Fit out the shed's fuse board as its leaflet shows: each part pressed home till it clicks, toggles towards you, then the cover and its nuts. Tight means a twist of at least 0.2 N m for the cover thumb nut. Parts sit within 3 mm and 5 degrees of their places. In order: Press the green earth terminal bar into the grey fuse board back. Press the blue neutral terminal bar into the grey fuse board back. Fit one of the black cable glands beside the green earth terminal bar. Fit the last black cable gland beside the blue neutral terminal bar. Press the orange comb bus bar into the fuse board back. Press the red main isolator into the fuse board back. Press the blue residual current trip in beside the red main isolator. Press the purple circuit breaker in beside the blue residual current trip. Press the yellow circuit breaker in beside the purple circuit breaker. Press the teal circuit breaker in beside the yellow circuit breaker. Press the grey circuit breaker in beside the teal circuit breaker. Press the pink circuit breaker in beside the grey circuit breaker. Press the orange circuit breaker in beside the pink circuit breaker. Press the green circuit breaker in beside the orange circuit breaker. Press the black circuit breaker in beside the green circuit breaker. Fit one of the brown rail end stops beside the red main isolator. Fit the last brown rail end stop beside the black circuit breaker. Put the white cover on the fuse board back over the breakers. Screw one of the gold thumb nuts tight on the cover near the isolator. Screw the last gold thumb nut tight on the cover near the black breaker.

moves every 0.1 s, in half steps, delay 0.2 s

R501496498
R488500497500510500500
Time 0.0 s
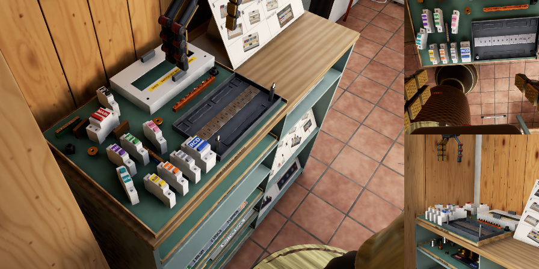C550 R504600388501600499567500574132e541495297

R469504495500526500500
R444508493500544500500
R422510490500558500500
R407514488500570500500
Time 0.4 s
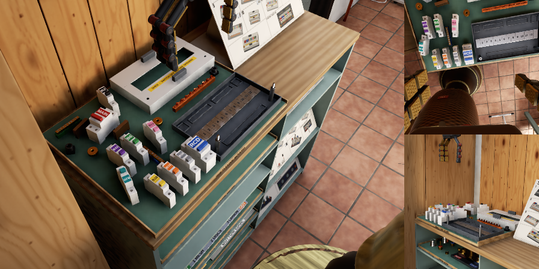C550 R500601388501600499576500565132e540495298

R401516488501578503500
R398518489501580503500
R398516489501580503500
R403514488501576503500
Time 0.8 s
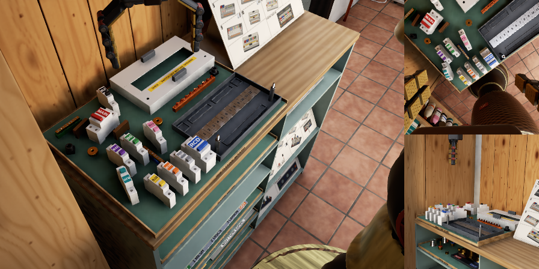C550 R479605386501600499599499516132e533497303

R411512490501570503500
R425510492501558503500
R441508494500546504500
R459504495500534504500
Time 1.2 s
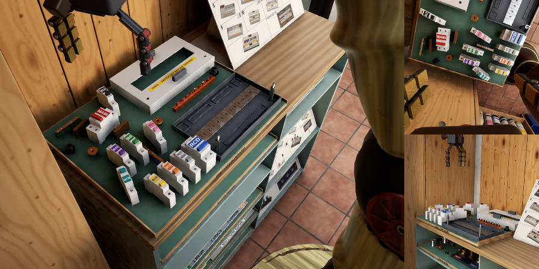C550 R458609385502600500592498461132e522501309

R476502496499522502500
R488500497499512502500
R496500498
hold
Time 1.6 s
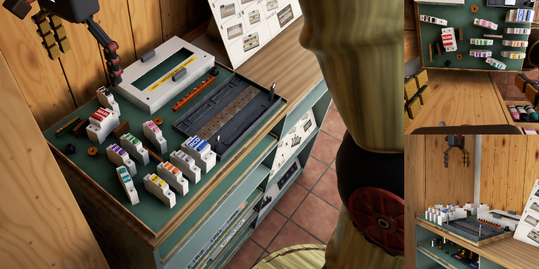C550 R450610384501600500581499441132e517503311

hold
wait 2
R504494500
hold
R504494500
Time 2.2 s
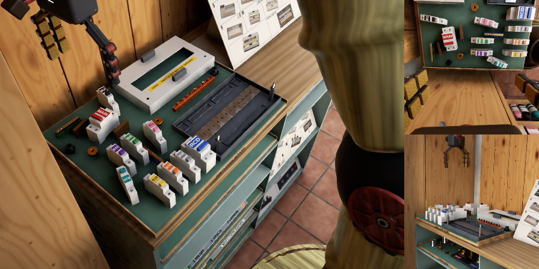C550 R449611384501600499581499441132e517504312

hold
hold
R500500500500500500460
R491518507500500500460
R478540516500502500460
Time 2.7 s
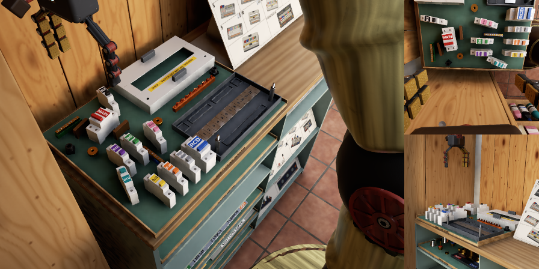C550 R450610384500600499581499441132e517503311

R464566528
R452582536502504501460
R446592540502504501460
R446596540502504501460
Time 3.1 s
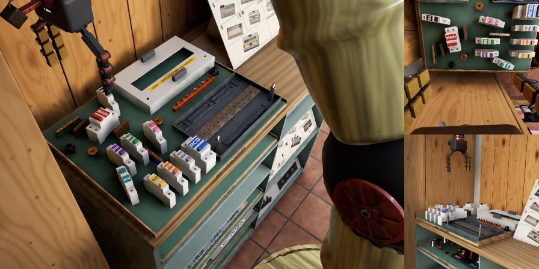C550 R445619387501600499580499440125e511508317

R446598540501504503460
R444596539501504503460
R447590538503504503460
R451586533503504503460
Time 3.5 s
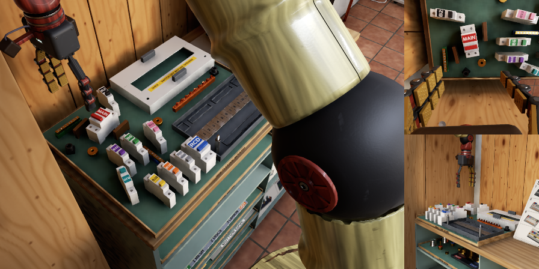C550 R433640396501600499578498437090e497521330

R459570528501502503460
R471554522502502501460
R482536516504502502462
R492524508
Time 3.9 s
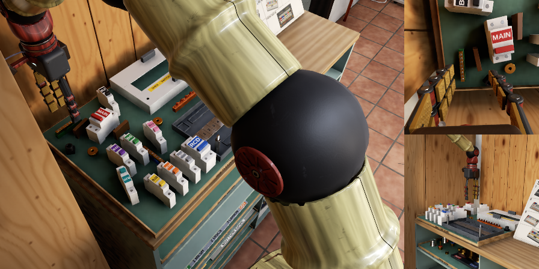C550 R422659404501600499576498436053e486537339

R499508502501500503500
hold
R502498501
hold
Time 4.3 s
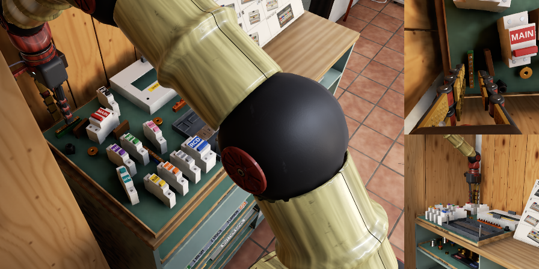C550 R419666406501600500576499435017e484542341

hold
R503500499
R503504499
R503514499
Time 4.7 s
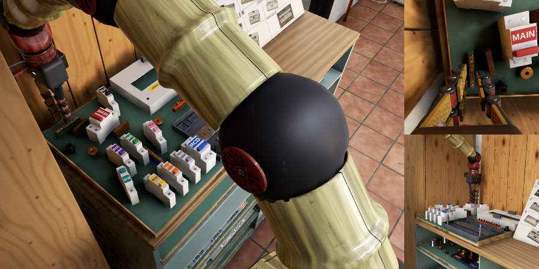C550 R419666406501600500576500435015e484542342

R503522499
R503524499
R500516500
R503510499
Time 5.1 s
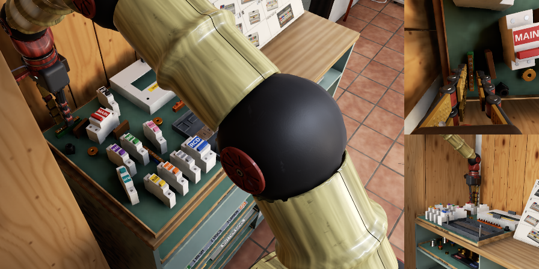C550 R419670406501600500576499435015e483544342

R503504499
R503500499
hold
R503498499500500500485
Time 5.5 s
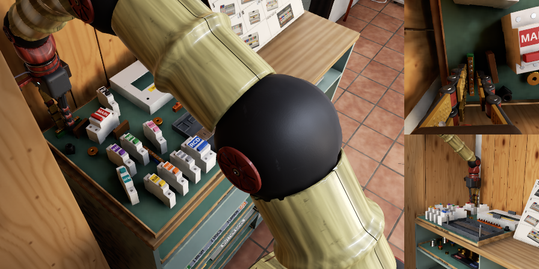C550 R419673406501600500576500435015e482546343

hold
R503496499
hold
hold
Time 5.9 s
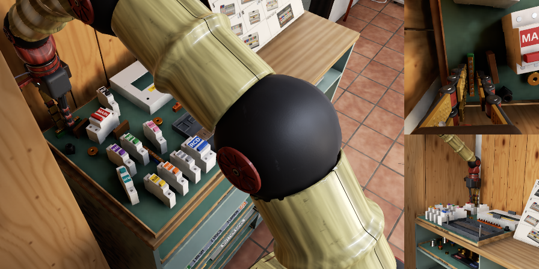C550 R419673406501600500576499435015e482546343

hold
hold
hold
hold
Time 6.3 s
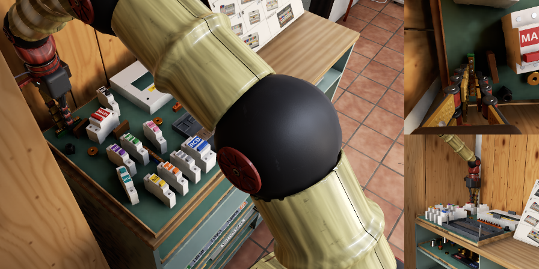C550 R419673406501600500576499435007e482546343

hold
hold
hold
R503474499
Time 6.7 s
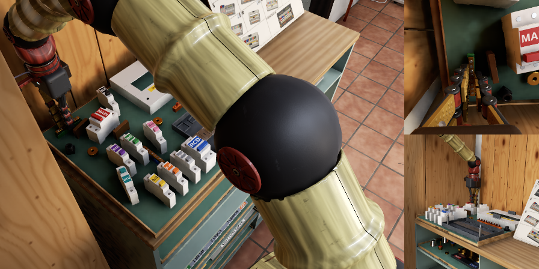C550 R419673406501600500576499435007e482546343

R504450500
R514436504
R530438506
R556442516
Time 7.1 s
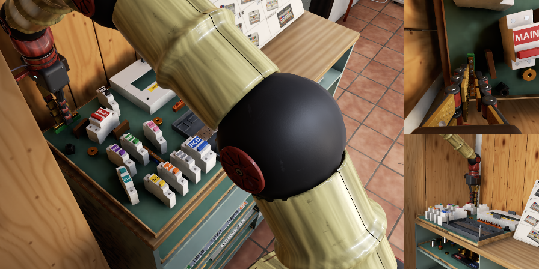C550 R419667406500600500576500435007e483543342

R578446525
R593454531
R598464531
R604484532
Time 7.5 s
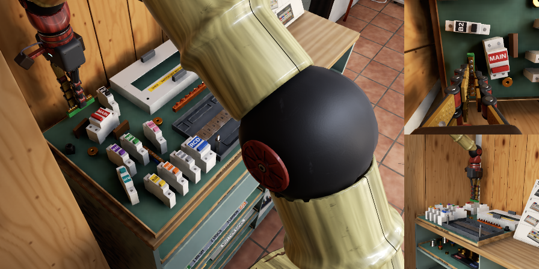C550 R432655410500600500576500435007e491534341

R609504534
R611514535
R610516537
R611516535
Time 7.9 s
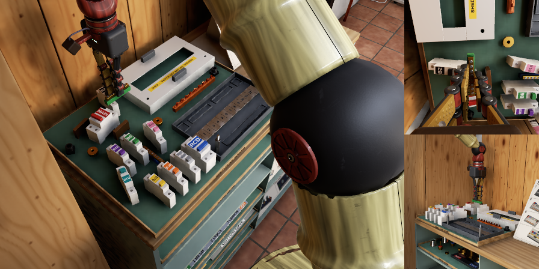C550 R454654417500600500576500435007e503528342

R612516533
R610514532
R610514532
R610514532
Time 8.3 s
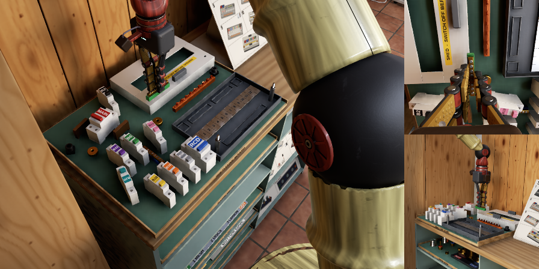C550 R479658425500600499576500435007e514527347

R608514533
R602512531
R592512529
R575512524
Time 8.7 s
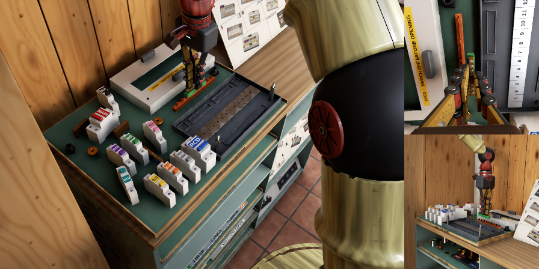C550 R502662432500600499576500435007e525528351

R556514516
R535514509
R519514502
hold
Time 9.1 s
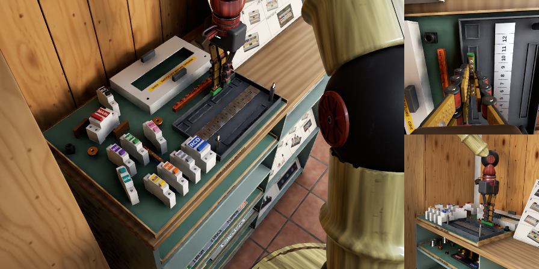C550 R517665437500600499576500435007e533530356

hold
R499496497
hold
hold
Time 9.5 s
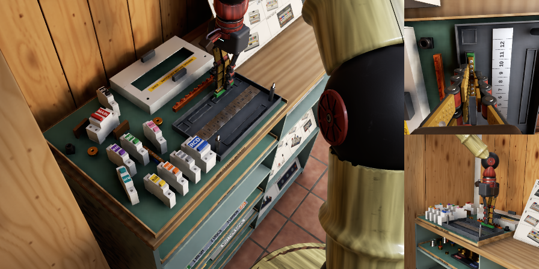C550 R519667438500600500576499435007e534531357

hold
R500494496
R498494495
hold
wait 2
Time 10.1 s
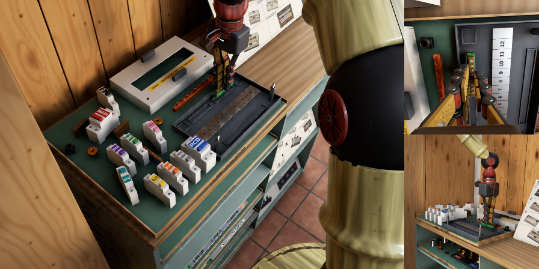C550 R519667438500600500576500435007e534531357

R497502497
R497508497
R497512497
R499512497500498500500
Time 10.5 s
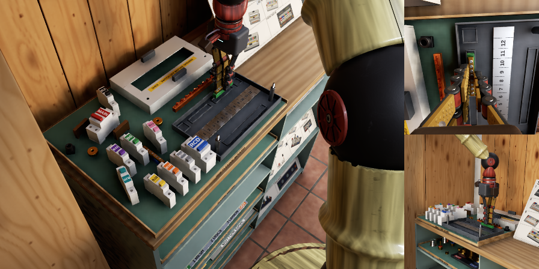C550 R518668437500600499576499435007e533532357

R500512496
R502512496
R499512497
R500518496
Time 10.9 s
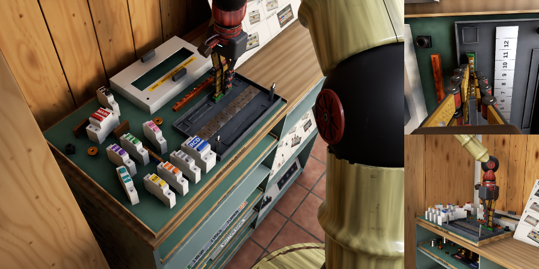C550 R518671437500600499577499436007e533533358

R500526496
R500530496
R500530496
hold
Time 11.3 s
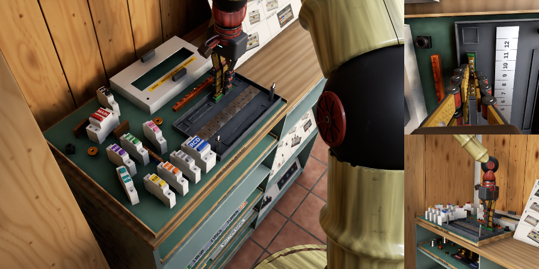C550 R518671438500600500577500436007e533534359

hold
R500520496
R500510496
R500500496
R500490496
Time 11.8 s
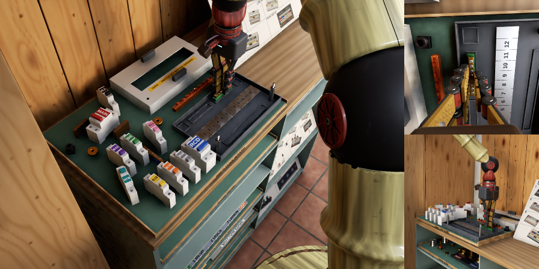C550 R518671438500600500577499436007e533535359

R500488496
hold
hold
R500490496
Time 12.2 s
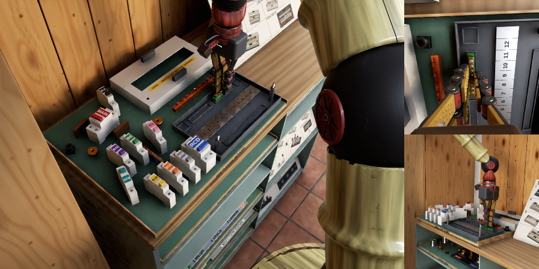C550 R518671438501600499577499436007e533534358

R500494496500500500510
R500494496500500500508
hold
hold
hold
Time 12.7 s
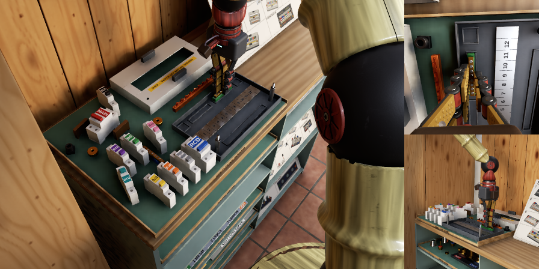C550 R518671438500600500577499436007e533533358

hold
hold
hold
hold
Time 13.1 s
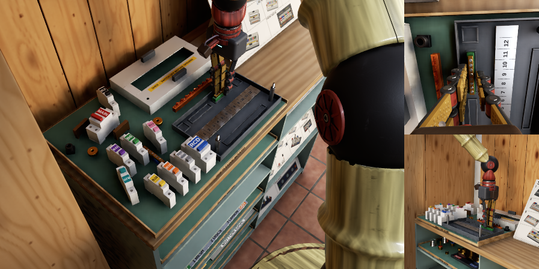C550 R518671437500600499577499436015e533533358

R499478493
R496460485500500500540
R485458463500500500540
R475470437500500500540
R465474415500500500540
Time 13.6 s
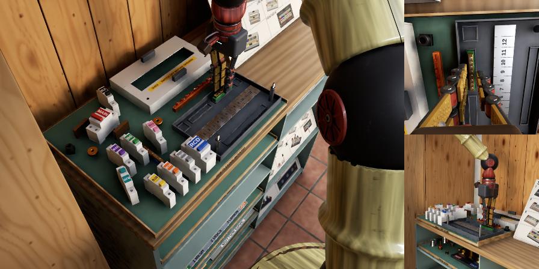C550 R517667436500600500577499436015e533531356

R460470402500500500540
R457470392500500500540
R457472392500500500536
R457472392
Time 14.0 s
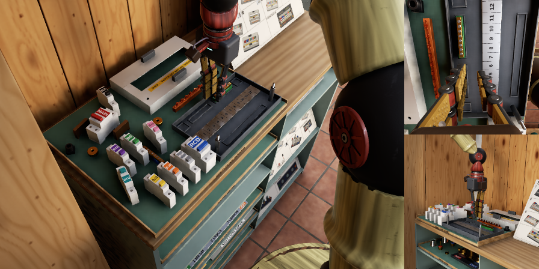C550 R510662420501600500577500436022e530521344

R456474394
R455480391
R455488391
R459494397
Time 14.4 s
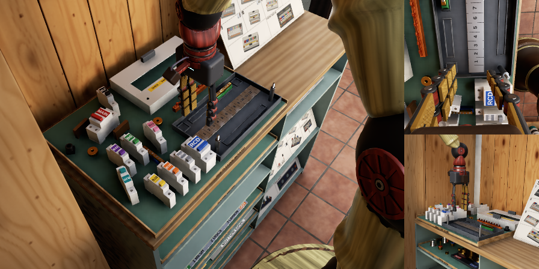C550 R501656397501600501577500436056e528512327

R462496405
R469498421
R476500440
R485504459
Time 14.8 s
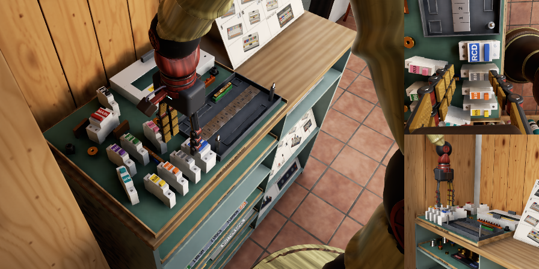C550 R492655375501600501577500436058e527507314

R491506475
R497504488
hold
hold
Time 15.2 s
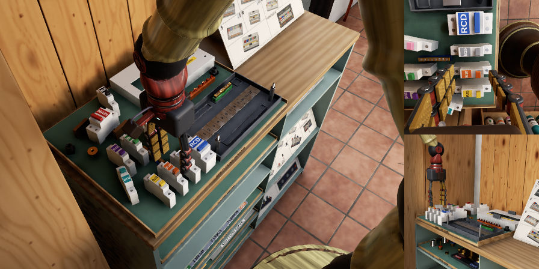C550 R487656366501600501577500436058e526506310

hold
hold
hold
R502498501
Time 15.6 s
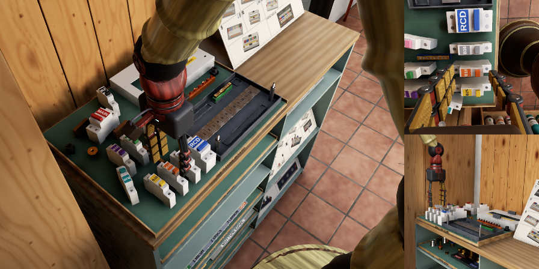C550 R487656365501600500577500436058e526506310

R504498502
hold
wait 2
R503504499500502500500
R503512499
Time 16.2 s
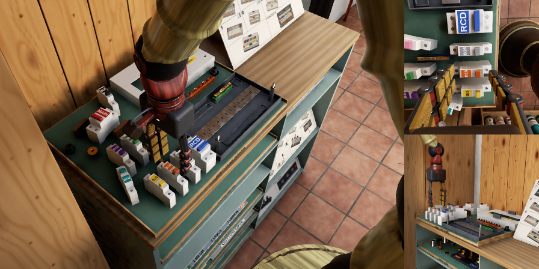C550 R487656365501600500577500436058e526506310

R503520499
R502526501
R503524499
R503518499
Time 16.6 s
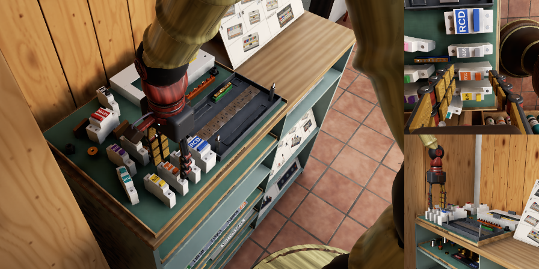C550 R488660365501600500576499435058e524507312

R503510499
R503504499
R501500498
hold
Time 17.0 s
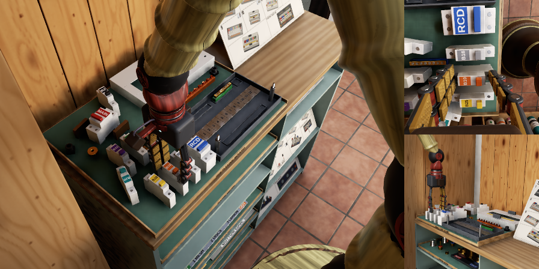C550 R488664366501600500576499435058e522509315

hold
R503498499499500502460
R503498499499500502460
R503496499500500500460
hold
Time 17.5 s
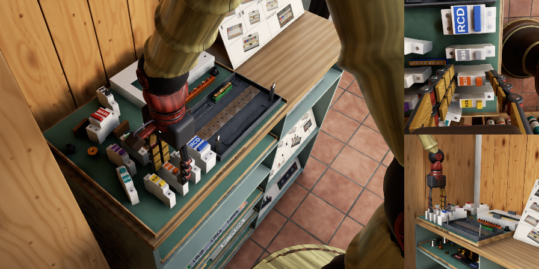C550 R488664366501600500576500435058e522510315

R501498498500500500460
R501498498500500500460
R503498499500500500490
R503498499500500500490
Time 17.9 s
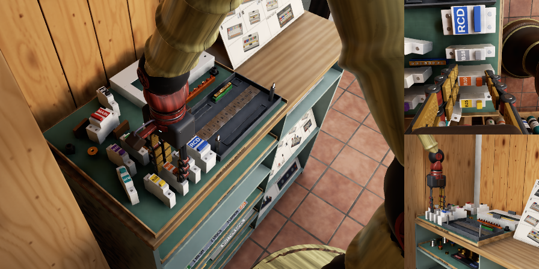C550 R488664366501600500576500435044e522509315

R503498499500500500490
hold
hold
hold
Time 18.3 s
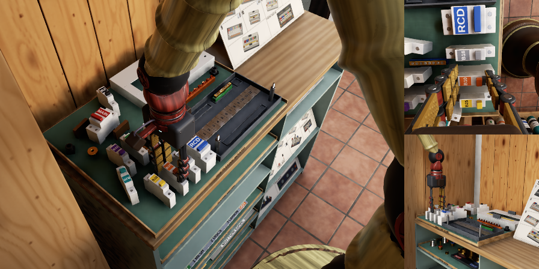C550 R488664366501600500576500435043e522509315

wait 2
R506482496
R509468495
R511472494
R511488494
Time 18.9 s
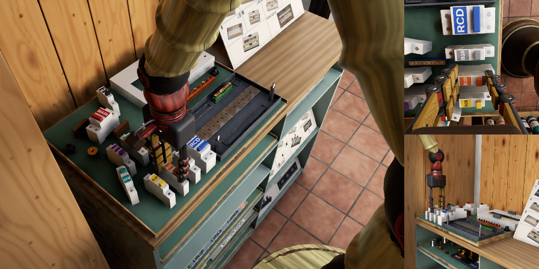C550 R488663365501600500576499435043e523509314

R508504497
R503512499
R501510498
hold
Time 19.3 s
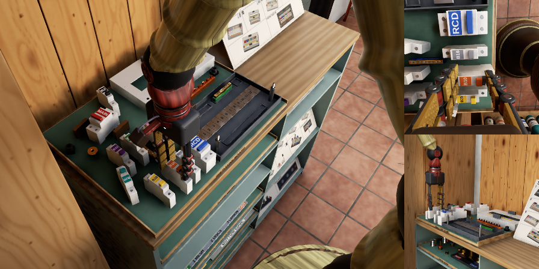C550 R490660364501600500576500435043e525507312

hold
hold
R503502499
R502506501
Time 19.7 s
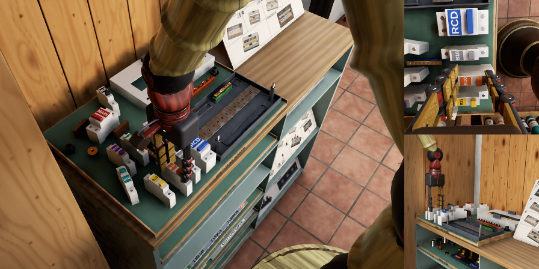C550 R490662364501600500576499435043e524508313

R502508501
R500504500
R501500498
hold
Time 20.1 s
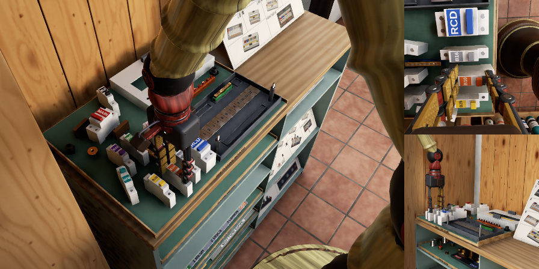C550 R490664364501600500576499435043e524509314

hold
R503500499500500500510
R503500499500500500508
hold
hold
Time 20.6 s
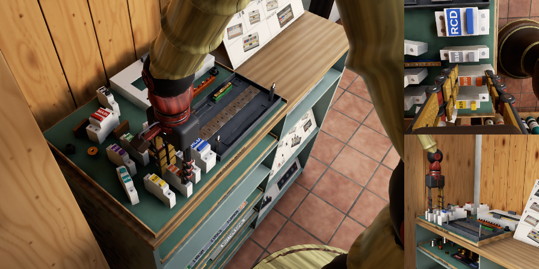C550 R490664364501600500576499435043e524509314

hold
hold
hold
hold
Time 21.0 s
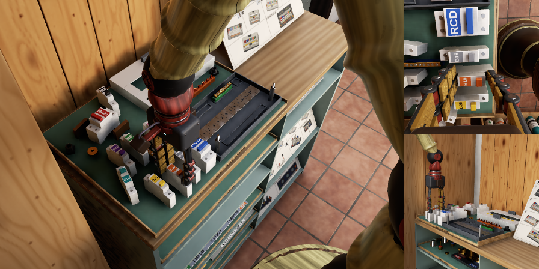C550 R490664364501600500576499435051e523509314

hold
R501474498
R501452498500498500500
R499448502499490502500
R498462506500478500472
R492478514500456500500
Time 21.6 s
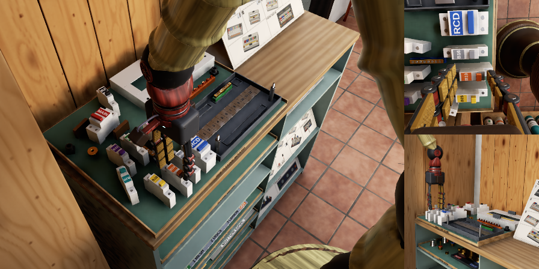C550 R490658364501600500577500436051e525507311

R485492520500436500500
R483498525500420500500
R482498527500412500500
R484500526500410500500
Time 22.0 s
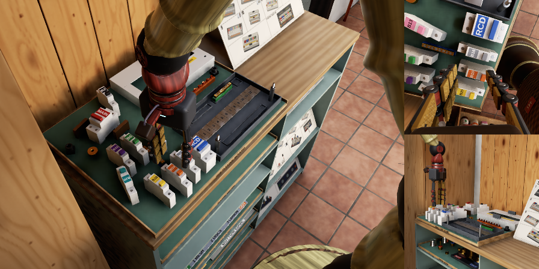C550 R487655368500600500595500469045e526506310

R484502526500412500500
R483508525500416500500
R483512523502422501500
R488520519502436501500
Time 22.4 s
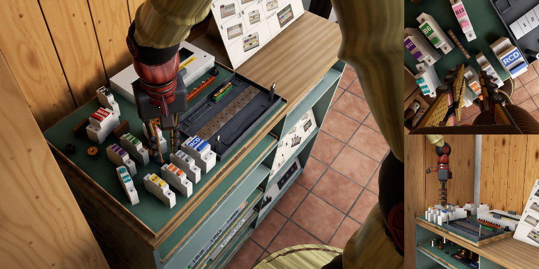C550 R483656374501600499594500535023e523508315

R493522512502452501500
R495522507500470500500
R498516504500482500500
R499508502
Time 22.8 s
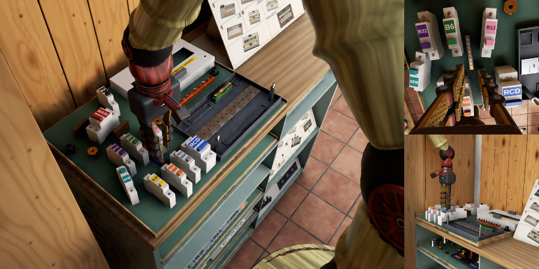C550 R480660378501600500570500571023e519511320

Re493496510
hold
hold
hold
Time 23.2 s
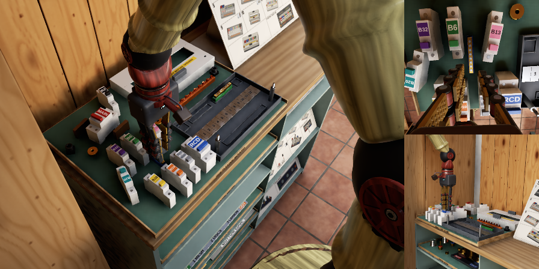C550 R480662378501600500567500575023e518513322

hold
R502504496500498500500
R502512496
R501524498
R500534500
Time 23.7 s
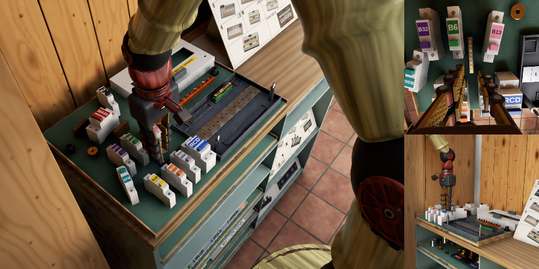C550 R480663378501600500566500575023e518513323

R503534499
R503526499
R503516499
R501508498
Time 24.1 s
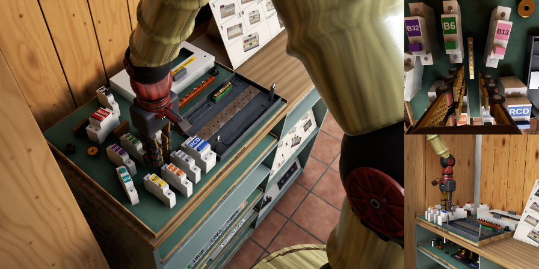C550 R480671378501600499566500575023e515516326

R501502498
hold
R503498499500500500476
hold
hold
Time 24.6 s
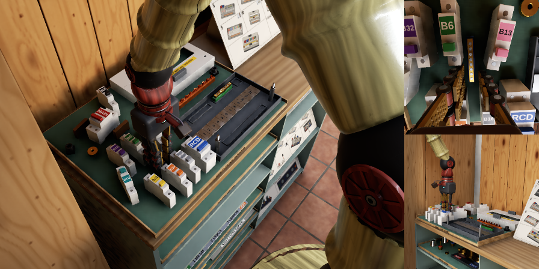C550 R480673378501600499566500575023e514518328

R501496498
hold
hold
hold
hold
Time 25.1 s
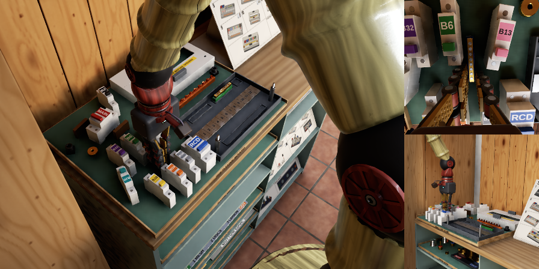C550 R480673378501600499566500575009e514518328

hold
hold
hold
hold
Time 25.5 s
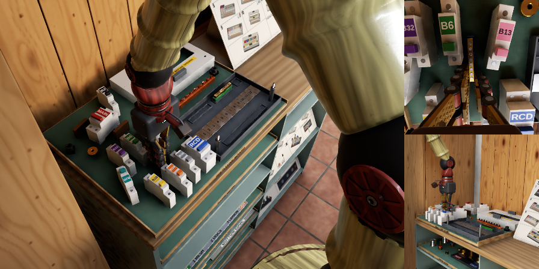C550 R480673378501600499566500575007e514518328

R501472498
R501444498
R501420498
R503414499
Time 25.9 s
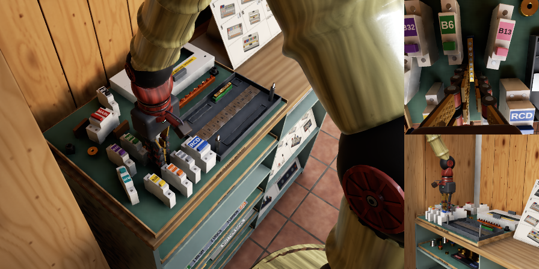C550 R480671378501600499566500575007e515517327

R504426506500508500500
R509448515500520500500
R518474534498540499500
R526492550500560500500
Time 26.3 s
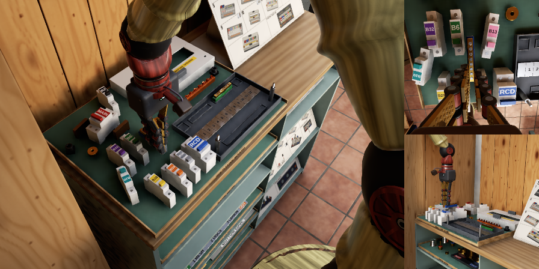C550 R480655378500600500568500574007e521509318

R533510564500578500500
R538522569502588501500
R539528571502590501500
R537530570502590501500
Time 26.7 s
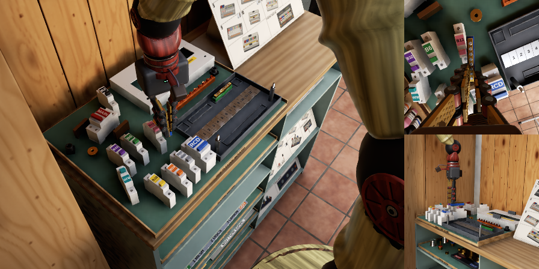C550 R485653388501600499592500539007e522510323

R534530567503586499500
R532528562503580499500
R528524551503566499500
R523520538503552499500
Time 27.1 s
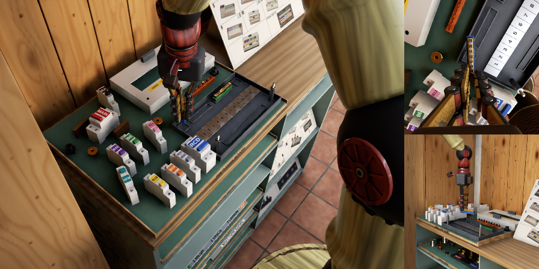C550 R493660404500600499596500474007e523517335

R514518523503534499500
R506516511502520501500
R503508503
hold
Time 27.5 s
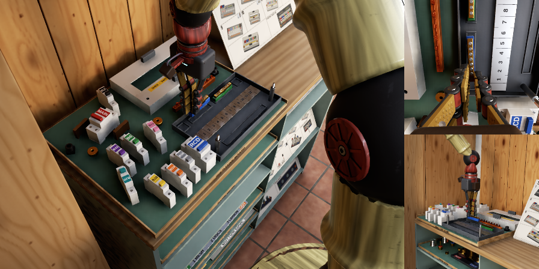C550 R498666413500600499578499438007e524522343

hold
hold
hold
hold
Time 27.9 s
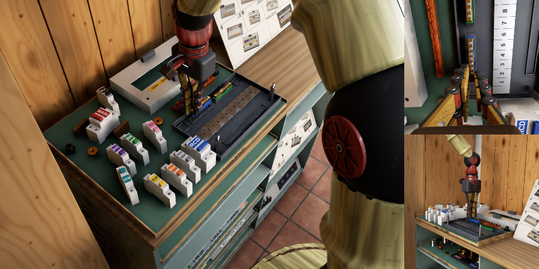C550 R498667414500600500576500435007e524523344

R500496496
R498496495
hold
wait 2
R501502498
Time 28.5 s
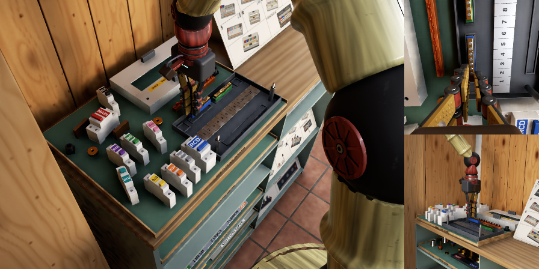C550 R498667414500600500576500435007e524523344

R499508497
R500512496
R500512496
R501512498
R501512498
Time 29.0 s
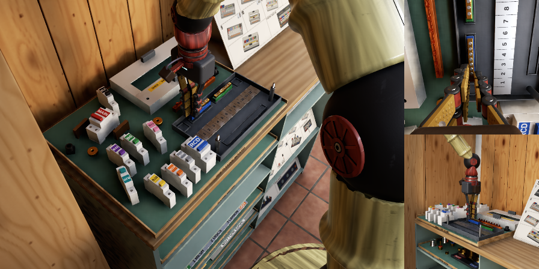C550 R498669414500600499576500435007e524524345

R500514496
R500520496
R500526496498500499500
R500530496
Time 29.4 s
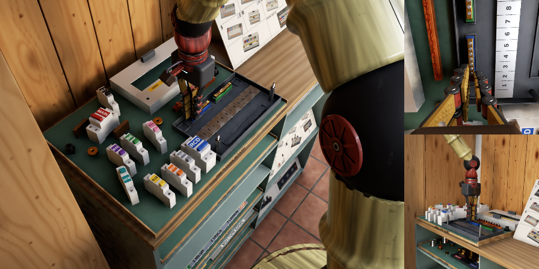C550 R498671414500600500576500435007e523526346

hold
hold
R500522496
R500512496
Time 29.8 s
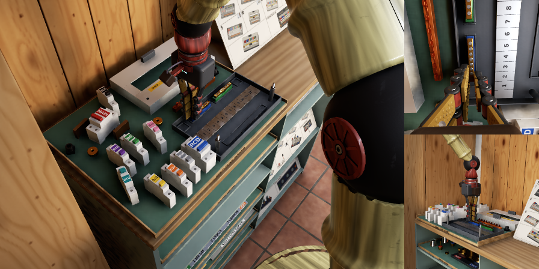C550 R498671414500600500576500435007e523526347

R500500496
R500492496
R500490496
hold
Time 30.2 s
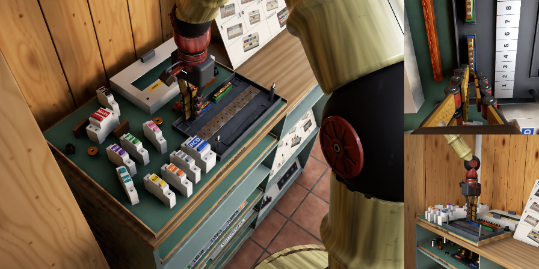C550 R498671414501600500576499435007e523526346

R500488496
hold
R500490496
R500492496
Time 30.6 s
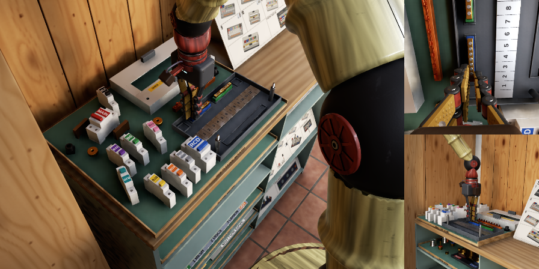C550 R498671414501600499576499435007e523525345

R500496496500500500510
R500496496500500500508
hold
hold
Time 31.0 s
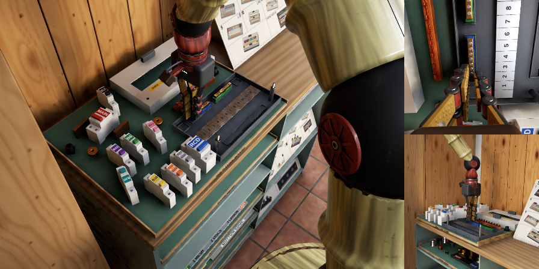C550 R498671414501600500576499435007e523525345

hold
hold
hold
hold
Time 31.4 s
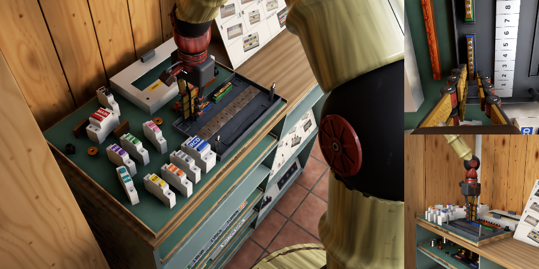C550 R498671414501600500576499435015e523525345

R500478500500498500500
R503462503500492500508
R505464518500476500500
R511480529500460500500
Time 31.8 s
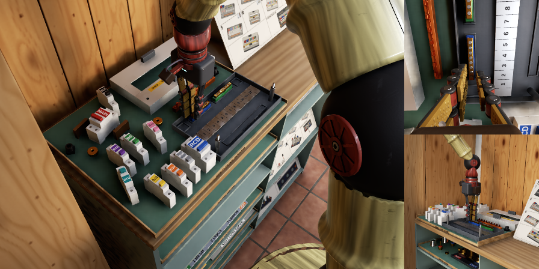C550 R498669414501600499577499436015e523525345

R516490548500442500500
R520492561500426500500
R521492568500418500500
R523492569502416501500
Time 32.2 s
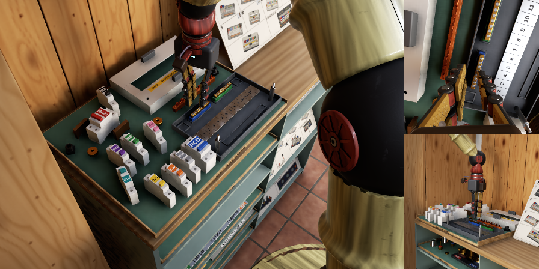C550 R501665423501600499594499467022e525525347

R523492569502414501500
R523492569503414499500
R523492569503414499500
R523492569503416499500
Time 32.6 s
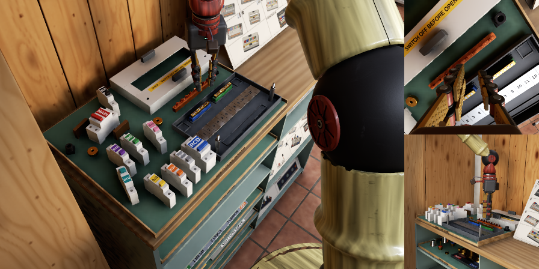C550 R506664438500600499596500529023e527531355

R521492563500420500500
R517492555500428500500
R515494546503440499500
R513496536503452499500
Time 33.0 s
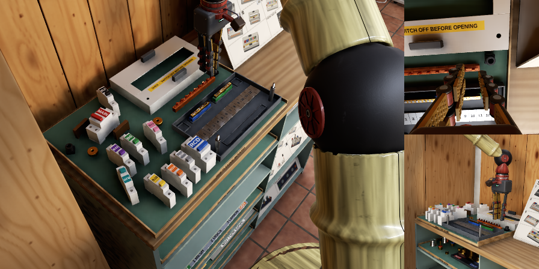C550 R510663453500600498562501579023e529539364

R508500523502468501500
R505504513502482501500
R503504503502492501500
hold
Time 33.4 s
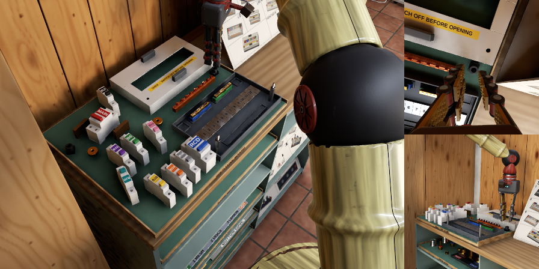C550 R513664461500600499535501594023e530545369

hold
hold
R501500498501498498500
R501506498
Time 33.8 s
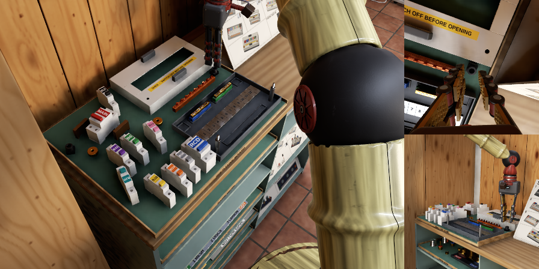C550 R513665461500600499533500595023e531546369

R499516497
R499522497
R501522498
R502518496
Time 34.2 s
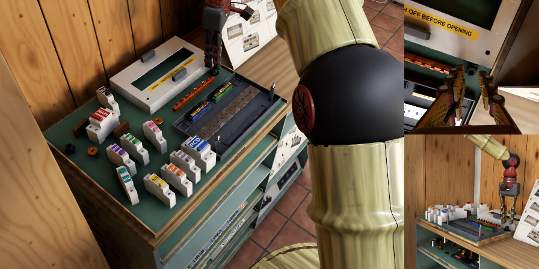C550 R513668461501600500532500595023e530547370

R502510496
R499504497
hold
hold
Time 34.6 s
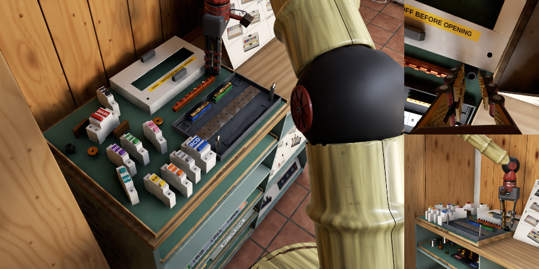C550 R513672461501600499532500595023e530549371

R502494496500500500477
hold
hold
hold
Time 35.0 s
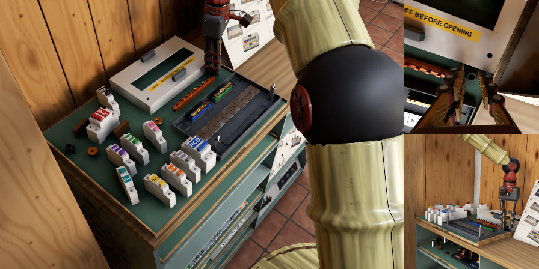C550 R513672461501600499532500595023e530550371

hold
hold
hold
hold
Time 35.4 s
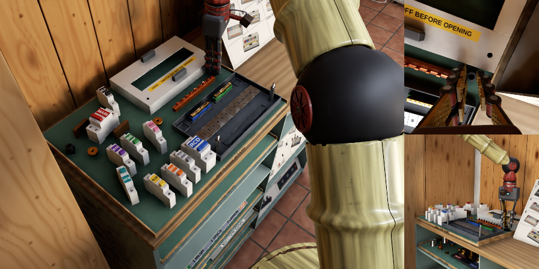C550 R513672461501600499532500595016e530550371

hold
hold
R501474498
R502452496
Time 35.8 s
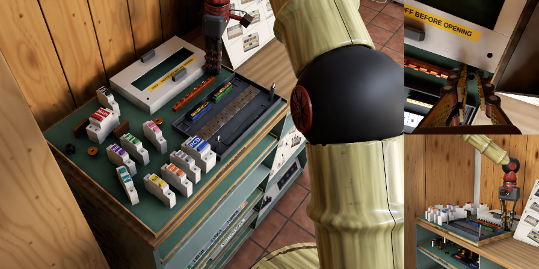C550 R513672461501600499532500595015e530550371

R508444492
R519456482500498500500
R539476471500496500500
R554492460500494500500
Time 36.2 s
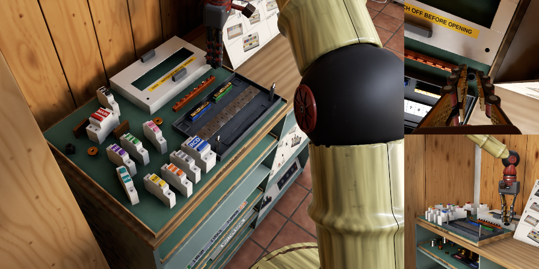C550 R514664460501600500531500595015e531545369

R558502456
R553504462500496500500
R535510474498496499500
R518514484
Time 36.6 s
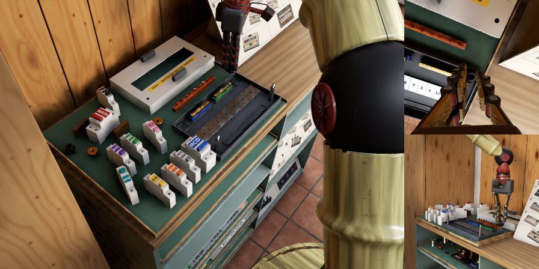C550 R525663453500600500528500596015e536538364

R505508493
hold
hold
hold
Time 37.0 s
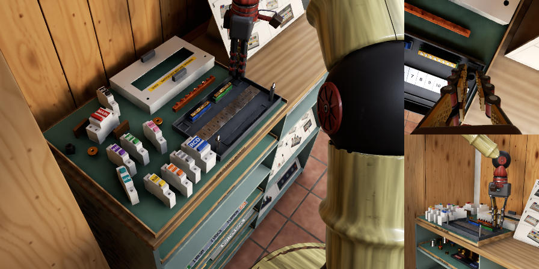C550 R529665450501600499527501596014e538537363

hold
hold
R501504498500504500500
R502512496500506500500
R502516496
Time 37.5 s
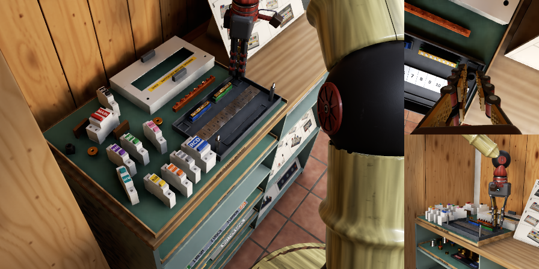C550 R529665450501600499527501596014e538537363

R500516496502502501500
R500512496
R500506496500500500510
R502500496500500500507
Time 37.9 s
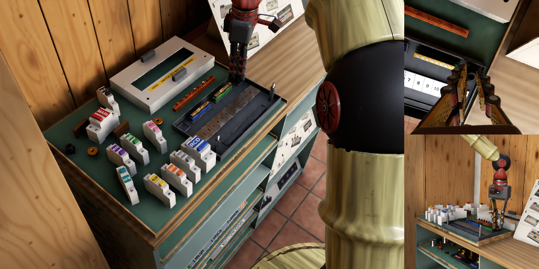C550 R529669450501600499530501595014e538539364

hold
R501498498
hold
hold
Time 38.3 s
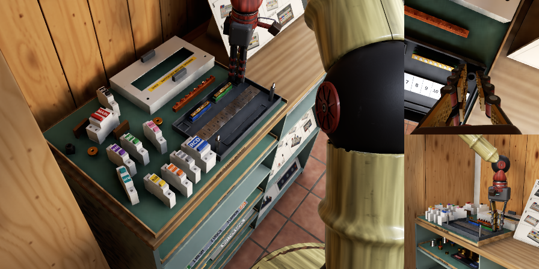C550 R529670450500600500530500595015e538539364

R500494496
R500486496
R500480496
R499484497
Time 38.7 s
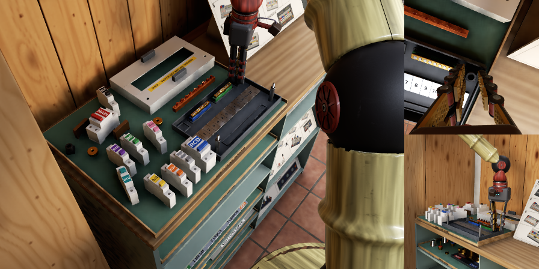C550 R529670450500600500530500595022e538539364

hold
hold
R501496498500500500485
hold
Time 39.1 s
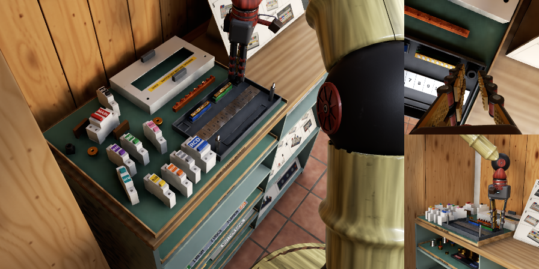C550 R529668450500600500530500595022e538538364

hold
hold
hold
hold
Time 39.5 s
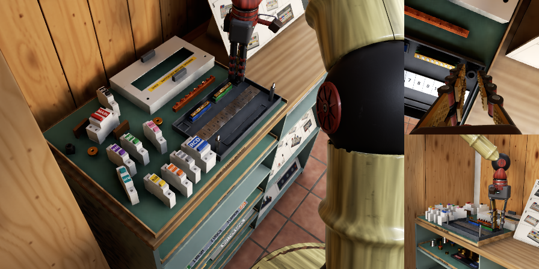C550 R529668450500600500530500595017e538538364

R500498496
R500504496
R499510497
R501516498
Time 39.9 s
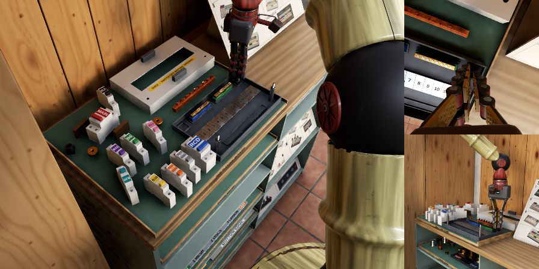C550 R529668450500600500530500595003e538538364

R502520496
R502526496
R502530496
R501530498498500499497
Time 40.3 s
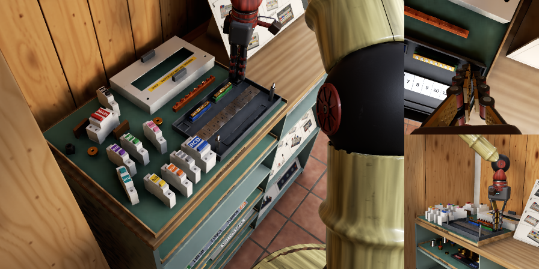C550 R529669450500600500530500595002e538539365

R501530498
hold
hold
hold
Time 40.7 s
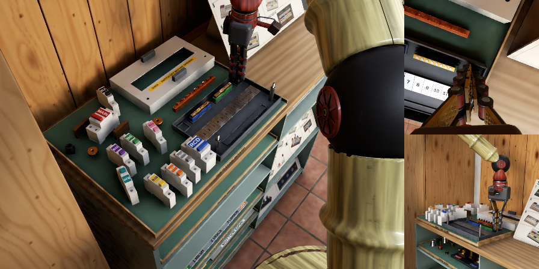C550 R529670450501600499530500595000e538541365

hold
hold
R502516496
R502504496
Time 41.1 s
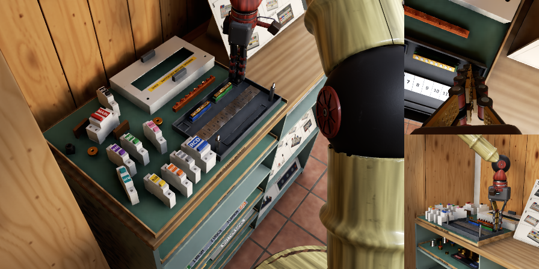C550 R529670450501600499530500595000e538541366

R502494496
R502486496502500501516
R502484494
hold
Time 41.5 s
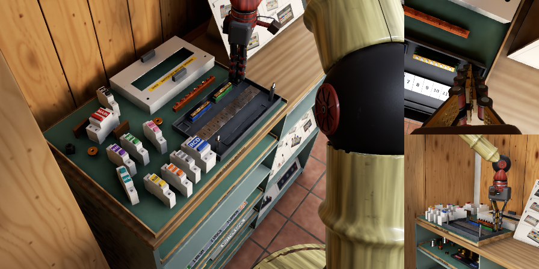C550 R529670450501600499530501595000e538540365

hold
hold
hold
hold
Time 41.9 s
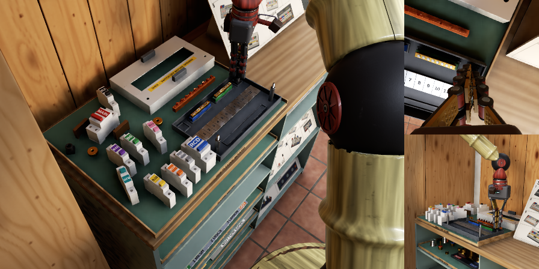C550 R529668450500600499530500595003e538538364

hold
hold
R499500497500496500500
R498506499500492500500
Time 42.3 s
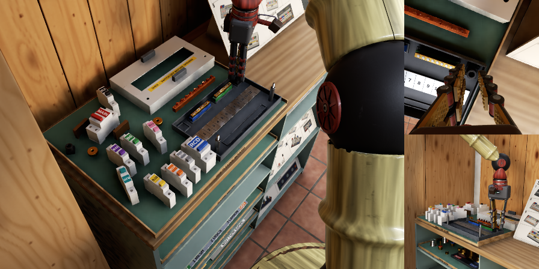C550 R529668450500600499530500595022e538538364

R501508498
R501504498
hold
R500496496500500500478
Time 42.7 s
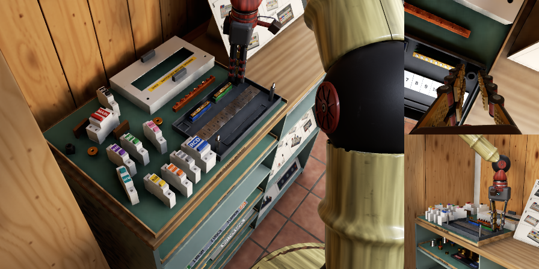C550 R529670450501600499526501596022e538539364

hold
hold
hold
hold
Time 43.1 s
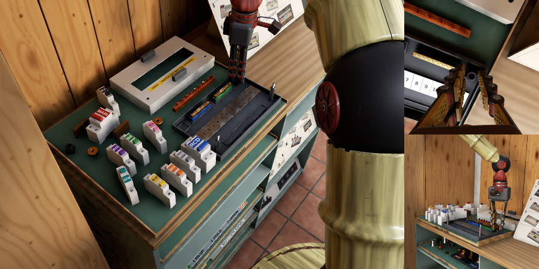C550 R529670450501600499526501596022e538539365

R501496498
hold
hold
hold
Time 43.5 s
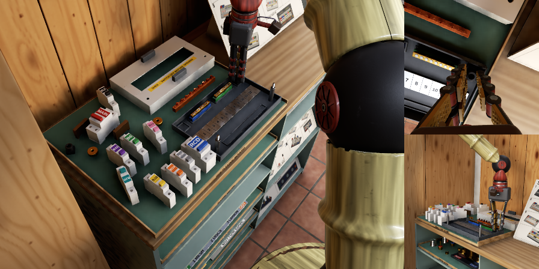C550 R529670450500600499527501596016e538540365

hold
hold
hold
R501492498
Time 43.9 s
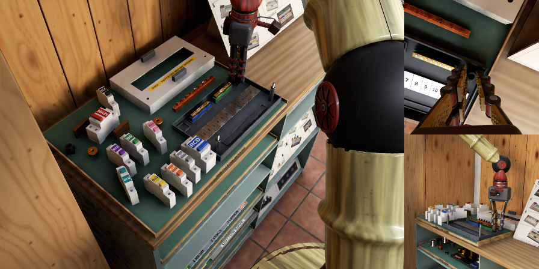C550 R529670450501600499527501596015e538540365

R501490498
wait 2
R502492496
R502494496502500501510
R501496498500500500507
hold
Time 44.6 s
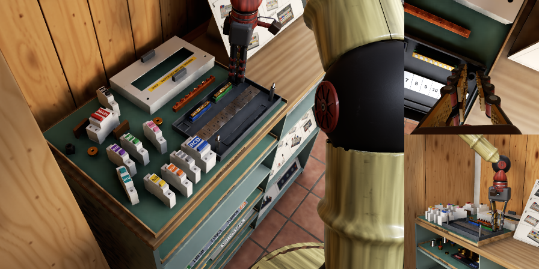C550 R529670450500600499527501596015e538539364

hold
R500496496
hold
hold
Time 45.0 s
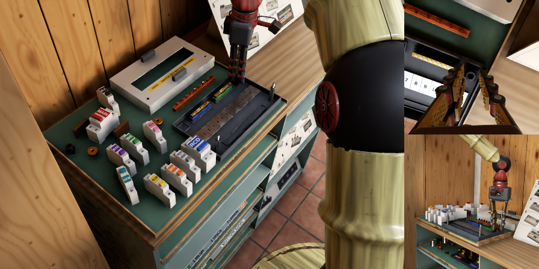C550 R529670450500600499527501596024e538540365

hold
R494480493502498501500
R484464487502494501510
R460462472501486498500
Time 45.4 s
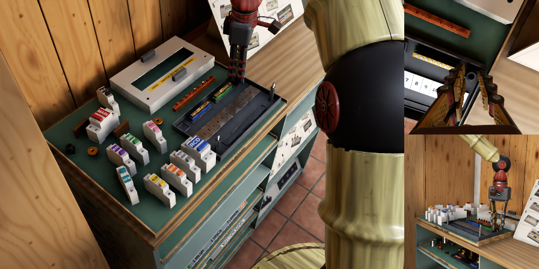C550 R529670450500600499527501596022e538540365

R436478457501478498500
R413486445500470500500
R400484439500466500500
R397482436500464500500
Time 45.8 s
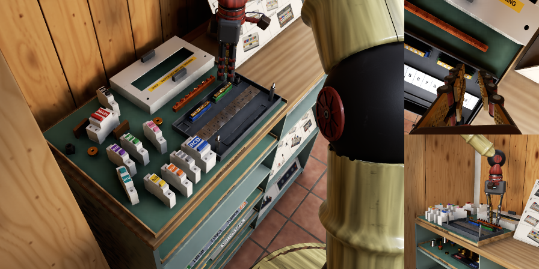C550 R518664444501600500514500599023e534534359

R396482433497464501500
R396482433497464501500
R395482435499464502500
R396484433499464502500
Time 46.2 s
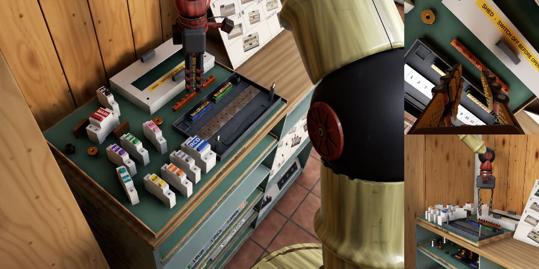C550 R495661430501600500487500599032e524529351

R395484435499464502500
R393482434499466502500
R394482432499466502500
R396482433499464502500
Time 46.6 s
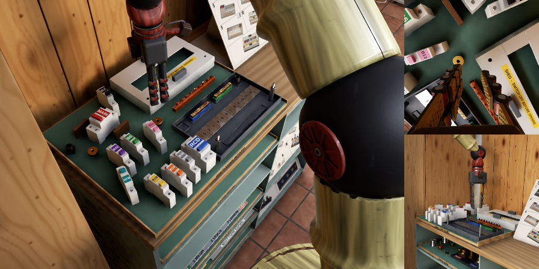C550 R472658417501600500461500592032e514526343

R395484435499464502500
R397488436499464502500
R399494437499466502500
R409510443499468502500
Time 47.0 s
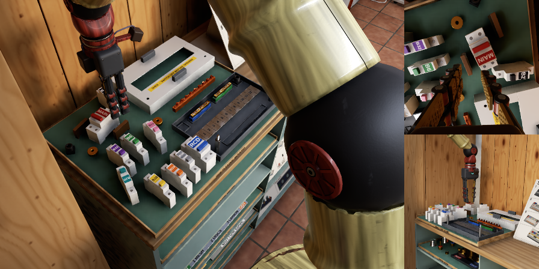C550 R449655403501600500438500579032e504525336

R421528451499472502500
R437536460499478502500
R452536470499484502500
R471528481499488502500
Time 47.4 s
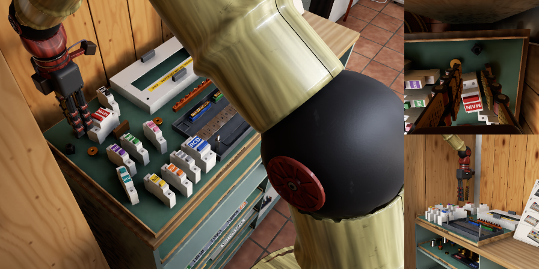C550 R430659392501600500422501563032e493528332

R485518489
R496508494499498502500
hold
hold
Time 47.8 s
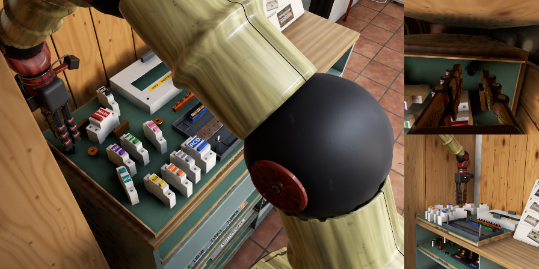C550 R423665388501600500418501557032e487533331

hold
hold
R504496502
R506496502
R506496502
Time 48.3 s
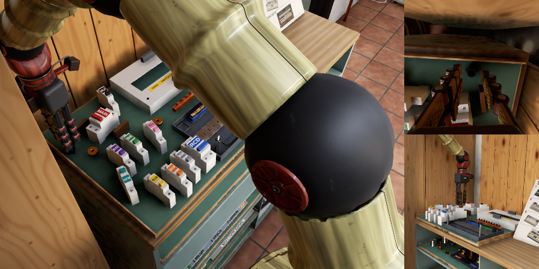C550 R423665388500600500418500557032e487533332

hold
hold
hold
R502506501
R502516501
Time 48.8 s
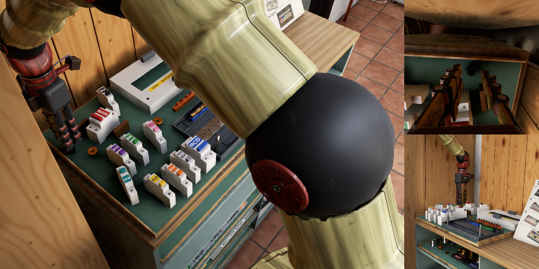C550 R424665388500600500418500557032e487533332

R503522499
R503522499
R504516500
R504508500
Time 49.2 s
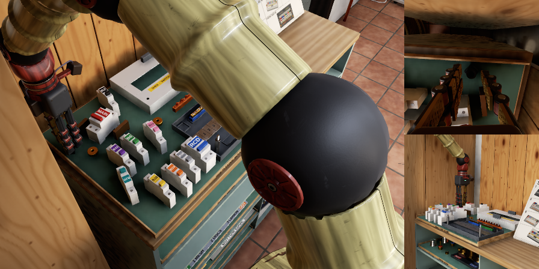C550 R423670388500600500418501557032e486535333

R502500501
hold
hold
R503496499500500500468
hold
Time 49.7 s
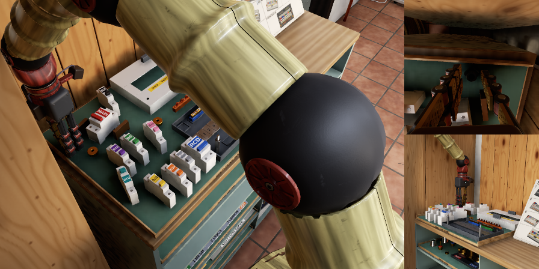C550 R424672388501600500418501557032e485536333

hold
hold
hold
hold
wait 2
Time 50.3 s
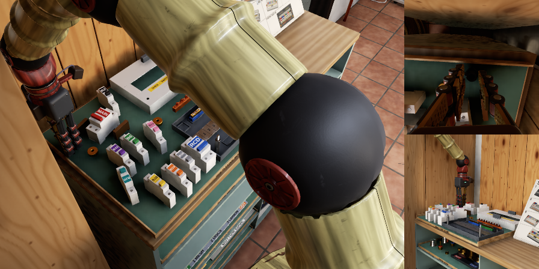C550 R424672388501600500418501557019e485536333

hold
hold
hold
hold
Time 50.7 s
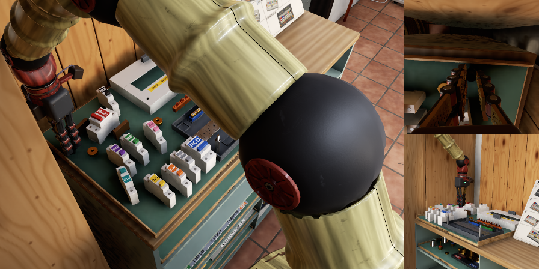C550 R424672388501600500418501557015e485536333

R502472501
R506446501
R520434504500496500500
R538440508500490500500
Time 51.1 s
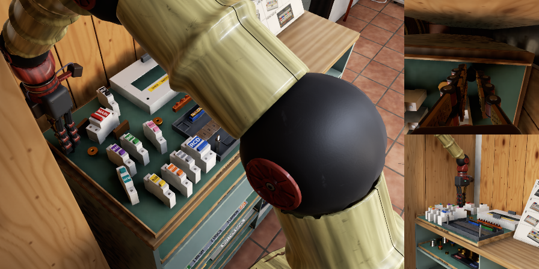C550 R423668389500600500418500557015e486535333

R565442517500482500500
R589448525499474497500
R607464529498470499500
R613482531500468500500
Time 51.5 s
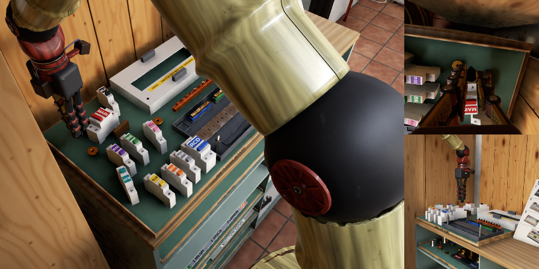C550 R433656391500600500412500548015e494527330

R618494534501468498500
R621498533501466498500
R619500532501466498500
R614502529501468498500
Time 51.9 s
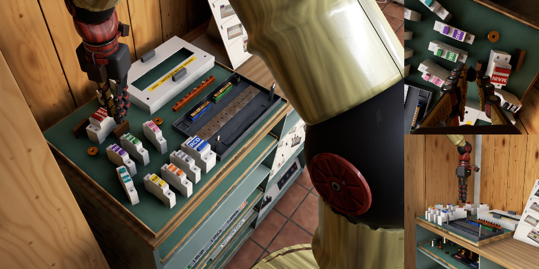C550 R458653398500600500403500526015e507520330

R604520527501470498500
R590538524501474498500
R575544519502480496500
R556538516502484496500
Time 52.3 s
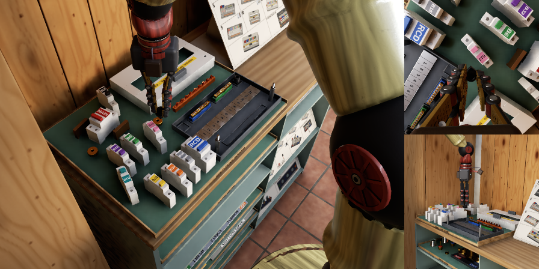C550 R481656404499600499400499503015e518517333

R536530507501490498500
R517522501
Re493504521
R501500498500498500500
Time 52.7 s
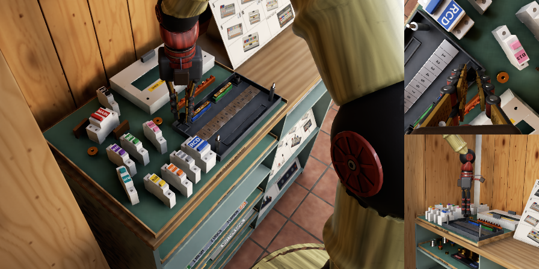C550 R492664407500600499400500493015e522520338

hold
hold
hold
hold
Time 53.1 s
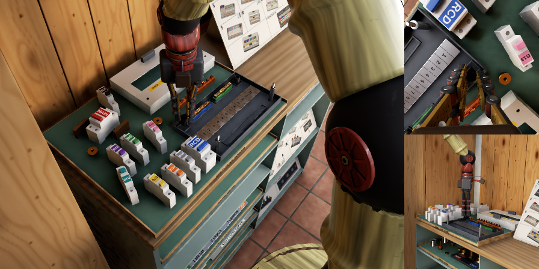C550 R492665407500600499400500492015e522521339

R498496495
hold
R498496495
hold
hold
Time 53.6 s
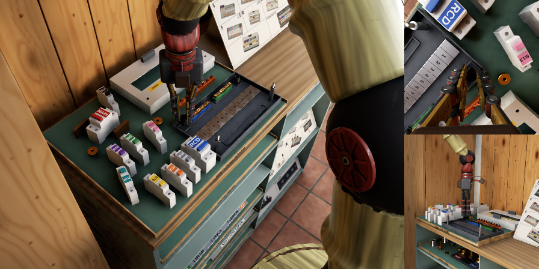C550 R492665407500600499400500492015e521521339

hold
R501504498500504500500
R501512498501506498500
R501516498
R499516497
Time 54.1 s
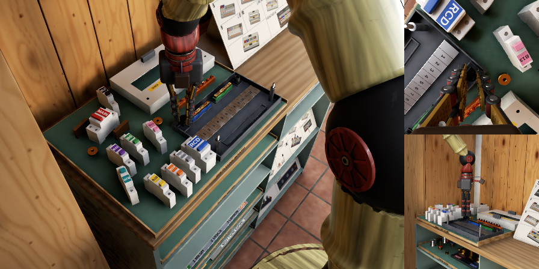C550 R492666407501600499400500494015e521521339

R500512496
R502508496500500500510
R502502496500500500507
hold
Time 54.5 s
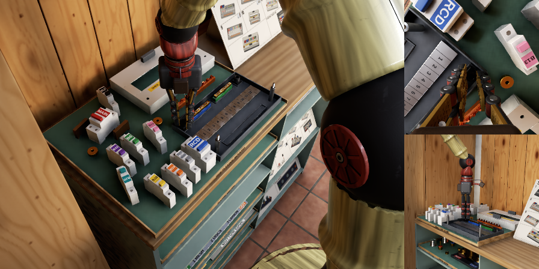C550 R492670407501600499400501494015e520523341

hold
hold
hold
R501496498
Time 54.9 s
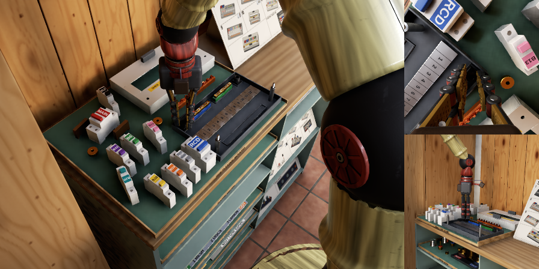C550 R492670407501600499400501494018e520523341

R502488496
R503482497500500500485
R503482499
hold
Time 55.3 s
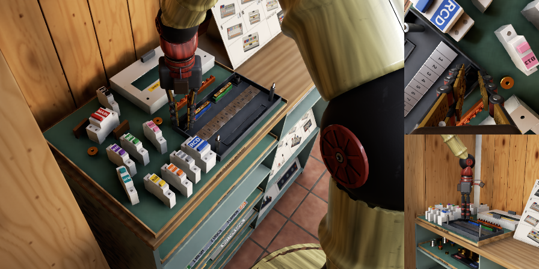C550 R492669407501600499400501494021e520523341

hold
R499498497
hold
hold
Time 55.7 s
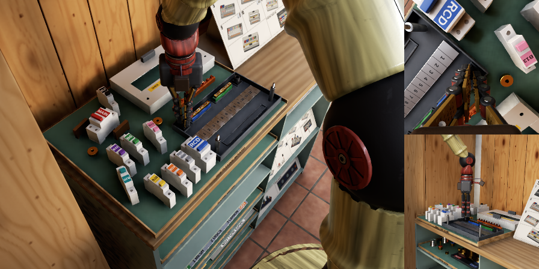C550 R492668407501600499400501494004e521522340

R501504498
R501512498
R502516496
R502520496502500501497
R502526496500500500497
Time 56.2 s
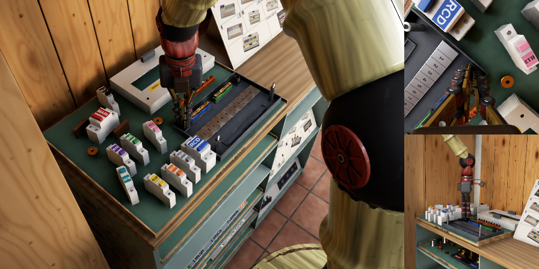C550 R492669407501600499400501494004e520523341

R502530496
R502532496
R502532496498500499506
hold
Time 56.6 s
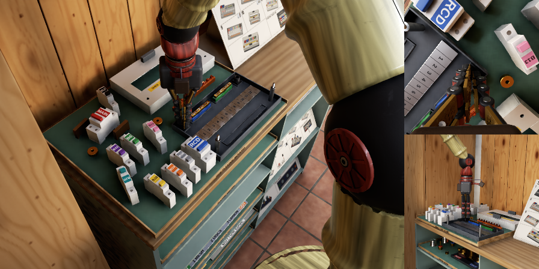C550 R492669407501600500400501494000e520524342

hold
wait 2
R502518496
R502506496
R502494496
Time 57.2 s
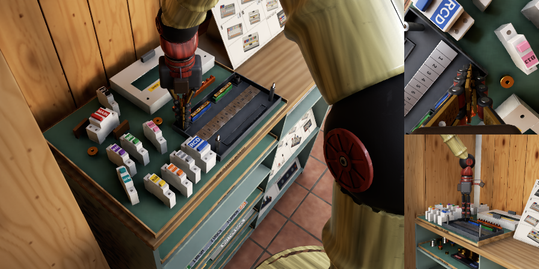C550 R492669407501600500400501494000e520524342

R502486494502500501516
R504486495
hold
hold
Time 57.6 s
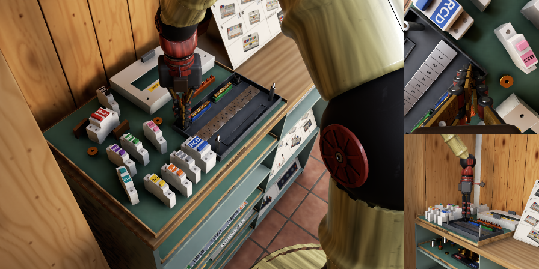C550 R491669407501600499400501494002e520523341

hold
R499496497
R499496497
hold
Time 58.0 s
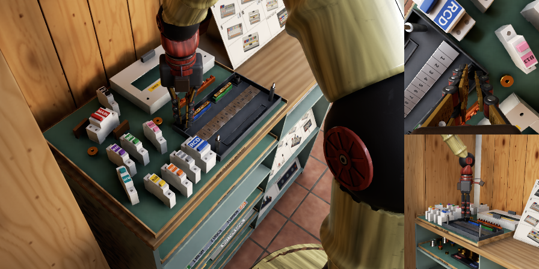C550 R492668407501600500400501494015e521522340

hold
R499502497500498500500
R499506497500496500500
R499508497500496500500
R501506498
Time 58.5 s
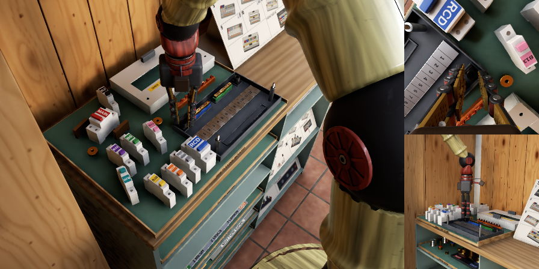C550 R492668407501600500400501494022e521522340

hold
hold
R501498498500500500478
hold
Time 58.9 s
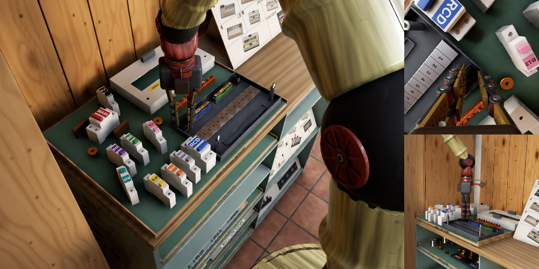C550 R492670407501600499400501492022e520523341

hold
hold
hold
hold
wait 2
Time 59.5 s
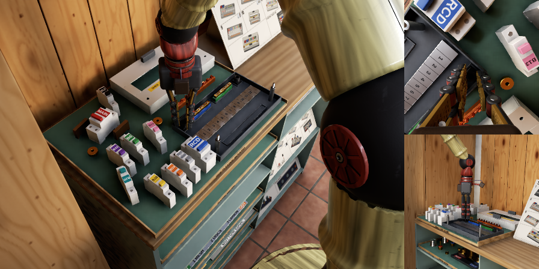C550 R492670407501600499400501492016e520523341

hold
hold
hold
hold
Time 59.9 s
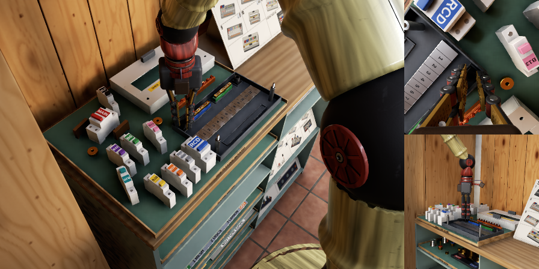C550 R492670407501600499400501492015e520523341

R502492496
R502490496
hold
R502488496
hold
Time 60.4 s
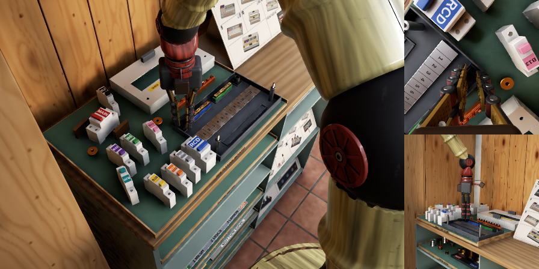C550 R492670407501600499400501492015e520523341

hold
R502492496
R502494496500500500510
R502496496500500500507
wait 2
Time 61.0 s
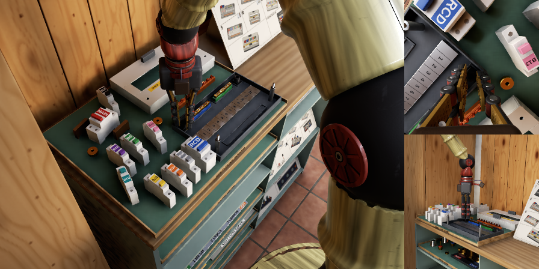C550 R492670407501600500400501492015e520523341

hold
hold
hold
hold
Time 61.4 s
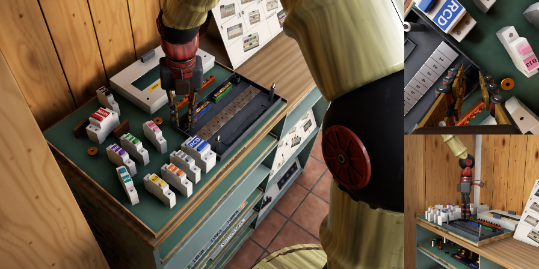C550 R492670406501600499400501492023e520523341

R502480505500504500500
R504464517500512500500
R509466541502530501500
R513482565500550500500
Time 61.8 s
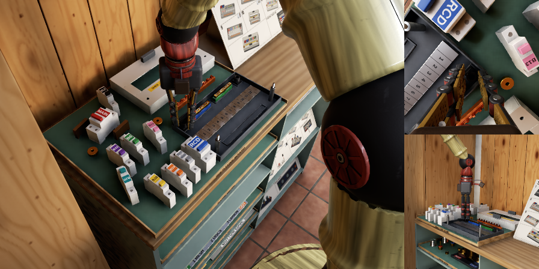C550 R492669407501600499400501493022e521523341

R517488586500564500500
R518490595500570500500
R516490583502564501500
R513494565502552501500
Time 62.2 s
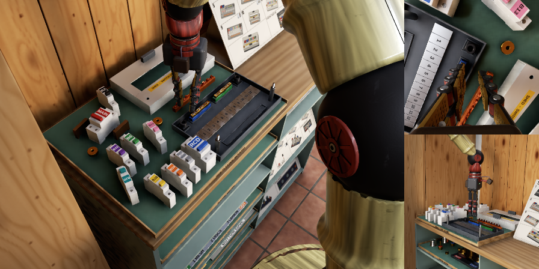C550 R495664420501600499404501527022e522525347

R509498541502534501500
R507502525503520499500
R502502510503510499500
R499498502
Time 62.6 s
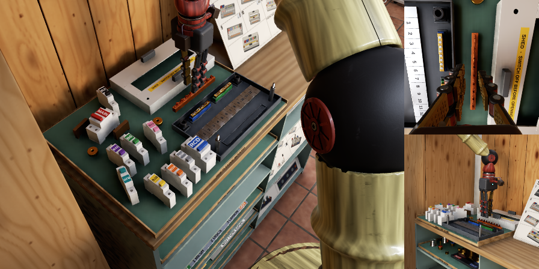C550 R497664436500600499421501562022e524532355

hold
hold
R502504496
R502512496
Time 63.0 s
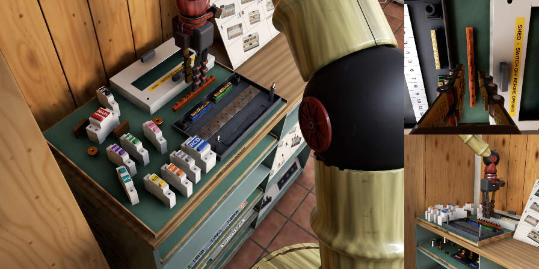C550 R498665437501600500424501565022e523533356

R502524496
R501530498
R501530498
R501522498
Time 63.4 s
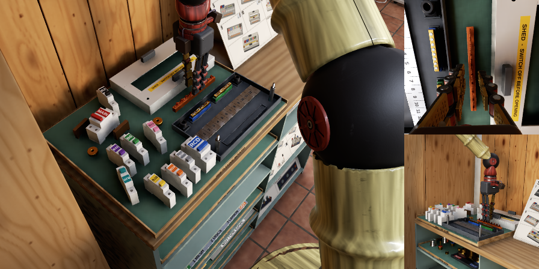C550 R498669437501600499424501565022e523534357

R499512497
R500506496
hold
hold
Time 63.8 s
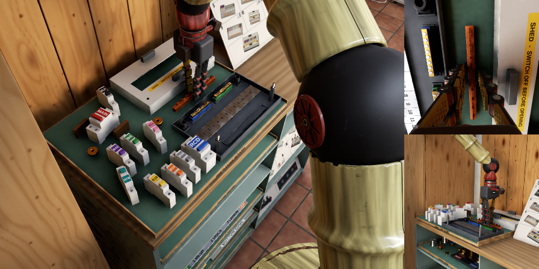C550 R498674437501600499424501565022e523538359

R501496498500500500478
hold
hold
hold
hold
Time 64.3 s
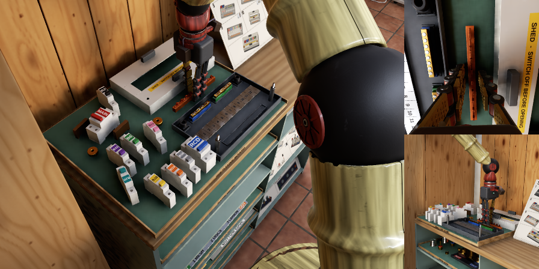C550 R498674437501600499424501565022e522538359

hold
hold
hold
hold
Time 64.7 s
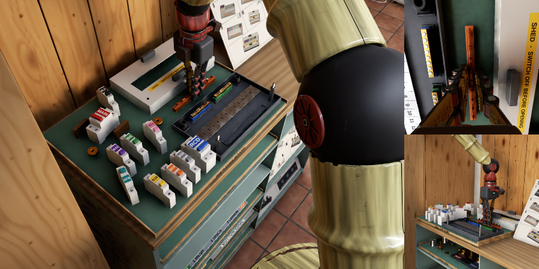C550 R498674437501600499424501565011e522538359

hold
R499472497
R502450496
R508442491
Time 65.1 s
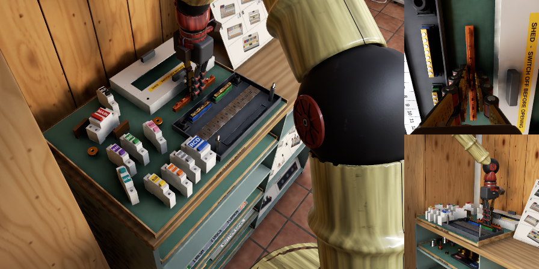C550 R498674437501600499424501565011e522538359

R519454482
R536472468
R556490450
R576500435
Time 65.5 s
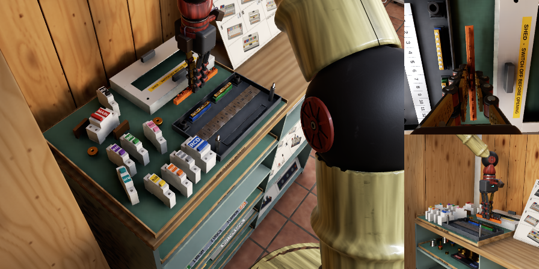C550 R500665436501600500424501565011e525532355

R586502428
R586504426
R578506431
R563506444
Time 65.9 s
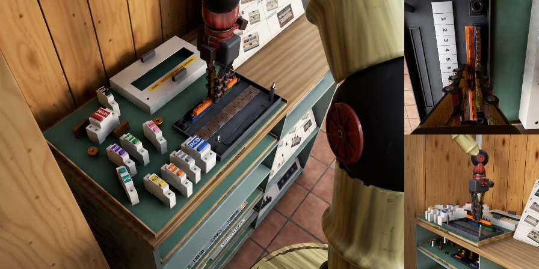C550 R515664423500600500424500565011e532524347

R549508456
R534510471
R519510482
R508506492
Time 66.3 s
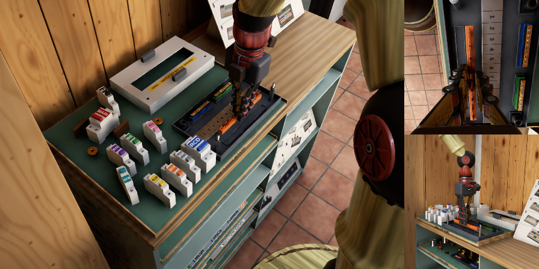C550 R529666411500600500424500565011e539519341

hold
hold
hold
R499500497
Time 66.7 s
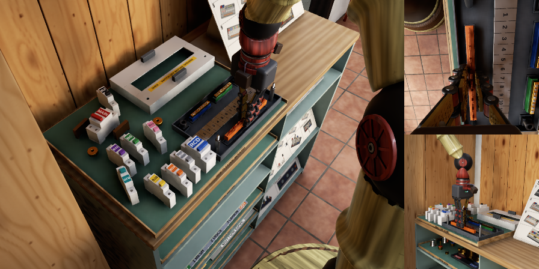C550 R531669409501600499424501565011e540520341

R499508497
R499512497
R499512497
R501510498
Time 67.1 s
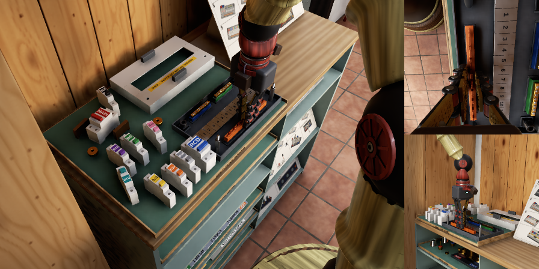C550 R531670409501600499424501565011e540520342

R502512496
R502512496
R500520496502500501500
R500526496
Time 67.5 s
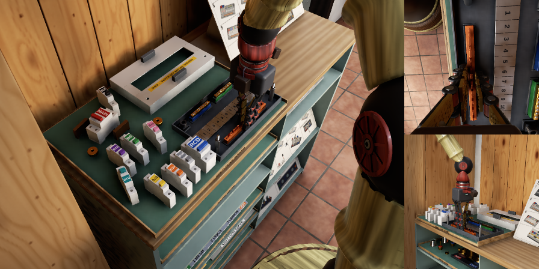C550 R531672409501600499424501565011e540522343

R499530497
hold
hold
R502522496
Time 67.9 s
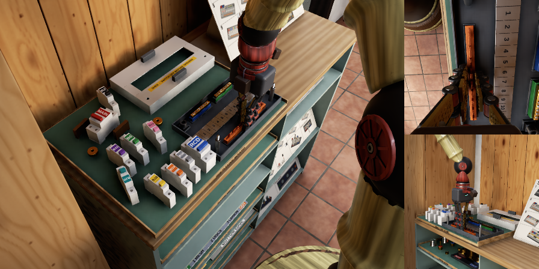C550 R531673409501600500424501565011e539522344

R502510496
R502500496
R500490496
R500488496
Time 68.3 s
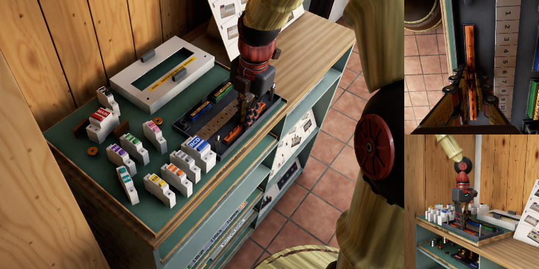C550 R531673409501600500424501565011e539522344

hold
hold
R499492497
R499494497500500500510
R501494498500500500504
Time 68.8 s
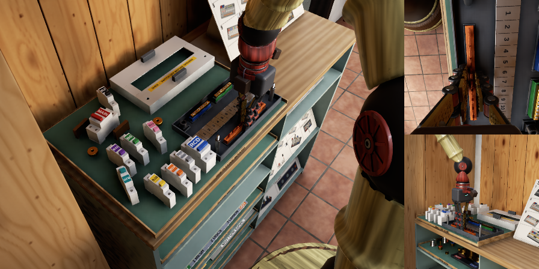C550 R531673409501600500424501565011e540521343

hold
hold
hold
R500498496
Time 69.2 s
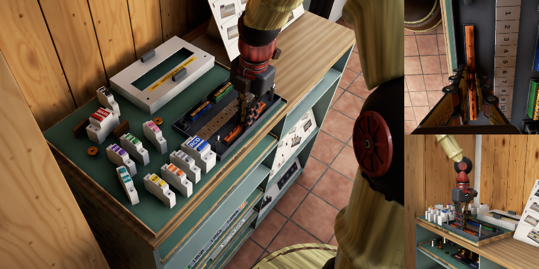C550 R531672409501600500424501565012e540522343

hold
hold
hold
R500474496
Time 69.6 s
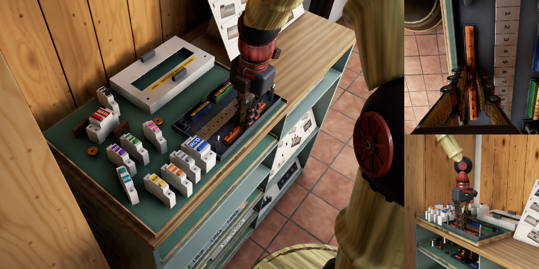C550 R531672409501600500424501565015e540521343

R495454496500502500540
R478450495500510500540
R455462494500520500540
R425472492500532500540
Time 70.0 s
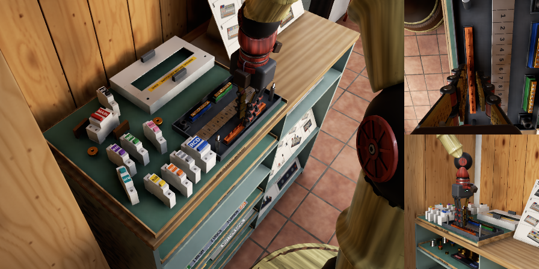C550 R530667409501600500425501566015e540519340

R403476493500544500540
R391476490500550500540
R385474489501552503500
R384474487501552503500
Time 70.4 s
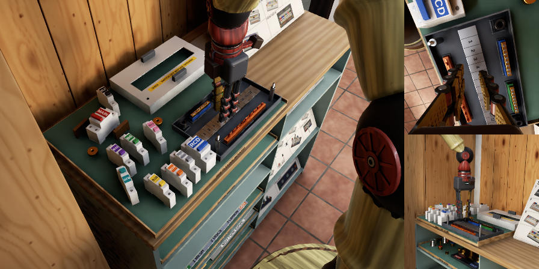C550 R513661408501600500445501584029e533517337

R386474488499552502500
R383478489499554502500
R381482492501554503500
R382490491499554502500
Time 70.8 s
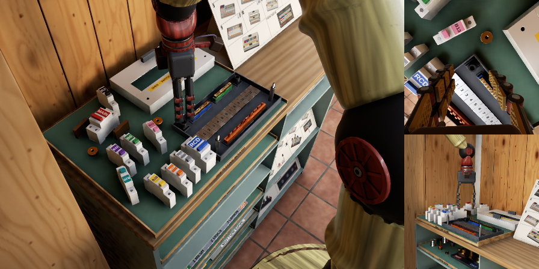C550 R488656406501600500482500598058e523517335

R383492489499552502500
R389496489501550503500
R400496489501546503500
R416496492501540503500
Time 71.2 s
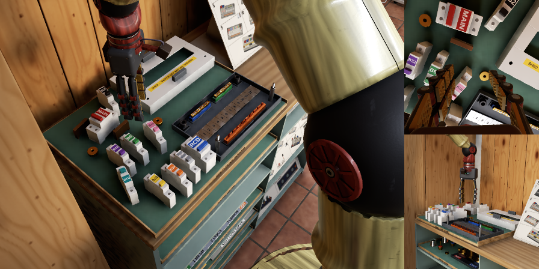C550 R462655405502600500521500598058e510521335

R433498493499532502500
R456504496499520502500
R475506498501512503500
R491504501
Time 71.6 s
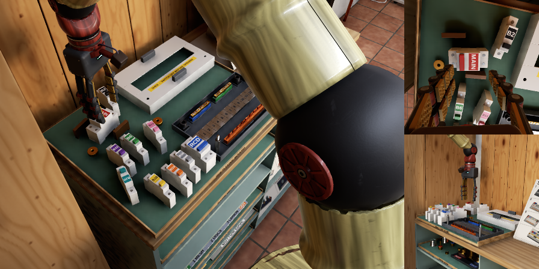C550 R445655403502600500547499588058e501526336

R501500498
hold
hold
hold
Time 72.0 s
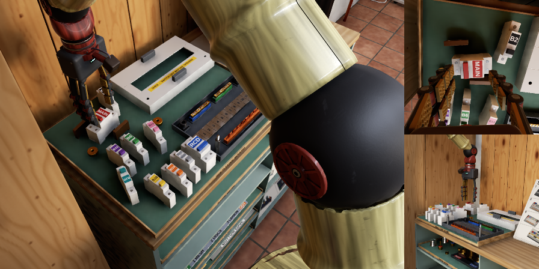C550 R443656403501600500550499586058e499527336

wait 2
R504496502
hold
R503498499
hold
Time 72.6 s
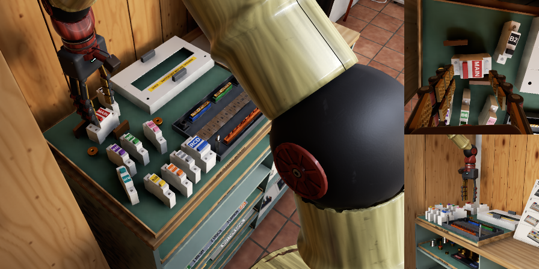C550 R443656404501600500550499586058e499527336

hold
R501502498
R500510500
R500520500
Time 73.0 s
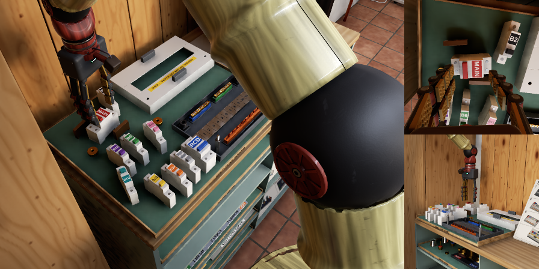C550 R443656404501600500550499586058e499527336

R503526499
R503526499
R503520499
R503510499
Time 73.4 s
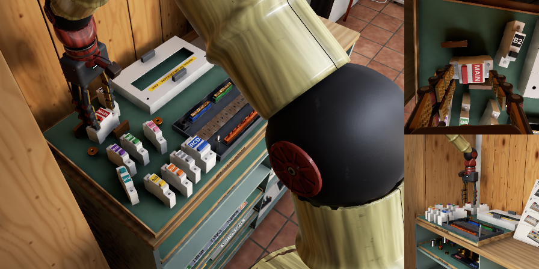C550 R443662404501600500550499586058e498529338

R503504499
hold
hold
R501496498500500500460
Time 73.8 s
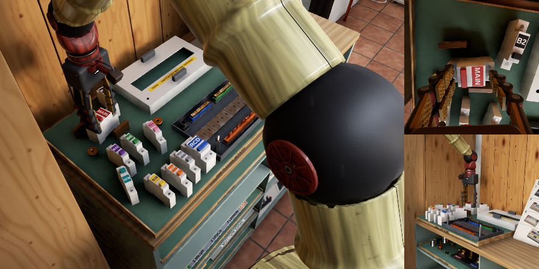C550 R443664404501600500550499586058e497531339

R501496498500500500460
R501496498500500500460
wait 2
R503498499500500500460
R503498499499500502460
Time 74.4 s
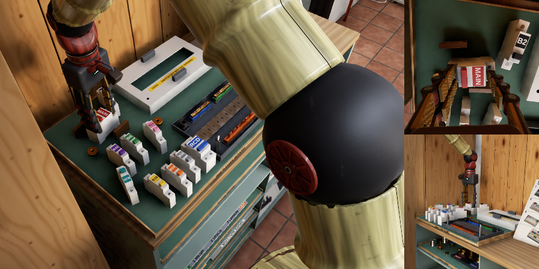C550 R443664404501600500550499586048e497531339

R503498499499500502490
R503498499500500500490
R503498499500500500490
hold
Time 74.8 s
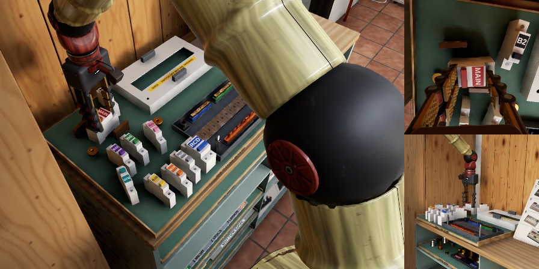C550 R443664404500600500550500586044e497531339

hold
hold
hold
R503474499
R503450499
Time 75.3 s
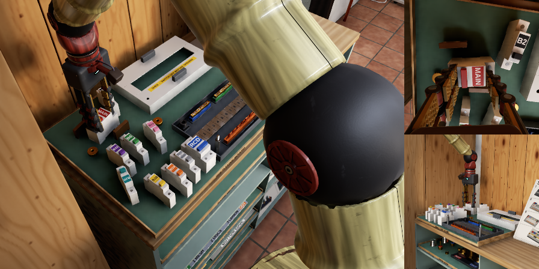C550 R443664404500600500550500587044e497531339

R509428499500496500500
R521426496500488500500
R546438500500474500500
R572456500500458500500
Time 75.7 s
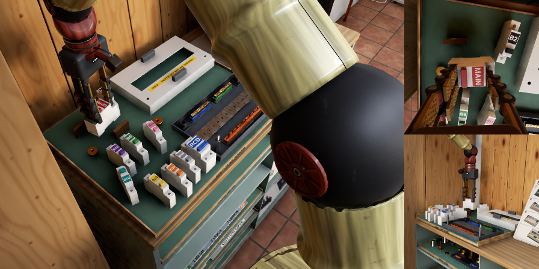C550 R444654404501600500548500588044e499527336

R596468500500442500500
R609468499501434498500
R618476499499430497500
R618486499499428497500
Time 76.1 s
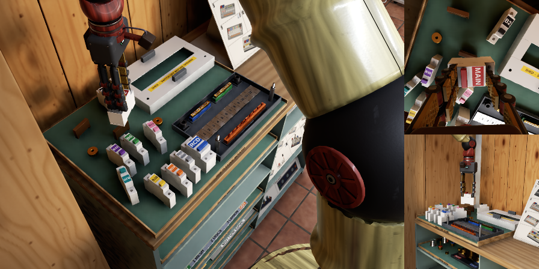C550 R460645404500600500515500599044e509518332

R616506500501430498500
R612524498501432498500
R604534497499436497500
R592532498501442498500
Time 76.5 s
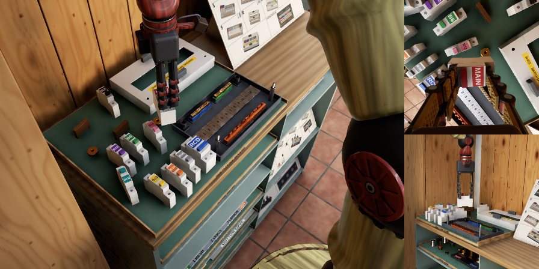C550 R485645403500600500463500593044e522512328

R577528498501452498500
R560524498501462498500
R538520497501476498500
R519516497501488498500
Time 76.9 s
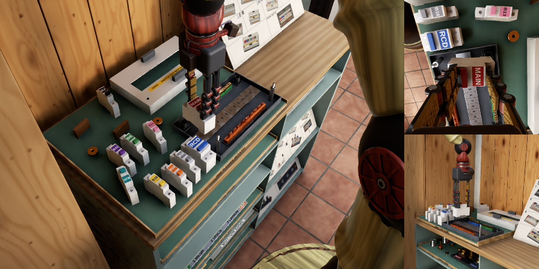C550 R504652403500600499430500571044e530512329

R508508497
hold
hold
hold
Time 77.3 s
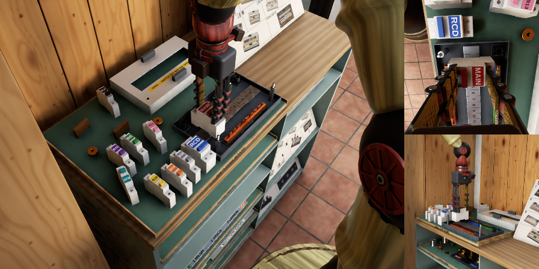C550 R508656403501600499424501565044e531514331

hold
hold
R497494497
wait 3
R501502498
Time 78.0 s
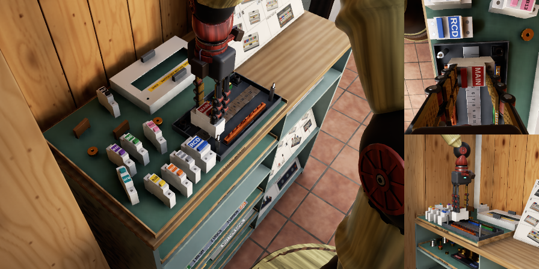C550 R508656403501600500424501565044e531513331

R499510497
R499516497
R499518497
R502520496
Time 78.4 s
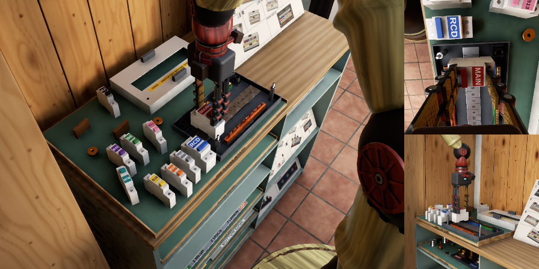C550 R507658403501600499424501565044e531514332

R502520496
R502516496
R502520496
R499526497
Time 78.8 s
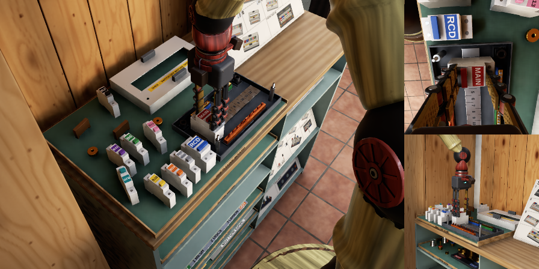C550 R508662403500600499424501565044e530516334

R499532497
R502534496
R501532498
hold
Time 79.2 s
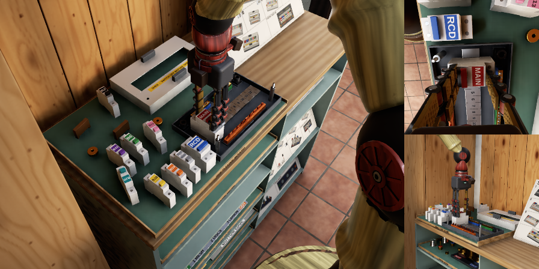C550 R507662403500600499424501565044e529517335

hold
R501522498
R501512498
R501500498
R501490498
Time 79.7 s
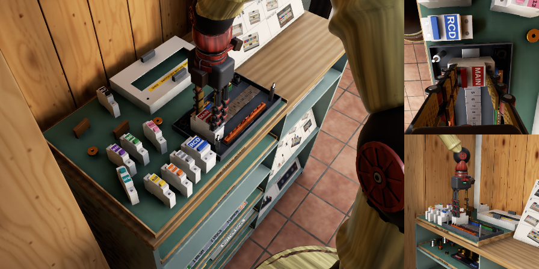C550 R508662403500600500424501565044e529517335

R501488498
hold
hold
R501492498
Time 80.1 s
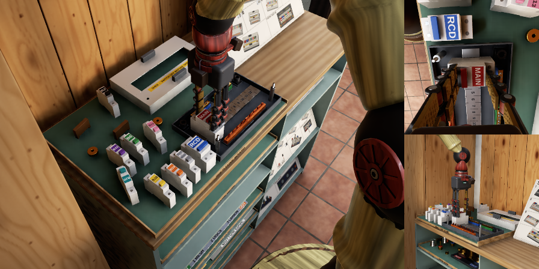C550 R508662403500600500424501565043e530516334

R501496498500500500510
R501496498500500500508
hold
hold
hold
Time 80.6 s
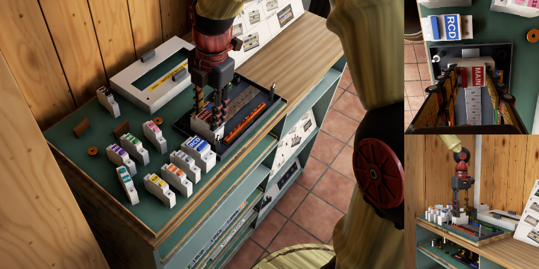C550 R508662403500600500424501565044e530516334

R500498496
hold
hold
hold
R502478496
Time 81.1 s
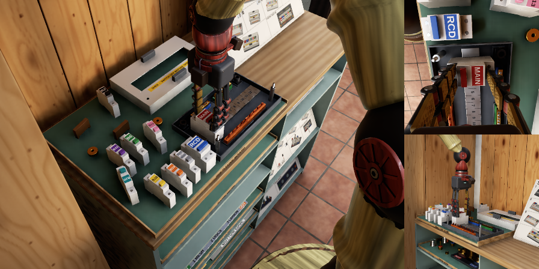C550 R507662403500600499424501565052e530516334

R501460494
R495458481
R492472464500500500506
R486484446
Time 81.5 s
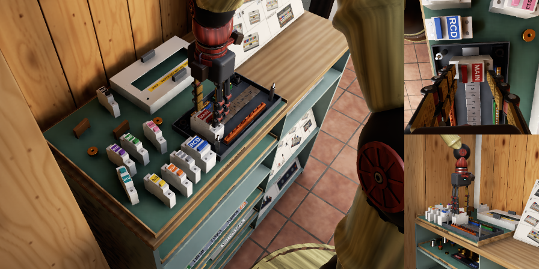C550 R507657402500600500424500565052e531514332

R482494431
R482498431
R486500442
R491502461
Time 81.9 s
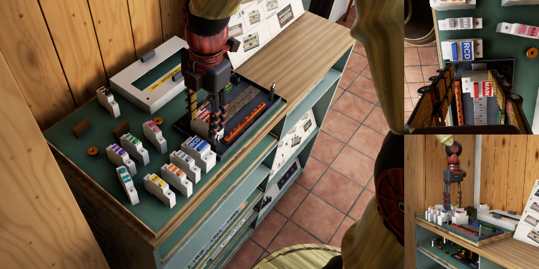C550 R504655390500600500424500565058e531510323

R495506476
R498504488
hold
hold
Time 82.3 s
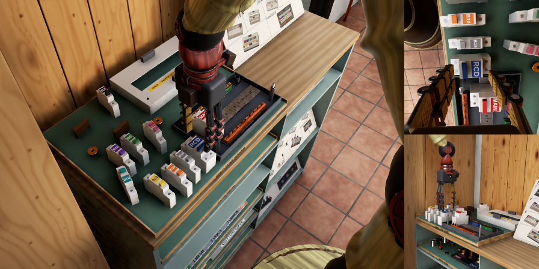C550 R502656383501600500424500565058e530508319

hold
R503504499
R503512499
R503520497
R501526498
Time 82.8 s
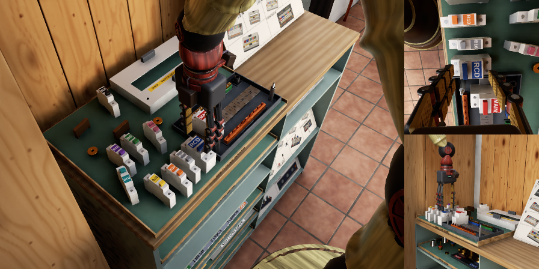C550 R502656383500600500424500565058e530509319

R501524498500498500500
R501518498
R501510498
R502506496
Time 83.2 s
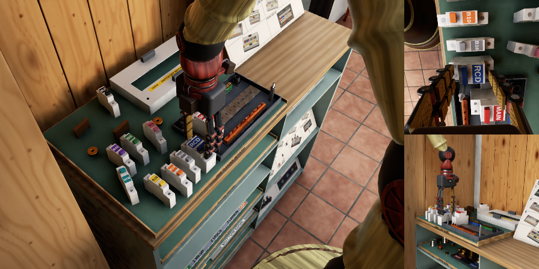C550 R502662383500600499424501565058e529511322

hold
hold
R501496498500500500460
R501498498500500500460
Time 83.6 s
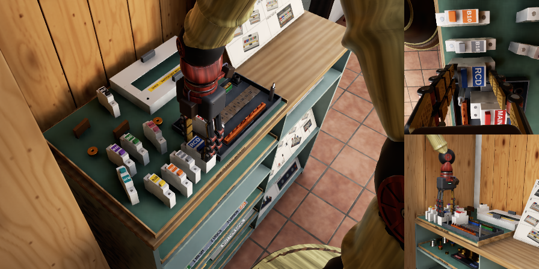C550 R502664383500600499424501565058e528512324

R501498498500500500460
hold
R501496498
R501496498500500500460
R501496498500500500460
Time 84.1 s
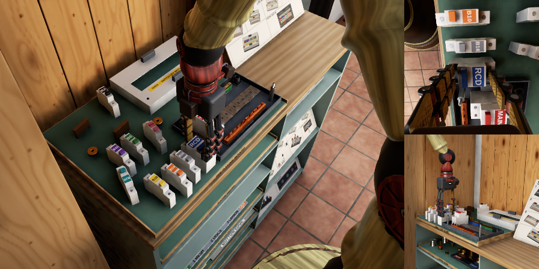C550 R502664383500600499424501565054e528512324

R501498498500500500460
R501498498500500500490
R501498498500500500490
R501498498500500500490e493492512
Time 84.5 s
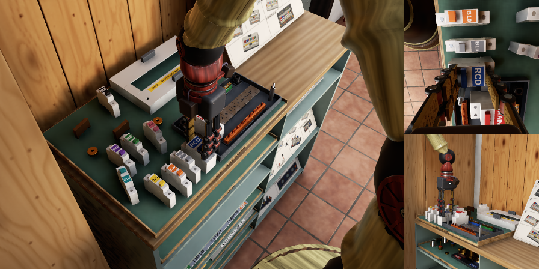C550 R502664383500600499424501565044e528512324

Re493496510
hold
hold
hold
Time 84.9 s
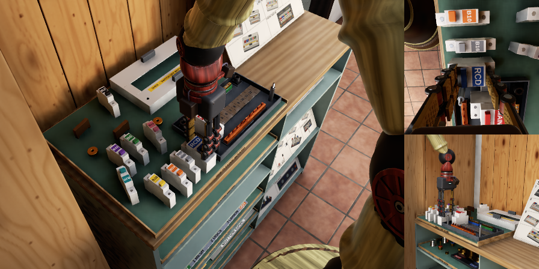C550 R502664383500600499424501565044e528511325

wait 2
R501474498
R501450498
R504422506
R509408515
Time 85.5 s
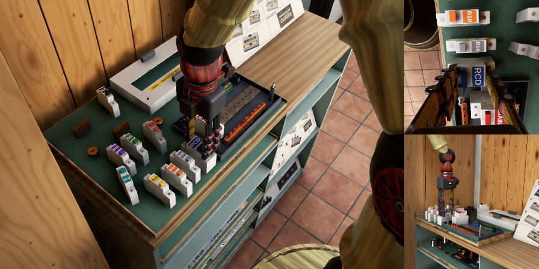C550 R502663383501600499424501565043e528511324

R515412531
R521432546
R529460569
R536482583
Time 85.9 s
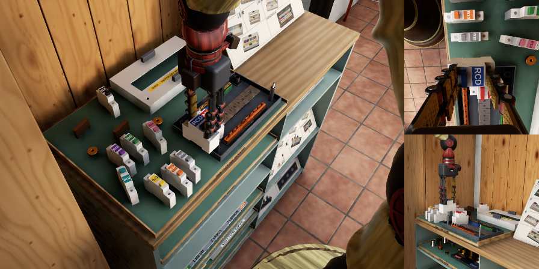C550 R504646386500600499424501565043e533505316

R537494581
R533502569
R524520545
R512538527
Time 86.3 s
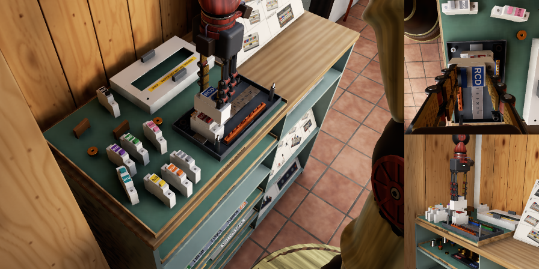C550 R511641403500600498424502565043e535507324

R505550513
R503550503503500499500
R503538499
R501522498
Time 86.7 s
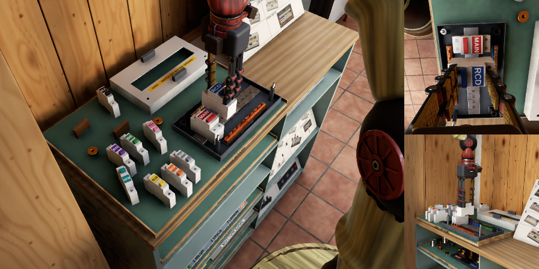C550 R515649411500600498424501565043e534512333

R501508498
hold
hold
hold
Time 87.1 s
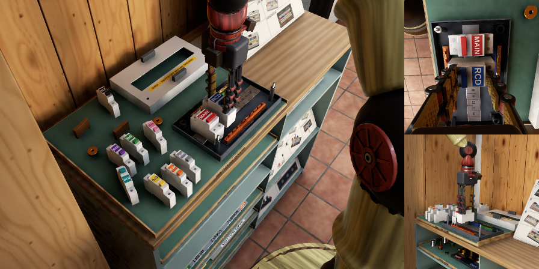C550 R515656411501600499424501565043e534515336

R497496492
R494498489
R494504489
R495508491
R497514492
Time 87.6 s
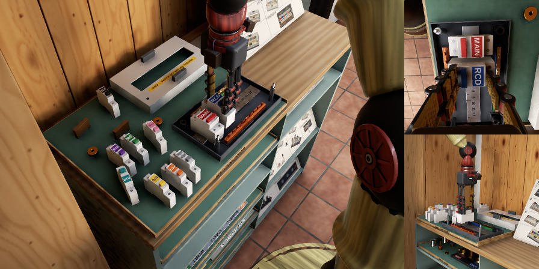C550 R514656411501600499424501565043e533515336

R500518496
R501520498
R501518498
R500516496
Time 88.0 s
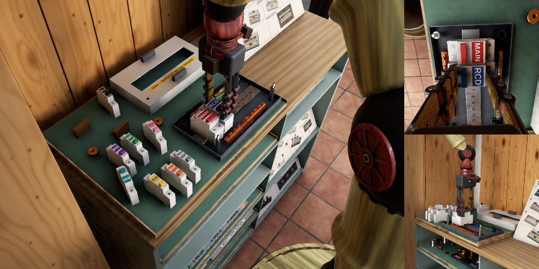C550 R513660410501600499424501565043e532516337

R502518496
R502524496
R502530496
R502532496
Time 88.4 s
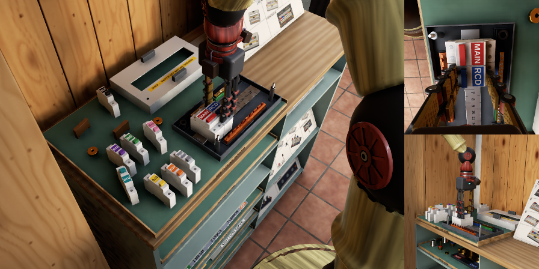C550 R513662410500600499424501565044e532518339

hold
hold
R502522496
R502512496
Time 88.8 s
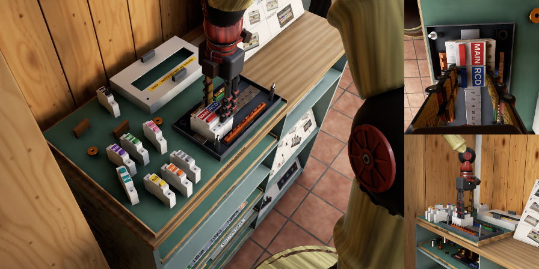C550 R513662410501600499424501565044e532518340

R502500496
R502492496
R502488496
hold
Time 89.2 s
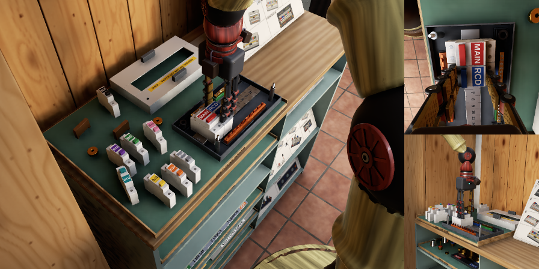C550 R513662410501600499424501565043e532518339

hold
R502492496
R502496496500500500510
R502496496500500500508
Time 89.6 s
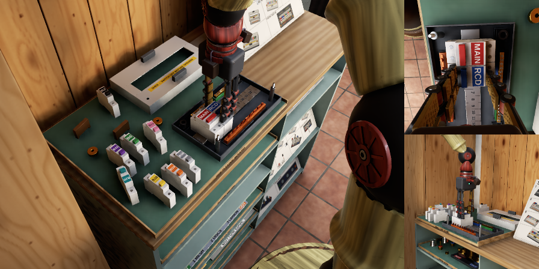C550 R513662410501600499424501565043e532517338

hold
hold
hold
hold
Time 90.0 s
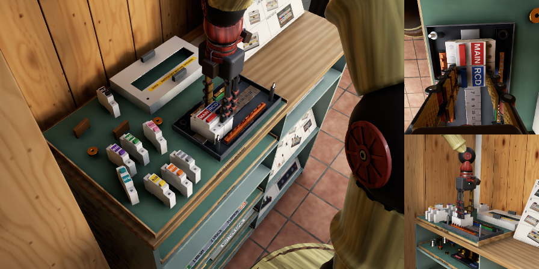C550 R513662410501600499424501565044e532517338

R499498497
hold
hold
hold
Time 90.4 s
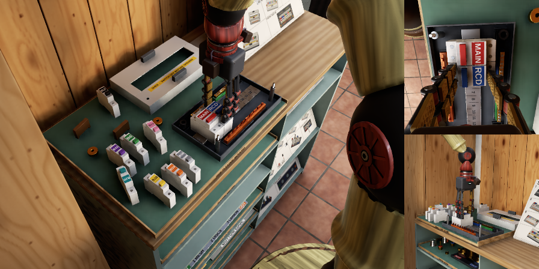C550 R513662410501600499424501565052e532517339

hold
R500472496
R498450495500504500506
R489448491502518501500
R479464482500536500500
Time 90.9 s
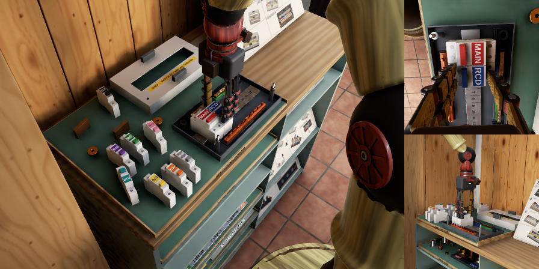C550 R513660410501600499424501565052e532517338

R463482475500558500500
R451494472500576500500
R444498467500588500500
R443496465500592500500
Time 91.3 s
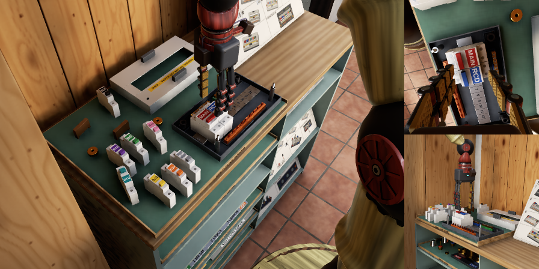C550 R509652407500600500443501582058e531513332

R444498463499594502500
R443498465499594502500
R443498465499594502500
R443500465499594502500
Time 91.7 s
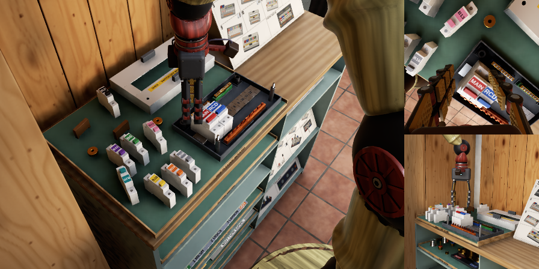C550 R496653400501600500507500600058e526512329

R443500465499594502500
R443500465500594500500
R443500465500592500500
R443500465499592502500
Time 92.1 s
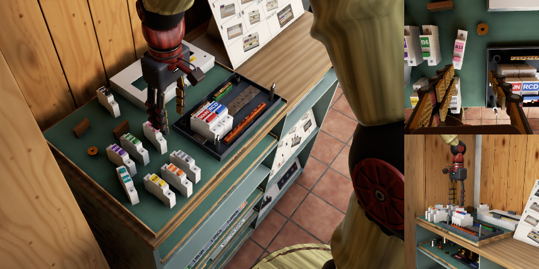C550 R484653393501600500570500571058e521512326

R443498465499594502500
R445498465499594502500
R447500466499590502500
R451500468499584502500
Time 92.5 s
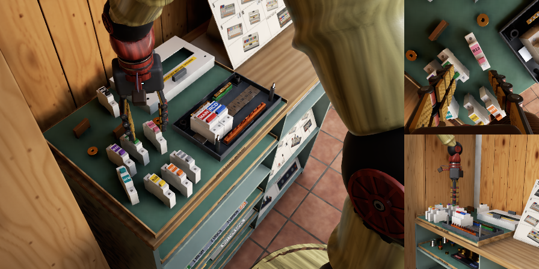C550 R471654386501600500600499510058e516513323

R459500474499570502500
R469500480501556503500
R480504487499538502500
R488506493500522500500
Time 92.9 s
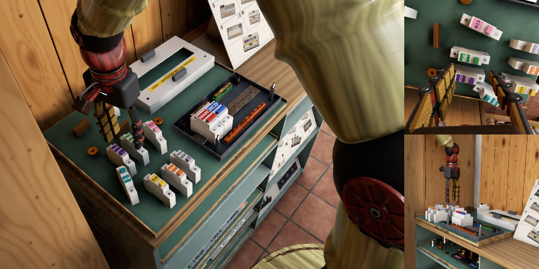C550 R460655379501600500587499451058e510513321

R495504496500510500500
hold
hold
hold
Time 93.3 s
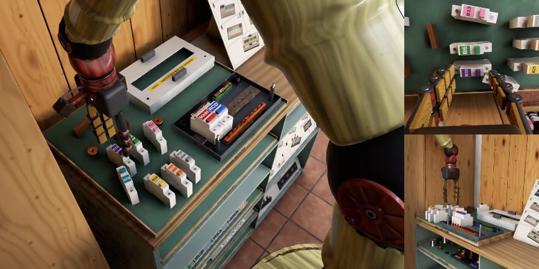C550 R456656378501600500575499434058e508514321

hold
R502498501
R504498502
hold
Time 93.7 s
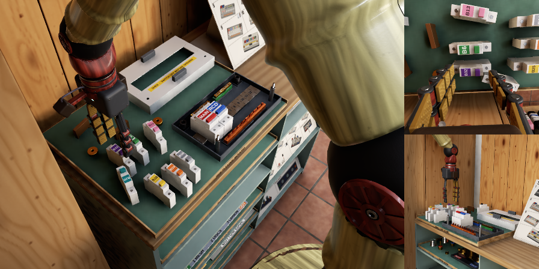C550 R457656377501600500575499434058e508514321

hold
hold
R504504502
R504512502
R504520502500498500500
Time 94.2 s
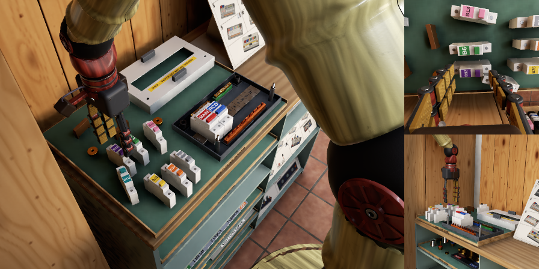C550 R457656378501600500576499434058e508514321

R502526501
R503524499
R503518497
R503510499
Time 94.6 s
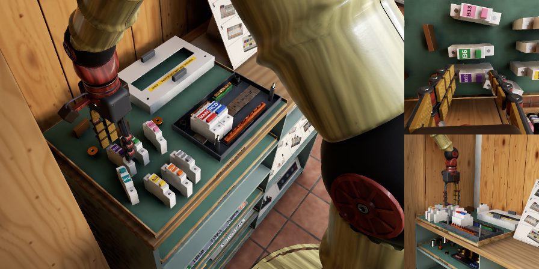C550 R457662378501600500576499435058e507517323

R503504499
hold
R503498499499500502460
R503498499499500502460
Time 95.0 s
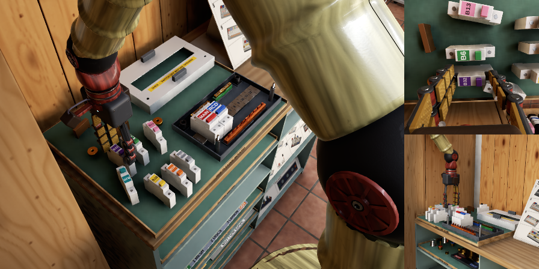C550 R457664378501600500576499435058e506518324

R503498499500500500460
hold
R500496500500500500460
R501496498500500500460
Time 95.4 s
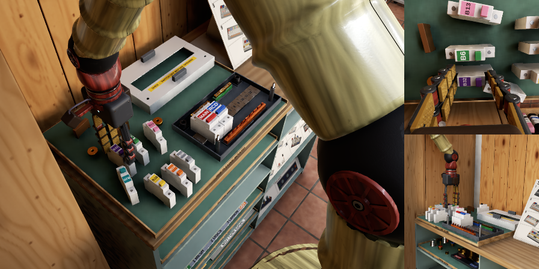C550 R457664378501600499576499435049e506518324

R503496499500500500490
R503496499500500500490
R503496499500500500490
hold
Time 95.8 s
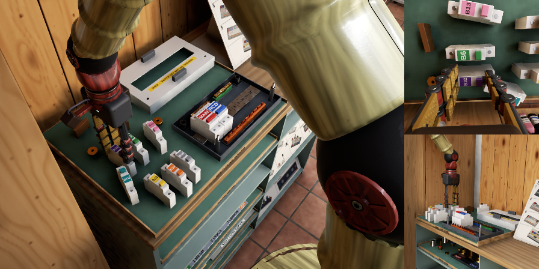C550 R457664378501600499576499435044e506518324

hold
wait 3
R502474501
R502448501
R506424502
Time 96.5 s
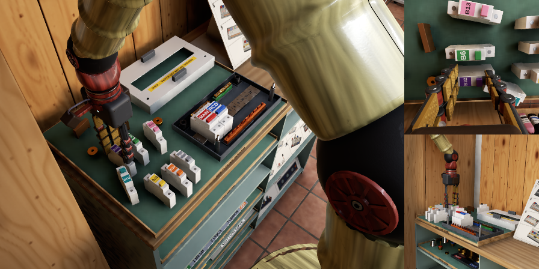C550 R457664378501600499576499435043e506518324

R515418505
R533426519
R555446535
R579468549
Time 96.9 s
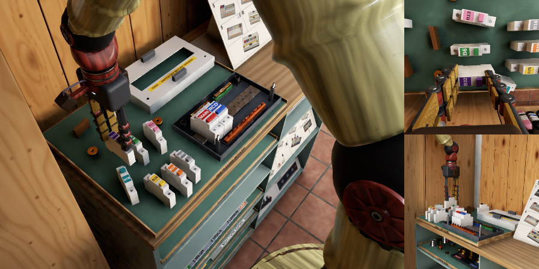C550 R458651379500600500576500435043e511512319

R594480560
R602488561
R602490561
R602490561
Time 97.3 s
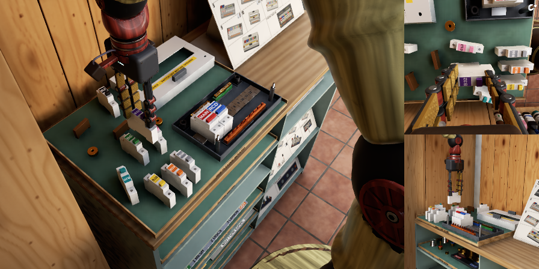C550 R473643388500600499576499435043e520509320

R602490561
R600494561
R596496559
R587498551
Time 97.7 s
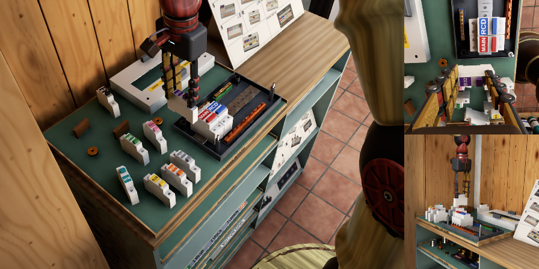C550 R495641402500600499576499435043e529509325

R573502542
R553522529
R533540519
R518552510
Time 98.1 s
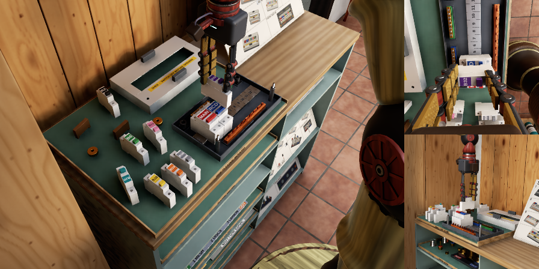C550 R514642413500600499576499435043e535511331

R509554504
R504540500
R503524497
R502508496
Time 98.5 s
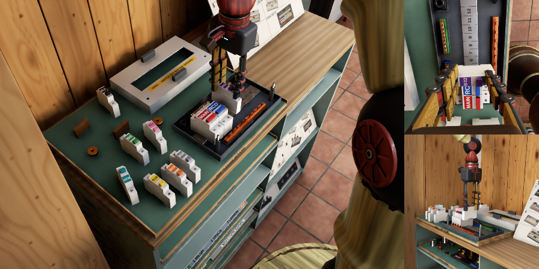C550 R519653416500600499576499435043e536516338

hold
hold
hold
hold
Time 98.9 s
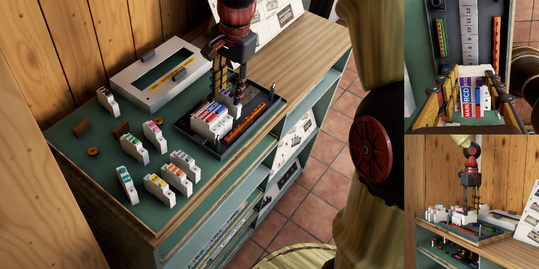C550 R520656416500600499576499435043e536517339

R497496497
hold
hold
R500494496
hold
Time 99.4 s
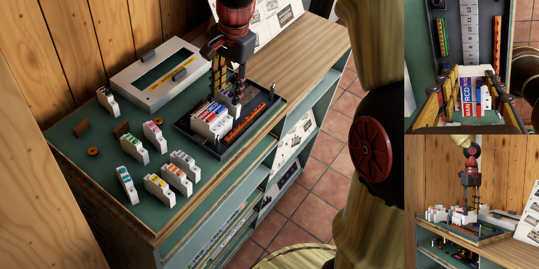C550 R519656416500600499576499435043e535517339

hold
R496498494
R491498490
R492502488
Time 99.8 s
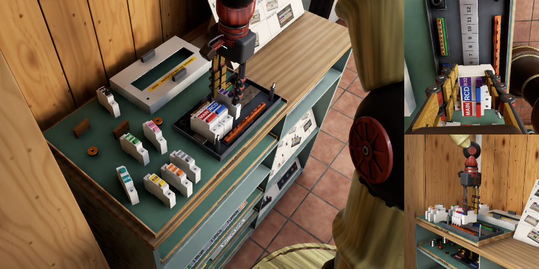C550 R519656416500600499576499435043e535517339

R493508491
R496514494
R499518497
R502522496
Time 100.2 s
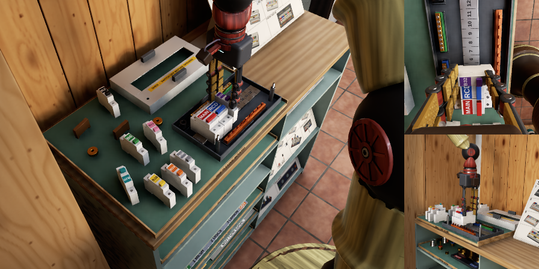C550 R517658414501600499576499435043e534517339

R502522496
R502518496502502501500
R502520496
R500526496
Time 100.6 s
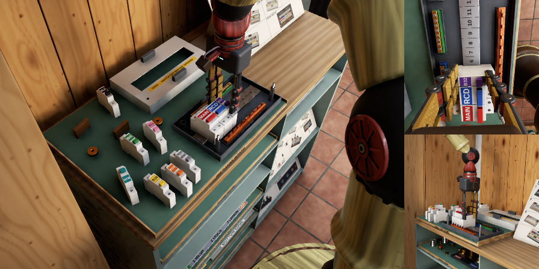C550 R517662414500600499576499435043e534519341

R500532496
hold
hold
R500524496
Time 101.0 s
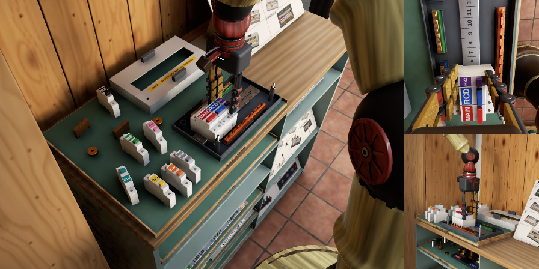C550 R517662414500600499576500435043e534520342

R500514496
R500502496
R500492496
R500490496
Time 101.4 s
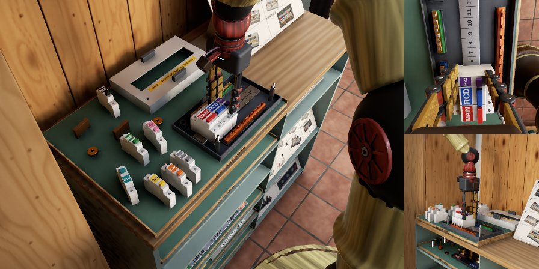C550 R517662414500600499576499435043e534520342

hold
hold
R500494496
R500496496500500500510
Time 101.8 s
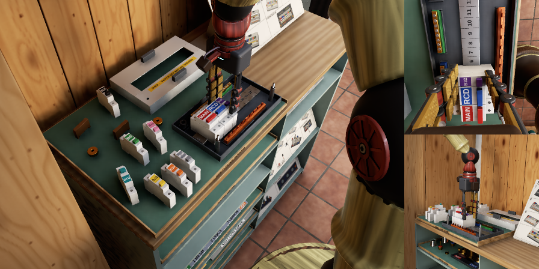C550 R517662414500600499576500435043e534519341

R499498497500500500508
hold
hold
hold
hold
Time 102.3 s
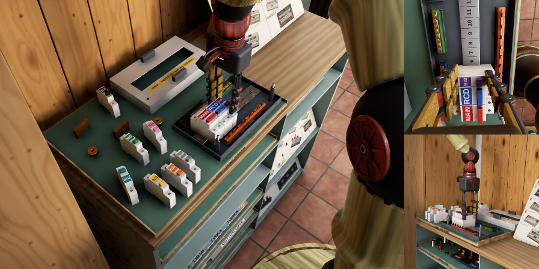C550 R517662414500600499576499435044e534519341

R502496496
hold
hold
hold
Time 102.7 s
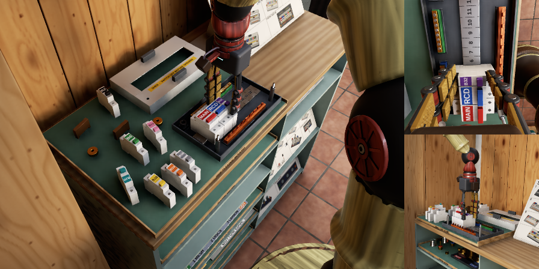C550 R517662414500600499576499435052e534519341

R500474496
R497454492
R488456477
R476474455500500500506
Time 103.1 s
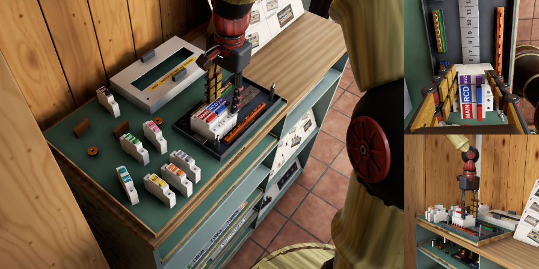C550 R517659414500600500576500435052e534518340

R458486432
R444494413
R437498399
R433496393
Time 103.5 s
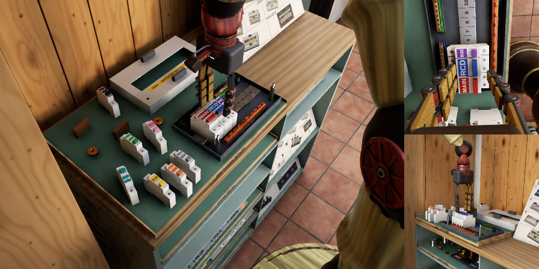C550 R510654403500600500576500435052e533513332

R434496391
R436498392
R437498399
R441498405
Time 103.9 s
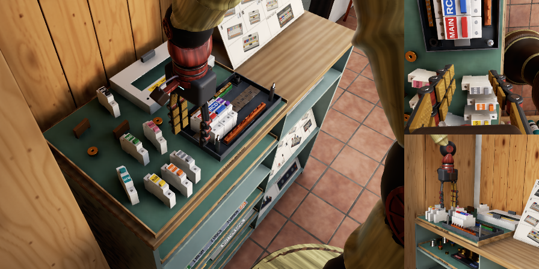C550 R496654381501600500576500435058e528508319

R450498420
R461500435
R473504456
R485508474497498501500
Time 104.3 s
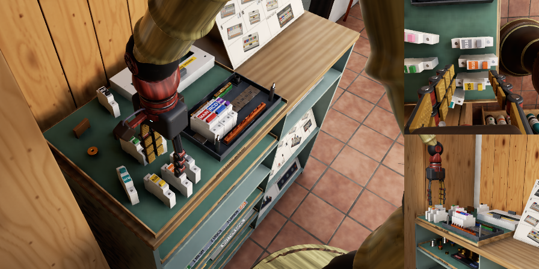C550 R484655362501600501576500435058e525506308

R494504489
hold
hold
hold
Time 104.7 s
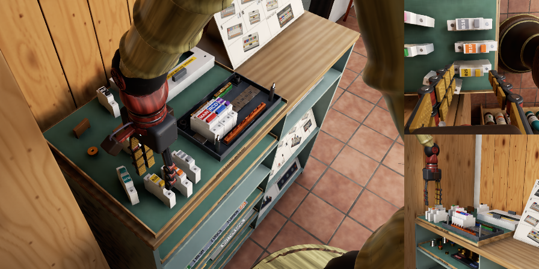C550 R480656357501600500577499436058e523506306

hold
R502498501
R504498502
R504498502
hold
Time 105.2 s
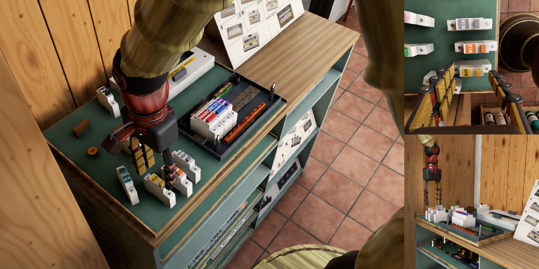C550 R480656357501600500577499436058e523506307

hold
R504504502
R504512502500502500500
R504520502
R502526501
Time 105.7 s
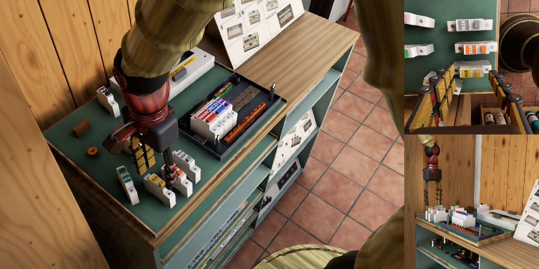C550 R481657358501600500577499436058e523506307

R503524499
R503518499
R503510499
R503506499
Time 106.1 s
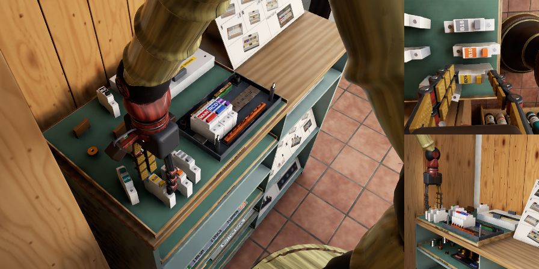C550 R481662358501600499576499435058e521508310

hold
hold
R501496498502500501460
R503496499502500501460
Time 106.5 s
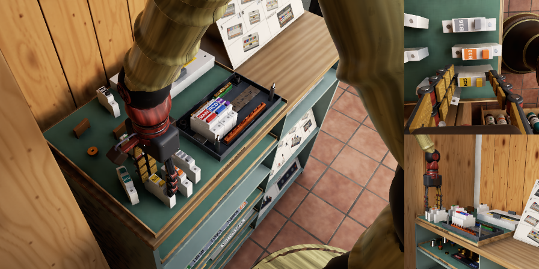C550 R481664358501600499576499435058e520509312

R503498499500500500460
hold
hold
R503496499499500502460
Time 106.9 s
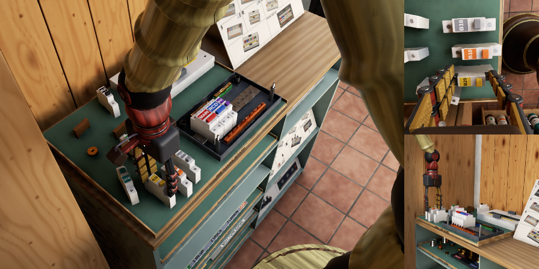C550 R481664358501600500576499435058e520509311

R503496499499500502460
R503498499500500500490
R502498501500500500490
R503498499500500500490
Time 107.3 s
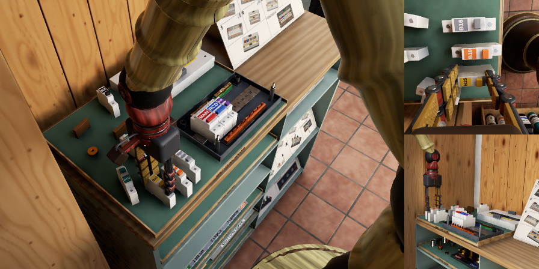C550 R481664358500600499576500435044e520509311

hold
hold
hold
hold
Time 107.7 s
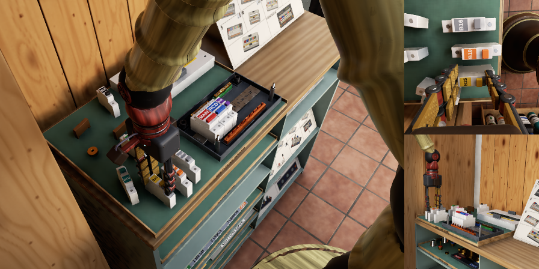C550 R481664358501600499576499435043e520509311

R502472501
R502444501
R508420508
R515412515
R520426528
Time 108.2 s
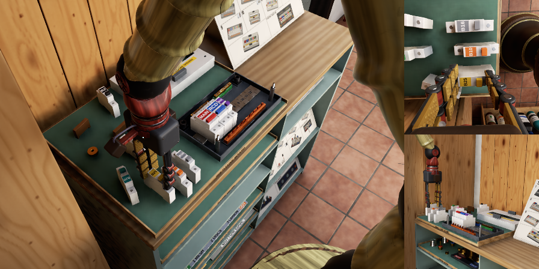C550 R481657358500600500576500435043e523507308

R527448542
R541472566
R555486585
R565492596
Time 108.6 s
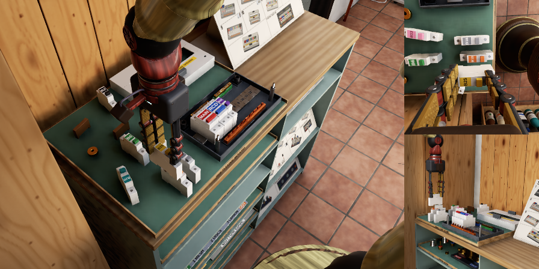C550 R486643365500600499576500435043e530502303

R570492600
R572492601
R569492602
R569492602
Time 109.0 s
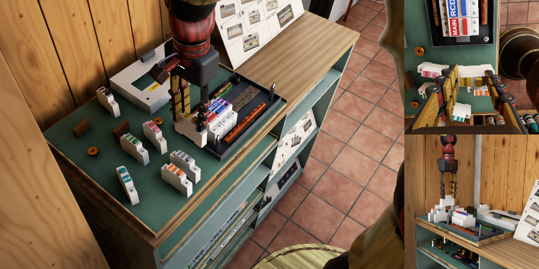C550 R500642386500600498576499435043e532504312

R566494600
R560494589
R553498575
R540516554
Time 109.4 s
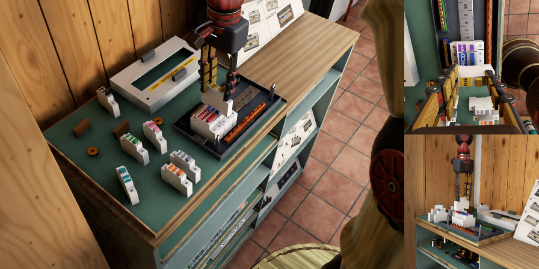C550 R514641408500600498576499435043e535508326

R524536536
R512552518
R505554509
R502544501
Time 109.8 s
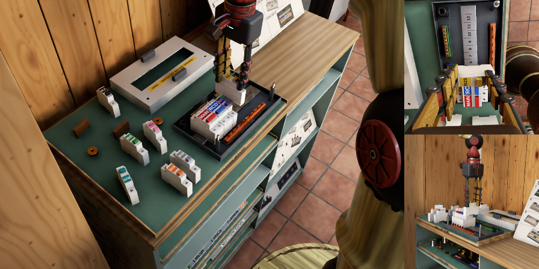C550 R522647419500600499576499435043e537514336

R501526498
R502510496
R502500496
hold
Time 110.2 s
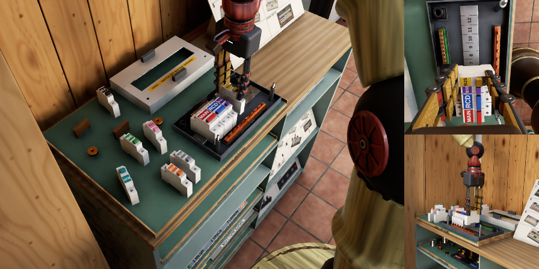C550 R522656420500600499576499435043e537518341

hold
hold
R499496497
R498494495
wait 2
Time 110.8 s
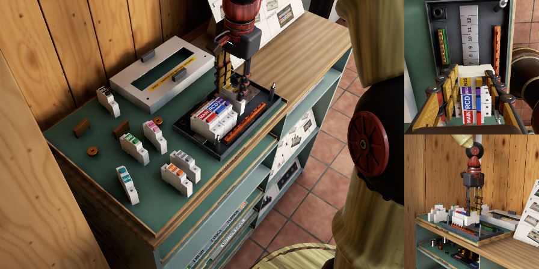C550 R522656420500600499576499435043e537518341

hold
hold
R496498494
R493500491
R491504490
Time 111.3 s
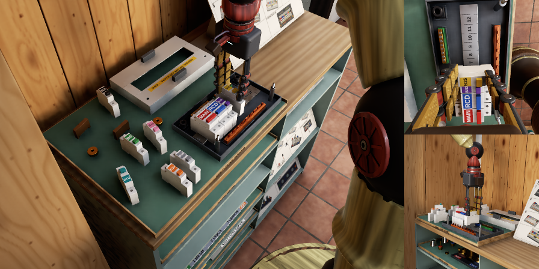C550 R522656420500600499576499435043e537518341

R493508491
R497516492
R500520496
R502522496
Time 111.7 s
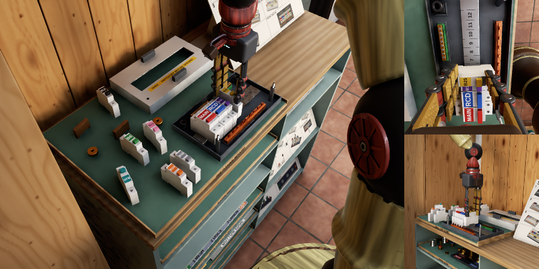C550 R520658418500600499576499435043e536519341

R502520496
R500518496
R500520496
R500526496
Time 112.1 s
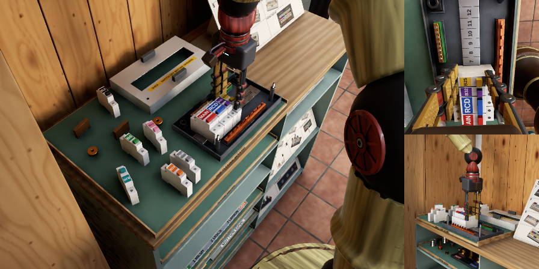C550 R520662418500600499576499435043e535521343

R500532496
R500534496
hold
hold
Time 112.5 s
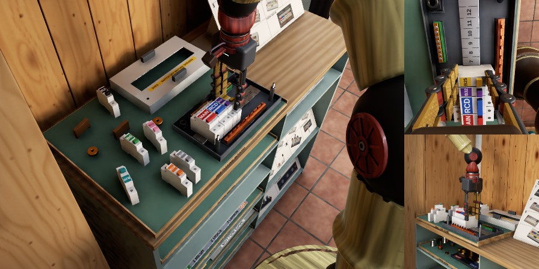C550 R520662418500600499576499435043e535521344

R500524496
R500514496
R500502496
R500492496
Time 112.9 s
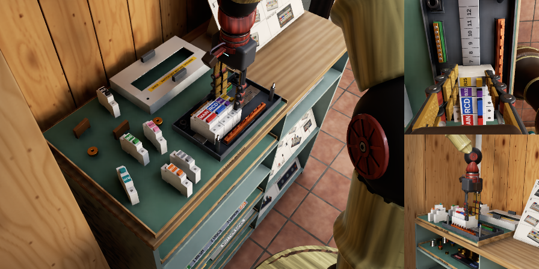C550 R520662418500600499576499435043e535522344

R500490496
hold
hold
R500494496
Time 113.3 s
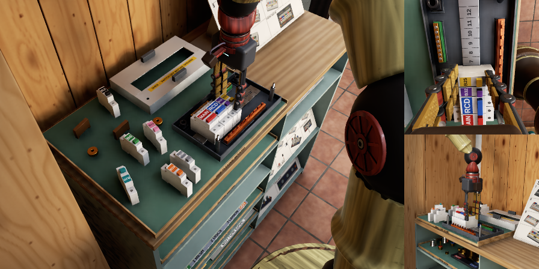C550 R520662418500600499576499435043e535521343

R500496496500500500510
R499498497500500500508
Re495498511
hold
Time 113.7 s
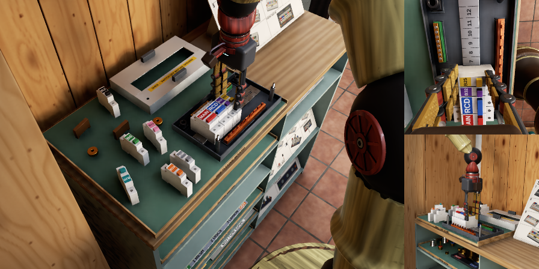C550 R520662418500600499576499435043e535520343

hold
hold
hold
hold
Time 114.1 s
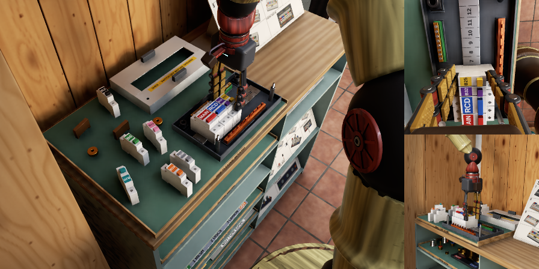C550 R520662418500600499576499435052e535520343

hold
R502472496
R499450493500496500506
R489446484502484501500
R478462471500468500500
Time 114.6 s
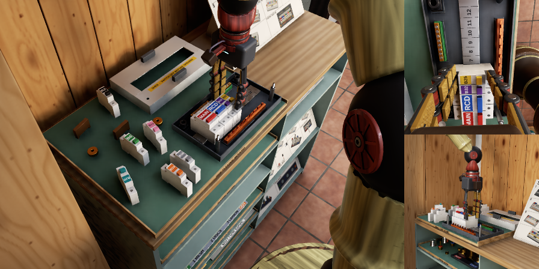C550 R520659418500600499576499435052e535519343

R459478458500444500500
R443490445500424500500
R437498434500414500500
R434496430500408500500
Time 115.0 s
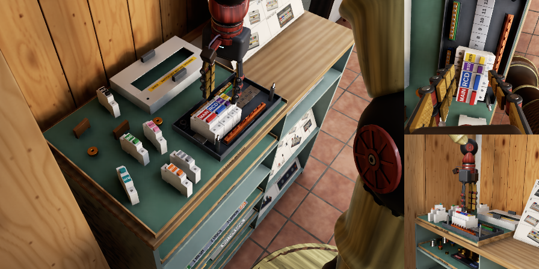C550 R514653411500600500593500462058e534514335

R434498430500406500500
R433498432500408500500
R433500432498408499500
R432500431498406499500
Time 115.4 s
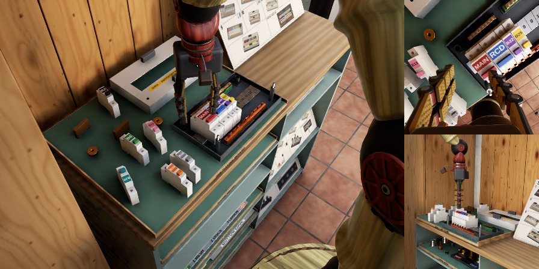C550 R499653397501600500595499530058e529511327

R432500429499406502500
R434500430499408502500
R434502430499408502500
R433500434499408502500
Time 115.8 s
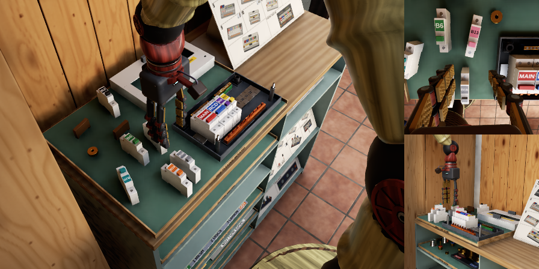C550 R484653383501600500554499584058e523509320

R436502435497410501500
R444502439497416501500
R452502449499430502500
R463500460499446502500
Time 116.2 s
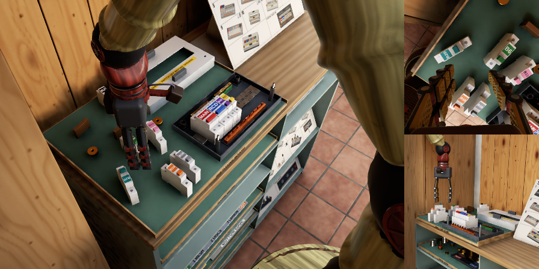C550 R470654369501600500489500599058e518509314

R475504472499462502500
R486508483499478502500
R496506494497490501500
hold
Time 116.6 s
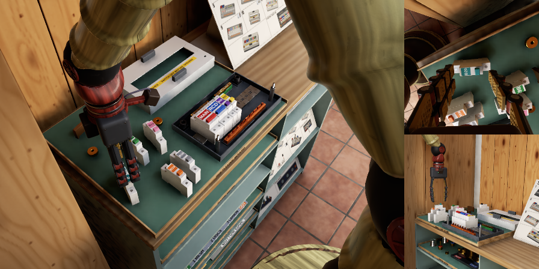C550 R462655361501600500453500588058e514509311

Re492496508
hold
hold
hold
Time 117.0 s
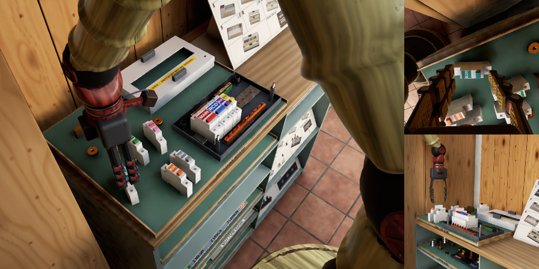C550 R462656360501600499451501587058e513509311

hold
hold
R504496502
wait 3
R504504500
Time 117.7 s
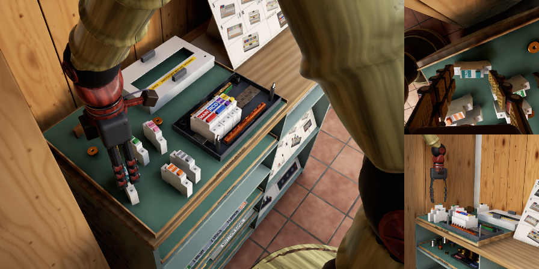C550 R462656361500600499451501587058e513509312

R504512500
R503522499
R502526501
R502526501
R503520499
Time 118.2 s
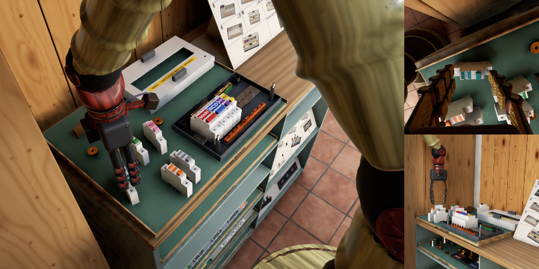C550 R462659361500600499451501587058e512510313

R503510499
R504504500
hold
hold
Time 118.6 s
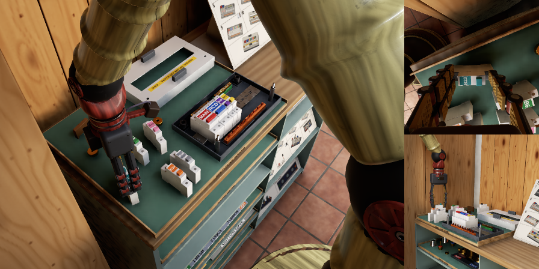C550 R462664361501600499451501587058e509513315

R502498501500500500460
R501498498500500500460
R501498498500500500460
R503496499
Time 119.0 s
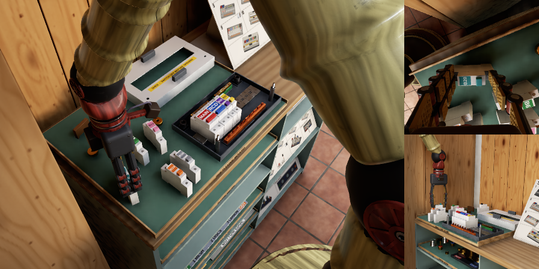C550 R462664361501600499451501587058e509513315

R504496502500500500460
R502496501500500500460
R503498499500500500490
R503498499500500500490
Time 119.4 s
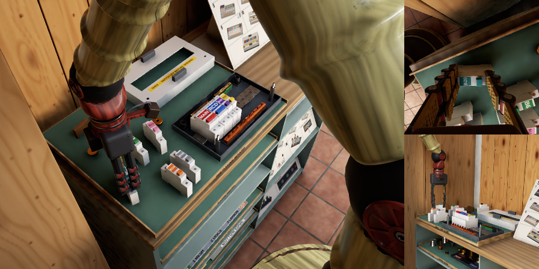C550 R462664361501600499451501587044e509513315

R503498499500500500490
hold
hold
hold
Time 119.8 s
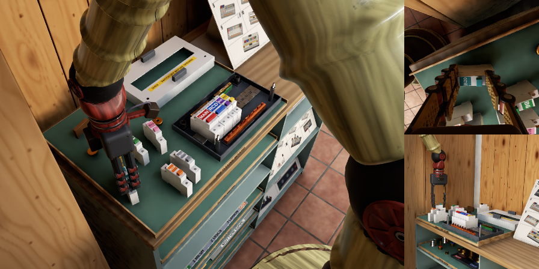C550 R462664361501600499451501587043e509513315

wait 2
R503474499
R504450500500502500500
R509436508501510503500
R521442518500522500500
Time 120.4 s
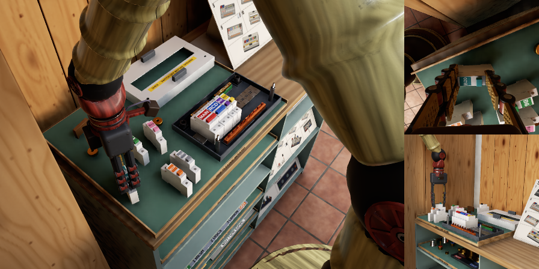C550 R462661361501600499451501587043e510512315

R539452536500546500500
R555462554500566500500
R565470565500580500500
R570472570500586500500
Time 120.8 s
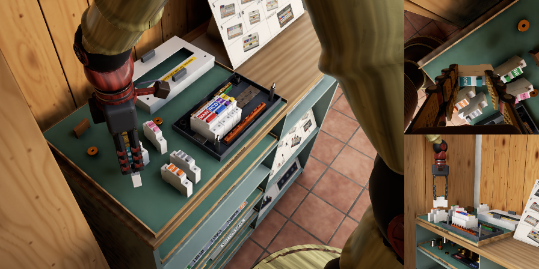C550 R468650366500600500475500597043e517507311

R572472570501588498500
R572472570501590498500
R570474570501590498500
R571476568501588498500
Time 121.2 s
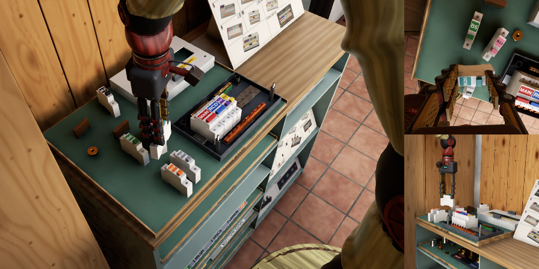C550 R482645381500600499538501593043e524506314

R572482570501588498500
R572490570501590498500
R572496570501592498500
R572496570501590498500
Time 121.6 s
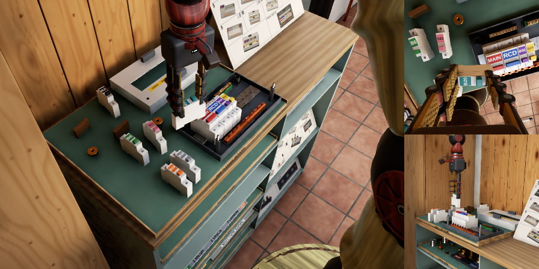C550 R498641396500600499587501549043e530506320

R571496568501590498500
R569496567503588499500
R562496559503580499500
R552500551501568498500
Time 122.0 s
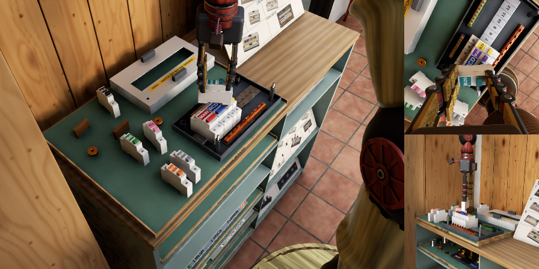C550 R513641412500600499598500483043e534509328

R539518536501550498500
R526538524503534499500
R512552512503520499500
R505554504503510499500
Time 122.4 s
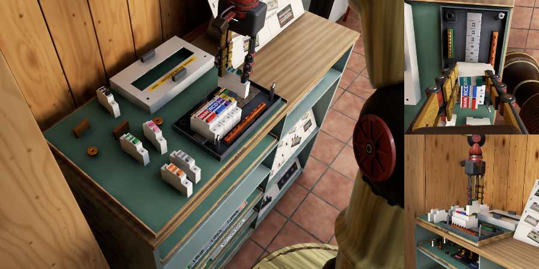C550 R524644422500600499581499441043e538513337

R502542501
R502526496500500500500
R502508496
hold
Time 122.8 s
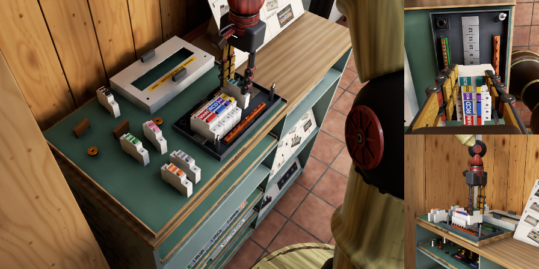C550 R525655424501600500576499435043e538518343

hold
hold
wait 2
R500496496
R499496493
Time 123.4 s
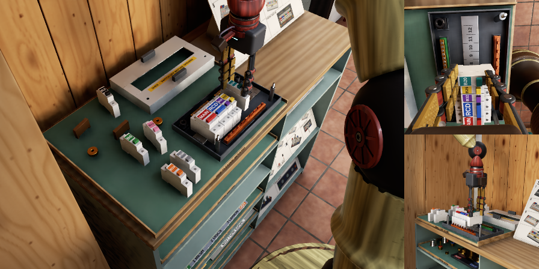C550 R525656423501600499576499435043e538519343

hold
hold
R501496498
hold
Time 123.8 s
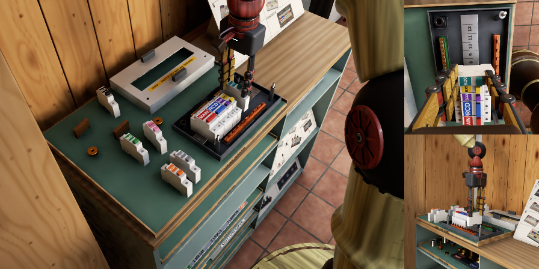C550 R525656423501600499576499435043e538519343

R497496497
R493498491
R492502488
R493506491
R494510493
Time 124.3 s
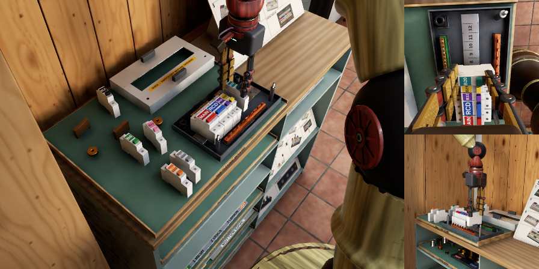C550 R524656423501600499576499435043e537519343

R498518495
R500520496
R500522496
R500520496
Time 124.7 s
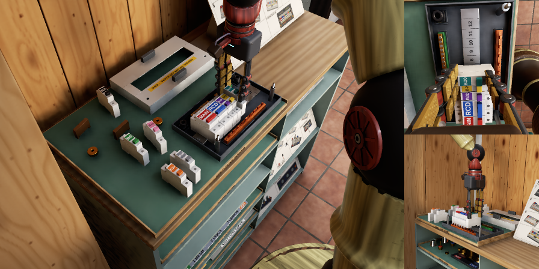C550 R523659421501600499576499435043e537520344

R502516496
R501522498
R501530498
R501532498
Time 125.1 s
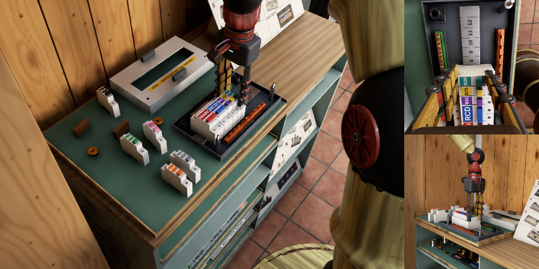C550 R523662421500600499576499435043e536522346

hold
hold
R502524496
R502514496
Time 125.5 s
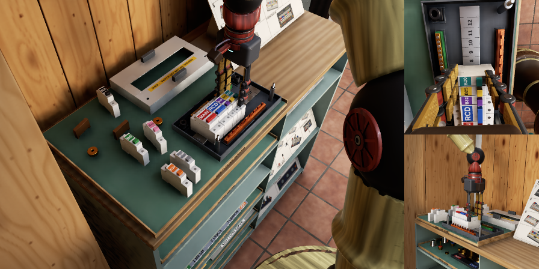C550 R523662421500600499576499435043e536522347

R502502496
R502492496
R502490496
hold
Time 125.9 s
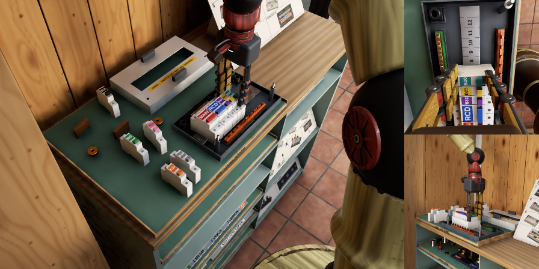C550 R523662421500600499576499435043e536522346

hold
R501494498
R501496498500500500510
R501498498500500500508
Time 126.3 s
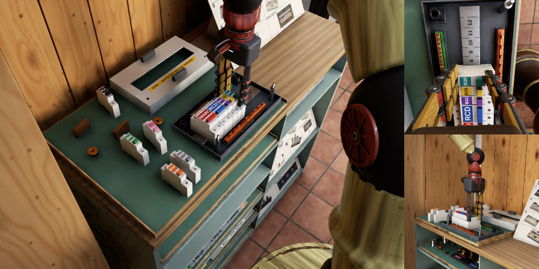C550 R523662421500600499576499435043e536521345

hold
hold
R500498496
hold
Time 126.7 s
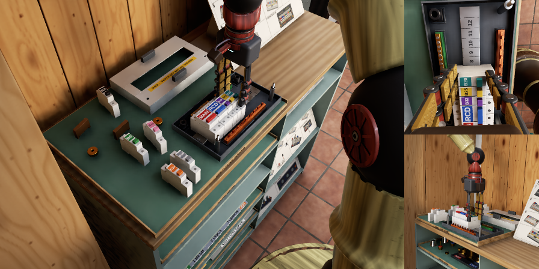C550 R523662421500600499576499435051e536521345

R500496496
hold
hold
hold
R500474496
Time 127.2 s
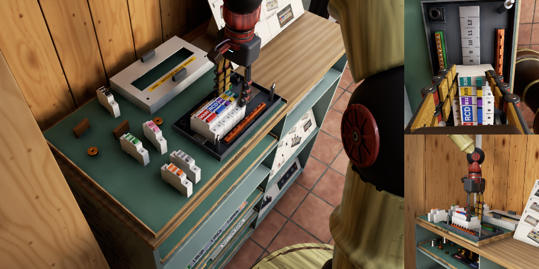C550 R523662421500600499576499435052e536521345

R497454492
R487454475
R475472452500500500506
R459486428
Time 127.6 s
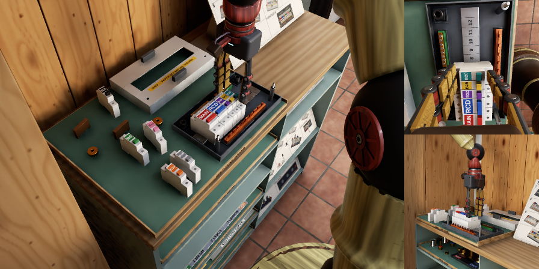C550 R522657420500600499576499435052e537519343

R446494407
R439498393
R436498390
R439498393
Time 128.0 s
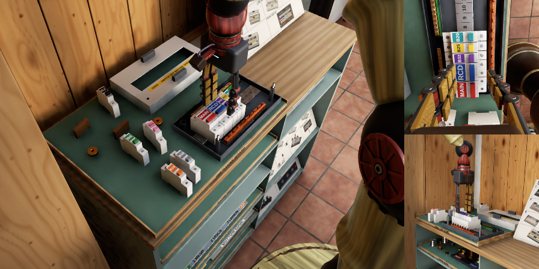C550 R513655404501600500576499435053e534513332

R442498401
R451498416
R462500431
R474504454
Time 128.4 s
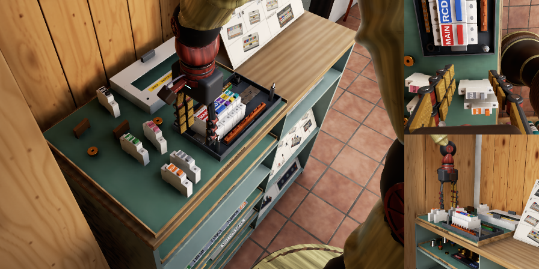C550 R499655382501600500576499435058e530508319

R486506472
R495504487
hold
hold
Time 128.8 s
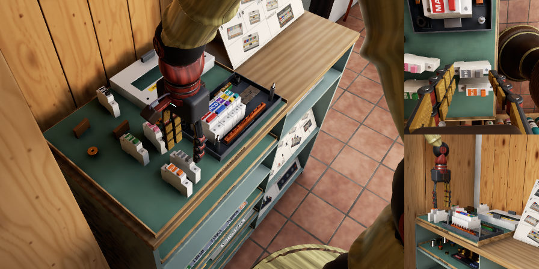C550 R494656373501600500576499435058e528507314

hold
hold
R502498501
hold
hold
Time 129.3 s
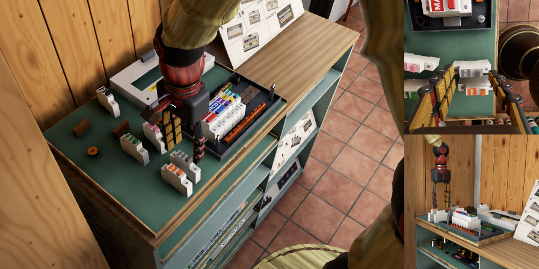C550 R494656373501600499576499435058e528507314

hold
R503504499
R502512501
R500520500
R501526498
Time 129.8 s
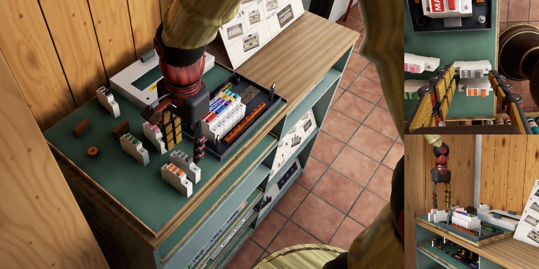C550 R494657374501600499576499435057e527507315

R502526496
R503518499
R503510499
R501504498
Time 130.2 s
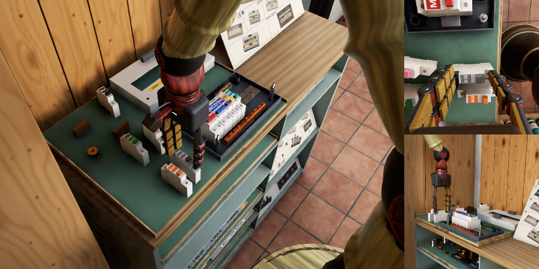C550 R494662374501600499576499435058e525510318

R501500498
hold
R501498498500500500460
R501498498500500500460
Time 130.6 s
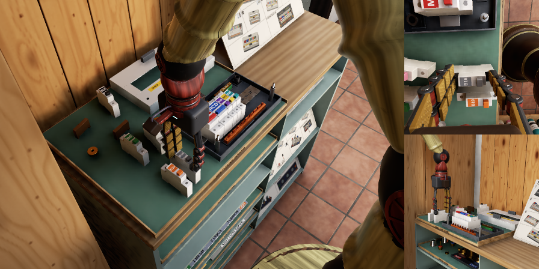C550 R494664374501600499576499435058e525510319

R503498499500500500460
R503496499
hold
R501496498502500501460
R501498498502500501460
R501498498500500500490
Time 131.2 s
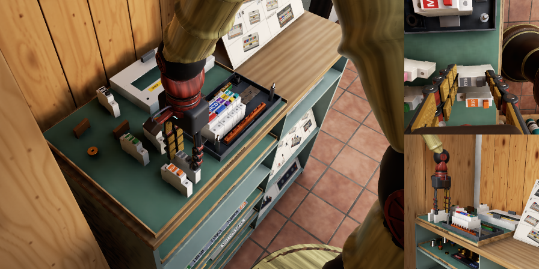C550 R494664374501600499576499435045e525510320

R501498498500500500490
R501498498500500500490
hold
hold
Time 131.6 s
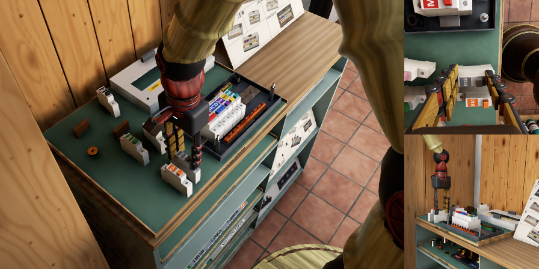C550 R494664374501600500576499435044e525510319

hold
hold
R501474498
R503450499
R509436510
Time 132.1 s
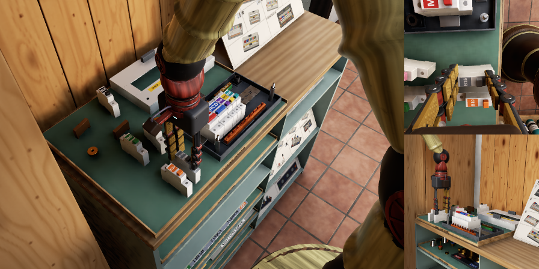C550 R494664374501600499576499435043e525510319

R518436523
R531440548
R543444571
R552450581
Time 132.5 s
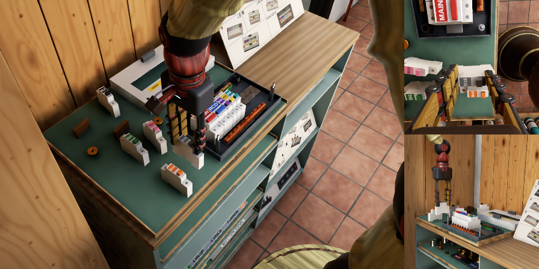C550 R497651377500600500576500435043e529506314

R555454585
R558470588
R562486594
R563498597
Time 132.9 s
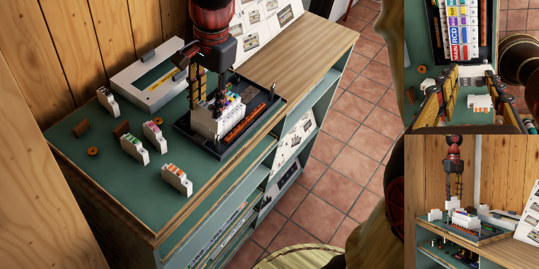C550 R508641395500600499576499435043e534505318

R559498595
R553498584
R546500570
R531516548
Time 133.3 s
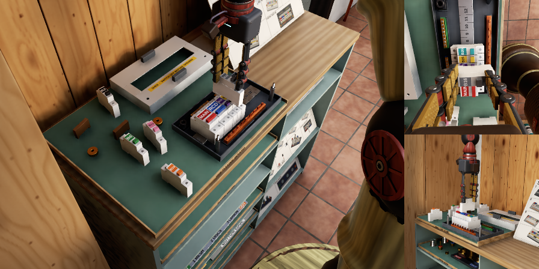C550 R521641416500600498576499435043e537510331

R520538528
R510554513
R504554506
R502542501
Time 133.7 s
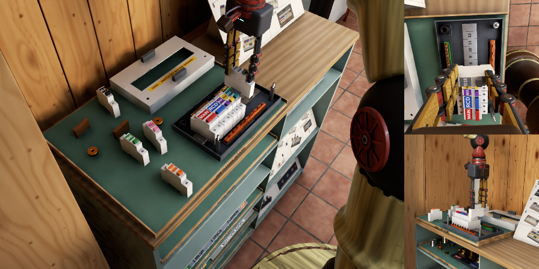C550 R528647426500600499576499435043e539516340

R501524498
R502508496
hold
hold
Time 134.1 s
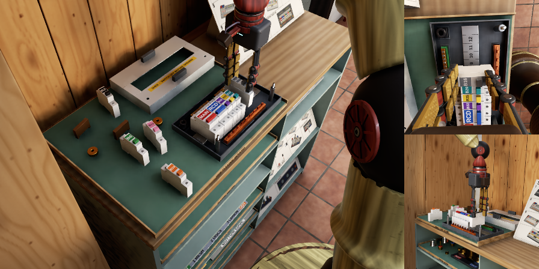C550 R528656427501600499576499435043e539520345

R499496497
hold
hold
hold
R500496496
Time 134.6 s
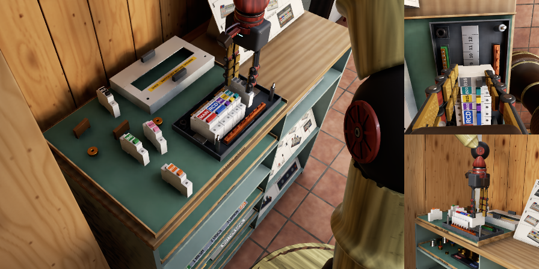C550 R528656427500600499576499435043e539521346

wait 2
R499494497
hold
R498496495
R493498491
R492502488
R494506489
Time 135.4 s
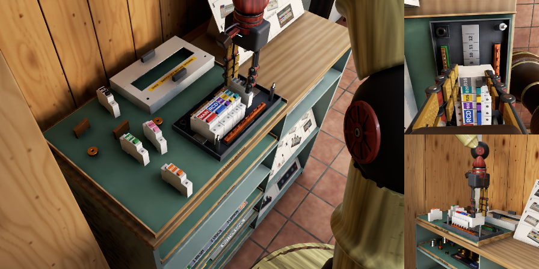C550 R527656426500600499576499435043e539520345

R495512491
R498516495
R499520497
R501522498
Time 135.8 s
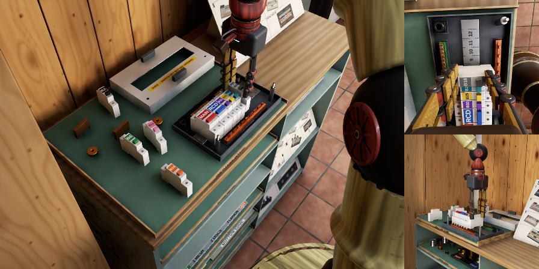C550 R526659425500600500576499435043e538521345

R502520496
R500516496
R499524497
R499530497
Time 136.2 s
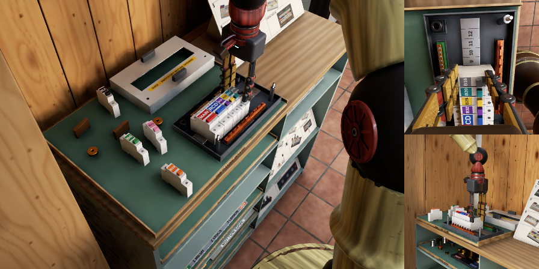C550 R526662425500600499576499435043e538523347

R499532497
hold
hold
R500524496
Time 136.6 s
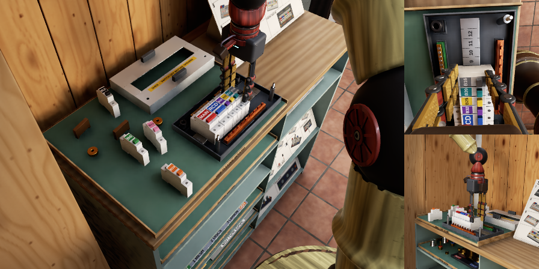C550 R526662425500600499576499435043e538524349

R500512496
R500502496
R500492496
R500490496
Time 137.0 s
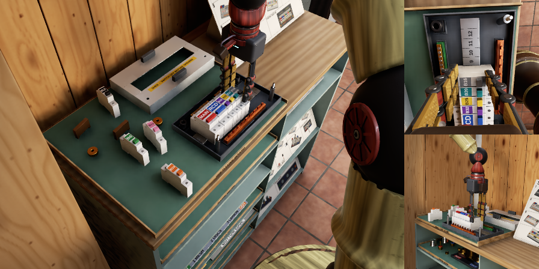C550 R526662425500600499576499435043e538523348

hold
hold
R499492497
R499496497500500500510
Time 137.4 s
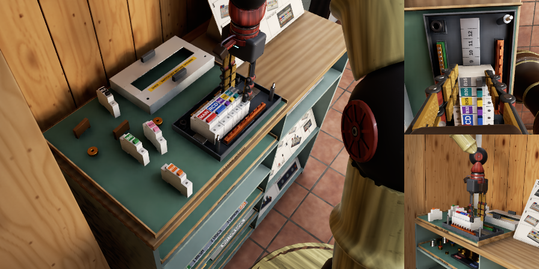C550 R526662425500600499576499435043e538523347

R499496497500500500508
hold
hold
R502498496
hold
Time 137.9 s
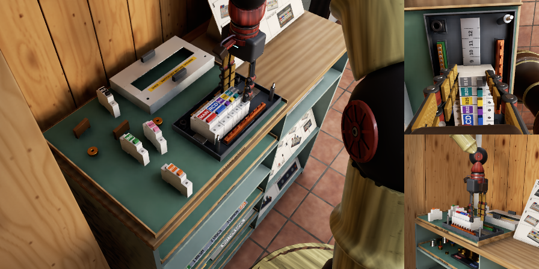C550 R526662425500600499576499435050e538523347

hold
hold
R499474497
R498454495
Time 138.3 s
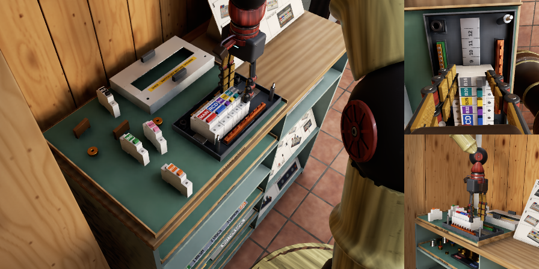C550 R526662425500600499576499435052e538523347

R486448487502502501500
R470460478500504500506
R445474465500506500500
R424490454500508500500
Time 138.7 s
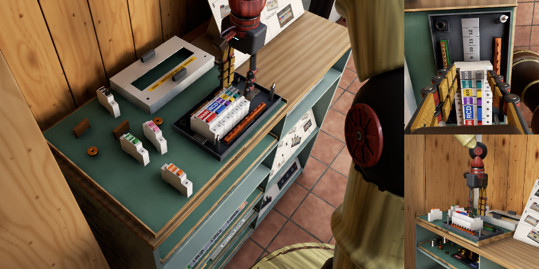C550 R525655424500600500576500435052e538519343

R410498446500510500500
R404498441500512500500
R402500438499512502500
R402502438499512502500
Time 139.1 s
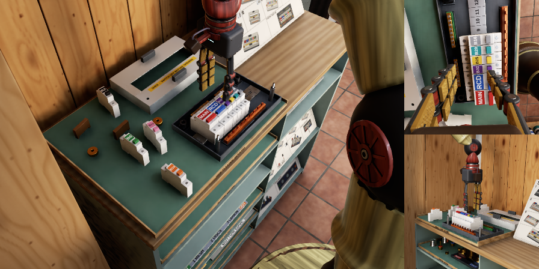C550 R510653415501600500572500430053e531516337

R409504443499512502500
R416502448499510502500
R431502457499508502500
R447504466499506502500
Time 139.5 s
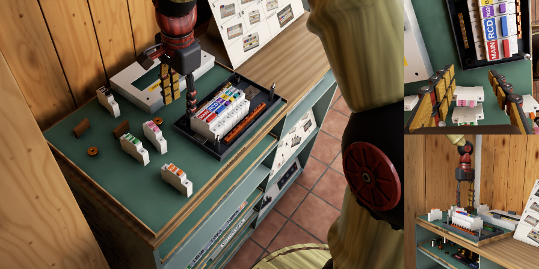C550 R489654403501600500565500424058e522515331

R465506476499504502500
R480508485499502502500
R492504492
hold
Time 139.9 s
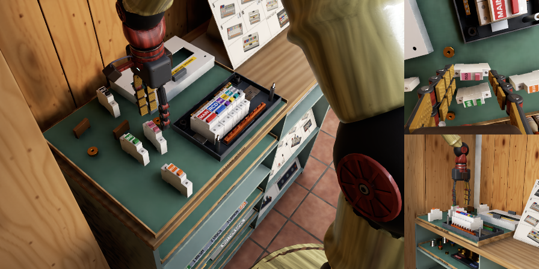C550 R476655396501600500561499421058e517515329

hold
hold
hold
hold
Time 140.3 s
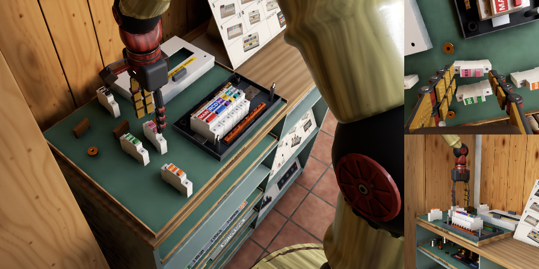C550 R475656395500600500561500421058e516516329

R503498499
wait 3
R501502498500502500500
R503510499
R503522499
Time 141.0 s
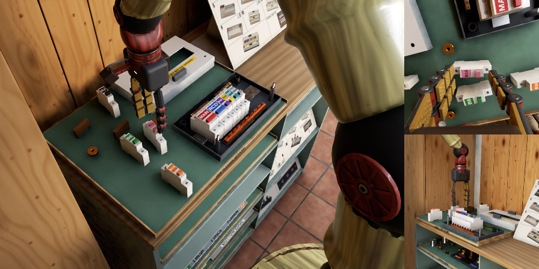C550 R475656395500600500561500421058e516516329

R501528498
R501524498
R501516498
R501510498
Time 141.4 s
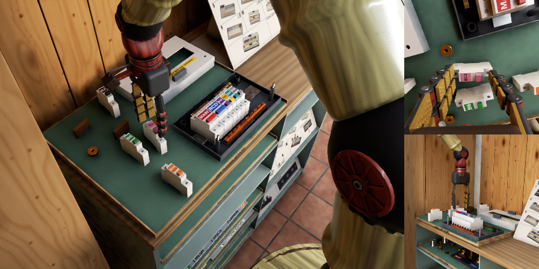C550 R475661395501600499560499420057e515518331

R501506498
hold
hold
R501496498500500500460
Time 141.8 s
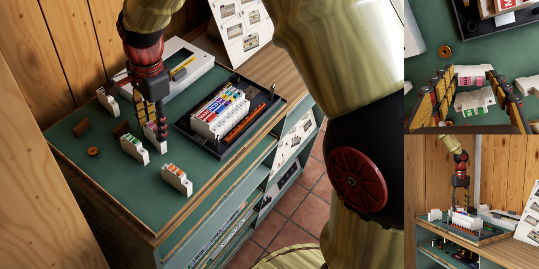C550 R475664395501600500560499420058e514519333

R501496498500500500460
R501496498500500500460
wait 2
R503498499502500501460
R503498499502500501460
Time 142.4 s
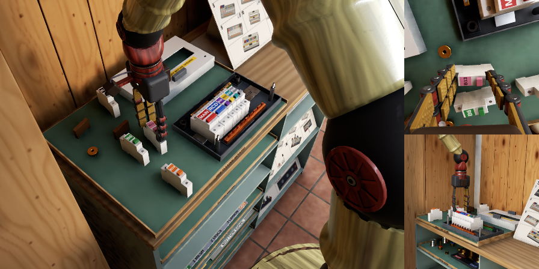C550 R475664395501600499560499420050e514520333

R501498498500500500490
R501498498500500500490
R501498498500500500490
hold
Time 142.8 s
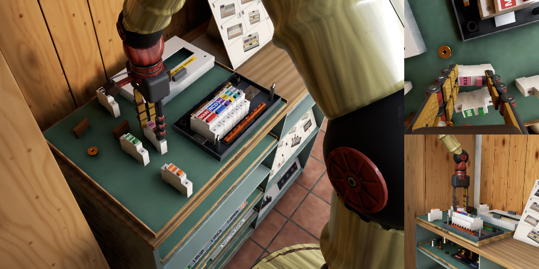C550 R475664395501600500560499420044e514520333

hold
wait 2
R501474498
R503450499
R513436506
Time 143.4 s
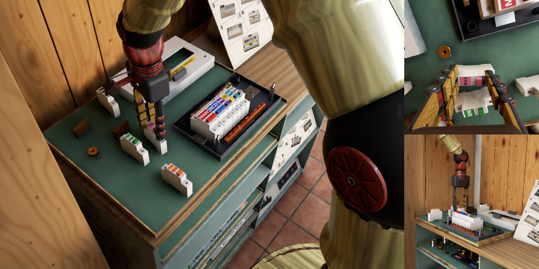C550 R475664395501600500560499420043e514520333

R529438513500498500500
R553442529500494500500
R572446544500492500500
R585452554500490500500
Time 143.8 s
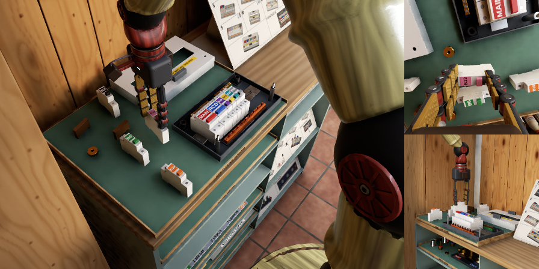C550 R478653397500600500561500421043e518514328

R595456558501490498500
R598468560501490498500
R599480562501488498500
R600492561501488498500
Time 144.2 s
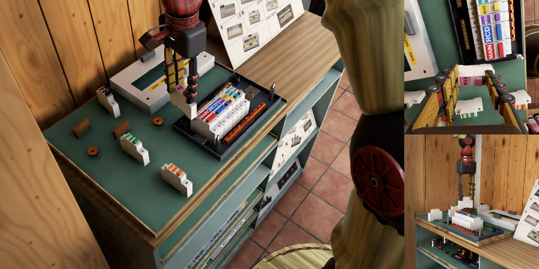C550 R495643408500600500566500425043e528511329

R598496562501490498500
R588498553501490498500
R575500543502492496500
R555518530503494497500
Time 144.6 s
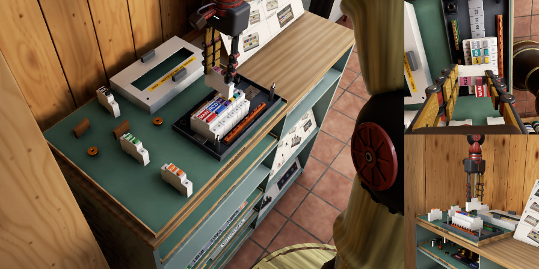C550 R517641422499600499572500431043e536513336

R535538520503496499500
R518552510
R509554504501498498500
R503542499
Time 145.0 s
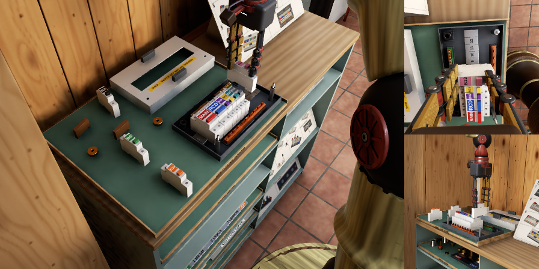C550 R530646429500600499576500434043e540517342

R501524498
R502508496
hold
hold
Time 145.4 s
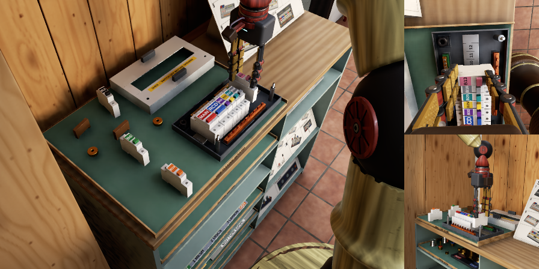C550 R531656430501600500576499435043e540522347

hold
hold
R499496497
R497496497
hold
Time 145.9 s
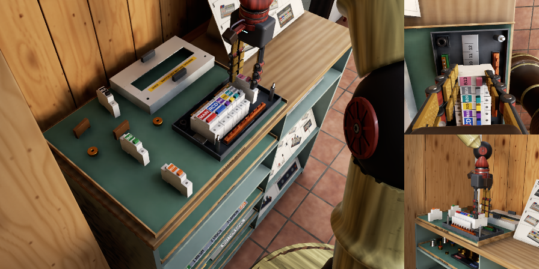C550 R531656430501600500576499435043e540522347

hold
hold
R495496491
R492498488
R490502487
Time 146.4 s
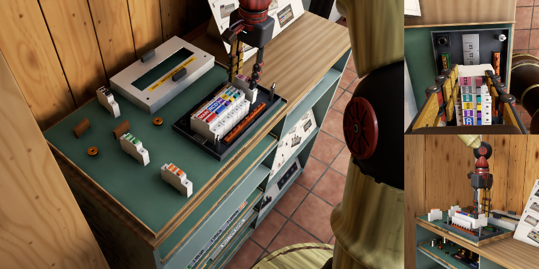C550 R531656430501600500576499435043e540522347

R493508491
R498514495
R502518496
R502520496
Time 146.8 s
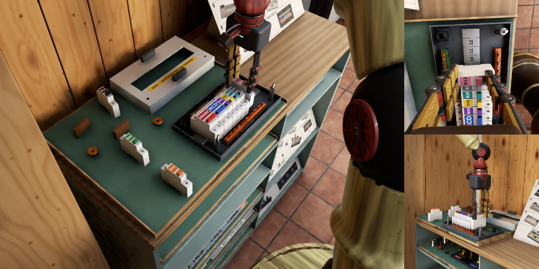C550 R529658428501600500576499435043e539522347

R500522496
R500518496
R499520497
R499526497
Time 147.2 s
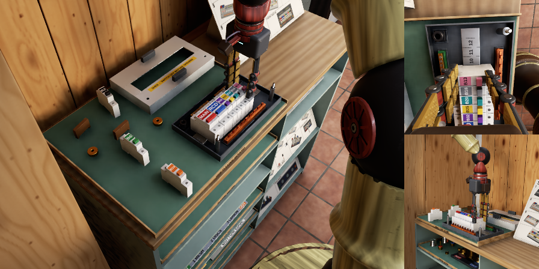C550 R529662428500600499576499435043e539524349

R499532497
hold
Re496510520
hold
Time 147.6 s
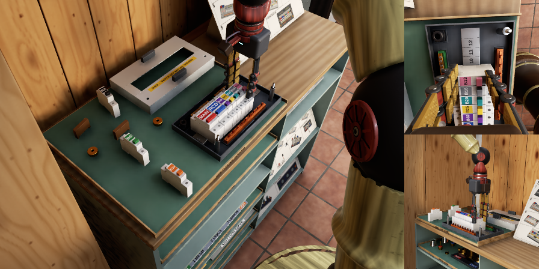C550 R529662428500600500576499435043e539525350

hold
R499522497
R499512497
R499500497
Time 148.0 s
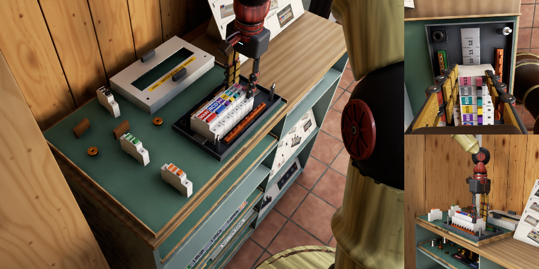C550 R529662428500600500576499435043e539525350

R499492497
R499490497
hold
R499488497
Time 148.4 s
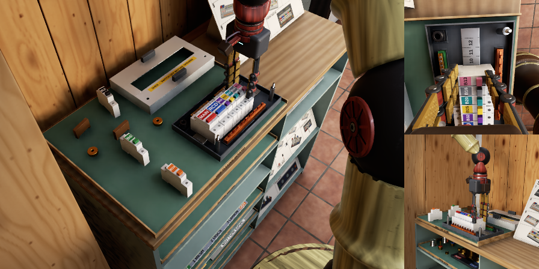C550 R529662428500600500576499435043e539524349

hold
R499490497
R499492497
R499496497500500500510
R499496497500500500508
hold
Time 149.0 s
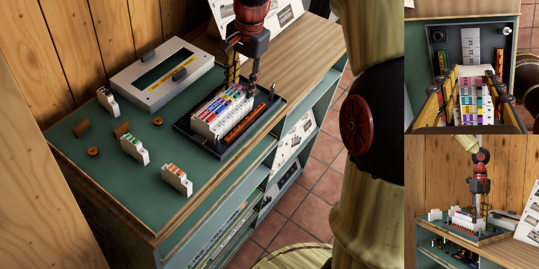C550 R529662428500600500576499435043e539523349

hold
hold
hold
hold
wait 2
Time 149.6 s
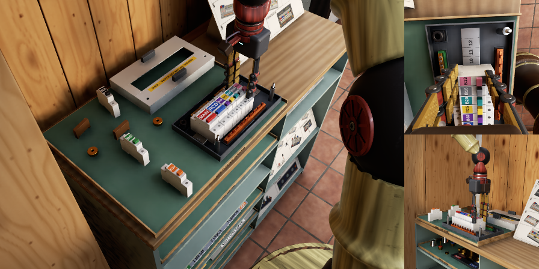C550 R529662428500600500576499435044e539524349

hold
hold
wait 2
R502474496
R500452496500500500506
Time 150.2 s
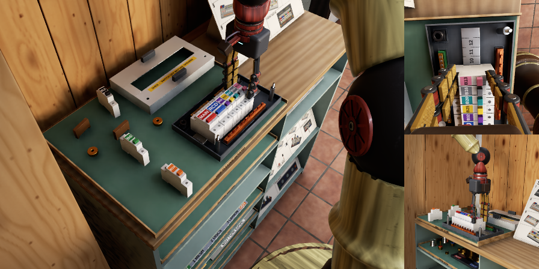C550 R529662428500600499576499435052e539524349

R493446486
R483460469
R468478447
R455490424
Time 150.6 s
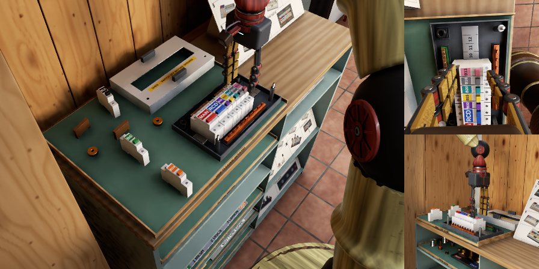C550 R528654426500600499576499435052e539520345

R445496406
R440496396
R439498393
R438498392
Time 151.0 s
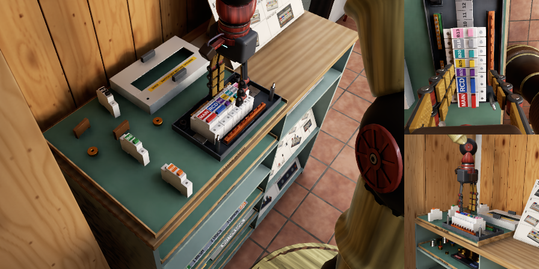C550 R517652410501600500576499435057e536513335

R437500394
R439504395
R441504400
R445504406
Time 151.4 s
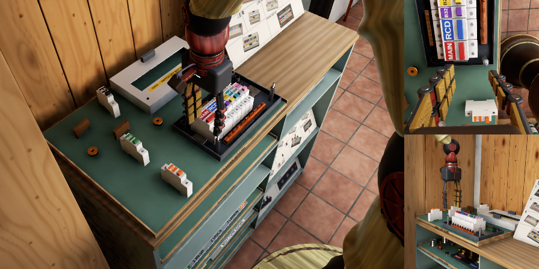C550 R504653387501600500576499435057e531508321

R453504421
R464504437
R476506459
R486508477
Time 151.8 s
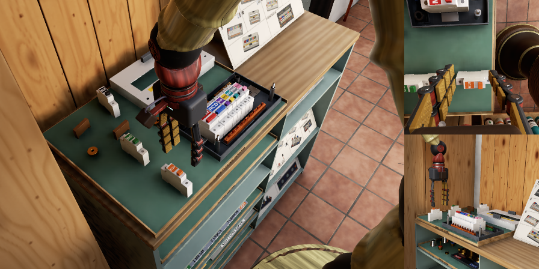C550 R492654369501600500576499435058e528505311

R496506489
hold
hold
hold
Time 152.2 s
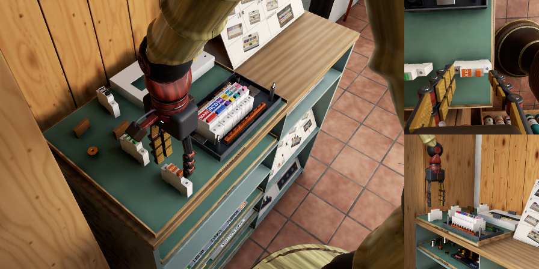C550 R489656364501600500576499435058e527505309

hold
hold
R503498499
R504498500
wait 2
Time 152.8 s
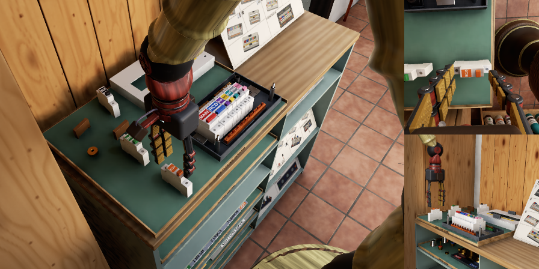C550 R490656364501600500576499435058e527505309

hold
R500504500
R500512500
R500522500
R502526501
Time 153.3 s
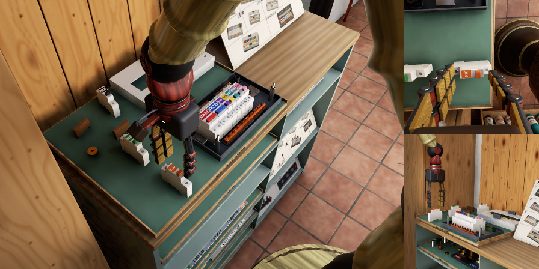C550 R490657364501600500576499435057e526506310

R503524499
R503518499
R501510498
R501504498
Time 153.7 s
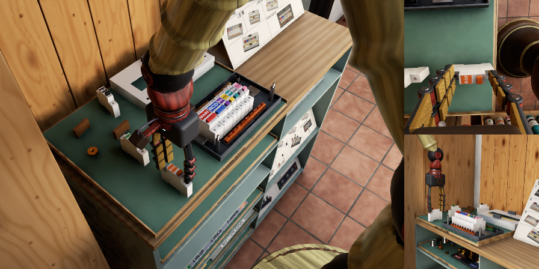C550 R490663365501600499576499435058e524508313

R501500498
hold
R503498499500500500460
R502498501500500500460
R502498501500500500460
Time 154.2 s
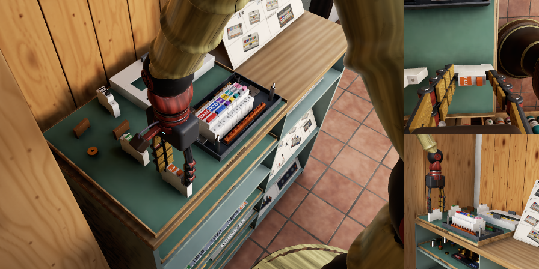C550 R490664364501600500576499435058e523509315

hold
R501496498501500503460
R501496498502500501460
R503496499500500500490
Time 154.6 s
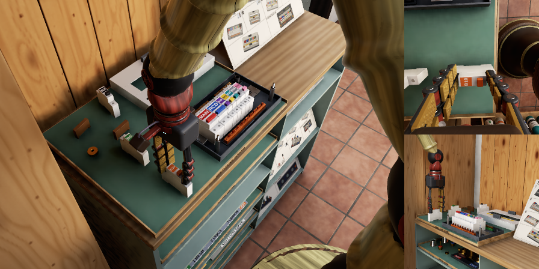C550 R490664365501600499576499435045e523509315

R503498499500500500490
R503498499500500500490
hold
hold
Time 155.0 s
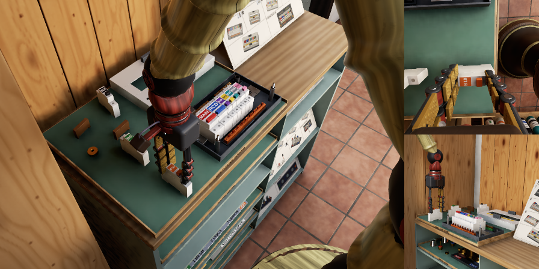C550 R490664365500600500576500435044e523509315

hold
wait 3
R501472498
R502448501
R508438512
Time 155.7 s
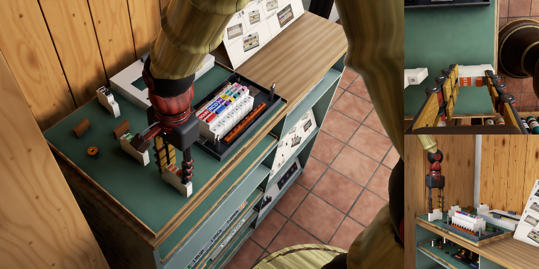C550 R490664364501600500576499435043e523509315

R520444524
R535450554
R549456578
R558456593
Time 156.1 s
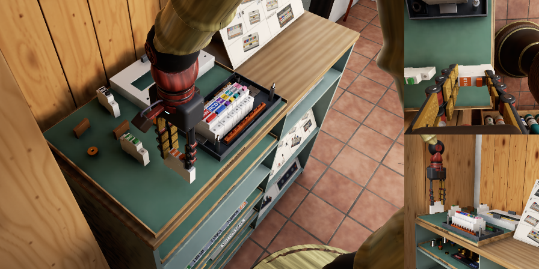C550 R492652368500600500576500435043e528505309

R563456597
R566462598
R566474600
R567486603
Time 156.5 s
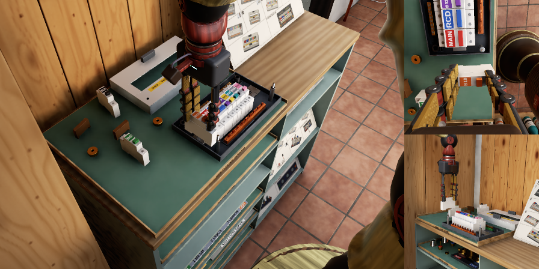C550 R505643388500600499576500435043e533504314

R567494603
R567496603
R564496599
R559496591
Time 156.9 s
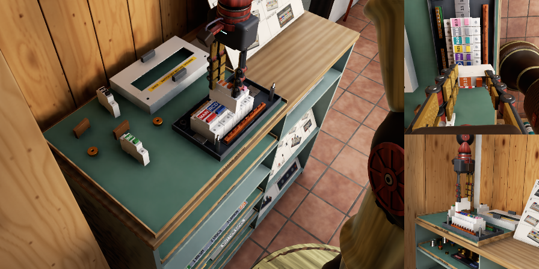C550 R519641411500600499576499435043e537508327

R549500578
R536518557
R524536536
R512550518
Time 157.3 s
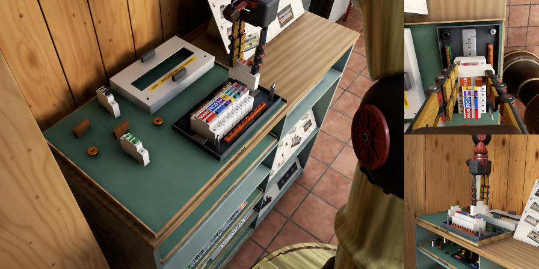C550 R531642429500600499576499435043e541515340

R506554507
R502544501
R503528499
R501510498
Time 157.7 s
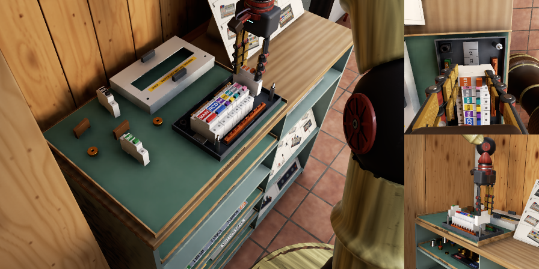C550 R534653434500600499576499435043e542521348

hold
R499496497
hold
hold
hold
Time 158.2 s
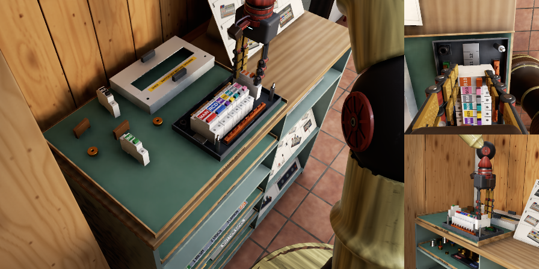C550 R534656434500600500576500435043e542523350

R500494496
hold
hold
hold
R494496493
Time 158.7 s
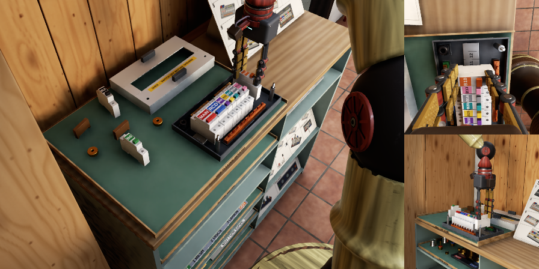C550 R534656434500600500576500435043e542523350

R492498488
R492504488
R494508489
R496514494
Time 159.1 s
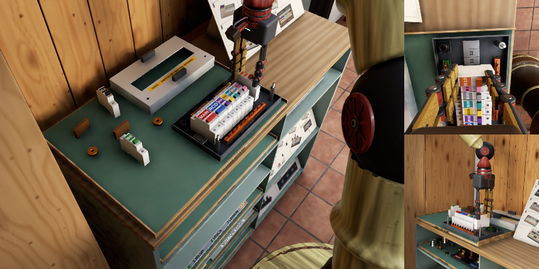C550 R533657432500600500576499435043e541523349

R499520497
R501522498
R500520496
R500516496
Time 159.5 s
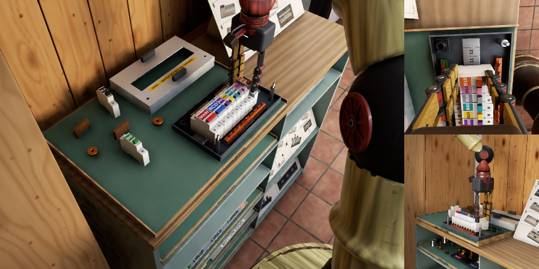C550 R532661432500600499576499435043e540524350

R500520496
R500526496
R500532496
R500534496
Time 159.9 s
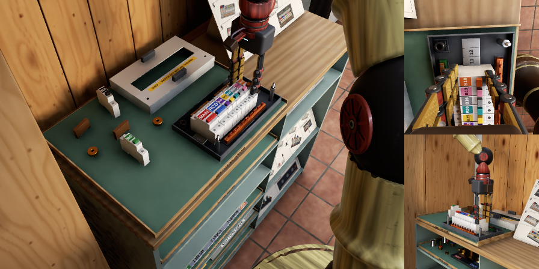C550 R532662432500600500576500435043e540526352

hold
hold
R501522498
R501512498
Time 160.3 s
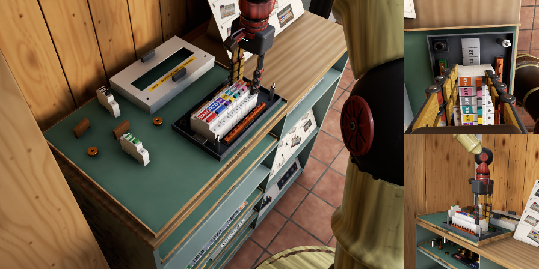C550 R532662432500600500576500435043e540527352

R502500496
R500492496
R500490496
hold
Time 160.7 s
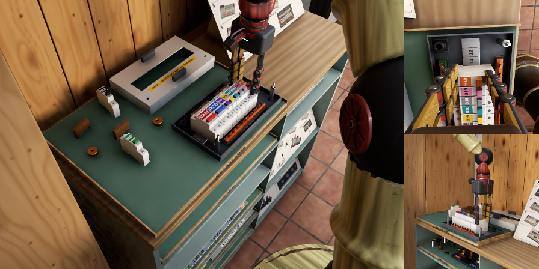C550 R532662432500600499576499435043e540526352

hold
R501492498
R501496498500500500510
R501496498500500500508
hold
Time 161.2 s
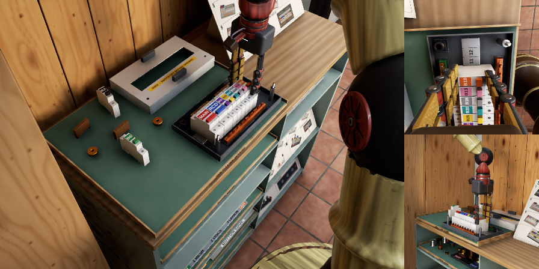C550 R532662432500600500576500435043e540525351

hold
hold
R500498496
hold
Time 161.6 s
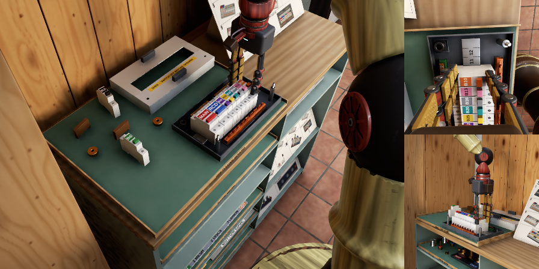C550 R532662432500600500576500435049e540525351

hold
hold
R500474496
R500454496
R491446492
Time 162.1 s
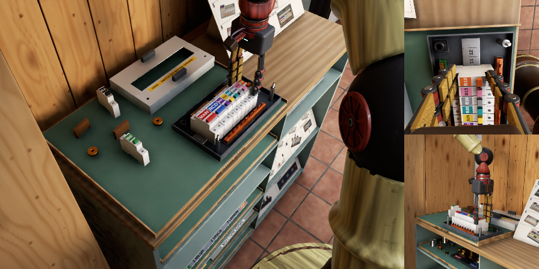C550 R532662432500600499576499435052e540525351

R479460482500500500506
R459474469
R437490453
R418496443
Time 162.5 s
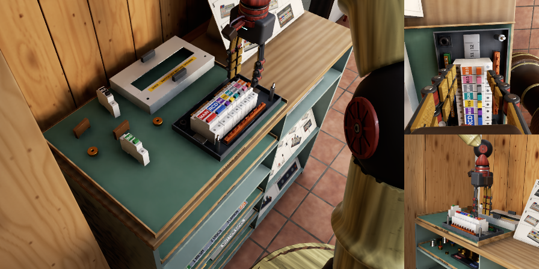C550 R530653430500600500576500435052e540521346

R409498434
R405498433
R406498431
R406500431
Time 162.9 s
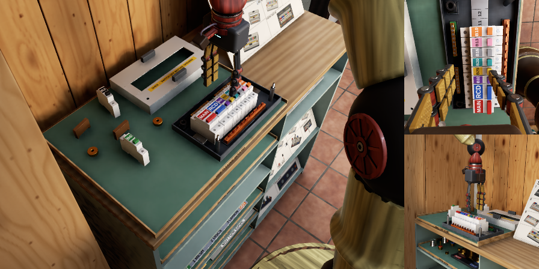C550 R513653419501600500576499435058e533517339

R405502433
R403502432
R405500433
R410500435
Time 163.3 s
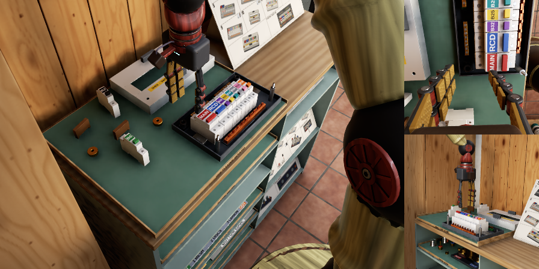C550 R492653405501600500576499435058e524515332

R419500441
R434502452
R449502463
R465506476
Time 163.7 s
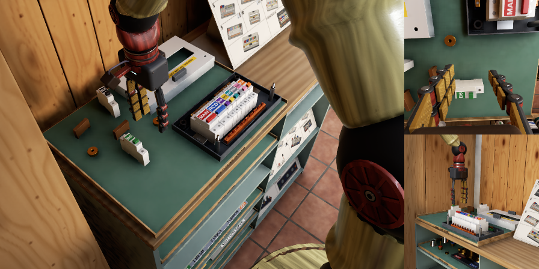C550 R473654392501600500576499435058e516514326

R480506487
R492504492
hold
Re490500513
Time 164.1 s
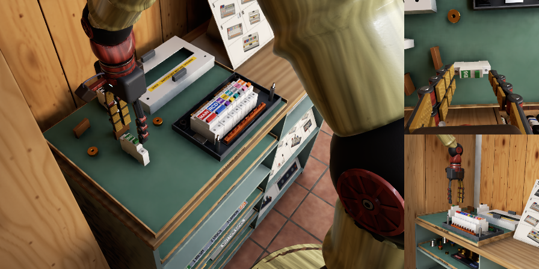C550 R464656386501600500576499435058e511515324

hold
R502498501
R503500499
R503504499
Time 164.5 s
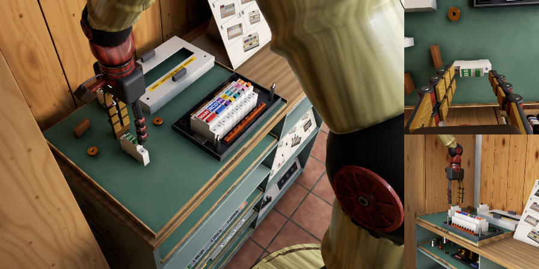C550 R463656386501600500576500435058e511515325

R503510499
R503520499
R500528500
R500526500
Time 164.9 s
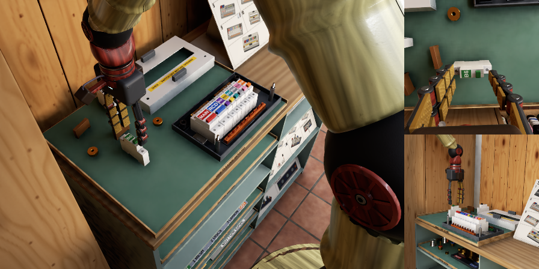C550 R464657386501600500576499435058e511515326

R501518498
R503510499
R503504499
hold
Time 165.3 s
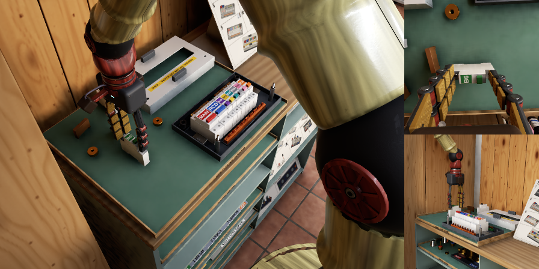C550 R463663386501600500576499435058e509518328

hold
R501498498500500500460
R501498498500500500460
R503496499500500500460
R503496499
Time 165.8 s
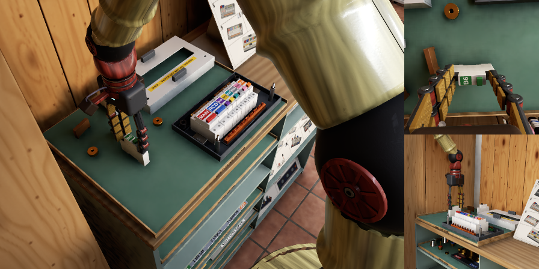C550 R463664386501600500576499435058e508519328

R503496499500500500460
R501498498500500500460
R501498498500500500490
R501498498500500500490
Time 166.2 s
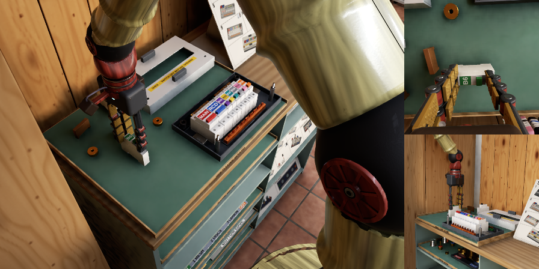C550 R464664386501600500576499435044e508519328

R503498499500500500490
hold
hold
hold
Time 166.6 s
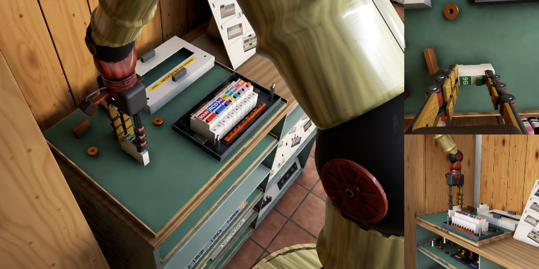C550 R464664386501600500576499435043e508519328

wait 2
R501474498
R503452499
R510440507
R525444513
R547454531
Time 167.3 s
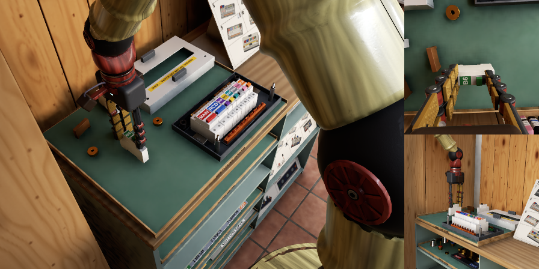C550 R463660386501600500576499435043e510516326

R567464546
R583466560
R591462566
R594462565
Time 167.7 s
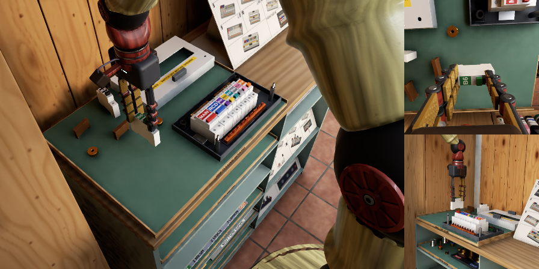C550 R473650392500600500576499435043e517512325

R594466565
R594474565
R596482565
R596490565
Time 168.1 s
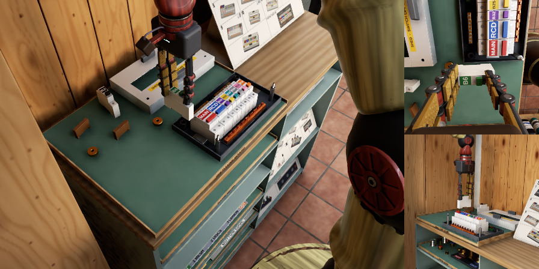C550 R493643406500600499576500435043e526511329

R596494565
R596496565
R592496564
R581498555
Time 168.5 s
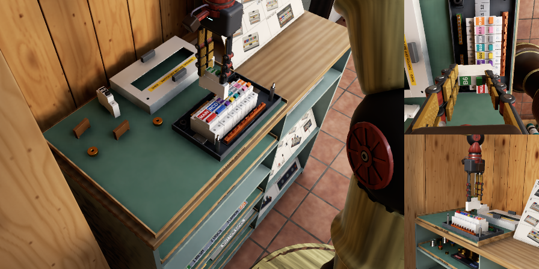C550 R513641421500600499576499435043e534513336

R568502545
R548520534
R530538522
R518552510
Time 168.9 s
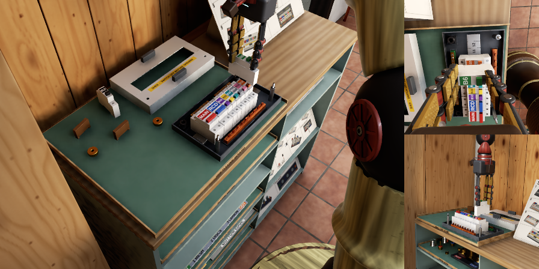C550 R531642433500600499576499435043e541517344

R507552503
R503542497
R501522498
R501506498
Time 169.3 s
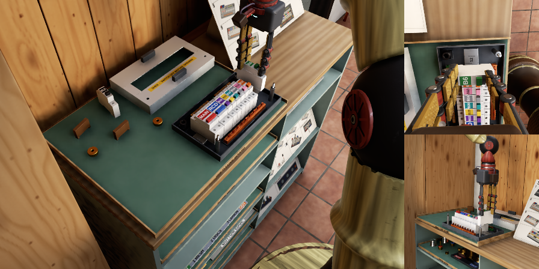C550 R536652437501600499576499435043e543523350

R500500496
hold
hold
R496496494
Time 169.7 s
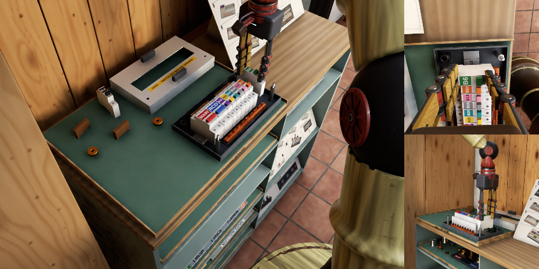C550 R536656437501600499576499435043e543525352

R491498490
R490502487
R494508489
R497514492
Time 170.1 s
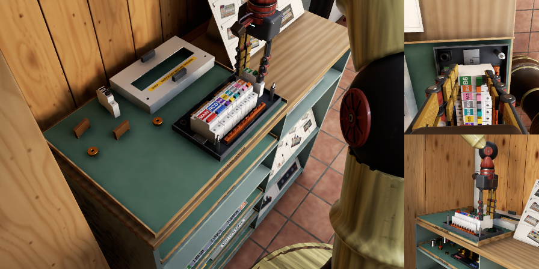C550 R535656436501600499576499435043e542524351

R500520496
R501522498
R501520498
R499516497
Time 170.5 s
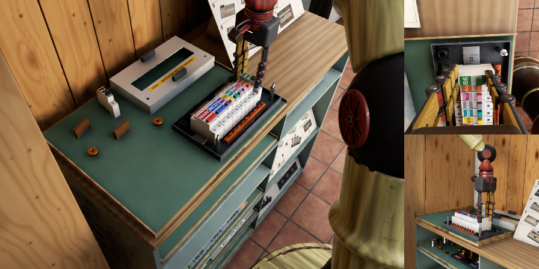C550 R534660435501600499576499435043e542526352

R499520497
R499526497
R499532497
hold
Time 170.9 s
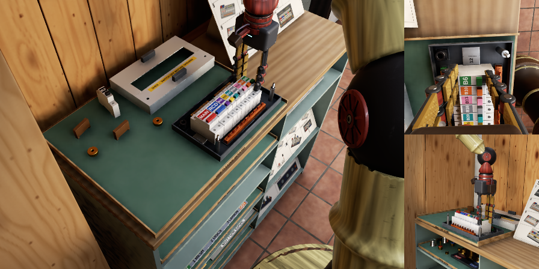C550 R534662435501600499576499435043e541527354

R499534497
hold
hold
R499524497
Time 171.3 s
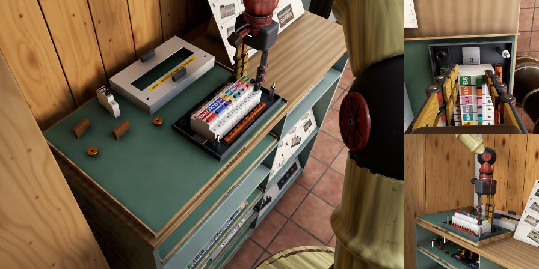C550 R534662435501600499576499435043e541528354

R500512496
R500502496
R499492497
R499490497
hold
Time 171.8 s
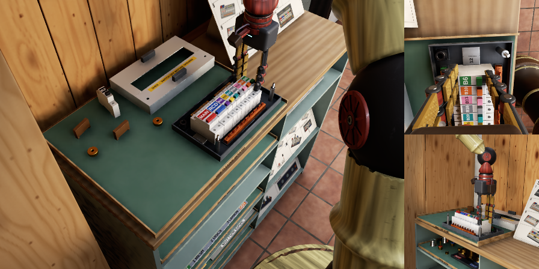C550 R534662435501600499576499435043e541527353

hold
R499492497
R499496497502498501510
R499496497502498501508
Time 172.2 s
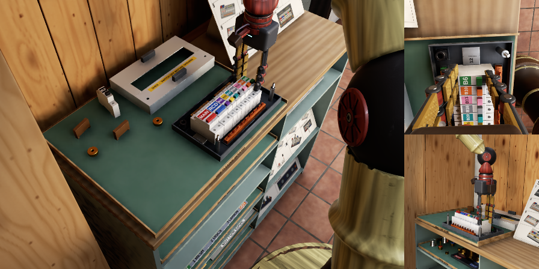C550 R534662435501600499576499435043e542527353

hold
hold
hold
R502496496500500500500
hold
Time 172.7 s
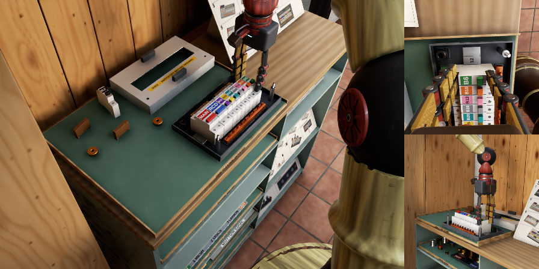C550 R534662435500600500576500435052e542526353

hold
hold
R499476497
R497454497
R489448495
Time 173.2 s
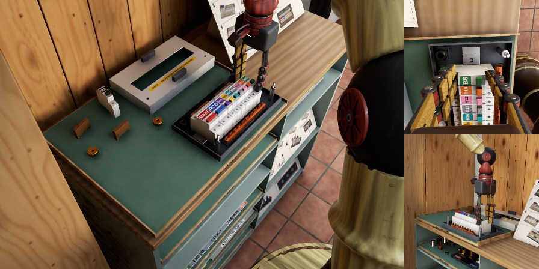C550 R534662435500600499576499435051e542526353

R475460492500500500506
R449478491500502500500
R426492490
R403500487500504500500
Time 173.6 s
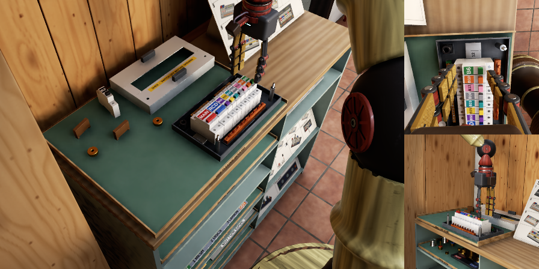C550 R532653434500600500576500435051e541522349

R391498486499504502500
R385498483499504502500
R387498484499504502500
R387498484500504500500
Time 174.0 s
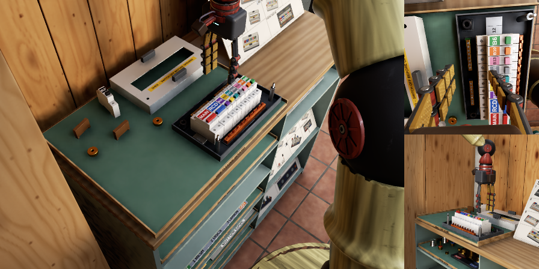C550 R512653433501600500574499433058e532523348

R387498484502504501500
R385498483501504503500
R387500484501504503500
R387500484499504502500
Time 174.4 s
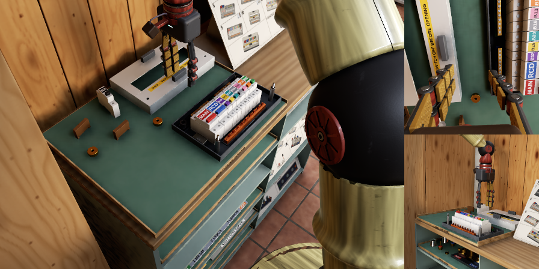C550 R487653430501600500572499431058e520526348

R389498485499504502500
R394498487501504503500
R406498486501504503500
R423498486
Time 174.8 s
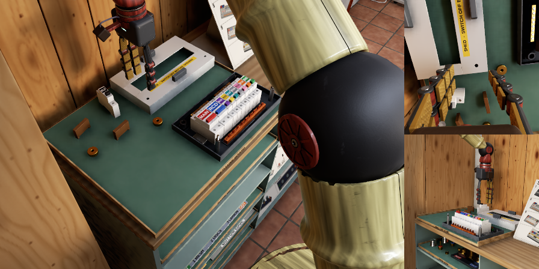C550 R463654427501600499570499429058e508531348

R439498491499502502500
R459504493
R476508494
R491504496
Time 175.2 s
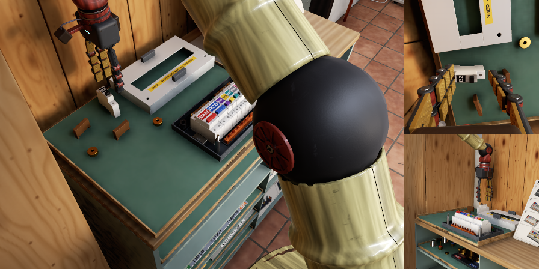C550 R445654425501600499569499427058e499536349

R499498497502502501500
hold
hold
hold
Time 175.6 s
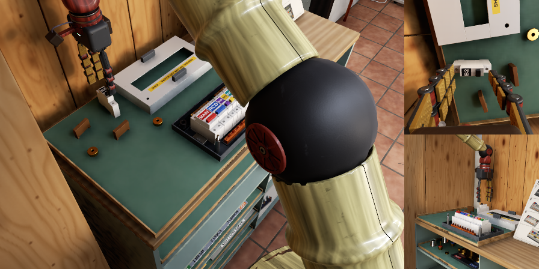C550 R441656425501600500568499427058e497538349

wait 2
R503496499
hold
R503496499
hold
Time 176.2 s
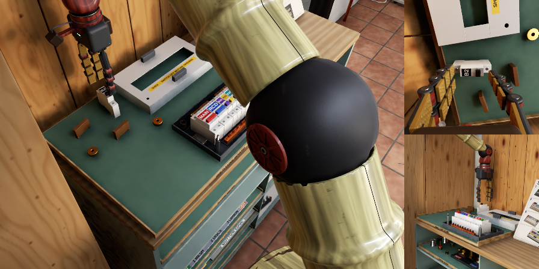C550 R441656425501600500568499427058e497538349

hold
R503504499500502500500
R503512499500504500500
R501522498500504500500
R501526498
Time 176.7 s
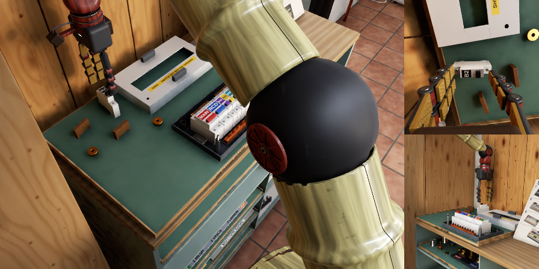C550 R442657425501600500567499426058e497538349

R501526498
R502520496
R502512496
hold
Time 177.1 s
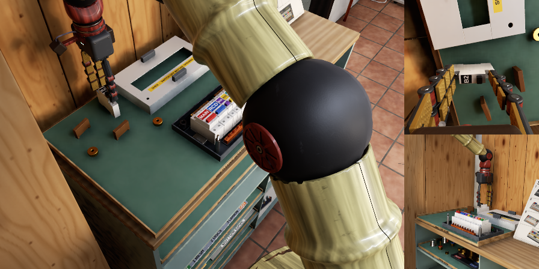C550 R442663426501600500566499425058e496541350

R501498498
R501498498500500500460
R501498498500500500460
R503496499500500500460
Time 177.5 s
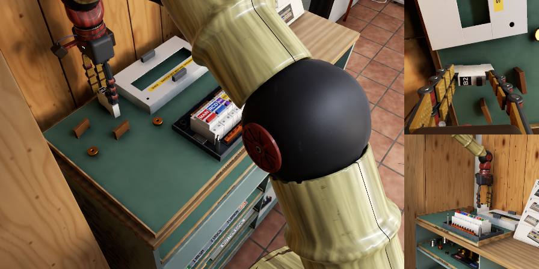C550 R442664425501600500566499425058e495542351

hold
R501496498502500501460
R501496498502500501460
R501496498500500500490
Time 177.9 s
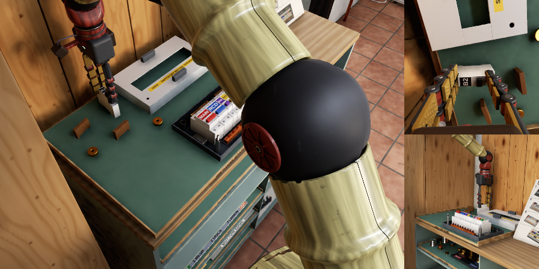C550 R442664425501600499566499425044e495542351

R501496498500500500490
R501496498500500500490
hold
hold
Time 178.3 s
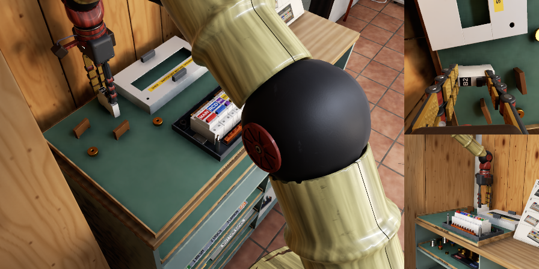C550 R442664425501600500566499425044e495542351

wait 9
R502496496
hold
hold
hold
R501470498
R503446497
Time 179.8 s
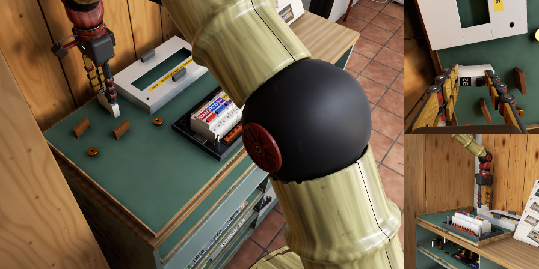C550 R442664425501600500566499425043e495542351

R515438500
R535450500
R563462510500498500500
R591474515500496500500
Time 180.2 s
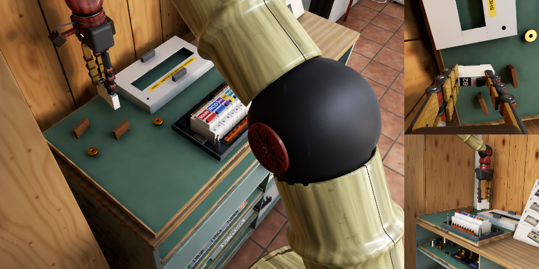C550 R444655425501600500566500425043e497537349

R614480519500494500500
R623478518500494500500
R624478516498496499500
R623480518499496497500
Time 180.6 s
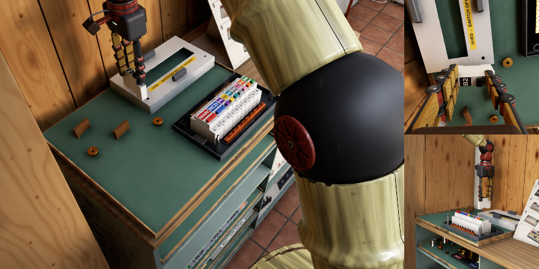C550 R464650429500600500569500427043e508530348

R622478520501494498500
R623478518501494498500
R624478516501494498500
R622478516501494498500
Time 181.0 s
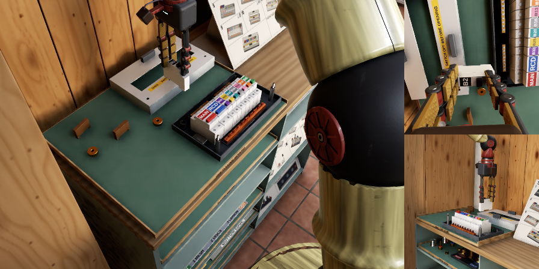C550 R491646433499600500571500430043e521524347

R621478517499496497500
R621478517499496497500
R610484517501496498500
R597494513501496498500
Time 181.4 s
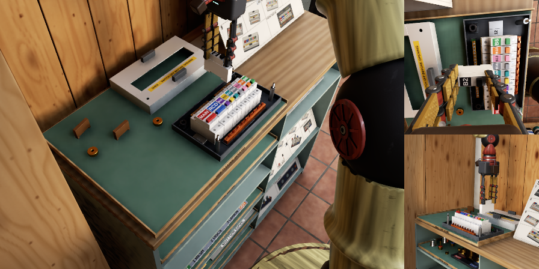C550 R518642437499600499574500433043e534521347

R572514509501496498500
R550532506
R527550503
R513556499
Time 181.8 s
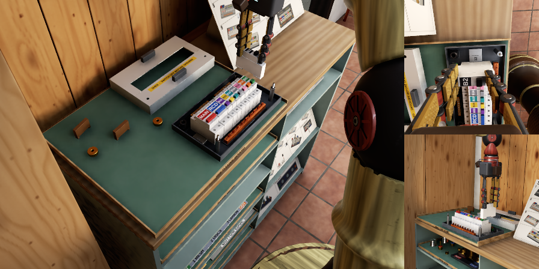C550 R537644440499600499576500435043e543521348

R505548498
R502526496
R502508496
hold
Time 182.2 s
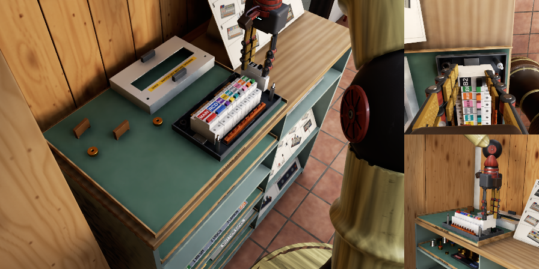C550 R539655441500600499576500435043e544526353

hold
hold
hold
R499496497
R497496497
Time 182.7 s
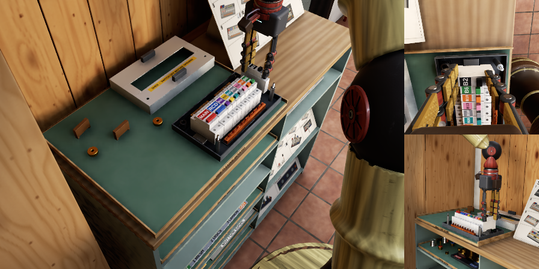C550 R540656440500600499576500435043e544527354

hold
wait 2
R496496494
R493498491
R492502488
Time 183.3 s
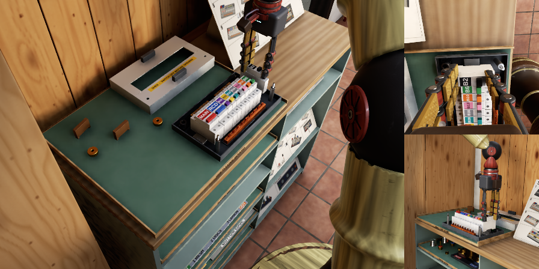C550 R539656440500600499576500435043e544527354

R494508489
R497514492
R500518496
R501520498
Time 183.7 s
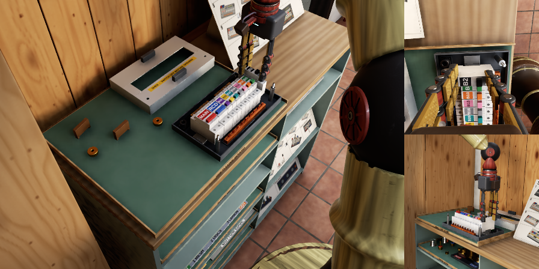C550 R538658439500600500576500435043e543527353

R501520498
R499518497
R500520496
R499526497
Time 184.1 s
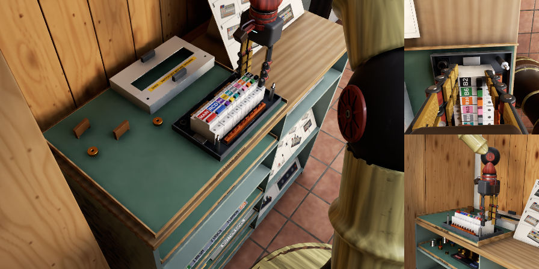C550 R538662439500600499576499435043e543529355

R499532497
R499534497
hold
hold
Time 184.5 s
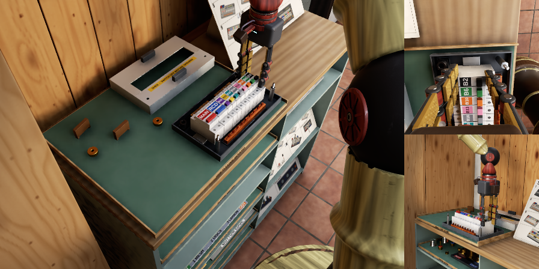C550 R538662439500600499576499435043e543530356

R499524497
R499514497
R499502497
R499492497
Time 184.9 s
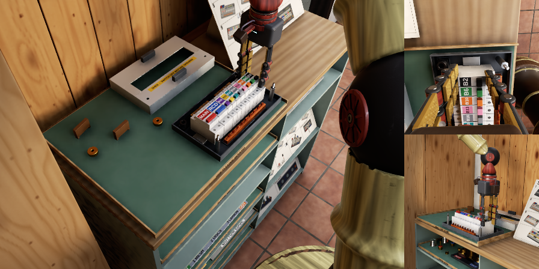C550 R538662439500600499576499435043e543530356

R499490497
hold
hold
R499494497
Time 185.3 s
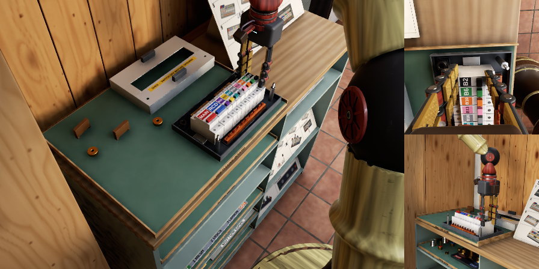C550 R538662439500600499576499435043e543529355

R499496497500500500510
R499498497500500500508
Re498498510
hold
hold
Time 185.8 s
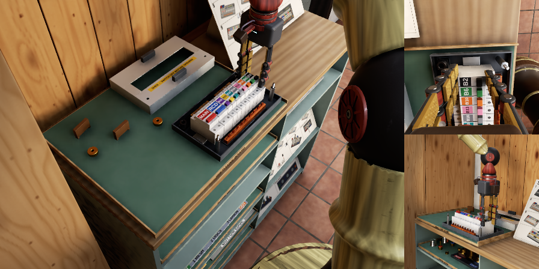C550 R538662439500600499576499435044e543529355

hold
hold
hold
hold
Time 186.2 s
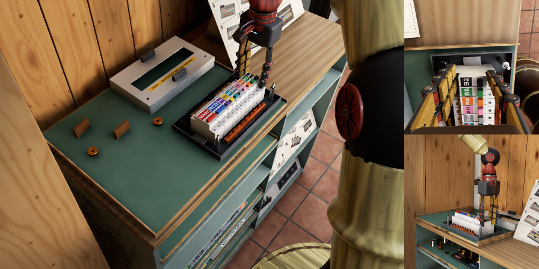C550 R537662439500600499576499435051e543528355

R499474497
R497454497502498501500
R490446493502494501500
R478458486500488500510
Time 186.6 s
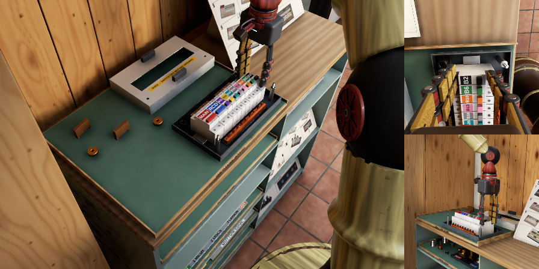C550 R537659439500600499576499435051e543528355

R453476478500478500500
R428492469500466500500
R408502460498456499500
R396504457500450500500
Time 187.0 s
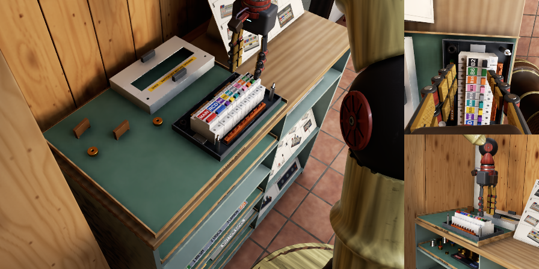C550 R530653436500600500584500445054e541523350

R393508454500448500500
R393510454500448500500
R393510454499450502500
R393512454499450502500
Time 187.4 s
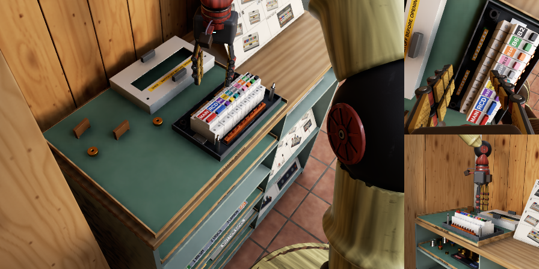C550 R508655427501600500598499480061e531521346

R395512455499448502500
R395512457499448502500
R393510456499448502500
R395510455499450502500
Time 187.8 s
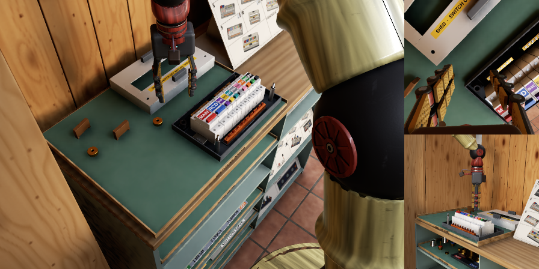C550 R484658418501600499598499518062e520523343

R401510457501452503500
R409508463501456503500
R427508468499464502500
R443506475499472502500
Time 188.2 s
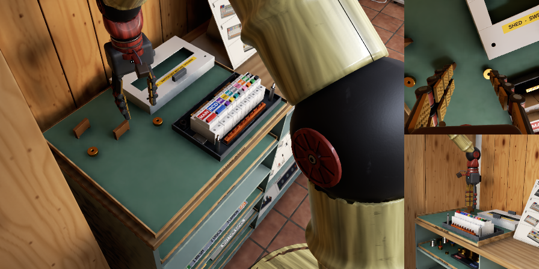C550 R462661409501600500585499553061e508525340

R463508484499482502500
R481510489499490502500
R492504494
hold
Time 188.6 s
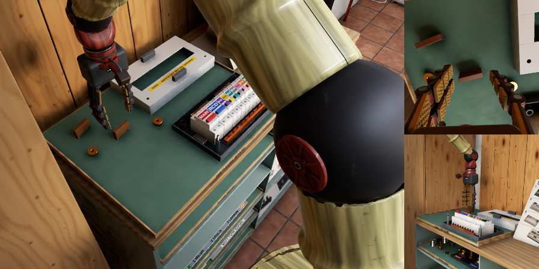C550 R451663405501600499574500568062e501528339

R503496499502500501500
hold
hold
hold
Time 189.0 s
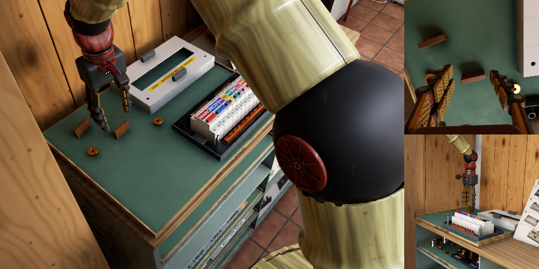C550 R450664405501600500573500569061e501529339

hold
R504496502
hold
hold
hold
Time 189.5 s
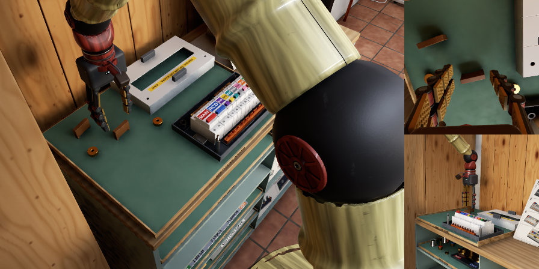C550 R450664405501600500573500569062e501529339

R503506499
R503516499
R501524498
R501524498
R501518498
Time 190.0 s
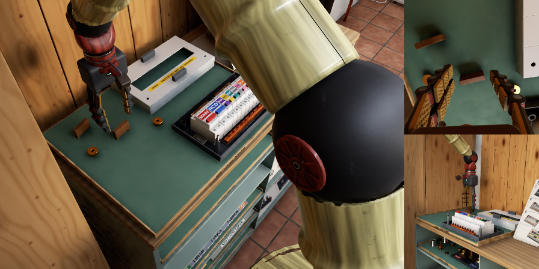C550 R451666405501600500573500569061e500530340

R503508499
hold
hold
R501496498
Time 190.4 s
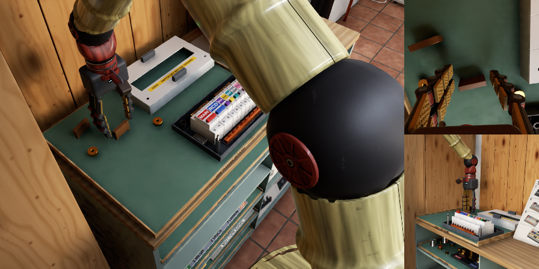C550 R450670405501600500573500569062e499532341

R501498498500502500460
R501498498500502500460
R501496498500500500460
hold
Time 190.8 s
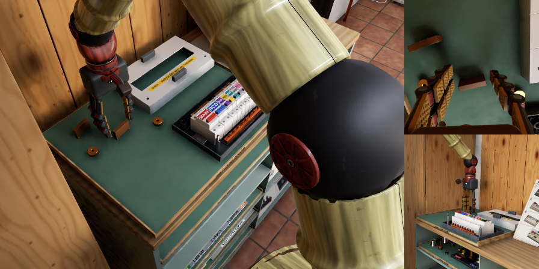C550 R450671405501600500573500568061e499532341

R503496499500500500460
R503496499500500500460
R501496498500500500490
R501496498500500500490
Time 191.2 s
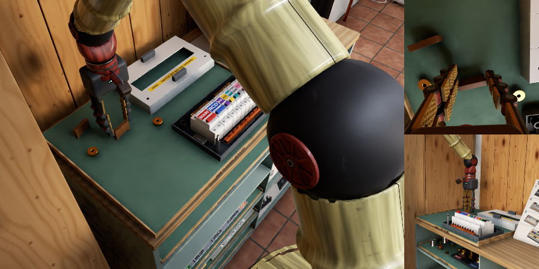C550 R450670405501600500573500568047e499532341

R501498498500500500490
hold
hold
hold
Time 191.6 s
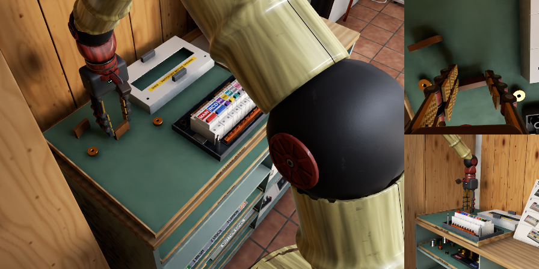C550 R450670405501600500573500568046e499532341

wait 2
R503474499
R503452499500498500500
R510442498500492500500
R523454492500484500500
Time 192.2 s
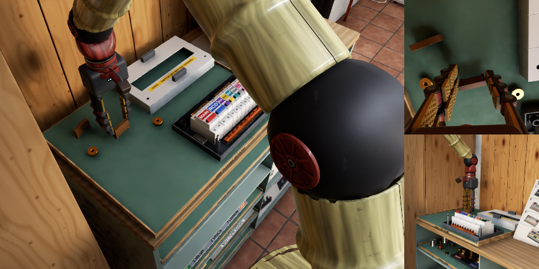C550 R450667405501600500573500568046e500531341

R544470489500464500500
R566486483500444500500
R585492480500428500500
R597492477500418500500
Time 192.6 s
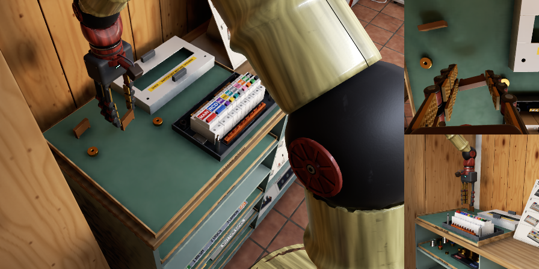C550 R457660403501600500558500582046e504525337

R604492477499412497500
R602490476499412497500
R595492478501418498500
R586494478501424498500
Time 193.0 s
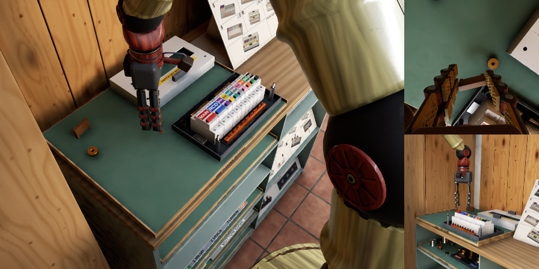C550 R478658399500600500500500600046e515518332

R573494482499436497500
R557496485499450497500
R537504490501466498500
R522508494501480498500
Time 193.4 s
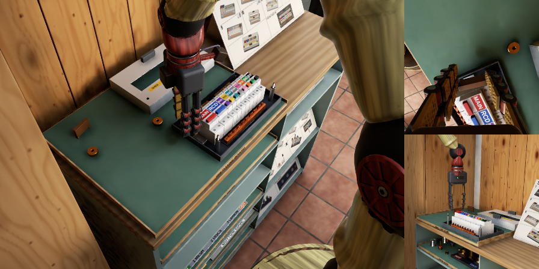C550 R495657394500600499450500587046e525513328

R511506496
R503500497500498500500
hold
hold
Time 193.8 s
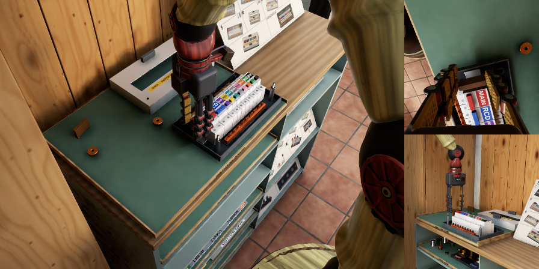C550 R499659394501600499439501579046e527513328

hold
hold
R499498497
R498498495
hold
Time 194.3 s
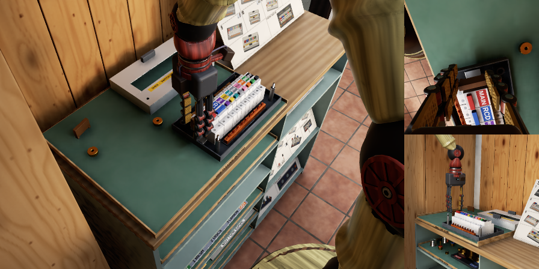C550 R499659394500600499439501579046e527513328

hold
R501496498
hold
R502500501
R505506504
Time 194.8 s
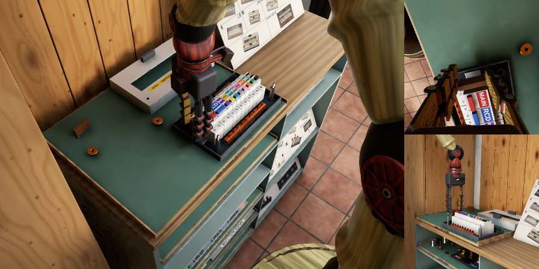C550 R499659393500600499439501579046e527513328

R507512505
R507518505
R505522504
R504526502
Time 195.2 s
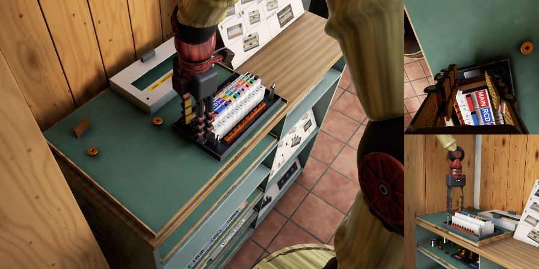C550 R500661394500600499439501579046e527514329

R503524499
R501520498
R501516498
R501516498
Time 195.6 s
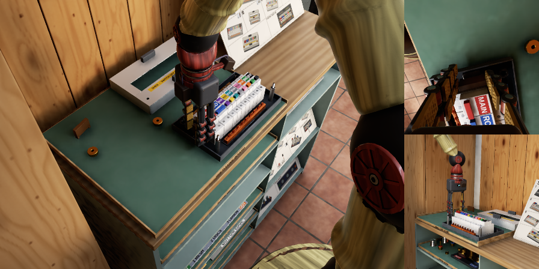C550 R500667395500600499439501579046e526517333

R501520498
R501524498500500500500
R501528498
hold
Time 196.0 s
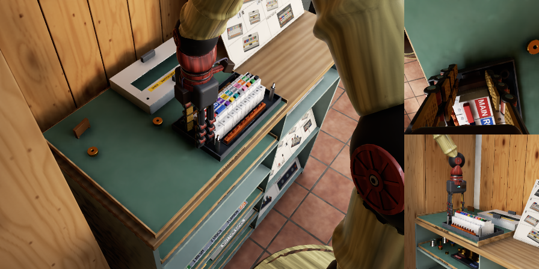C550 R500668395501600500439501579046e525518334

hold
R501520498
R501512498
R501502498
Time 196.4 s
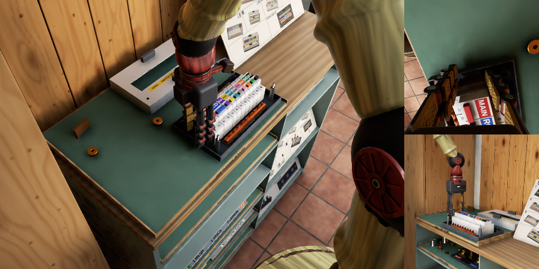C550 R500668395501600500439501580046e524518335

R501494498
R501492498
hold
hold
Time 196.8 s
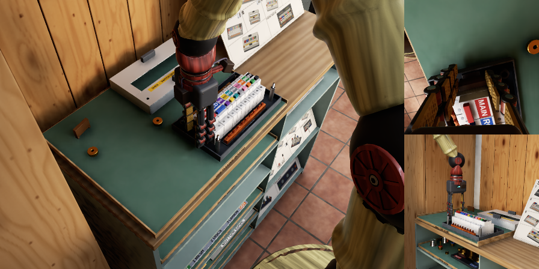C550 R500668395501600500439501579046e525517334

R501494498
R501496498500500500510
R501498498500500500506
hold
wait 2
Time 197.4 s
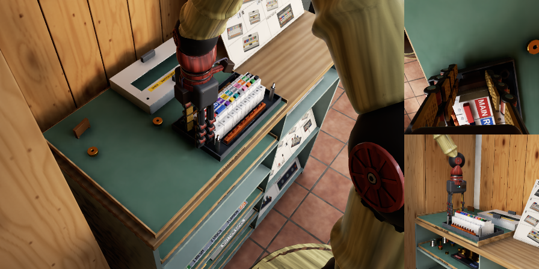C550 R500668395501600500439501579046e525517334

hold
hold
hold
R500472496
R499446497
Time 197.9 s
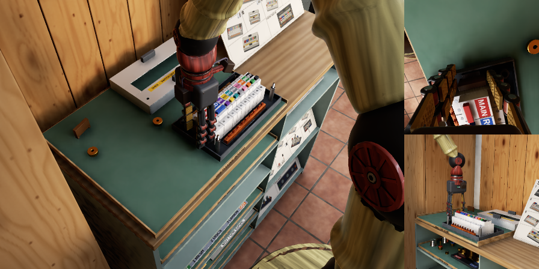C550 R500668395501600499439501579052e525517334

R496434498500502500500
R490442498500504500510
R465466500500514500500
R439488504500524500500
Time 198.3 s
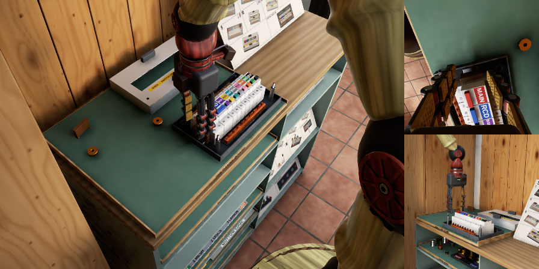C550 R500658395500600500440501580052e527513329

R410504507498534499500
R389508509500542500500
R381510508499548502500
R381510508501550503500
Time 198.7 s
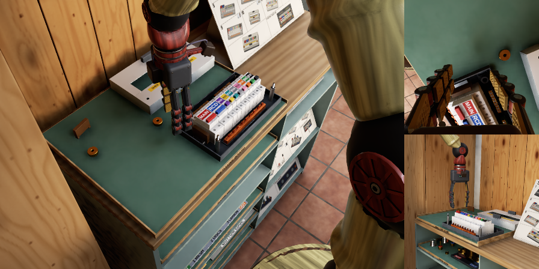C550 R484656397501600499458501591062e522514329

R380510509501550503500
R379510509501548503500
R383510508501546503500
R392508508501544503500
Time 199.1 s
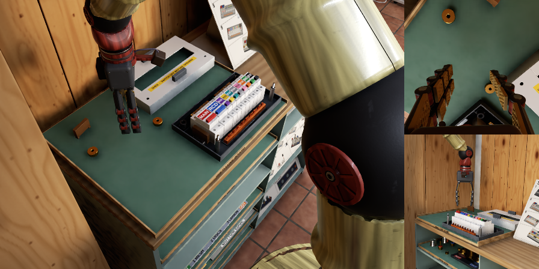C550 R458659400501600499494501600062e508521334

R412508508501536503500
R431506507501528503500
R455508503501520503500
R473508502501512503500
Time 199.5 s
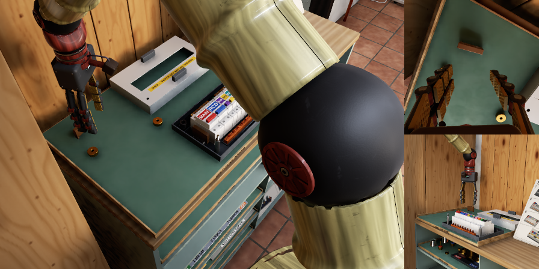C550 R436662402501600500523500597062e495531337

R491504501
hold
hold
hold
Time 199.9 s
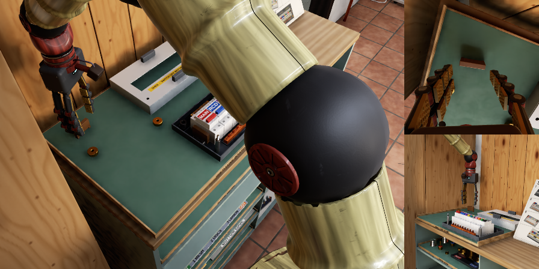C550 R431664402501600500531500595062e491535338

hold
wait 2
R504498502
hold
hold
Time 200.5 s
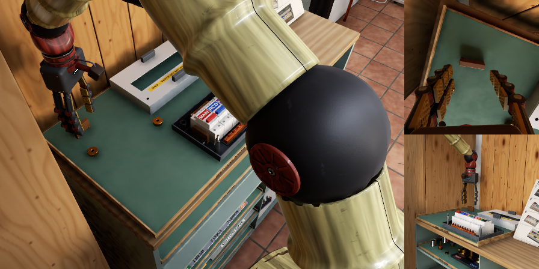C550 R431664402500600500530500595062e491534339

hold
R503504499
R501514498
R501524498
R503524499
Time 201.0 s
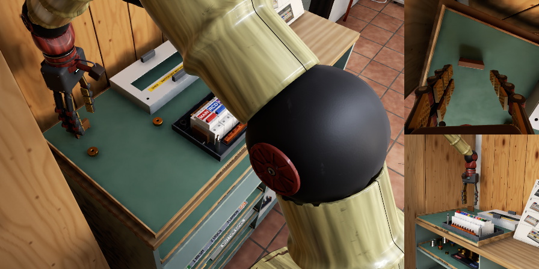C550 R431665403500600500530500595062e491535339

R503518499
R503508499
hold
R503498497
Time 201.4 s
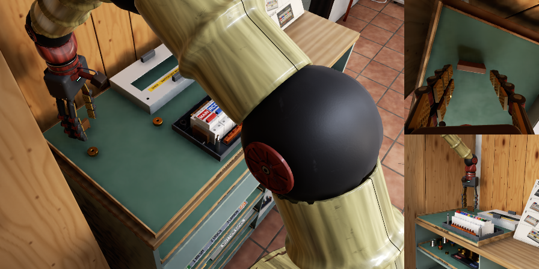C550 R431670403500600500530500595062e490538340

R503498499500500500460
R503498499500500500460
R502496501500500500460
hold
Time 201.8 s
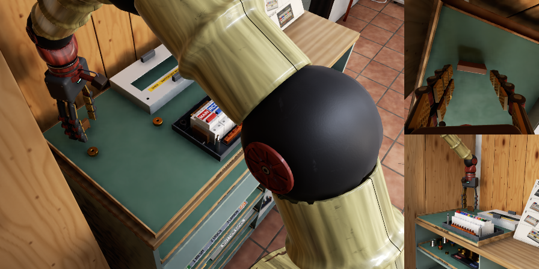C550 R431671402500600500530500595062e489538340

R503496499500502500460
R503496499500502500460
R503496499500500500490
R501496498500498500490
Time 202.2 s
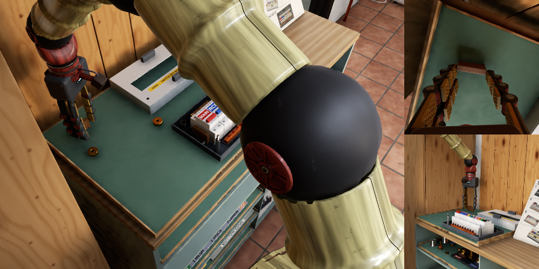C550 R431671403501600500531500595047e489538340

R501496498500500500490
hold
hold
hold
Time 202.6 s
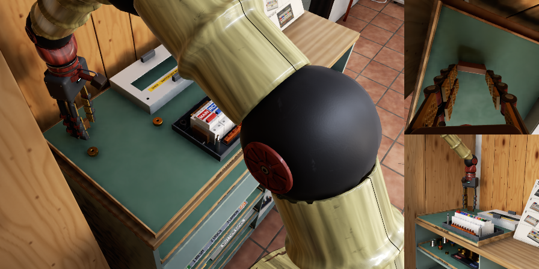C550 R431670402501600500531500595046e489538340

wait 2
R503474499
R504452500
R514442504500496500500
R527452507500490500500
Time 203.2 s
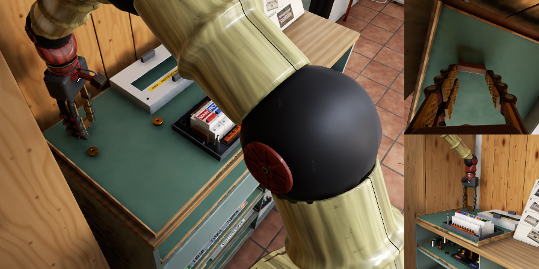C550 R431669402501600500531500595046e490537340

R552466520500482500500
R579480530498474499500
R601486539498466499500
R610484543500462500500
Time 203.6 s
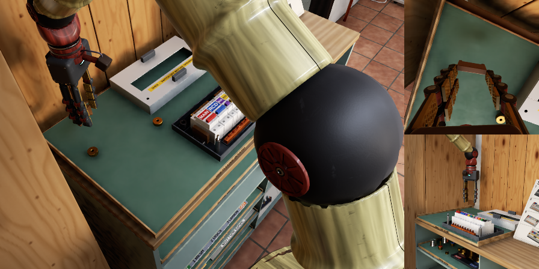C550 R437659405501600500524500597046e495531338

R614482543500460500500
R614482543501460498500
R612484544501460498500
R610484543501460498500
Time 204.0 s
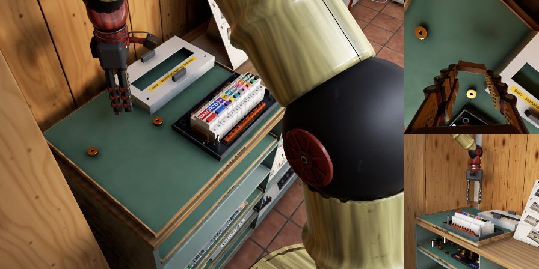C550 R459656413500600499496501600046e507526341

R613484542501460498500
R613482542503460499500
R613482542503460499500
R611482541501460498500
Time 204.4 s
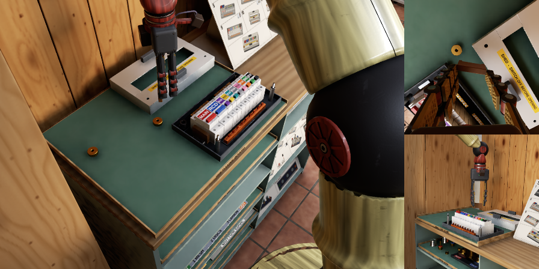C550 R484653423500600499467501594046e519523344

R611482541501460498500
R611484541501460498500
R611482541501462498500
R609482540501462498500
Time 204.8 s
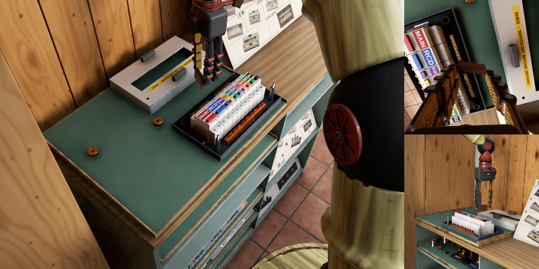C550 R508650432499600499440500580046e531523347

R600486537501464498500
R585492530501468498500
R564504523503476499500
R547518518503482499500
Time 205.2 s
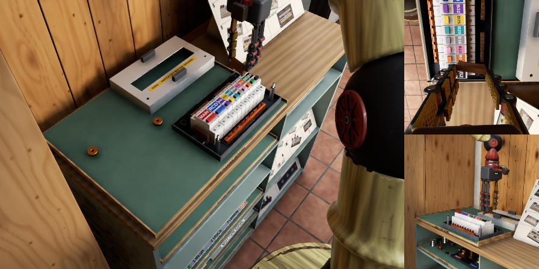C550 R531648441499600499420500560046e541524352

R527538507501490498500
R514548504501496498500
R505542498
R503524497
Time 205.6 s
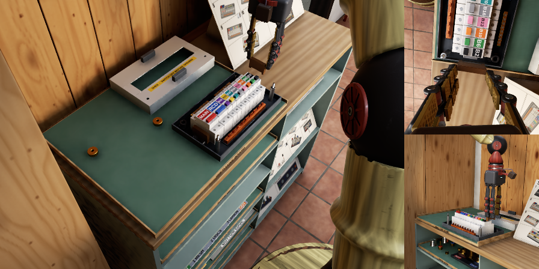C550 R542652446500600499412500548046e546528356

R502508496
hold
hold
hold
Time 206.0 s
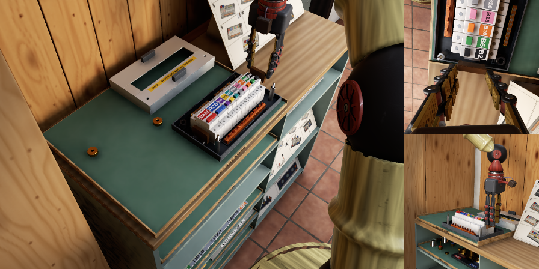C550 R543659446500600499412501548046e546531358

hold
hold
R498494495
hold
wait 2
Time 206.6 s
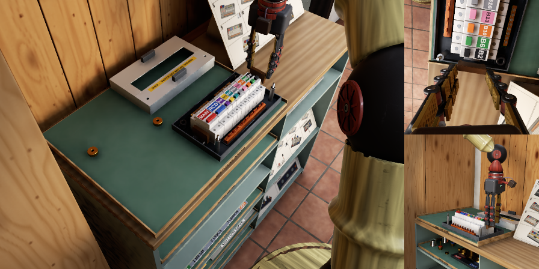C550 R543659446500600499412501548046e546531358

hold
R496502494
R493510491
R492516488
R494520489500498500500
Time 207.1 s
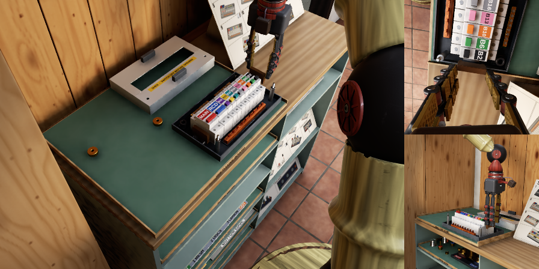C550 R543660445500600499412501548046e546531358

R497524492
R500526496
R501522498
R501518498
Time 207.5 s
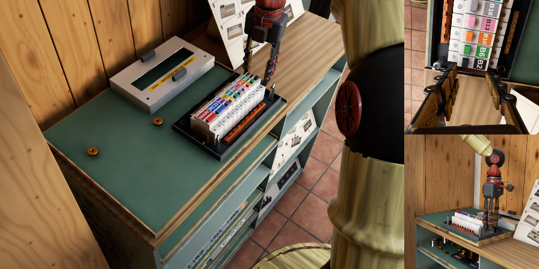C550 R541665444500600499412501547046e545533359

R499512497
R501514498
R501520498
R501524498
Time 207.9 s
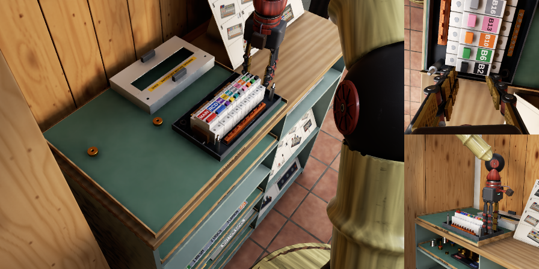C550 R541668444500600499412501547046e545535361

R501526498
hold
hold
R501518498
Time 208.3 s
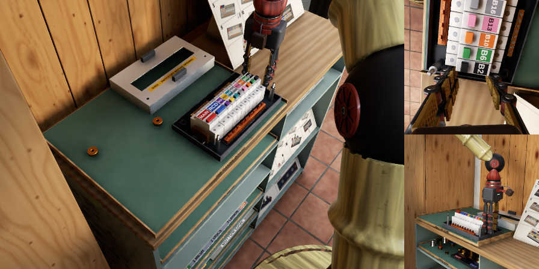C550 R541668444500600499412501547046e545536362

R501510498
R501502498
R501492498
R501490498
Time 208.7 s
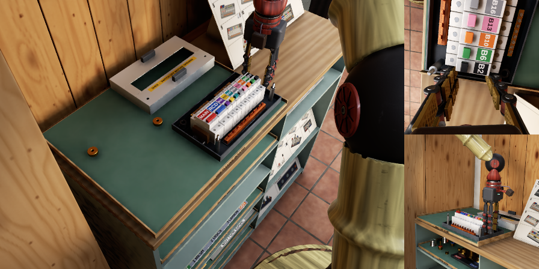C550 R541668444500600499412501547046e545536361

hold
hold
R501494498
R501496498501500498510
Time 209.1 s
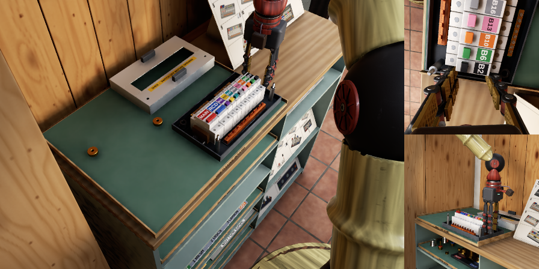C550 R541668444500600499412501547046e545535360

R501496498501500498506
hold
hold
hold
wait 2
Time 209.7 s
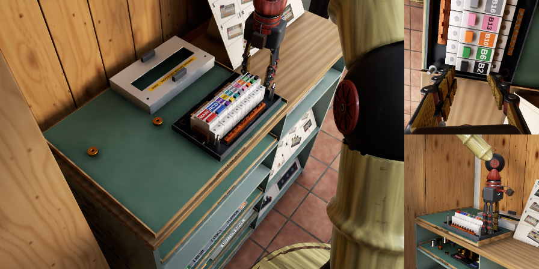C550 R541668444500600499412501547052e545535360

hold
R499472497
R499446497
R499428497
R494432493500502500500
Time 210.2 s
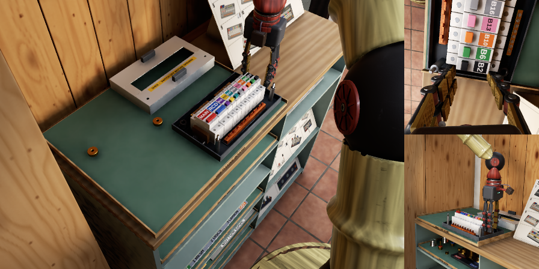C550 R541665444501600499412501547052e545534360

R473450497500504500500
R448474499499506502476
R418494504500508500500
R397504506500512500500
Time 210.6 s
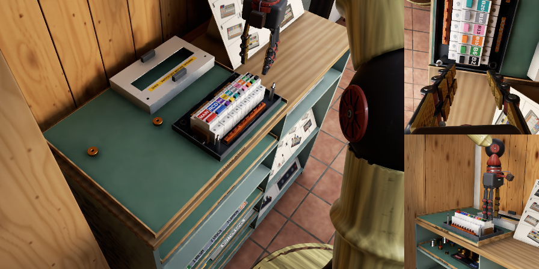C550 R537653444501600500413501549052e544527355

R383510504500512500500
R381512503499512502500
R385512503501512503500
R392512503501512503500
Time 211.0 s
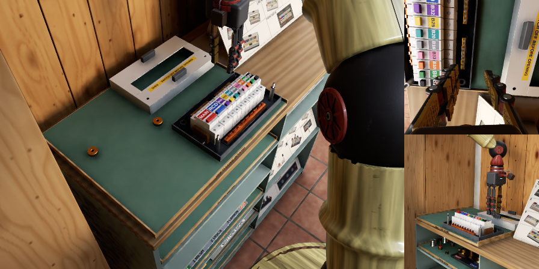C550 R514655446501600499417502556039e534530357

R410510502502512501500
R429508502502508501500
R452508499501504503500
R473510497501504503500
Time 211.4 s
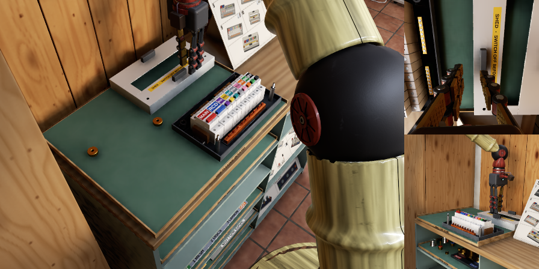C550 R493658447501600499423502563028e522536359

R490504498
Re494506515
hold
hold
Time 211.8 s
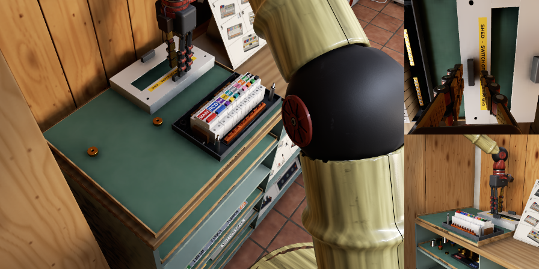C550 R488660447501600500424501565028e519539360

R501506498
R501514498
R502522496
R501524498
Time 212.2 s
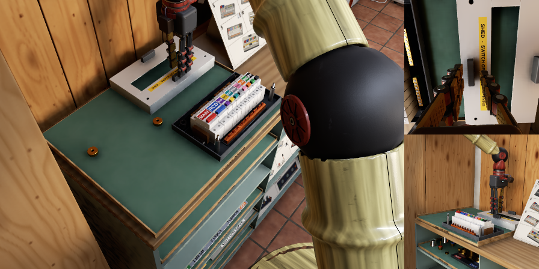C550 R488662448500600500424500565028e519539361

R502518496
R500508496
R500500496500500500500
hold
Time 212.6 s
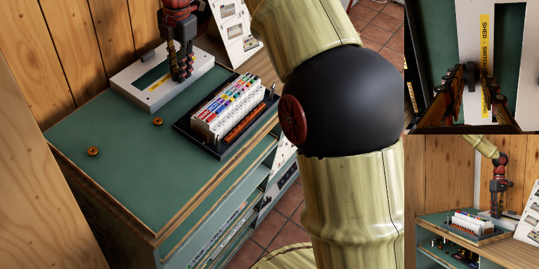C550 R488667448500600499424501565028e518541363

R501496498
R501496498500500500472
hold
hold
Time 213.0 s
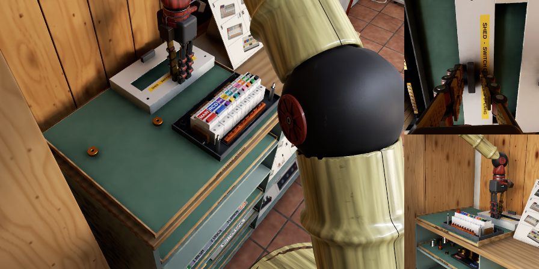C550 R488667448500600499424501565028e518542363

hold
hold
hold
hold
hold
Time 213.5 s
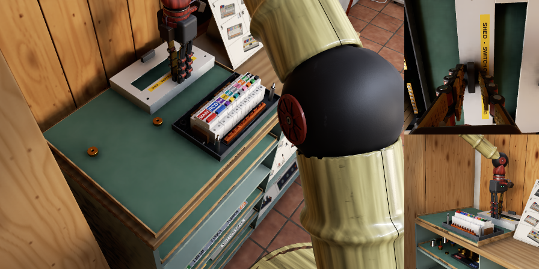C550 R488667448500600499424501565019e518542363

hold
hold
hold
hold
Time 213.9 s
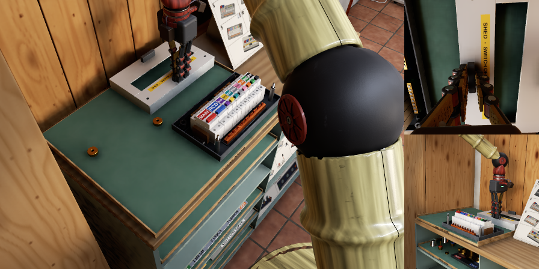C550 R488667447500600499424501565012e518542363

R501470498
R502446496
R512432488
R528440471
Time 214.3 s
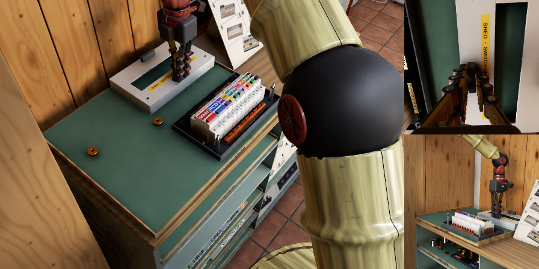C550 R488666447501600499424501565011e518541362

R553448453
R573456438
R586458426
R591456421
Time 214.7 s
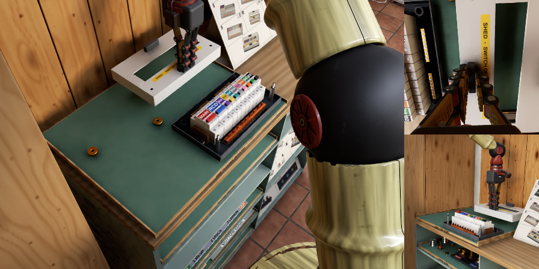C550 R494654442501600499424501565011e523531355

R593460420
R591468420
R589488421
R583508429
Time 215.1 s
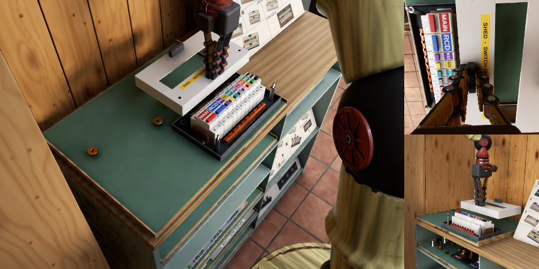C550 R513646426500600500424500565011e533517341

R565526445
R542536464
R519536480501500498500
R508526492
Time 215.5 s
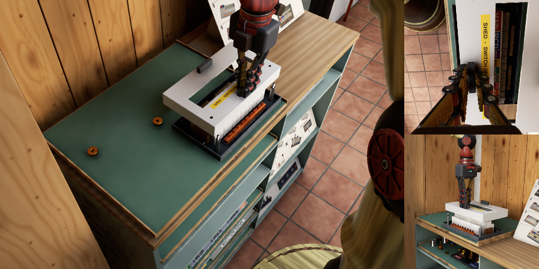C550 R530647411500600499424500565011e541511331

R502510496
hold
hold
hold
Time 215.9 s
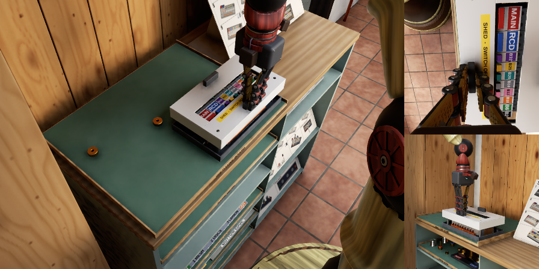C550 R533654409501600499424501565011e541512333

hold
R501500498
R501504498501500503500
R502504496
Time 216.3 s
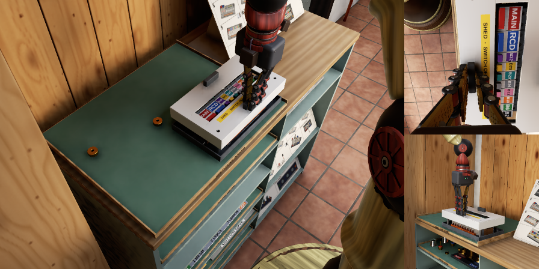C550 R533654409501600499424501565011e542512333

R501502498
R499500497
R499500497
hold
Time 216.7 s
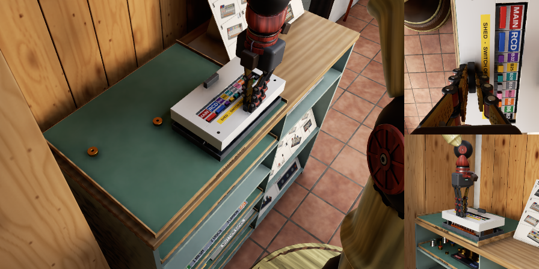C550 R533656409500600499424501565011e542513334

hold
hold
R502496496
R501498498
R501500498
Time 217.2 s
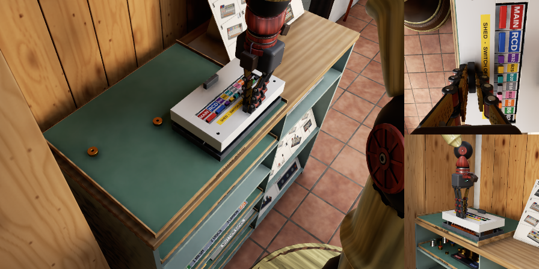C550 R533656409500600499424501565011e542513334

R499500497
R500504496
R500506496
R501510498
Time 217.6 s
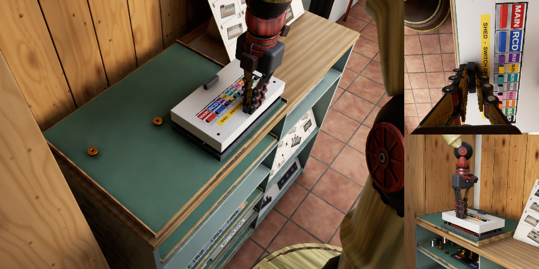C550 R533657409500600499424501565011e542514335

R501510498
R501510498
R499506497
R499502497
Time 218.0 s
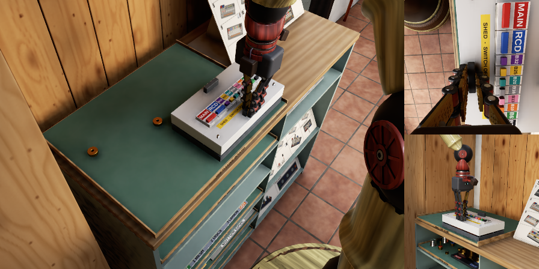C550 R533660409500600499424501565011e542515336

hold
hold
R500502496500500500513
hold
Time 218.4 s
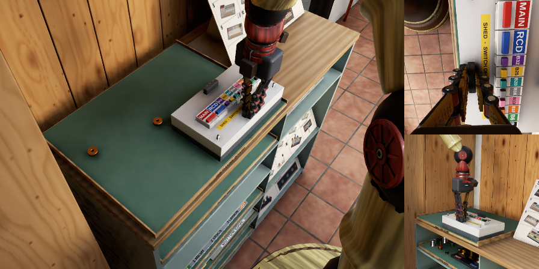C550 R533661409500600499424500565011e541516337

hold
hold
hold
hold
hold
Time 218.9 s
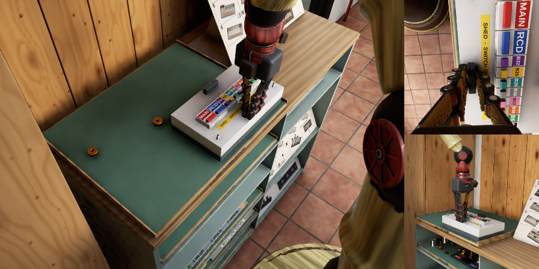C550 R533661409500600499424501565017e541516337

hold
R502500496
hold
hold
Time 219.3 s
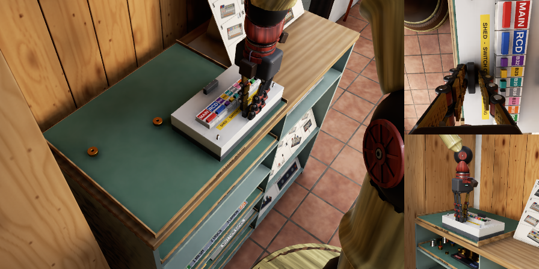C550 R533661409500600499424500565024e541516337

R502478496
R498456495500500500516
R482450497500504500500
R460462496500510500500
R430478500500518500500
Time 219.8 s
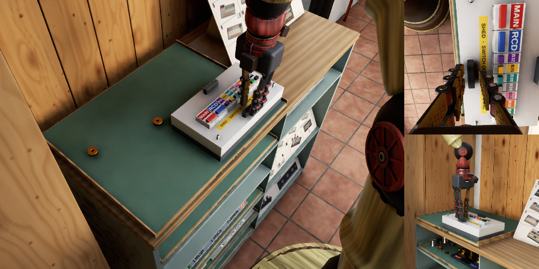C550 R532656409500600499424500565024e542514335

R406490501500524500500
R391496501500528500500
R384498500500530500500
R385506498499530502500
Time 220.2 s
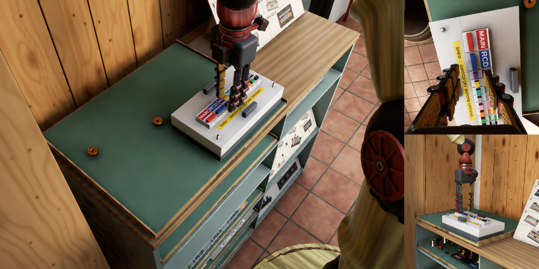C550 R516652410501600499435501576040e536513333

R386512501501530503500
R393516502501528503500
R402516499501524503500
R422518499501520503500
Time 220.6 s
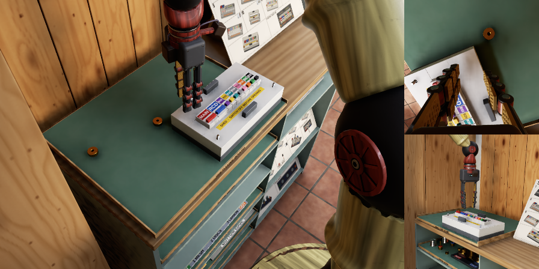C550 R491655411501600499453501588040e524517336

R442522499499516502500
R468534499499510502500
R487544499
R499538497
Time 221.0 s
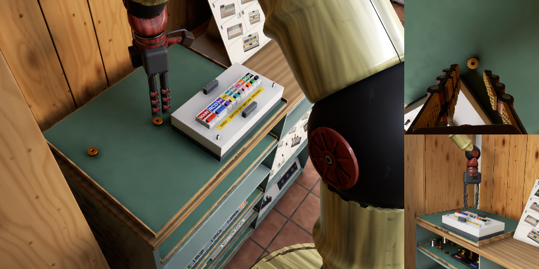C550 R475660411501600499466501594040e515522340

R503524499502500501500
R503510497
hold
hold
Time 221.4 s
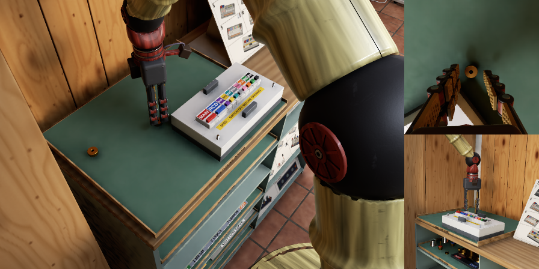C550 R475668411501600499466501594040e512527343

hold
R499502497
R499508497
R499518497
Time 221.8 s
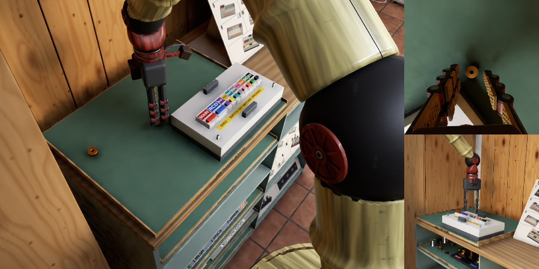C550 R475668411501600500466501594040e512527343

R501524498
R501522498
R501514498
R501506498
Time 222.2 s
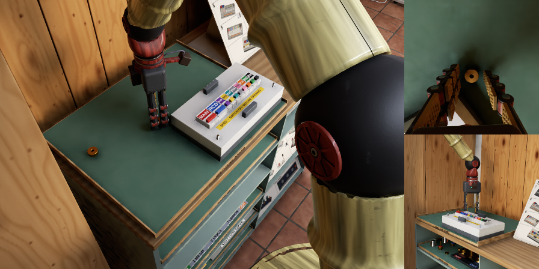C550 R475673411501600499466501594040e511529345

R501504498
hold
hold
R499496497500500500460
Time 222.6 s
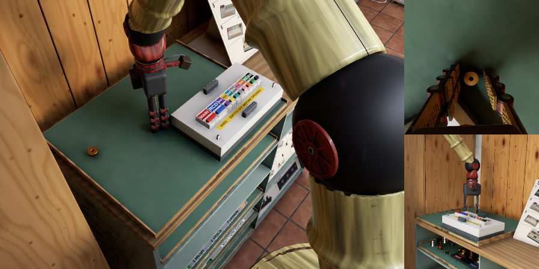C550 R475675411501600499466501594040e511531346

hold
R502496496
hold
hold
hold
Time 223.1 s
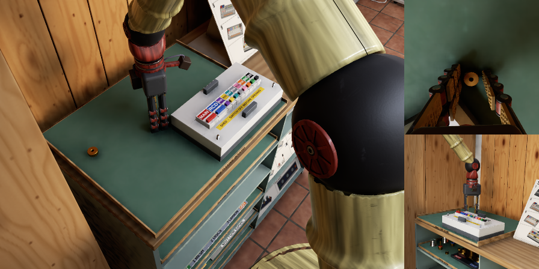C550 R474675411501600499466501594033e510531346

hold
hold
hold
hold
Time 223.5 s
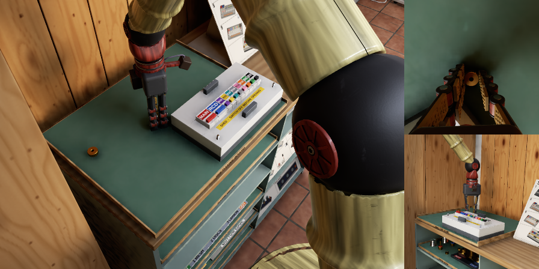C550 R475675411501600499466501594023e511531346

hold
hold
R501470498
R501444498
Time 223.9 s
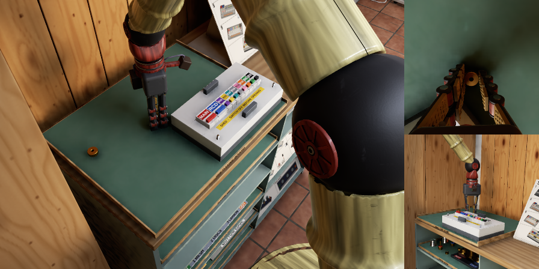C550 R475675411501600499466501594022e510531346

R507422494500494500500
R517422486500486500500
R538436473500468500500
R560458456500448500500
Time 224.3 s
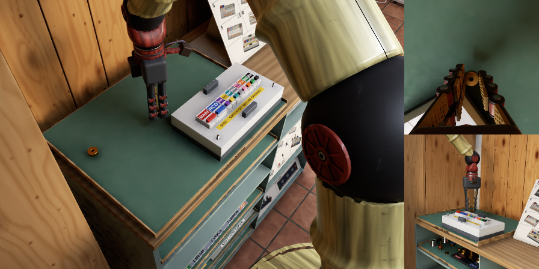C550 R475663411500600500463500593022e513525342

R581472443500428500500
R596474435499416497500
R599480432499414497500
R594488434499416497500
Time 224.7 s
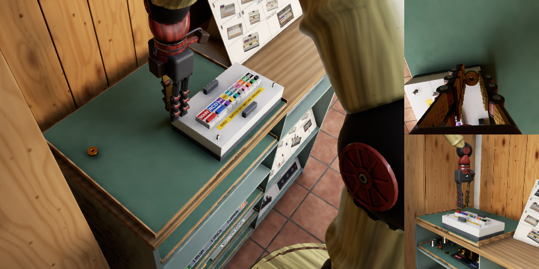C550 R490655401500600500428500569022e522515332

R578496445499428497500
R562500457499444497500
R541506472499462497500
R524508484498478499500
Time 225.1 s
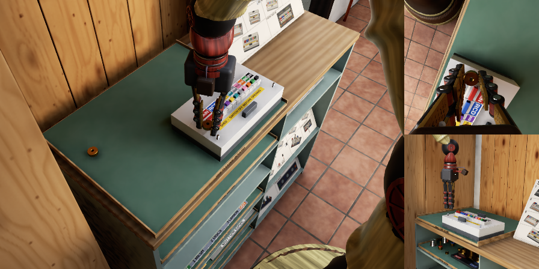C550 R508653388500600500402500519022e532508320

R510506491500490500500
hold
hold
R502496496
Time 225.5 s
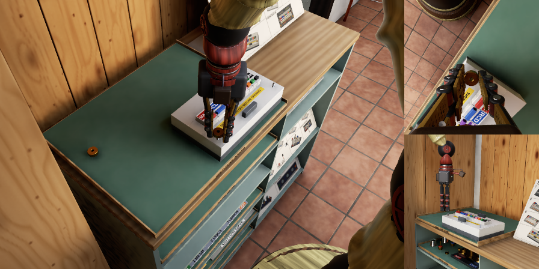C550 R512655385500600500400500504022e535507319

hold
hold
R501498498
R503498499
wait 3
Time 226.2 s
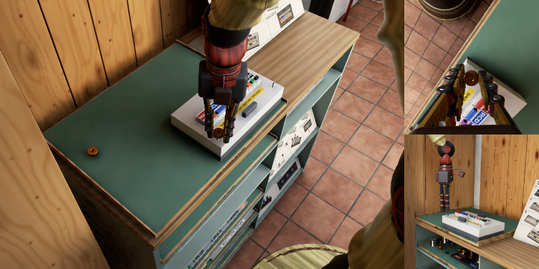C550 R513655385500600500400500504022e535507319

R500498504500490500500
R502500512500480500500
R502502512500484500500
R499504506
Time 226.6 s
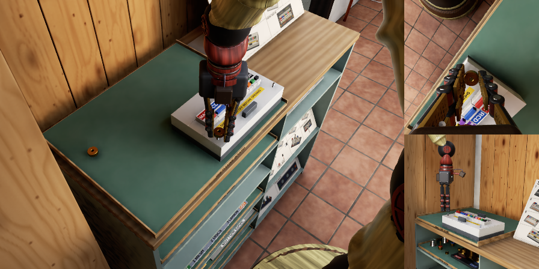C550 R513655386500600499400500499022e535508319

R499504502
R501506498
R502508496
R500510496
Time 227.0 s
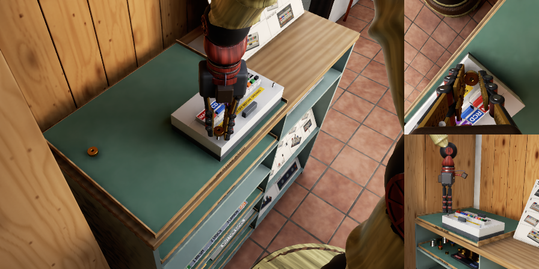C550 R513657388500600499400500494022e534509322

R500514496
R500518496
R500518496
hold
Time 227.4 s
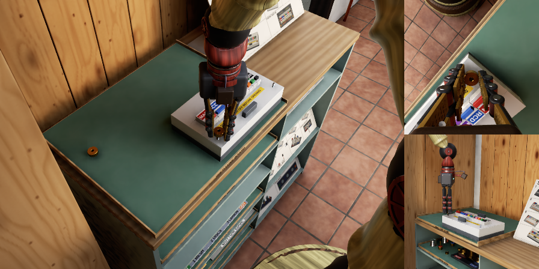C550 R513658388500600500400500494022e534509322

hold
R501506494
R501496492
R501488492
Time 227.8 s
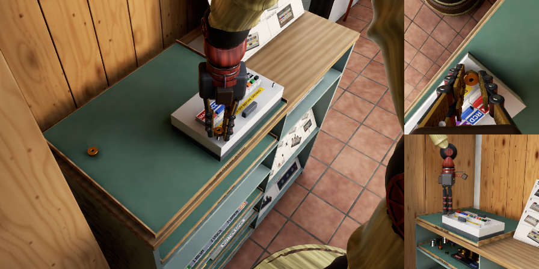C550 R513658388500600500400500494022e534509323

R502480494500502500500
R501480487500512500500
R500486480500518500500
R500492485500514500500
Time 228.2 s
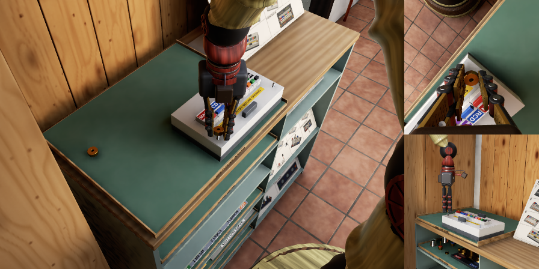C550 R513656387500600499400500496022e534509321

hold
hold
Re493492510
hold
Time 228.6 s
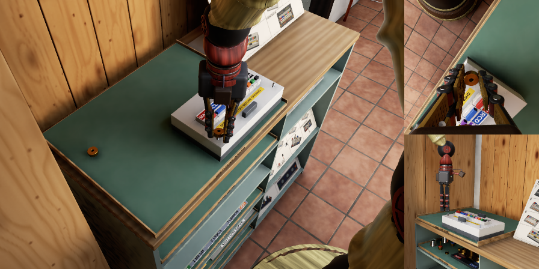C550 R513655385500600499400500504022e535507319

hold
R500498504500490500500
R502500512502480501500
R502502512502484501500
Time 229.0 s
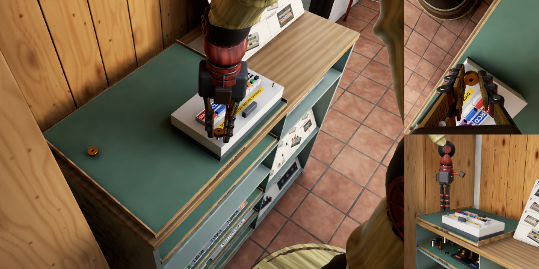C550 R513655385500600499400500503022e534507320

R502504505
R501506498
R500506496
R499506497
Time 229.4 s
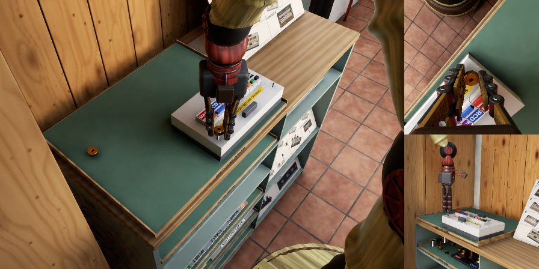C550 R513657388500600500400500494022e534508322

R501508498
R501510498
R502510496
R502504496
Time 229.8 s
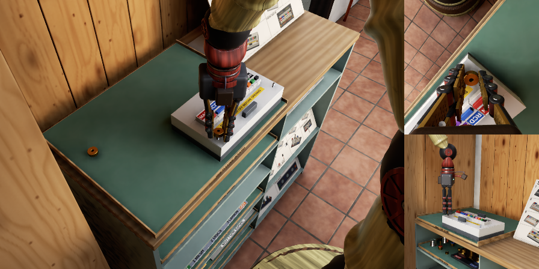C550 R513659388500600500400500494022e534509323

hold
hold
R502500496498550499500
R501502498498600499500
R501500498500618500500
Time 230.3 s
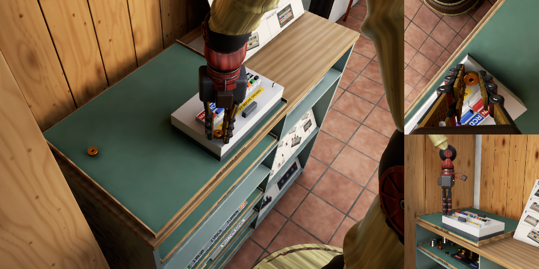C550 R513660387500600500400500499022e534509324

R503500499500618500500
R503500499500620500500
R503500499500620500500
R503500499500620500500
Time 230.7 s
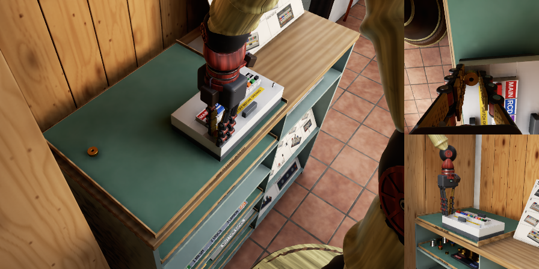C550 R513660388500600500434500575022e533510324

R503500499499620502500
R503500499499620502500
R503500499500620500500
R503500499500620500500
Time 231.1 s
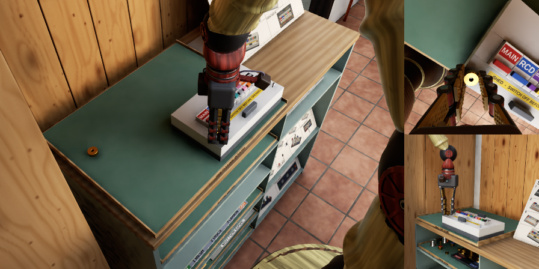C550 R513660388500600500518500598022e533510324

R501500498500620500500
R501500498502620501500
R501500498502620501500
R501500498501620503500
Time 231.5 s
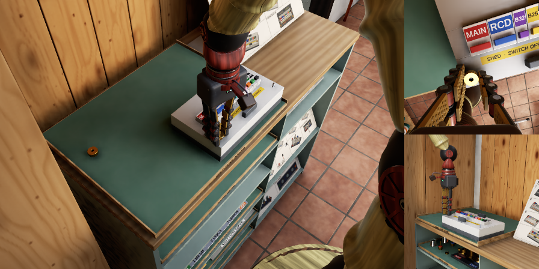C550 R513660388501600499588499548022e533510324

R501500498501620503500
R501500498500620500500
R501500498500620500500
R501500498502618501500
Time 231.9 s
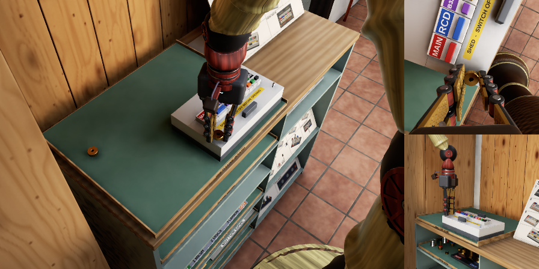C550 R513660387500600500592500462022e533510324

R501500498502620501500
R501500498500620500500
R501500498500620500500
R501500498500620500500
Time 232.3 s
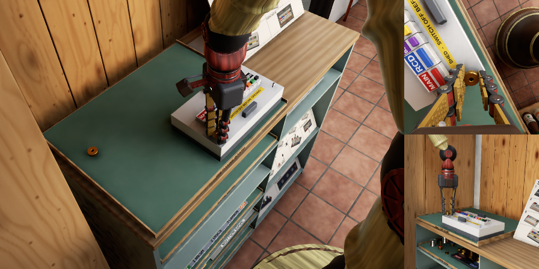C550 R513660387500600500529500404022e533510324

R501500498500620500500
R501500498500620500500
R501500498500612500500
R503500499500570500500
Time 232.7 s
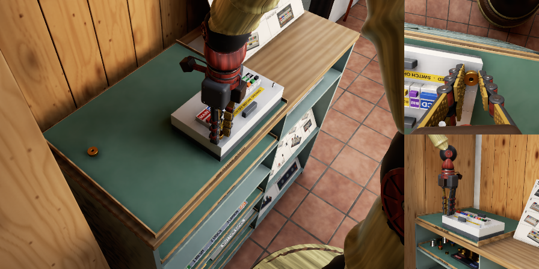C550 R513660387500600499444499417022e534510324

R503500499501526498500
hold
hold
R503500499500498500510
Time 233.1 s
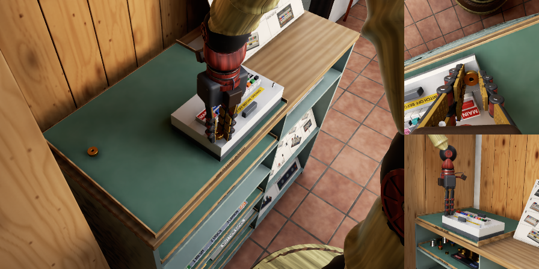C550 R513660387500600500414500448022e533510324

R503498499500490500507
R503498499500450500500
R503498499500406500500
R503496499500384500500
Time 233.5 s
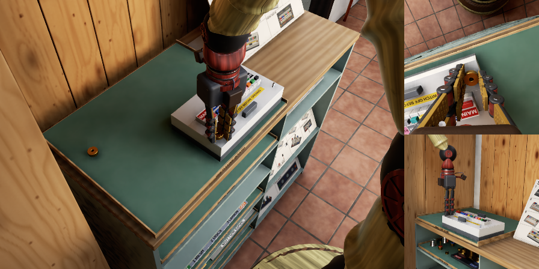C550 R513660387500600500418500442022e533510323

R501494498500380500500
R501496498500380500500
R501496498501380498500
R501496498501382498500
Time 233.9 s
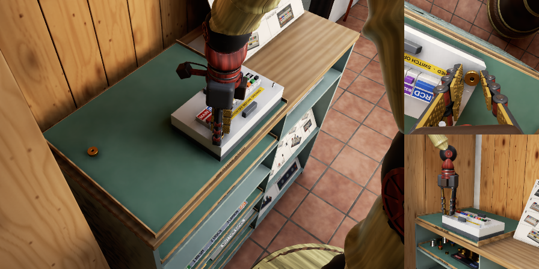C550 R513660388500600500489500401029e534510324

R499496497500382500500
R501498498500380500500
R501498498500380500500
R501496498500380500500
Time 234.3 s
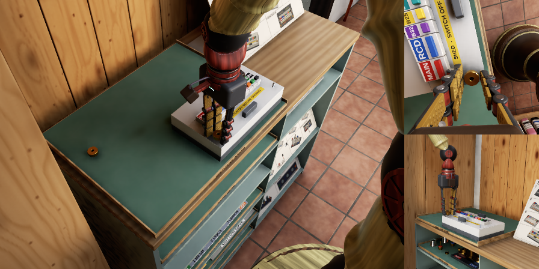C550 R513660388500600500570500429029e534510324

R501496498500380500500
R501496498500380500500
R501498498501382498500
R499498497501382498500
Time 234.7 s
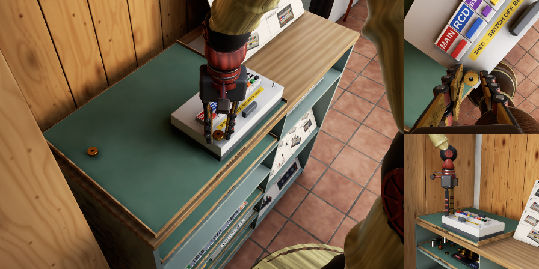C550 R513660388500600499599500511029e534510324

R500496496500380500500
R500496496500380500500
R501496498500380500500
R501498498500380500500
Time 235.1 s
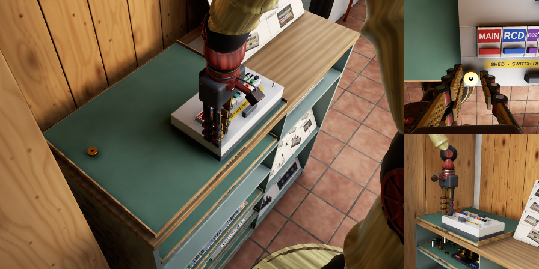C550 R513660388500600499554500584029e533510324

R501498498500382500500
R499498497500382500500
R499496497502380501500
R500496496502380501500
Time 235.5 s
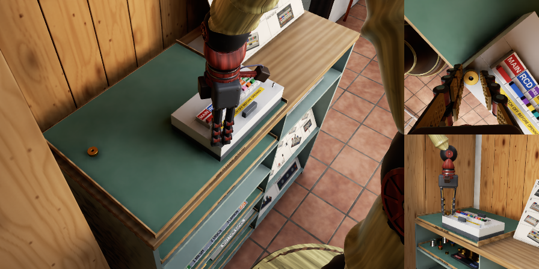C550 R513660388500600499469501595029e533510324

R502496496501380498500
R502496496501380498500
R499496497500390500485
R501496498500430500500
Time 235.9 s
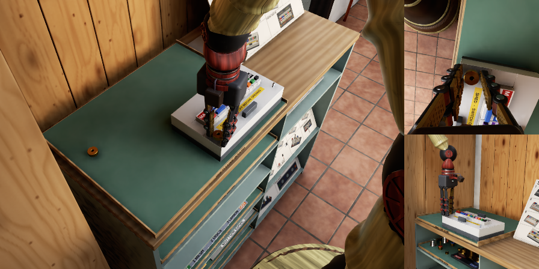C550 R513660388501600500406501535029e533510323

R501498498
R502498496
hold
hold
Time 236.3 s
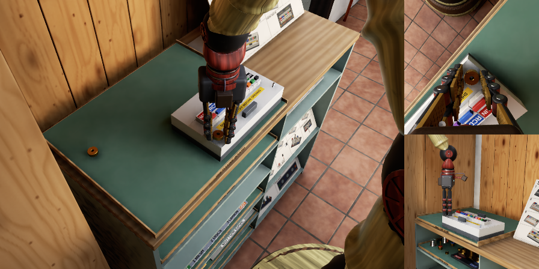C550 R513660388501600500400501493026e533510323

hold
hold
hold
hold
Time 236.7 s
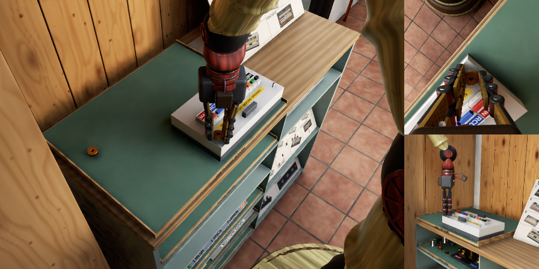C550 R513660388500600500400500493022e533510323

R501496498500508500500
R501498498500548500500
R501500498500594500500
R501500498500614500500
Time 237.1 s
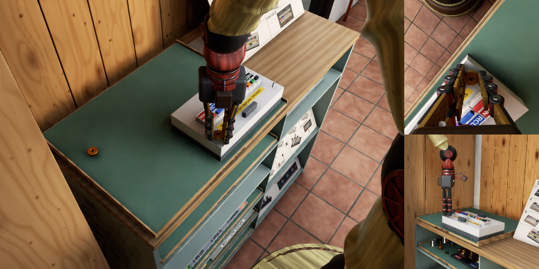C550 R513660388500600500400500500022e534510323

R501500498500618500500
R501500498500620500500
R501500498500620500500
R501500498502618501500
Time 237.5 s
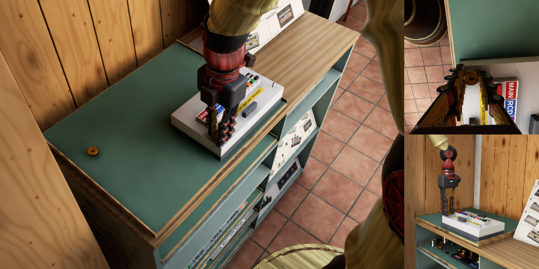C550 R513660388501600500434501575022e533510324

R501500498502618501500
R501500498500620500500
R501500498500620500500
R501500498502620501500
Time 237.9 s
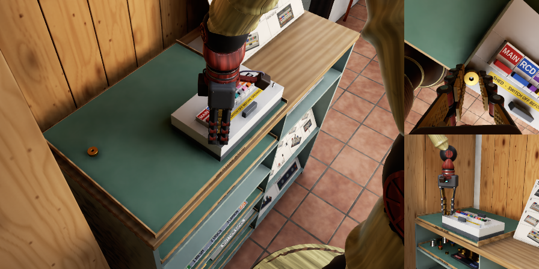C550 R513660388501600500516500599022e533510324

R503500499502618501500
R503500499502618501500
R503500499502620501500
R503500499502620501500
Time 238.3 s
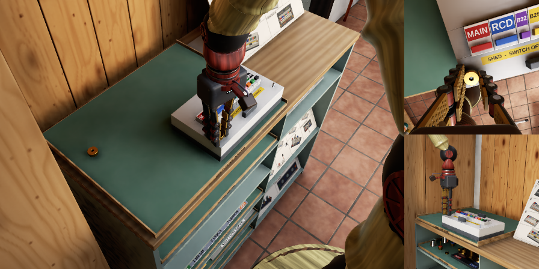C550 R513660388501600499587500550022e533511324

R503500499502620501500
R503500499500620500500
R503500499500618500500
R503500499502618501500
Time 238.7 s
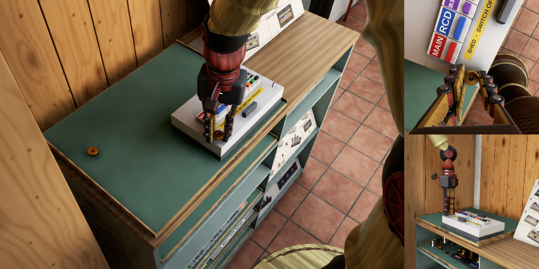C550 R513660387501600499593499463022e533511324

R503500499502620501500
R501500498502620501500
R501500498500620500500
R501500498500618500500
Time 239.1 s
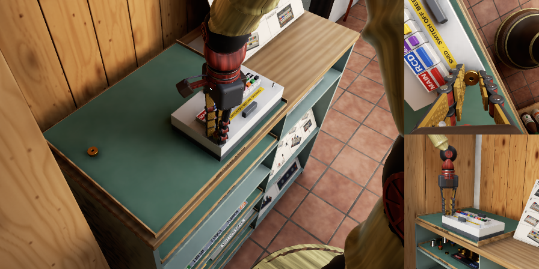C550 R513660387500600499530499405022e534511324

R501500498500618500500
R501500498500620500500
R501500498500612500500
R501500498500570500500
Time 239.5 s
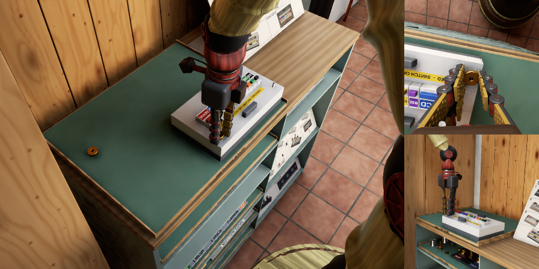C550 R513660387500600499445500416022e534511324

Re494492513
R501500498500504500500
hold
hold
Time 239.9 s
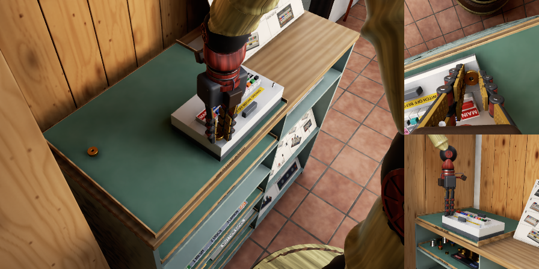C550 R513660387500600499416500446022e533510324

R501498498500498500510
R501496498500490500507
R503496499502450501500
R503496499502406501500
R502496496500386500500
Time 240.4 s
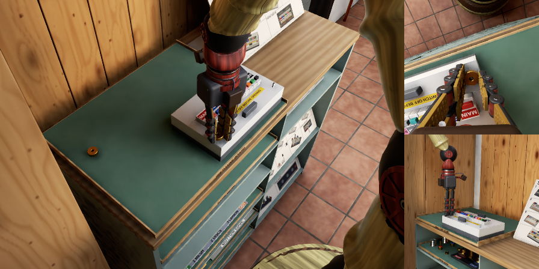C550 R513660387500600499417500445022e533510324

R502496496501382498500
R501496498501380498500
R499496497500380500500
R501496498500380500500
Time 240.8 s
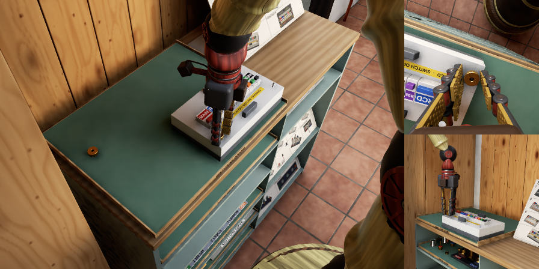C550 R513660387500600500479500402029e534510324

R501496498500382500500
R501496498500382500500
R501498498500382500500
R501498498501380498500
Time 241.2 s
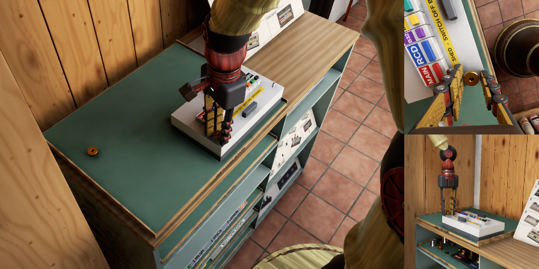C550 R513660388500600500563500422029e534510324

R501498498501380498500
R499496497500382500500
R501496498500382500500
R501496498500380500500
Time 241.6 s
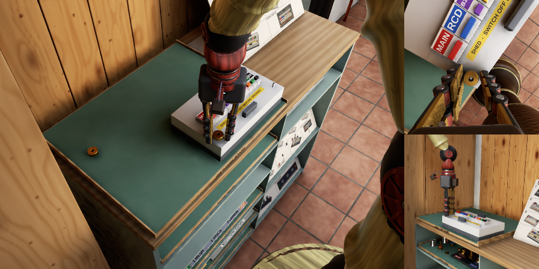C550 R513660388501600500600499500029e533510324

R501498498500380500500
R499498497500382500500
R499496497501382498500
R500496496501380498500
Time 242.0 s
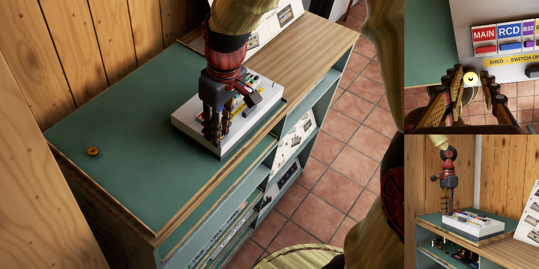C550 R513660388500600499563500578029e534510324

R500496496500380500500
R502498496500382500500
R501496498500382500500
R499496497500382500500
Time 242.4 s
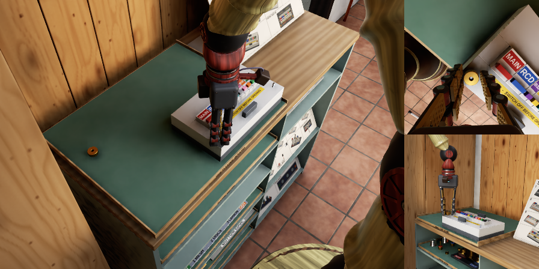C550 R513660388501600499479501598029e533510324

R499496497500380500500
R502498496500380500500
R502498496502390501485
R502496496502432501500
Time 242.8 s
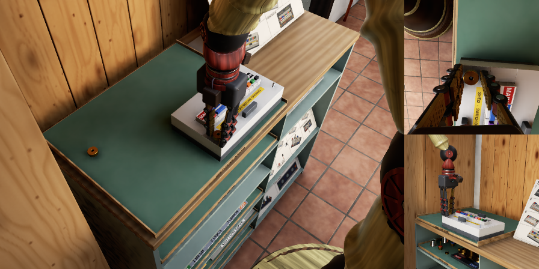C550 R513660388501600499411501545029e533510324

R501496498500474500500
Re493494512
hold
hold
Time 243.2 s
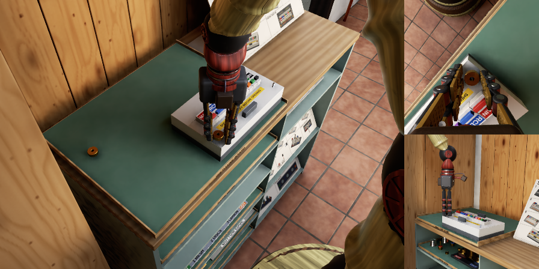C550 R513660387500600500400500494029e533510324

hold
hold
hold
hold
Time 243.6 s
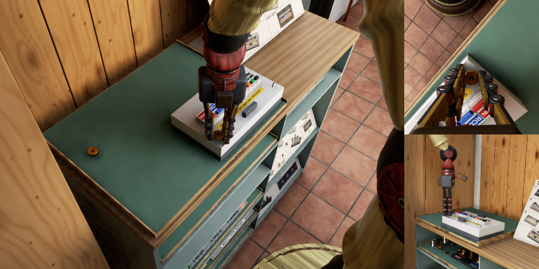C550 R513660388500600500400500493022e533510324

R502498496500508500500
R501498498500550500500
R501500498500594500500
R501502498500614500500
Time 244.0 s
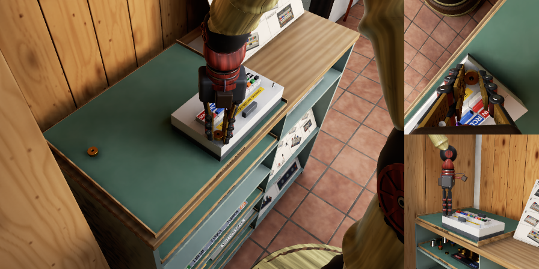C550 R513660388500600500400500496022e533510324

R501502498500618500500
R501502498500620500500
R501502498500620500500
R501502498500620500500
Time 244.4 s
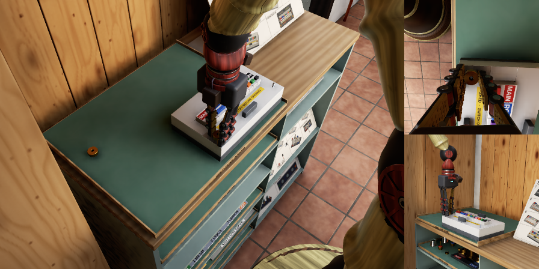C550 R513660388500600500426501567022e533510324

R501502498500620500500
R501502498500620500500
R501502498500618500500
R500502500502618501500
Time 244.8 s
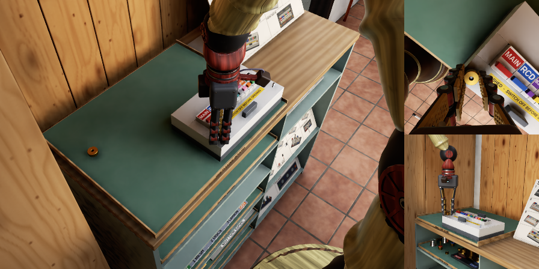C550 R513660388501600499506501600022e533510324

R500502500502620501500
R502502501500620500500
R502502501500620500500
R502502501502620501500
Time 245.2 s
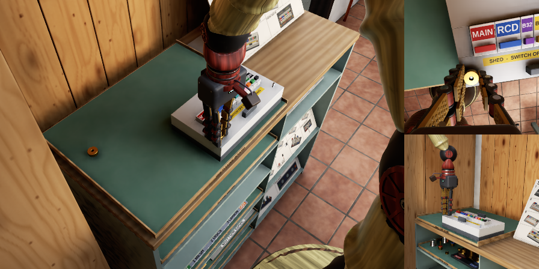C550 R513660387501600499581500558022e533510324

R503502499502618501500
R503500499502618501500
R503500499500620500500
R503500499500620500500
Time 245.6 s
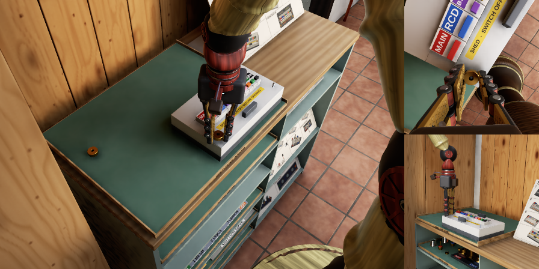C550 R513660387500600499596499474022e533510324

R503500499502620501500
R503500499502620501500
R503500499500618500500
R503500499500618500500
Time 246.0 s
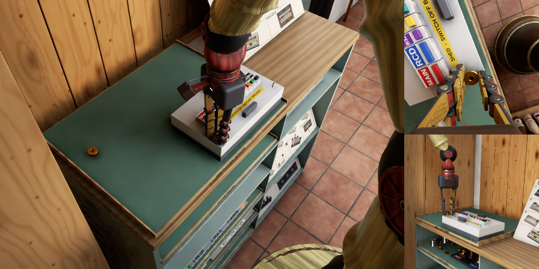C550 R513660387500600499540499408022e533510324

R503500499500620500500
R503500499500620500500
R503500499500610500500
R503500497500570500500
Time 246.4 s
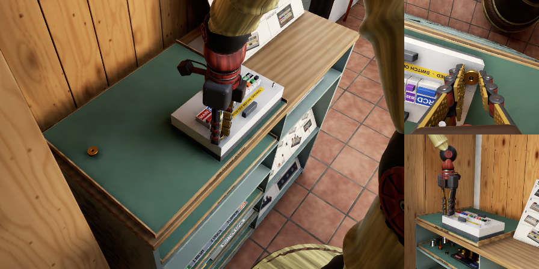C550 R513660387500600500454500411022e533510324

hold
R503500497500504500500
hold
R503500497500500500510
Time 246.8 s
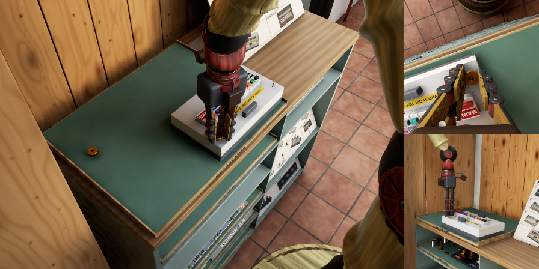C550 R513660388500600500415500447022e533510324

R503498497500498500507
R503498497500490500500
R503496497500450500500
R503496497500406500500
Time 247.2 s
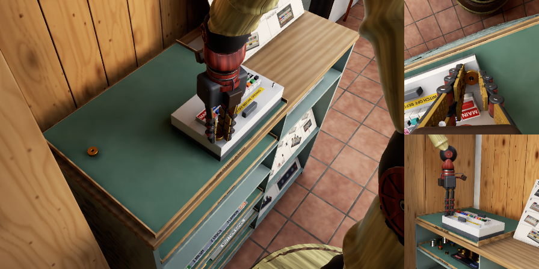C550 R513660388500600500415500447022e533510324

R503496499500384500500
R501498498500380500500
R499498497500380500500
R499496497500380500500
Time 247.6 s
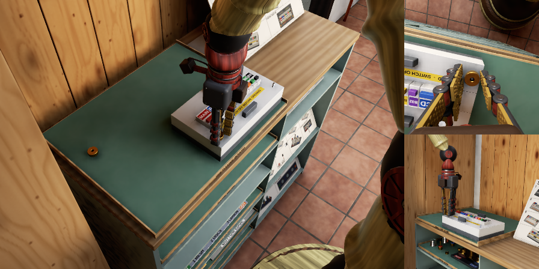C550 R513660388500600499468499405029e534510324

R501496498500382500500
R501496498502382501500
R501498498502380501500
R501496498501380498500
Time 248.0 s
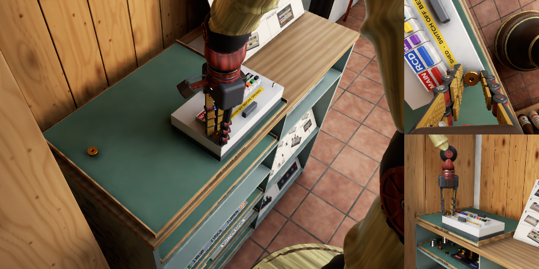C550 R513660388500600499553499416029e533510324

R500496500501382498500
R500496500500382500500
R501498498500382500500
R502498496500380500500
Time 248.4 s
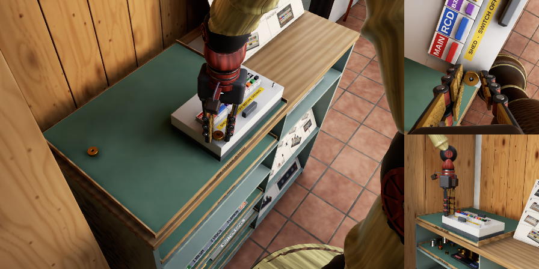C550 R513660388501600500599499488029e533510324

R500496496500380500500
R499496497500382500500
R499496497501382498500
R501498498501380498500
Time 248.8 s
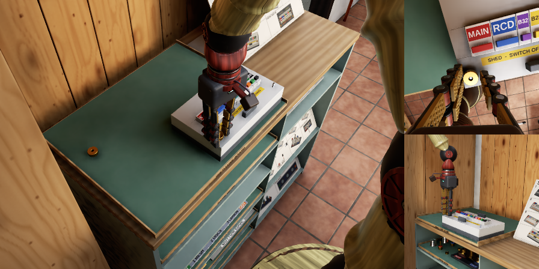C550 R513660388500600499571500570029e534510324

R499498497500380500500
R501496498500382500500
R502496496500382500500
R500496496500380500500
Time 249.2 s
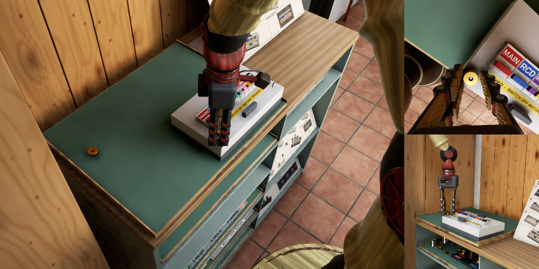C550 R513661388501600499490501600029e533510324

R500498496500380500500
R501496498500382500500
R501496498500382500500
R501496498502390501485
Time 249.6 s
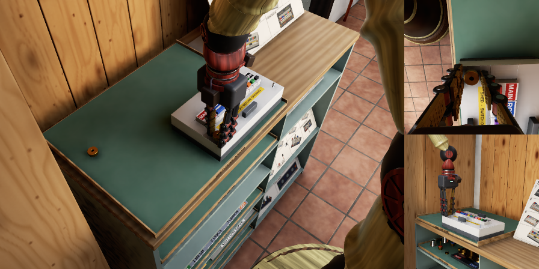C550 R513661388501600499417501555029e533510324

R500498496502430501500
R502496496500474500500
R501496498
hold
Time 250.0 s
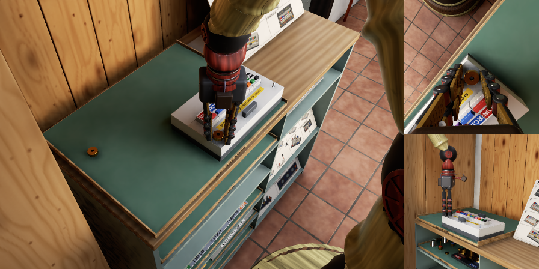C550 R513661387500600500400500494029e533510324

hold
hold
hold
hold
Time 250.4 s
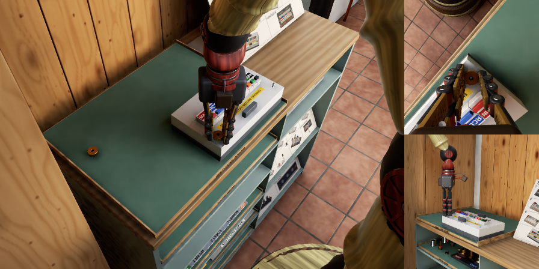C550 R513660388500600499400500494022e533510324

hold
R502498496500508500500
R501500498500550500500
R501500498500594500500
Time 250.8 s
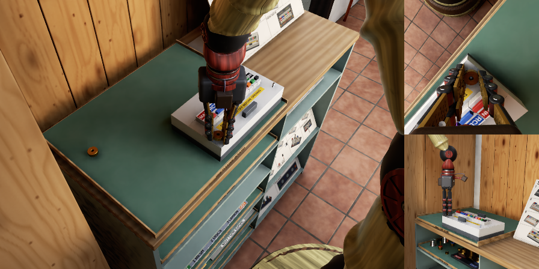C550 R513660388500600500400500495022e533510324

R501502498500616500500
R501502498500620500500
R501502498500620500500
R501502498500620500500
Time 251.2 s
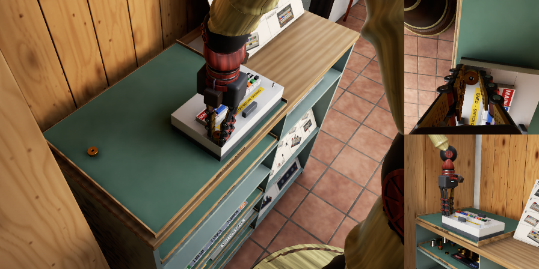C550 R513660388500600500419501559022e533510324

R501502498500620500500
R501502498500620500500
R501502498500620500500
R501502498500620500500
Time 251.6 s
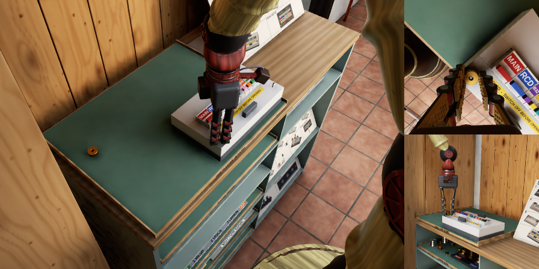C550 R513660388501600500495501600022e533511324

R501502498500620500500
R501502498500620500500
R501502498502622501500
R500502500502622501500
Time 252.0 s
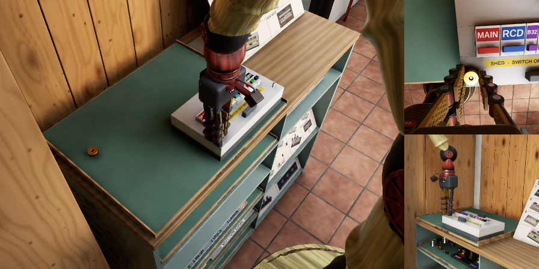C550 R513661388501600499574500567022e533511324

R500502500500620500500
R500502500500620500500
R502502501502620501500
R502502501502620501500
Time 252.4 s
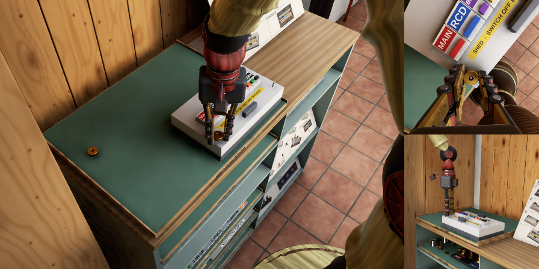C550 R513661387501600499599499485022e533511324

R502502501502620501500
R503502499502620501500
R503502499502620501500
R503502499500620500500
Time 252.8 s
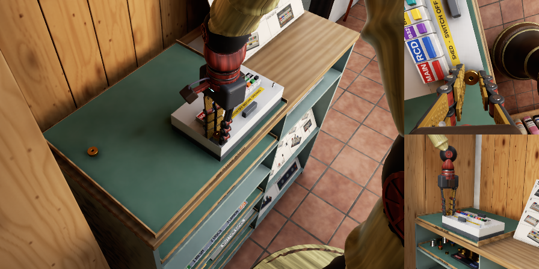C550 R513661387500600499550499414022e533511324

R503502499500620500500
R503502499500620500500
R503502499500622500500
R503500499500614500500
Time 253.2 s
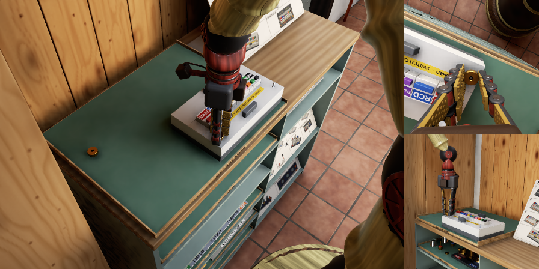C550 R513661387500600500465500406022e533511324

R503500499500570500500
R503500499500526500500
hold
hold
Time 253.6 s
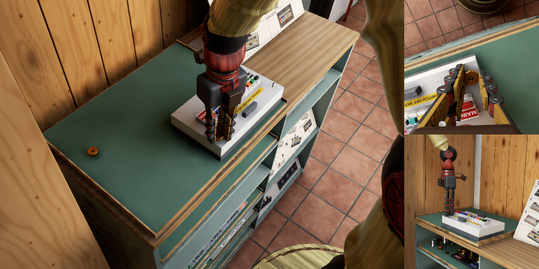C550 R513661387500600500416500447022e533511324

R503498499500500500510
R503498499500492500507
R503496497500452500500
R503496497500412500500
R503496499500392500500
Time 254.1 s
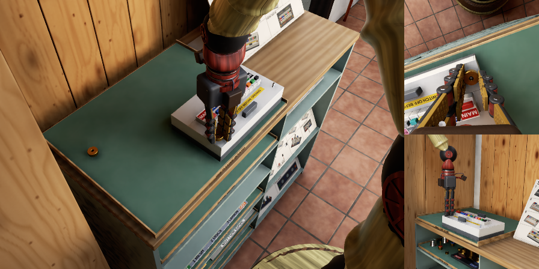C550 R513661387500600500416500446022e533511324

R503496499500386500500
R501498498500386500500
R499498497500388500500
R499498497500388500500
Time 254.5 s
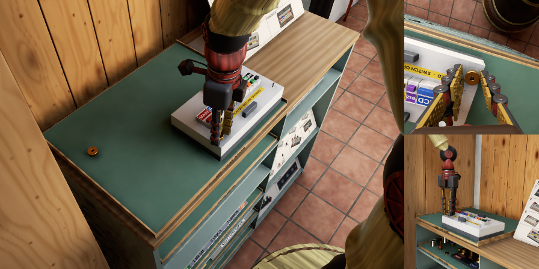C550 R513660388500600499474500403029e534511324

R502498496500386500500
R503496497500386500500
R501496498500388500500
R500496500502388501500
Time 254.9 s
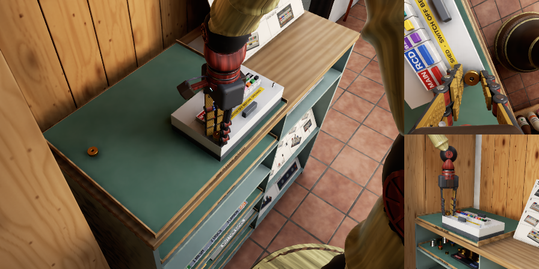C550 R513661388500600499555499417029e534511324

R500498500502388501500
R501496498501388498500
R499496497501386498500
R499498497500386500500
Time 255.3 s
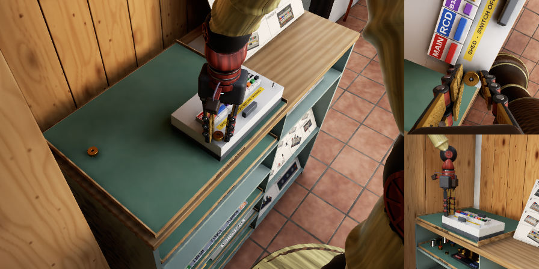C550 R513661388500600500599500486029e534511324

R501498498500388500500
R501496498500388500500
R499496497500388500500
R499496497501388498500
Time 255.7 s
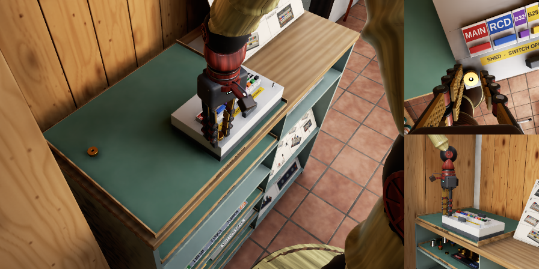C550 R513661388500600499576500564029e534511324

R499498497501388498500
R501498498500388500500
R502496496500386500500
R502496496500386500500
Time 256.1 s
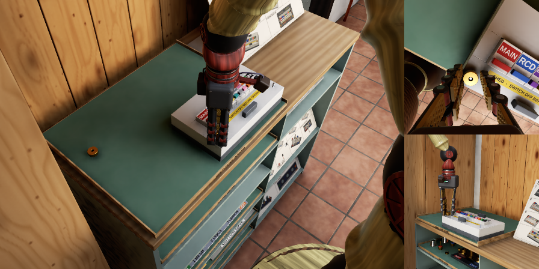C550 R513661388501600500503500600029e533511324

R500496496500388500500
R499498497500388500500
R501496498500396500485
R502496496500434500500
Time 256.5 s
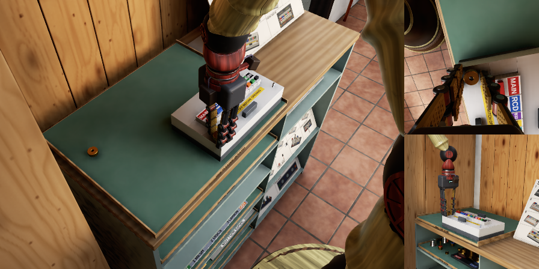C550 R513661388501600499427501569029e533511324

hold
R501498498502496501500
R501498498
hold
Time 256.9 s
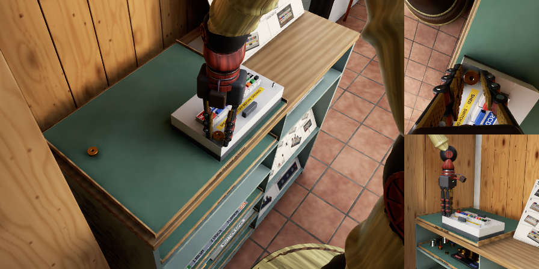C550 R513661388501600499403501525029e533511323

Re490494518
hold
hold
hold
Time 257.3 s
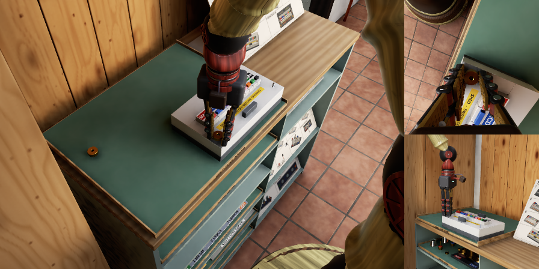C550 R513661388500600500403500525022e533510324

R501496498500508500500
R501498498500548500490
R501500498500588500500
R501500498500608500500
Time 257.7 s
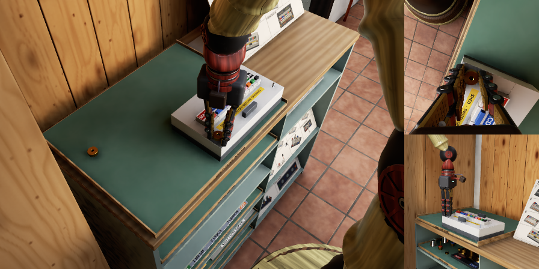C550 R513661388500600500404500527022e533510324

R501500498500612500500
R501500498500612500500
R501500498499612502500
R501500498499612502500
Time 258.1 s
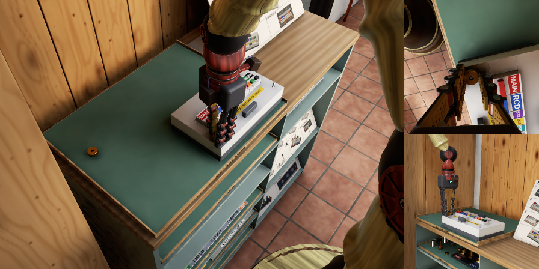C550 R513661388501600500447501585021e533510324

R500500500500612500500
R500500500500612500500
R500500500502612501500
R500500500502612501500
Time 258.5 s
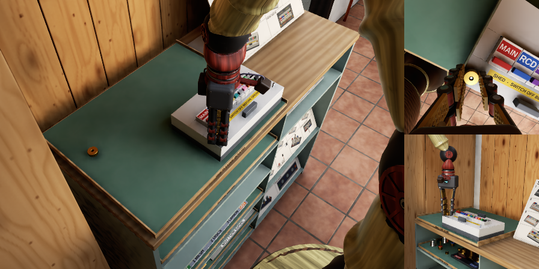C550 R513661388501600499527500596021e533510325

R500500500502612501500
R500500500502612501500
R500500500502612501500
R502500501502612501500
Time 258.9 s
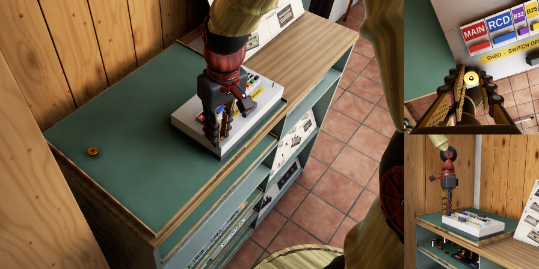C550 R513661387501600499589500545021e533510325

R502500501502612501500
R502500501502612501500
R502500501502612501500
R502500501502612501500
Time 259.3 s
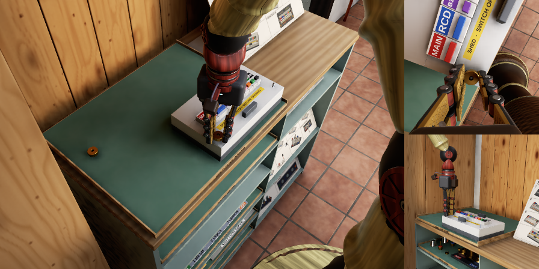C550 R513661387501600499593499464021e533510325

R503500499502612501500
R503500499502612501500
R503500499500606500500
R503500499500566500500
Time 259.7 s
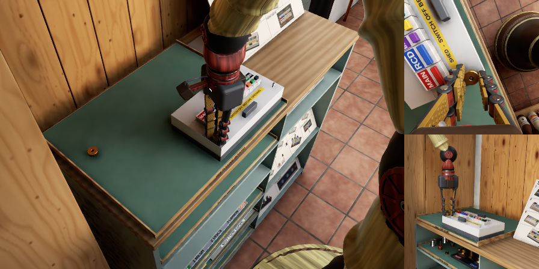C550 R513661387500600499536499407021e533510324

R503500499500524500500
hold
hold
R503500499500528500500
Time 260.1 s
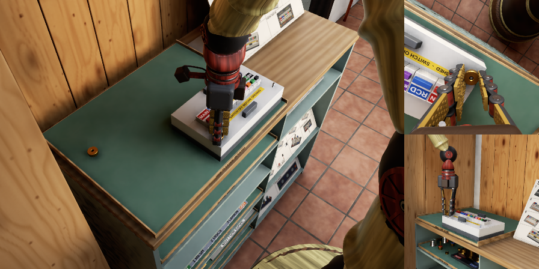C550 R513661387500600499486499401021e533510324

R503500499500552500500
R503500499500540500500
hold
hold
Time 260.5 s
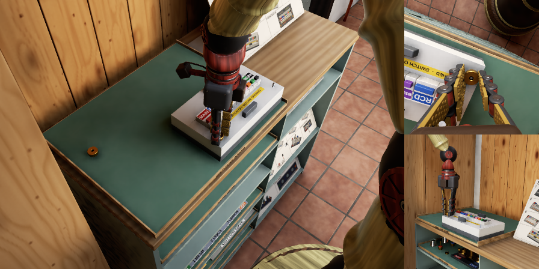C550 R513661387500600499467499406021e533510324

hold
R503500497500528500500
R503500497500552500500
R503500497500540500500
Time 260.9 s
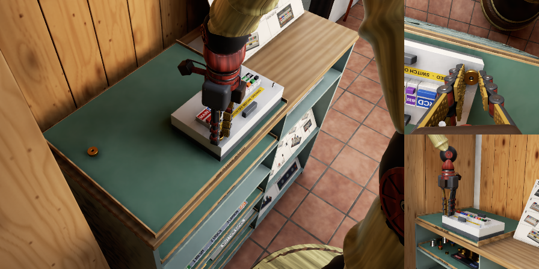C550 R513661387500600499460500408021e533511324

hold
hold
hold
R503500497500528500500
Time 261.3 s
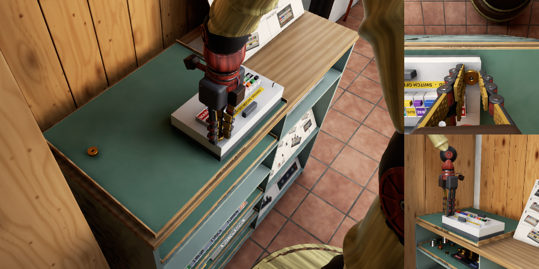C550 R513661388500600500438500422021e533510324

R503500497500552500500
R503500497500540500500
hold
hold
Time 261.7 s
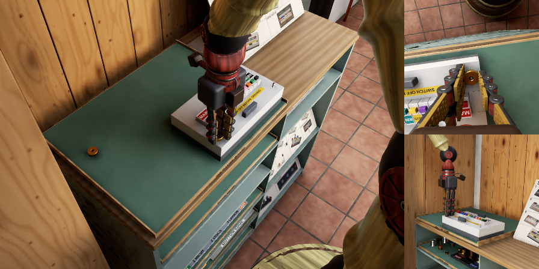C550 R513661388500600500424500435021e533510324

hold
R503498497500500500510
R503496497500492500507
R503496497500456500500
R503496497500418500500
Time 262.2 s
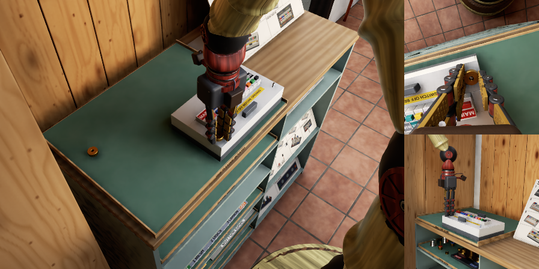C550 R513661388500600500420500440021e533510324

R503494497500398500500
R501496498500396500500
R498496499500396500500
R499498497500396500500
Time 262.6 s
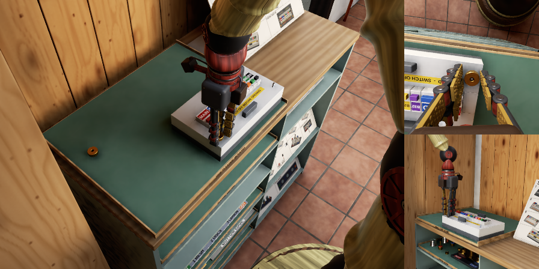C550 R513661387500600499459499409029e534510324

R501496498500398500500
R502496496500398500500
R501496498502396501500
R501498498502396501500
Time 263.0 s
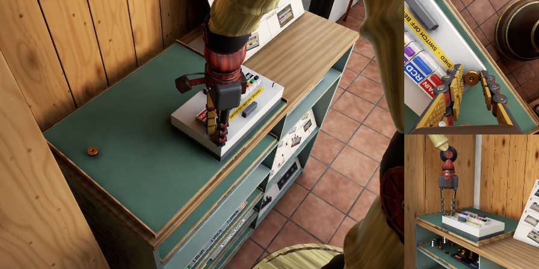C550 R513661388500600499534499406028e533510324

R501498498501398498500
R501496498501398498500
R501496498500396500500
R501496498500404500485
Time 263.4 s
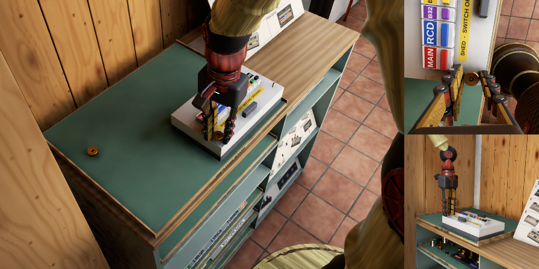C550 R513661388500600500590499456028e533510324

R501498498500440500500
R499498497500478500500
hold
hold
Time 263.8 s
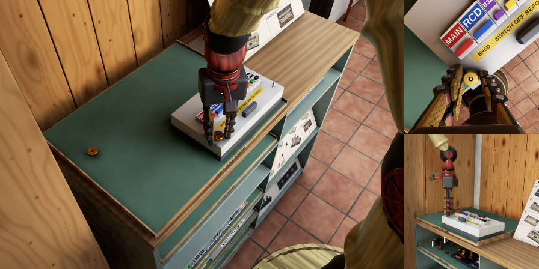C550 R513661388500600500598500519028e533511324

hold
hold
hold
R502496496500508500500
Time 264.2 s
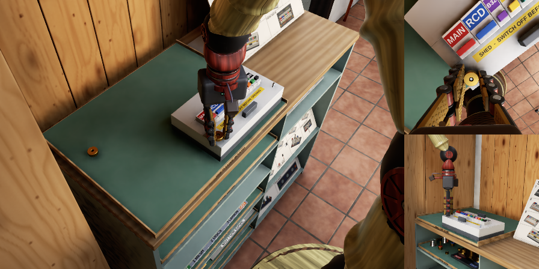C550 R513661388500600499598500520022e533511324

R502498496500542500500
R502500496500580500500
R502500496500600500500
R502500496500602500500
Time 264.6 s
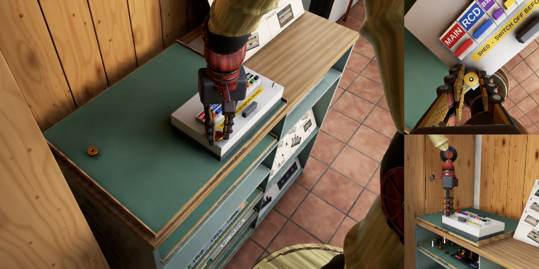C550 R513661388500600500600500507022e533511324

R502500496500602500500
R501500498500604500500
R499500497500604500500
R499500497502602501500
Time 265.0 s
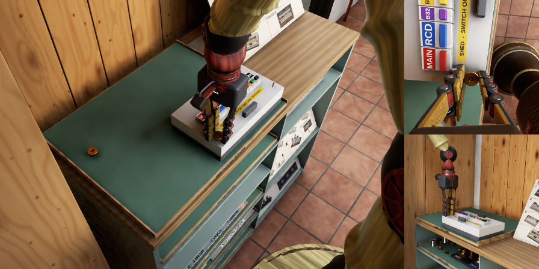C550 R513661388501600499578499438022e533511324

R499500497502602501500
R499500497500596500500
R501500498500562500500
hold
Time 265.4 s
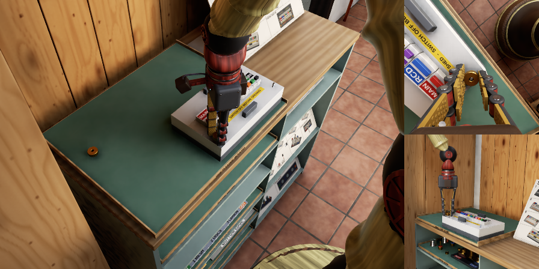C550 R513661387501600500513500401022e533511324

hold
hold
R500498500502500501510
R500496500502494501507
R500496500500458500500
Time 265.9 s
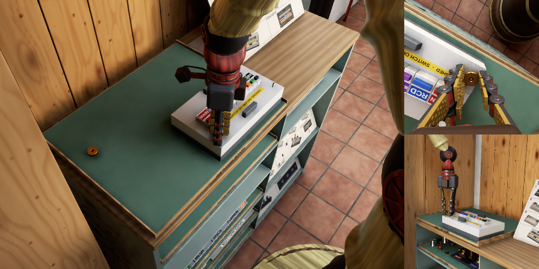C550 R513661387501600499486499401022e533511324

R500494500500418500500
R500494500500398500500
R502496496500396500500
R502498496500396500500
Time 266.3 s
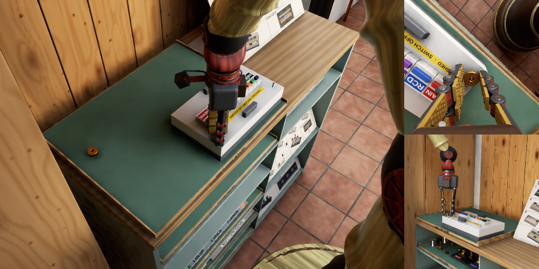C550 R513661388501600499516499401027e533511324

R501498498500398500500
R501496498500398500500
R501496498500396500500
R501496498500396500500
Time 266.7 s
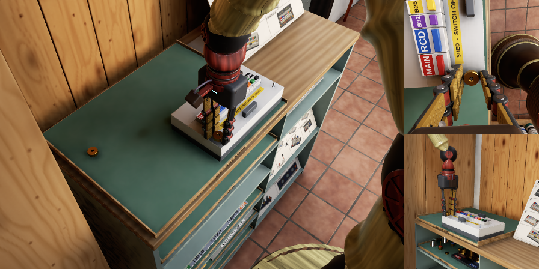C550 R513661388501600500580499440029e533511324

R501498498500404500485
R501498498500440500500
hold
hold
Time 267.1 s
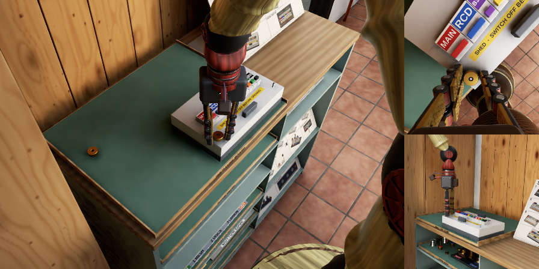C550 R513661388500600499599500512029e533511324

hold
hold
hold
hold
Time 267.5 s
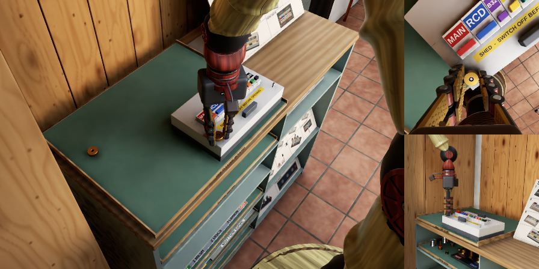C550 R513661388500600499598500521022e533511324

R502496496500506500490
R502498496500542500500
R502500496500580500500
R502500496500600500500
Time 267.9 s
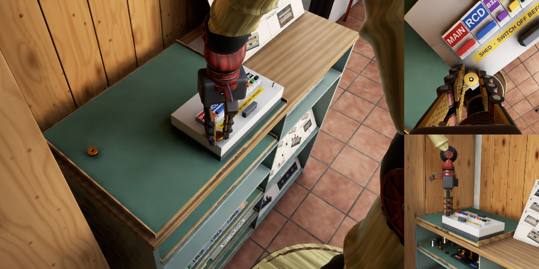C550 R513661388500600499598500519022e533511324

R502500496500602500500
R502500496500602500500
R502500496500604500500
R499500497500604500500
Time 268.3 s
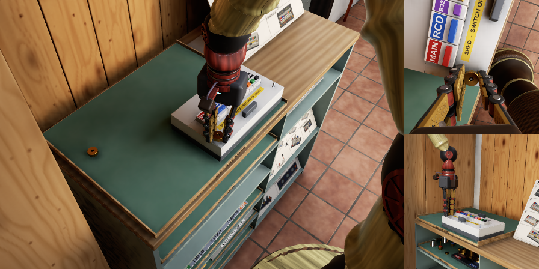C550 R513661388500600499589499454021e533511324

R499500497500604500500
R501500498500606500500
R501498498500598500500
R503498499502562501500
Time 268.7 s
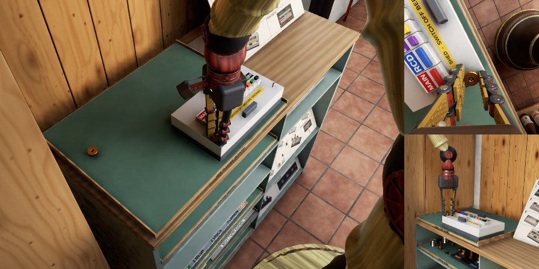C550 R513661387500600499533499406022e533511324

R503498497500524500500
Re496492514
hold
hold
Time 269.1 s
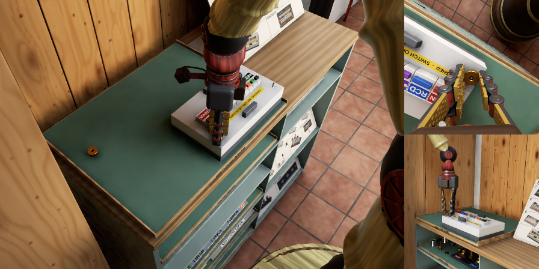C550 R513661387500600500487500401021e533511324

R503496497500502500510
R503494497500494500507
R503494497501462498500
R505494498501428498500
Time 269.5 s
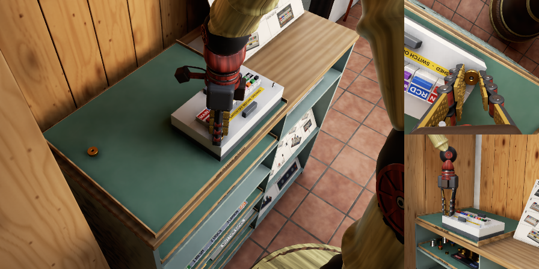C550 R513661387500600500487500401021e533510324

R503494499500410500500
R500496500500408500500
R498498499500408500500
R498498499500414500485
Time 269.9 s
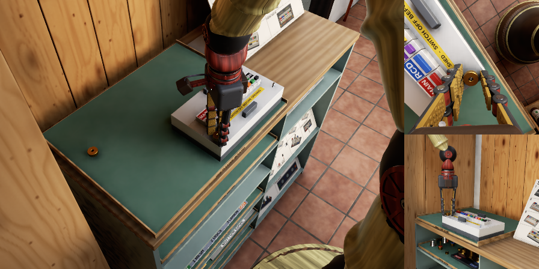C550 R513661387500600500538500408029e534510324

R501496498500446500500
hold
hold
hold
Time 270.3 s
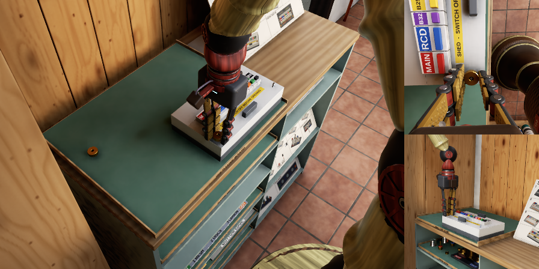C550 R513661387500600499578499437023e533510324

hold
R501496498500506500500
R501498498500538500500
R501500498500574500500
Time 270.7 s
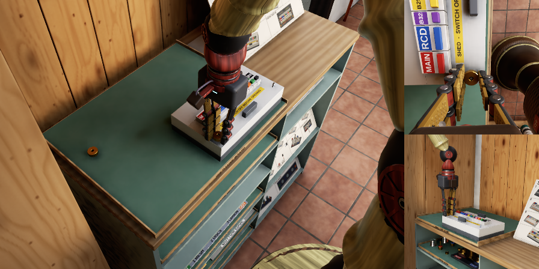C550 R513661387500600499577499437022e533510324

R503498499501592498500
R504498500501596498500
R504498500500600500500
R503498499500592500500
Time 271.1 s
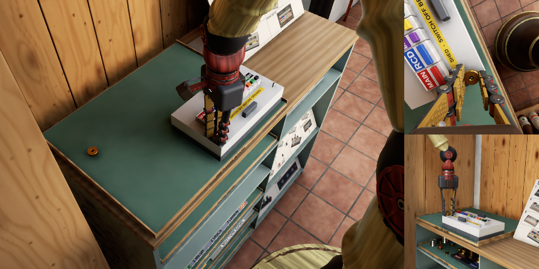C550 R513661387500600500537499407023e533510325

R501498498500558500500
hold
hold
hold
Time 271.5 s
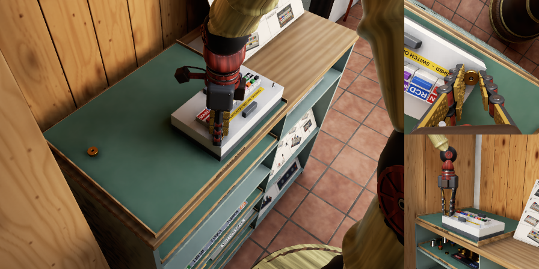C550 R513661387500600499485499401022e533510325

R503498499500502500510
R503498499500502500508e494496508
Re497500507
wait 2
R502498496
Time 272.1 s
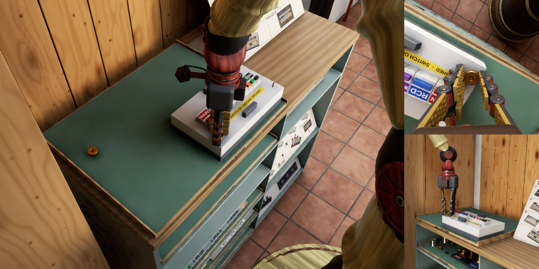C550 R513661388500600499484499401025e533510325

hold
hold
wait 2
R500476496500498500500
R495456496500496500510
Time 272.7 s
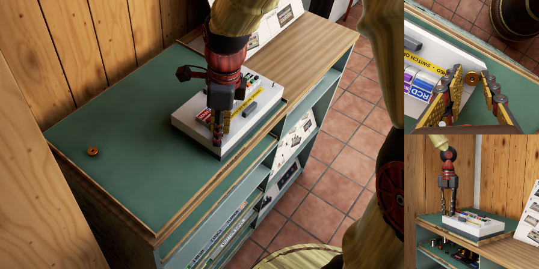C550 R513661388500600499484499401030e533510325

R479454498500486500500
R460470496500472500500
R432488497500450500500
R406502496500432500500
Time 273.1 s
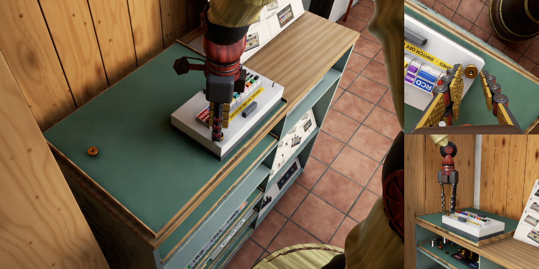C550 R511655387500600499489499401030e534507321

R389514496500420500500
R382520495500416500500
R381522494499414502500
R382522495499414502500
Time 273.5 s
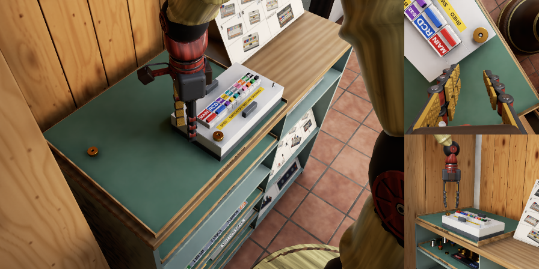C550 R493655387501600500535499406040e525510323

R383524493501414503500
R383524493501414503500
R389520496499418502500
R397518497498424504500
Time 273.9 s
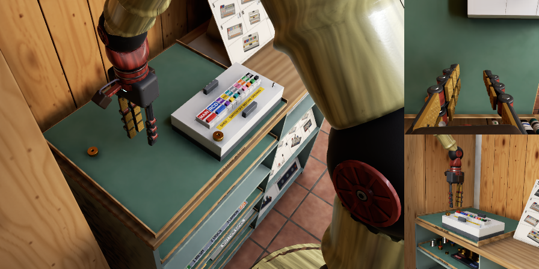C550 R467661387502600500584498446040e511517327

R414516498500436504500
R433514499501450503500
R457512499501466503500
R477512499499480502500
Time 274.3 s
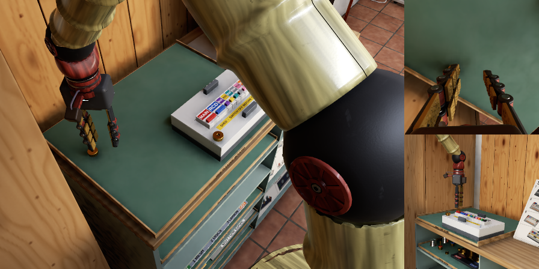C550 R444666386502600499600498499040e498525330

R492506499499492502500
R499500502501498503500
hold
hold
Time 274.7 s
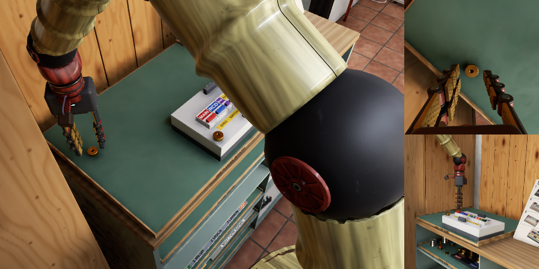C550 R437668386501600499599499517040e493528331

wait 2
R502496501
hold
R504496502
hold
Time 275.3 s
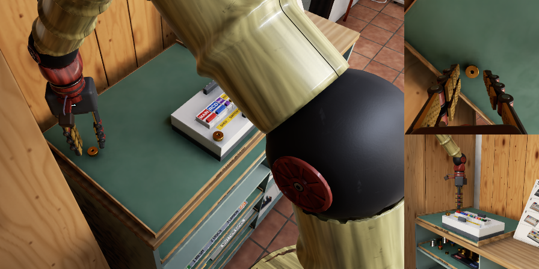C550 R437668386501600500599500517040e493528331

hold
hold
R503506499
R503514499
R504522500
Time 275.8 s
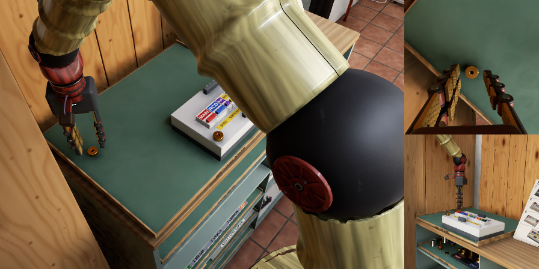C550 R438669387500600500599500517040e494528331

R504522502
R503516499
R503506499
R503500499
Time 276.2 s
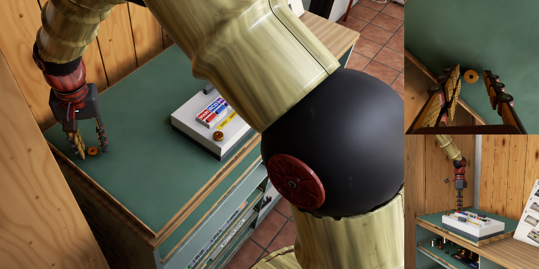C550 R438674387501600500599499517040e492531333

hold
R503498499500500500460
hold
hold
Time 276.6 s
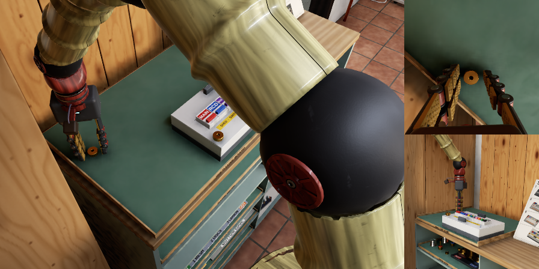C550 R438674387501600500599500517040e492531333

R502496501
hold
hold
hold
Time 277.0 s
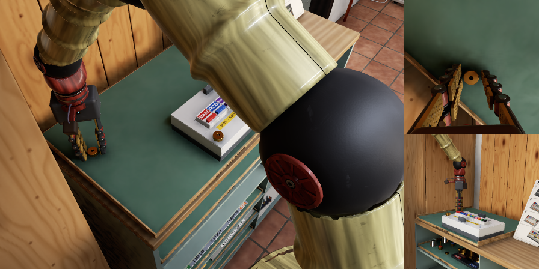C550 R438675387501600500599499517029e492531333

hold
hold
hold
hold
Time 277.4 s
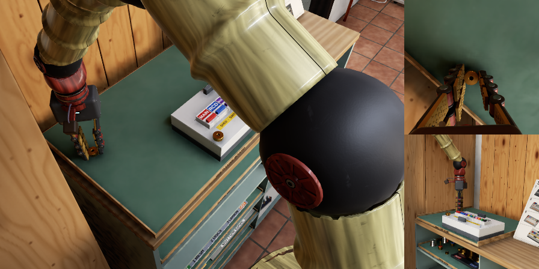C550 R438675387501600500599499517022e492532333

hold
R503474499
R504452500500498500500
R512442503500494500500
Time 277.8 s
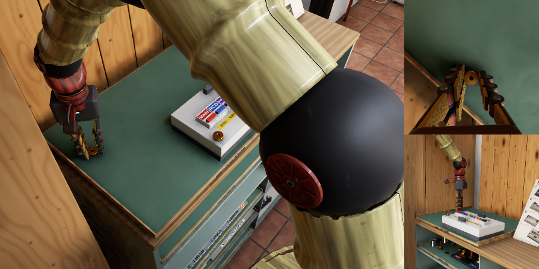C550 R438674387501600500599499517022e492532333

R525450507500486500500
R549464519500468500500
R574478530498452499500
R594484539498438499500
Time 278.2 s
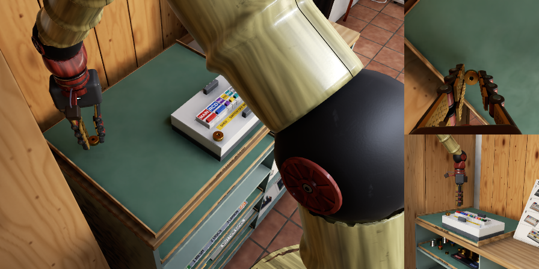C550 R441664388500600500597500525022e496526330

R608482542500430500500
R613480542503428499500
R613478542501428498500
R610480543501426498500
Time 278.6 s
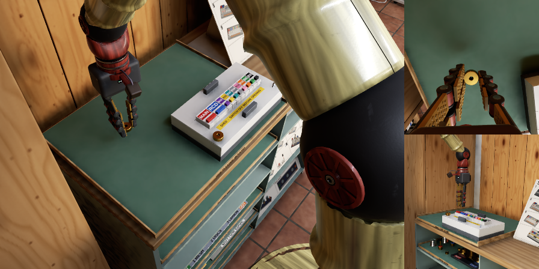C550 R462660396499600499575501566022e507521332

R607482544501426498500
R608482542501428498500
R611480541501428498500
R611480541503426497500
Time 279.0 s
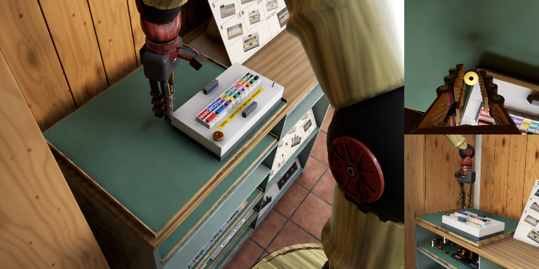C550 R485657405499600499530501595022e519518335

R609482540503426497500
R609486540501426498500
R610488543501426498500
R610492543501426498500
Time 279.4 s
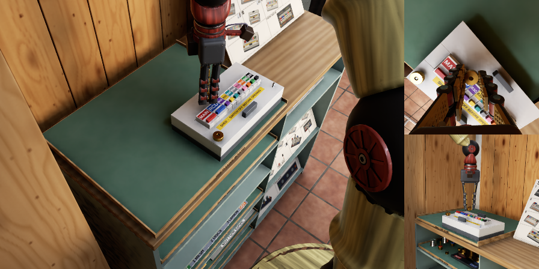C550 R509653414499600499476501597022e530516337

R608496542502426496500
R603498540502430496500
R593500536503438499500
R578502527503448499500
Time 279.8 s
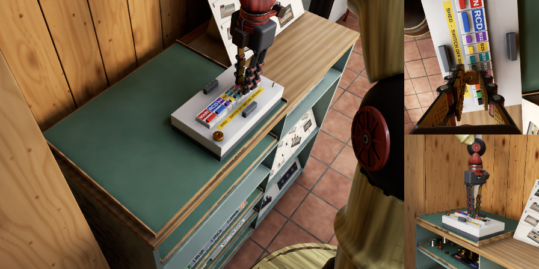C550 R533653424500600499429501570022e540517342

R560504522501458498500
R540508513501472498500
R521512507501484498500
R508506501
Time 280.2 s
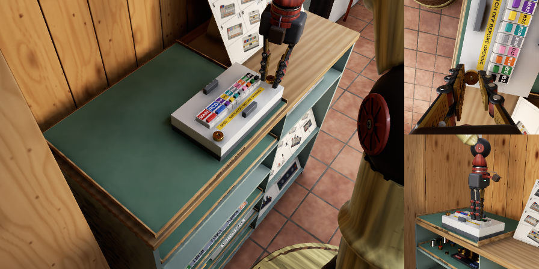C550 R548654430500600499409500541022e548520346

hold
hold
hold
R501496498
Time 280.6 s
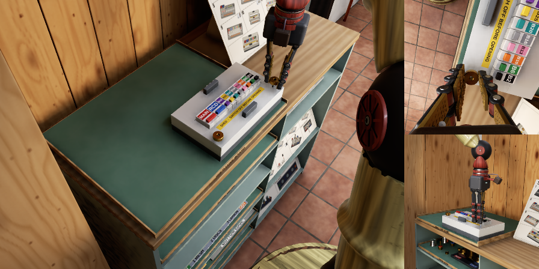C550 R550656430501600499407501536022e549522348

R499496497
R500496496
hold
hold
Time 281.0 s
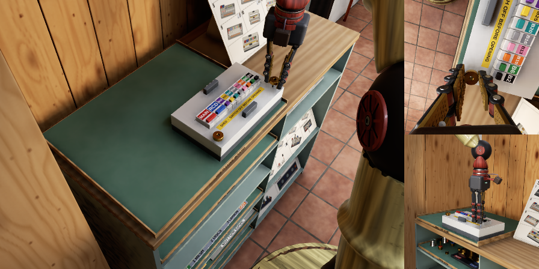C550 R550656430501600499407501536022e549522348

hold
R503496503500488500500
R504498511502478501500
R505500509502484501500
R503502503
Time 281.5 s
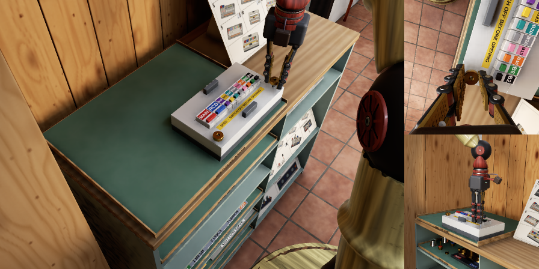C550 R550656431501600499406501533022e549522348

R500504500500498500500
R499506497
R501506498
R501510498
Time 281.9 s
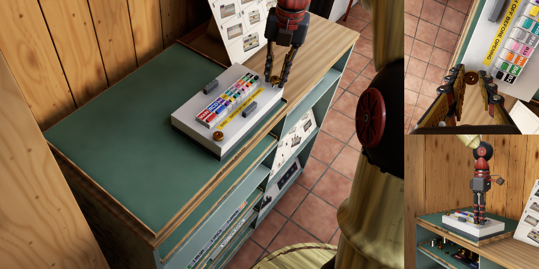C550 R551657432500600499403500526022e549523349

R501508498
R501508498
hold
hold
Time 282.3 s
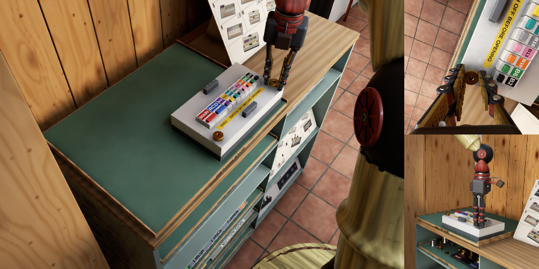C550 R551659432500600499403500526022e549524350

R501504498502550501500
R500502500502600501500
R500502500500618500500
R500502500500620500500
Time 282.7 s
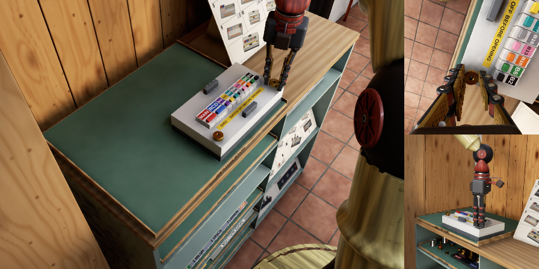C550 R551659432500600500408500539022e549524350

R503502499502620501500
R503502499500620500500
R503502499500622500500
R503502499502622501500
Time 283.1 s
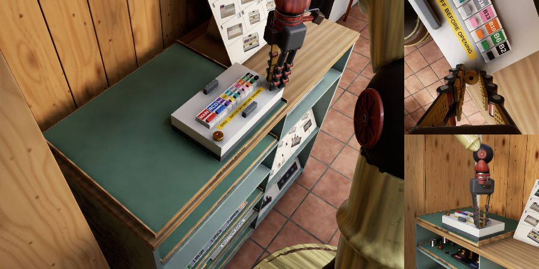C550 R551659433500600500471500596022e549524351

R503502499502620501500
R503502499500620500500
R503502499500620500500
R503502497502622501500
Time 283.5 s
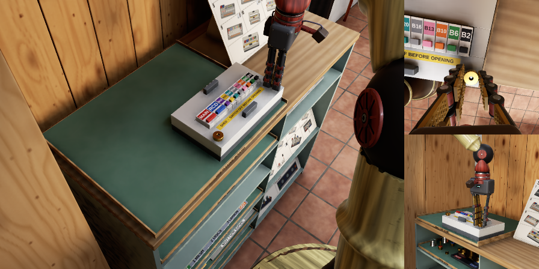C550 R551659433500600499557500582022e550525351

R502502496502622501500
R502502496500620500500
R502502496500620500500
R502502496502622501500
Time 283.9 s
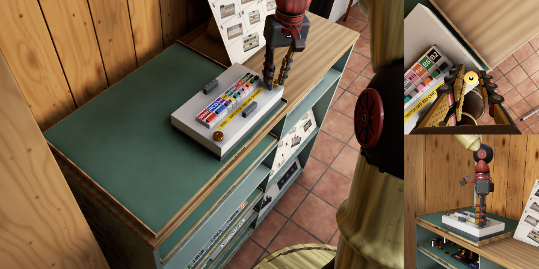C550 R551660433500600500600500507022e550525351

R502502496502622501500
R502502496502620501500
R502502496502620501500
R501502498502620501500
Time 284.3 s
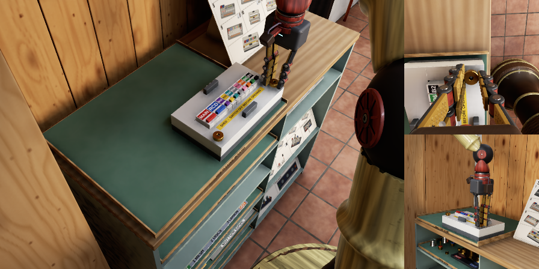C550 R551660432500600499568499427022e550525350

R501502498502622501500
R499502497502622501500
R499502497502620501500
R499502497502620501500
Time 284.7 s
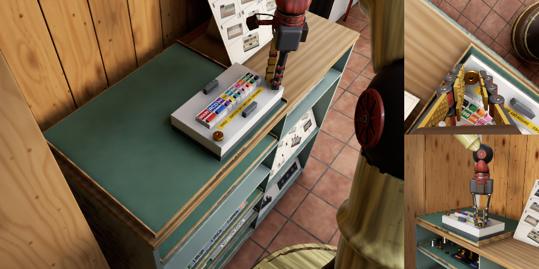C550 R551660432500600499486499401022e550525350

R501502498502622501500
R501502498502614501500
R501502498500570500500
R501502498500526500500
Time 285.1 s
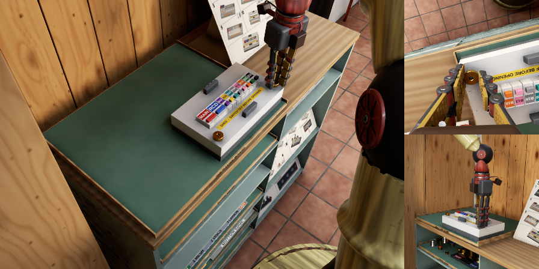C550 R551660432500600500414500448022e550524350

hold
hold
R501500498500500500510
R501498498500492500507
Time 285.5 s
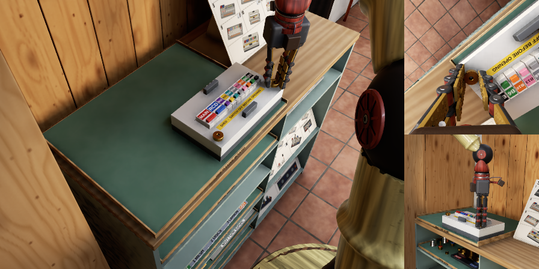C550 R551660432500600499403500477022e550525350

R501498498502452501500
R501498498502406501500
R502498496501384498500
R502496494501382498500
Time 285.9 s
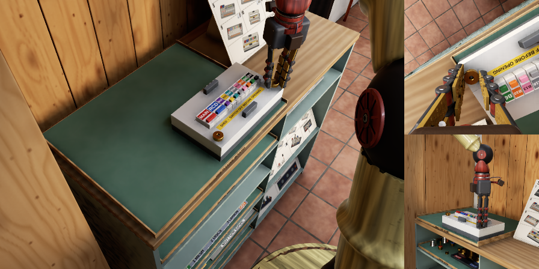C550 R551660433500600500411500454027e550525350

R500494496500382500500
R502494496500380500500
R501496498500380500500
R501498498500382500500
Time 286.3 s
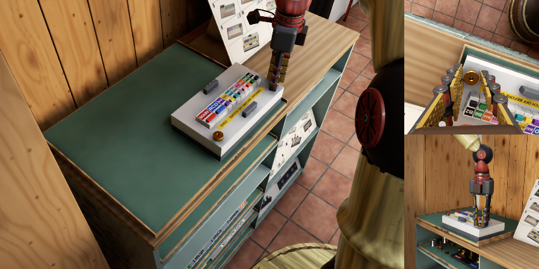C550 R551660432500600500479500402029e550524350

R501496498500382500500
R501496498500380500500
R501496498500380500500
R501498498500382500500
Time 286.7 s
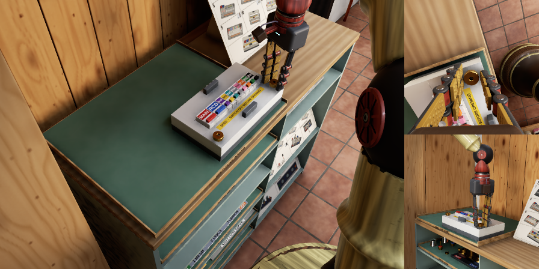C550 R551660433500600499563499422029e550525350

R501496498502382501500
R499496497503382499500
R499496497501380498500
R499496497501380498500
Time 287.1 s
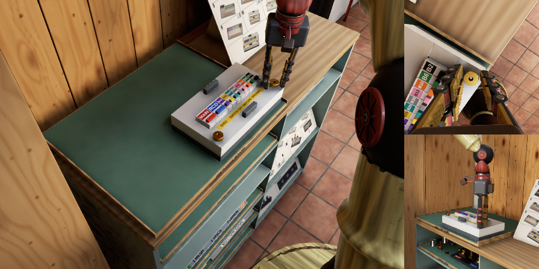C550 R551660433500600500600500499029e550525350

R498496499500382500500
R499496497500382500500
R499498497500380500500
R500496496501380498500
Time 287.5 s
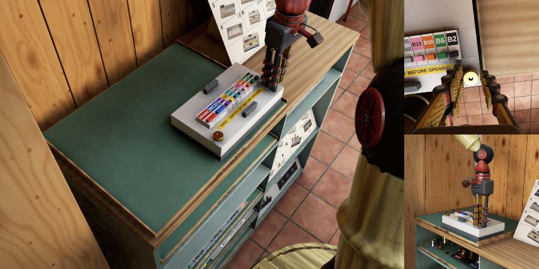C550 R551660433500600499563500577029e550525350

R500496496501382498500
R500496496500382500500
R500496496500380500500
R499496497500380500500
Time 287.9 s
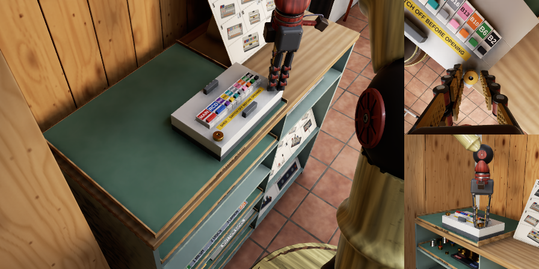C550 R551660433501600499480501598029e549525350

R499496497500382500500
R500496496502390501485
R502496496502430501500
R502496496500474500500
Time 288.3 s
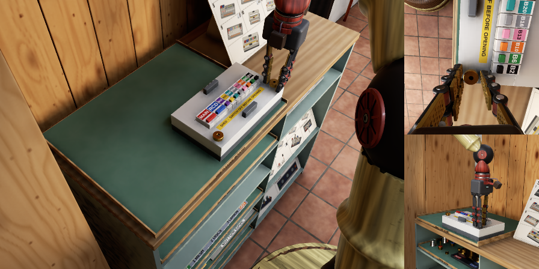C550 R551660433500600499411501547029e549525350

hold
hold
hold
hold
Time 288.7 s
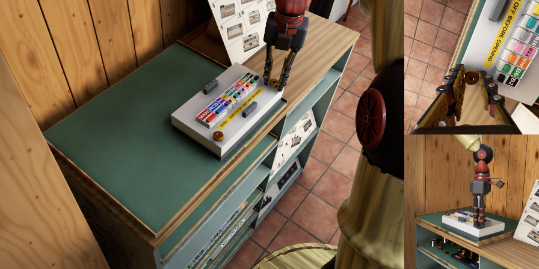C550 R551660432500600499404500527023e550525350

hold
R499496497500508500500
R499498497500550500500
R499500497500594500500
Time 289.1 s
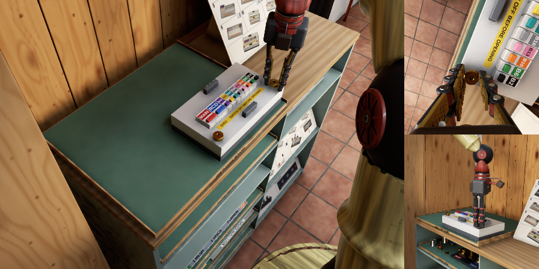C550 R551660432500600499404500528022e550525350

R500500500500614500500
R500500500500618500500
R500500500500620500500
R500500500500620500500
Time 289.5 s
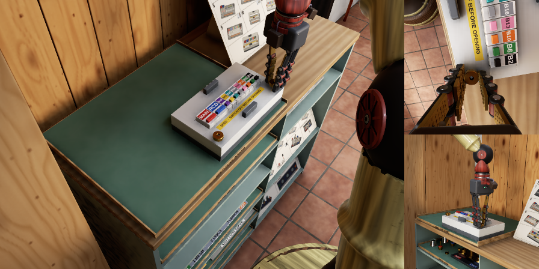C550 R551660432500600499443501582022e549525350

R500500500500620500500
R500500500500620500500
R502500501502620501500
R503500499502620501500
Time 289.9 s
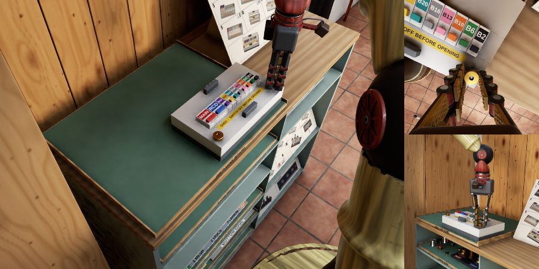C550 R551660433500600499528501596022e549525350

R503500499502620501500
R503500499500618500500
R503500499502618501500
R503500499502620501500
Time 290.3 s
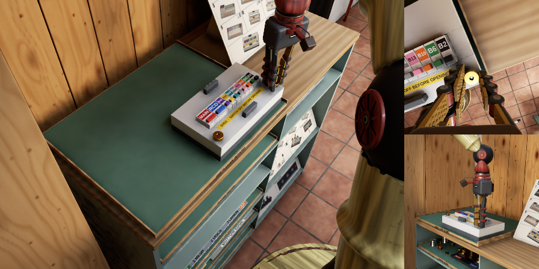C550 R551660433500600499592500539022e549525350

R503500499502620501500
R503500497502620501500
R503500497502620501500
R502500496502620501500
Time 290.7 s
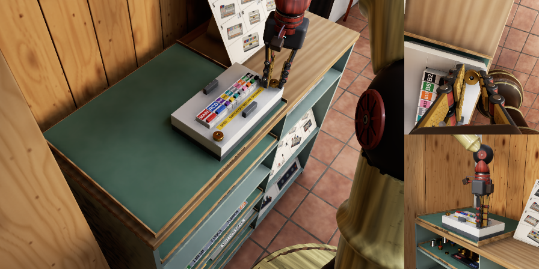C550 R551660433500600499588499453022e550525350

R502500496502620501500
R502500496502620501500
R502500496502618501500
R502500496500618500500
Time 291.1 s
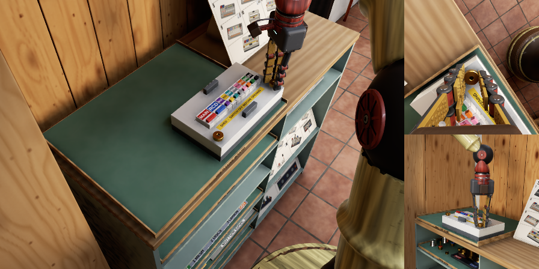C550 R551660432500600499518499402022e550525350

R502500496500620500500
R500500496500620500500
R500500496500620500500
R499500497500612500500
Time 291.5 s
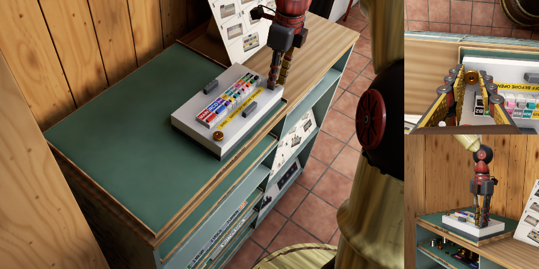C550 R551660432500600499435500424022e550525350

R499500497500570500500
R499500497500526500500
hold
hold
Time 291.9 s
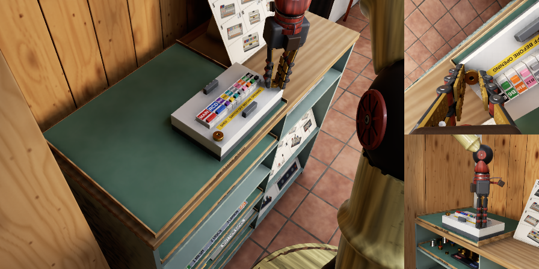C550 R551660432500600499403500478022e549525350

R501498498500498500510
R501496498500490500507
R501496498500450500500
R502496496502406501500
R502496496502384501500
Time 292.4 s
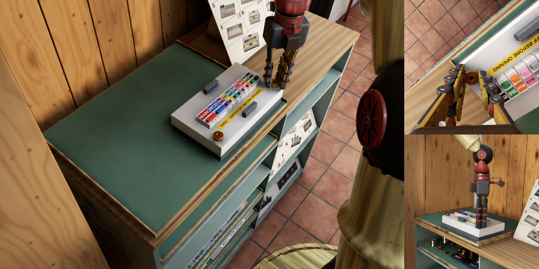C550 R551660432500600499403500476022e549525350

R501496498501380498500
R501496498501380498500
R501496498500380500500
R502496496500382500500
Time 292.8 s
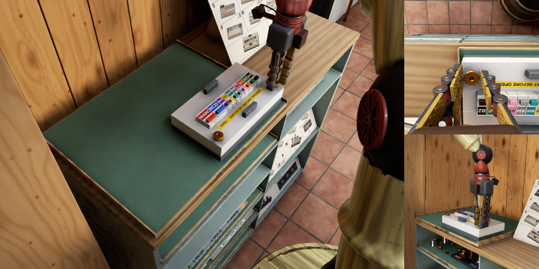C550 R551660432500600500448500415029e550525350

R502496496500382500500
R501496498500380500500
R501496498501380498500
R501496498501380498500
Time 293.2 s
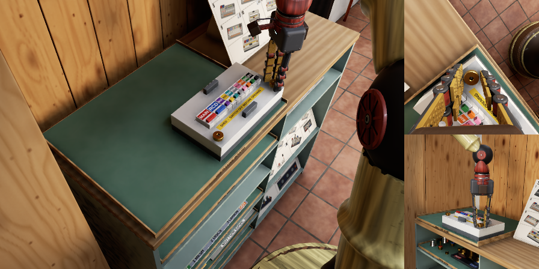C550 R551660432500600500534500406029e550525350

R501496498500380500500
R500496500500382500500
R501498498500382500500
R499496497500380500500
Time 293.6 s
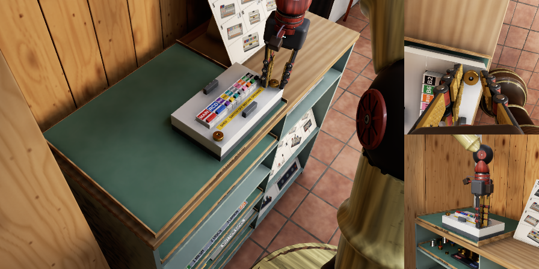C550 R551660433500600500595500468029e550525350

R499496497501380498500
R499496497501380498500
R498496495500382500500
R499496497500382500500
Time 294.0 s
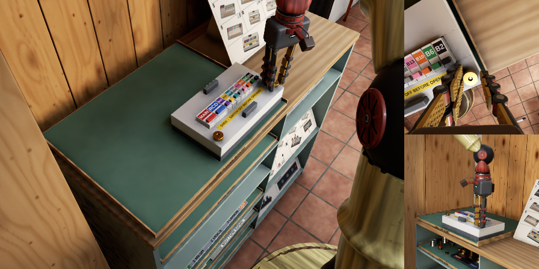C550 R551660433500600499585500553029e550525350

R499496497500380500500
R499496497500380500500
R500496496502380501500
R500496496502380501500
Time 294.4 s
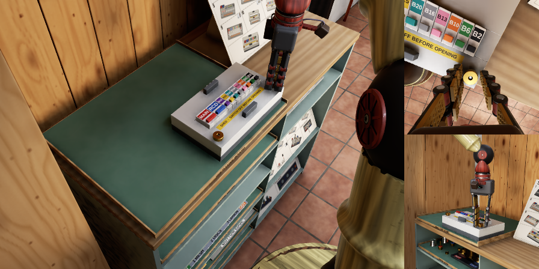C550 R551660433500600499512501599029e549525350

R500496496501382498500
R500496496501382498500
R500498496500388500485
R502498496500430500500
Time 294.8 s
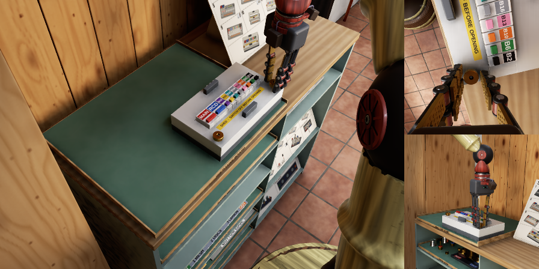C550 R551660433500600500430500572029e549525350

R501496498500476500500
Re499492513
hold
hold
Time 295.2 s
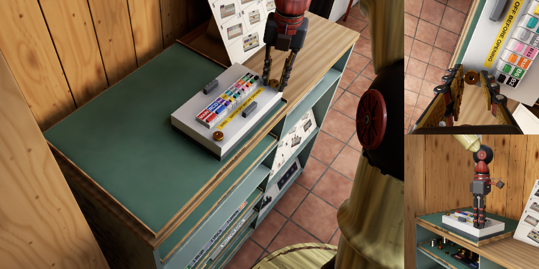C550 R551660433500600499403500526025e549525350

hold
hold
R499496497502508501500
R499498497502548501500
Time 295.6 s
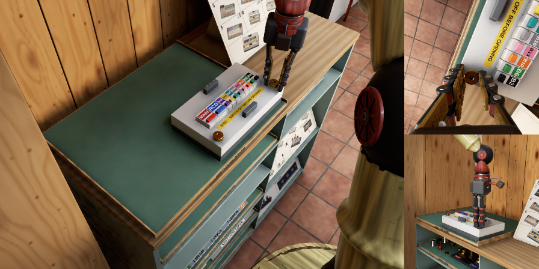C550 R551660433500600499404501526022e549524350

R499500497500592500500
R499500497499614502500
R498500499501620503500
R498500499500620500500
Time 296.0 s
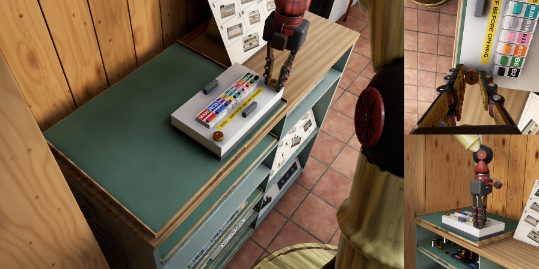C550 R551660433501600500418501558022e549525351

R500500500500620500500
R500500500502620501500
R500500500502620501500
R500500500502620501500
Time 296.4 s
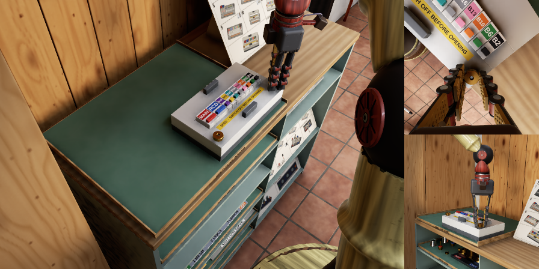C550 R551660432501600499493501600022e549525351

R502500501502620501500
R502500501502620501500
R502500501502620501500
R502500501502620501500
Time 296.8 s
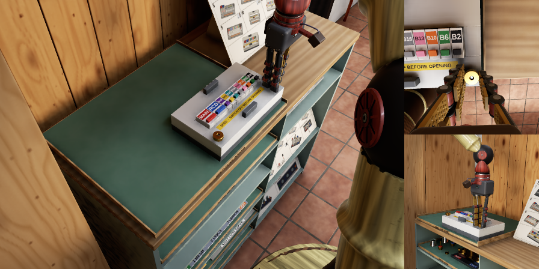C550 R551660432500600499573500568022e549525351

R503500499502620501500
R503500499502620501500
R503500499502620501500
R503500499502620501500
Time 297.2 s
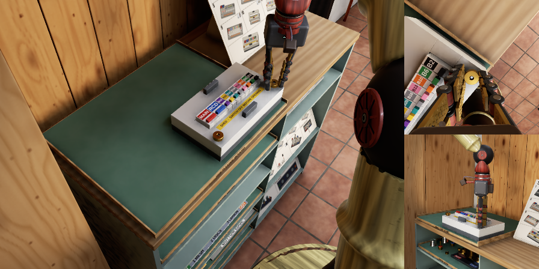C550 R551660432500600499599500486022e550525351

R503500497502620501500
R503500497502620501500
R503500497500620500500
R502500496500620500500
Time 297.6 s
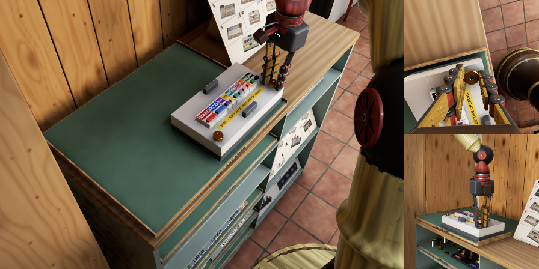C550 R551660432500600499551499414022e550525351

R502500496500620500500
R502500496500620500500
R502500496500620500500
R502500496500620500500
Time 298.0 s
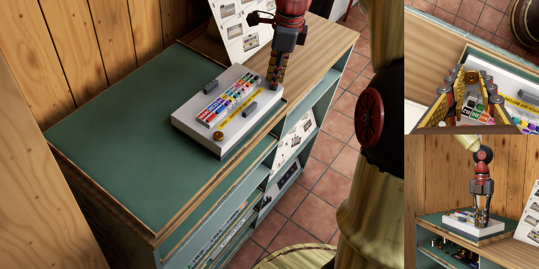C550 R551660433500600500466499406022e550525351

R500500496500612500500
R500500496500572500500
hold
hold
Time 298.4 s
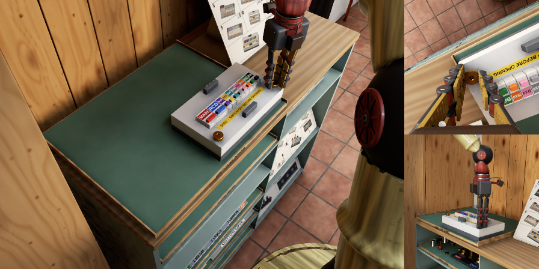C550 R551660433500600500406500466022e550525350

hold
R502498496500500500510
R502496496500492500507
R502496496500450500500
R502496496500406500500
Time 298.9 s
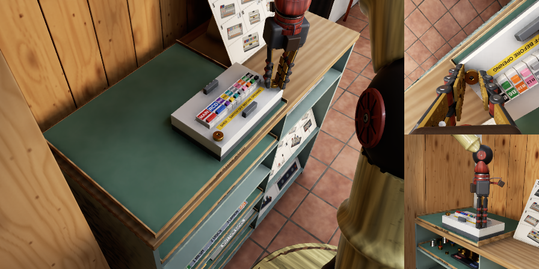C550 R551660433500600500403500477022e549525350

R502496496500386500500
R502496496500382500500
R502496496500382500500
R501496498501382498500
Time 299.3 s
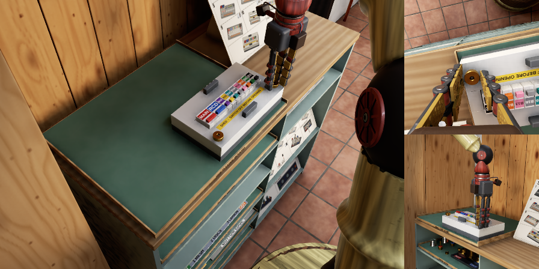C550 R551660432500600500431500427029e550525350

R501496498501380498500
R501496498500380500500
R501496498500382500500
R501496498500382500500
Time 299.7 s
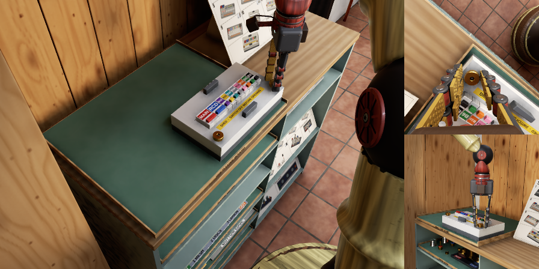C550 R551660433501600500513500401029e550525350

R499496497500380500500
R501498498500380500500
R501498498500382500500
R499496497500382500500
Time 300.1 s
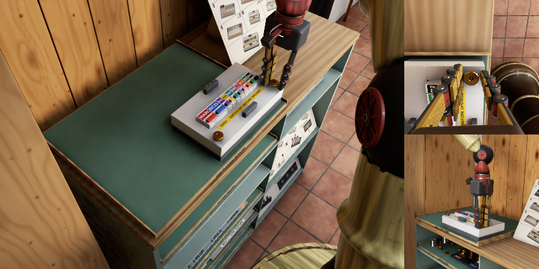C550 R551660433500600499585500448029e550525350

R499496497501380498500
R499496497503380499500
R499496497500382500500
R499496497500382500500
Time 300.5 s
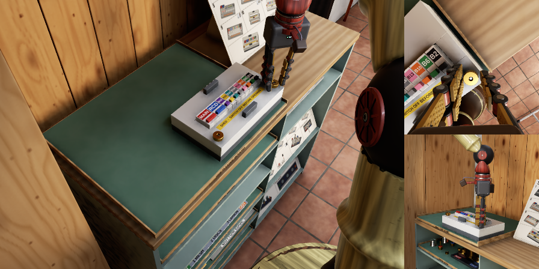C550 R551660433500600499594500533029e550525351

R499496497500382500500
R499496497500380500500
R499496497501380498500
R500496496503382499500
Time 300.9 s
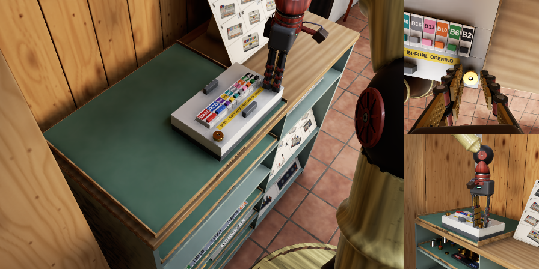C550 R551660433500600499534501594029e550525351

R500496496500382500500
R500496496500382500500
R500496496500380500500
R502496496500388500485
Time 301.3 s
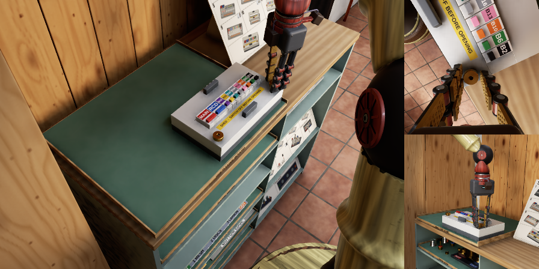C550 R551660433500600500448501586029e549525350

R502496496500430500500
Re500494511
hold
R499498497500500500500
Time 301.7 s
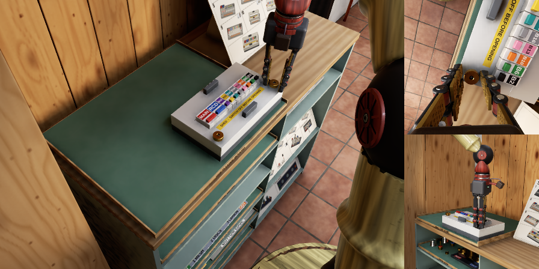C550 R551660433500600499404500528029e549525350

R499496497
hold
hold
hold
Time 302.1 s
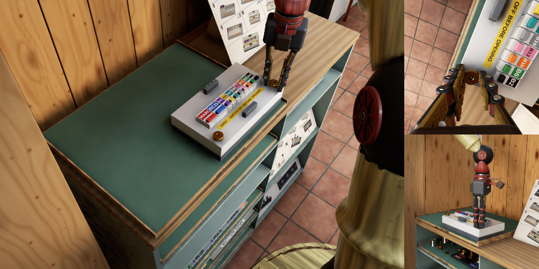C550 R551660433500600499404500527023e549524351

hold
R501496498502508501490
R501498498502550501500
R501500498500594500500
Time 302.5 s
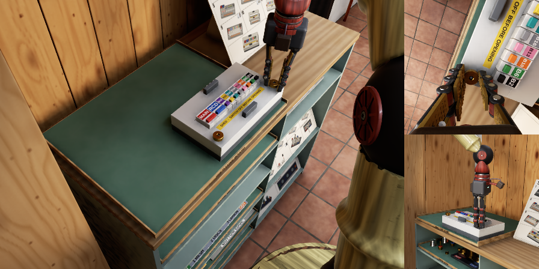C550 R551660433500600499404500527022e549524351

R501500498500614500500
R501500498500618500500
R500500500500620500500
R500500500500620500500
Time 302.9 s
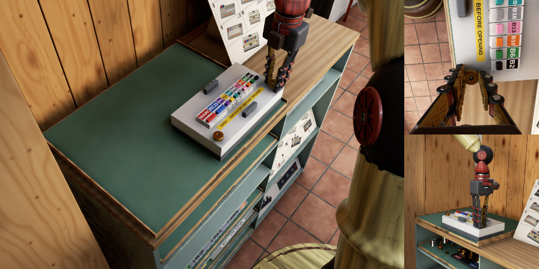C550 R551660433500600500434501575022e549525351

R500500500500618500500
R500500500502618501500
R500500500502620501500
R502500501502620501500
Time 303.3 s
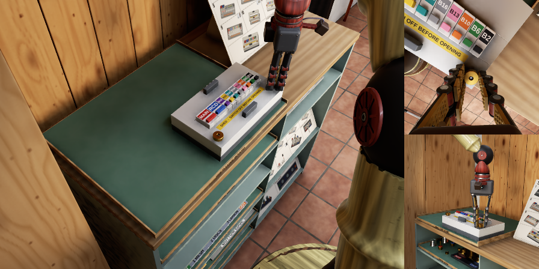C550 R551661433501600499516501599022e549525351

R502500501502620501500
R503500499502620501500
R503500499502618501500
R503500499502618501500
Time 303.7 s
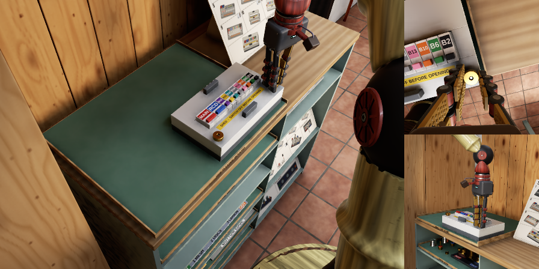C550 R551661433501600499587500549022e550525351

R503500499502620501500
R503500499502620501500
R503500499502620501500
R503500499502620501500
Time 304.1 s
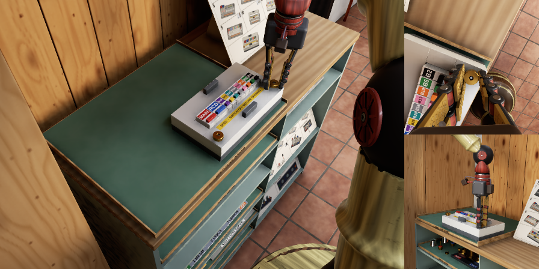C550 R551661432500600499593499463022e550525351

R503500499502620501500
R503500499502618501500
R501500498502618501500
R501500498502620501500
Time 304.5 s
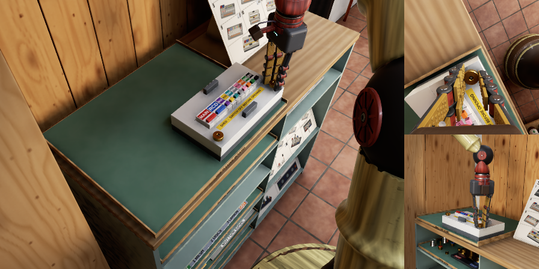C550 R551661432500600499530499405022e550525351

R501500498502620501500
R501500498502620501500
R501500498500620500500
R501500498500610500500
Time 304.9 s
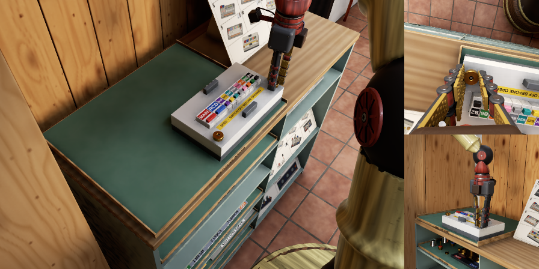C550 R551661432500600499445499417022e550525351

R501500498500570500500
hold
hold
hold
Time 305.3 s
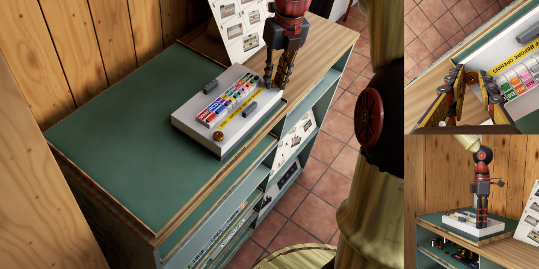C550 R551661432500600500403500476022e550525351

R501498498500500500510
R501496498500492500507
R502496496501452498500
R502496496501410498500
R503496497500390500500
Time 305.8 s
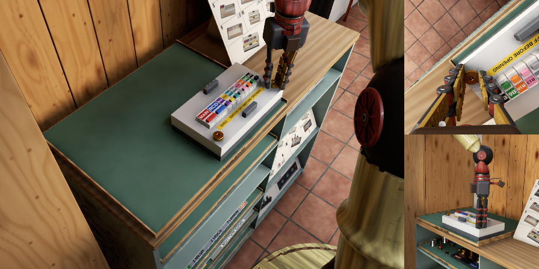C550 R551661432500600499403500476022e550525351

R503496497500386500500
R503496499500386500500
R503496499500386500500
R503496499503388499500
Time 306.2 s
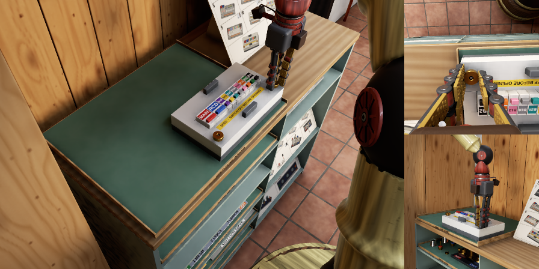C550 R551661432500600499444499417022e550525351

R502496496503388499500
R500496496500388500500
R499496497498388499500
R501496498500388500500
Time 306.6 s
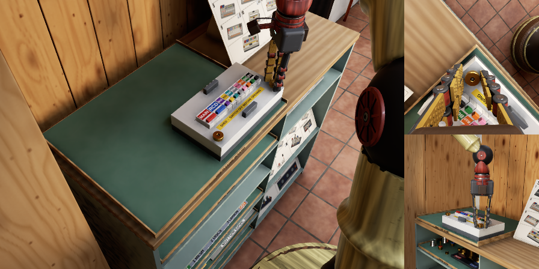C550 R551661433500600500525500403029e550525350

R501496498500386500500
R501496498501388498500
R499496497501388498500
R499498497500388500500
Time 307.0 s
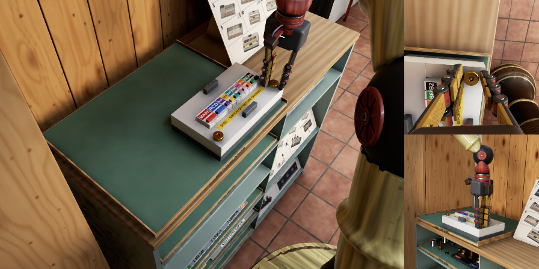C550 R551660433500600499589500454029e550525351

R499498497500388500500
R499496497500388500500
R499496497500386500500
R499496497500386500500
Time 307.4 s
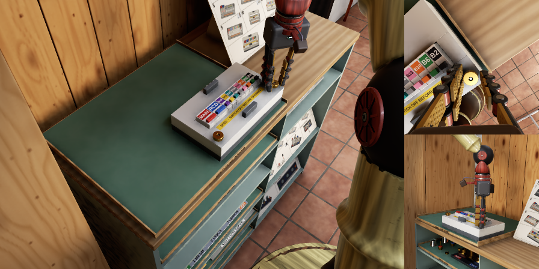C550 R551661433500600499593500536029e550525351

R499496497500388500500
R499496497502388501500
R499496497502388501500
R500496496501388498500
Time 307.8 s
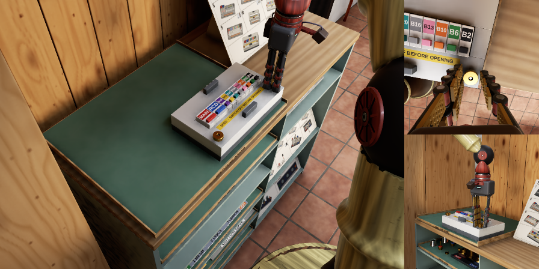C550 R551661433500600499535501594029e550525351

R500496496501388498500
R500496496500388500500
R500496496500396500485
R501496498500434500500
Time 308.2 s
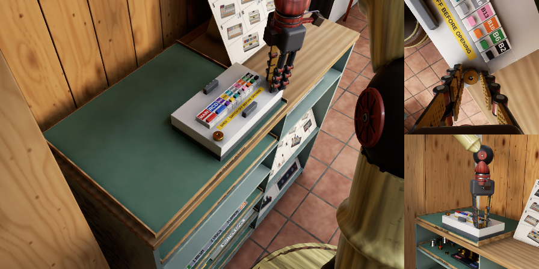C550 R551661433500600499454501589029e549525351

R501496498502476501500
R499498497502496501500
R500498496
hold
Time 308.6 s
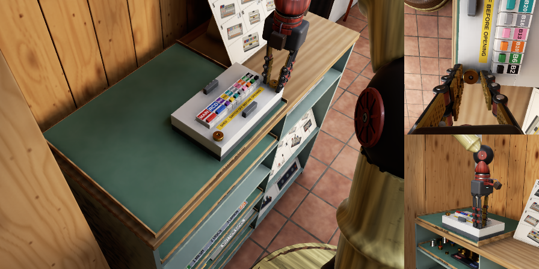C550 R551660433500600500417500556029e549525350

hold
hold
hold
hold
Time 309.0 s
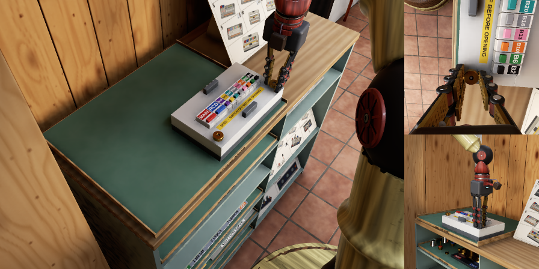C550 R551661433500600500417500555022e549525350

R499496497500508500500
R499498497500546500500
R499498497500588500500
R499500497500608500500
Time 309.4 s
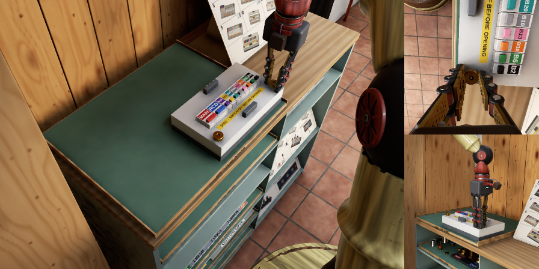C550 R551661433500600500418500557022e549525350

R500500500499612502500
R500500500499614502500
R500500500500614500500
R500500500500614500500
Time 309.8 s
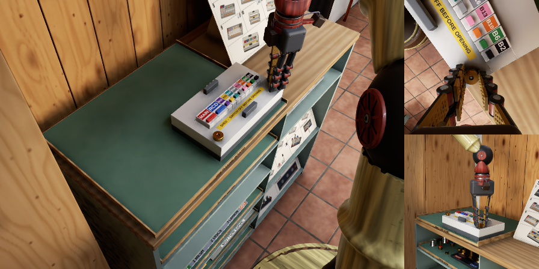C550 R551661433500600500476500597022e549525351

R500500500500614500500
R500500500502612501500
R500500500501612503500
R500500500501614503500
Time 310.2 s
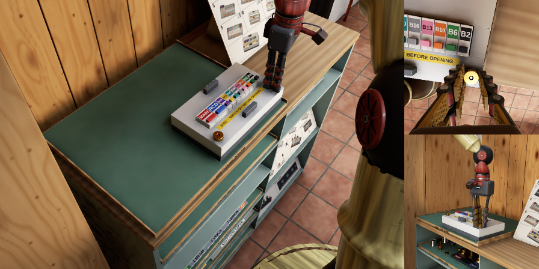C550 R551661433501600499557500582022e549525351

R502500501502614501500
R502498501502614501500
R502498501502614501500
R502498501502612501500
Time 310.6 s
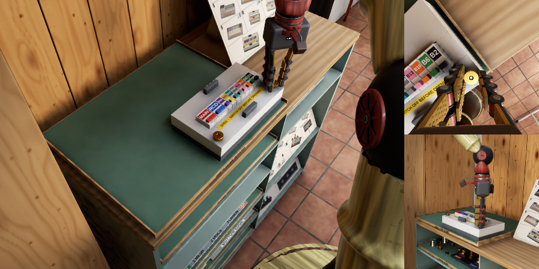C550 R551661432500600499599500514022e550526351

R502498501502612501500
R502498501502614501500
R503498499502616501500
R504498500500616500500
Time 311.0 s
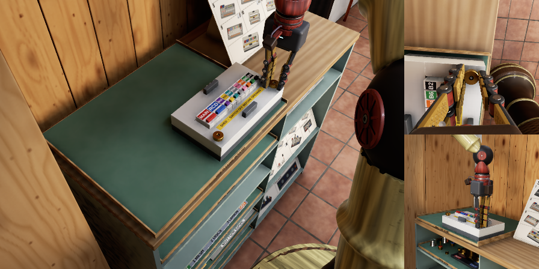C550 R551661432500600499577499436022e550525351

R503498499500616500500
R503498497501618498500
R501498498503608499500
R503498499503570499500
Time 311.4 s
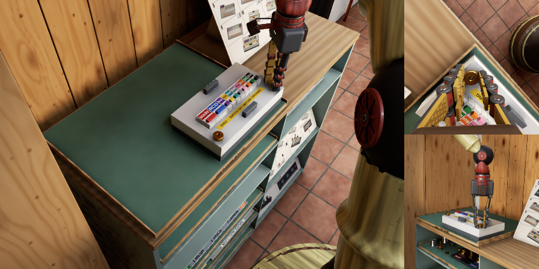C550 R551661432499600499505499400023e550526351

hold
R503498497500508500500
hold
R503498497500504500510
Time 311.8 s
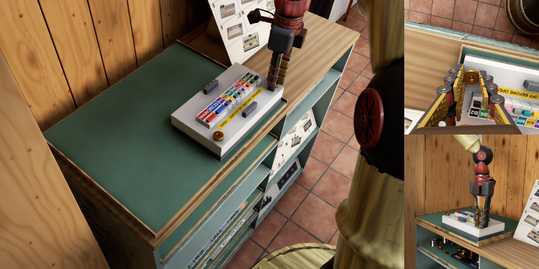C550 R551661433500600500456500410022e550525350

R503498497500504500507
hold
hold
hold
hold
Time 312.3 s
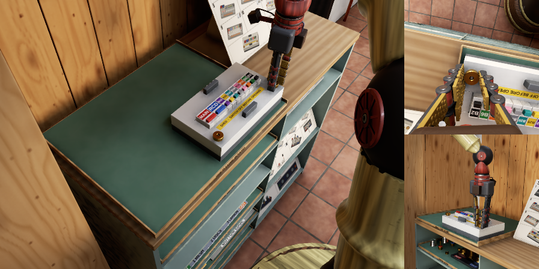C550 R551661433500600500455500411026e550525351

hold
hold
hold
R502474496
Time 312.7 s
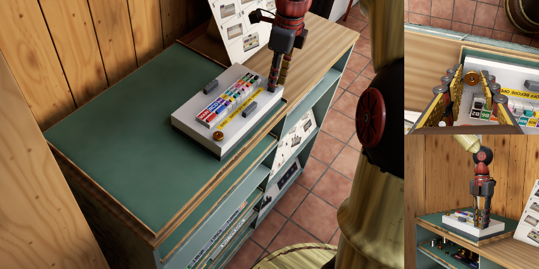C550 R551661433500600500454500411029e550525351

R502450494500500500540
R513426486
R524418475
R530414471
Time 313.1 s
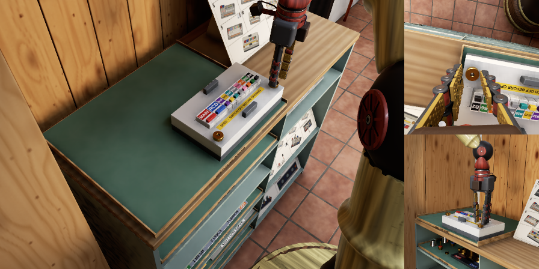C550 R551655432500600500454500411029e550523348

R532420472
R526434474
R522448479
R515462485
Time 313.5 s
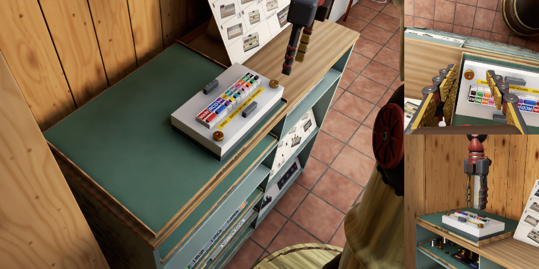C550 R558638427500600500454500411054e552514338

R508474491
R505486493
hold
hold
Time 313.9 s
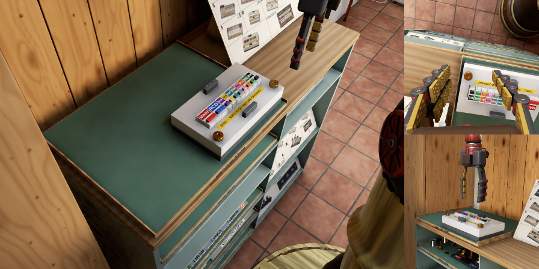C550 R560631424500600500454500411069e553510333

hold
hold
hold
R498496495
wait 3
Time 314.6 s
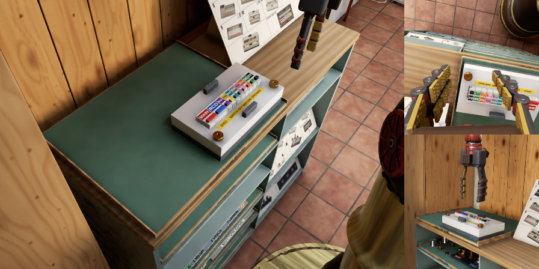C550 R561631424500600499454499411069e553510332

hold
hold
hold
hold
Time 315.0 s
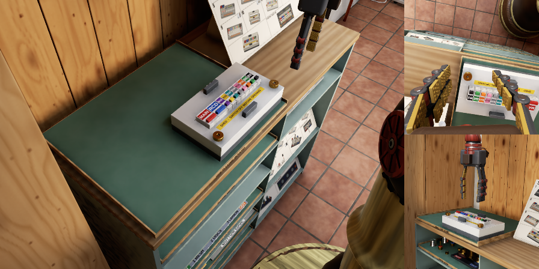C550 R560631424500600499454499411069e553510332

hold
hold
hold
hold
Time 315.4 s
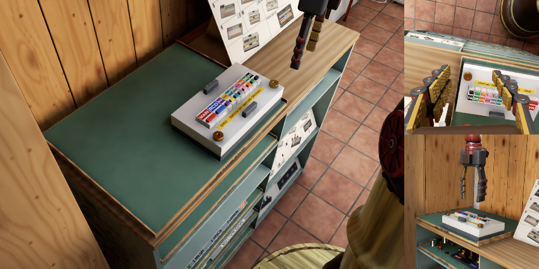C550 R560631424500600499454499411069e553510332

done
